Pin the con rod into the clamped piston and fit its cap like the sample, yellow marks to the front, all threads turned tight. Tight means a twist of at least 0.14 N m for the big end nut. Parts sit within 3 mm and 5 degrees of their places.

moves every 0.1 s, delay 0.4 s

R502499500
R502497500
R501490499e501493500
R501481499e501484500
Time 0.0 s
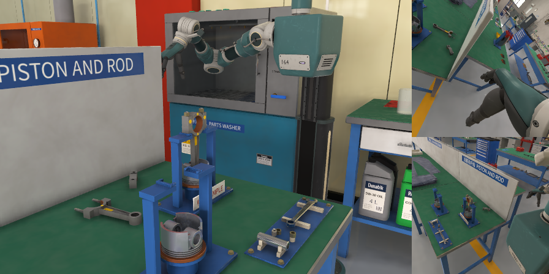C515 R468533609500600500425500434096t515488623i521606624m504606625r487607622l472604602e512523693

R502477499e502480500
R502480500e503482501
R502487500e503488501
R501495500e502497500
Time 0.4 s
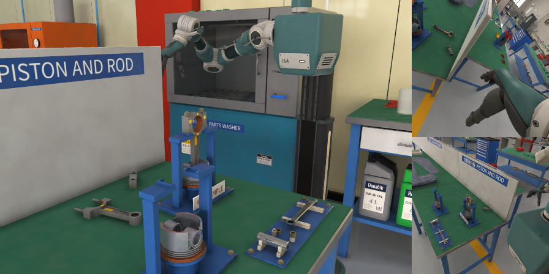C515 R467530609500600500425500434096t515488623i521606624m504606625r487607622l472604602e512521693

hold
hold
hold
hold
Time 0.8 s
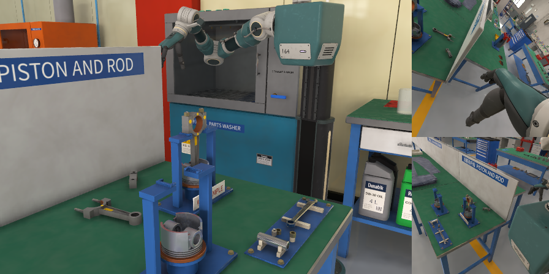C515 R468523609500600500425500434096t515488623i521606624m504606625r487607622l472604602e513513693

B500502499
B499507497
B499513494
B498518492
B498524489
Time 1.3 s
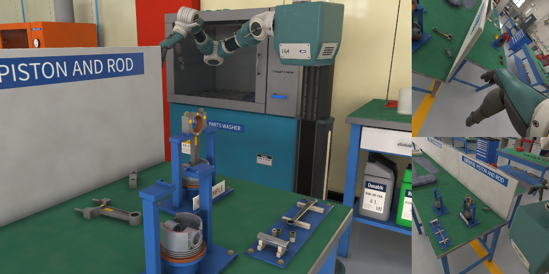C515 R467523609500600500425500434096t515488623i521606624m504606625r487607622l472604602e512513693

B497530487
B497535484
B497539483
B497544480
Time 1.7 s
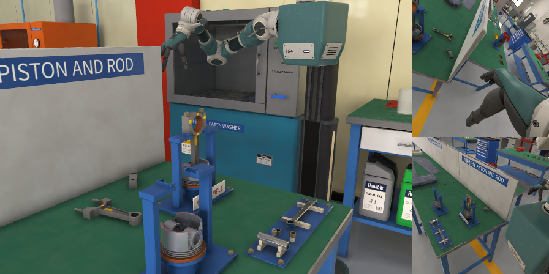C515 R472523607500600500424500435096t515488623i521606624m504606625r487607622l472604602e517512691

B496549478
R502499499 B496553476
B496557475
B496560473
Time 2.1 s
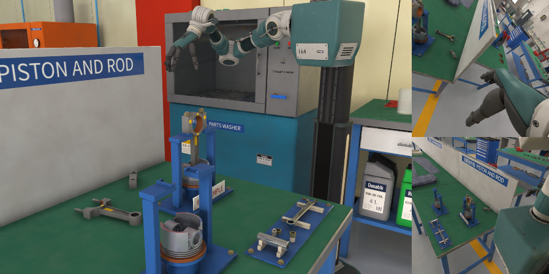C515 R483523603500600500421500439096t515488623i521606624m504606625r487607622l472604602e531512685

B496563471
B495566470
B495569469
B495572468
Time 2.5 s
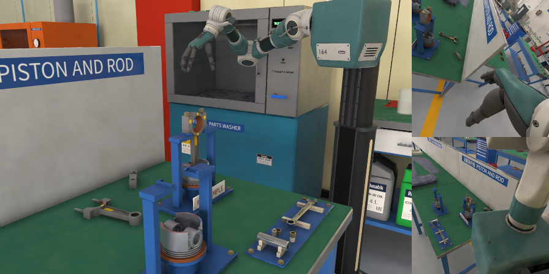C515 R499523595500600500416500445096t515488623i521606624m504606625r487607622l472604602e552512674

B495573467
B495574467
B495575467
B495575466
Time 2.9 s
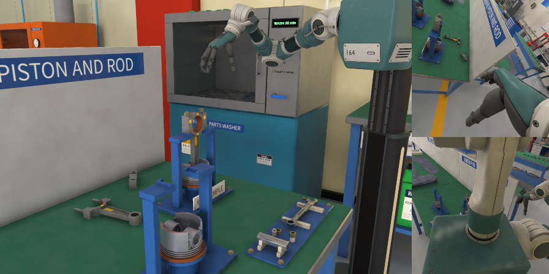C515 R518523584500600500412500453096t515488623i521606624m504606625r487607622l472604602e578512658

B495575466
B495574466
B495574467
B495572468
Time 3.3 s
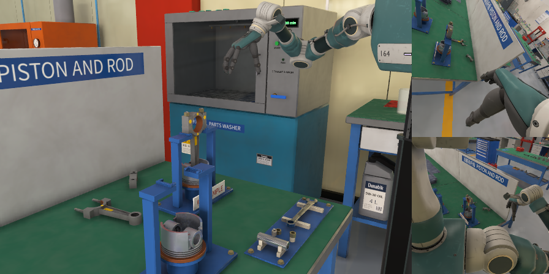C515 R539523569500600500408500462096t515488623i521606624m504606625r487607622l472604602e605513637

B495571469
B496568469
B496566470
B496563472
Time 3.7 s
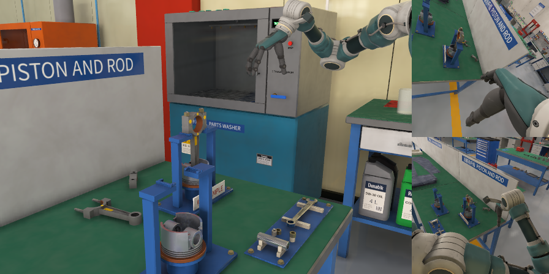C515 R557523553500600500404500471096t515488623i521606624m504606625r487607622l472604602e630513614

B495559474
B495555475
B496552476
B496548478
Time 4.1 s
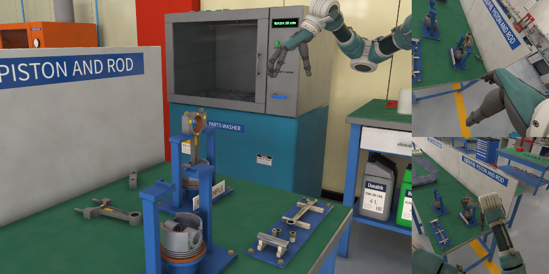C515 R572523536500600500402500480096t515488623i521606624m504606625r487607622l472604602e651513590

B497543481
B497537484
B497532485
B497527487
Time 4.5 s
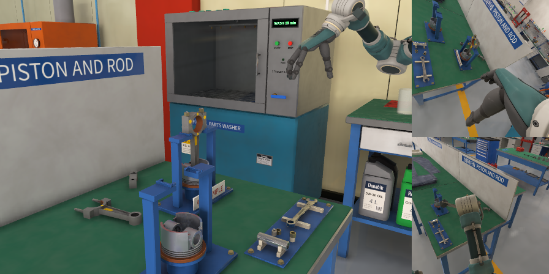C515 R584523522500600500401500487096t515488623i521606624m504606625r487607622l472604602e667513569

B498522490
B499517493
B499511495
B500506497
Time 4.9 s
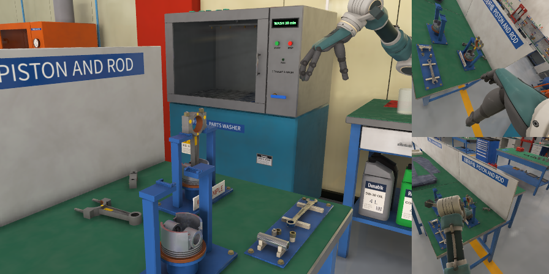C515 R591523512500600500400500492096t515488623i521606624m504606625r487607622l472604602e676513554

B501503499
B505504500
B510508499
B515513497
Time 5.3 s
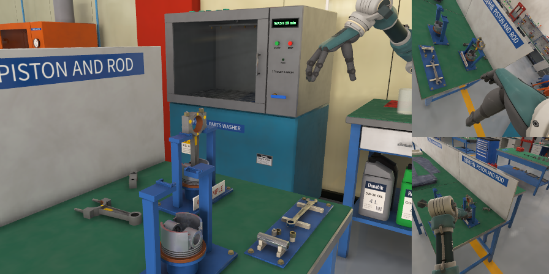C515 R593523508500600500400500494096t515488623i521606624m504606625r487607622l472604602e681513547

B519517496
B523521496
B528525495
B532528494
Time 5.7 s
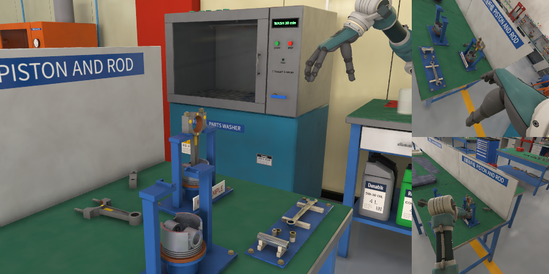C515 R591523507500600500400500495096t515488623i521606624m504606625r487607622l472604602e679513545

B535531494
B538534494
B542537493
B545539492
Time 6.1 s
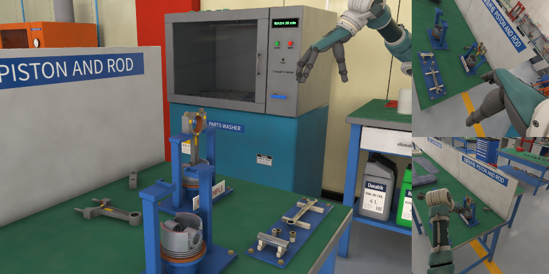C515 R583523498500600500400500496096t515488623i521606624m504606625r487607622l472604602e671512537

B548542491
B550544491
B552546491
B554547491
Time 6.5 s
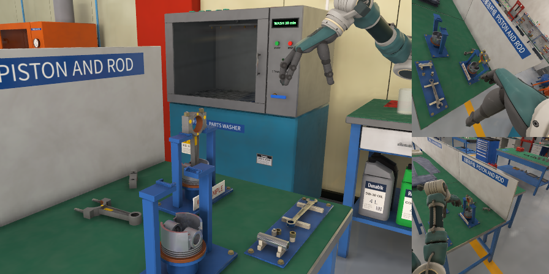C515 R568523484500600500400500498096t515488623i521606624m504606625r487607622l472604602e658512522

B555548490
B556548490
B556549490
B557549490
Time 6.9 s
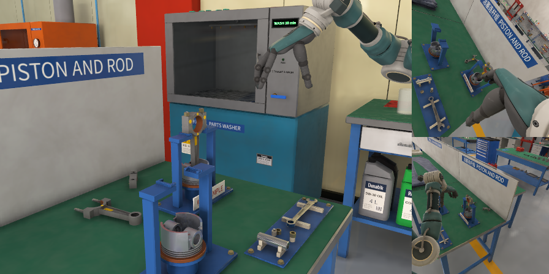C515 R549523467500600500400500501096t515488623i521606624m504606625r487607622l472604602e641513503

B556549490
B555548490
B554547490
B553546490
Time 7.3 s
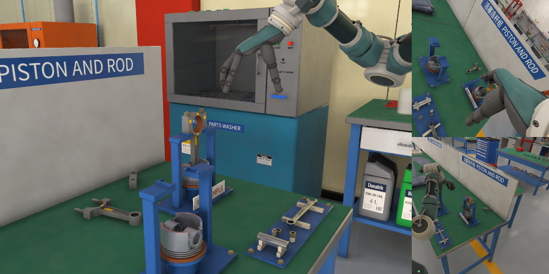C515 R527523450500600500400500504096t515488623i521606624m504606625r487607622l472604602e620513483

B551545491
B549543492
B546540492
B543537492
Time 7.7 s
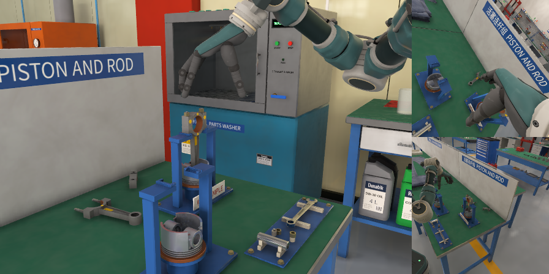C515 R505523433500600500400500507096t515488623i521606624m504606625r487607622l472604602e599513463

B540535493
B537532494
B533529494
B529526494
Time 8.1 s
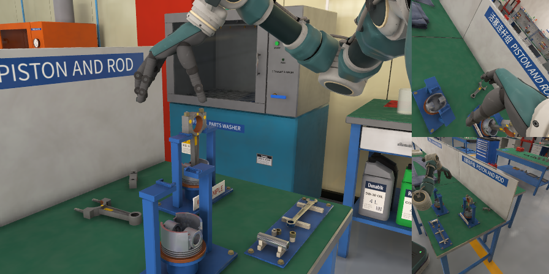C515 R486523419500600500400500509096t515488623i521606624m504606625r487607622l472604602e580513446

B525522495
B521518496
B516514497
B511510498
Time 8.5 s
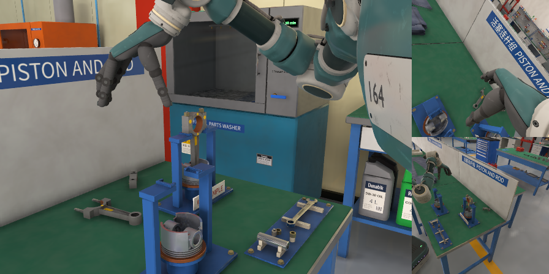C515 R471523408500600500401500511096t515488623i521606624m504606625r487607622l472604602e566513433

B507506499
hold
hold
hold
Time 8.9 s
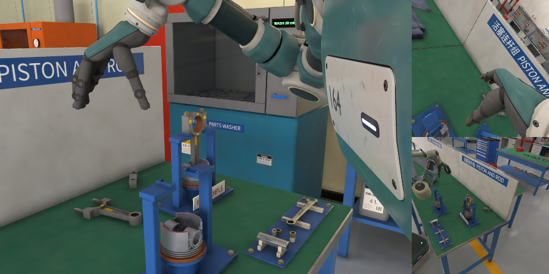C515 R463523403500600500401500512096t515488623i521606624m504606625r487607622l472604602e557513426

Rm500498500
Ri498500500m500481499r500489501l500498501
Ri496500500m500456485r500458494l502476507
Ri495500500m502446462r502437467l506446496
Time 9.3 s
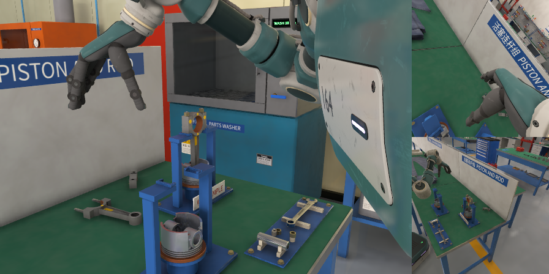C515 R462523403500600500401500512096t515488623i521606624m504606625r487607622l472604602e555513425

Rm502461457r503451448l507440468
Ri498500500m502484470r502479458l505464455
Rl501490466
Rm500499494
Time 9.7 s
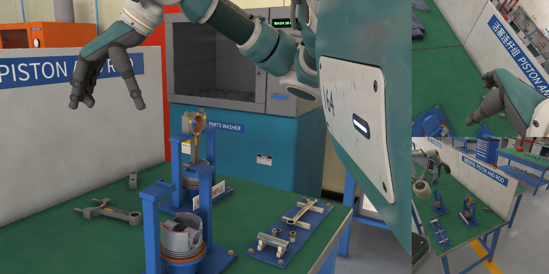C515 R462523402500600500401500512085t515488623i518605624m504570616r487575619l473587608e555513425

Rm500500496r500500498l500502495
R500502501500502500500r500500498l500501497
R498506506500506500500r500500498l501500498
R494513513499513500500r500500498
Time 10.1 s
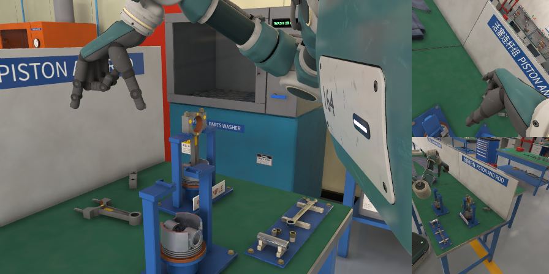C515 R462523402500600500401500512071t515488623i515605624m506544578r490539570l478538564e555513425

R491521520499519501500
R488528527499525501500
R485533532499529501500r500501499
R484535535499532502500
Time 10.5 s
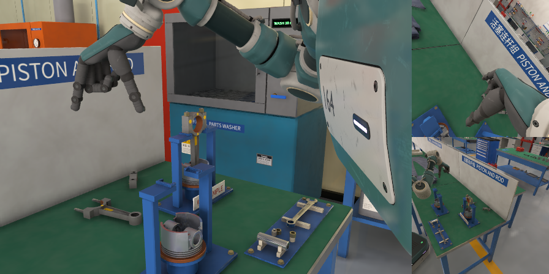C515 R461525405500600499402500518072t515488623i515606624m506544575r490539568l479539560e555513425

R484536536499533502500
R483536536499534502500
R483536537499534502500
R483536537500534503500
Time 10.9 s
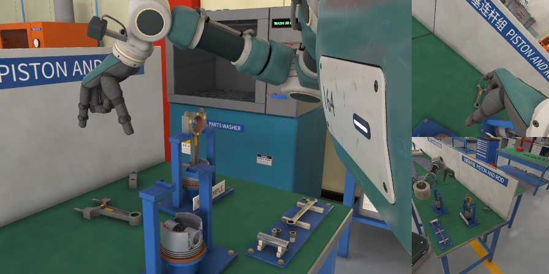C515 R456538417499600497416500554072t515488623i515606624m506544575r490540567l479539560e555514425

R484537537500534503500
R484537536500533502500
R484536536500533502500
R483536536501534502500
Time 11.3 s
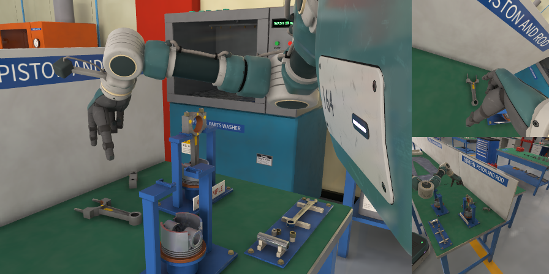C515 R448554433495600496452500588072t515488623i515606624m506544575r490540567l479539560e547517424

R483537535501533502500
R485536531501529502500
R488535526501525502500
R491531519501519502500
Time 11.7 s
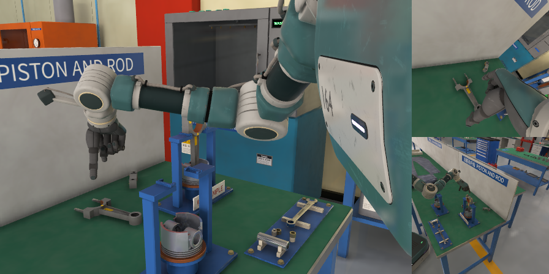C515 R441570450490600499499500600072t515488623i515606624m506544575r490540567l479539560e532530417

R493527511501512501500
R496520505501506501500
R498513501
R500506500
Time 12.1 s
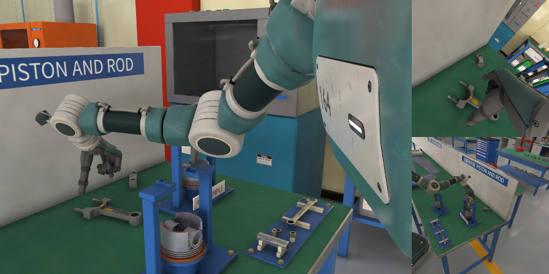C515 R435586463489599504538500592072t515488623i515606624m506544575r490540567l479539560e511534407

R501502499
hold
hold
hold
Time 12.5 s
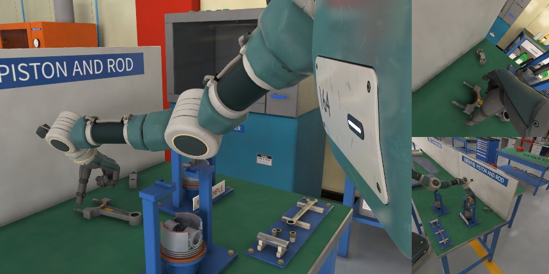C515 R433594466489599506546500589072t515488623i515606624m506544575r490540567l479539560e502533402

hold
R502498497
hold
R502498498
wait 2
R501501498t500505501i500496501
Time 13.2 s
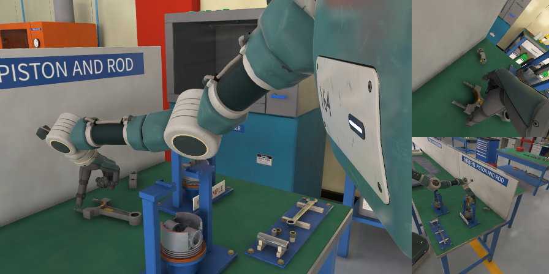C515 R433594465489599506546500589072t515488623i515606624m506544575r490540567l479539560e501533402

R501504498
R500509499t500504501i500496501
R499512500500500499500
R499513499
R499512499
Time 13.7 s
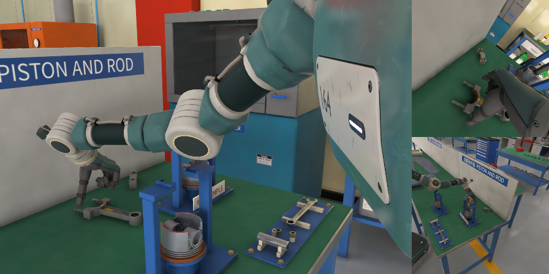C515 R433594465489599506546500589070t515489623i515604624m506544575r490540567l479539560e502533402

R501510499
R501505499
R502502498
hold
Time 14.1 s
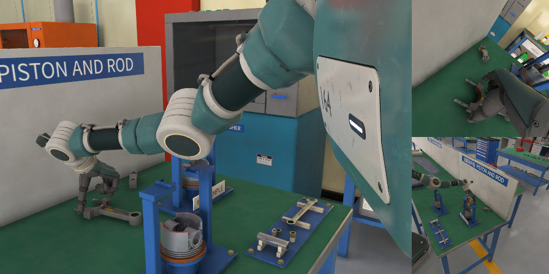C515 R432599465490599505545500589064t515493624i515600625m506544575r490540567l479539560e498532400

hold
hold
Rt500505500i500494500
hold
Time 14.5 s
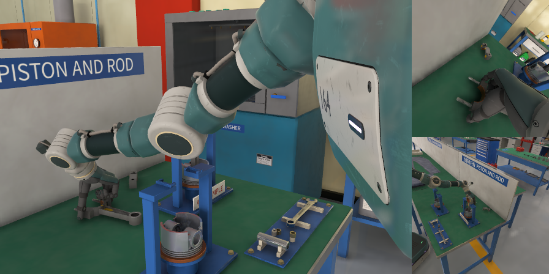C515 R432603466490599506545500589064t515493624i515600625m506544575r490540567l479539560e495531398

Rt500504500i500495500
Rt500504500i500495500
Rt500504500i500494500
Rt500504500i499500500
R501498498i500495501r500500499
Rt500512501i500486501m500500497r500500497l500501498
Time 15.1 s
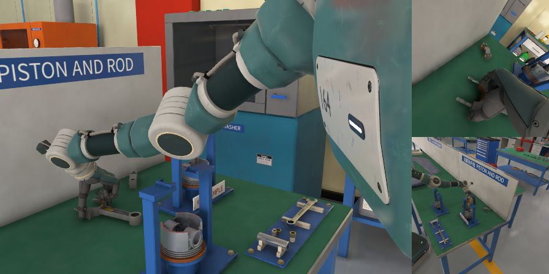C515 R432603466490599506546500589055t515498625i515594625m506544575r490540567l479539560e495532398

Rt500520501i501477500l500500497
Rt501523500i501476499m500500497r500500497l501500497
R502497498m500500497r500500497l501500497
R502493498500500501500m500500497r500500497
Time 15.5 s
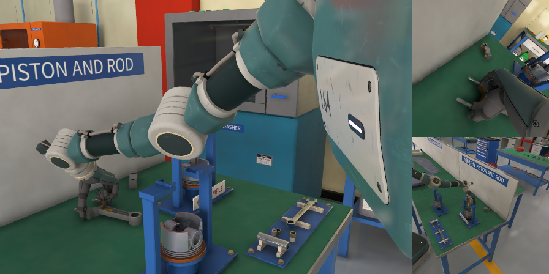C515 R432603466490599506546500589052t515501624i515592625m506544574r490540566l479539560e495532398

R503487498501500502500m500500497r500500497l500500498
R504481498502500503500m500500497r500500497l500500498
R505474497502500504500
R506469496502500504500i502478499m500500497r500501497l500501498e522502514
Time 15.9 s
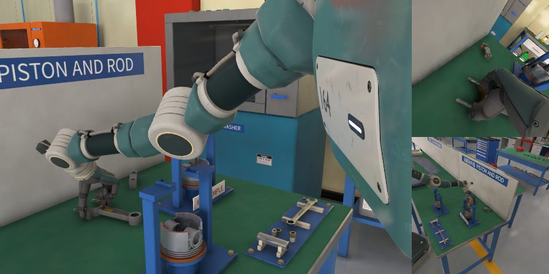C515 R432603465489599505545500589051t515501625i515590626m506544570r490540562l479539556e495532398

R506465496503500505500
R506462496503500507500m500500497
R507460496503500507500m500501498r500501499l500501499
R507460496503500506500
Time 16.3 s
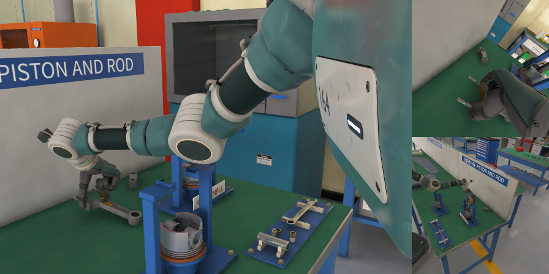C515 R433595465485599508545500589051t515501625i514590626m506544567r490540559l479539553e503535401

R504460495503500506500
R502459494504500507500r499501499l500501499
R499457492504500508500e509493509
R497456492504500509500e506492508
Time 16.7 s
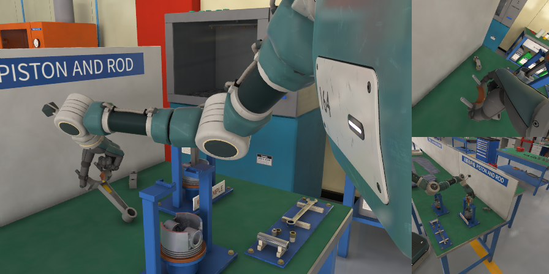C515 R435579464476596513546500589051t515501625i515590626m506545563r490541557l478541552e514535407

R495455490504500510500e503493506
R493454488505500511500
R491453487506500512500
R489453486507499513500
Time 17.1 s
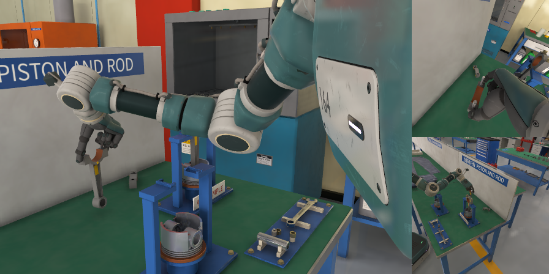C515 R434562462465592518546500589051t515501625i515590626m506545563r490542556l478542551e520534411

R489453486507500513500
R490453485507500514500e494495501
R490455486507500514500e494495501
R491459487506500512500e492495500
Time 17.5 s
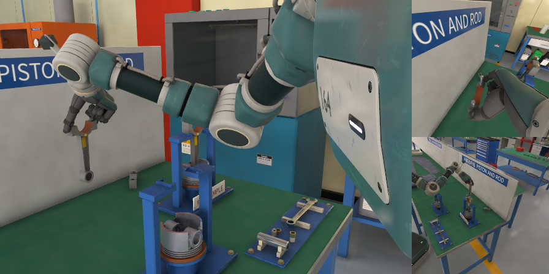C515 R430543458451583525546500589051t514501625i515590626m506545563r490542556l478542551e521532413

R492464489505500510500e491496499
R493469490505499509500t504523500r500501500e493497499
R495476492504499507500e495498500
R497484494502500505500
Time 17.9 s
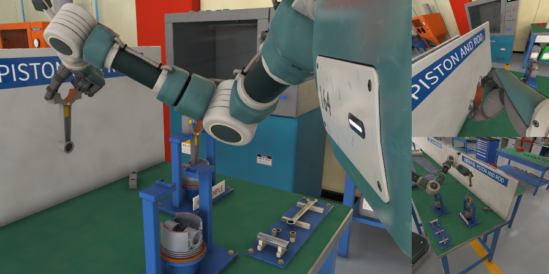C515 R425523453436569533546500589051t513501625i515590626m506545563r490542556l478542551e518530413

R499490496501500503500
R501494497501500502500
hold
R502498499
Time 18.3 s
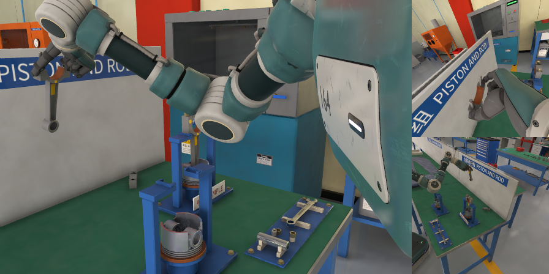C515 R421512449428559536545500589051t514501625i515590626m506545563r490543556l478542551e515529413

hold
hold
hold
B496504499
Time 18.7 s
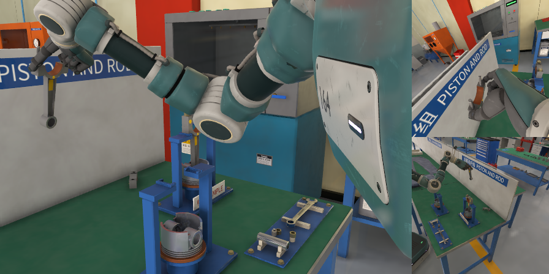C515 R421510449427558537545500589051t514501625i515590626m506545563r490543556l478542551e514529412

B487509496
B476516493
B467522490
B460527488
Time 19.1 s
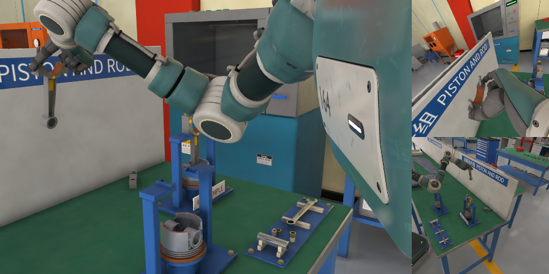C515 R421510449427558537545500589051t514501625i515590626m506545563r490543556l478542551e514529412

B453531486
B449534485
B446537484
B445538484
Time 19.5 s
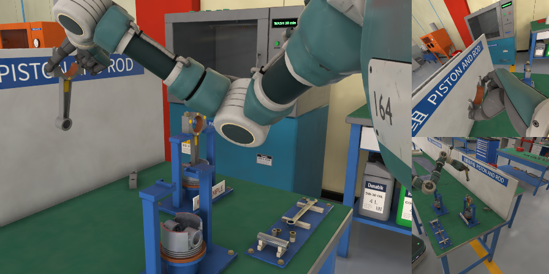C515 R434510444428558539547500588051t514501625i515590626m506545563r490543556l478542551e524529406

R500499498 B445537484
B447535484
B451533485
Rt504523500i501478499 B456530487
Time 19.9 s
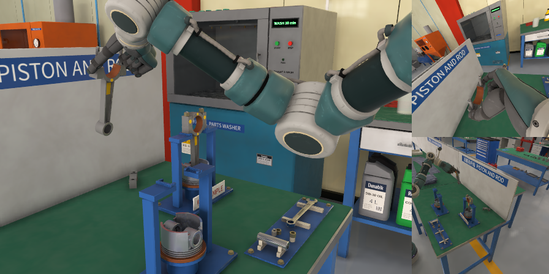C515 R461510431430558542551500586051t514501625i515590626m506545563r490543556l478542551e548528391

B463525489
B471519491
B480513494
B490507497
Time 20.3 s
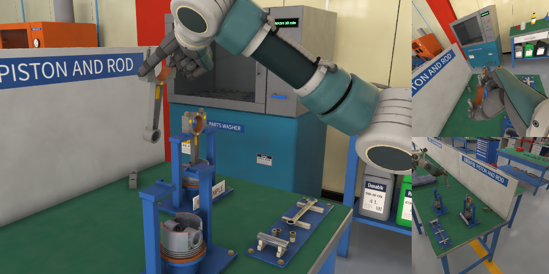C515 R487510417432557545555500583051t514501625i515590626m506545563r490543556l478542551e572529372

hold
hold
hold
hold
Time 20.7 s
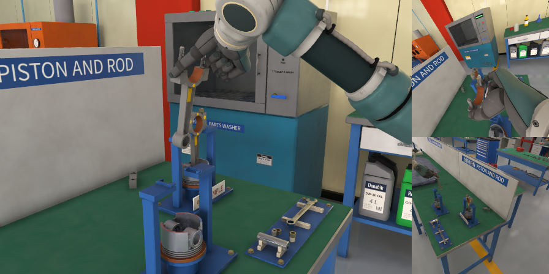C515 R500510410433557547557500582051t515501625i513590625m506545563r490543556l478542551e586529361

hold
hold
hold
hold
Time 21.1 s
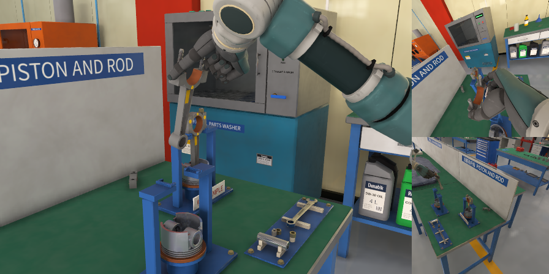C515 R499511411433558546557500582051t515501625i513590625m506545563r490543556l478542551e587529361

Rt502523499i503478499
hold
R503498496
R506499493
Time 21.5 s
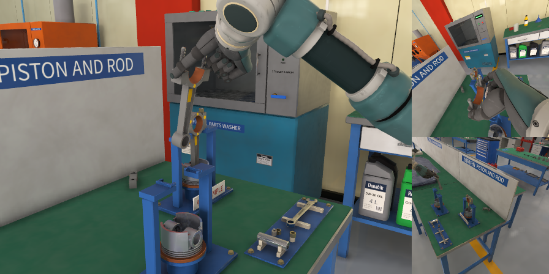C515 R500510410433558547557500582051t515501625i513590625m506545563r490543556l478542551e587529361

R510501488
R514503483
R517506479
R517511476
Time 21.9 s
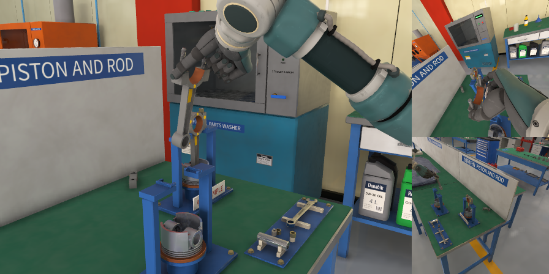C515 R500510409433558547557500582051t514501624i514590625m506545563r490543556l478542551e587529361

R515518475e518511495
R511524476e518512494
R506529481
R499532486
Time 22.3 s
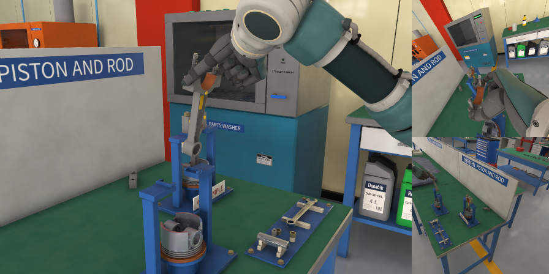C515 R506513402433557547557500582051t514501624i514590625m506545563r490543556l478542551e592531360

R493531492
R488529498e499509492
R485525503e494505494
R483519506e491504496
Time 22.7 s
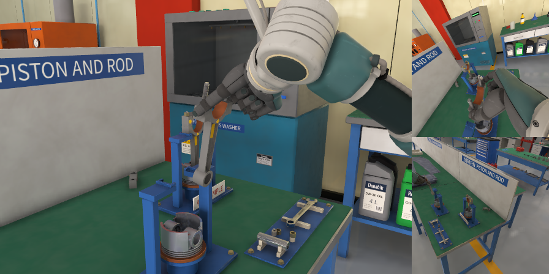C515 R509525394433557547557500582051t514501624i514590625m506545563r490543556l478542551e599537357

R483513508e488502497
R484508509e488500498
R486505509
R489504507
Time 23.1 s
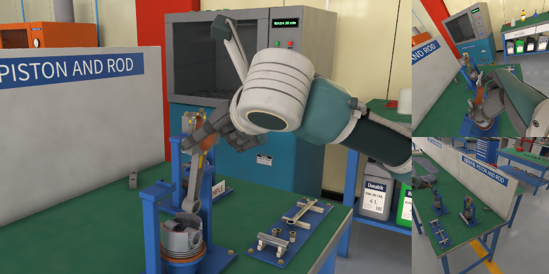C515 R503537394433558547557500582051t514501624i514590625m506545563r490543556l478542551e598541353

R492502505
R495500503
R498499501
hold
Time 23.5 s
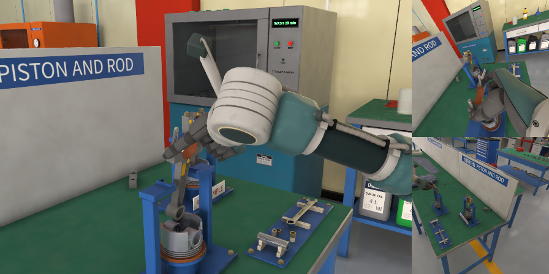C515 R496542399433558547557500582051t514501624i514590625m506545563r490543556l478542551e593542352

hold
R501498498
hold
R500497499499500499500
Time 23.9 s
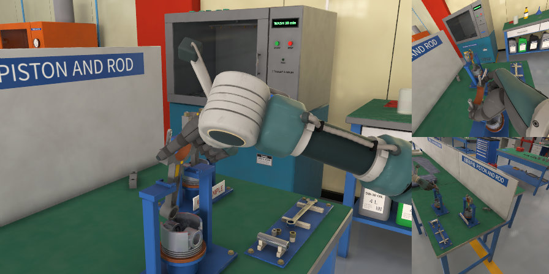C515 R494543401433558547557500582051t514501624i514590625m506545563r490543556l478542551e590542351

R500496500498501497500
R499495501495501493500
R497494503492501489500
R497494503492501489500
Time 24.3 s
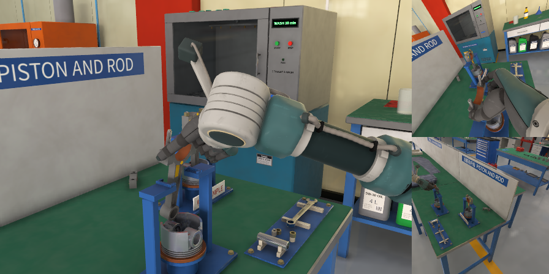C515 R494543401433558547557500582051t514501624i514590625m506545563r490543556l478542551e590542351

R497495502494501491500
R499496500496500494500
hold
hold
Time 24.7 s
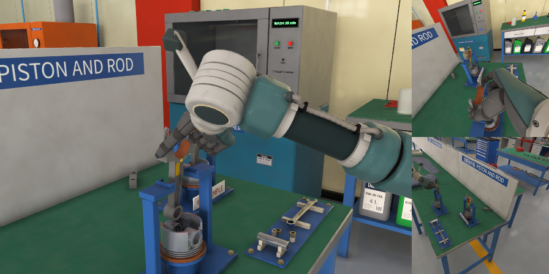C515 R493542402441569542558500581051t514501624i514590625m506545563r490543556l478542551e585539352

hold
hold
hold
R503499497
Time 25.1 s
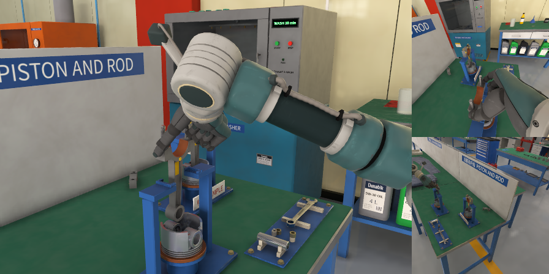C515 R492541402447575538558500581051t514501624i514590625m506545563r490543556l478542551e580537352

R505500496t504523500
R507501494e507500503
R508502494
R506503495
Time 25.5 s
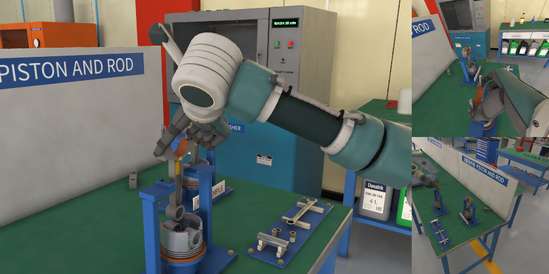C515 R492541402447575538558500581051t514501624i514590625m506545563r490543556l478542551e580537352

R504504496
R502505497
R501504498
R501502499t501524500
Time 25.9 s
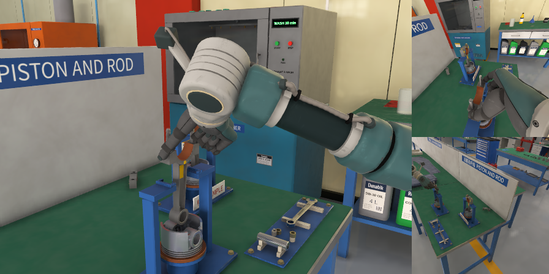C515 R495543401447575538558500581051t515501624i514590625m506545563r490543556l478542551e583537353

hold
R501501499
hold
hold
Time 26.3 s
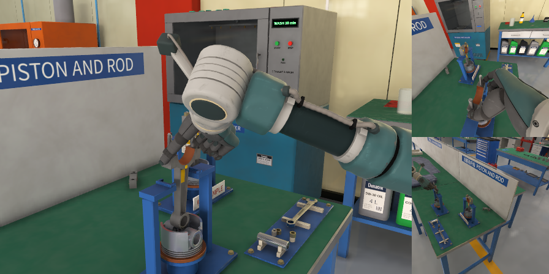C515 R495545400446575539558500581051t517501625i515590625m506545563r490543556l478542551e584538352

R501499499t499524499
R501496499
R500494499
R500493499501500500500
R501494498
hold
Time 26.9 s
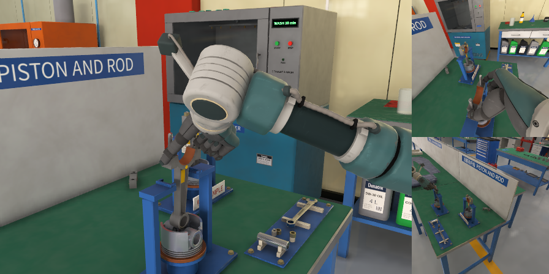C515 R496545400446575538558500581051t516501625i515590625m506545563r490543556l478542551e584538352

hold
hold
hold
R501499499
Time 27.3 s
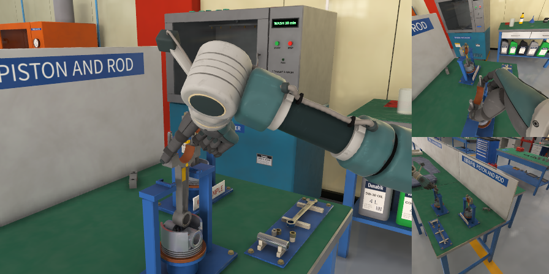C515 R495543400447575539558500581051t513501624i515590625m506545563r490543556l478542551e584538353

R502501499t504523500
R502503498
R501502498
R501501498
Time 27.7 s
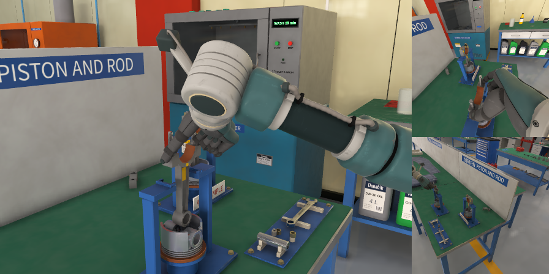C515 R495543400447575539558500581051t513501624i515590625m506545563r490543556l478542551e584538353

hold
hold
hold
R500501499499500500500
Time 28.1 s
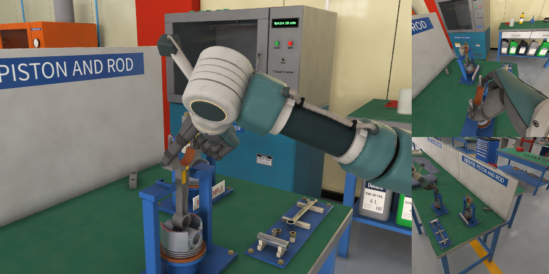C515 R495545400447575539558500581051t514501624i515590625m506545563r490543556l478542551e584539352

R499504500498500499500
R498507501498500498500
R497508500499499498500
R499508499499499498500
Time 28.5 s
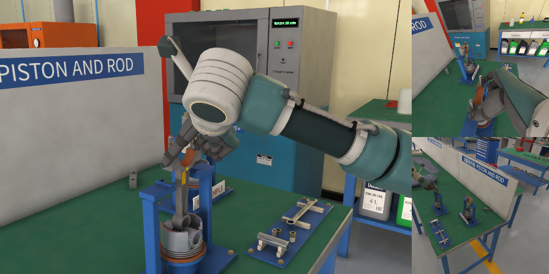C515 R495545400447575539558500581051t514501624i515590625m506545563r490543556l478542551e584539352

R501507499
R501505499
R501503499
hold
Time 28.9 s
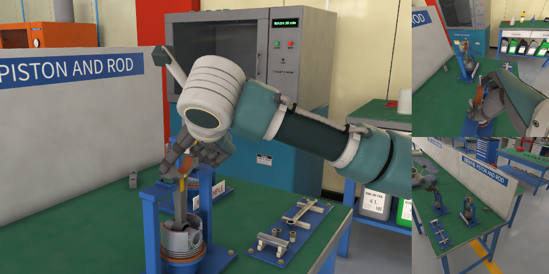C515 R494549401448578536558500582051t514501624i515590625m506545563r490543556l478542551e583539351

hold
hold
R501500498t501512501i501489501
Rt499500500i500499500
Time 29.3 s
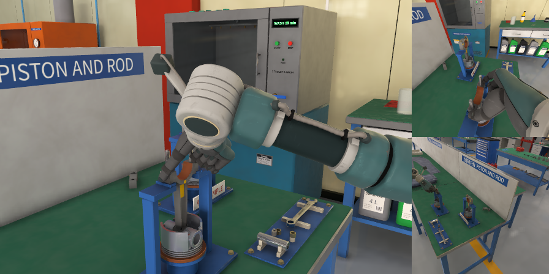C515 R494552401449578536558500582051t515501624i515590625m506545563r490543556l478542551e583540351

Rt500499500i500501500
Rt500498500i500501500
Rt500498500i500501500
Rt500498500i500502500
Rt500493500i500509500m500499504r500500503l500498503
Ri500510499m500498507r500499504l500499503
Rt500495500m500498507r500498507l501498506
Rm500500506l501500504
R502496498m500501504r500501503l500500503
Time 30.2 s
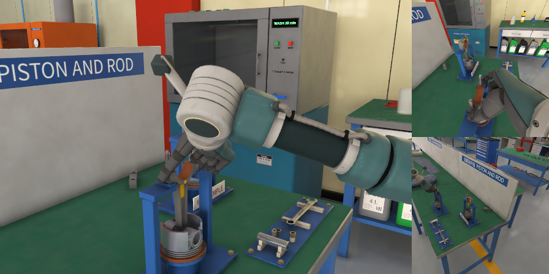C515 R494552401449578536558500582058t515497624i515594626m506545563r490543556l478542551e583540351

R506491496m500501503r500500502l500500502
R510484492r500500502
R515478489e508495507
R515478489r500499501l501500501e508495507
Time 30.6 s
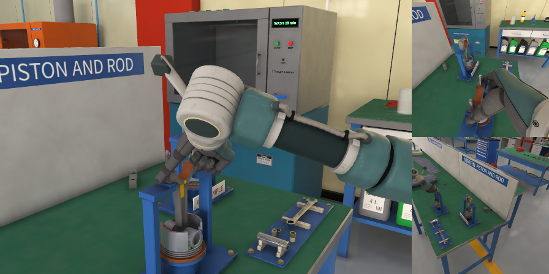C515 R494552401449578536558500582066t515491624i515601625m506543572r490541563l478540557e583540351

R512482491e505496505
R507489493l500499501
R503495496l500499501
hold
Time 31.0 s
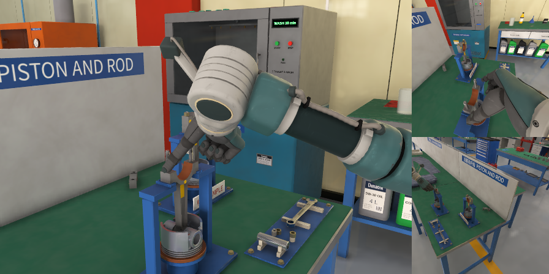C515 R499545398449578536558500582066t515490624i515601625m506544574r490541565l478540558e585539352

hold
R501499499
hold
R501499500
hold
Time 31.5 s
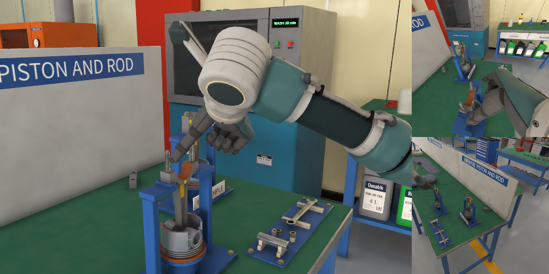C515 R501541396449578536558500582066t515490624i515601625m506544574r490540566l478539560e587538354

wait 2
Rm500500501
Ri502503499m500501512
Rt501498500i506504499m499509532
Ri507505499m499537546
Rt500498499i506506498m501559535
Rm501544516
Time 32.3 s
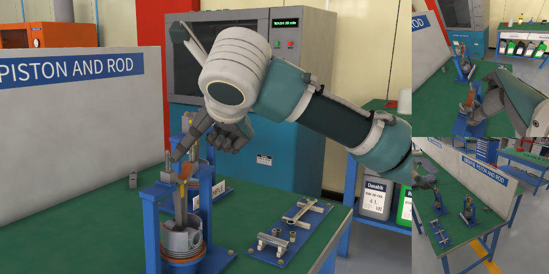C515 R501541397449578536558500582066t515490624i515601625m506544574r490540566l478539560e587538354

Rm501527501
Rm500510500
hold
Rm500502500
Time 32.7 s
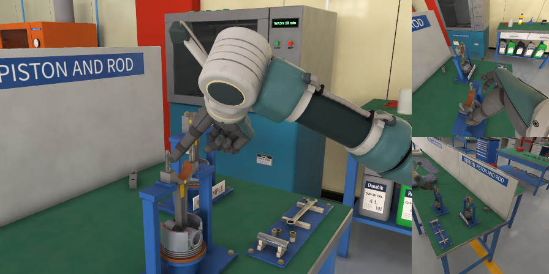C515 R501541397449578536558500582087t515489623i522603625m505579624r490540566l478539560e587538354

hold
hold
hold
hold
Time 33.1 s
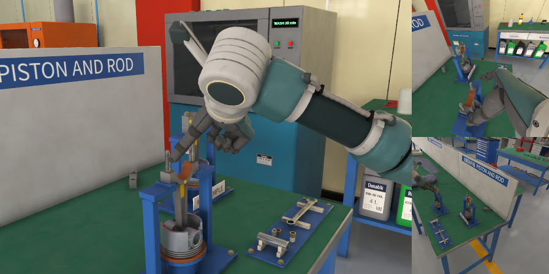C515 R501541397449578536558500582096t515488623i523602625m506606625r490540566l478539560e587538354

hold
R504500499500496499500t500509502i500499500m500497500
R507502499499491497500t500515502i500493500m500491500
R512504500498485495500t500516501i500492499m500488500
R515506500497479493500t500512500i501493499m500488500
R519507500497472491500t500511500i501492499m500488500e545484517
R521509500497468489500t500513500i500488500m500488500e550477518
R522509500498467488500t500514500i500488500m500488500
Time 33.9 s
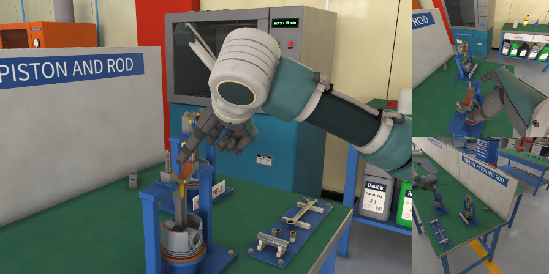C515 R503542396448580530550500586083t515499625i523596627m506600625r490540566l478539560e590538355

R521509499500466488500i500488500m500488500
R519509499501466488500t500502500i500490500m500489500
R518510501503467489500t500502500i500495500m500495500
R516512504504467489500t500500499i500499500m501500500
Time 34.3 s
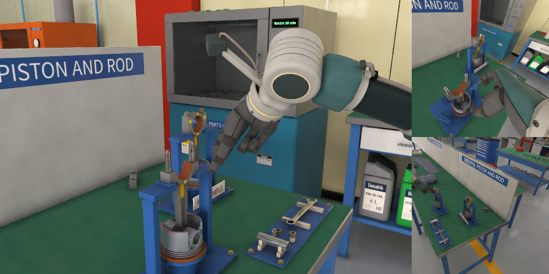C515 R511547396453588506511499599053t515515625i524583625m506584625r490540566l478539560e608532361

R515513506506466489500t501509498i500496499m500497499r500500499l500500499
R513514509507466490500t500501500i500499500m500499500r500501500l501500500
R511516510508467491500t501507499i499495499m500495499r500501499l501500499
R510516511509467493500t500497501i500501500m500500501r500500501l500500501
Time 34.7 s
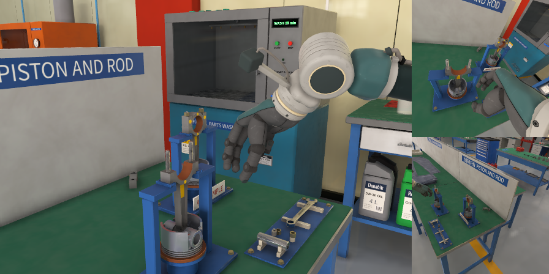C515 R520552396471595489462499592036t515521625i524573625m506573625r490540566l478539560e624520366

R511516511510466494500
R511516512512466495500
R511516511512466496500
R511516510512466497500l501500500
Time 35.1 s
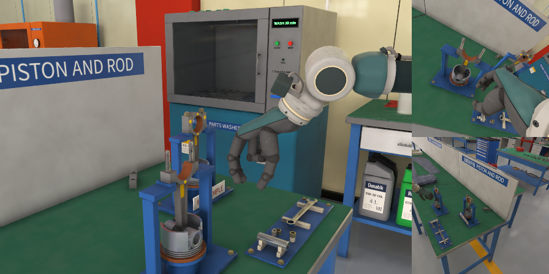C515 R525558401491599489422500563028t516527623i523569625m506570625r490541565l479539559e629511368

R512516511513466499500
R513517511513466501500
R514517510512466502500
R513516511512466503500
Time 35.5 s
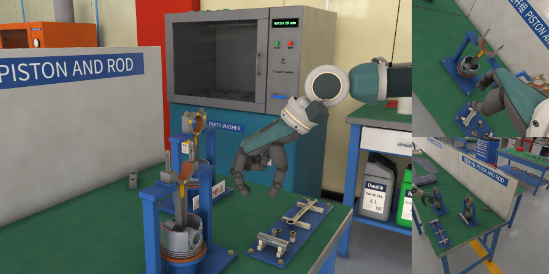C515 R530565407500600503402499518033t515523624i524571625m506571626r490540566l478539560e629508369

R513517511512466504500
R513518511511467505500
R513518511510468506500
R511519510508473506500
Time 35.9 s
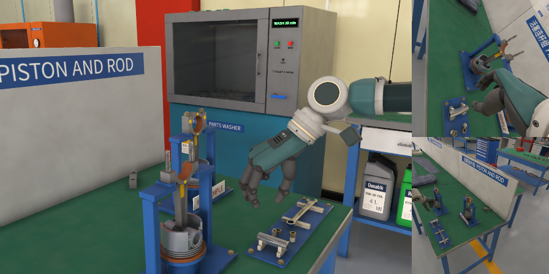C515 R535573413492598519405499469033t515523624i524571625m506571626r490540566l479539560e628514368

R509521507506480505500
R506521504504488503500
R503520501502493501500
R502515499
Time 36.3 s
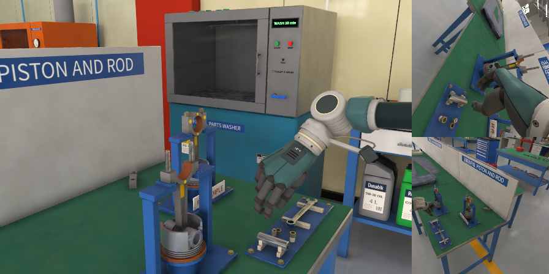C515 R539581418473593526430500429033t515523624i524571625m506571626r490540566l479539560e621521366

R501509498
R502504498
hold
hold
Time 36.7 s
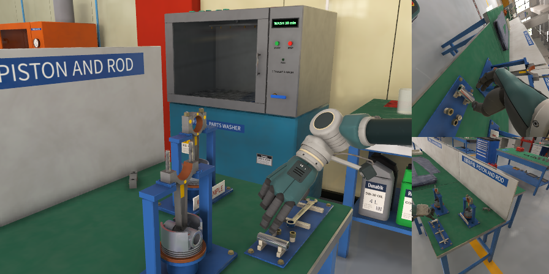C515 R540590420465591524442500418033t515523624i524571625m506571626r490540566l479539560e613525365

hold
R501503499
R501508500500500501500
R500513499
R500515498
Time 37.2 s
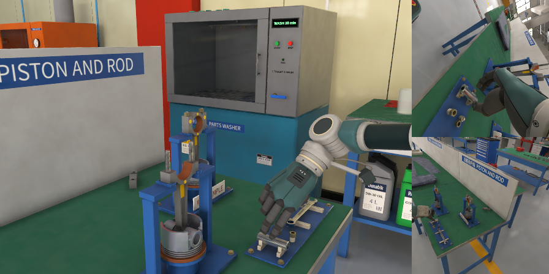C515 R540592420466591525442500418033t515523624i524571625m506571626r490540566l479539560e611526364

R501512498
R501508498
R502503498
hold
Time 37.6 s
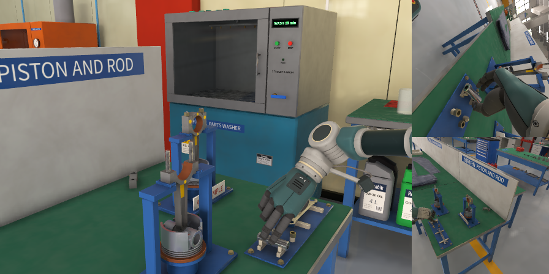C515 R540596420465590524442499418033t515523624i524571625m506571626r490540566l479539560e608528364

hold
hold
hold
hold
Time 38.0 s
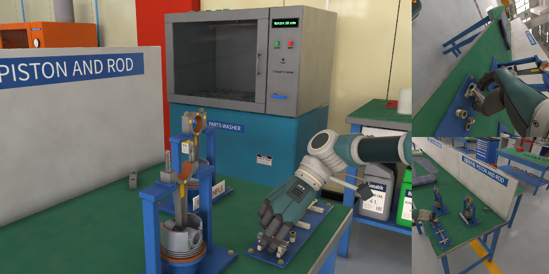C515 R540600420465590524442500418033t515523624i524571625m506571626r490540566l479539560e605529363

R501498497
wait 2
R501498498
hold
Rt500503500i500499500m500496499
Rt500505500i500496500m500494499
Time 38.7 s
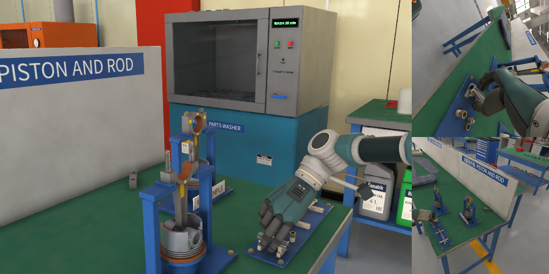C515 R540600420465590524442500418033t515523624i524571625m506571626r490540566l479539560e605529363

Rt500505500
Rt500504500i500496500m500495500
Rt500504500i500496500m500496500
Rt500504500m500496500
Rt500504500i500496500m500501500
Rt500504500i500496500
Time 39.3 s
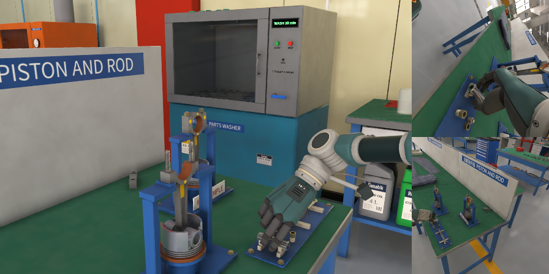C515 R540600420465590524442500418025t515527624i524568625m506566625r490540566l479539560e605529363

Rt500499500i500496500
Rt500505498i500499499m500497499l500500499
Rt501513496i499495498m500493498r500500497l500500498
Rt502521493i498492497m500490496l500500497
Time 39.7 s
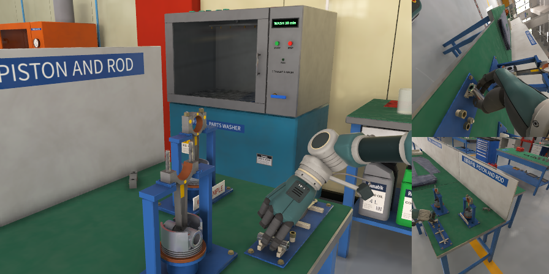C515 R540600420465590524442500418018t515531625i524564625m506563625r490540566l479539560e605529363

Rt502521493i498490497r500500497l501500497
R501495497r500500497
R500492497t502519493r500500497l501501497
R498487494r500500497
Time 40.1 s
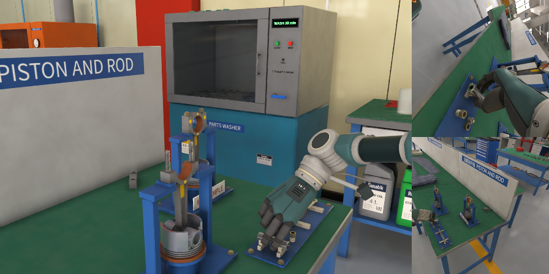C515 R540600420465590524442500418015t515532624i524563625m506563625r490540565l479539559e605529363

R494485489r500500497l500500498
R488483482m499491496r500501497l500500498
R482483475e514500500
R476485468e512501499
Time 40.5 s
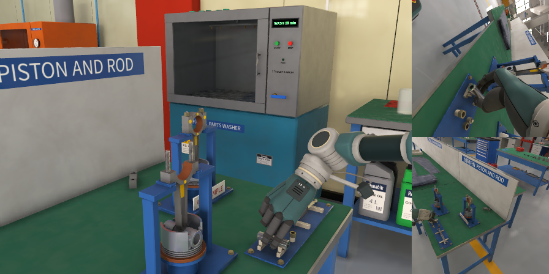C515 R540599420465590524442500418014t516534624i523563625m507562625r490540561l479539556e606529363

R473487464r500501498l500501499e507503498
R471488463e502503498
R471488464
R472488466r499501499l500501499
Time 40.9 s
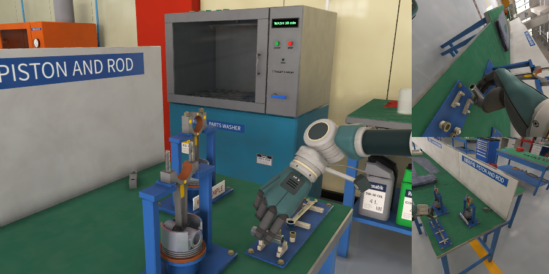C515 R535592414465590525442500418014t516534624i523563625m506562625r490541558l479540553e613529363

R473489470
R476491478
R480493486
R486495493
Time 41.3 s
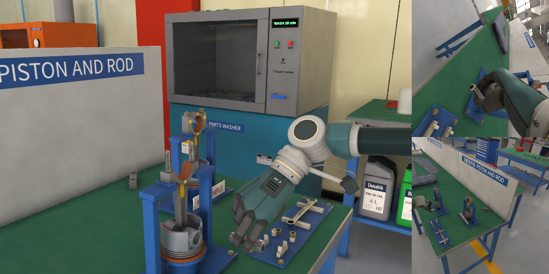C515 R523588399465591525442500418014t516534624i523563625m506562624r490541556l479541552e616529362

R492497498
hold
hold
R501499499
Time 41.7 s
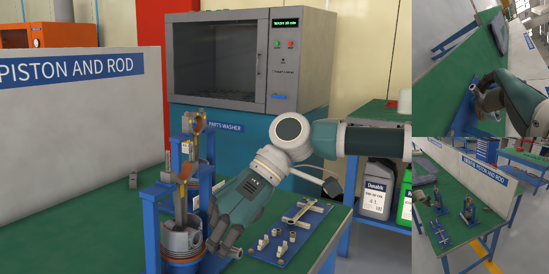C515 R512584390465590525442500418014t516534624i523563625m506562624r490542556l478542551e611531362

hold
hold
R500499500500499501500
R499499501
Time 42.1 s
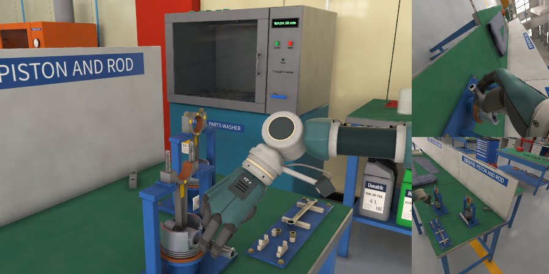C515 R510584390465590525442500418014t516534624i523563625m506562624r490542556l478542551e609531362

R498499502501498501500
R497500502
R496500503501499501500
R494498504t501518494r500501500
R494498504
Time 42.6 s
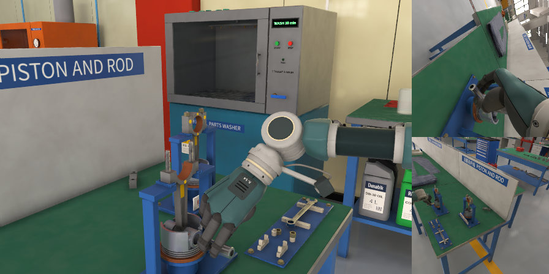C515 R509584390464590524443499418014t516534624i523563625m506562624r490542556l478542551e609531361

R493498503
R495499503
R497499502
R499499500
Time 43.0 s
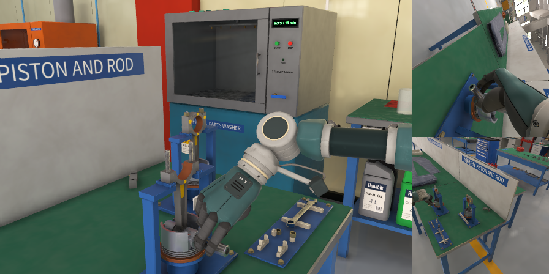C515 R507584392463590524445500417014t516534624i523563625m506562624r490542556l478542551e605532361

hold
hold
hold
hold
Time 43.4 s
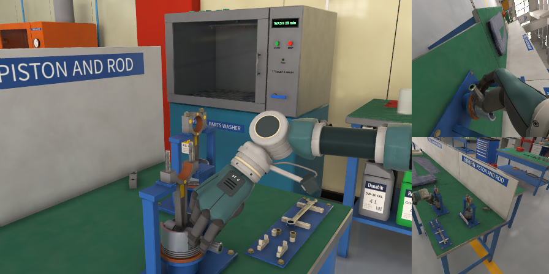C515 R504584394463590524445500417014t515534624i523563625m506562624r490543556l478542551e602532361

R501499499
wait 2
R501500499t500510497i499495498m500495498
Rt500501500i500499500m500499500
Rt500499500i500501500m500501500
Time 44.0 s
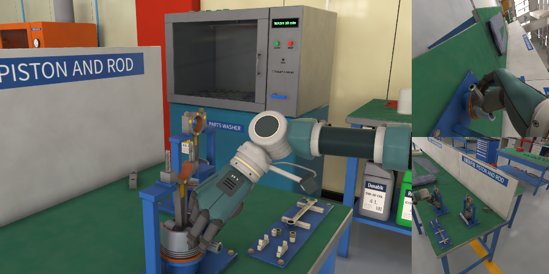C515 R504584394463589525445500417014t515534624i523563625m506562624r490543556l478542551e601532361

Rt500499500i500502500m500502500
Rt500498500i500502500m500502500
R500499499t500498500i500503500m500503500
Rt500491500i500507500m500508500r500499504l500500502
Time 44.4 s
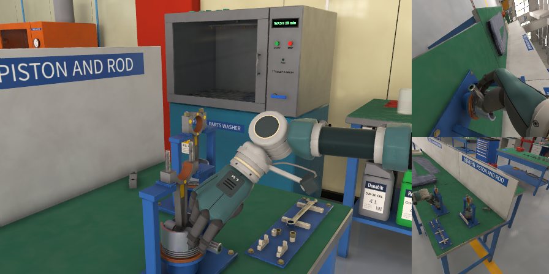C515 R504584394463589525445500417016t515532624i524564625m506563625r490543556l478542551e601532361

Ri500505500m500510501l500499503
Rr500497504l501497504
Rm500500501r500499505l501498505
R504499497r500499505l500500503
R508499494m500497500r500500504l500500503
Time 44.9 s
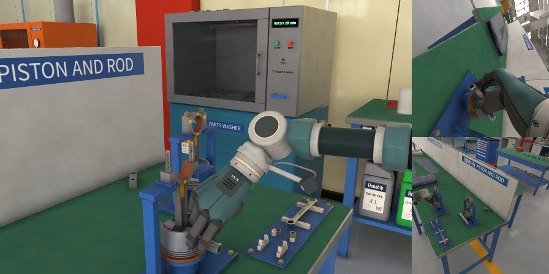C515 R504584395463589525444500417028t515526624i524570625m506570624r490542558l478541552e601532361

R514499490
R520499485
R524499484501500502500r500500501l501500501
R524501486503500505500
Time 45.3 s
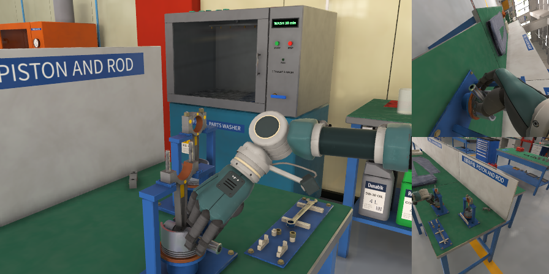C515 R505584394463589525444500417034t515522624i524571625m506572626r490540564l478539557e602532361

R521503492508501511500
R517505499512501518500
R512505504514501520500
R505504508512501517500
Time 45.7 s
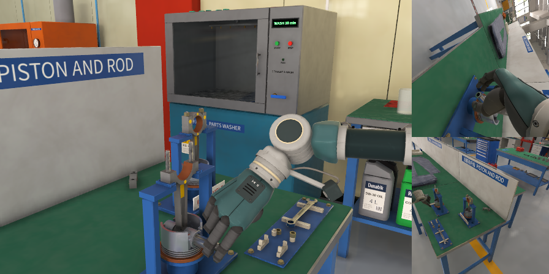C515 R513584389461588526444500417034t515522624i524571625m506571626r490540566l479539559e612532361

R498503509508501511500
R491501509504501505500e491506497
R486500509
R485499510
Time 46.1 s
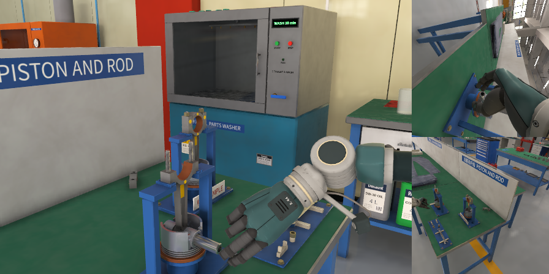C515 R519586390442571540443500418034t515522624i524571625m506571626r490540566l479539559e628537354

R486500509
R487499508
R488499507
R490498506
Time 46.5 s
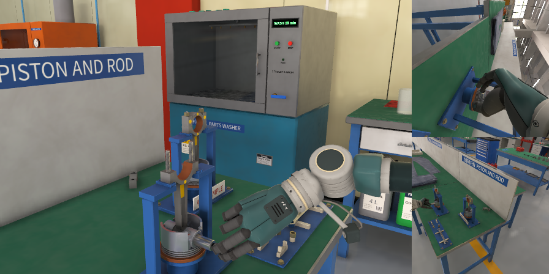C515 R514586394437564544442500418033t515522624i524571625m506571625r490540566l479539559e626541351

R493499504
R495499502
R497499502m500501500
hold
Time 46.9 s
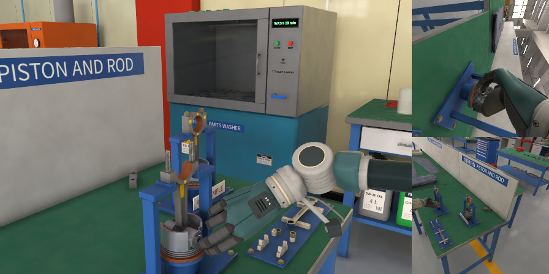C515 R508586398437564544443500418033t515522624i524571625m506571625r490540566l479539559e618541353

hold
Rm499501501
Rm499501502
R500499500t500494500i500506500m498508502
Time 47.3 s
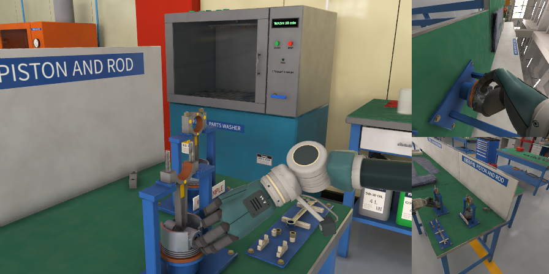C515 R507586399437565544443500418033t515522624i524571625m507571624r490540566l479539559e615541353

R503498498t500488500i500512500m498516502
R507496496500502500500t500484500i500516500m498524501
R513491493498505498500t500483500i500517500m499528499
R519482493496510495500t500482500i500515500m499529496
R524473496493515493500t500486500i500512500m501511499
R525465499490519491500i500507500m501498501
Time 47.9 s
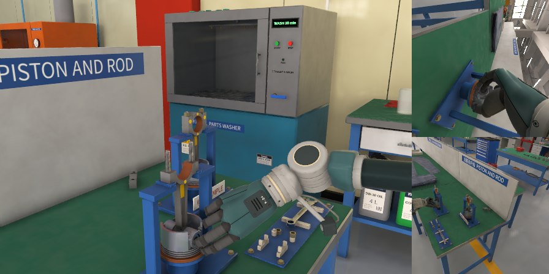C515 R508586399437565544443500418045t515517624i524577625m506577625r490540566l479539559e616541353

R524459502487523490500i500503500m501493502e522467516
R523454505485526490500m501495501e515473512
R524452506483528490500e510476510
R525450508482529492500
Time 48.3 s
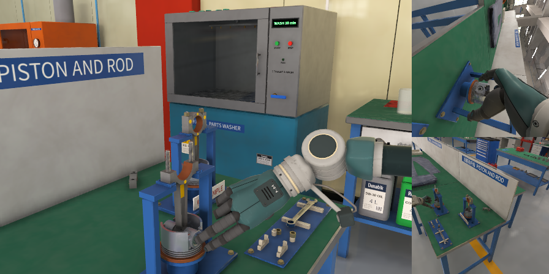C515 R515580398448571548432500427094t515495625i524598625m505609624r490540566l479539559e626535356

R526450509481529494500
R527451509480529495500
R528451509479529497500
R527453509480528499500
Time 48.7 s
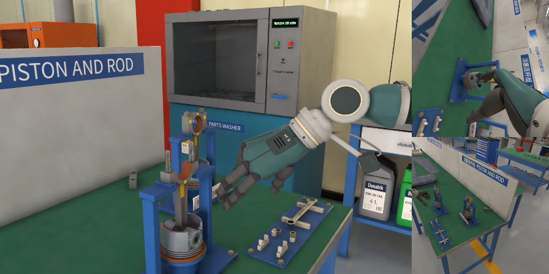C515 R526562400477586545410499456094t515492624i524601625m506602626r490540566l479539559e634522362

R525459508482525501500
R520466506486520501500
R514476504490514501500
R509485502494509501500
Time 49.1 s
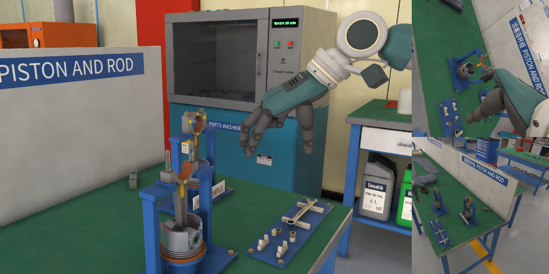C515 R538541404498597524400498497094t515492624i524601625m506602626r490540566l479539559e636516364

R505494500497504500500
hold
hold
hold
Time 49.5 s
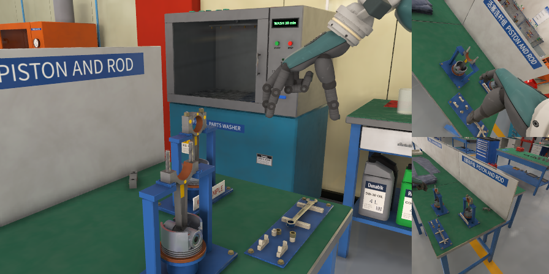C515 R547527406500600503404499527094t515492624i524601625m506602626r490540566l479539559e635514365

hold
B501499501
B505495504
R500499499 B513489508
B521482513
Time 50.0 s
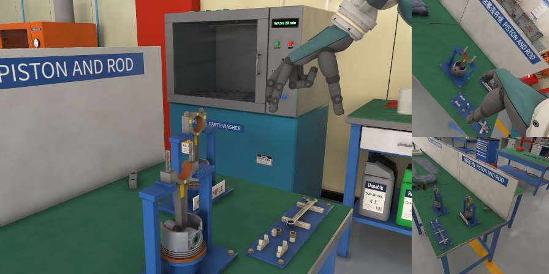C515 R548526406500600500405500531094t515492624i524601625m506602626r490540566l479539559e635514365

B528476518
B534470523
R498500499500500500500 B540466527
B545462530
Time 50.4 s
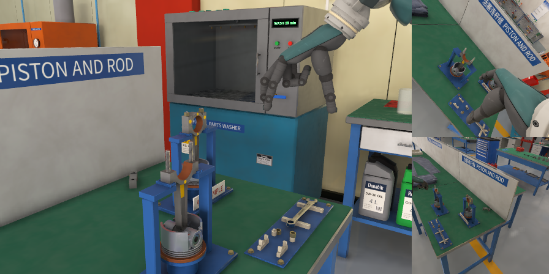C515 R544525408500600501404499529094t515492624i524601625m506602626r490540566l479539559e632514368

B549460532
B551458534
B553457535
B553456535
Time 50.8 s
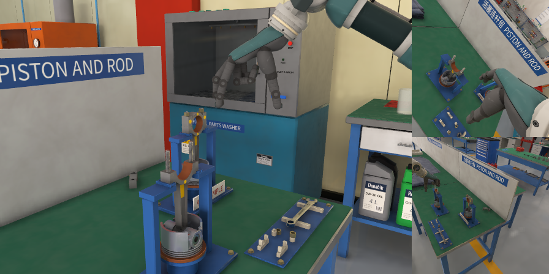C515 R521525420500600500403500522094t515492624i524601625m506602626r490540566l479539559e614514384

B552456534
B550458533
B547461531
B543464529
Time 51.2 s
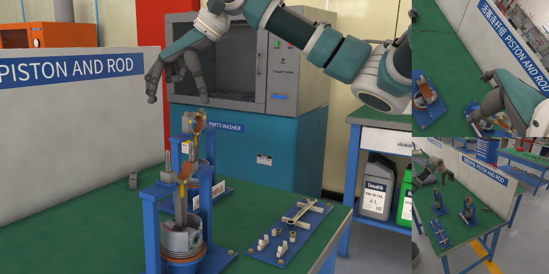C515 R486525433500600500401500512094t515492624i524601625m506602626r490540566l479539559e583514406

B538468525
B532473521
B525479517
B518484513
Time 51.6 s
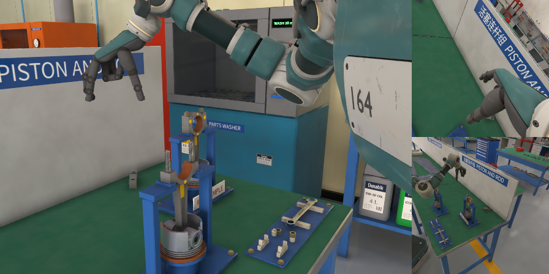C515 R452526443500600500400500503094t515492624i524601625m506602626r490540566l479539559e551514426

B510490507
hold
hold
hold
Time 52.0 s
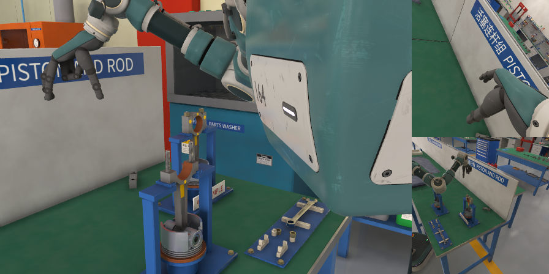C515 R430526446500600500400500496094t515492624i524601625m506602626r490540566l479539559e529514436

hold
hold
hold
hold
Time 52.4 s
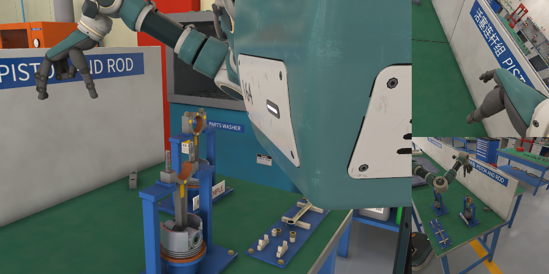C515 R429525447500600500400500496094t515492624i524601625m506602626r490540566l479539559e524514438

hold
R503501504500504500500
R506504512500508500500
R509508522500514500500
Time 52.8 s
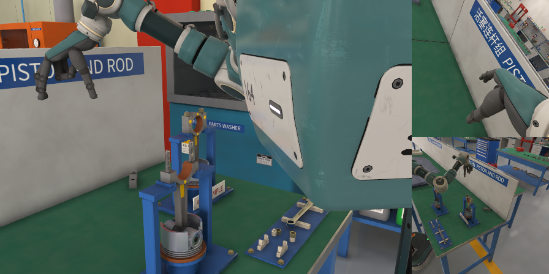C515 R428526447500600500400500496094t515492624i524601625m506602626r490540566l479539559e524514438

R512510530500519500500
R514513538500524500500
R516515544501528500500
R517516546501530500500
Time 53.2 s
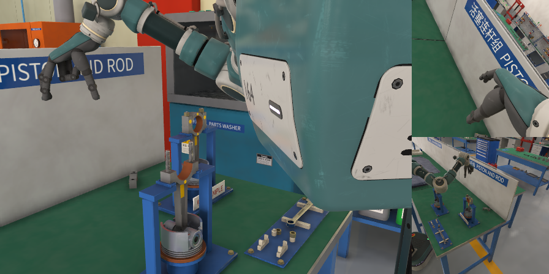C515 R429527451500600500400500504094t515492624i524601625m506602626r490540566l479539559e525515438

R517516546501530500500e505503498
R516517545501530500500e503501499
R515519543501528500500
R513524538501525500500
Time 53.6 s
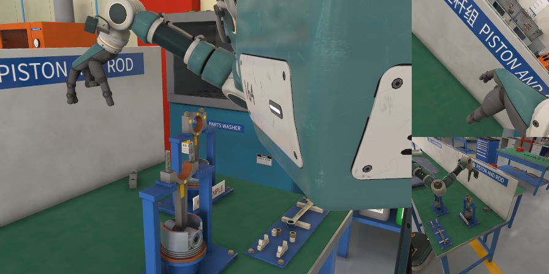C515 R435533468500600500408500540094t515492624i524601625m506602626r490540566l479539559e528519436

R510529534501522500500
R507533528501519500500
R505536524501516500500e492502500
R504539522500515501500e490502500
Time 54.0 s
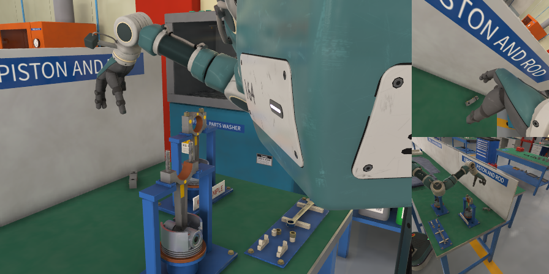C515 R442541487500600500433500574094t515492624i524601625m506602626r490540566l479539559e529520435

R504539522500514501500
R504539521501514500500
R504539520501514500500
R503537518501513500500
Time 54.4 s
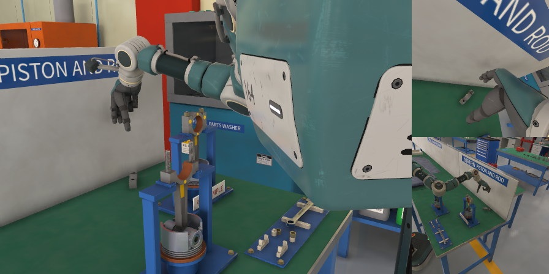C515 R444556499500600500455500589094t515492624i524601625m506602626r490540566l479539559e527522435

R503535515501511500500
R502532511500508500500
R502529506500505500500
R502524502
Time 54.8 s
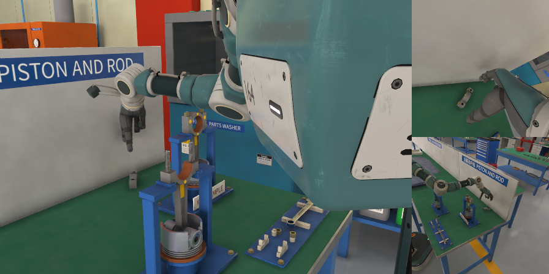C515 R446574509500600500475500597094t515492624i524601625m506602626r490540566l479539559e521524434

R502519499
R502512499
R502507498
R501503498
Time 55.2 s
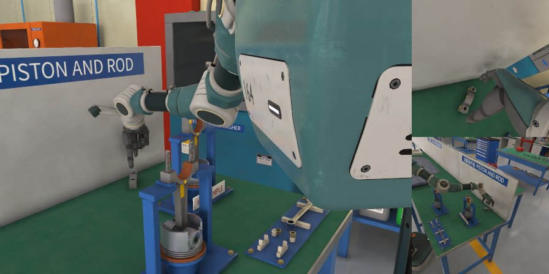C515 R446588514500600499485501599094t515492624i524601625m506602626r490540566l479539559e511526432

hold
hold
hold
hold
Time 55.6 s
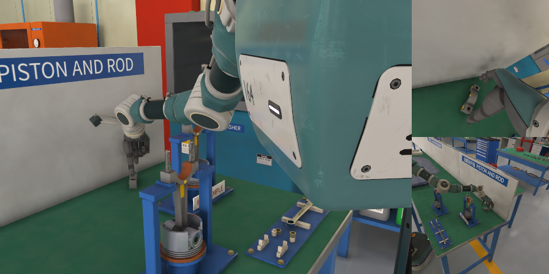C515 R446593514500600500485500599094t515492624i524601625m506602626r490540566l479539559e508528430

hold
R502497497
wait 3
R501504498
R501509498
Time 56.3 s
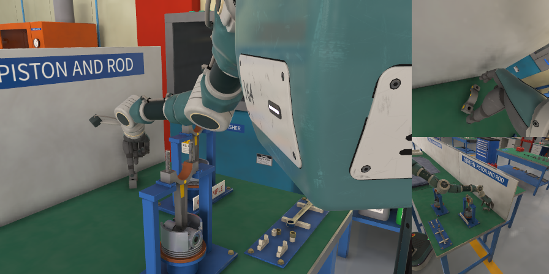C515 R446593514500600500485500599094t515492624i524601625m506602626r490540566l479539559e508528430

R501514498
R501516498
R502514498
R502508498
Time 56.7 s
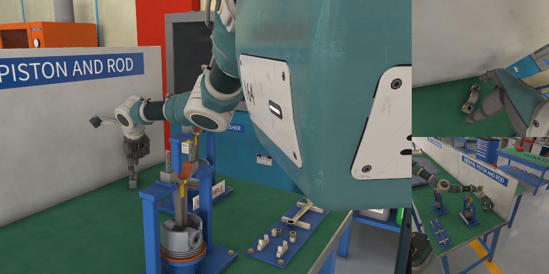C515 R446594513500600500485500599094t515492624i524601625m506602626r490540566l479539559e508528430

R502502498
hold
hold
Rt500505500i500495500m500496500
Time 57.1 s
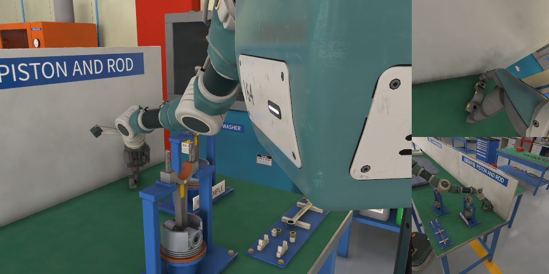C515 R446601514500600500485500599094t515492624i524601625m506602626r490540566l479539559e504529428

hold
Rt500504500i500496500m500496500
Rt500504500i500496500m500496500
Rt500505500i500496500m500495500
Ri500496500m500495500
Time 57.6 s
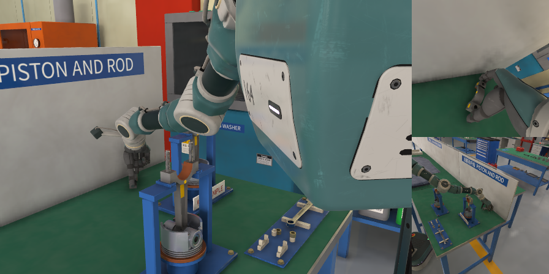C515 R446601514500600500485500599088t515495625i524598626m506599626r490540566l479539559e503529428

R501499498500501500500t500501500i500501500m500495500
Rt500501500i500501500m500500499
R502498497t500511501i500496501m500497500r500500499l500500499
Rt501520501i499491501m500493500r500500497l500500497
Rt501524499i499488500m500489499
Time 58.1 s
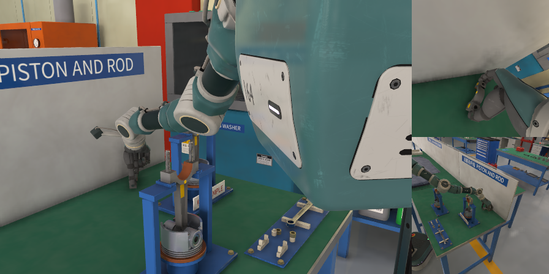C515 R446601514500600500485500599078t515500624i524593626m506593626r490540566l479539559e503529428

Rt501522499r500500497l501501497
R501496498r500500497
R501493498r500500497l501501498
R502487498r500500497l500500498
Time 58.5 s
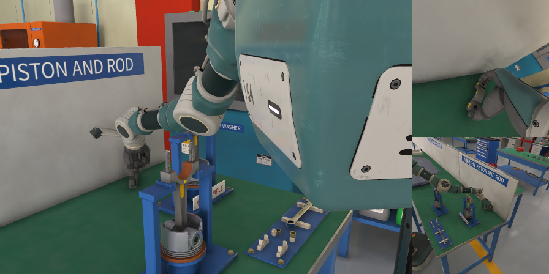C515 R446601513500600500486500599075t515503625i524593626m506593625r490540564l479539557e503529428

R502481497
R502474495500498500500r500501497l500500498
R502468491500497500500
R502464487500495500500
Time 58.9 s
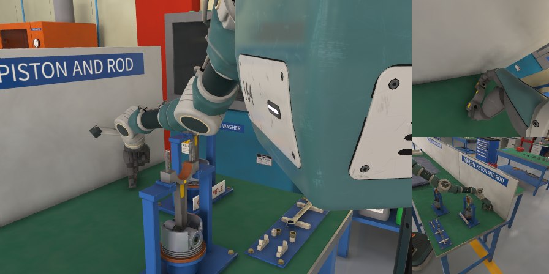C515 R446600513500600500486500599074t515503625i524592625m506592625r490540561l479540554e503529428

R501462482500493501500t500522500r500501498l500501499
R500462477500491500500e527491507
R499462473500490500500
R495463469499489500500r499501499l500501499
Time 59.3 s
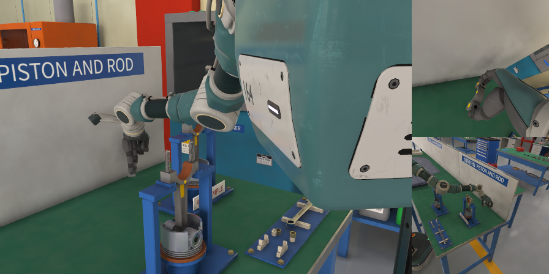C515 R446589511501600500483500599074t515503625i524592625m506592625r490541558l479540552e511528431

R491465466499490500500
R486467462500491500500
R482470459500491500500
R480472457499491500500e497494503
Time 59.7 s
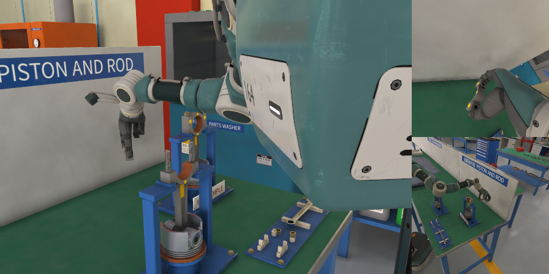C515 R445573502500600501470499595074t515502625i524592625m506592625r490542556l478541551e524525433

R479472456499492500500e494491505
R479471456500492500500e491490505
R478471456500492500500e488490505
R478472456499492500500e486488506
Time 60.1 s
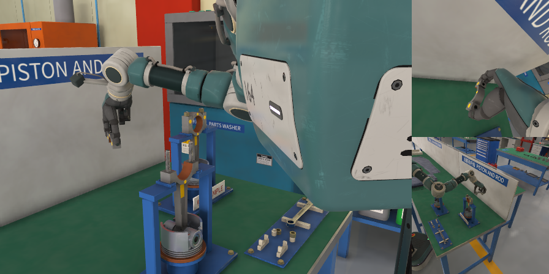C515 R439560486500600501457499590074t515502625i524592625m506592625r490542556l478542551e528525433

R479472456499492500500e484485507
R479471456500492500500e483481508
R479471456500491500500e480477508
R479472456499491500500e480470509
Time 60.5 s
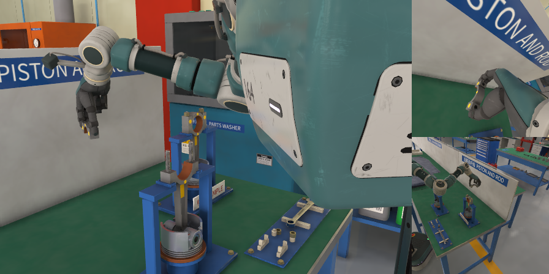C515 R429548467500600501447499585074t515502625i524592625m506592625r490542556l478542551e524521435

R479472456499492501500
R482474461500493501500
R486479469500494500500
R489484476499495500500e487482501
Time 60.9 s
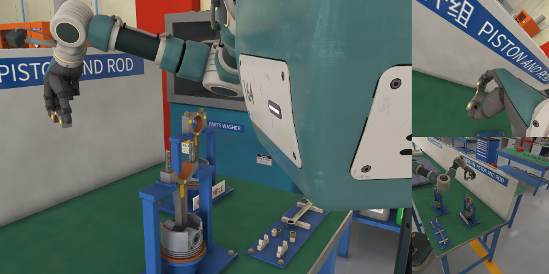C515 R420537449500600501436499577074t515502625i524592625m506592625r490542556l478542551e517513439

R491487481499497501500
R492490484499497501500
R495493490
R499496495
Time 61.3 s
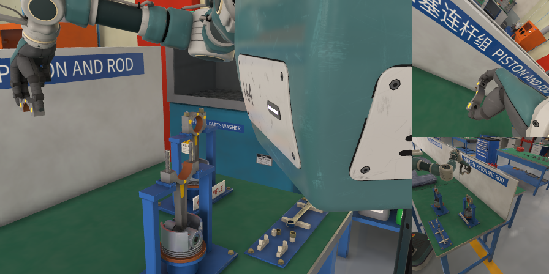C515 R412527434500600502429499571074t515502625i524592625m506592625r490542556l478542551e509495442

hold
hold
hold
hold
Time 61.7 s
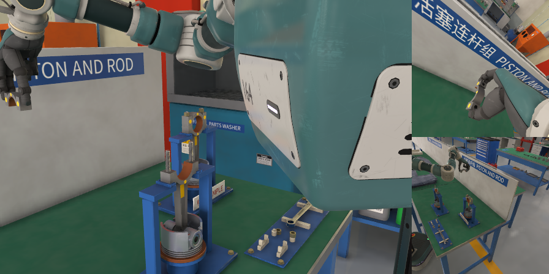C515 R409524429499600500427499568074t515502625i524592625m506592625r490542556l478542551e503499440

hold
R500500499
hold
R501499499
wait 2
B499501499
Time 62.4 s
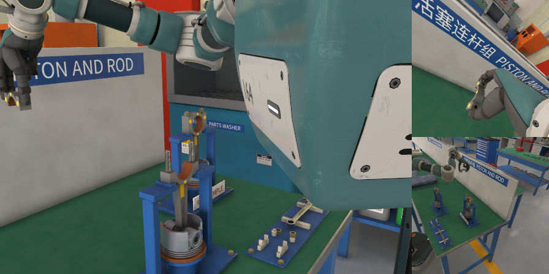C515 R409524429499600500427499568074t515502625i524592625m506592625r490542556l478542551e503499440

B493502493
B482505484
B471508473
B461511464
B452513456
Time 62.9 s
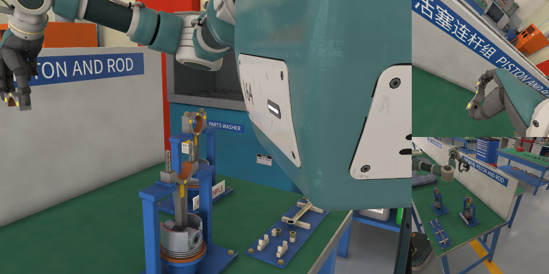C515 R409524429499600500427499568074t515502625i524592625m506592625r490542556l478542551e503499440

B445516450
B441518445
Rt501521499m499489500r500501500 B438519441
B437520440
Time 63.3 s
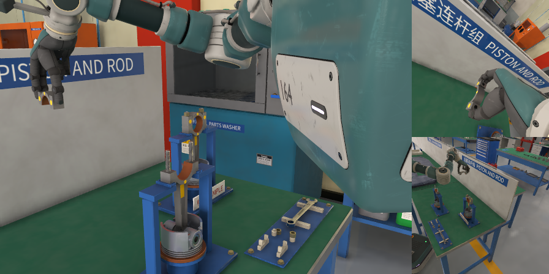C515 R428524436500600500432500573074t515502625i524592625m506592625r490542556l478542551e524498441

B438520441
B440519444
B445517448
B451515454
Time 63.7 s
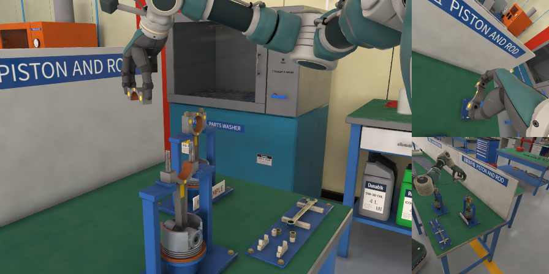C515 R474524447499600500445499583074t515502625i523592625m506592625r490543556l478542551e568499436

B459512461
B468509470
B478506479
R497500500500500499500 B489503490
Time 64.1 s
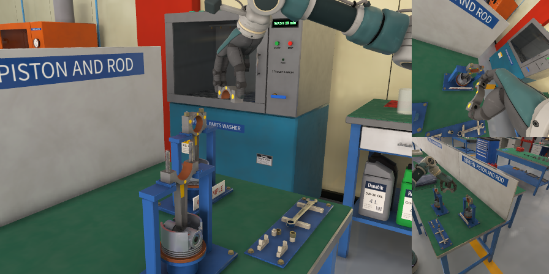C515 R523524450499600501459499591074t515502625i523592625m506592625r490543556l478542551e613500424

hold
hold
hold
hold
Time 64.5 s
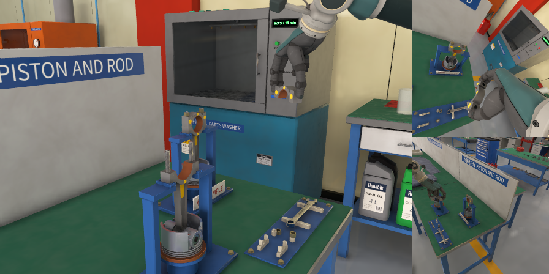C515 R551524448499600501468499595074t515502625i523592625m506592625r490543556l478542551e638499413

R503497497
hold
hold
hold
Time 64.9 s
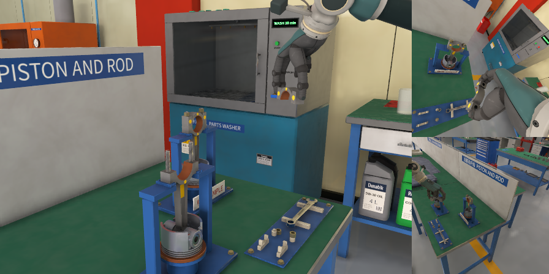C515 R550524449500600500469500595074t515502625i523592625m506592625r490543556l478542551e638500413

hold
R500499498500499500500
R497499495500496500500
R493499491500492500500
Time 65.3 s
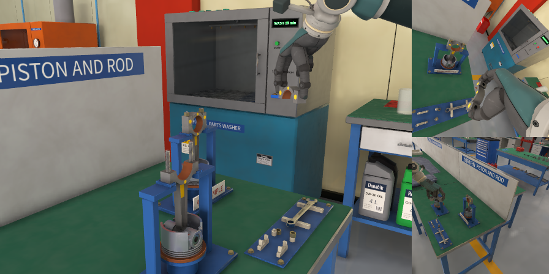C515 R552524448500600501469499595074t515502625i523592625m506592625r490543556l478542551e639499413

R487500486500485500500
R482501481500478500500
R477501476500472500500
R474501472500468501500
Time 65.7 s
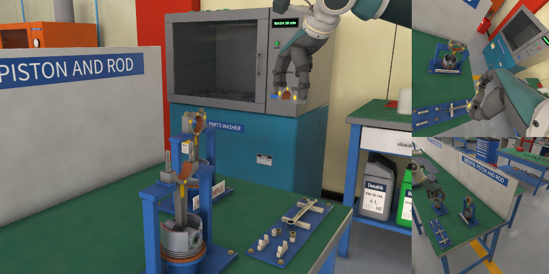C515 R551524448500600500466500594074t515502625i523592625m506592625r490543556l478542551e639499413

R472502471500466501500
R472503471500465500500
R471502472500465500500
R471502472500465501500
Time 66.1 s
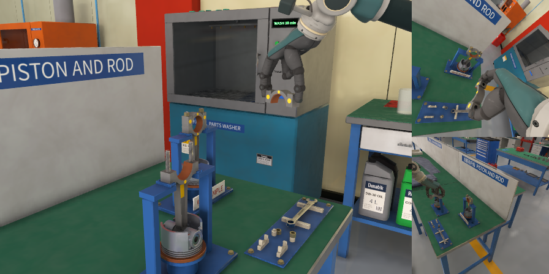C515 R544525441501600500440500580074t515502625i523592625m506592625r490543556l478542551e638501413

R472502471500466501500
R473502471500466500500
R472502471500465500500
R472503471500465500500
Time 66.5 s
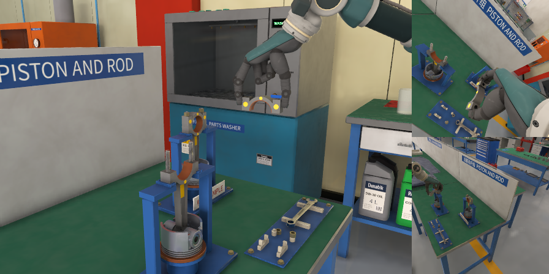C515 R531527429500600500408500540074t515502625i523592625m506592625r490543556l478542551e630508413

R472503471501466500500
R472502472501466500500
R473502472500466501500
R473503474500468501500t500521500i500489501
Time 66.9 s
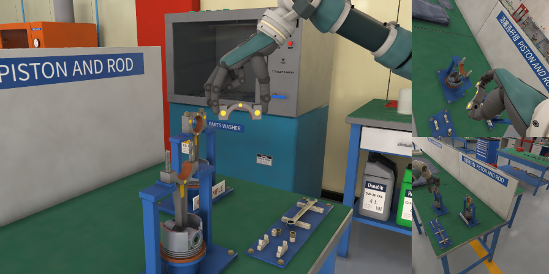C515 R519528417500600500401500490074t515502625i523592625m506592625r490543556l478542551e616514412

R475504480500473500500
R477505487500479500500
R482507494500487500500
R486507500501493500500
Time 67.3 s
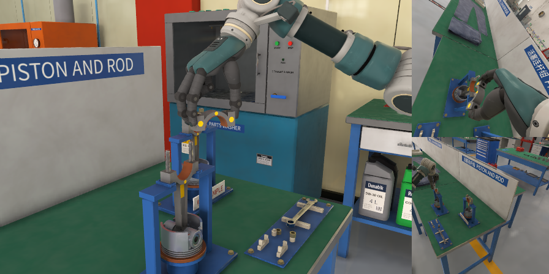C515 R506530406500600500418500443074t515502625i523592625m506592625r490543556l478542551e597516408

R491505502
R495502502
R498501501
hold
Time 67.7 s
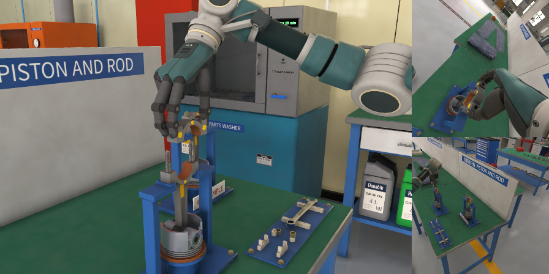C515 R496532400500600500440500420074t514502625i524592626m506592626r490543556l478542551e581514403

hold
hold
R502500497500499501500
R502502497
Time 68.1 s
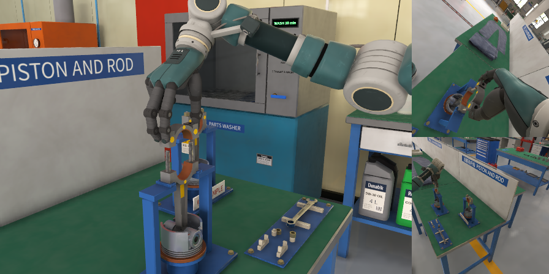C515 R493534402500600501442500418074t514502625i524592626m506592626r490543556l478542551e578513402

R502504498501499501500
R501505498
R501504498500500501500
R501503498
hold
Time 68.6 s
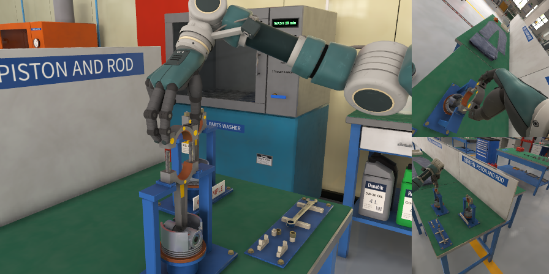C515 R493535401499600501443500418074t514502625i524592626m506592626r490543556l478542551e578513402

hold
hold
hold
hold
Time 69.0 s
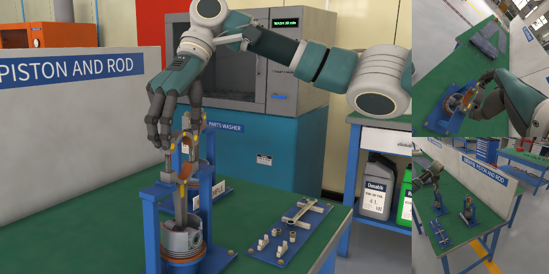C515 R493537401498600501443500418074t514502625i524592626m506592626r490543556l478542551e579515401

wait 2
R502502499
R501506499
R501511499500500499500
R501513499
R501513499
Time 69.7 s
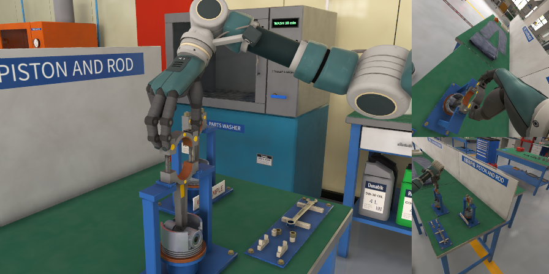C515 R493537401498600501443500418074t514502625i524592626m506592626r490543556l478542551e579515401

R501510499
R501507498
R500504498
hold
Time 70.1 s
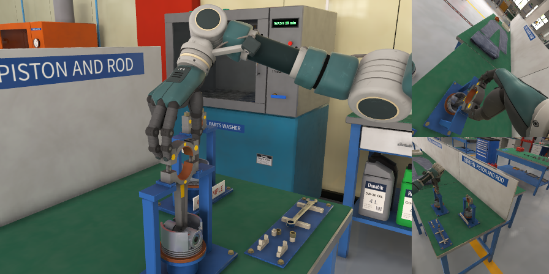C515 R493543401499600501443500418074t514502625i524592626m506592626r490543556l478542551e580516401

hold
R501500499t501516500i499492500m501493500
Rt500505500i500497500m500497500
Rt500499500i500501500m500501500
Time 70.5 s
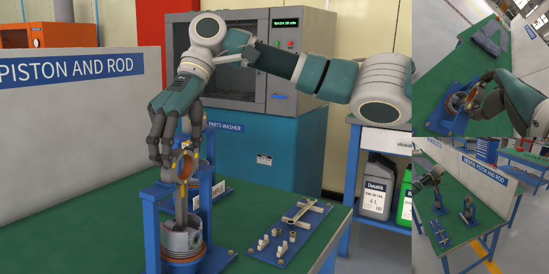C515 R493546401499600501443500418074t514502625i524592626m506592626r490543556l478542551e580518400

R501500498t500499500i500501500
Rt500499500i500502500m500502500
Rt500498500i500502500m500502500
Rt500496500i500504500m500505500r500499501l500499501
Ri500504500r500499502
Rt501497500m500503500r500498506l501498505
Rr500499504l501499504
Rl501499506
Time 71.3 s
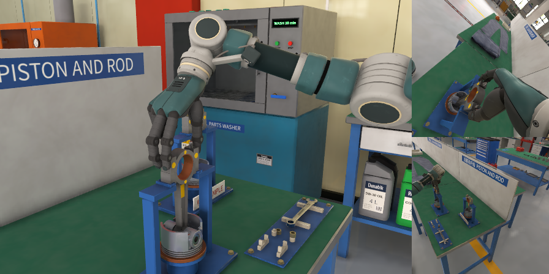C515 R493546401499600501443500418080t514499624i524594626m506594626r490543556l478542551e580518400

R501495499r500498503
R501491499i500501500r500498503l501499503
R500485498r500499503l500500502
R501482498l500500501
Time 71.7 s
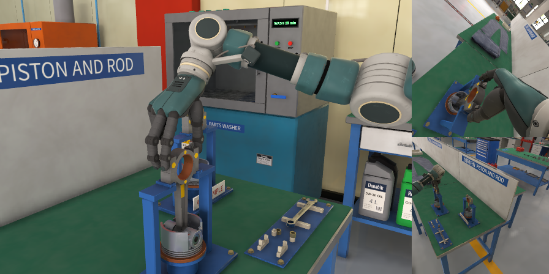C515 R493546401499600501443500418089t515495624i524598626m506599626r490541561l478540555e580518400

R501483498r500501502
R501487499
hold
hold
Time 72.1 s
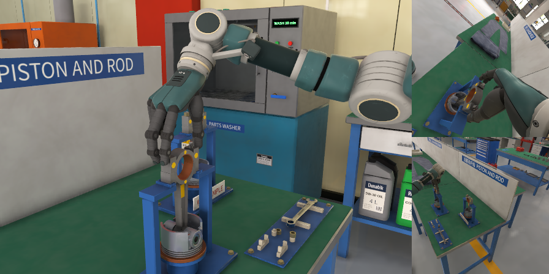C515 R493543402499600501443500418089t515494624i524599626m506599626r490539564l479539559e579517401

hold
hold
hold
Ri499501500m500494499
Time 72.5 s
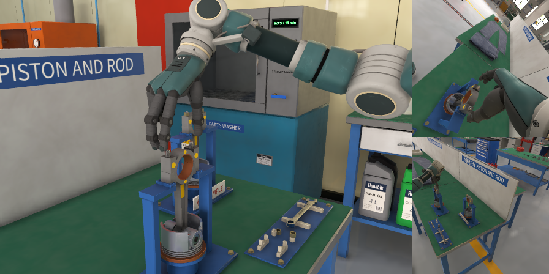C515 R493537401499600501443500418089t515494624i524599626m506599626r490540566l479539560e579515401

Rt500497500i496503500m499472492
Rt500495499i493505499m499452472
Rt500495499i493504499m500457458
Rt500496499m502477461
Ri498501499m501493482
Rm500498493
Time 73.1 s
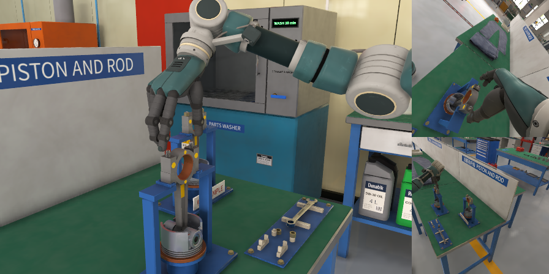C515 R493537401499600501443500418083t515492624i521602625m505578620r490540566l479539560e579515401

Rm500500496
Rm500500496
hold
hold
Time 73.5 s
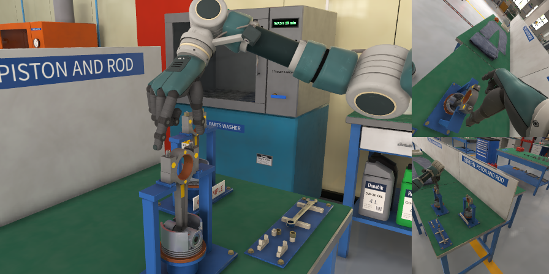C515 R493537401499600501443500418071t515488623i515605624m506544578r490540566l479539560e579515401

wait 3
R506496501500502500500t500501500i500496501
R512494504500504500500t500507502i500487502
R521496508500508500500t500512501i500482496
R528499511500511500500t500514500i500485492
R534506514500514500500t500511496i500488485
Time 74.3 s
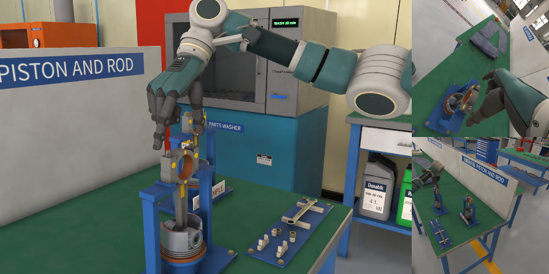C515 R493537401499600501443500418072t515487623i515605623m506543574r490540566l479539560e579515401

R536515515500517500500t500509491i501489487
R536526516500518500500t501512484i502490492
R535533515500518500500t501511486i502490497
R534538514500518500500t501512491i501495500e552505502
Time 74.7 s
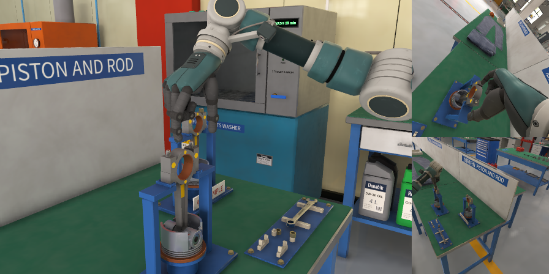C515 R501536405499600501435500424049t515500624i515586620m506543574r490540566l479539560e588517405

R533540514500517500500t500510497i500495500e550501500
R533540514500517500500t501511499i500495500
R533540514499518500500t500499499i500497499
R533540514499518500500t500496500i500498500
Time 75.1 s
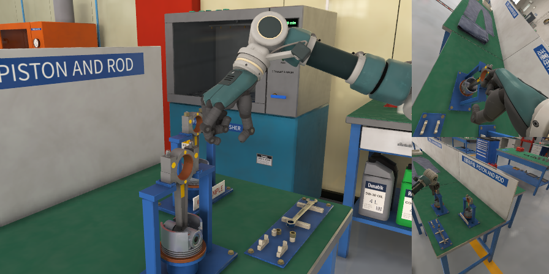C515 R516546413499600501417500444027t516515609i517572608m506543574r490540566l479539560e610521408

R533540514500517500500t500501500
R533540514501517500500t500503500
R532540514500517500500t500504500
R528539512500515500500t500501500i500498500
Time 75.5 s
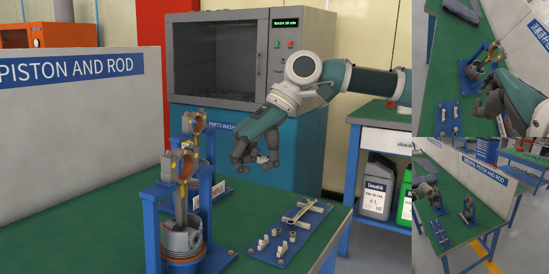C515 R530564419499600501406500467014t517526606i517566607m506543574r490540566l479539560e631521407

R524536510500513499500t501505498i501493497m500500498r500500498l500500498
R517530506500509499500t500501500i500499500m500501500r500500501l501500500
R511524503500506500500t501505499i501497499m500500499r500500499l500500499
R505516501t500500501i499503501m500500501r500500501l500500501
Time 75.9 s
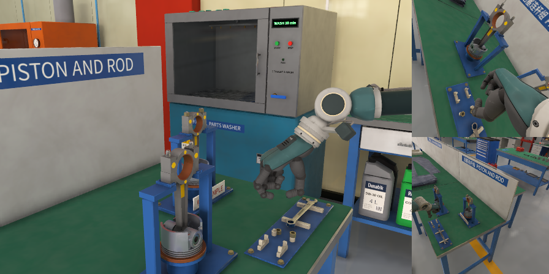C515 R544581426499600500400499492013t517526606i517566608m506543574r490540566l479539560e645519404

R502510499m500500501
R500504498
hold
hold
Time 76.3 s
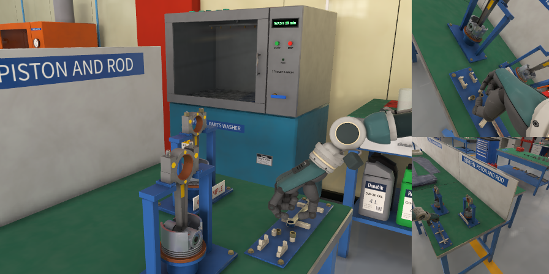C515 R552595430500600500400500507009t517529606i518563607m506544573r490540565l479539559e649523401

hold
hold
hold
R500499499
hold
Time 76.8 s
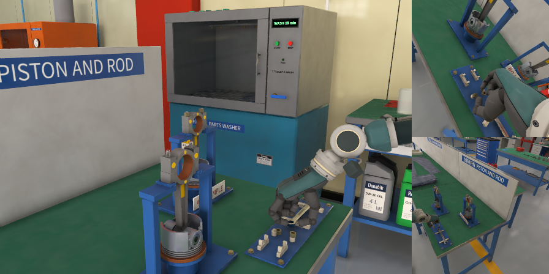C515 R552597430500600500400500507010t517529606i518565607m506544574r490540566l478539559e649524400

R500499499
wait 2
R501504499501501500500
R501508499t500503499i500497499
R501512498t500501500i500499500
R500513498t501504499i501496499m500500499r500500499l501500499
R500511498501501499500t500500501i500500501m500500501r500500501l501500500
R501507499m500500501r500500501
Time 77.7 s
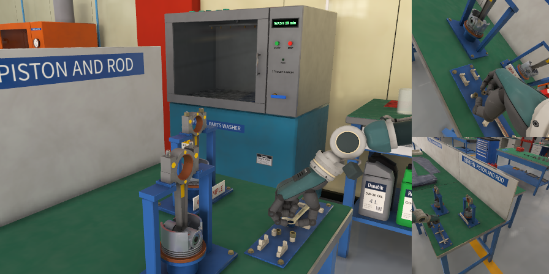C515 R552599430500600501400500508010t517529606i518565607m506544574r490540566l478539559e648525400

R501503498500500500500
Rt500499500
hold
hold
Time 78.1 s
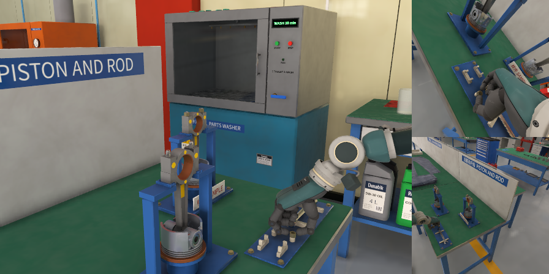C515 R552604430501600501400501509006t518531606i518563608m506543574r490540566l479539559e647528398

Rt500505500i500495500
hold
Ri501494500
R500499499t500499500i500499499
Rt501500499i501497498m500500499r500500499
Rt501504497i501495497m500500497r500500497l500500498
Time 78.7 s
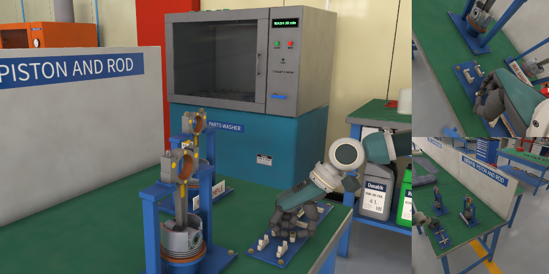C515 R552604430500600501400500509006t517531606i518562608m506543574r490540567l479539560e647528398

Rt501507496i501493496l500500497
Ri501494497m500500497r500500497
R501497499t500507498i501492497m500500497r500500497l501500497
R501495499m500500497r500500497
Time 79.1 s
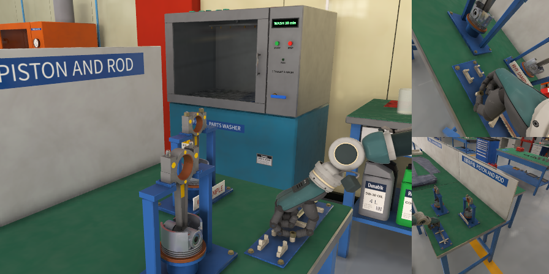C515 R552604430500600501400500509003t518533607i518559608m506543574r490540566l479539559e647529398

R499491498500499500500m500500497r500500497l501501498
R497485497500496500500t501506497m500500497r500500497l500500498
R493477496500491500500
R489469494500486500500i502492495m500500497r500501498l500500498
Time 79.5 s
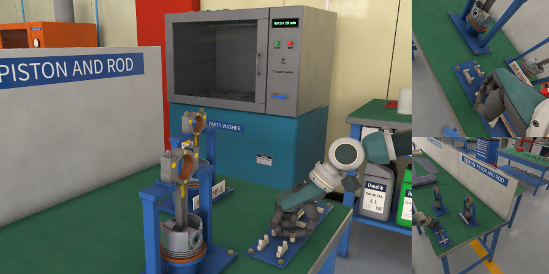C515 R552604430500600501400500509001t518535605i518558608m506544570r490540562l479539556e647528398

R484463492500480500500
R480458490500474500500
R475457489500471500500m500501498r499501499l500501499
R473458488500470500500
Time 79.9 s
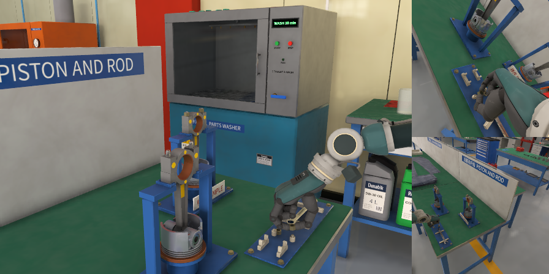C515 R551598429500600501400500502001t518535606i518558608m506544567r490540559l479539553e647525400

R471459486500469500500
R469460486499469500500r500501499l500501499
R467461485499470500500
R467462485500470500500
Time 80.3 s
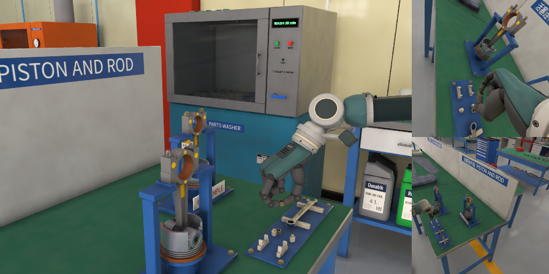C515 R542581426500600501406501467001t518535605i519557608m506544564r490541558l479540552e639522405

R467462485501470500500
R467461485500470499500
R466463485500470499500
R464466484500469500500e434467489
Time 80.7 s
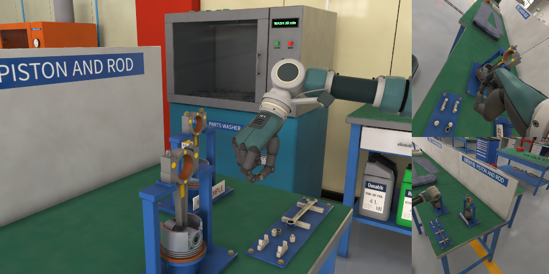C515 R529565420499600500430500429001t518535605i519557608m506545563r490542556l478541551e618523407

R465472484500471500500e438462485
R468479486501475500500e442463480
R474489488501480500500
R481497491501486500500
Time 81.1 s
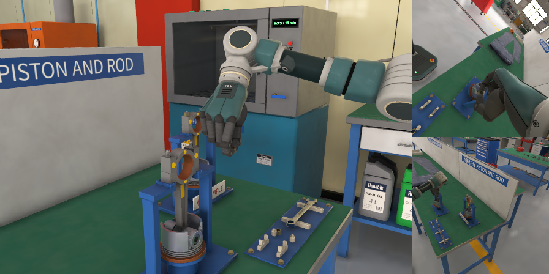C515 R514549415500600500467500405001t518535605i519557608m506545563r490542556l478542551e591517406

R489502494500492500500
R497504496
R501503497
R502501498501500500500
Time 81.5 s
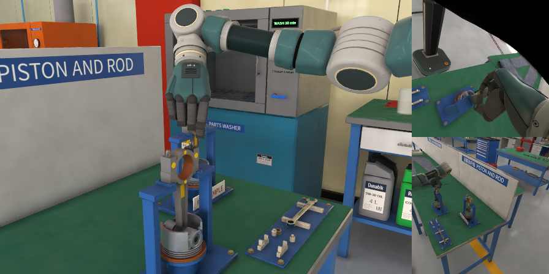C515 R500540409500600500505500400001t518535605i519557608m506545563r490542556l478542551e567503398

hold
hold
hold
hold
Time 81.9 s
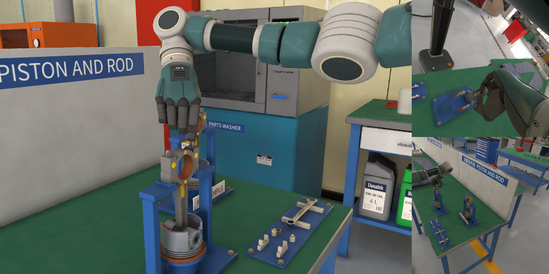C515 R497542408500600500512500401001t518535605i519557608m506545563r490542556l478542551e561499394

R503500497
hold
hold
hold
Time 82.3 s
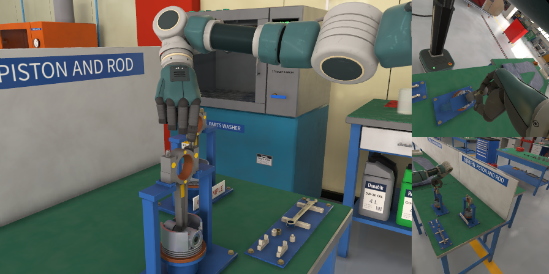C515 R497542408500600501512501401001t518535605i519557608m506545563r490542556l478542551e561499394

R501501497500500501500
R501503498499500501500
R501505498
R501504498
R502504498
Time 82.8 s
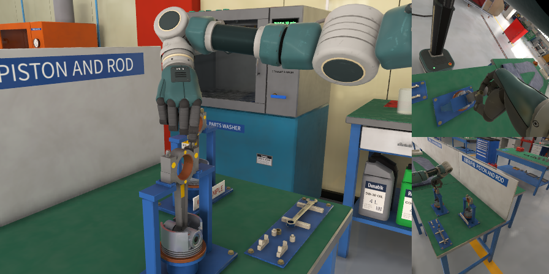C515 R497542408500600501512500401001t518535605i519557608m506545563r490542556l478542551e561500394

R502503498
hold
hold
hold
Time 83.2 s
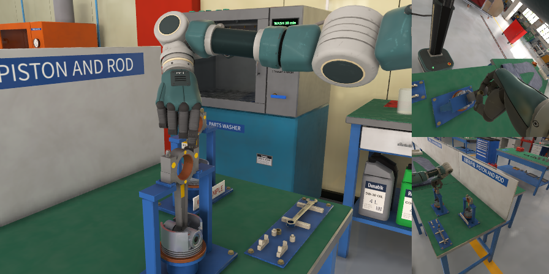C515 R497544408499600499512499401001t518535605i519557608m506545563r490542556l478542551e561501394

R501500498500514500500
R501499498500531500500
R502499499500544500500t501506498r500501499
R502499499500551500500
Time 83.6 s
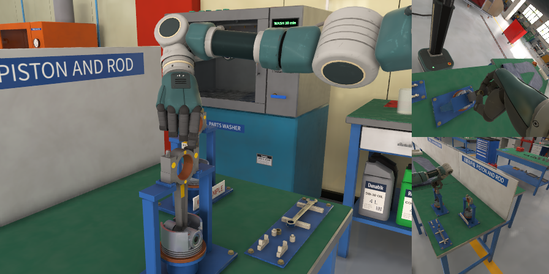C515 R497545408499600499512500401001t518534606i519557607m506545563r490542556l478542551e561501394

R502499499500555501500e554525519
R502500500500555501500
R502500500500554501500
R502500499500554501500
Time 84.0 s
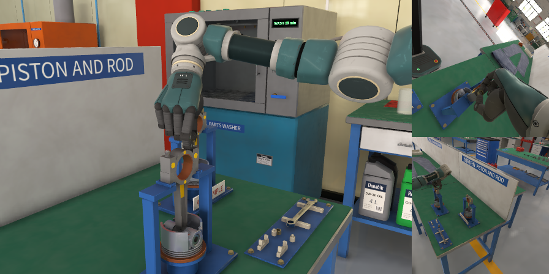C515 R497545408500600500474500403001t518534606i519557607m506545563r490542556l478542551e573509400

R502500499500553501500e523516499
R502500499500553500500
R502500499500554500500
R502500499500555500500e488514489
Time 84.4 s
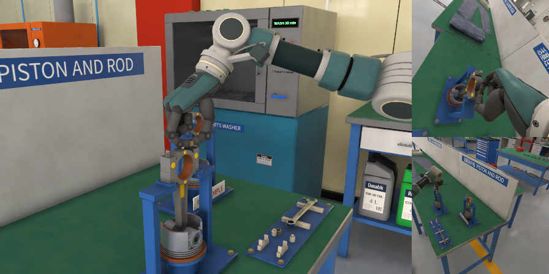C515 R497545409500600501413500451001t518534606i519557607m506545563r490543556l478542551e594518406

R502500498500555500500e477512487
R502500498501556500500
R502500498501556500500e461505481
R502499497501555499500
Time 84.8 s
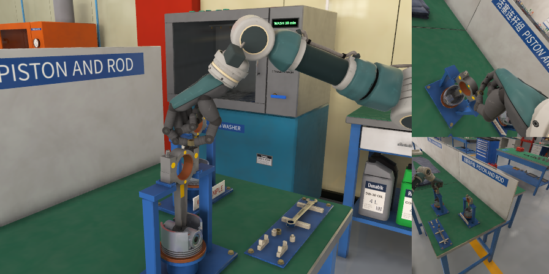C515 R498545409500600500404500527001t518534606i519557607m506545563r490543556l478542551e600523405

R501499497501543499500
R501499497500529499500e477489494
R500499496500520499500e488465515
R501499497500518499500e491452522
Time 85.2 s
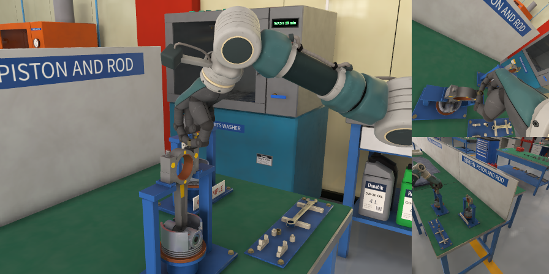C515 R498545409499600499453500588001t518534606i519557607m506545563r490543556l478542551e588528399

R502500498500519499500e491453517
R501500498500520499500e488459509
R501500497500526499500e481456502
R501500497499535500500e474451495
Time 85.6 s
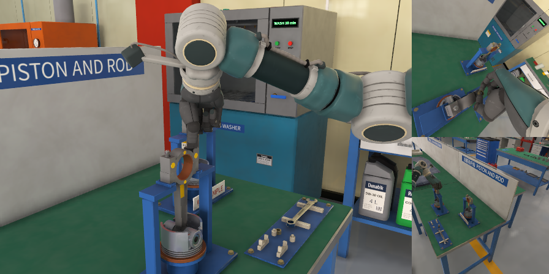C515 R498545408499600500500500600001t518534606i519557608m506545563r490543556l478542551e577522397

R501500497499540500500e472457488
R501500497500540500500e473468483
R501499497500533500500e476478483
R501499498500518500500
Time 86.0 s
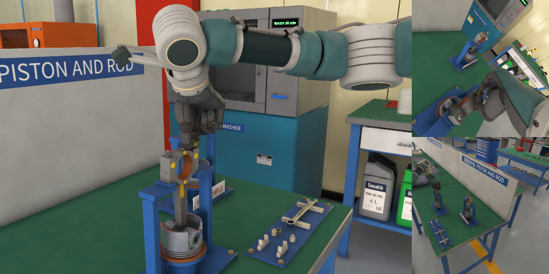C515 R499545408500600500531500595001t518534606i519557607m506545563r490543556l478542551e571503401

hold
R502499498t502507497
R502499498500500500500
hold
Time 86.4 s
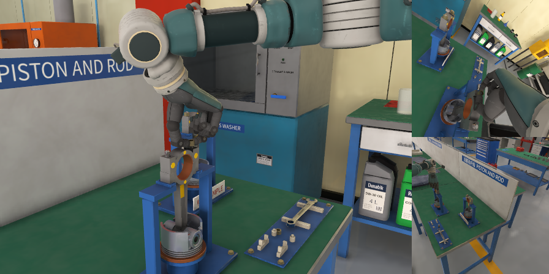C515 R498545407500600500577500564001t518534606i519557607m506545563r490543556l478542551e561488396

Rt500505498i500496498
R501499498500501500500t500501500i500499500
R501499498500497500500t500499500i500501500e498493499
R500499499500482500500t500498500i500501500
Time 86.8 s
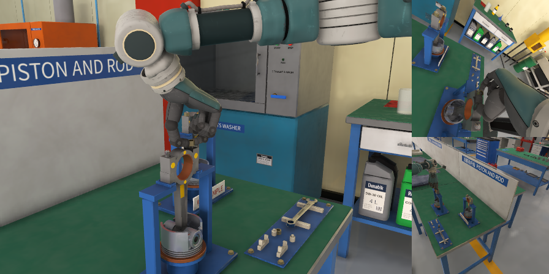C515 R498545407500600500580500561001t519534606i519557607m506545563r490543556l478542551e560487395

R500500499500466500500t500498500i500502499
R501500499500454500500t500497500i500502499
R501500500500447500500i500503500
R501499500500444500500e536476522
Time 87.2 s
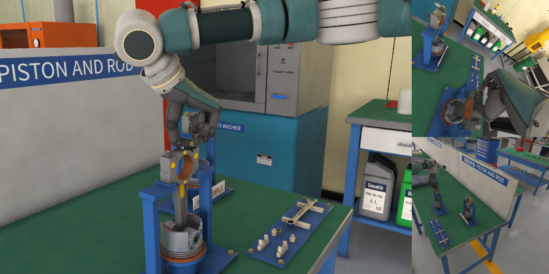C515 R498545407500600500579500561003t519533606i519558608m506545563r490543556l478542551e560486395

R500499499500444501500i500503500m500500501r500500501l500500501
R500499499500445501500t499500500i499502500m500499505r500499504l500499503
R500500499500445500500m500498507r500497505l501497504e546500519
R500499500500444500500m500499507r500498506l500499504
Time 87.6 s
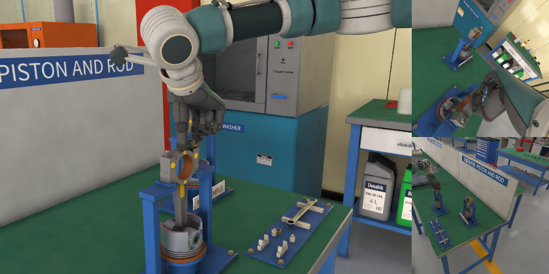C515 R498545408500600500528500596007t519530606i519561607m506545563r490543556l478542551e571482403

R500499499500446501500m500500506r500500504l500500502
R499498499500453501500r500500504l500500502e527501507
R499499499500459501500r500500502
R499498499499462501500r500500502l500500502
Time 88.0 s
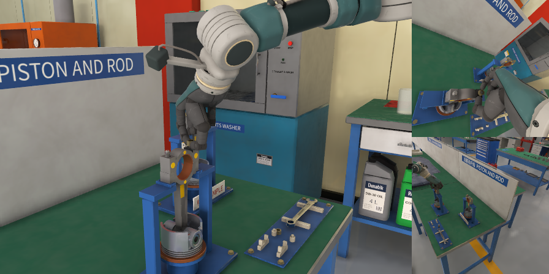C515 R498545408500600500449500586008t518530606i518564608m506543568r490541559l478540553e588477412

R500499500499464500500m500500501r500500502l501500502
R499499500500466500500
R499499499500466501500l500500502
R499499498500463501500l500500501
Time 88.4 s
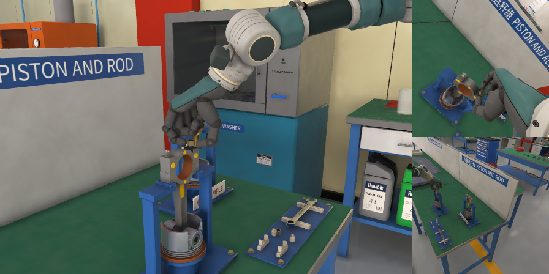C515 R498545408500600501405500531008t518530606i518564608m506543573r490540564l478539556e600477415

R500498497500460500500
R500499497500456500500
R500499497500450500500e461523487
R500499497500445501500
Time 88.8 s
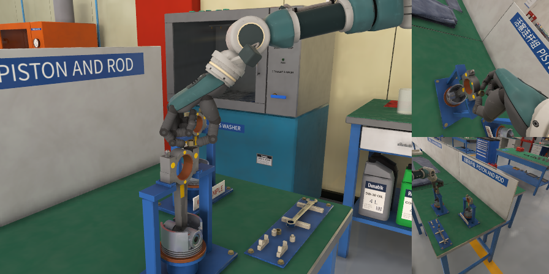C515 R497545408500600500402500480008t518530606i518564608m506543574r490540566l479539559e601480416

R501500496500443500500
R501499496501446500500
R502499497501454500500
R502498498501466500500
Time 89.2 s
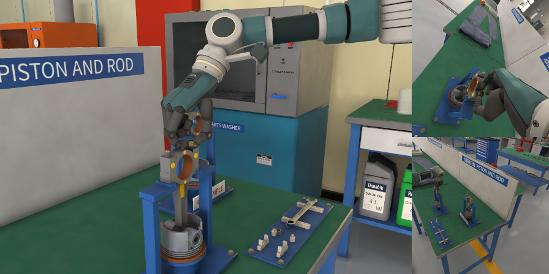C515 R497545408500600500433500425008t518530606i518564608m506543574r490540566l479539559e590488413

R503498498501482499500
hold
hold
hold
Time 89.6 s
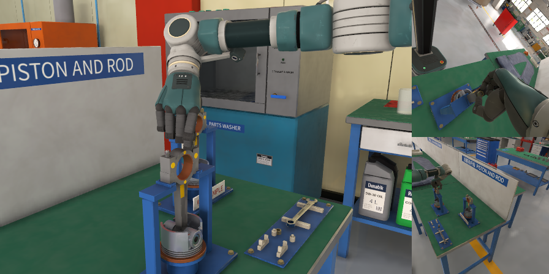C515 R497545407498600499504499400008t518530606i518564608m506543574r490540566l479539559e567491400

R501499498501502500500t499505500i500496500
R500498499502504500500i500495500
R501498499501504500500t500504500i501495500
R502499499501504500500t500497500i500495500
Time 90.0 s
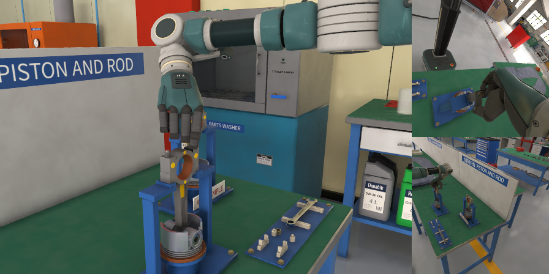C515 R497545407499600499519499402008t518530606i518564608m506543574r490540566l479539559e561491396

R502499498500505500500t500497500i500499500e503499502
R502499498500508500500t501502498i501497498m500500499r500500499e507499505
R502500499500519500500t501507497i501494496m500500497r500500497l500500497
R502500499500531500500t501509496i502492495m500500497l501500497e534501524
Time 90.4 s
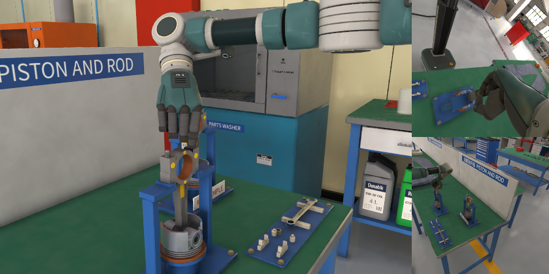C515 R497544408499600500515501401003t517534607i518560608m506543574r490540566l479539559e562490397

R502500500500542500500i501493496m500500497r500500497
R502500500501550501500t501508497i502491496m500500497r500500497l501501498
R502500499501554501500i501491496m500500497r500500497l500500498e554495524
R503500499500553501500m500500497r500500497l500500498
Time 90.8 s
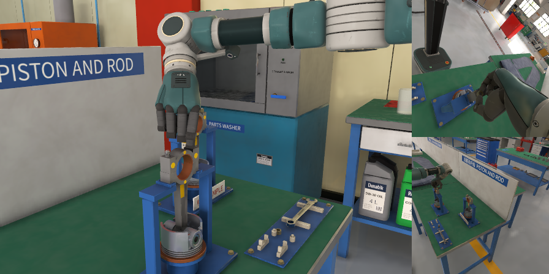C515 R497545408500600501500501400002t518533606i519558607m506543573r490540565l479539558e568490401

R503500499500548501500m500500497r500500497l500500498e537488511
R502501499500543501500
R502501498500539501500m500500497r500501497l500501498
R502501498500537501500
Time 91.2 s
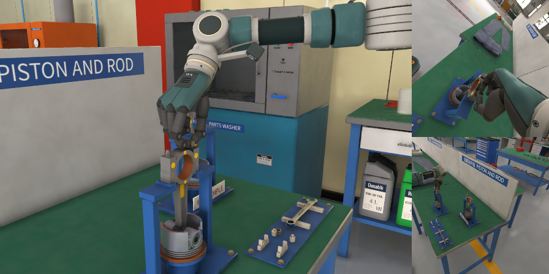C515 R497545408500600502436502423001t518534606i519558607m507543569r490540561l479540555e589489412

R502501498501536500500e503486500
R503501498501536499500m500501499r499501499l500501499e497485499
R503501498500538499500
R502501498500540500500e487495497
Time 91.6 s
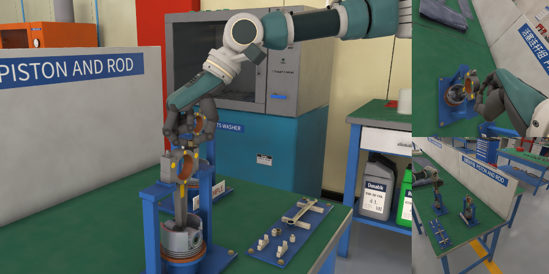C515 R497545409500600501403500477001t518534606i518558608m507543565r490540558l479540553e601484416

R502501497501543500500m500501499r500502499
R502501497501548500500
R502501497501553500500e461498488
R501501497501555499500
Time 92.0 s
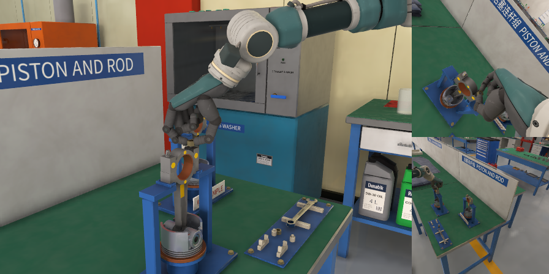C515 R498545409500600501405500530002t518534606i518558608m507544563r490542556l478542551e601479416

R501501497501555499500
R501500497501555499500e456505478
R501500497501555500500
R500500497501555500500
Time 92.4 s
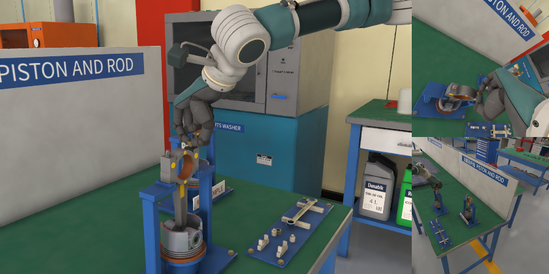C515 R498545409499600500446499584002t518534606i518558608m507545563r490543556l478542551e590478413

R501500497500552499500
R501500497500545499500
R500500497500534500500
R501500498501518500500
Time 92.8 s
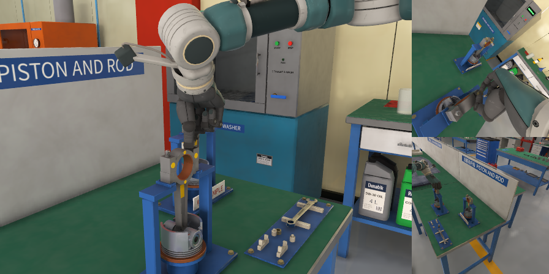C515 R498545408500600501523499597002t518534606i518558608m507545562r490543556l478542551e572480404

hold
hold
R501499498500501500500t500507497i502492496
R500499498500499500500t500503499i501497499e498495498
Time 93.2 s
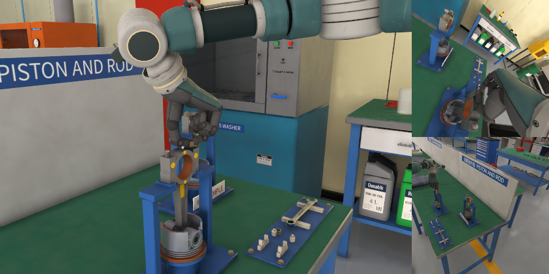C515 R498545408500600501577500564002t518534606i518558608m507545562r490543556l478542551e560485395

R500499499500486500500t500499500i500501500
R501500500500469500500
R502500500499456499500t500498500i499502499
R502499500499449499500t500497501e528474520
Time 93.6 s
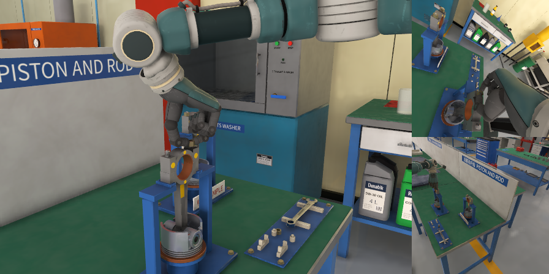C515 R498545408500600501580499559002t518534606i518558608m507545562r490543556l478542551e559486394

R502500500500445500500t500496501i500503500
R502499500500444500500
R501500500499445500500t500499499i500503500m500499502r500499502l500499501
R499499500499445500500t499501499m500499506r500498504l500498504
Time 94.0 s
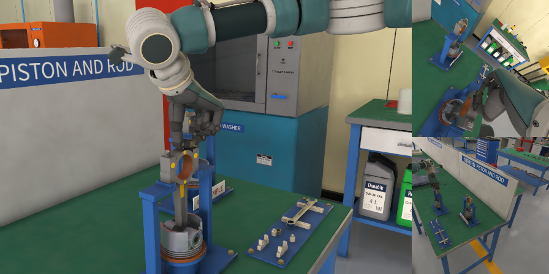C515 R498545408501600501551499586005t518532606i518560608m507545562r490543556l478542551e565482400

R499499499500445500500r500497505l500499503e545502517
R499499499500446500500m500500506r500499506l501499505
R499499499500451501500m500500506
R499498500499458501500r500500504l501499504e521500505
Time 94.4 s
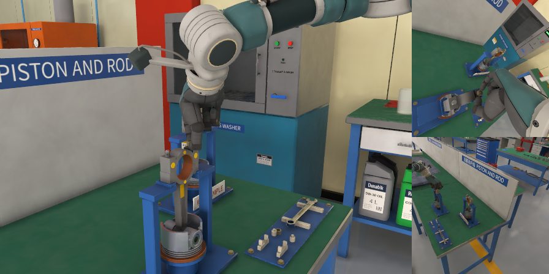C515 R499545409501600501473499596010t518529607i518563608m507545563r490543556l478541551e582475409

R499499500499462500500m500500503l500500502
R499498500499464500500r500500502l500500502
R500499500500466500500r500500501
R500499500500466501500
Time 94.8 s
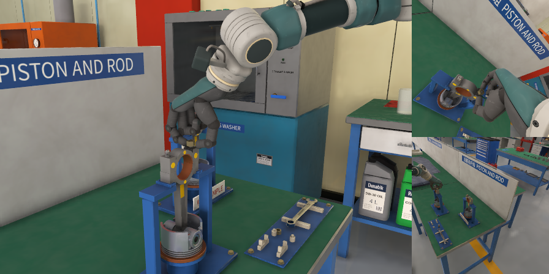C515 R498545409501600502413500549009t517530606i518564608m507544571r490541563l479540557e598477415

R499499498500464500500e493524500
R499499497500462500500
R500499497499459500500e479533494
R500498497499453500500
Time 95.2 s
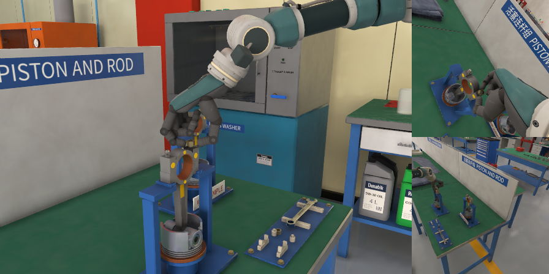C515 R498545409501600502400501498009t517530606i518564608m507544574r490540566l479539559e601477416

R501501497500447500500
R499499497500444500500
R500499497500445500500
R501498497500452500500e440493465
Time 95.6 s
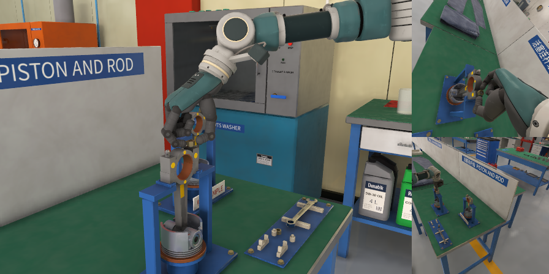C515 R497545409500600501416501446009t517530606i518564608m507544574r490540566l479539560e596488415

R502497497501461499500
R502496499502477499500
hold
hold
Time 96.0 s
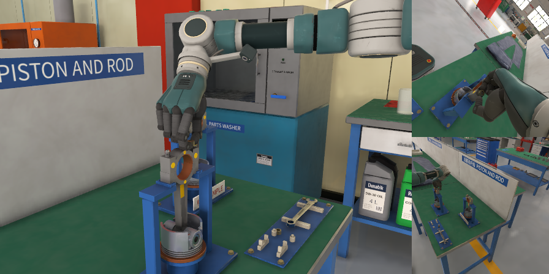C515 R497545408499600500479500402009t517530606i518564607m507544574r490540566l479539560e575493405

R502499499501500500500
hold
Rt500503500i500498500
R501498496501498500500t500505500i500495500
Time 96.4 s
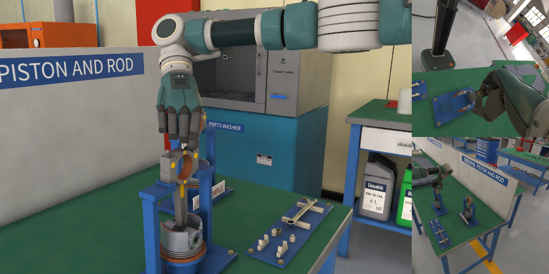C515 R497545408500600500516500401009t517530606i518564607m507544574r490540566l479539560e562490396

R501498496500496501500
R501499496500499501500i500495500
R501499497500504500500t500497500i501495500
R502499497500507500500t500498500i500499500
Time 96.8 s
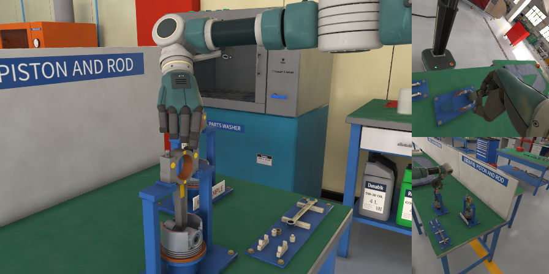C515 R497545408500600500516500401008t517530606i518564607m507544574r490540566l479539560e561490396

R501499497500509500500t500503498i500498498m500500499r500500499l500500499
R502500499500519500500t501508496i501495496m500500497r500500497l500500497
R501500499500531500500t501510496i501493496l501500497e533501524
R502499499500542500500t501508496m500500497r500500497
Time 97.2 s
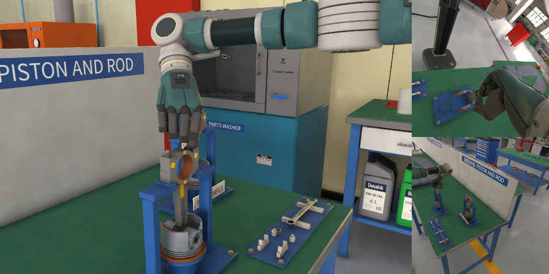C515 R497545408499600500516500401003t518533607i518558608m507544574r490540566l479539560e562490396

R502500499500550500500t501509496i502492496m500500497r500500497l501501498
R502500499500554501500m500500497l501500498
R502500499501553501500m500500497r500500497l500500498e548492518
R502500498500548501500m500500497l500500498e537485512
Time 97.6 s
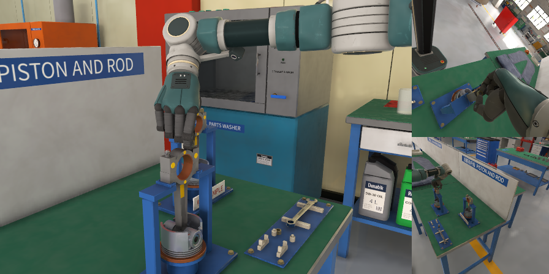C515 R496545408500600500488500401002t518534606i518558607m507544572r490540563l479539557e571491403

R502500497500543501500m500500497r500501497l500500498
R502500497500540500500
R502500497500537500500m500500497r500501498l500501498
R502501497501536500500e505489501
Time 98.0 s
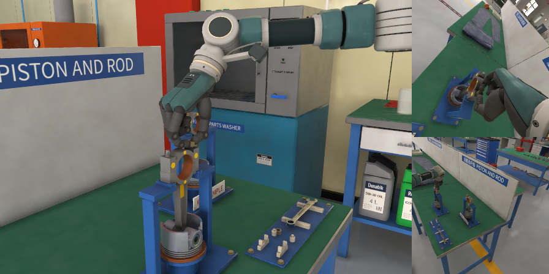C515 R497545409500600501424501435002t518534606i520558607m507544568r490540560l479540555e593489414

R502501496501536500500e497486499
R502501496501537500500m500501499r499501499l500501499
R502501497501539500500
R501501497501543499500
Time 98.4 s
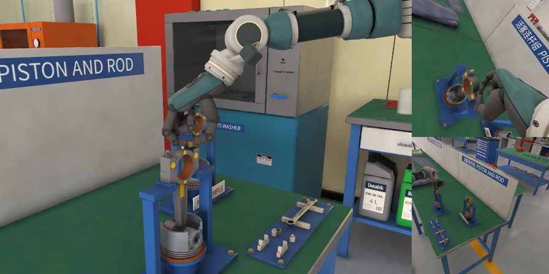C515 R497545409500600500401500490002t517534606i520558607m507544564r490541558l479540552e602484416

R501501497500549499500
R501500496500553500500e460499488
R501500496501555500500e455498484
R500500496501555499500e452502480
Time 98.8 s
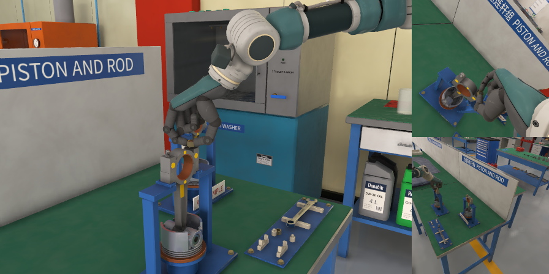C515 R498545409500600501410499543002t517535606i520558608m507545562r490542556l478541551e600480415

R500500497501555499500e453505477
R500499497501555499500
R500499496500556499500e458510473
R500500496500553499500
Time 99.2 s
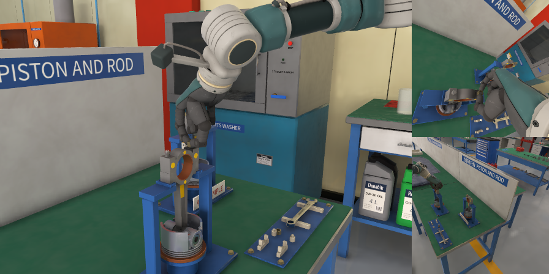C515 R498545409499600500463500593002t518535605i520559608m507545562r490542556l478542551e586480411

R500500496500545499500
R500499497500533499500t502507497i501490495r500501499
R501499497500517500500
Re491476491
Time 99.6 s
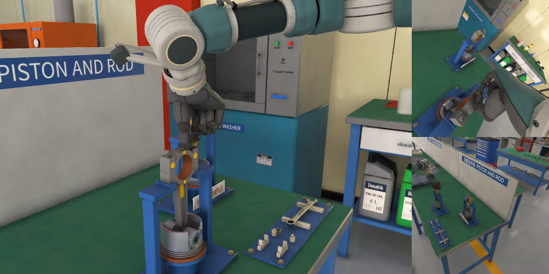C515 R498545408499600500542500591002t518535605i520559608m507545562r490542556l478542551e568482401

R501499498500501500500
Re492475492
hold
Re493474493
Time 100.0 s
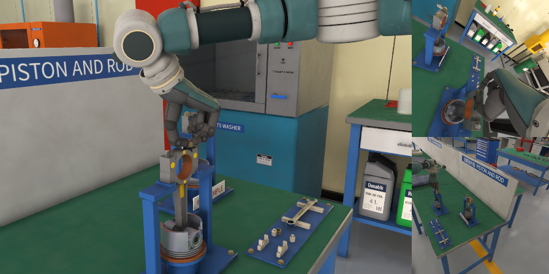C515 R498545407500600500579500561002t519535606i520558608m507545562r490543556l478542551e559486395

hold
hold
R500499498500501500500t500507497i500492495
R500499499500499500500t500503499i500497498
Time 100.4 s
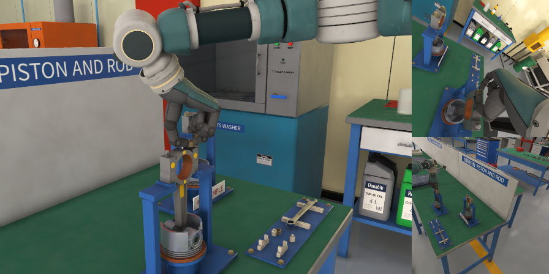C515 R498545407500600500580500560002t519534606i520558608m507545562r490543556l478542551e559486394

R500499499500486500500t500499500i501500500
R501499499500470500500i501501500
R501500500500457500500t500497500i500501500e524488519
R501500500500449500500t500497501i500502500
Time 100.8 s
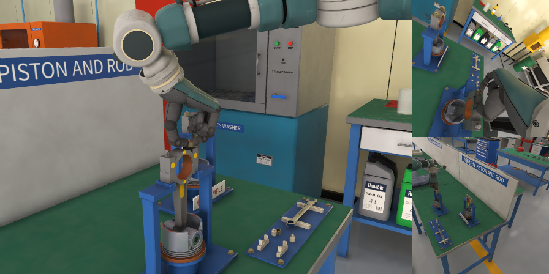C515 R498545407500600501580500560002t519534606i519558608m507545562r490543556l478542551e558479393

R501500499500446500500t500496500i500503500e535487523
R501499499500445500500t500499500
R501499499500445500500i500502500m500499503r500499502l500499501
R501500500500446500500t499500500i499501499m500498507r500498506l501498505e542499520
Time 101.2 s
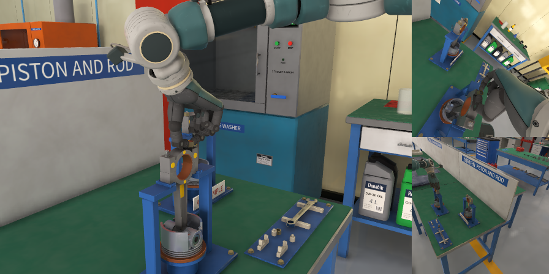C515 R498545408500600500552500585004t519533606i519560608m507545562r490543556l478542551e564476398

R500500500500446500500m500499508r500499504l500499504
R499499499500446500500i499500500m500500506l500499502
R499499499500452501500i499500500m500501505r500498503l500499504e530501509
R500499500499459501500r500498504l501499504
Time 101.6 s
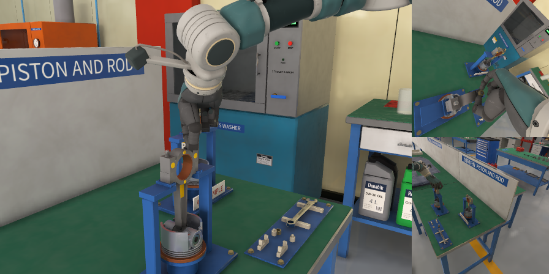C515 R498545408500600500474500597008t519530606i519563608m507545563r490542556l478541551e581472408

R500499500499463500500l501500504e513499503
R499499500500465500500r500500502
R499499500500467501500
R500500499500468500500r500501501e501518502
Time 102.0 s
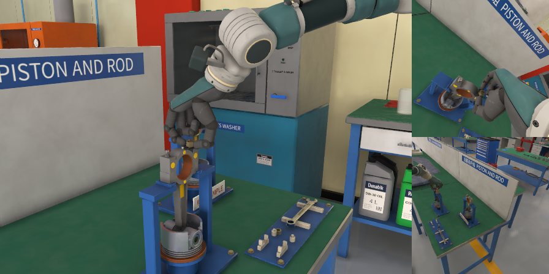C515 R498545408501600501414500551008t518530606i518564608m507543572r490541561l478539556e596472414

R500499498500466500500r500501501e499530502
R500499497500463500500
R500499498500462501500r500500501
R499499497500456500500e474533491
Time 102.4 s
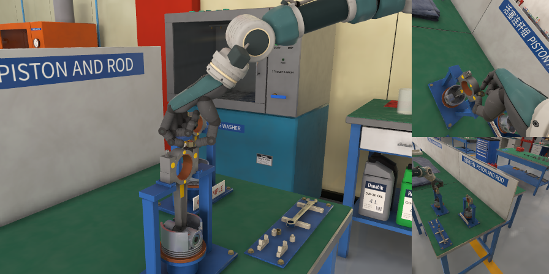C515 R497545408500600501400500501008t518530606i518564608m507544574r490539565l479539559e600473415

R500499497500449500500
R501502497500445500500
R500499497500445500500
R501499496501451499500e441496467
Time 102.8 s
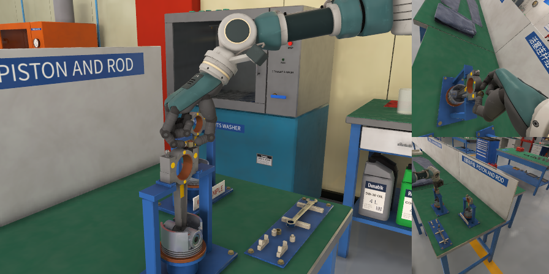C515 R497545408500600501413500452008t518530606i518564607m507544574r490540566l479539560e597484415

R502498497501459499500e448492465
R502498498501474500500i500501501
Rt499500500
hold
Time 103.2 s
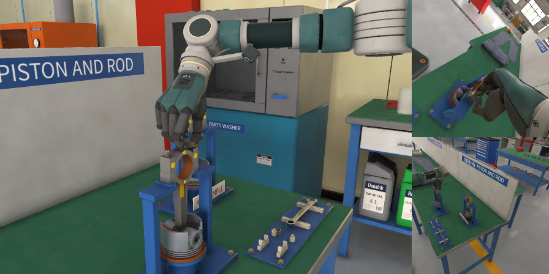C515 R496545408499600500471499404008t518530606i518564607m507544574r490540566l479539560e577492407

hold
hold
hold
R501499498501492499500t500504500i500495500
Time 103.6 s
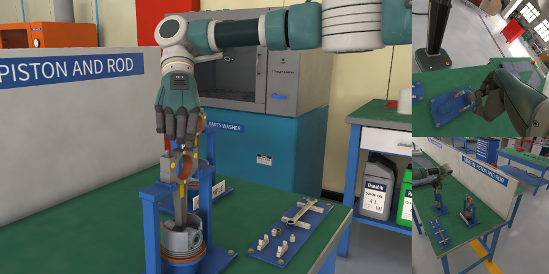C515 R496545407499600499510499401009t518530606i518564608m507544574r490540566l479539560e564490398

R502498499502486499500t500505500
Ri500495500
R503498498501499500500t501500500i501495500
R503499498500504500500t500497500i501495500
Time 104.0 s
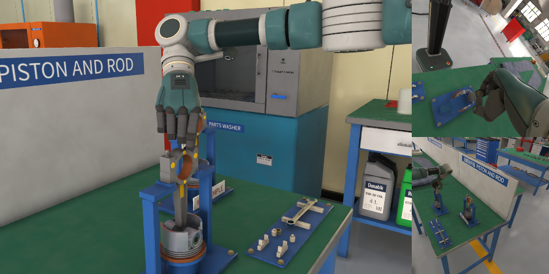C515 R496545407499600500510500400009t517530606i518564608m507544574r490540566l479539560e564490398

R503499498500509500500t500500499i500498499
R502500498500519500500t501505497i501496496m500500498r500500498l500500498
R502500499500531501500t501509496i501493495m500500497r500500497
R502500499500543501500m500500497r500500497l501500497e551501533
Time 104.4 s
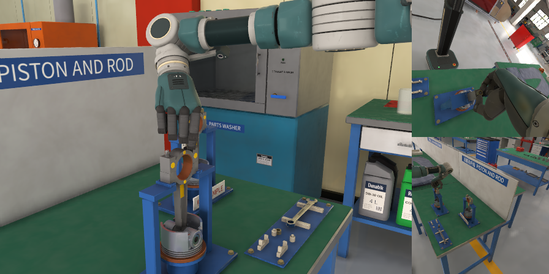C515 R496545408500600501522501402003t517533607i518559609m507544574r490540566l479539560e559490394

R502499499500552501500t501509497i502491496m500500497r500500497
R502499499500556501500m500500497r500500497l501501497
R502500499500555501500t501508496m500500497r500500497e550492520
R502500498500550501500m500500497r500500497l500500498
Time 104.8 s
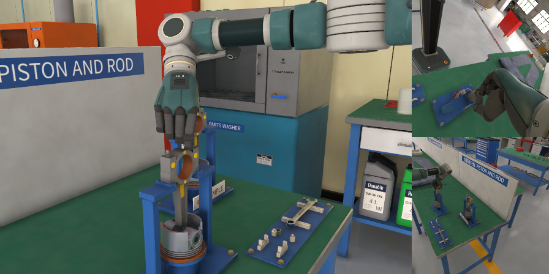C515 R496545408500600501495501400002t518533606i518557607m507544572r490540564l479539558e569491402

R502500498501544501500m500500497r500501497l500500498e528485508
R502500498501540500500
R502500497500537501500m500500497r500501498l500501498
R502500497500536501500e507488501
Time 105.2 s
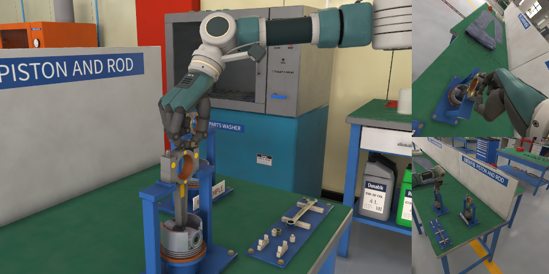C515 R497545409501600502426501433002t517534606i519557608m507544568r490540561l479540555e592489413

R501500497500535500500t502509496i501490494m500501498r499501499e497485499
R501500497501537500500
R501500497501539500500i501490495r500501499l500501499
R501499497501542500500
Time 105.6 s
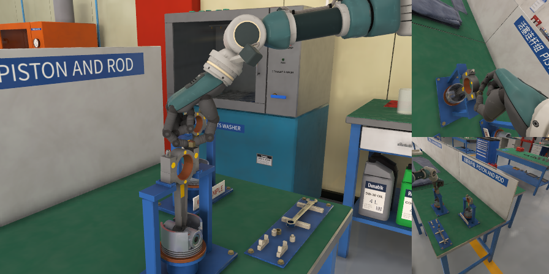C515 R497545409501600501401501487001t517534606i519557608m507544565r490541558l479540553e602483416

R501499498501548500500
R501500497502553500500r499501499e461497488
R501500497502556500500
R500499497502556500500
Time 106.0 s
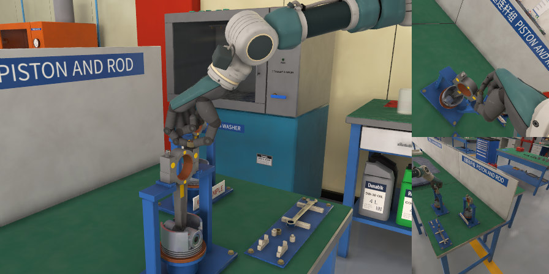C515 R498545409501600501408501540001t517535606i518557608m507545563r490542557l478541552e600479415

R500499497501556500500e452506477
R500499497501556500500
R500498497501556500500
R500499497501554499500
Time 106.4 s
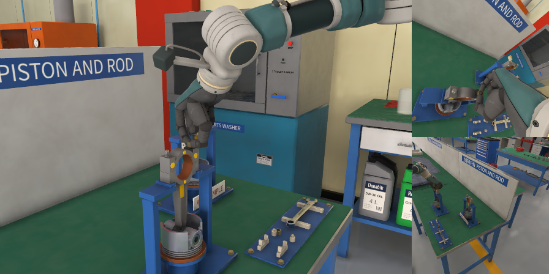C515 R498545409500600501459500591001t517535606i518557608m507545563r490542556l478542551e586478411

R500499497501547499500
R500499497501536500500
R501498497500519500500
R501498498500506500500
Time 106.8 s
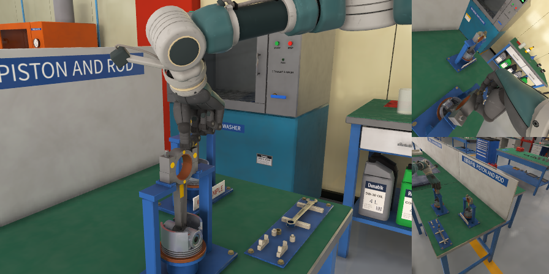C515 R498545408500600501539499592001t517534606i518557609m507545563r489543556l478542551e568482402

Re492474492
hold
hold
Re493475493
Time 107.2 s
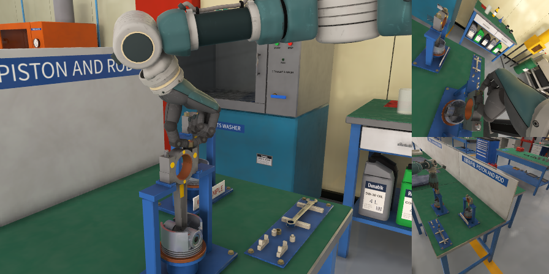C515 R498545408500600501579499561001t517534606i518557609m507545563r489543556l478542551e559486394

R500498499
hold
R500498500
hold
hold
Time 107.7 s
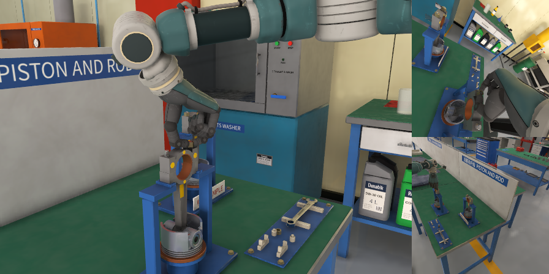C515 R498545408501600501579499561001t518534606i518557608m507545563r489543556l478542551e558482394

R500498499500502500500t501505498i502493496
R500498499500500500500t500501499i500498499
R500498500500485500500t500499500i500501500
R500498500500468500500t500498500i499501500e514489513
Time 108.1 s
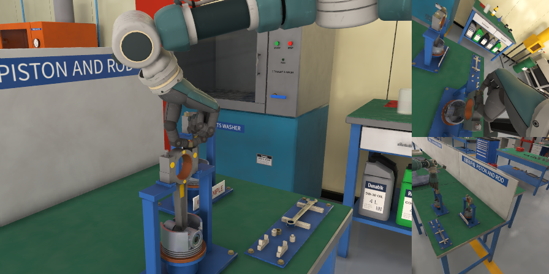C515 R498545408501600501580499561001t517535606i518557609m507545563r489543556l478542551e558480393

R501499500500455500500t500497500i500501499
R502499500500448500500t500497500i500502499e533485524
R502500500500444499500t500496500i499506499m500499503r500499502l500499501
R501500499500444499500i499505499m500499507r500498506l501497503e539491523
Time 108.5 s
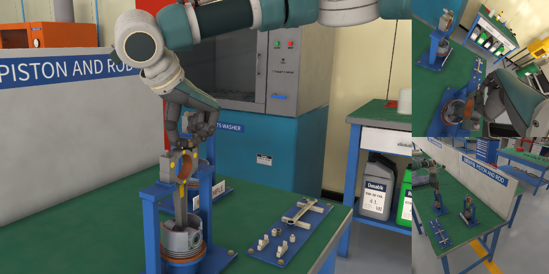C515 R497545408501600501570499571003t517534606i518559610m507545563r489543556l478542551e559479394

R500500499499444499500i500502499m500498507r500499505l500499504
R500499499499444500500t500501500m499500506l500499503e546498521
R500499500499444500500m499500505r500500502l500501504
R500499499499446500500r500500502
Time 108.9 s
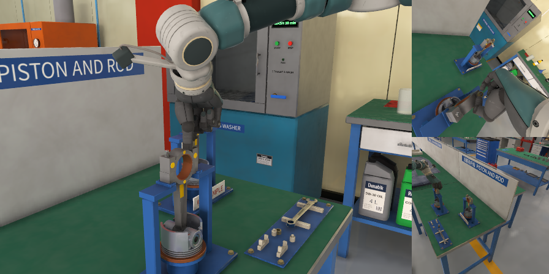C515 R498545409501600501501498600009t517529606i518564609m507544565r490542557l478541552e572473403

R500499499499452500500m500500502r500500502e527501508
R499499500499460501500r500500502l501500501
R499499500499464501500r500500502
R500500500500466500500r500500502l500499501
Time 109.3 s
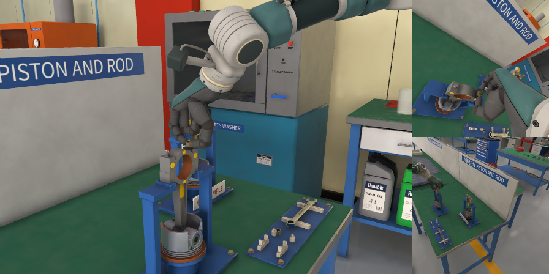C515 R497545409502600501427500568009t517529606i518564608m506543573r490541562l478540556e590472412

R500499500500467500500l500499501
R499499499500468500500
R499499498500466500500r500499501e495528501
R500499497500462500500l501500501
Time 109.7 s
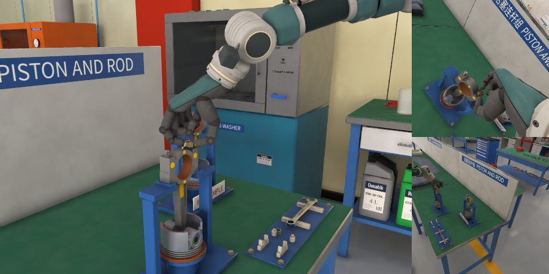C515 R497545409501600501401501515009t517530606i518564608m506543574r490541564l478540558e599473415

R501499497500458500500
R500498497500453500500e469532489
R500499497500448500500
R501503498499445499500
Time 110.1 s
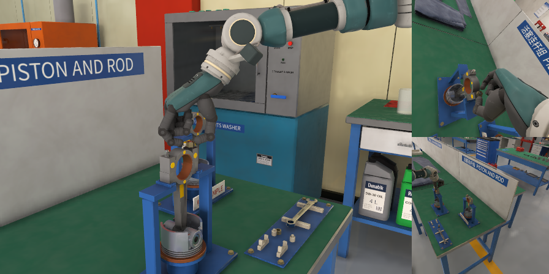C515 R497545409501600501406502467009t517530606i518564608m506543574r490540566l478539559e599479415

R500500497500445500500
R501498496500450500500e436494463
R502498497501457499500e440493457
R501496499502471499500
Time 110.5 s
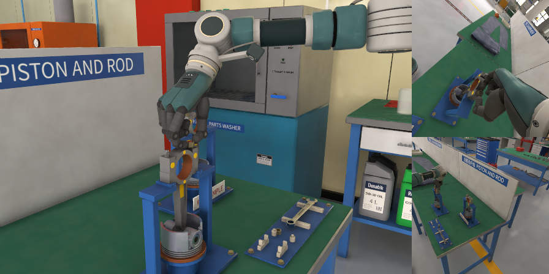C515 R497545409500600501450501414009t517530606i518564608m506543574r490540566l479539560e587491411

R502497498502487499500
hold
hold
hold
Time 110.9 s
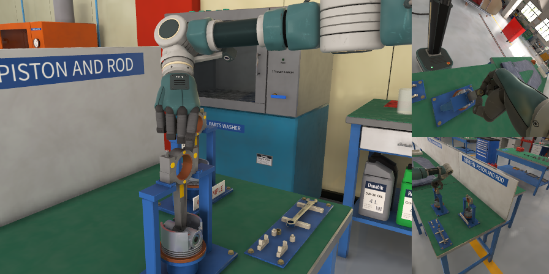C515 R496545408499600499515499401009t517530606i518564608m506543574r490540566l479539560e563490397

hold
hold
R502499495500500500500
hold
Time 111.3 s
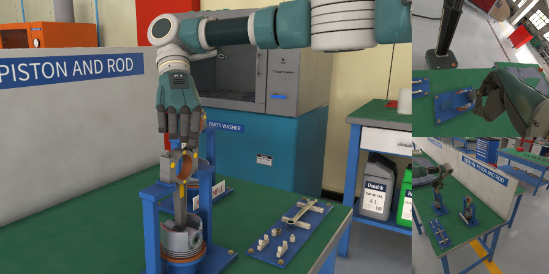C515 R496545409500600501521501402009t517530606i518564608m506543574r490540566l479539560e558490393

hold
hold
R504500498500498501500t500505500i500495500
R505501498499497501500
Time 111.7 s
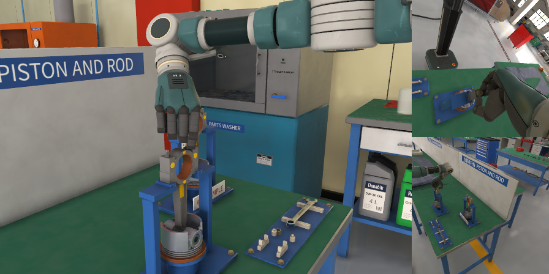C515 R496545408500600501521501402009t517530606i518564608m506543574r490540566l479539560e558490393

R505500498499500501500i500495500
R503499497500504500500i500495500
R502499497500507500500t501497500i501495500
R502499497500509500500t501500499i501497498r500500499l500500499
R502500498500519500500t501505497i501495496m500500497r500500497l500500497
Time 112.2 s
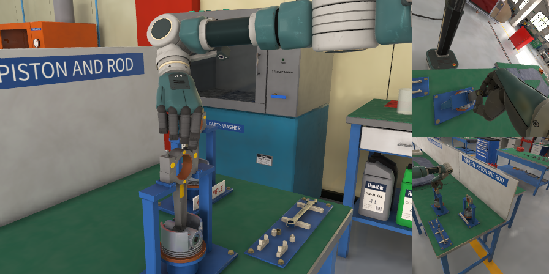C515 R497545408499600500523500403004t517533606i518561608m506543574r490540566l479539560e558490393

R501500499500531500500t501510495i501494495e536501525
R502499500500543500500t501508496m500500497r500500497l501500497
R502499499500551500500t501509496i502491496m500500497r500500497
R502499499500555501500m500500497l501501498e558497526
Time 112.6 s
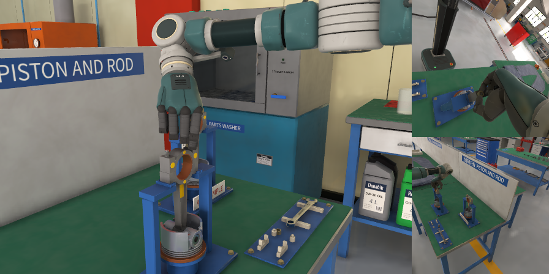C515 R497545408499600500515500401003t518532606i519557608m506543574r490540566l479539560e562491397

R502500499500555501500m500500497r500500497l500501498
R501500499500549501500e538485513
R501501499501543500500m500500497r500501497l500500498
R502501499501539500500
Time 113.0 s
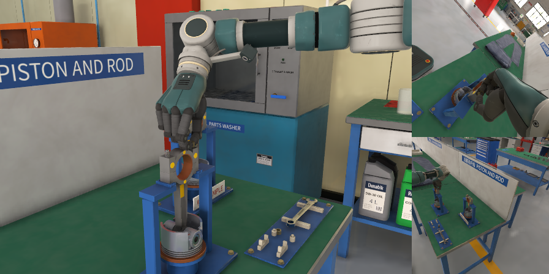C515 R497545408500600500458500409001t518534606i519558607m506544570r490540562l479539556e582491409

R502500499500537500500m500500497r500501498l500501498
R502500499500536500500e507488501
R502501498501535500500e498486499
R503501498501536500500m500501499r500501499l500501499
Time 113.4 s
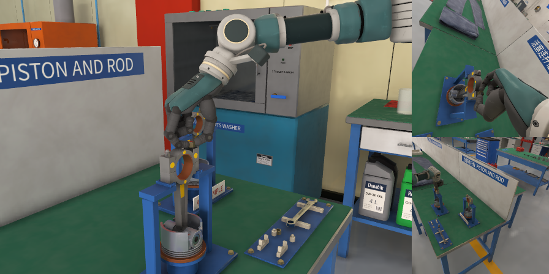C515 R497545409500600501408500460001t518534606i519558608m506544566r490540559l479540554e599485415

R503501498500539499500
R502501499500541499500
R502501498501547499500r500502499
R502500498501553499500e461497489
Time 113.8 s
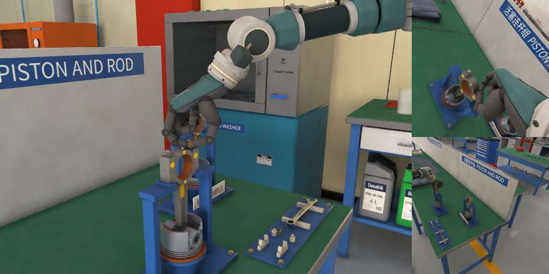C515 R497545409500600500401500512001t518534606i519558608m506544564r490541557l478541552e602480416

R502500498501556499500
R502500498501556499500
R502500498501556499500e453505478
R501500498501556499500
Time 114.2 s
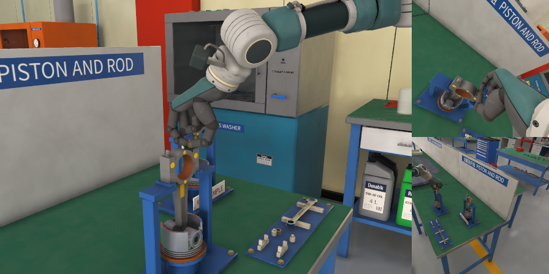C515 R498545409500600500425500567001t518535606i519558608m506545563r490542556l478542551e596479414

R501499497501556499500
R501499497500554500500
R501499497500547500500
R501499497500536499500
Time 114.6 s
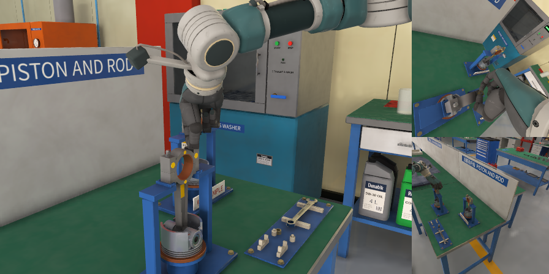C515 R498545408499600500497500600002t518534606i519558608m506545563r490543556l478542551e577479407

R501499497501520500500
Re490479491
hold
hold
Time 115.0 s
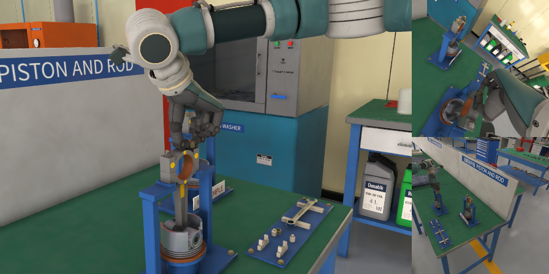C515 R498545408500600500568500573002t518534606i519558608m506545563r490543556l478542551e563485397

R501499499500501500500t500506498i500493496
R501499499500500500500t500502499i500498499e498495498
R502499498500486500500t500499500i500501500
R503499498500469500500t500499500
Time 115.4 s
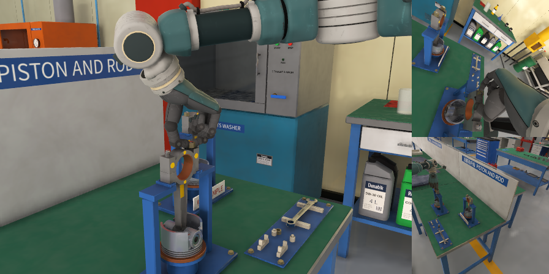C515 R498545408500600500580500560002t518534606i519558608m506545563r490543556l478542551e560486395

R503500499500456500500t500498500i501502500
R502500500500448500500t500497501i500503500e529474520
R502500500500445500500t499496500i500504500
R502500499500445500500
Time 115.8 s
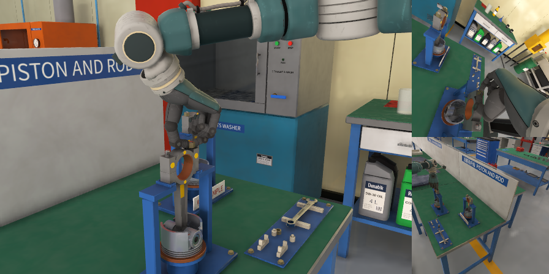C515 R498545408500600501575500566003t519534606i519559608m506545563r490543556l478542551e561484396

R500500499499445500500m500500501
R499499500500445500500t500499500
R499499499500445500500t500501499
R499499497500446501500t500501500i500498499e538502512
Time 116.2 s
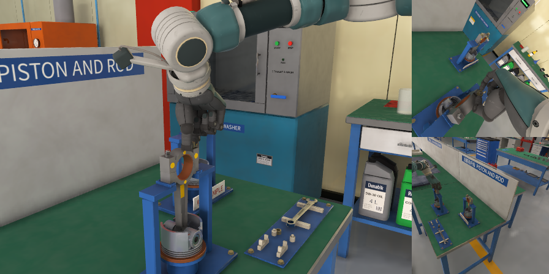C515 R499546408500600501513499599008t519530606i519562608m506545563r490543556l478542551e573476405

R497499495500451501500t500501500
R497500493499456500500i501497499
R496500492499459500500
R496500490499462501500i502497499
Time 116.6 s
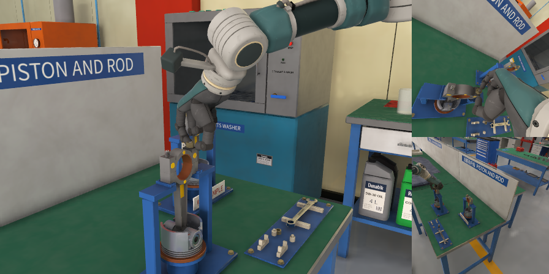C515 R500546410501600501438500578011t518529606i519565609m506545564r490543556l478542551e592477413

R496500488500464500500
R496499486500465500500
R497499484499463500500
R498499482499460500500
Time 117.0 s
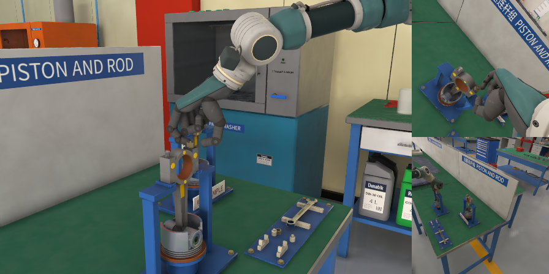C515 R500546412501600501403500524009t518530606i518564608m506545564r490543556l478542551e603478416

R499499480499456499500i502502501
R500499479499450498500i502503501e463525489
R502499478499444498500i502504501e449521483
R505499477498442498500i502506501
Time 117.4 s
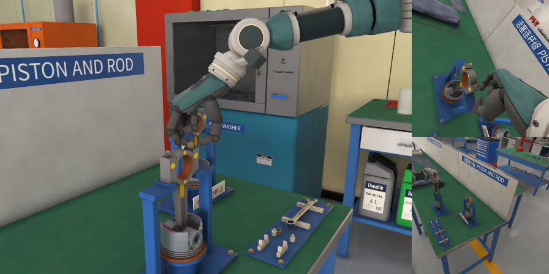C515 R498546413499600502403500474007t518530606i518561607m506545564r490543556l478542551e602482416

R509500481499443498500
R513500483499450498500i502507502
R509500493501462499500i501507502
R502502499500478498500i499502500r500499501l500500501
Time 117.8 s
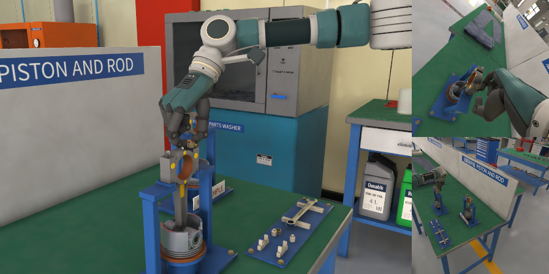C515 R495546412498600502441500419007t518530606i519560608m506545564r490543556l478542551e588489412

Rt501501500i499499500
Ri499498500r500500501
Ri499498500m500499504r500499502l500500501
Rt500499500
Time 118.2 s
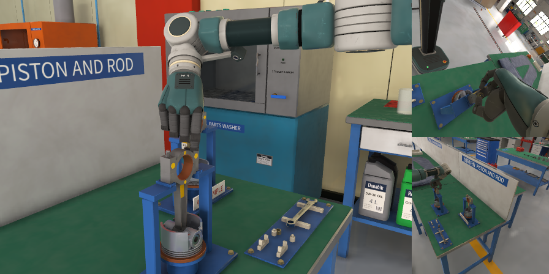C515 R498545407498600501507501400010t518530606i521566609m506545564r490543556l478542551e568491401

Rl500500501
R502499498i499499499r500500502l500500501
R502499499
hold
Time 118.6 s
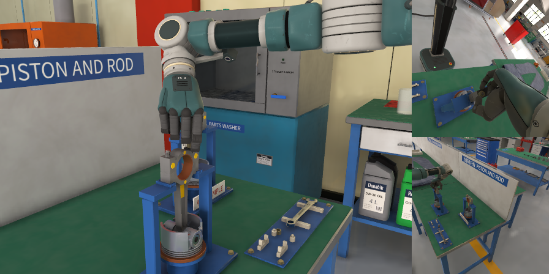C515 R498546408500600500514500401008t519531606i519565609m506544565r490542557l478542552e564491398

Rl501499501
hold
Rt499500501m500500503r500499503l501498503
R501499497500499501500t499504501m500500507r500499506l501498506
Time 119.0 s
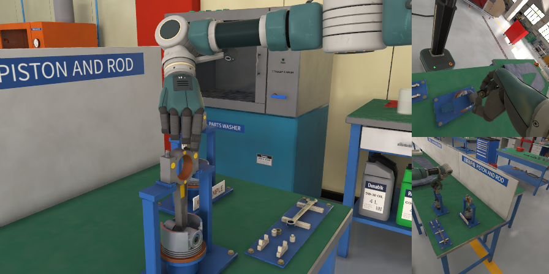C515 R498546408500600500514500401009t518530606i518564608m506544568r490542560l477542553e564491398

R499498496500498501500t499505500m500500506
R499498497500500500500
R499498497500503500500t500500499
R501498497500506500500t500501498i500496498m500500499r500500499l500500499
R502499497500507500500t501505497i501493497m500500497r500500497l500500497
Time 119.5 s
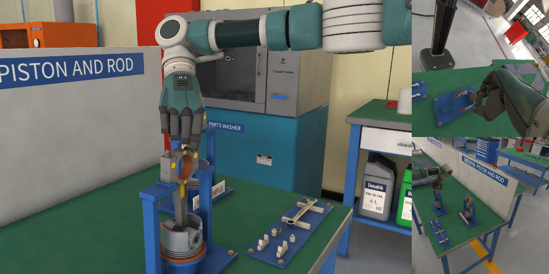C515 R498546408499600500515500401006t517532607i518564608m506543573r491541564l479539558e564491398

R502499498500514500500t501508496i501492496m500500497e515499510
R501499498500525500500t501507497i501495498m500500497r500500497l501500497
R502499499500538500500t501508497i501494498m500500497r500500497
R502500499500548500500m500500497l501501498e551500528
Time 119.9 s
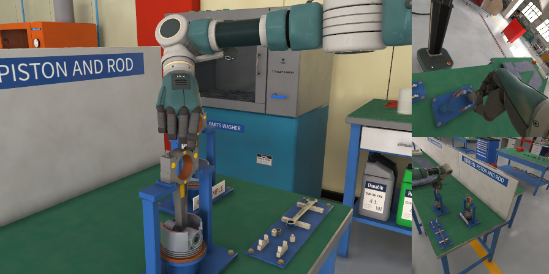C515 R497545408499600500509500400004t517533606i518562607m506543574r490541565l479539559e564491398

R502500499500553500500t501508497i501493498m500500497r499500497l500500498
R502500498500553500500t501508496m500500497l500500498
R502500498500549501500m500500497r500501497l500500498e540488513
R502501498500543501500i501492496m500500497l500501498
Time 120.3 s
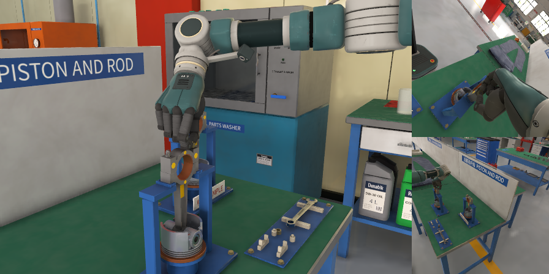C515 R497545408500600500467500406001t518535605i518559606m506543569r491541561l479539556e576491406

R502501498500538500500e519485505
R502501498500536500500t501508496m500501498r499501498l500501499
R502501498501535500500
R502501498501535500500e499486499
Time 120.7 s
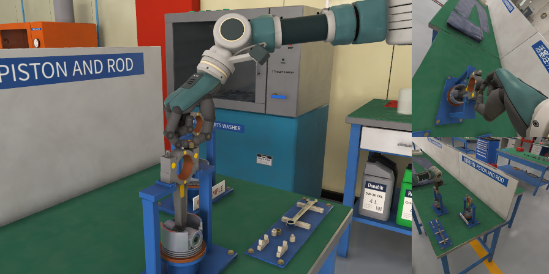C515 R497545409500600500412500452001t517535606i518559607m506543565r490541558l479540553e596487415

R502502497500537499500
R502501498500539499500
R502501498501541499500
R502501498501546499500
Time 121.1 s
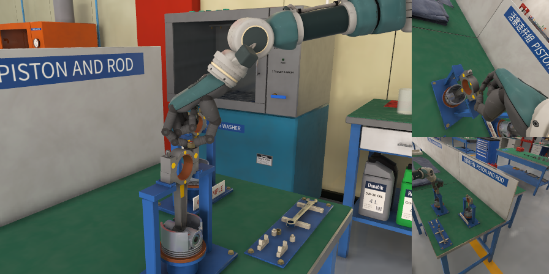C515 R498545409500600500400500503001t517535605i518559607m506544563r490542556l478541552e603481416

R501501498501552500500e464497490
R501501498501555500500
R501500498501555499500
R501500497500555499500e454505479
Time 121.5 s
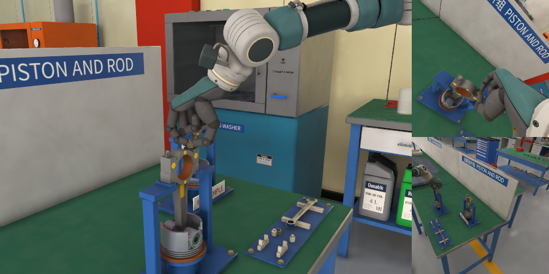C515 R498545409500600500418500558001t517535605i518560607m506544563r490542556l478541552e599478415

R501500498500555499500
R501499498501555499500e459508475
R501499498501554499500
R501499497500548499500
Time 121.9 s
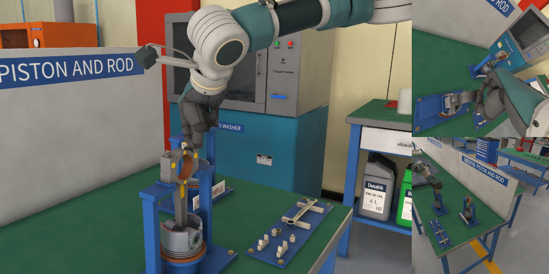C515 R498545408499600500483500599001t518535605i518559607m506544563r490542556l478541552e583478410

R501499497500540499500
R501499498500525499500
R501499498500510500500
hold
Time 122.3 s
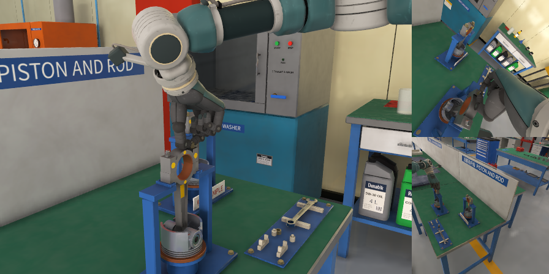C515 R498545408499600500558500581001t517535606i518559607m506544563r490542556l478541552e566481400

Re494481494
hold
hold
Rt501508497i502491495m500501500r500501499l500501499
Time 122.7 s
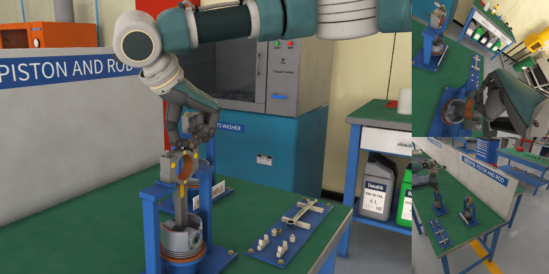C515 R498545407500600500580500560001t517535606i518559607m506544563r490542556l478541552e559485394

hold
hold
hold
R501500500
hold
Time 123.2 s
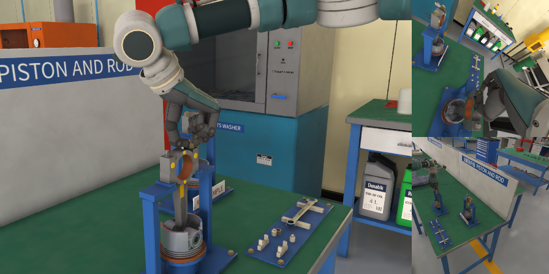C515 R498545407500600500580500560001t518535606i518559607m506545563r490542556l478541551e558479393

hold
hold
hold
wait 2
R500500499501501500500t500506497i501493496
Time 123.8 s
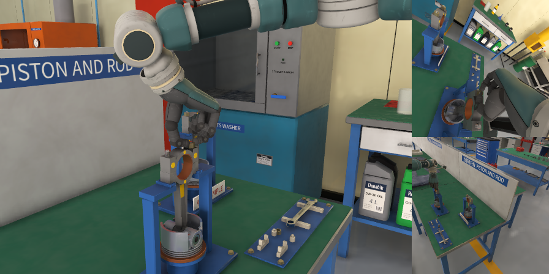C515 R498545408500600500580500560002t518535606i519559607m506545563r490543555l478542551e558480394

R500500499501500500500t500502499i500498499
R501500499500486500500t500499500i500501500
R501499500500469500500t500499500
R501499501500456500500t500498500i500502500e525485519
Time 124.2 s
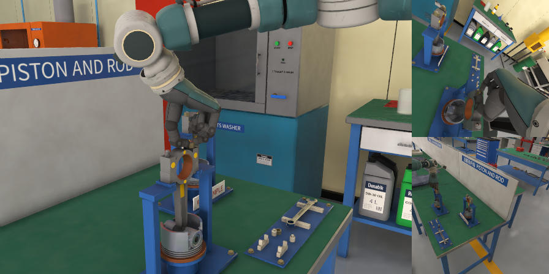C515 R498545408500600500580500560002t518535606i519559607m506545563r490543555l478542551e558480394

R501499500500449500500t500497501i500503500
R502500499500446500500t500497501
R501500499500445500500t500498500e541492524
R500500499499444500500
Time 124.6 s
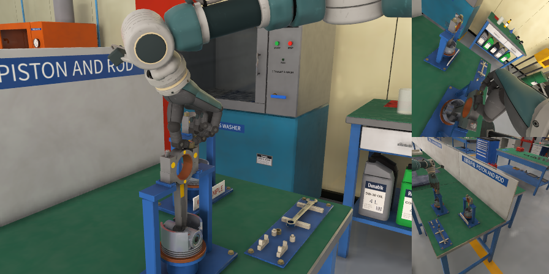C515 R498545408500600500559500581004t518534606i519560607m506545563r490543555l478542551e562478396

R499500499499444501500m500500501e543499520
R499499499500445501500m500499503r500499502l500499501
R500499499500446501500
R500499499500452501500l500500501e530502509
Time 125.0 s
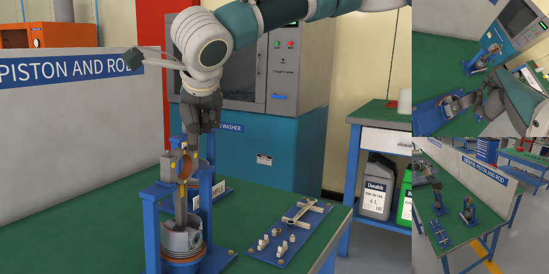C515 R498546409501600500484500599008t518531606i519563607m506545563r490543555l478542551e576473406

R499499499500459501500r500500501l501500501
R499499498499463501500r500500501l501500501e510498502
R499499499499466500500i500499500
R499498500500467501500t499501499
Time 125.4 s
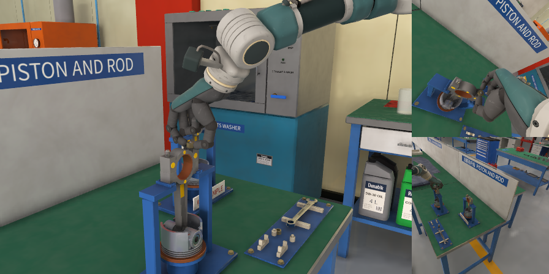C515 R498546409501600501418500557008t518530606i518563607m506544566r490542557l478541552e594473413

R500499499500467501500t499502499i500497499e503521503
R500499499501466501500e497529502
R499499499500463500500t497503498
R499500497500460500500t499501500m500500503r500500502l500499502
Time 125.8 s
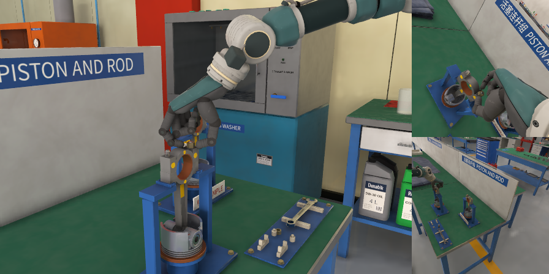C515 R497546409501600500400501507010t519529607i518565608m506544566r490542558l478541553e600473415

R500499496500461501500i500501500r500499503
R501499496500463501500t501499501m500499504r500498503e474531491
R501499497500475500500i500502501r500500502l500500502
Rr500500501
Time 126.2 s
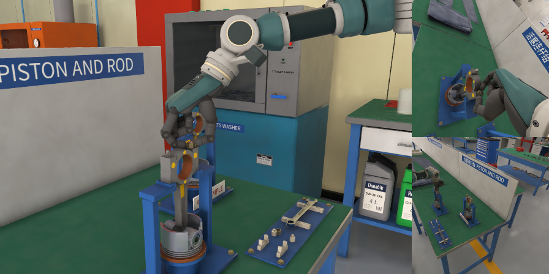C515 R497546409500600500410500457007t517531606i518562607m506544566r490542558l478541553e598482415

Rr500500501
Rl501499501
R501500499500499500500t500502500i500499501m500500504r500500504l501499504
R501500499501498500500t500505500i500496501
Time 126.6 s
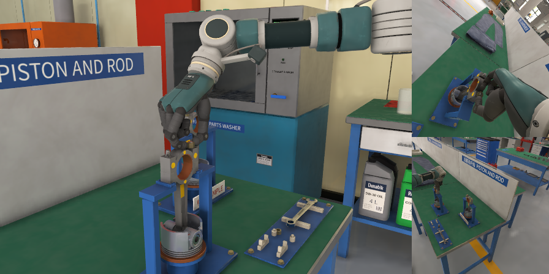C515 R496545408499600500436499423008t518530607i518563607m506543570r490541562l478540555e590491412

R502501499501497500500i500495500
Rt499500500i500495500
R501500499501500499500t500497500i501495500
R501500499501502499500t500505496i501494496m500500499r500500499l500500499
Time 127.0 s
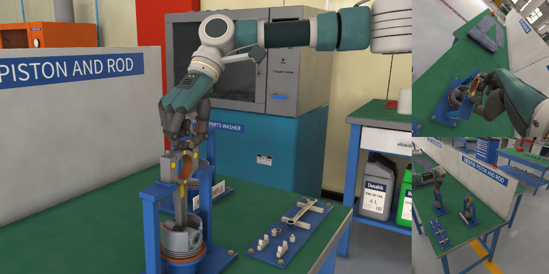C515 R497545408499600500437499422006t518531607i518563608m506543573r490540565l479539559e589491412

Rt502515492i503487491m500500497r500500497l500500497
Rt503522487i504481486l501500497
R501500499500501500500t503521487m500500497r500500497
R501500499500503500500t503522486i505479485m500500497r500500497l501501498
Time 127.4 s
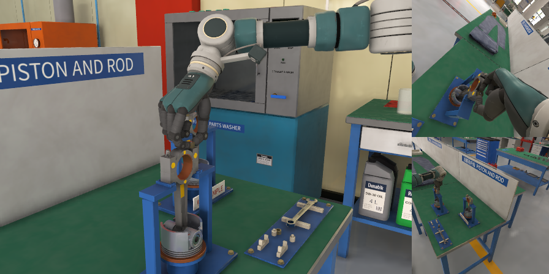C515 R497545408500600501438500421004t518532607i518558609m506543574r490541566l479539560e589491412

R501500499500505500500m500500497l501500498
R501500499500513500500m500500497r500500497l500500498
R501500499501524500500m500500497l500500498
R501500500501530500500m500500497r500501497l500500498
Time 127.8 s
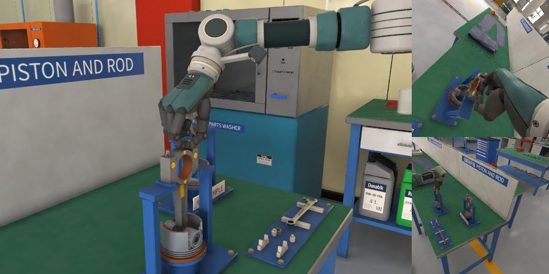C515 R497545409500600500437500423001t517534606i519558608m506543571r490540563l479539557e589491412

R501500500500531501500
R501500500500531501500m500501497r500501498l500501498e517489505
R502500500500531500500
R502500500500526500500
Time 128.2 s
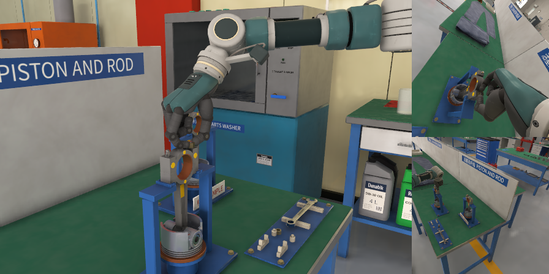C515 R497545409500600501420501440001t516535606i519558608m506543567r490540559l479540554e594491414

R501500500500521501500m500501499r499501499l500501499
R502501500500518501500
R502501500500517500500
R502501500500516499500
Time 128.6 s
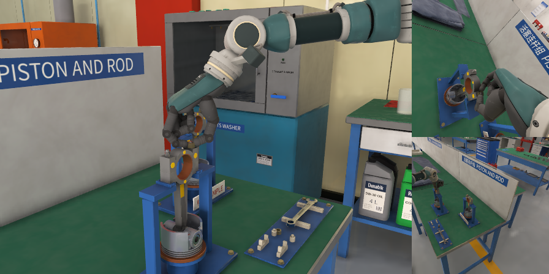C515 R497545409500600501402500481001t516535606i519558608m506544563r490541557l478541552e601487416

R502501499500516499500
R502501499500517500500
R502501499500517500500t507522485r500501499
R502501499500517499500
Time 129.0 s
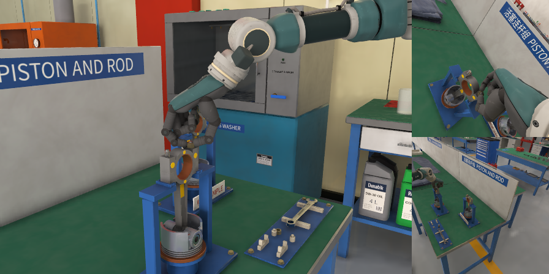C515 R497545409499600501400499507001t515535606i519558608m506545563r490542556l478542551e603485416

R502501499500517499500
R501501499500517499500
R501501499500517499500
R501501499500517499500
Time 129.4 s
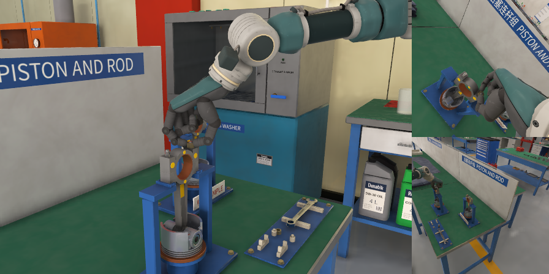C515 R497545409499600501405498530001t515535606i519558608m506545563r490543556l478542551e603485416

R502501499500518499500e488497498
R502501500500518499500
R502501500501517500500t509522485i504479486
R502501500501517500500
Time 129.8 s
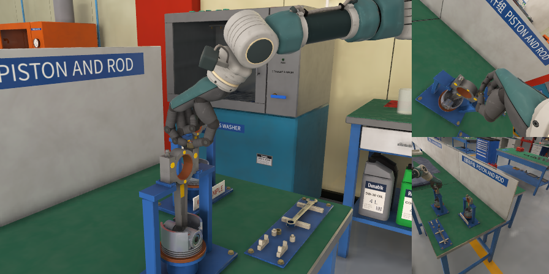C515 R497545409499600501414499552002t514535606i519558608m506545563r490543556l478542551e600485415

R502501500500517499500
R502502501500513499500
R502502501500506499500t511523484
R502502501500498499500
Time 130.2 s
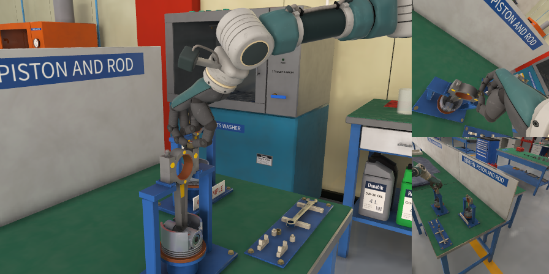C515 R497545408499600501429498571002t512535606i519558608m506545563r490543556l478542551e596484414

R502502501500493499500
R502502501500494499500
R502502500500497499500
hold
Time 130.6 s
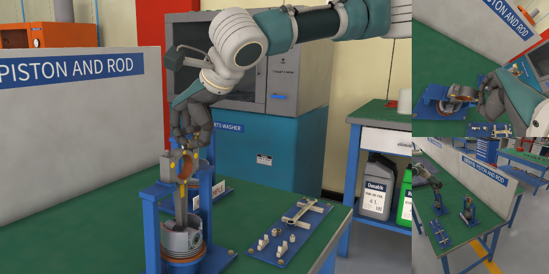C515 R497545408499600501439498579002t512535606i519558608m506545563r490543556l478542551e592485413

hold
R502502501499502499500t507515491i502486492
R502502501499501499500t501503499i500497499
R503501501500491499500t499499500i501500500
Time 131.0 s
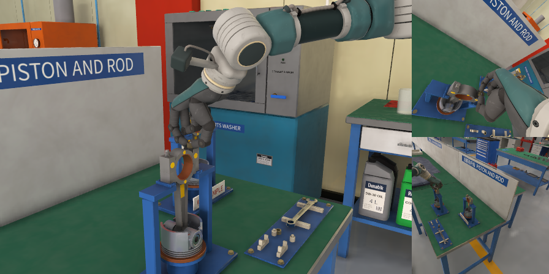C515 R497545408499600501433498574002t513535606i519558608m506545563r490543556l478542551e594485414

R504501502501478498500t498499500i500502500
R503501502500468499500t498498500i500503500e519498505
R501500500500464500500t499497500i500503500
R501500498500467500500t500495501i500505501
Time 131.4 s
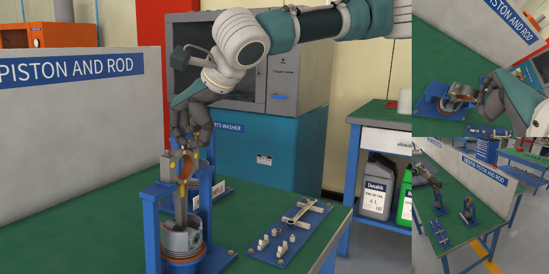C515 R497545408499600501432499573003t515534607i519558608m506545563r490543556l478542551e594485414

R500500497500474500500t500496500
R499500498500485500500i500504501
Rt500501500
R501500498500499500500t500502500
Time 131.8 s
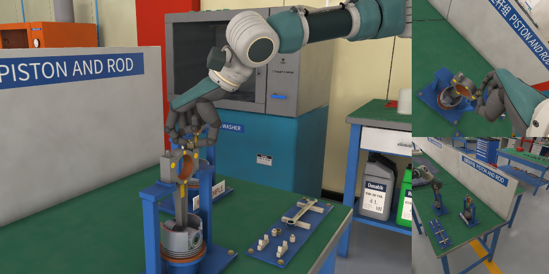C515 R498546410500600501407500537007t513531607i519561608m506545563r490543556l478542551e601484416

R501500498
hold
Rt505503499i499498500m500498512r500497510l501497509
R499500497500498500500t505505499i499495500
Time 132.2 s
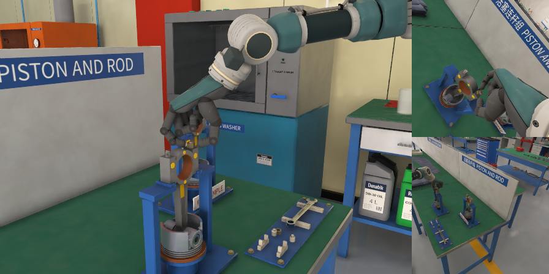C515 R498546410500600501402500518011t513529607i519564608m506545563r490543556l478542551e603484416

R499500497499497500500t503504500
Ri500495500
R500499498500499500500t500497500i500496501
Rt500498499i499500500
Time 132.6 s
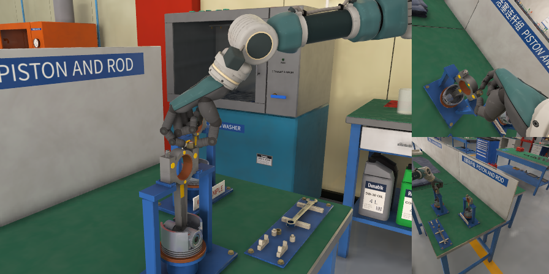C515 R498546409500600501402500518007t516531606i519564608m507543569r490540561l479539556e603485416

Rt501508496i501493496m500501498r500500499l500501499
R501500498500501500500t502517491i503486490m500500497r500500497l501500497
R501499498500502500500t503522488i504481487m500500497l501500497
R501499498500503500500m500500497r500500497l501501497
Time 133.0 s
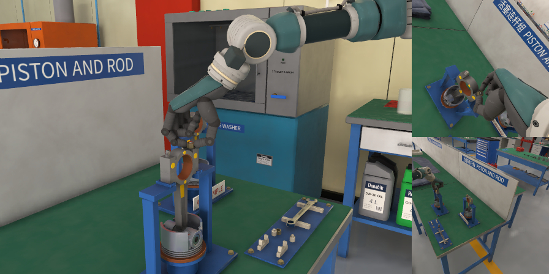C515 R497546409500600500401500515004t517531607i518558608m507543574r490540566l479539560e603485416

R501499497501505500500t503522487i504479486m500500497r500500497l501501497
R501500497501510500500t503522486i504479485m500500497
R501500498500514500500m500500497r500501497l500500498
R500500498500516500500e494498499
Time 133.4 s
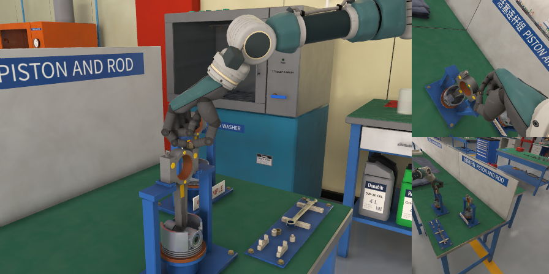C515 R497546409500600500401500517001t517534606i519558607m507543571r490540563l479539557e603485416

R500500498500516500500m500500497r500501497l500500498
R500500497500516500500
R500500497500517500500m500500497r500501498l500501498
R501500498500517500500
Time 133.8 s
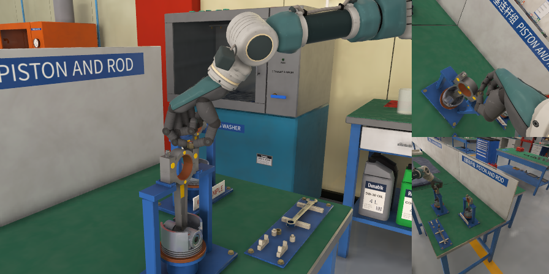C515 R497546409500600500406500533001t516534606i519558608m507544567r490540559l479540554e602485416

R501500498500517500500
R501500498501517499500t508522485m500501499r500501499l500501499
R501500498501517499500e487497497
R501500499500517500500
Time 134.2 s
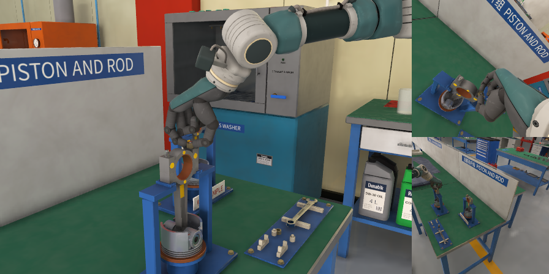C515 R497546409499600500416499555001t513535606i519558608m507544564r490541557l478541552e599484415

R501500499500516500500
R501500499500510499500
R501500499500503499500t512522484i504479485m500501500r499501500
R501500499500496500500
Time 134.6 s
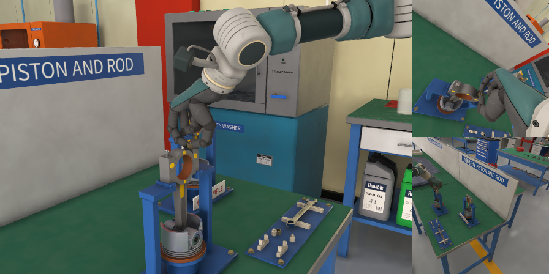C515 R497546408500600501432499573001t511535606i519558608m507544563r490542556l478542551e594484414

R501500499500492500500
R502500499500494500500
hold
Rt512523484
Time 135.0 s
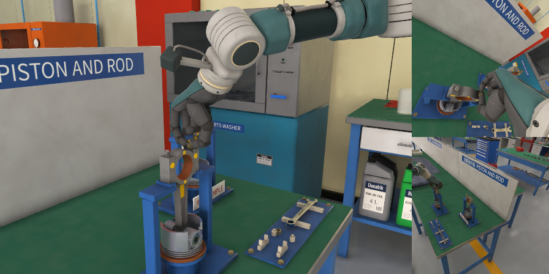C515 R497546408500600500440500580002t510535606i519558608m507545563r490543556l478542551e591484413

hold
hold
Rt510518489i503484490
R501500499500502499500t504507497i501494497
R501499499500503499500t500499500i500501500
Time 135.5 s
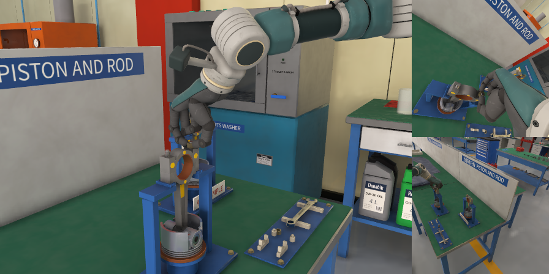C515 R497545408500600500434500575002t511535607i519558608m507545563r489543556l478542551e593484414

R502498499500503500500
R503494499t500498500i499502500
R505491501t500497500i500502500
R512493505501498500500t501494501i500506500m500499502r500499501l500499501
R520498510501494500500t503496500i499505500m500499505r500499502
R529508516500490500500t505498500m500500506r500498506l501498505
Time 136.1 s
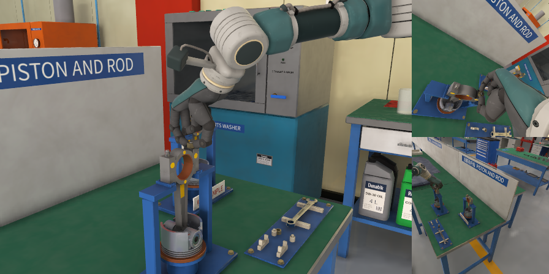C515 R498545409500600500436500577003t511534607i519559608m507545563r489543556l478542551e593484414

R535520520500488500500m500500506r500499504l501499504
R536530521500487500500t503501499m500500505r500499507l501498504
R535536519500486500500m500499505l501499503e540505502
R533540518500485500500r500499503
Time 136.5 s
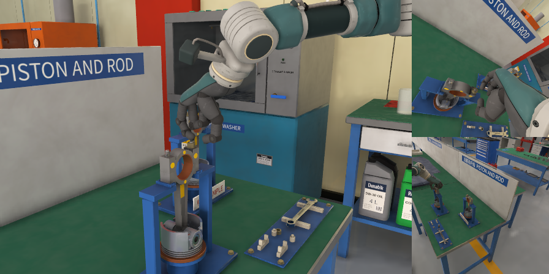C515 R502543411500600501433499574011t512528607i518565608m507544565r490542557l478541551e599484415

R532542518500485500500r500500502l501500502
R533543518500486500500
R533543518500486500500l500500501
R533542518499486500500l500501501
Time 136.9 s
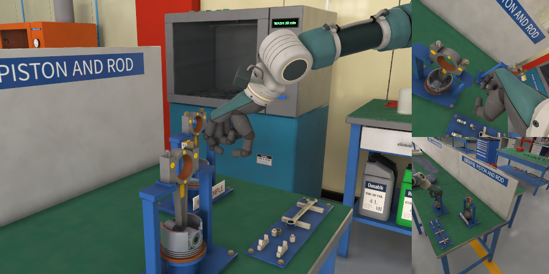C515 R517555420500600501420500560011t517529606i517566608m507544572r490540564l479538557e617486417

R532542517499486500500
R527539515500488501500
R522536512501490501500
R517531509501492500500
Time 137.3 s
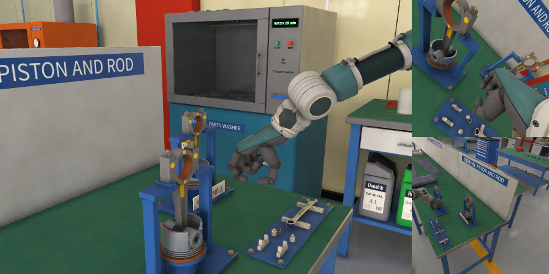C515 R531574429501600501409500541010t517529606i517566608m507544574r490540566l479538559e628489416

R512526506501494500500
R507519502
R503512498
R501506496
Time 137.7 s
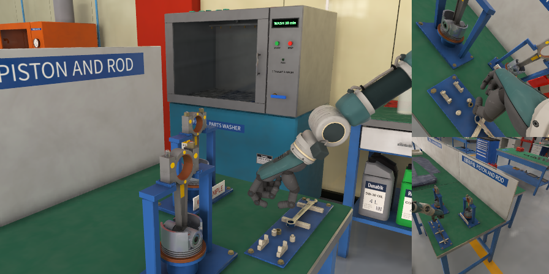C515 R542591436500600500403500525010t517529606i517566608m507544574r490540566l479539560e629492416

hold
hold
hold
hold
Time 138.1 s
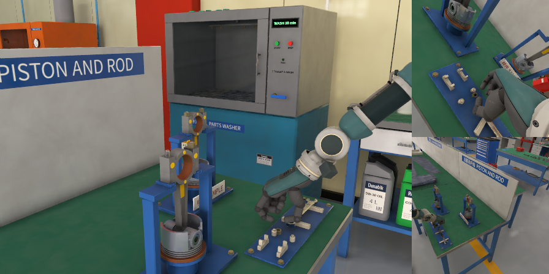C515 R546600438500600500402500519010t517529606i517566608m507544574r490540566l479539560e627496416

hold
R499497495
hold
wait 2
R500503497t500501500i500498499
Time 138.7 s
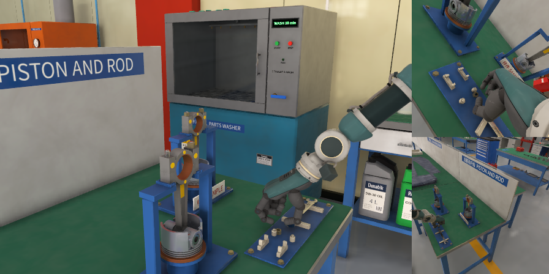C515 R546601438500600501402500519010t517529606i517566608m507544574r490540566l479539560e626496416

R500507497t501505499i501494498m500500498r500500498l500500499
R500511497500499500500t500502500i500497499m499500500r500500499l500499500
R500511497t501505498i501495498m500500498r500500498l500500498
R501509498t500498501i500502501m500500501r500500501l500500501
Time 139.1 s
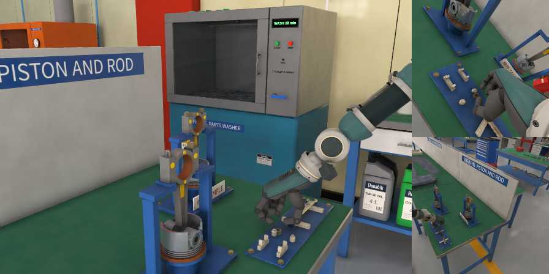C515 R546601438500600501402500519010t517529606i517566608m507544574r490540566l479539560e626496416

R502508497
Ri499505504
Ri498506506
Ri498507506
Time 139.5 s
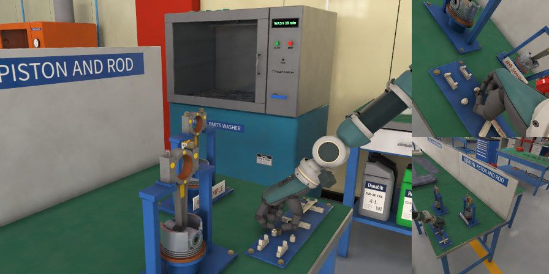C515 R545605438500600500402500519004t518533605i518560605m506543573r490540565l478539559e625499415

Rt500498501i498508507
hold
Ri497509507
Rt500499501i497510508
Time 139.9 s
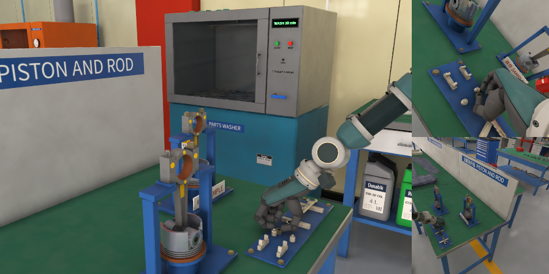C515 R545605438499600500402499519005t517531606i519560604m506543574r490540566l478539560e625500415

Ri497511508
Rt500501500i497511508
R502508497i497512509
Ri497512509
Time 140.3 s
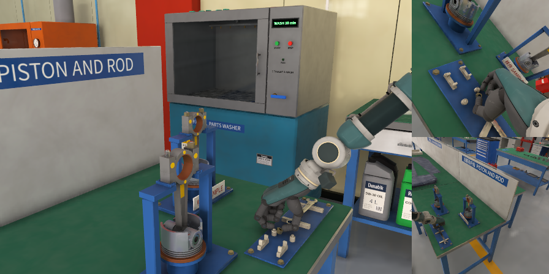C515 R545605438499600500402499519007t517530606i519560605m506543574r490540566l478539560e625500415

Rt500503499i498505506
Rt500505500i500498503
Rt500505500i500497502
Ri500498502
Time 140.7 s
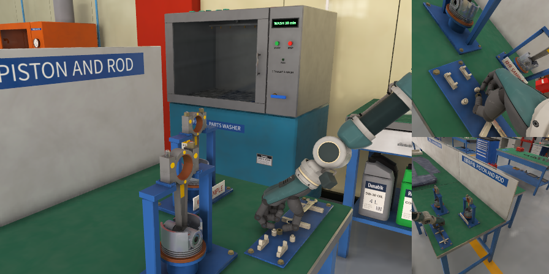C515 R545605438498600500402498519007t517530607i518561605m506543574r490540566l478539560e625500415

Rt500502500i500498503
hold
Rt500501500
Rt500502500i499499503
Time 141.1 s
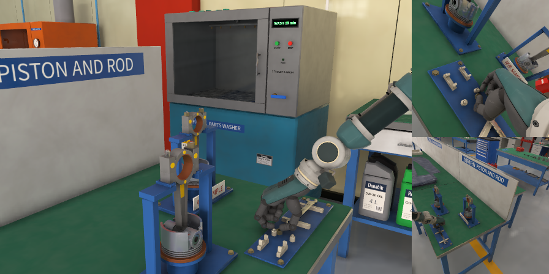C515 R544605438498600500402498519001t517535606i519558605m506543574r490540566l478539560e625501415

Rt500502500
Rt500503500i500499503
Rt500503500
Rt500503500
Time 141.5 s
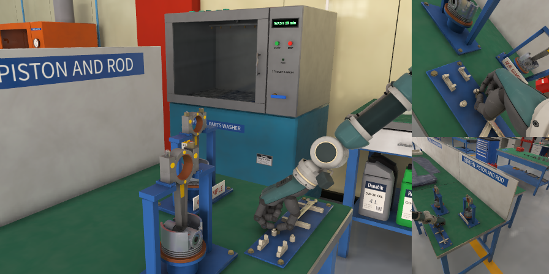C515 R544605438498600500402498519000t517537606i519556605m506543574r490540566l478539560e625501415

Rt500503500
Rt501500500i499502503
Rt501503498i500499501m500500498r500500498l501500498
Rt501505496i500496500m500500497r500500497
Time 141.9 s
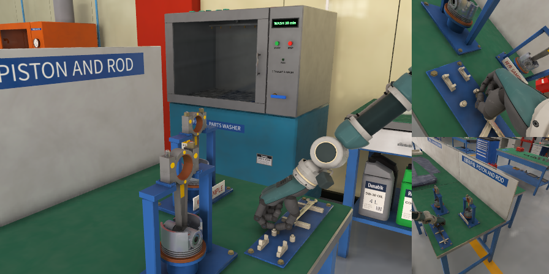C515 R544605438498600500402498519000t517540606i519556605m506543574r490540566l478539560e625500415

Rt501506496m500500497r500500497l501501497
R505504495t501505497m500500497r500500497
R505500494m500500497r500500497l501500497
R502493493500497499500m500500497r500500497l500500498
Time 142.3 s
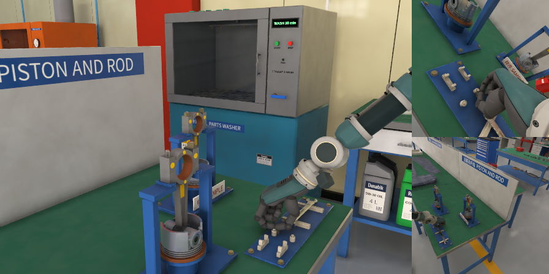C515 R544605438499600500402499519000t517542606i519556604m506544573r490540566l478539559e625500415

R498484491500493499500m500500497r500500497l500500498
R491472488501488500500i501496499m500500497r500501497l500500498
R484462486501483500500t501505498i501496499m500500497r500501497l500501498
R480457483500478500500m500500497l500501498
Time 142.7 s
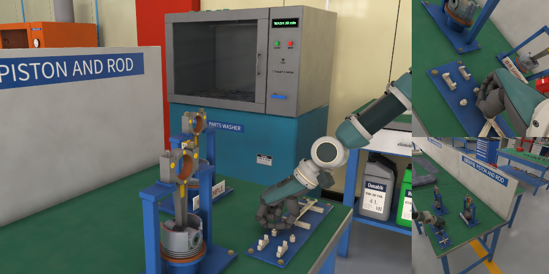C515 R545605438499600500402499519000t517544604i519555604m507544569r490540562l479540556e625500415

R477455481500474500500i500495498m500501498r500501498l500501498e494492502
R476454480500472500500t501506497m500501498
R475453480500472500500t501504498i501497499m500501498r500501498l500501498
R484468486499481500500t501500500i500500501m500501499r500501499l500501499
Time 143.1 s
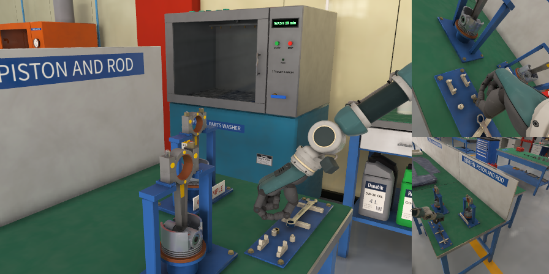C515 R542595435500600501400500502000t518544605i520554606m507544565r490541558l479540553e628497415

R494487493499492500500i500501501m500500502r500501501l501500501
Rt500500499m500499504r500500503l501499503
Rt500501499m500499504r500499503l501499503
Ri500499500
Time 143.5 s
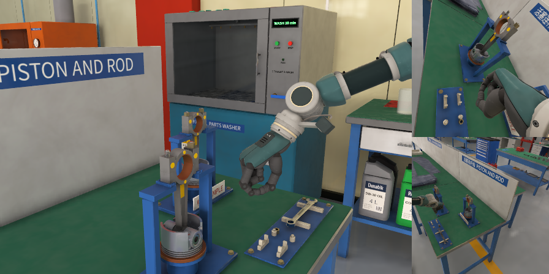C515 R531576427500600501407500463000t517544605i519554606m507545562r490542556l478541551e625494416

R503502500500504500500t500498500i499501500m500500503r500500502l500500502
R506507503500509500500t500492501i499506500m500499505r499500503l500500503
R512515508500516500500t500487502i499509501m500498505r500500504l500500503
R516521512501523500500t500489502i499508501m500499504l500500503
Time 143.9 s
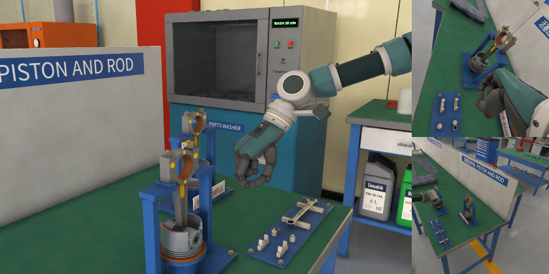C515 R530572426499600500410500457000t518542606i519555607m507544566r490542558l479541553e623494416

R521527516501529500500r500500502
R522531518501532500500t500498499m500501502r500500502
R520530516500529500500l500499501
R516527511500524500500r500499501
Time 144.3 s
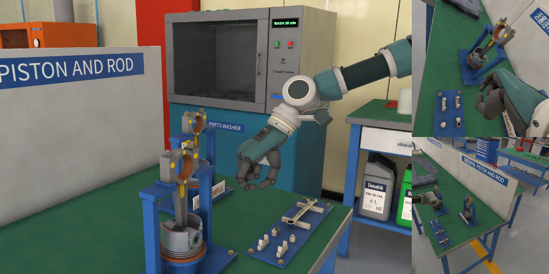C515 R532576428500600500405500469001t518535607i518561607m507543571r490542562l478541556e626494416

R512525507500519500500r500499501
R508523504500514501500l501499501
R505518503500508500500
R503512501501504500500
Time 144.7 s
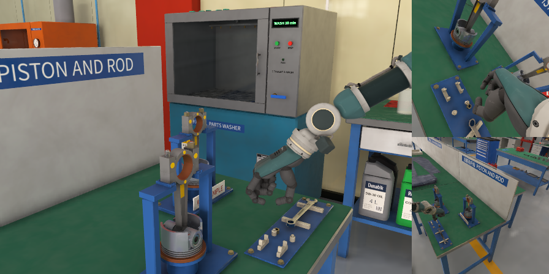C515 R541588436500600501401500511010t517529607i518565608m507543574r490542565l478540558e630494416

R501506499
hold
R500500498500500500500
hold
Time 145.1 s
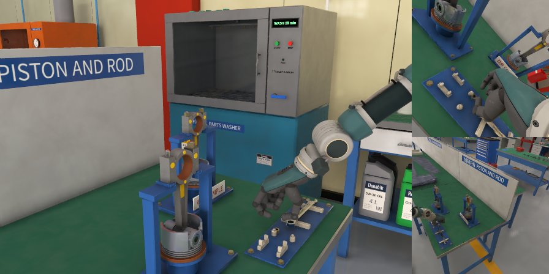C515 R545598439500600500405500532010t518529606i518565608m507543574r490541566l479539559e629497415

hold
hold
hold
hold
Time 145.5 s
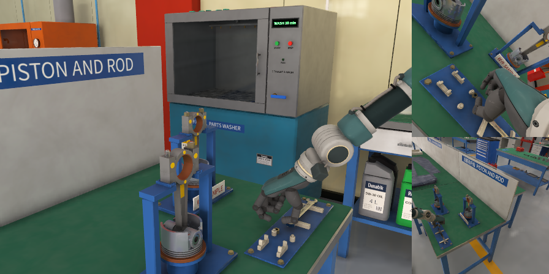C515 R545600439500600501406500533010t518529606i518565608m507543574r490541566l479539560e628498415

R501499498
hold
R501500498
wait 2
R501504497t500501499i500499499
R500508496500499500500t500503499i500496498m500500499l500500499
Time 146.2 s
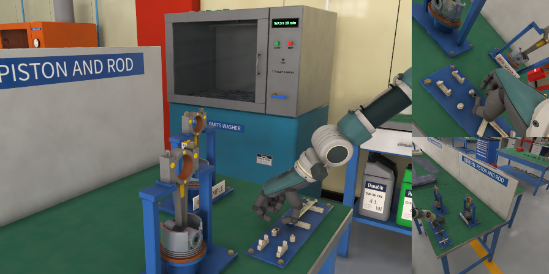C515 R545600439500600501406500533010t518529606i518565608m507543574r490541566l479539560e628498415

R500512496t500501500i500498500m500500501l500501500
R500513496t500502499i500498499m499500500l500500499
R501511496t500500501i500501501m500500501l500500501
R501506497501500500500
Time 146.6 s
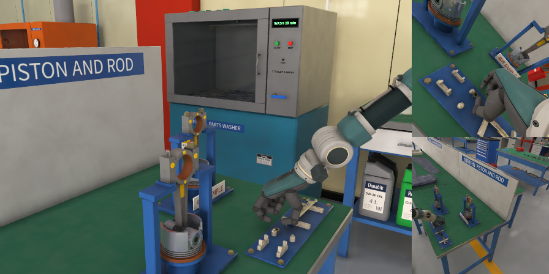C515 R545602439500600500406500533009t518529606i518565608m507543574r490541566l479539560e628498415

Rt500499501
R500500497
hold
hold
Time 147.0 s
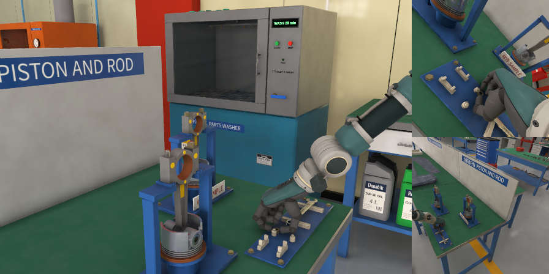C515 R545607439500600500405500532007t518531606i518563608m506543574r490541566l479539559e625501415

Rt500503500i500497500
Rt500505500i500495500
hold
Ri501495501
Rt500499499i500499499
Rt501502497i501496497m500500498r500500498l500500498
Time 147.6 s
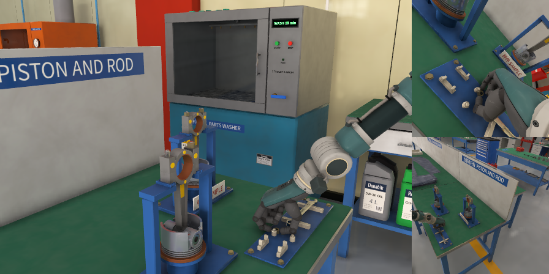C515 R545607439500600501405500532007t517531607i518563608m507543574r490541566l479539560e625502415

Rt501506496i501494496m500500497r500500497l501500497
Rm500500497
Rt500507497i501493497m500500497r500500497l501501497
R501497498m500500497r500500497
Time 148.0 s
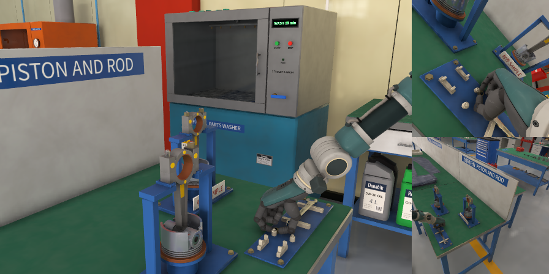C515 R544607439500600501405500532002t517534607i518559608m507543574r490541566l479539560e625502415

R500493497500499500500m500500497l500500498
R498486495500497500500m500500497r500500497l500500498
R495480494500494500500
R491474491500490500500t501507497m500500497r500501497l500501498
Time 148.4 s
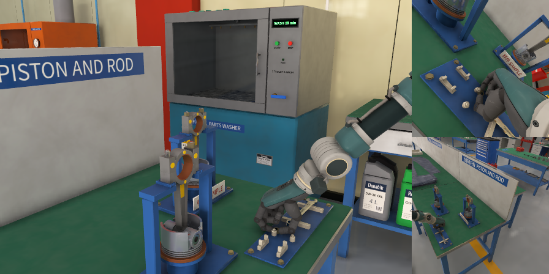C515 R545607439500600501405500532001t518534606i518558607m507543571r490540562l479539557e625502415

R489471488501486500500
R485466484500481500500m500500497l500501498
R480459481500475500500m500501498r499501499
R477454479500471500500
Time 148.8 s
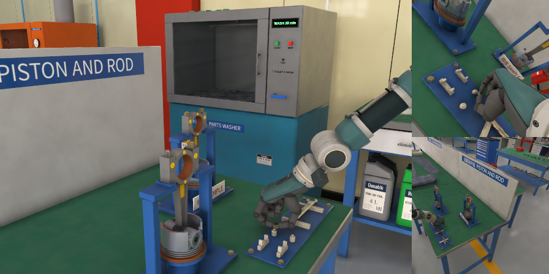C515 R544602438500600501404500527001t517534606i518558607m507543567r490540559l479540554e626498416

R476453479500470500500
R476454479500470500500m500501499r500501499l500501499
R476454480500469500500
R477454480499470500500
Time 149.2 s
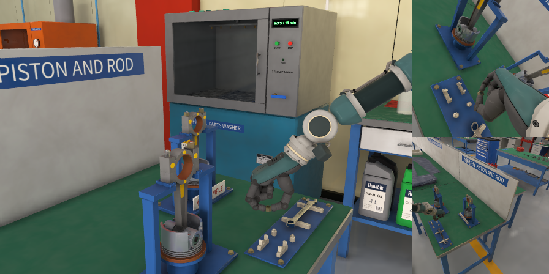C515 R537588433500600501400500501001t518534606i518558607m507544564r490541557l478541552e627494416

R477454480499470500500
R477455480500470500500
R476456480500470499500
R474460478500470499500e451491494
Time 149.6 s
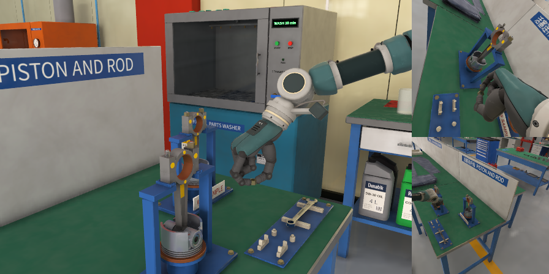C515 R527569425500600501410500457002t518534606i518558607m507545563r490543556l478542551e622493417

R471467475500470500500e446491490
R467476472500469500500e440493483
R463485469500469499500
R462493468501471499500
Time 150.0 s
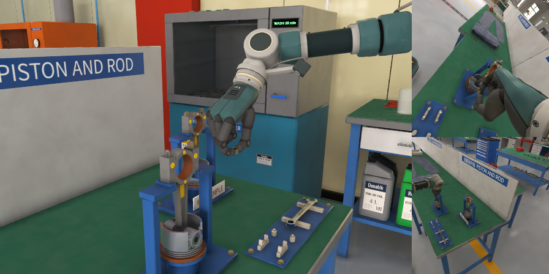C515 R516549417499600500437500422002t518534606i518558607m507545562r490543556l478542551e607492416

R465500470501474500500
R472504475500480500500e446499462
R480506482500485500500e459499465
R489506489501491500500e472502474
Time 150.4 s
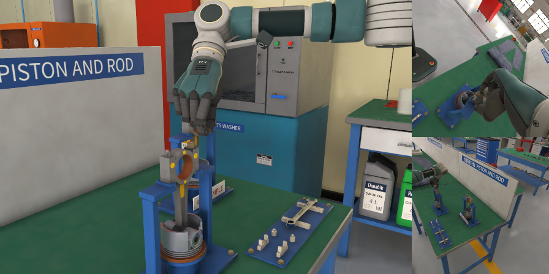C515 R502538406499600499478499403002t518534606i518558607m507545562r490543556l478542551e582488410

R496505495501496500500e485504484
R500504498e494501492
R502503498
hold
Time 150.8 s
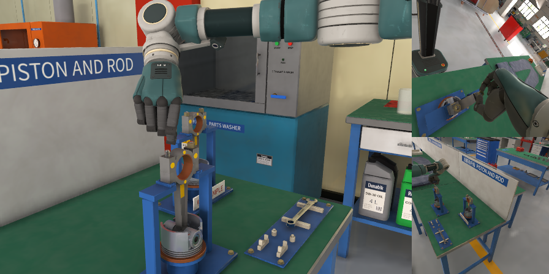C515 R489540395500600499509499400002t518534606i518558607m507545562r490543556l478542551e560488395

hold
hold
R502502498
R502504499500500501500
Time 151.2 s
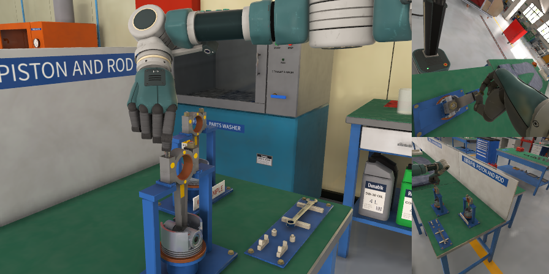C515 R488542395500600500513500401002t518534606i518558607m507545562r490543556l478542551e557489392

R502505499
R502505498
R502505497
R502503497
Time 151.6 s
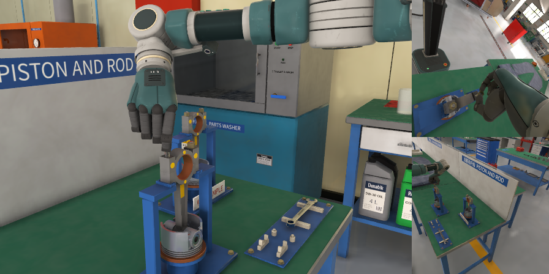C515 R488542395500600500512500401002t518534606i518558607m507545562r490543556l478542551e557489392

R502501498
hold
hold
R501501498501515500500
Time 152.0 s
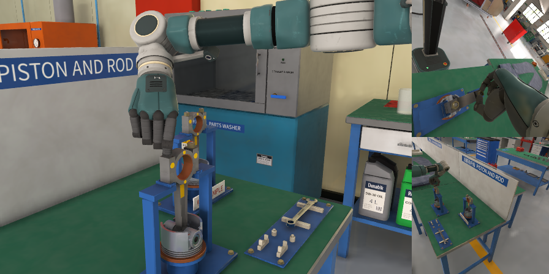C515 R488545395499600500512500401002t518534606i518558607m507545562r490543556l478542551e557490392

R501501497501531500500
R502500499500544500500
R502500499500551500500e552499533
R502501499500554500500
R501500499500553501500e543486522
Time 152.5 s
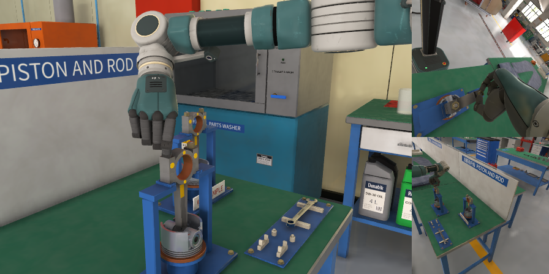C515 R487545395499600500505500400002t518534606i519558607m507545562r490543556l478542551e560490395

R501500499500548501500
R502500499500541501500e522482509
R501500499500537501500
R501500498500536501500
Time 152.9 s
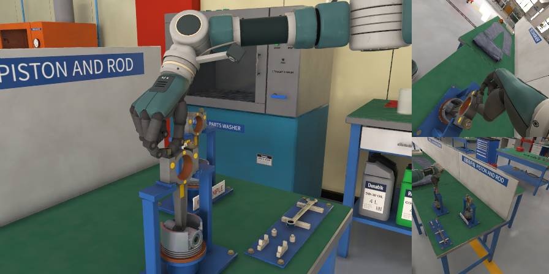C515 R488545395500600501440501420002t518534606i518558607m507545562r490543556l478542551e580490409

R502500498500535501500e500482499
R502500498500535500500
R502500498500537500500e491490496
R501500499500540500500
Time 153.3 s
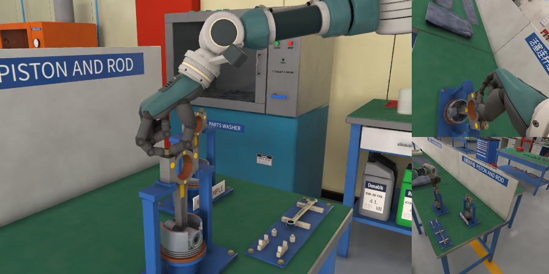C515 R488545396500600501404500471002t518534606i518558607m507545562r490543556l478542551e590482413

R501500499500543500500t501506498i502492496e478495491
R502500499500548500500
R502500498501553500500
R501500498501555500500e459501478
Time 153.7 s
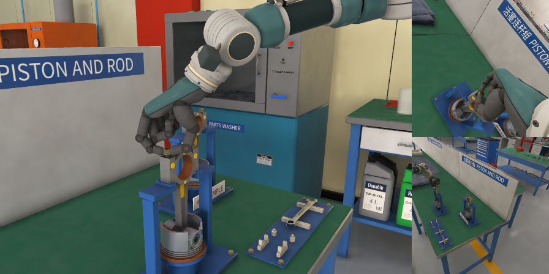C515 R488545396500600501403500523002t518534606i518558607m507545562r490543556l478542551e590475412

R501500498500556499500
R502500498500556499500e459507472
R502500497500556499500
R501500497500556500500e464513469
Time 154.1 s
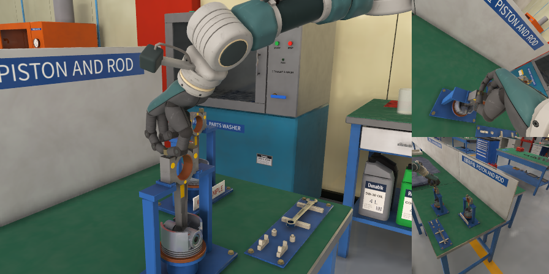C515 R488545396499600500440499580002t518534606i519558607m507545562r490543556l478542551e578474407

R501500497499554500500
R501500497499547499500e472510470
R501500497499538499500
R501500497500523500500e485504483
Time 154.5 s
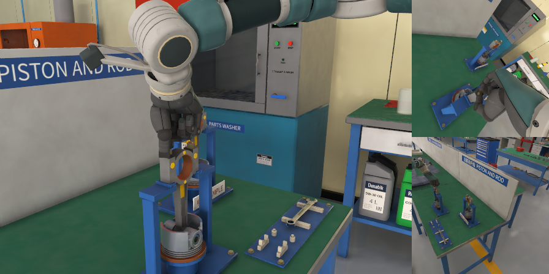C515 R489545395499600501516499599002t518534606i520558607m507545562r490543556l478542551e562477396

hold
hold
hold
R501500498500501500500t500503499i500496498
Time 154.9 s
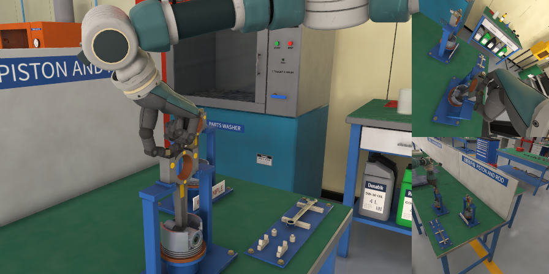C515 R489545395499600501575500566002t518534606i520558607m507545562r490543556l478542551e551481385

R501500498500499500500t499500500i500499500
R501500498500486500500t500499500i500501500
R502500498500470500500t500498500i500502500
R502499499500456500500t500497501i500502500
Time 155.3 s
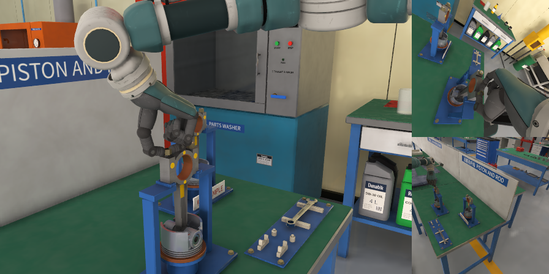C515 R489545395499600501580500560002t518534606i520558607m507545562r490543556l478542551e549481383

R501499500500448500500t500496501i500502500e526483526
R500499500500445500500t500497500i500502500
R500499499500445500500t500500499i500502500m500500501r500500501l500499501
R500499499500445500500i499502500m500499505r500500503l500498503e537492527
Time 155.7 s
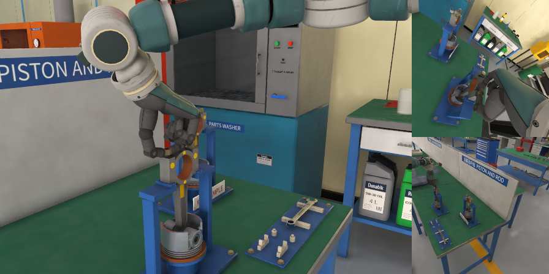C515 R489545395499600500566500575004t518533606i519560608m507545562r490543556l478542551e552479387

R500499500500445500500m500498507r500499504
R500498499500445500500i499501500m500498508r500498507l501498505e539499523
R500499499500446500500m499500506r500499504l501500504
R499499499500451501500m499501504r500501503l501500502e532502515
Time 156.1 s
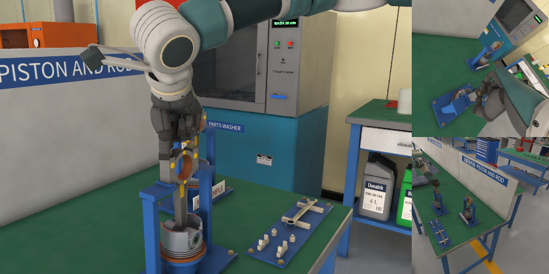C515 R489545395500600500493500600009t518529607i519562608m507545563r490543556l478542551e565473399

R499499499500456501500r500500502l500500502e522498509
R499499499500460500500r500500502
R499499499499464500500m500500501l500500502
R500500499499467500500r500499501
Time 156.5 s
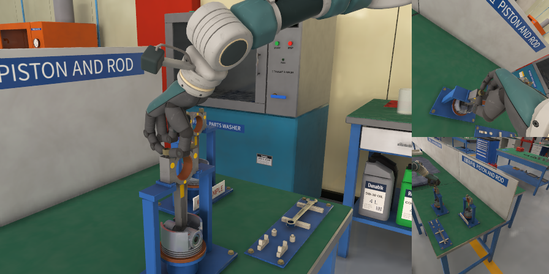C515 R489545395501600501423500564008t518530606i518564608m506543572r490541563l478540556e582472409

R500499500500468501500r500499501
R499498499500467501500r500499501e502528503
R500499498500465500500l501499501e495538501
R501500498500463500500
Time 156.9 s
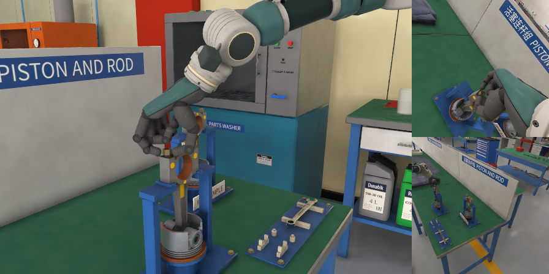C515 R488545395501600501400501509008t518530606i518564608m506544574r490541565l478540558e589472412

R500500497501457501500e477538490
R500499496501449501500
R502502497500445500500
R500498497500445500500
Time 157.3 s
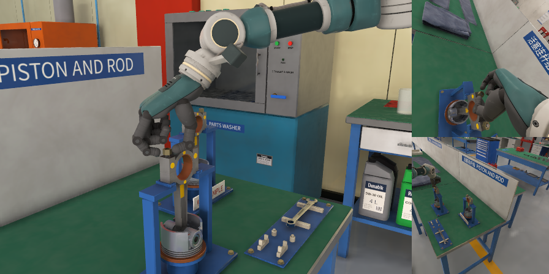C515 R488545395500600501408500461008t518530606i518564608m506544574r490540566l479539559e589482413

R500497496500451500500e443496462
R500497497501459500500e448490460
R501497498502474500500t499500500
R501496498502489500500
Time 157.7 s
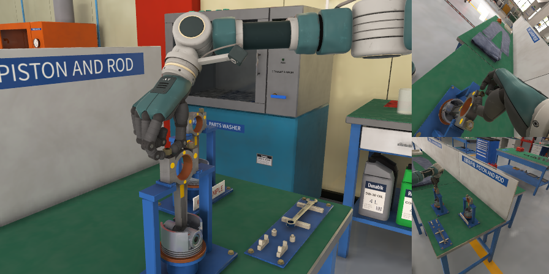C515 R488545395499600500455500411008t518530606i518564608m506544574r490540566l479539560e576493406

hold
R502498499
hold
Rt500502500i500498500
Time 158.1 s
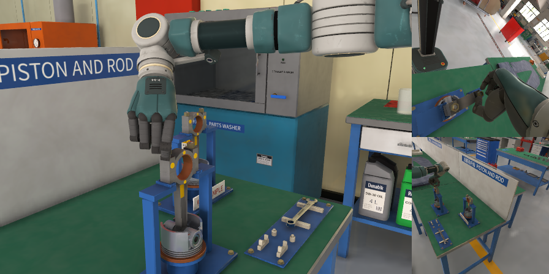C515 R487545394499600499512499401009t518530606i518564608m506544574r490540566l479539560e558491393

R501499498500501500500t500505500i500495500
R501498499500502500500
R502498499501503500500t500499500i500495500
Ri500495500
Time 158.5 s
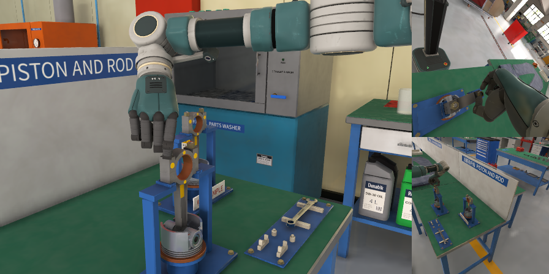C515 R488545394499600500514500401009t517530606i518564608m506544574r490540566l479539560e557491392

R502499498500504500500i500495500
R501499498500507500500t500500499i500499499
R502500499500516500500t501505498i501497497m500500499r500500499l500500499
R501500500500527500500t501508497i501493496m500500497r500500497l500500497
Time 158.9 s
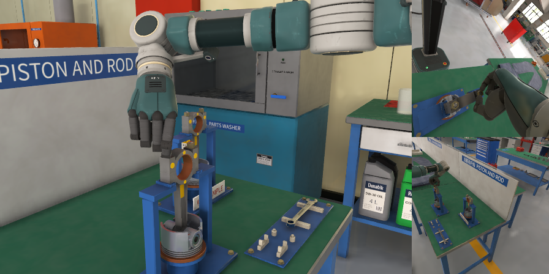C515 R488545395499600500511500401004t517533607i518559608m506544574r490540566l479539560e558491393

R502500500500540500500t501509496i501492496l501500497e541503530
R502500500500549500500m500500497r500500497
R502500499500551500500t501509496i502490495m500500497r500500497l501501497e548496526
R502500499500550501500m500500497r500500497e541487521
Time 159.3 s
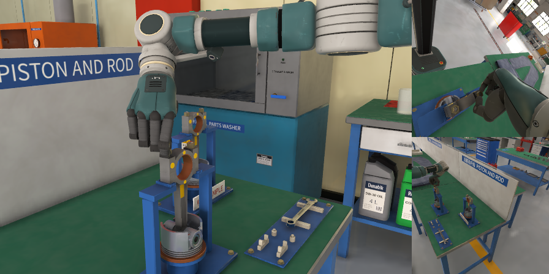C515 R487545394500600501499501400003t517531606i519557607m506544574r490540566l479539560e562491396

R501500499500546501500m500500497r500500497l500500498
R502500498500541501500m500500497r500500497l500500498
R501500498500537500500e513484505
R501500498500536500500t500508496m500500497r500501498l500501498
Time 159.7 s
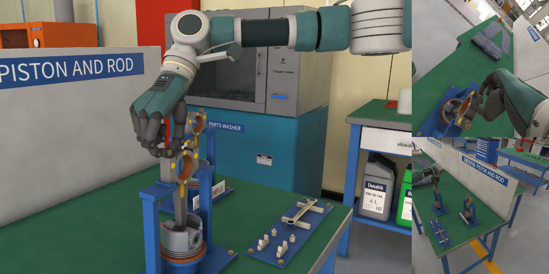C515 R488545395500600501438501421002t518533606i518557608m506544570r490540562l479539556e581491409

R501500498501536500500e501483500
R502500497501536500500
R502500497501538500500m500501498r499501499l500501499e490490496
R501500497500542500500
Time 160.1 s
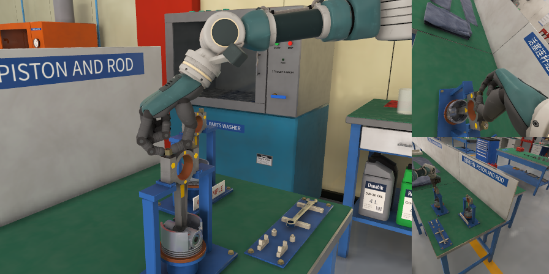C515 R488544396500600501404500472002t518534606i518557608m506544566r491540559l479540553e591484413

R501500497501546500500
R501500497501550499500r500502499e467498486
R501500497501553499500
R501500497501555500500e458500477
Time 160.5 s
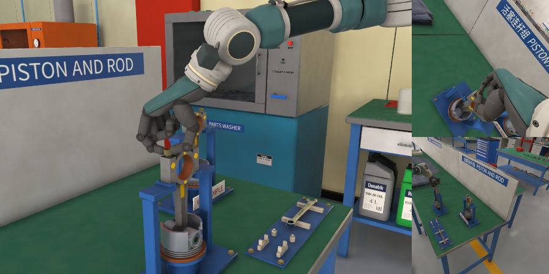C515 R488544396500600501403500525002t517534606i518557608m506544563r490541557l479541552e590479413

R501500497501555500500
R500500497501555499500
R500500497500555499500e460511469
R500500496500555500500e464509468
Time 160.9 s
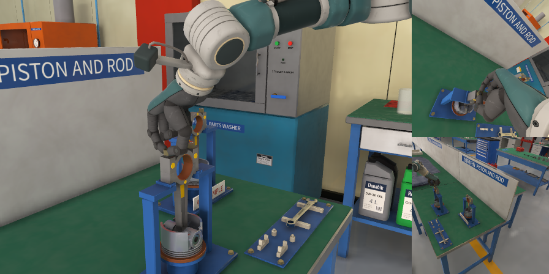C515 R489544396500600500443500582002t517534606i518557608m506545562r490543556l478541551e578478407

R501501496500553499500
R501500496500546499500
R500500497500536500500
R500500497500520500500
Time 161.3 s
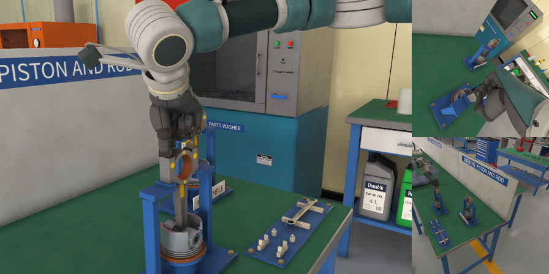C515 R489544395500600500520500598002t517534606i518557608m506545562r490543556l478541551e561481396

R501500497500507500500
Re494479492
hold
hold
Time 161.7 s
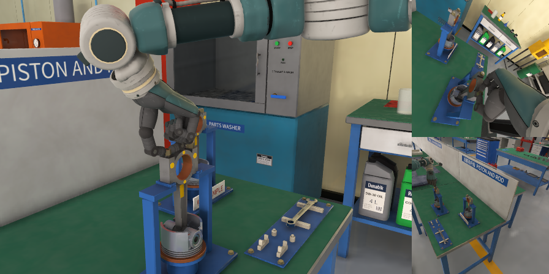C515 R489545395500600500576500565002t517534606i518557608m506545562r490543556l478541551e551485385

R500499498
Rt500505497i501493496
R500499498500501500500t500502499i500498499
R500499498500499500500t500499500i500501500
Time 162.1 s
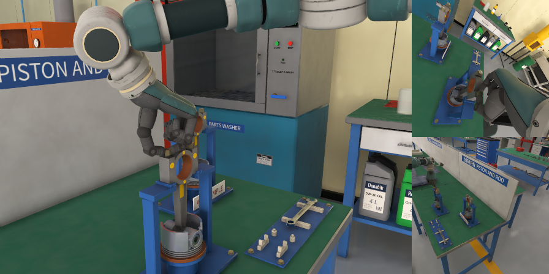C515 R489545395500600501580499560002t518534606i518557609m506545562r490543556l478541551e549480383

R501499499500484500500t500498500i500501500
R501499500500468500500t500497501i500501500e514487516
R501499500500455500500t500497500i500502499
R501499500500448500500t500497500i500504499
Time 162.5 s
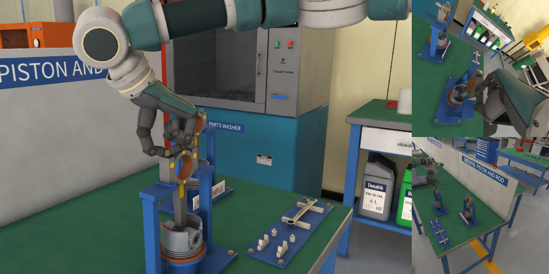C515 R489545394500600500580500560002t518534606i518558609m506545562r490543556l478541551e549480383

R501499500500445500500t500499499e531484528
R501500500500445500500i500503500m500499502r500499501l500499501
R500499499500445500500t500501500m500499506r500497503l501498503
R500500499500445500500m500499508r500498506l500498505e540495526
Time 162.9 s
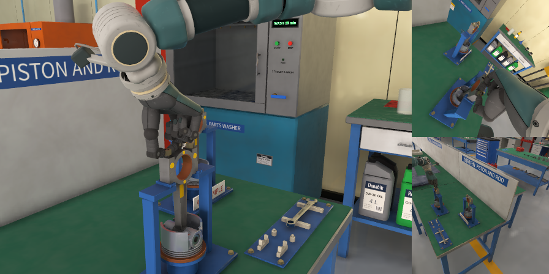C515 R488545395500600500541500591007t518530606i518561608m506545562r490543556l478541551e554476389

R500499499500444500500i500499500m500499507r500499504
R500499499500446500500m500500505r500500503l500500502
R499499499500452500500m500500503r500500502l501500502e530505515
R499500499499458500500r500500502e520498508
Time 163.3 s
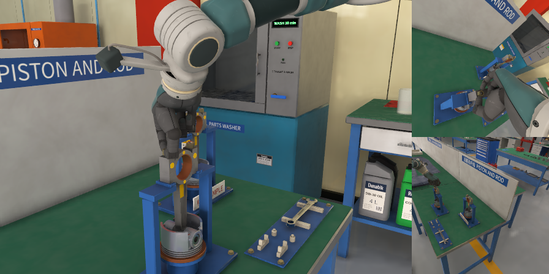C515 R488545395500600501461499592009t518530606i518565608m506544567r490540558l479540553e569470401

R499500499499461500500m500500501r500500502
R499499499499465500500r500500502l500500502
R500499500500468500500r500500502
R500499499500468501500r500500502e503520504
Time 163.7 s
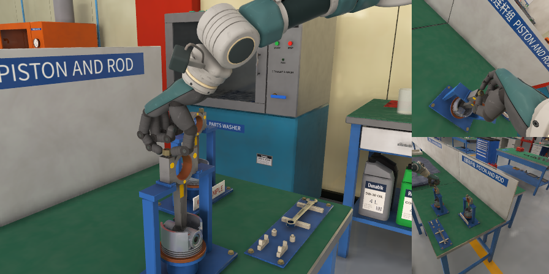C515 R488545395501600502409500541008t518530606i518564608m506543573r490540563l479539557e585470410

R500499499500466501500e501533504
R500500499500464500500m500500501e496541502
R500500498500463500500
R500500497500457500500e478533490
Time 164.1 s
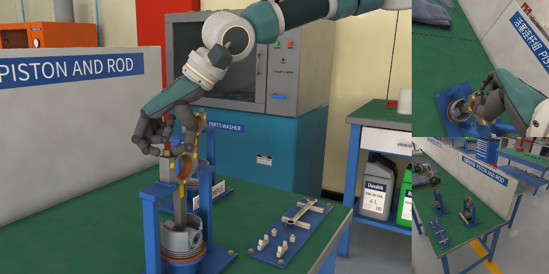C515 R488545395501600501400501491008t518531606i518564608m506543574r490540565l479539559e589472411

R500499496500451500500
R501501497500447500500
R500498497500445500500
R501499497500449500500e442497458
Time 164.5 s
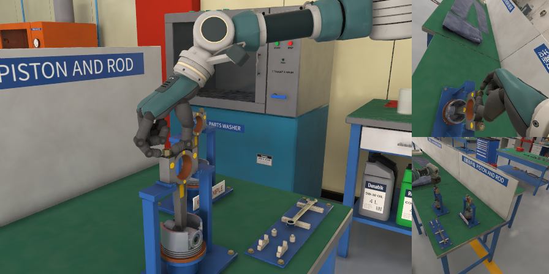C515 R487545395500600501419501442008t518530606i518564608m506543574r490540566l479539559e587485412

R501498497501457500500
R502497498502472500500
hold
hold
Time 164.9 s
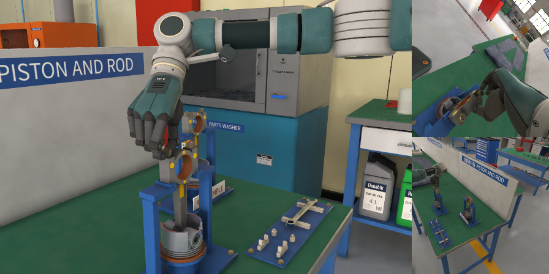C515 R487545395499600500483500402008t518530606i518564608m506543574r490540566l479539559e570493402

hold
hold
hold
R501499497500498500500t500504500i500496499
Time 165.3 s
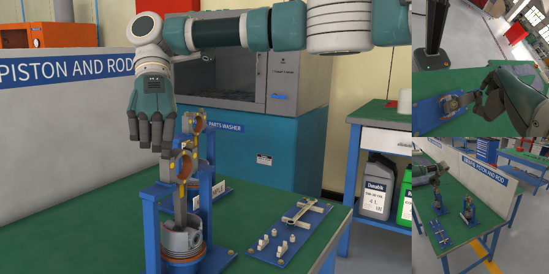C515 R487545394499600500516500401008t518530606i518564608m506543574r490540566l479539559e556491391

R502499497500496500500t500505500i500495499
R502499497500500500500i500495500
R502499497500504500500t500498500i501495500
R502500497500506500500i501495500
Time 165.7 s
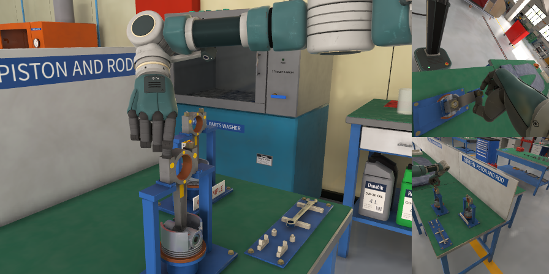C515 R487545395499600500516501401007t518530606i518564608m506543574r490540566l479539559e556491390

R502500498500509500500t500501499i500499499
R502500499500519500500t500506497i500497497m500500498r500500498l500500499e520501519
R502500499500531500500t501510496i501495496m500500497r500500497l501500497
R502499499500542500500t501509496i501493496m500500497r500500497
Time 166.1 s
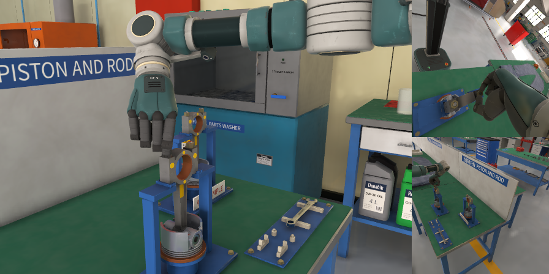C515 R487545394499600500514500401003t517532607i519558608m506543574r490540566l479539559e556491390

R502499499501550500500t502509496i502491496m500500497r500500497l501501497e551499533
R502500499501554500500m500500497r500500497
R501500499500553501500t501509496m500500497r500500497l500500498e542486521
R501500498500547501500m500500497r500500497l500500498
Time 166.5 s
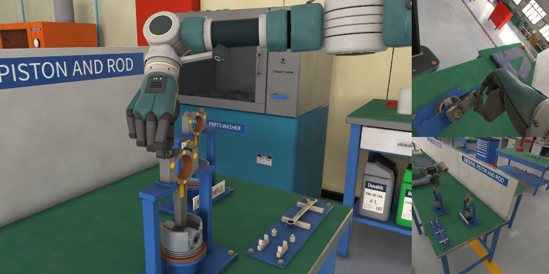C515 R487545395500600500480500402002t517533606i518558607m506543572r490540564l479539557e565491399

R501499498500541501500
R501500497500537501500m500500497r500501497l500501498
R501500497500536500500e504480501
R501500497501536499500m500500497
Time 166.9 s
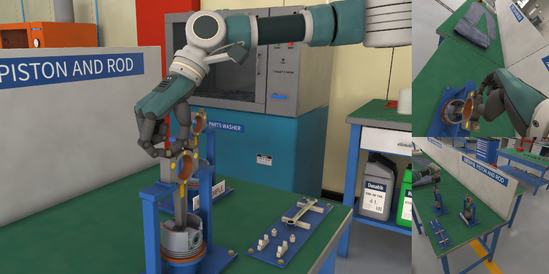C515 R487545396501600501418501442001t518534606i519558608m506543568r490540560l479540554e585488411

R501500497501535499500m500501498r499501499l500501499e494485497
R501500497501538500500
R501500497501542500500
R501500497501545500500t503509496m500501499r500502499e475497490
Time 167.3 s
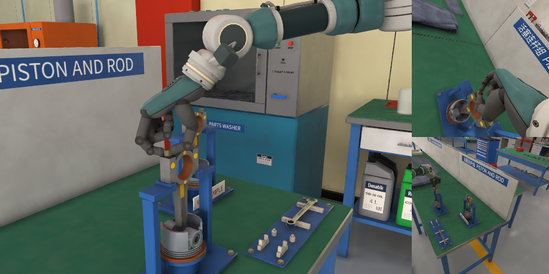C515 R488545396500600500400500494001t517534606i519558608m506543565r491541557l479540552e591481413

R501500496501550500500
R500500496502554500500e460498480
R500500496501555499500e457502476
R499499496501555499500e458504473
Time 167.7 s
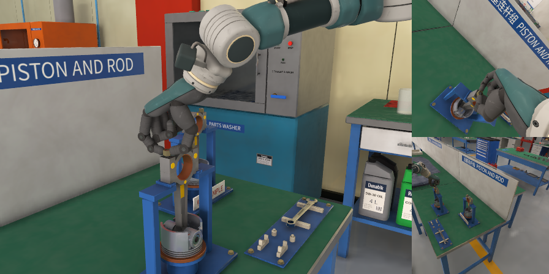C515 R488545396500600500413500549002t517534606i519558608m506544563r490542557l478541551e587477412

R499499497501555499500e457510470
R499499496501555499500
R499499496501555499500e464513467
R500500496501552499500e468507466
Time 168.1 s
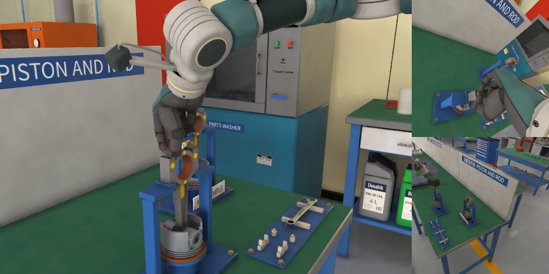C515 R489545396500600500473500596002t518534606i519558608m506545562r490543556l478541551e573476404

R500500496500545500500e472501469
R500499497500534500500e479500475
R500499498500518500500
R500499498
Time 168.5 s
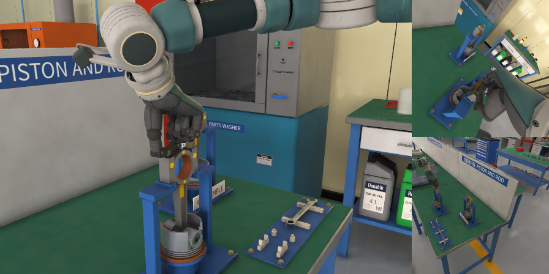C515 R489545395500600500550500587002t518534606i519558608m506545562r490543556l478541551e557481392

hold
hold
R500499498500501500500t500505498i500494497
R500499498500499500500t500501500i500499500
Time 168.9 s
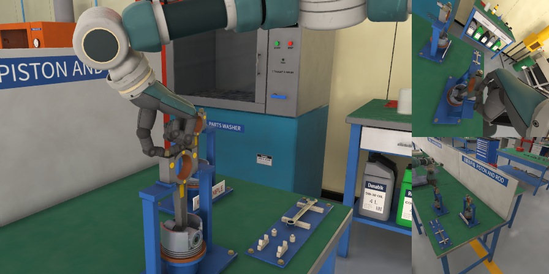C515 R489545394500600500580500560002t519534606i519558608m506545562r490543556l478541551e549481383

R500499499500486500500t500499500i500501500
R501499499500469500500t500498500i500501500
R501500500500456500500t500497500i500501500e521485523
R501499500500449500500t500497500i500502499
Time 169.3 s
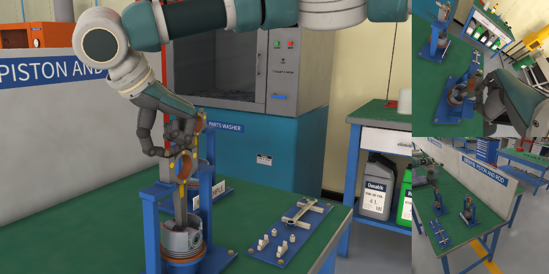C515 R489545394500600500580500560002t519534606i519558608m506545562r490543556l478541551e549481383

R501499499500446500500t500497500i500503499e531485528
R501499499500445500500t500499500
R500500499500445500500i500502500m500499505r500498503l500499502e536492527
R500499500500445500500t499500500i499501500m500498507r500497504l501498505
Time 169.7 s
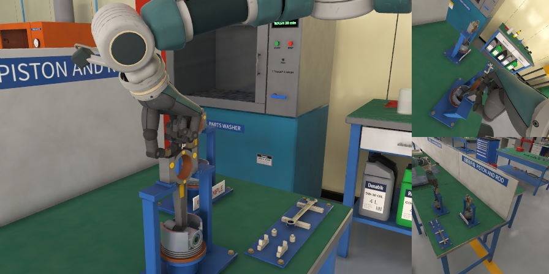C515 R488545395501600500542500591006t519532606i519561609m506545562r490543556l478541551e554477389

R500499499499445500500m500499508r500498507l501498505e540498524
R500499499499447500500m500500506l500500502
R500500499499452501500m500500504r500499503l500500502e533503516
R499500499499456501500m500500503r500500502l501499502e524499510
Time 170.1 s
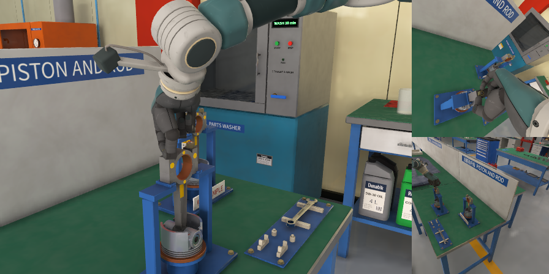C515 R488545395501600501463500593008t519530606i519564608m506544565r490542558l478541552e569471401

R499499499499460500500r500500502l501499503
R499499499500464500500r500500502
R499499500500467501500
R500499499500468501500
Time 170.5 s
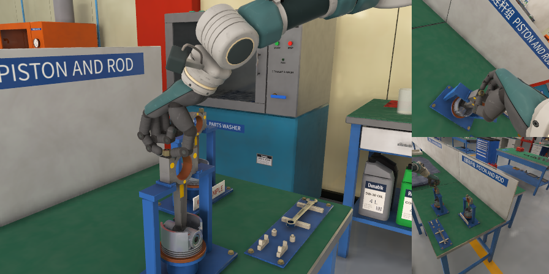C515 R488545395501600501410500543008t518530606i518564608m506543573r490540564l478539557e584471410

R500500499500467500500e501528503
R500500498500465500500
R500500498500463500500
R500499497500457500500
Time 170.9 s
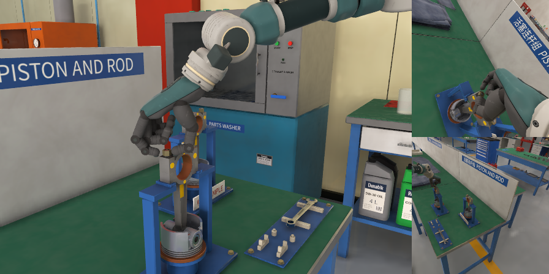C515 R488545395500600501400501491008t518530606i518564608m506543574r490540566l479539559e589472412

R501499497500450500500e466540483
R501500497499446500500
R502502498499445500500
R500499496500450500500e444494460
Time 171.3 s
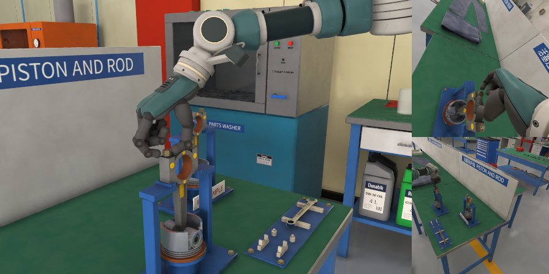C515 R487545395500600501418501443008t518530606i518564608m506543574r490540566l479539559e587483412

R501499496501459500500e449491459
R502496498502475500500
R503498499502489500500
hold
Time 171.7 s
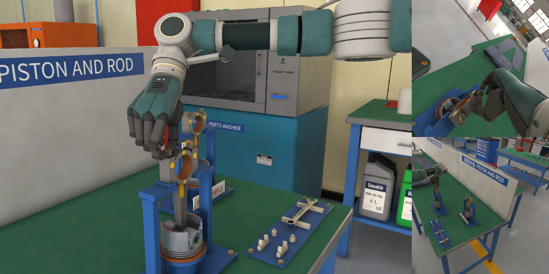C515 R487545395499600499482499402008t518530606i518564608m506543574r490540566l479539559e570494402

R502499499501500499500
hold
hold
R501499498501501501500t500502500i500498500
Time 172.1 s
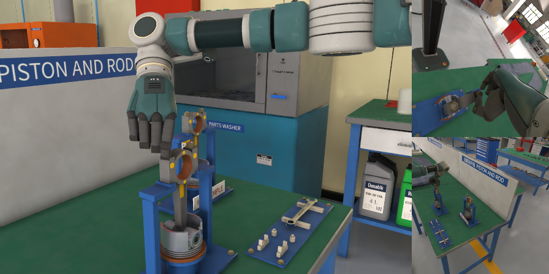C515 R487545394499600499513500401009t518530607i518564608m506543574r490540566l479539559e557491392

R502499499501503501500t500505500i501495500
hold
R502499498500503500500t500502500i501495500
R501499497500504500500t500497500i500495500
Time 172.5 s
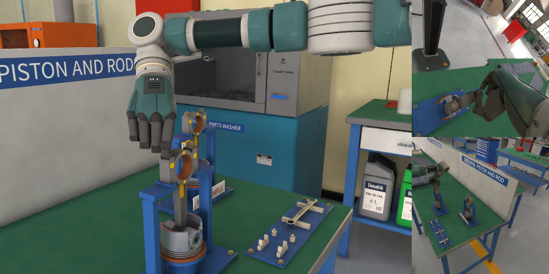C515 R487545394500600500512500401008t518530606i518564608m506543574r490540566l479539559e556491391

R501499497500508500500i500497500
R502500498500520500500t500503498i500498498m500500499
R502500500500534500500t501508496i501496496m500500497r500500497l500501498e536502529
R502500501500546501500t501510495i501493495l501500497
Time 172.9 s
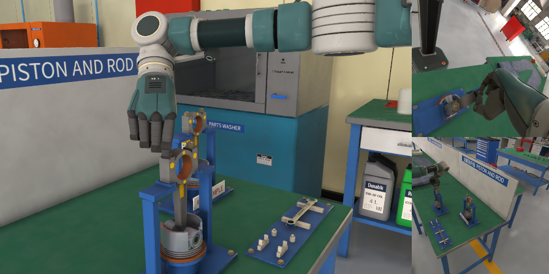C515 R487545395499600500508500400003t518533607i519559608m506543574r490540566l479539559e558491393

R502499499500554501500t501508496m500500497r500500497l501500497
R502499498500553501500t501508497i502490496m500500497r500500497l501501498e544490524
R502499498500547501500i502490495m500500497r500500497l500500498
R501499498500543501500m500500497r500500497l500500498e525482511
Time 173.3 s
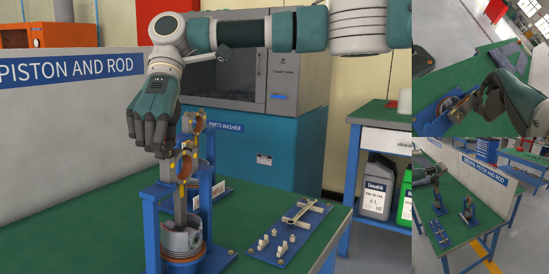C515 R487545395500600501472501404002t517533606i519558607m506543572r490540564l479539558e568492401

R501499498500539501500m500500497r500500497l500500498
R501499498500536500500
R501499498500535500500m500500497r500501498l500501498e501482500
R501499498500536500500
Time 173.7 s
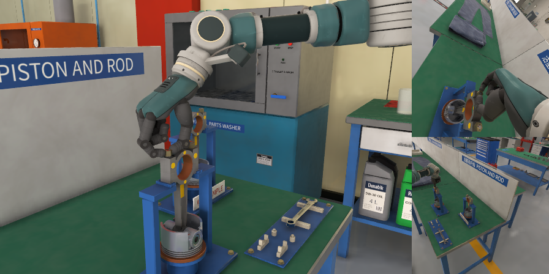C515 R488545396500600501415501448002t518534606i519557608m506543569r490540561l479539555e587488411

R501499497500537500500
R501499497501538500500m500501498r499501499l500501499
R501499497501543500500e479495492
R501500497501550500500
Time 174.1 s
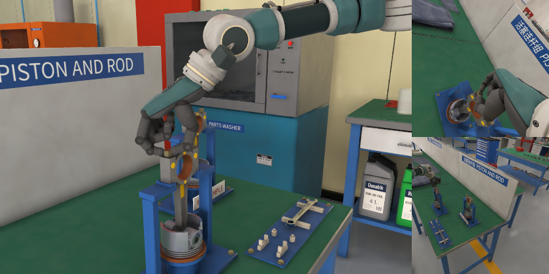C515 R488545396500600501400500499002t518534606i519557608m507544565r490540558l479540552e592481413

R501500497501556500500m500501500r500501499
R500499497501559500500e454501476
R500499497501561499500
R500499497501561499500
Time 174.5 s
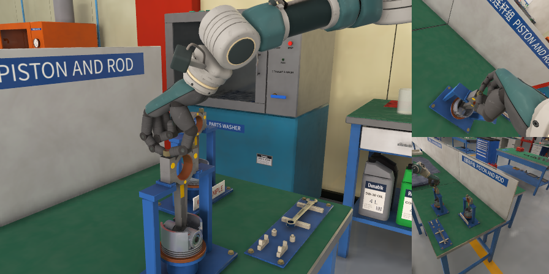C515 R488545396500600500417500556002t518534606i518557608m507544563r490541557l478541551e587478411

R500499497500560500500e457511467
R500500496500560500500e459509464
R500500496500556499500
R500499496500548499500
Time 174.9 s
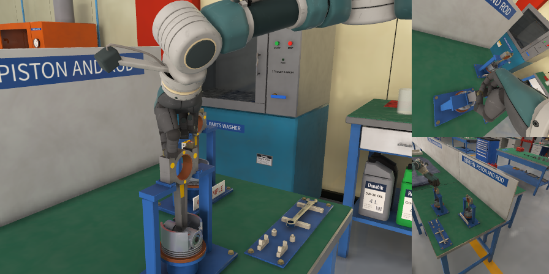C515 R489545396499600500488500599002t517534606i518557608m507545563r490542556l478541551e570479403

R500499497500533499500
R500499498500516500500
hold
Re494483493
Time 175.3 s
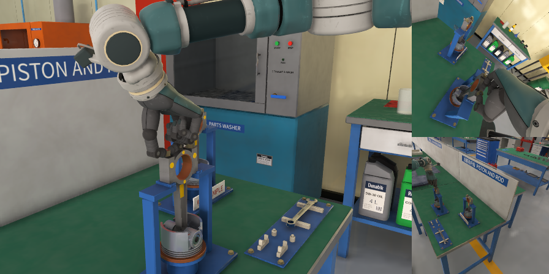C515 R489545395500600500565500576002t518534606i518558608m507545563r490542556l478541551e554483389

R500499498
Rt500504498i501495497
R500499498500501500500t500499500i500499500
R500499498500493500500i500501500
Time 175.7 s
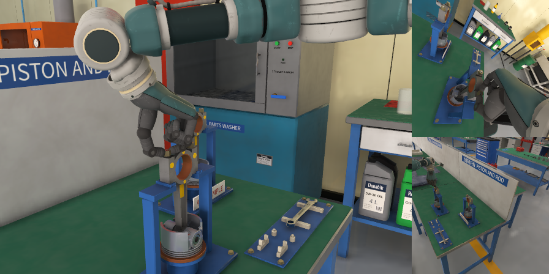C515 R489545395499600500580500560002t518534606i518558608m507545563r490542556l478541551e550486384

R500499499500478499500t500498500i500502500
R501499500500462499500t500497500
R502499500500451500500t500497500i500502499
R502499500500445500500i500503499
R501499500500444500500e531467525
R500499499500444500500i499503500m500499504r500499502l500499502
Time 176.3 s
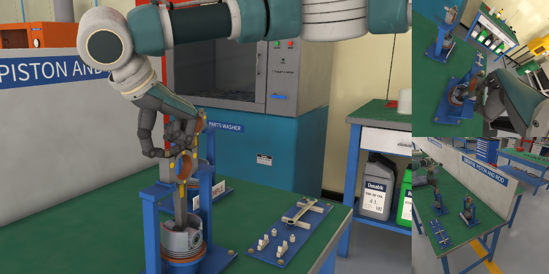C515 R488545395500600500571500570005t518532606i518560609m507545563r490542556l478541551e551485386

R500498499500444500500i499501500m500499506r500499506l501498505
R500500499500443500500m500500506r500499506l500499504e542500526
R500500500500443500500t500501500m500500506r500500503
R499499499500447500500m500499505r500500502l500500502e536500517
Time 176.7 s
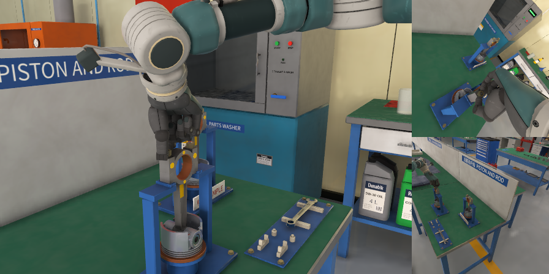C515 R488545396500600501502499600009t518529606i518563608m507545563r490542556l478541551e564477398

R499499498499454500500m500500502r500500502
R499498498499459500500m500500502r500500502
R499499499499462501500r500500502l500500502
R499499500499465501500r500500502
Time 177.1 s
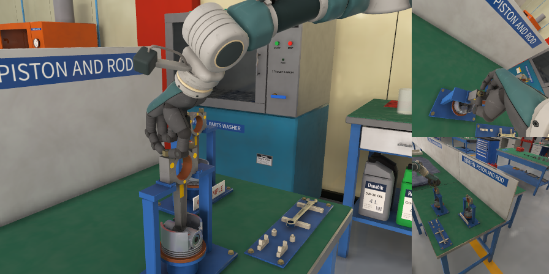C515 R488545396501600501427500568009t518530606i518564608m507544570r490541562l478540555e581474409

R500500500500467500500
R499499499500466500500l501500501
R500500498500464500500e494528500
R500499497500463501500e489535496
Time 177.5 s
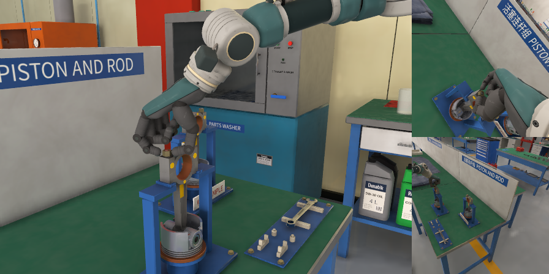C515 R488545395501600501401501511008t518530606i518564608m507544574r490541564l478539558e590475412

R501500497500459501500e480538491
R501500498500452500500
R501501497500446500500
R499499496500444500500
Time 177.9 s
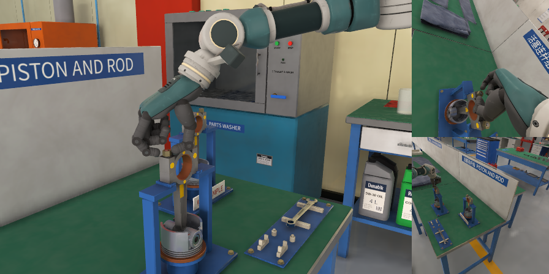C515 R487545396500600501407501462008t518530606i518564608m507544574r490541566l479539559e589482412

R500499497501447500500
R501498498501454500500
R502497498501464500500t500499500
R502497498501480500500
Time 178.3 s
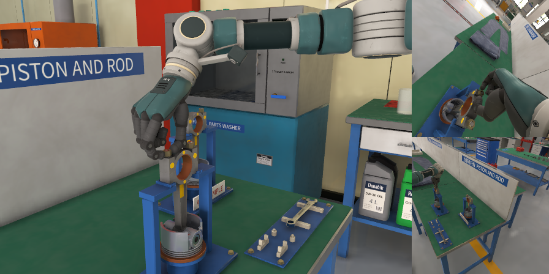C515 R488546395500600500452500412008t518531606i518564608m507544574r490541566l479539559e577493406

hold
hold
hold
hold
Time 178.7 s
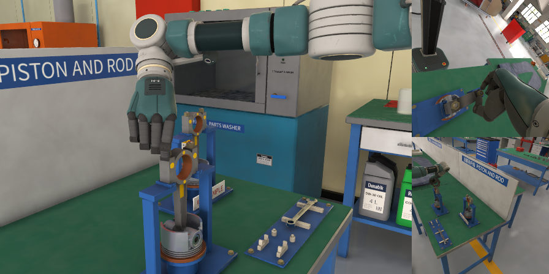C515 R487546394499600499517499401008t518531606i518564608m507544574r490541566l479539559e555492389

hold
R502498497501500500500
R503498497
hold
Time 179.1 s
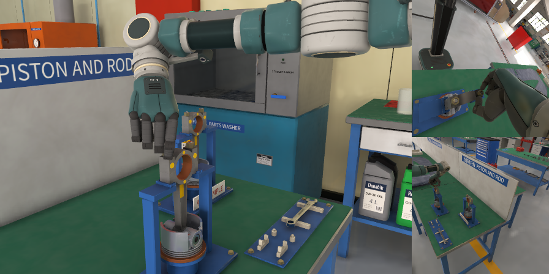C515 R488545395499600499522499403009t518530606i518564608m507544574r490541566l479539559e552491387

hold
hold
R502500497500498500500t500504500i501496500
R503500497500497500500t500505500i501495500
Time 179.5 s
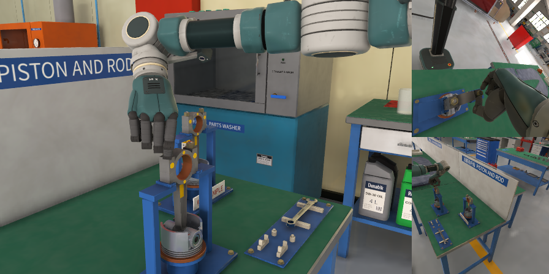C515 R487545395499600500522500403009t518530606i518564608m507544574r490541566l479539559e553491387

R503499497500500500500i501495500
R502499497500504500500t500499500i500495500
R502499497500507500500t500497500i500495500e505499507
R502499497500509500500t500500499i500499499
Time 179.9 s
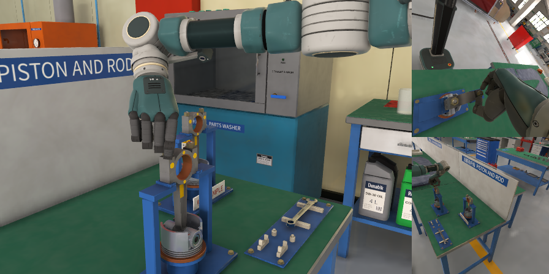C515 R487545395499600500523500403007t518531606i518563608m507544574r490541566l479539559e552491387

R502499499500519500500t501506497i501497497m500500498r500500498l500500499
R502500499500531500500t501510496i501494496m500500497r500500497l500500497
R502500500500543500500t501509496i501493496m500500497e548504537
R502500499500552500500t501509496i502491496m500500497r500500497l501501498
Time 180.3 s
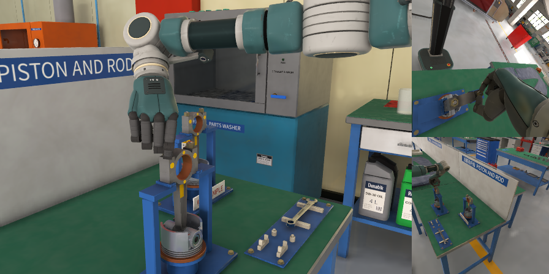C515 R488545394500600500519500402004t517531606i518557608m507544574r490541566l479539559e554491389

R502500499500555501500m500500497r500500497l501501498e553497531
R502500499501553501500m500500497l501501498e544489523
R502500499500547501500m500500497r500500497l500500498
R502500498500541500500e523482510
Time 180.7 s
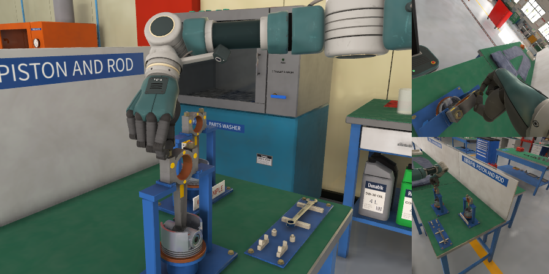C515 R487545395500600500477500403002t518533606i518558607m507544571r490541563l479539557e568492401

R502500498500538500500m500500497r500501497l500500498
R502500498501537500500
R501500498501536500500m500500497l500501498
R501500497501536500500m500501498r499501499e495486498
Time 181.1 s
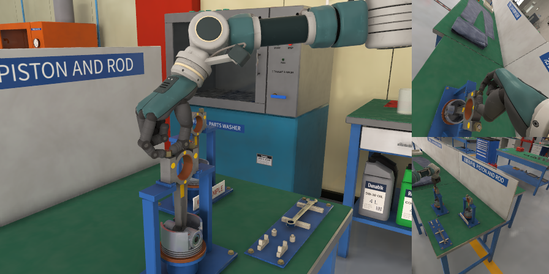C515 R488545395500600501417500445002t517534606i519558608m507544567r490541560l479541554e588488412

R501500497501538500500
R501500497501541500500
R501500498501545500500r500501499
R501500497501550500500e469498487
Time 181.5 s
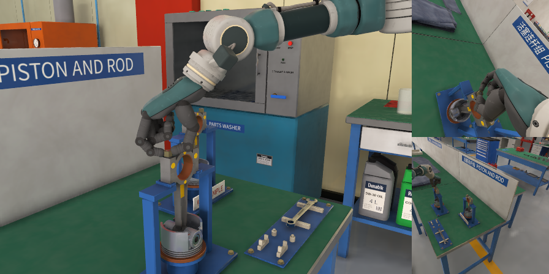C515 R488545396500600500400500496002t517534606i520558608m507544564r490541557l479541552e592481413

R501500497501554500500
R501500497501556499500
R500499497501556499500e455506473
R500499497501556499500
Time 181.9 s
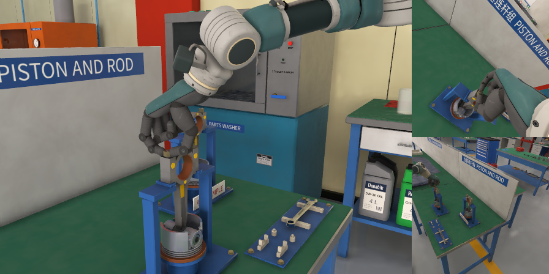C515 R488545396500600500415500553002t517534606i520558608m507545563r490542557l478541551e586479411

R500499497500556500500e460510469
R500499497500556500500
R501500497500554499500
R501500496500547499500
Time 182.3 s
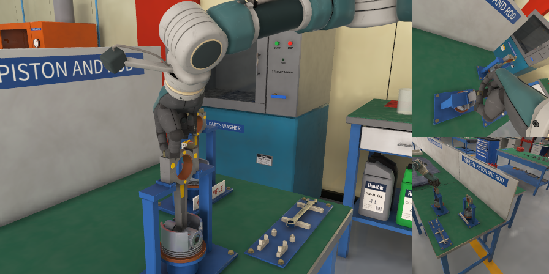C515 R489545395500600500479500598002t518534606i520558608m507545563r490543556l478541551e570480403

R501500497500536499500
R501500498500519499500
R501499498500506500500
Re494477493
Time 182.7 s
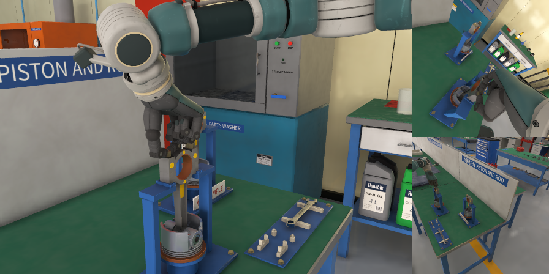C515 R489545395499600500556500583002t517534606i520558608m507545563r490543556l478541551e555485390

Re494476493
Re494477493
Re494477493
R500499499
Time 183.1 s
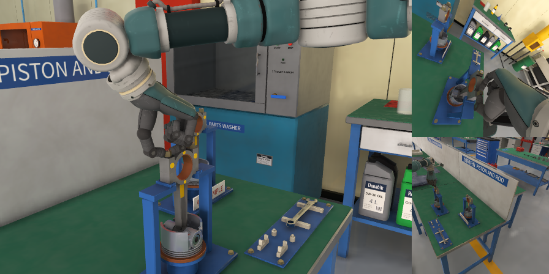C515 R489545395501600500580499560002t518534606i520558608m507545563r490543556l478541551e550488384

R500499500
Re494477493
Re494477493
Rt502508497i501490494e494477493
Re498497498
hold
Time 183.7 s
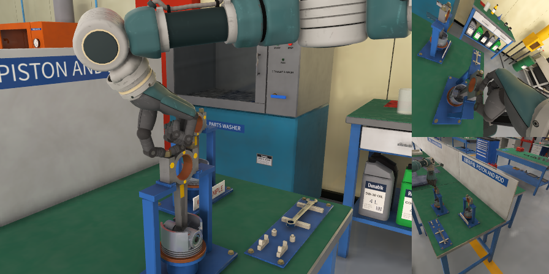C515 R489545395500600500580499560002t518534606i520558608m507545563r490543556l478541551e550488384

Rt501507497i501491495
R500499499500501500500t500503499i500496498
R500499499500502500500t500499500i501500500
R500499499500491501500i501501500e502488504
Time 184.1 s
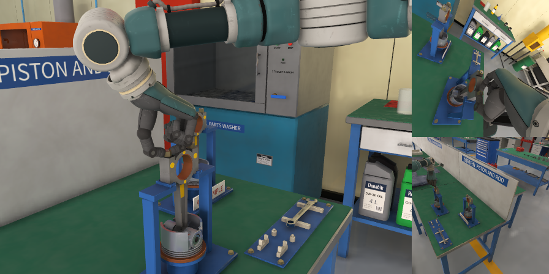C515 R489545395501600500580499560002t518534606i519557608m507545563r490543556l478541551e550487384

R501500500500474500500t500498500i500502500
R502500501500458500500t500497500i500502500e518475521
R502500500499449500500t500496500i500504499
R502500500499445500500t500498500e531481529
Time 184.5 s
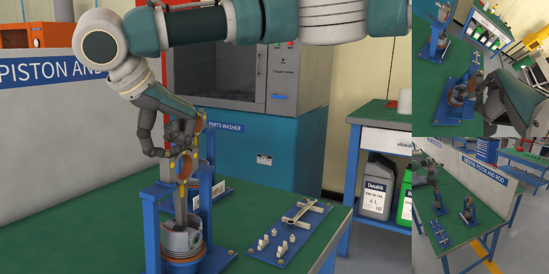C515 R489545395501600500581499559003t518533607i519558609m507545563r490543556l478541551e549487384

R501500500500444500500i500503500
R500499499500444500500i499502501m500500501r500500501
R500499499500444500500t500501500i499501500m500499505r500498503l500499503
R500499499500444500500m500499505r500497503l500499504
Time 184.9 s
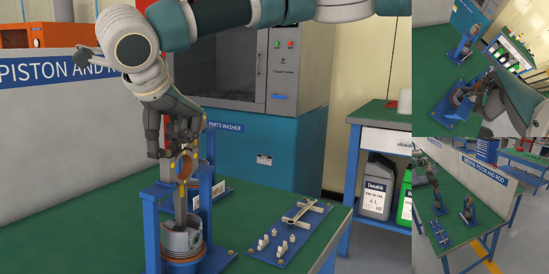C515 R489545396500600500538500592008t518530606i519561608m507545563r490543556l478541551e557477392

R500499499500444500500m500499507r500499506l500499502e540502521
R499498499499449501500m500500506r500500505l501498503
R499498499499455501500r500500504l501498503
R499499499499460500500m500500503r500500502l501499503
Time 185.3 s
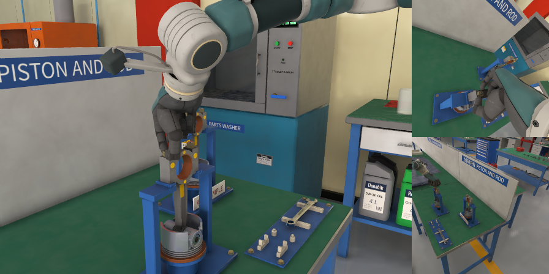C515 R489545396501600501458500591010t518529607i518564608m507545565r490542557l478541552e573474404

R499499499499463500500r500500502e511502504
R499499499500466501500l500500502
R499499499500467501500t499500500
R500500499500466500500r500500501
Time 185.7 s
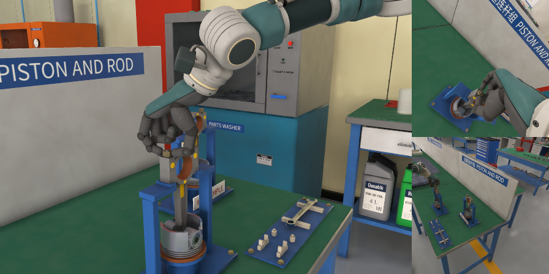C515 R489545396501600501407500537009t518530607i518564608m507544572r490540564l479539556e588475412

R500500499500464500500l500501501
R500499497500462501500
R500500497500458500500e480541490
R501500497500451500500
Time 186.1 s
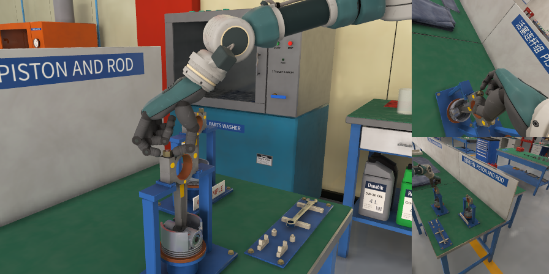C515 R488545396500600501401501486008t518530607i518564608m507544574r490540566l479538559e590477413

R502502498500446500500
R500500497500445500500
R501500496500448499500
R501499497501455500500e444490455
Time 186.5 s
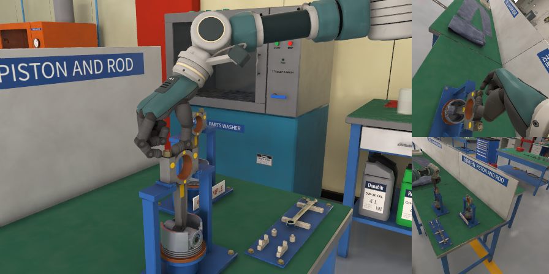C515 R487545396500600501424501435008t517530607i518564608m507544574r490540566l478539560e585488411

R502499498501468500500
R502498500501484500500t500499501
hold
hold
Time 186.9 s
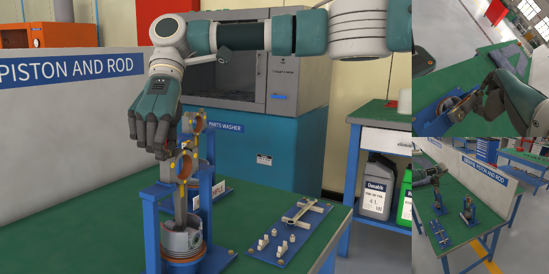C515 R488546395500600499491499400008t517531606i518564608m507544574r490540566l478539560e564493398

hold
R502498498502502500500t500505500
R503498497502504500500
R503498497501505500500
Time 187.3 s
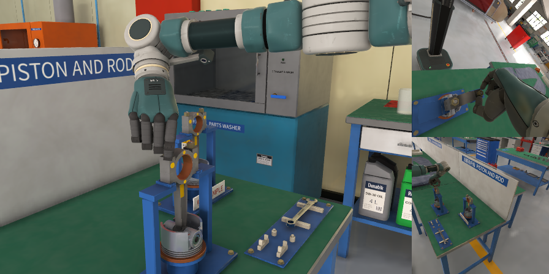C515 R487546395499600499520499402009t517530607i518565608m507544574r490540566l478539560e553491388

R503499498500504500500t500498499
R502499497500505500500t500501498i500496498m500500499r500500499l501500499
R501499497500508500500t501505497i501493497m500500497r500500497l501500497
R501499498501518500500t501508496i501491496
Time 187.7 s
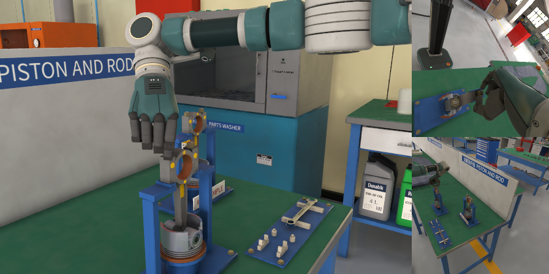C515 R488545395499600501517501402005t517533607i518565608m507544574r490540566l478539560e555491390

R501499498501531500500i501494498m500500497r500500497l501500497
R502499499500543501500t501507497i501494498m500500497r500500497
R502500499500550501500m500500497r500500497l500500498e551499532
R502500500500553501500t501508497i501493497m500500497r500500497l500500498
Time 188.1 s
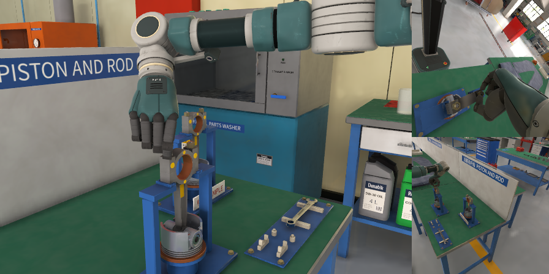C515 R488545395500600501509501400003t517534605i518561606m507544573r490540565l479539559e559491393

R501499499500552501500i501492497m500500497r500500497l500500498e541487520
R501500499500547501500m500500497l500501498
R501500499501541501500m500500497r500501498l500501498
R501500500501537501500e512484505
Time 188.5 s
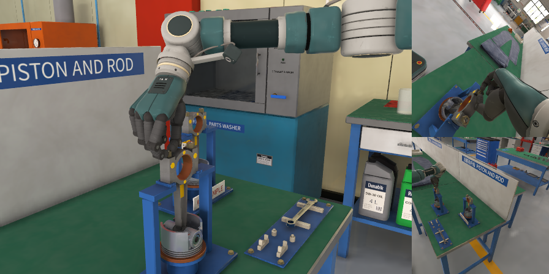C515 R488545395501600502453502412001t518535605i518560606m507544569r490540561l479539555e577492406

R501500500500536501500t500508496m500501498r500501498l500501498
R501500499500536500500e501485500
R501500499500536500500
R501500499501539500500r499502499l500501500
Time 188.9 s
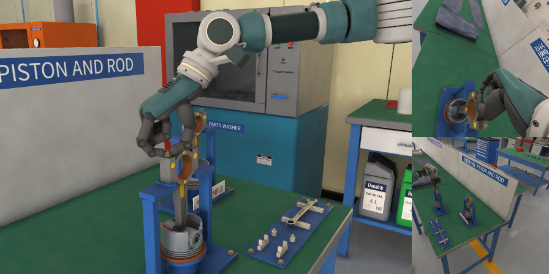C515 R488545396501600502408501462001t518536606i518560607m507544565r490540558l479540553e590486413

R501500499501543501500e484495494
R501500500500547501500
R501500500500551501500
R502500499500555501500i502491495e461501481
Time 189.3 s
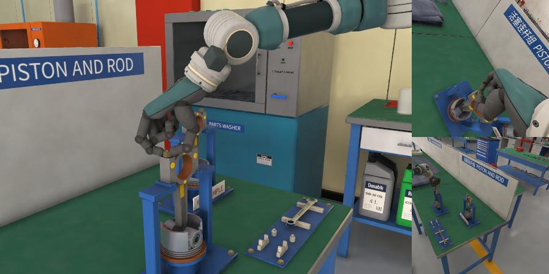C515 R488545396501600502401501513001t518536606i518560607m507545563r490541556l478541551e591480413

R502500499501556500500
R502500499501555500500
R502500499500555501500e461508472
R502500498500555501500
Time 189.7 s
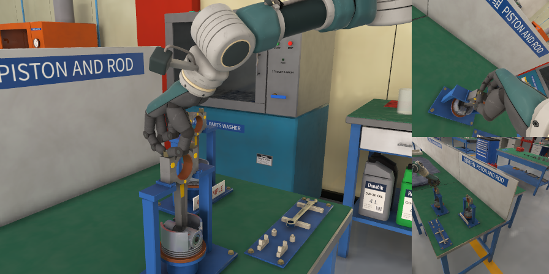C515 R488545396500600502431499572001t518536606i518560607m507545563r490543556l478542551e581479409

R502500498500555500500e464508468
R502500498500551500500
R502499498500544500500
R502499498500531500500
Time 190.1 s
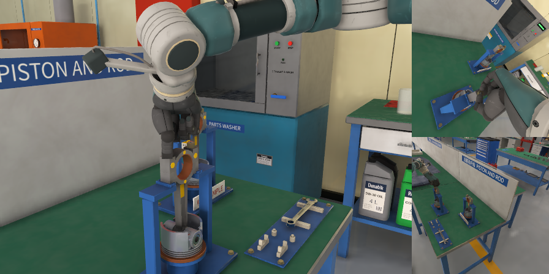C515 R489545395500600501505499600002t518535606i519559607m507545563r490543556l478542551e564481399

R502499499500515500500
hold
hold
hold
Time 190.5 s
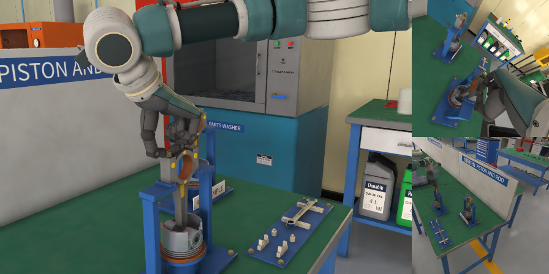C515 R489545395501600501571499570002t518535606i519559607m507545563r490543556l478542551e552485387

hold
hold
hold
hold
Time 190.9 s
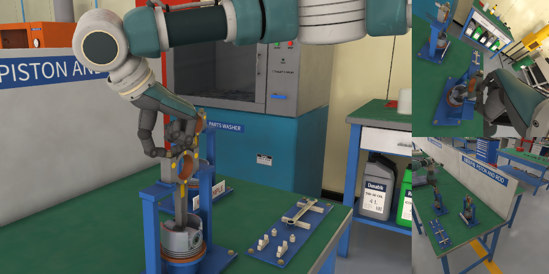C515 R489545395501600501580499560002t518535606i519559607m507545563r490543556l478542551e550486384

hold
hold
hold
R501499499501500501500t501507497i501494497
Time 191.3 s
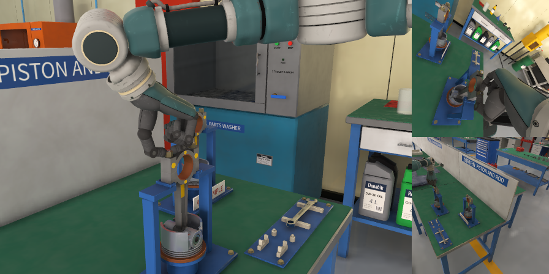C515 R489545395501600501580499560002t518535606i519559607m507545563r490543556l478542551e550486384

R501499499501499501500t500503499i500497499e500496499
R502499499500486500500t500499500i500501500e504484506
R503499500499469500500t500499500
R503500500499455500500t500498500i500502500e520474522
R503500500500448499500t500497501i500503500
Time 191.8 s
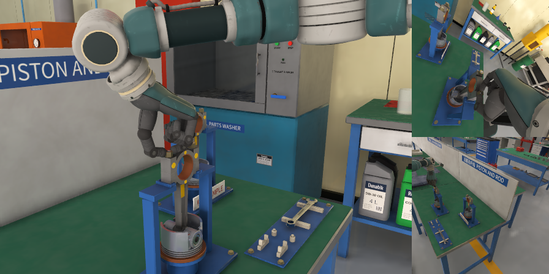C515 R489545395501600502581498559002t518535606i519559607m507545563r490543556l478542551e550486384

R502499500500445499500t499498500
R501500500499444500500t499499499
R500499500499443500500m500499503r500499502l500499501
R499498499500443500500i499501501m500500506r501497503l501498505
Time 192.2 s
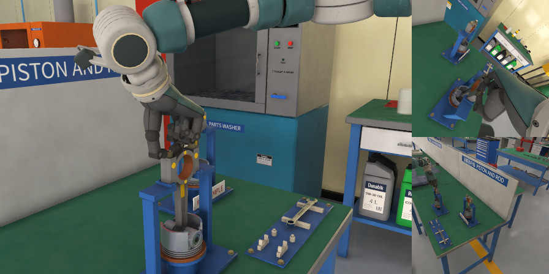C515 R489545395500600501544499590005t519532607i519560607m507545563r490543556l478542551e555478390

R499499498500444500500m500500506r500498506e542498524
R499499497500445500500m499500506r500499504l500499502
R499498497500450500500m499499505r500500503l501499503
R500499498499455500500r500500502
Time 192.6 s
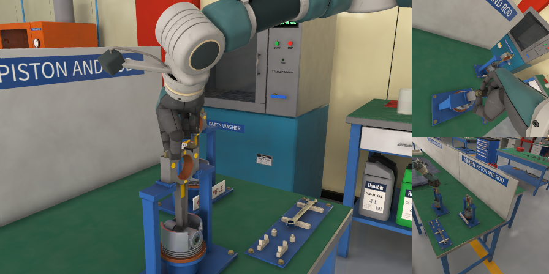C515 R490545396501600501465499594007t518530606i519563607m507544565r490542557l478541552e570474402

R500499498499459500500r500500502e519500507
R500499498499462500500r500500502l500500502
R499499498499465500500r500500502
R499499498500466500500
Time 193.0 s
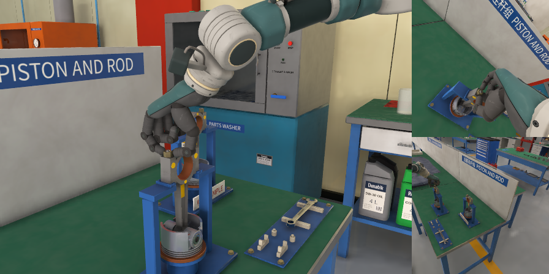C515 R489545396501600502410500544008t518530606i518564608m506543572r490540562l479539557e585474411

R500499498500466501500
R500499498500466501500
R500499498500465500500m500500501r500500501
R501500497500464500500
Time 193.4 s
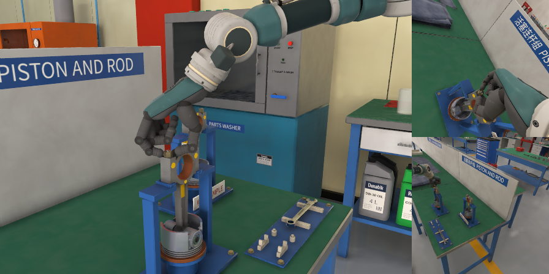C515 R489545396501600502400502490008t518530606i518564608m506543573r490540565l479539559e591475412

R501500496499464500500e479531490
R501499497500475500500
R501501498500490500500
hold
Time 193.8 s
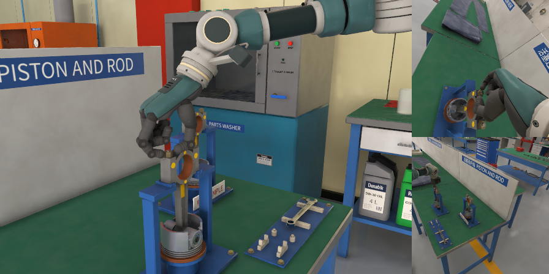C515 R489545396500600502417501444008t518530606i518564608m506543573r490540566l479539559e588482412

hold
hold
R501499499
R500499499t500504501i501495500
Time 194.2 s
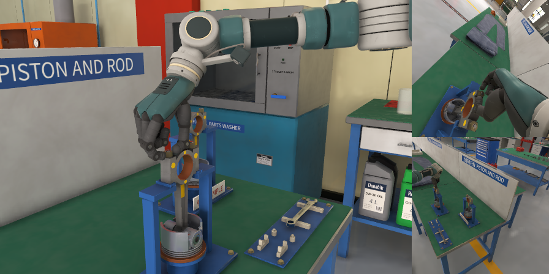C515 R488546395500600501437501422008t518530606i518564608m506543574r490540566l479539559e582490409

R499499500500502500500
R498499500t500504500i500494499
R499499500500500500500i500499500
Rt500504497i501494497m500501500r500500499
R500499498500499500500t501512492i503486491m500500497r500500497l500500498
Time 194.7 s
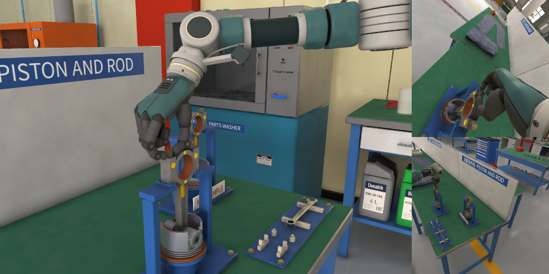C515 R489545395500600501437501423004t518532606i518561608m506543574r490540566l479539559e582490409

Rt502519487i504479485l501500497
R501499498500501500500t503520487m500500497r500500497
R501499498500502500500t503522487i505478485m500500497r500500497l501501497
R501499498500503500500i504478485m500500497r500500497
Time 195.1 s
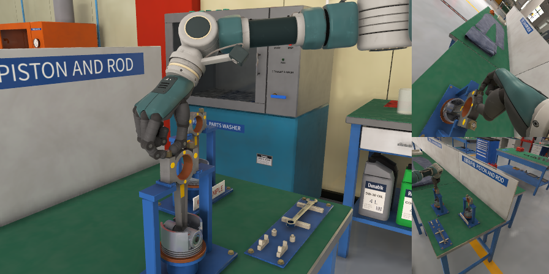C515 R488545396500600501436501423001t518535606i519559608m506543574r490540566l479539559e582490409

R501499499500508500500m500500497r500500497l500500498
R501500499500519500500t504522486i505478484m500500497r500500497l500500498
R501500500501527500500
R501500500501530501500m500500497r500501498l500501498
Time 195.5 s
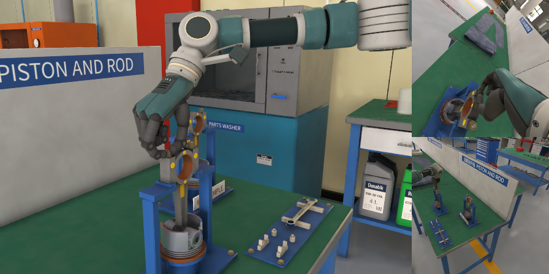C515 R488545395500600501435500424001t517535606i519558608m506543569r490540561l479540555e582490409

R501500500500531501500e515488506
R502500500499531500500
R502500499500529500500t503522485m500501499r499501499l500501499
R501500499500524500500
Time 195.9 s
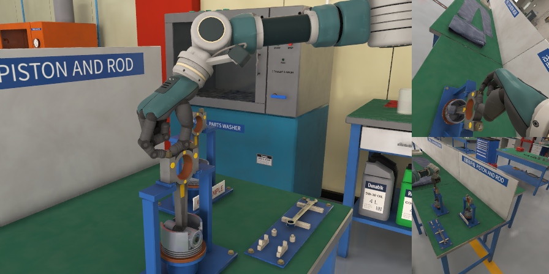C515 R488545396500600501416501446001t517535606i518558609m506543566r491540558l479540553e587488411

R501500499500519500500
R502500499500517500500m500501499r500502499
R502500499500517500500e498496499
R502500499500517500500
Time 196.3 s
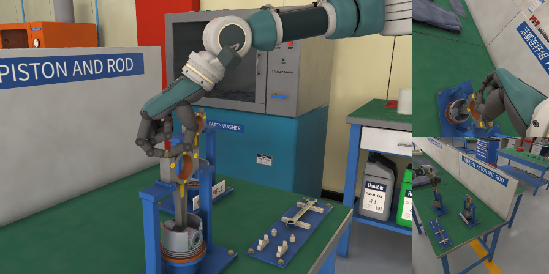C515 R488545396500600501401500486001t516535606i518558609m506544564r490541557l478541551e592483413

R501500499500517500500
R502500499500517499500
R502500499500518499500
R501500499500518499500
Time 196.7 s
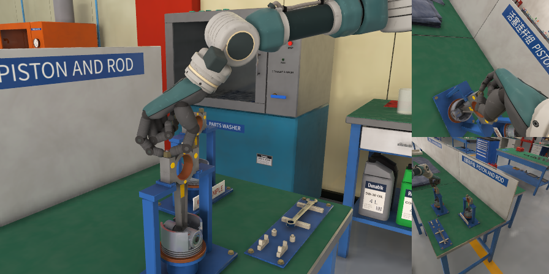C515 R488545396499600501401499511001t515535606i518558609m506545563r490543556l478542551e592482413

R502500499500517500500e491499497
R502500499500517500500
R502500500500517499500
R502500500500518499500
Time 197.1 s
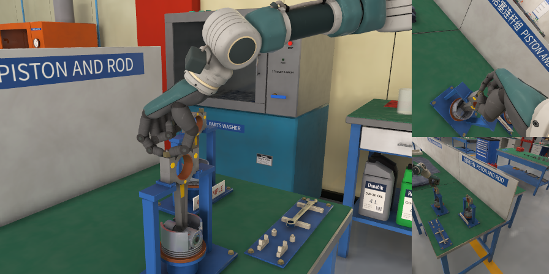C515 R488545396499600501407499535001t515535606i519558609m506545562r490543556l478542551e590481413

R502500500500518499500t509522485
R502501500500518499500
R502500500500515499500e488499495
R502500500500509499500
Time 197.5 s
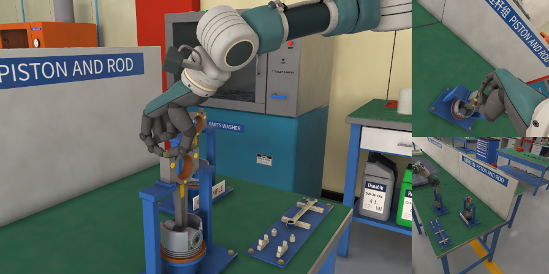C515 R488545395499600501418499557002t513535606i519558609m506545562r490543556l478542551e586481411

R503501500500502499500
R503501500500495500500
R503501500500492499500
R503500500500495499500
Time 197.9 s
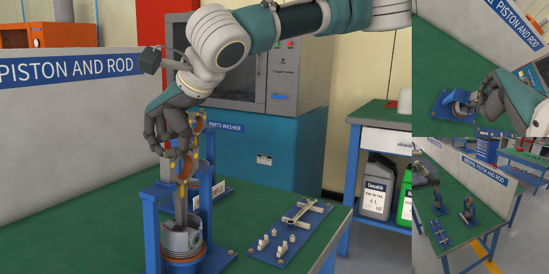C515 R488545395499600501432499573002t512535606i519558609m506545562r490543556l478542551e582481409

hold
R502501500
hold
Rt506515492i502486491
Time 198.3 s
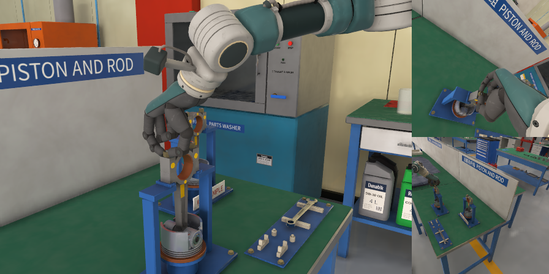C515 R488545395499600501427499568002t513535606i519558609m506545562r490543556l478542551e583481410

Rt501503499i500497499
R502500500500502499500t499499500i499501500
Rt499498500i498502500
R501497499500502500500t500498500i500502500
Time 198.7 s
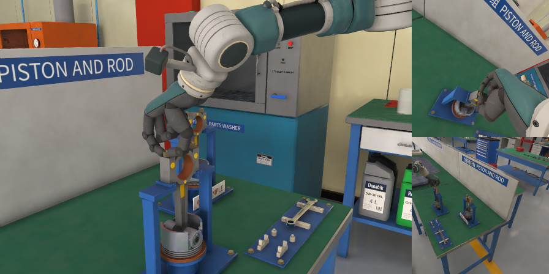C515 R488545395499600501426499568002t514535606i519558609m506545562r490543556l478542551e583481410

R501492498500502500500t500497500i500503500
R503487496t501493501i499508499m500499503r500498502l500499502
R507484494t501489500i498512499m500498507r500497504l500499503
R515482493500498500500t500486501i497515499m500498507r500498506l501497504
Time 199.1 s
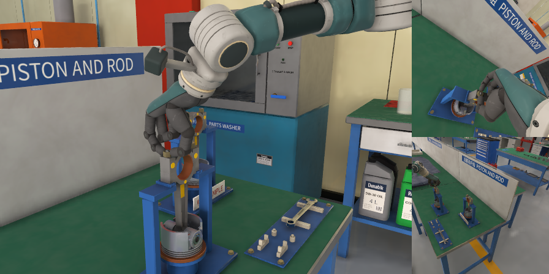C515 R488545396500600501428499569004t513533607i519560609m506545562r490543556l478542551e583481410

R524482490500496500500t500485508i497516507m500500506l501499505e520489507
R532483487500494499500i498512509m500501505
R539485484500493499500t500494505i499506506r500500502l500500503
R540486484500493500500t500497502m500500502r500500502
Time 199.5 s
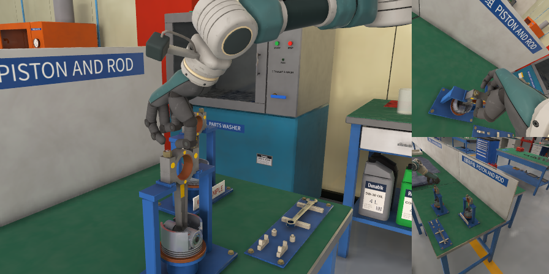C515 R490540395500600501429499570018t514523607i517570608m506543568r490541559l478541553e584480410

R536489485500494500500r500500502l500500502
R529491487500494499500t501499500r500500502
R520494490t501500500r500500502
R513496494499498499500
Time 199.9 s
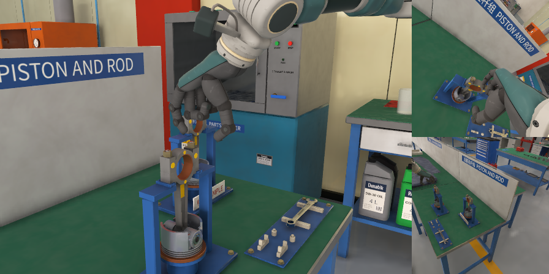C515 R505533390500600501423499564038t514510615i515585616m506544573r490540563l479539558e595476414

hold
hold
hold
hold
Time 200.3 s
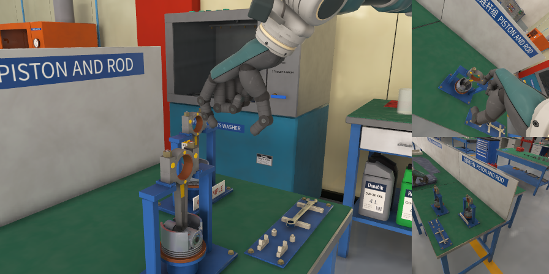C515 R516530385500600502419499558039t515509615i515584616m506544574r490540566l478539560e605476416

hold
Rt500498501i501502502m500500502
Rt501493506i502508507m499503518
R501500498t500486508i504516508m499519539
Rt500483506i507514506m500551546
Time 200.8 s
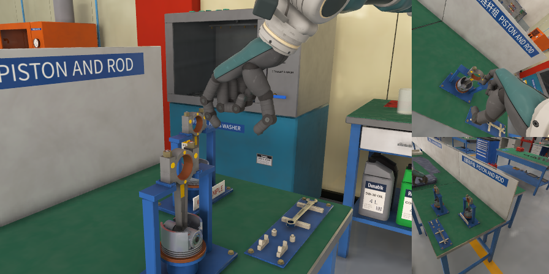C515 R516530385500600501418500558039t515510615i515584616m506544574r490540566l478539560e606476416

Rt501487502i506510501m501553531
Rt500494500i504505500m501538509
Rt500497499m501519499
hold
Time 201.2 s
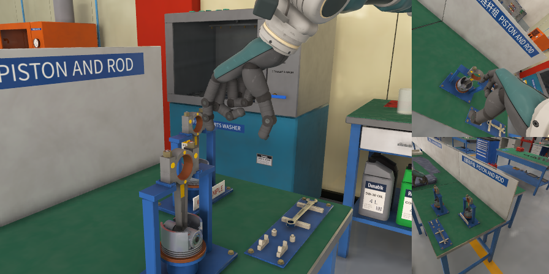C515 R516530385500600501418500558063t515498623i518599624m505554606r490540566l478539560e606476416

R500499499501499500500t499502501i501498501m500498500
R500503499502497499500t499508501i501493501m500489500
R500508499504493498500t500514501i500488500m500487500e500498500
R501516499507487497500t500513501i500488500m500488500
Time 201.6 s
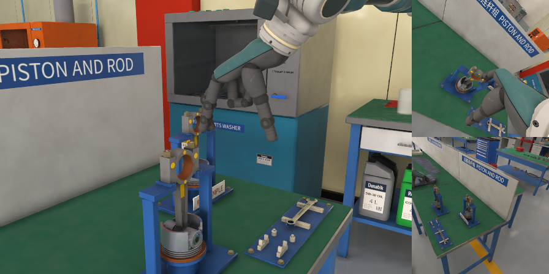C515 R516530385500600501418500558096t516488623i523605624m506604625r490540566l478539560e606476416

R501523500509481496500i500490499m500488500
R501531500512475495500i500488500m500488500
R501535501515471496500t500502498i500487500m500488500
R502538501517470497500t500507499i500487500m500488500
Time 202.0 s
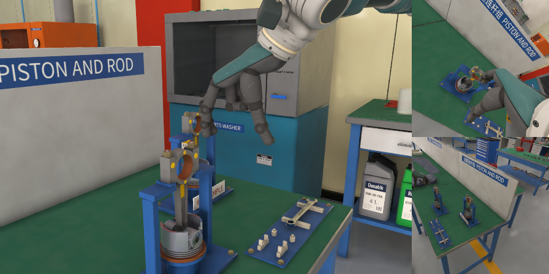C515 R516532386502600505414499551081t515498624i524594625m506593625r490540566l478539560e606476416

R502539501517469499500t500510499i500494500m500495500e504510501
R503539501517469501500t500511500i500495500m500495500
R504539501517469503500t500512500i500497500m500498500
R504540502516469505500t500506500i500496500m500496500r500500499
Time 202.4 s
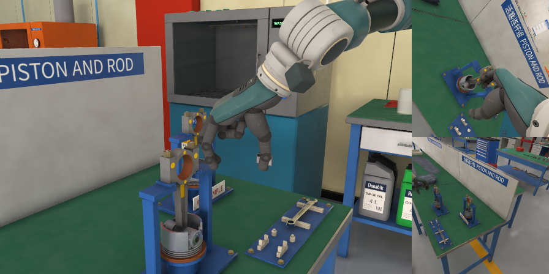C515 R516546387503597526401499516058t515505625i524579625m506578625r490540566l478539560e606479416

R504539503515469507500t500499500i500499500m500499500r499500500
R504538504515469509500t500502500r500500501
R503538504514470511500t501513498i499494499m500495498r500500499l500500499
R501534505511473510500t500501500i500500501m500501500r501500500l501500500
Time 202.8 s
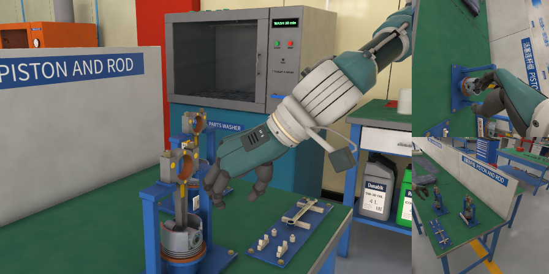C515 R516563389485587547405500470037t515519624i524572625m506572625r490540566l478539560e608485417

R498528507508478508500t500499500i500502500
R494519508506484506500r500500501
R492511508504490504500i500501500
R491504506
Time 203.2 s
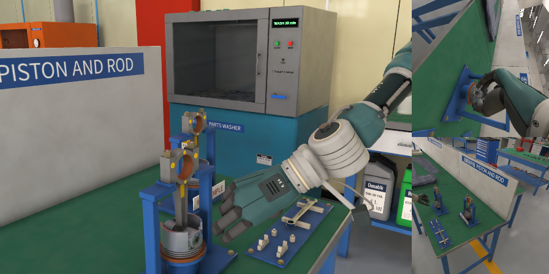C515 R516579392452572550427499432027t516526624i523568625m506568624r490540566l478539559e615494416

R493500504
hold
R499498499
hold
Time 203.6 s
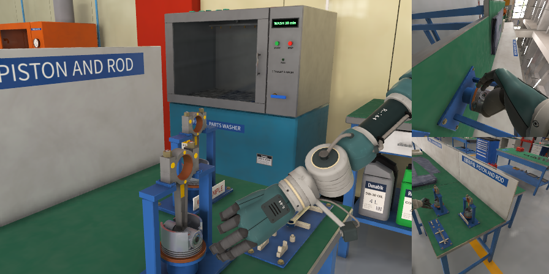C515 R513586395437564544443501418034t515522624i523572625m506571625r490540566l479539560e619504414

hold
R498498499
R495498501
R492498503501500501500
R490498505
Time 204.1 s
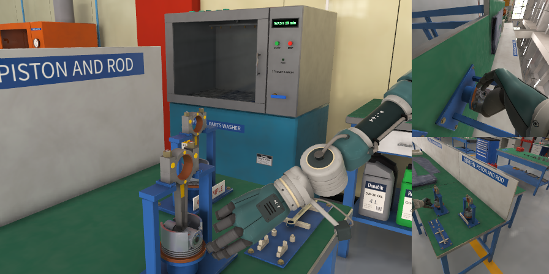C515 R512586396437564544443500418034t515522624i523571626m506571625r490540566l479539560e618505414

R491498504
R492497504
R494498502
R496499501
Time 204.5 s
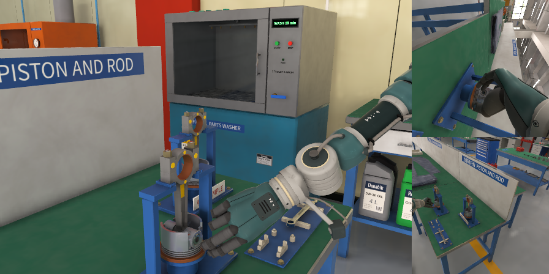C515 R509586398437563545443500418034t515522624i523571626m506571625r490540566l479539560e617506414

R498499501
Rm500501501
hold
R498499501
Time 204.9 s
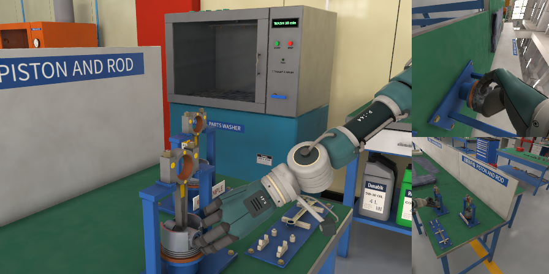C515 R506586399437563544443500418033t515522624i523571626m506571624r490540566l479539560e615506414

R499499501t500497501i500503500m499505502
R502499499t500491501i500509500m499513502
R505498496t500488500i500512500m499519501
R509496492499502500500m499518500
R512492488498505499500
R512485486496511496500m500499500
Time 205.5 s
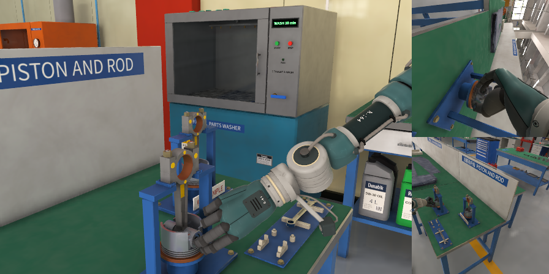C515 R506586399436563544443500418035t515521624i523572626m507571624r490540566l479539560e615507413

R510477486494517493500m501494500e492472506
R507470489491523491500e491471505
R504465490488527490500
R501461491485530490500
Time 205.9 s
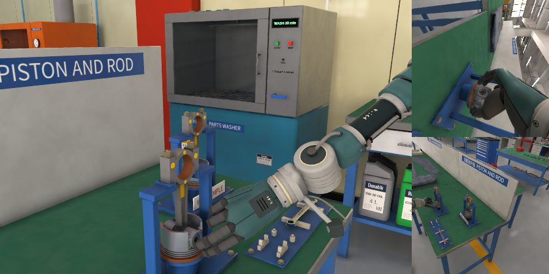C515 R510584397438564545440499420062t515510624i523584626m505591625r490540566l479539560e616504414

R500460492484531491500
R500460492483532493500
R501460493483532495500
R501460494483531497500e493484500
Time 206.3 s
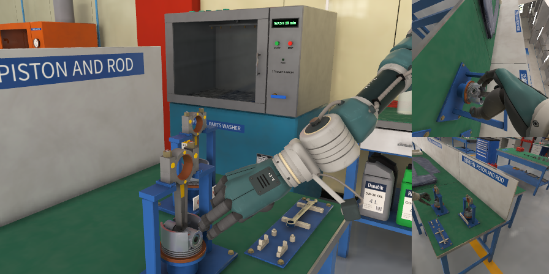C515 R513573393462576552418498442060t515509624i523584626m506585625r490540566l479539560e612492417

R501460494483531499500
R501460494483531502500
R502462494483531504500
R503465495485528504500
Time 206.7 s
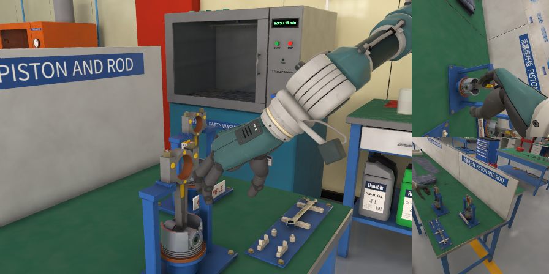C515 R515557390492591541401498486060t515509624i523584626m506585625r490540566l479539560e608484417

R503470496488523504500e502491500
R502478496492517504500e502491500
R501485497494512503500
hold
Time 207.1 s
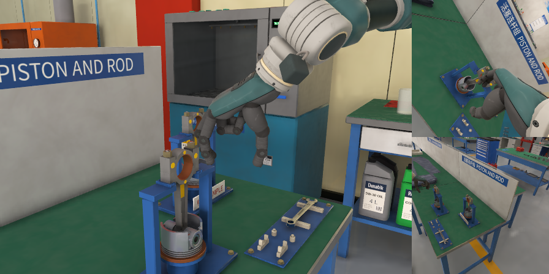C515 R516540387503599516405498532060t515509624i523584626m506585625r490540566l479539560e606479417

hold
R501500498
hold
hold
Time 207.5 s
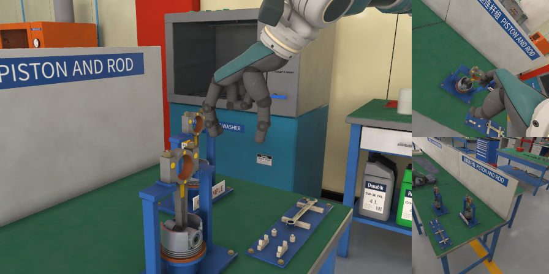C515 R516530385500600501417499556060t515509624i523584626m506585625r490540566l479539560e607476416

hold
Rt500499500i500502500m500499500
Rt500495501i498507501m499488496
Rt500487501i495514500m498467479
Rt500483499i494517498m499463461
Rt500485498i494513497m502476458
Rm501492473
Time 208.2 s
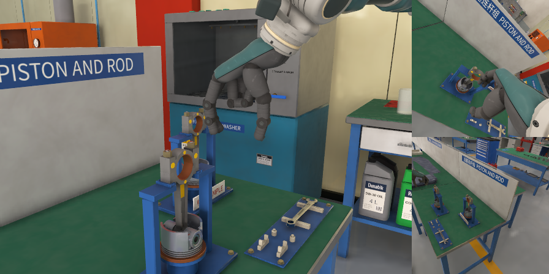C515 R516530385500600501418499557060t515509624i524584626m506585625r490540566l479539560e607476416

hold
Rm500500496
hold
hold
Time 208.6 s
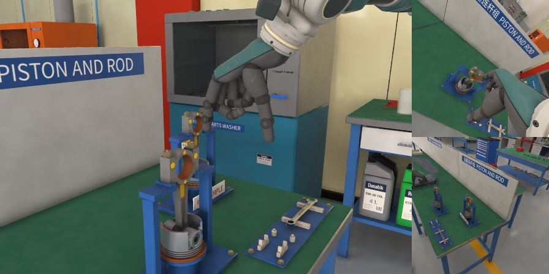C515 R516530385500600501418499557067t515492624i517603624m506545586r490540566l479539560e607476416

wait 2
Rt500506501i500493502
Rt500512501i500486502
Rt500514500i500483496
Rt500512496i500487492
Rt500511490i500490485
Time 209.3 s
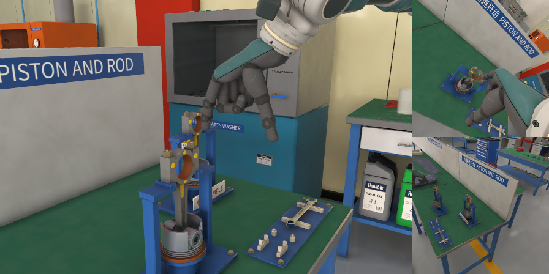C515 R516530385500600501418499557071t515488623i515605623m506544574r490540566l479539560e607476416

Rt501512484i501490487
Rt501510487i501490492
Rt501511492i501490497
Rt500510497i501490499
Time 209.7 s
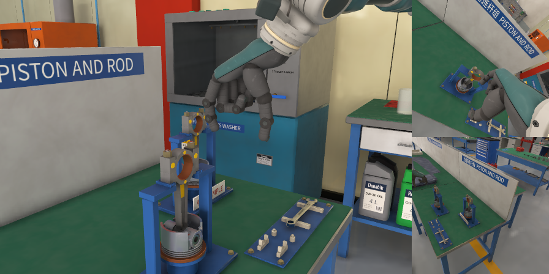C515 R516530385500600501418499557046t515504623i515586621m506544574r490540566l479539560e607476416

Rt501511499i501495500
Rt501508500i501495500
Rt500501500i500498499
Rt500502498i502490496m500500498r500500498l500500498
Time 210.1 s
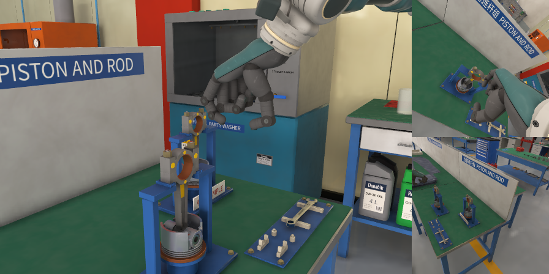C515 R516530385500600501418499557025t517518607i517572608m506544574r490540566l479539560e607476416

Rt500498500i500498500m500499500r500500499l500499500
Rt500501499i500499500m500500501
Rt501510497i501493498m500500499r500500499l500500499
R500499499t500502500i499501501m500500501r500500501l500501500
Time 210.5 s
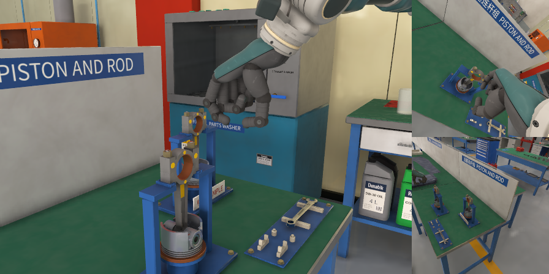C515 R516530385500600501418499557011t517528607i518565608m506544574r490540566l479539560e607476416

R498500501500499500500i499504502m500500501l500500501
R496501504500497500500t500496502m500500501l500500501
R493502509500494500500
R490503513500491500500
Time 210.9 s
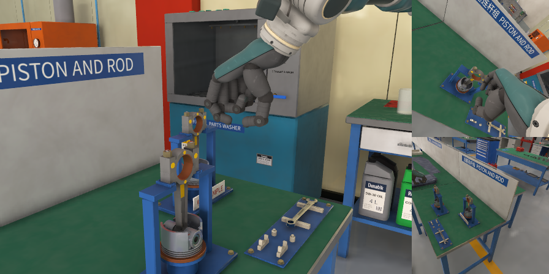C515 R516530385500600501418499557006t517531605i519560606m506544574r490540565l479539559e607476416

R487504516500489501500
R485505517500488501500
R485505518501488500500
R486505518501488500500
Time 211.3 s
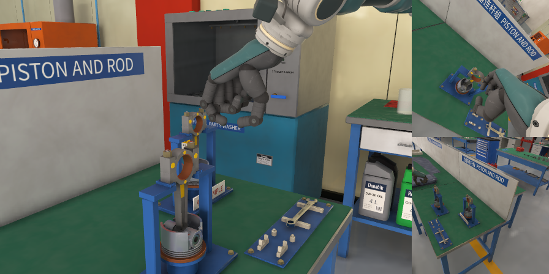C515 R514531387500600501415500553008t518530606i518564608m506543574r490540566l479539560e607476416

R486505517500488501500
R486504517500488501500
R486504517500488500500
R486505517500488500500
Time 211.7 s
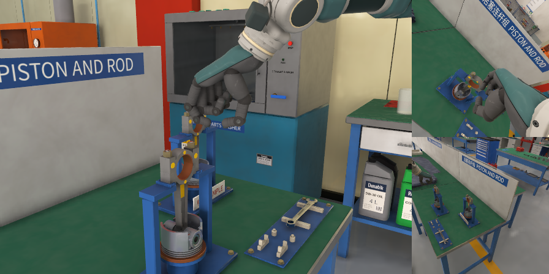C515 R508533395500600501407500538008t518530606i518564608m506543574r490540566l479539560e608478417

R487507515500490500500e492501499
R491508511501492500500
R495509506501495500500
R498510502
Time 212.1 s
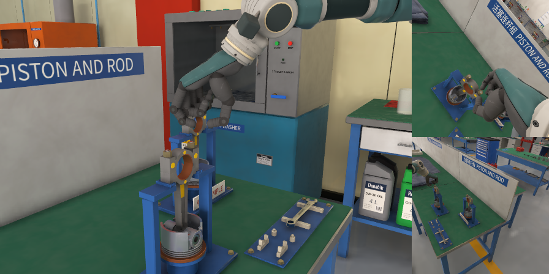C515 R502535403500600501402500520008t518530606i518564608m506543574r490540566l479539560e607479417

R500508500500499501500
R501505499
R501502498
hold
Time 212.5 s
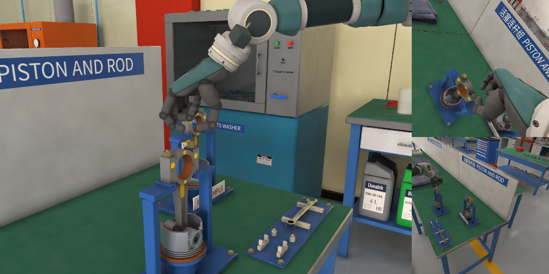C515 R497539409500600501400500508008t518530606i518564608m506543574r490540566l479539560e603480416

hold
hold
R501501499
R501503499
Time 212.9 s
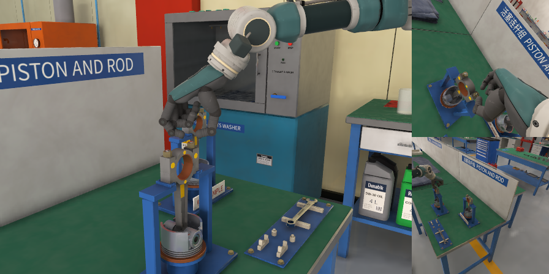C515 R497541409500600501400499507008t518530606i518564608m506543574r490540566l479539560e603481416

R501506499
R500508498
R500507498500500499500
R501504498
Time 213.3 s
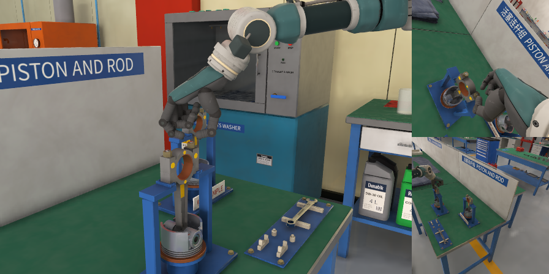C515 R497542409500600501400499507008t518530606i518564608m506543574r490540566l479539560e603481416

R501501498
R501500498
hold
hold
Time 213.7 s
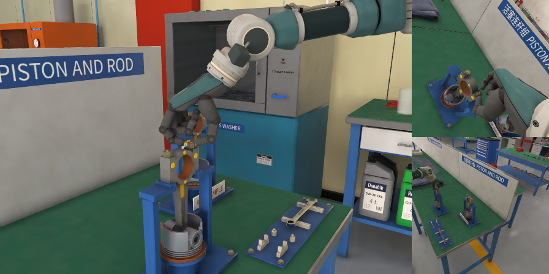C515 R497545409500600501400500507008t518530606i518564608m506543574r490540566l479539560e602482416

R501500498500502501500t500505500i501495500
hold
Ri501495500
Rt500497500i500495500
R500499499500499500500t500501498i500496498
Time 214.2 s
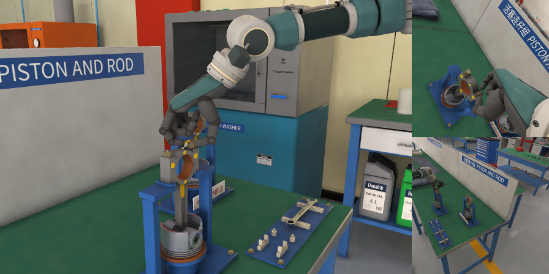C515 R497545409500600501400500508008t518530606i518564608m506543574r490540566l479539560e602482416

Rt501511494i502489493m500500497r500500497l500500498
R501500498500501500500t502520489i504483487
R501499498500502500500t503521487i505481486m500500497r500500497l501500497
R501499498500503500500t503523486i505479485m500500497r500500497
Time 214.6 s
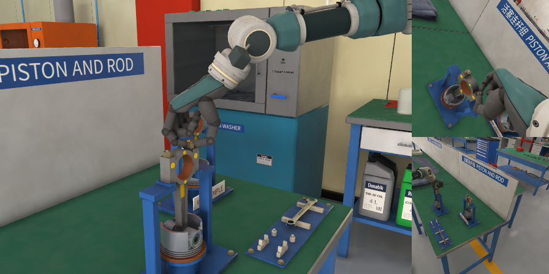C515 R497545409500600501400499509004t518532607i518558609m506543574r490540566l479539560e603482416

R501499498500505500500m500500497r500500497l501501497
R501499498500510500500m500500497r500500497
R501500498501515500500m500500497r500500497l500500498
R501500497501517500500m500500497l500500498
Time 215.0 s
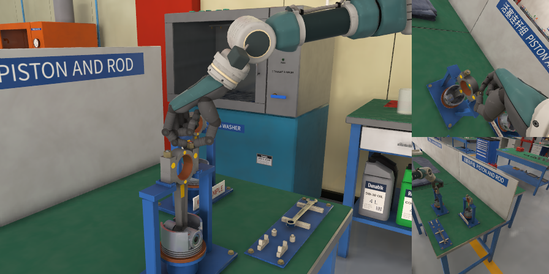C515 R497546409500600500401500510001t517534606i518558608m506543571r490540563l479539557e603482416

R501500498500517500500m500500497r500501497l500500498
R501500498500517500500
R501500498500517500500m500501498l500501499e490499498
R501500498500518500500t507522485r499501499l500501499
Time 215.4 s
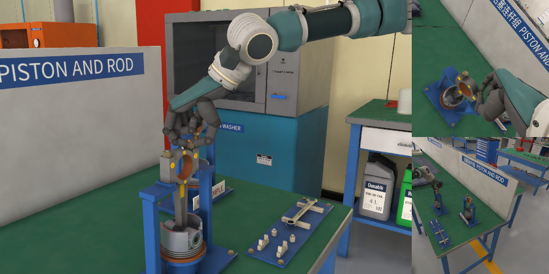C515 R497545409500600501404499527001t516534606i518558608m506544567r491540559l479540554e602482416

R501500498500518500500
R501500498500518500500
R501500499500518499500m500501499r500502499l500501499
R501500499500518499500
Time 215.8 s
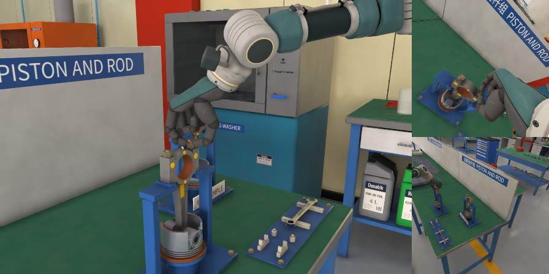C515 R497545409499600501413499550001t513534606i518558608m506544564r491541557l479541552e600482415

R501500499500517500500
R502500499500511500500
R502500499500503500500t512522484
R502500499500496499500e502496501
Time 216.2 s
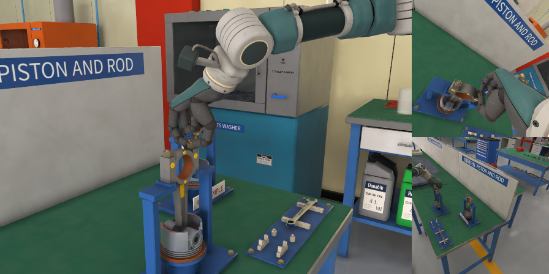C515 R497545408500600501429499570002t511535606i519558608m506545563r490543556l478542551e595483414

R502500499500492499500
R502500499500494500500
hold
Rt512523484i504479485
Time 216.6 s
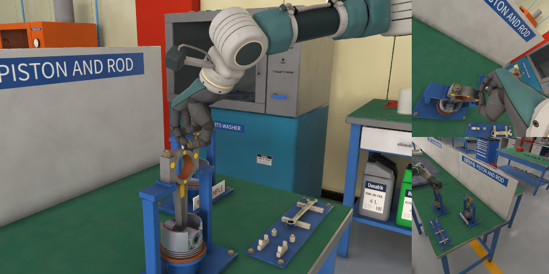C515 R497545408499600501437499578002t510535606i519558608m506545563r490543556l478542551e592483414

hold
Rt510518489i503483489
Rt503507497i500494497
R501500499501501499500t499500500i499500500
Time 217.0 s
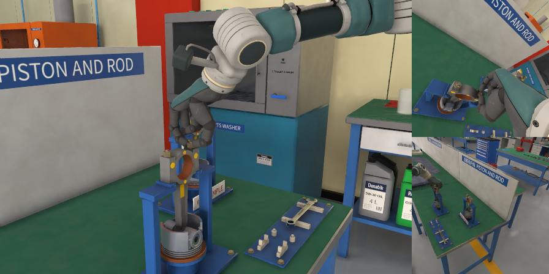C515 R497545408499600500432499573002t512535607i519558608m506545563r490543556l478542551e594482414

R501500499501502499500t499498500i499501500
R501498499500502500500t500498500i500502500
R501494498500502500500t500497500i500503500
R501489497t501495500i500507500m500499502r500499501l500499501
R504484492t503490501i499510499m500499505r500499502
R508481488500498500500t503487500i498514499m500500506r500498506l501498505
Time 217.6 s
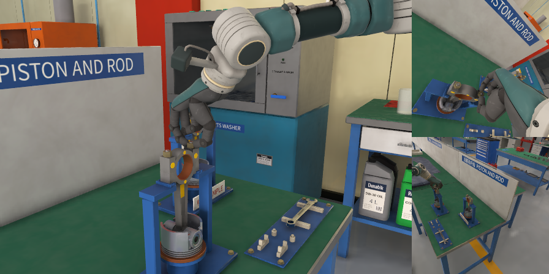C515 R497545409500600501433499574003t511534607i518559609m506545563r490543556l478542551e593482414

R515481481500495500500t502486505i497515504m500500506r500499504l501499504
R521483475500492500500t500488507i498511507m500500505r500499507l501499506
R525484468500491500500t501492506i499508507m500499505
R527486465500490500500t500496503r500499503l500499503e517494503
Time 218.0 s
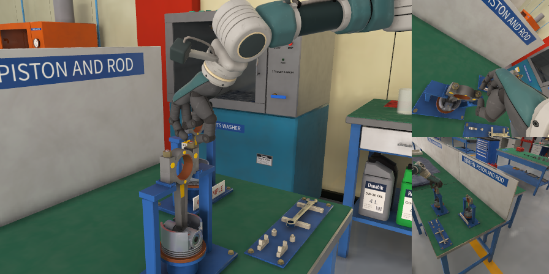C515 R498542408500600501434499575013t512527607i518566608m506544565r490542557l478541551e594481414

R525489467500490500500t501498502r500500502e515494502
R521491472500492500500r500500501l500500501
R516494480500494499500
R510495486500496499500
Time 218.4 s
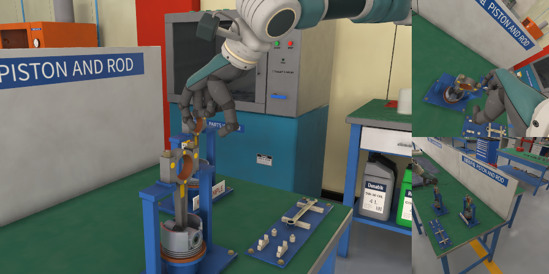C515 R506534398500600501427499568037t514511614i515583615m506544572r490541564l479539558e600479415

R505497492
hold
hold
R501500499
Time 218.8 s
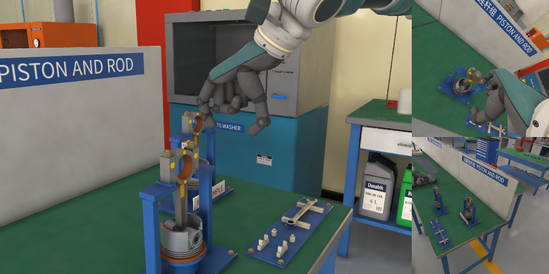C515 R515530387499600502419499559039t515509616i515584616m506544574r490540566l478539560e606477416

hold
hold
hold
R501500498
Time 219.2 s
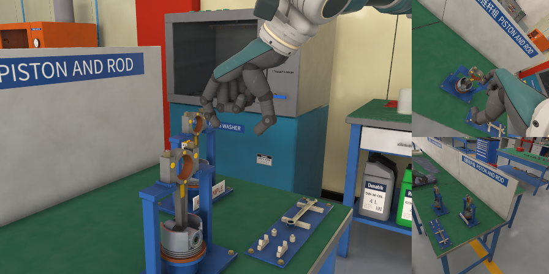C515 R516530385500600501418499558039t515509616i515584616m506544574r490540566l478539560e606477416

hold
hold
hold
hold
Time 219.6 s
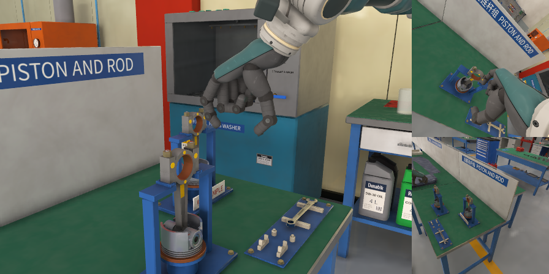C515 R516530385500600501418499558039t515509616i515584616m506544574r490540566l478539560e606477416

hold
hold
hold
hold
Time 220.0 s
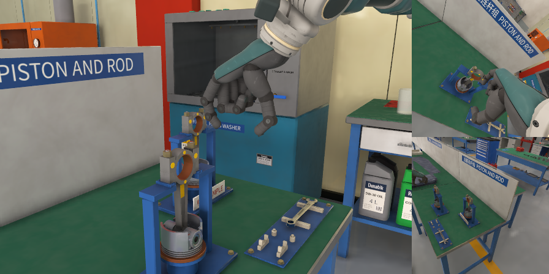C515 R516530385500600501418499558039t515509616i515584616m506544574r490540566l478539560e606477416

done
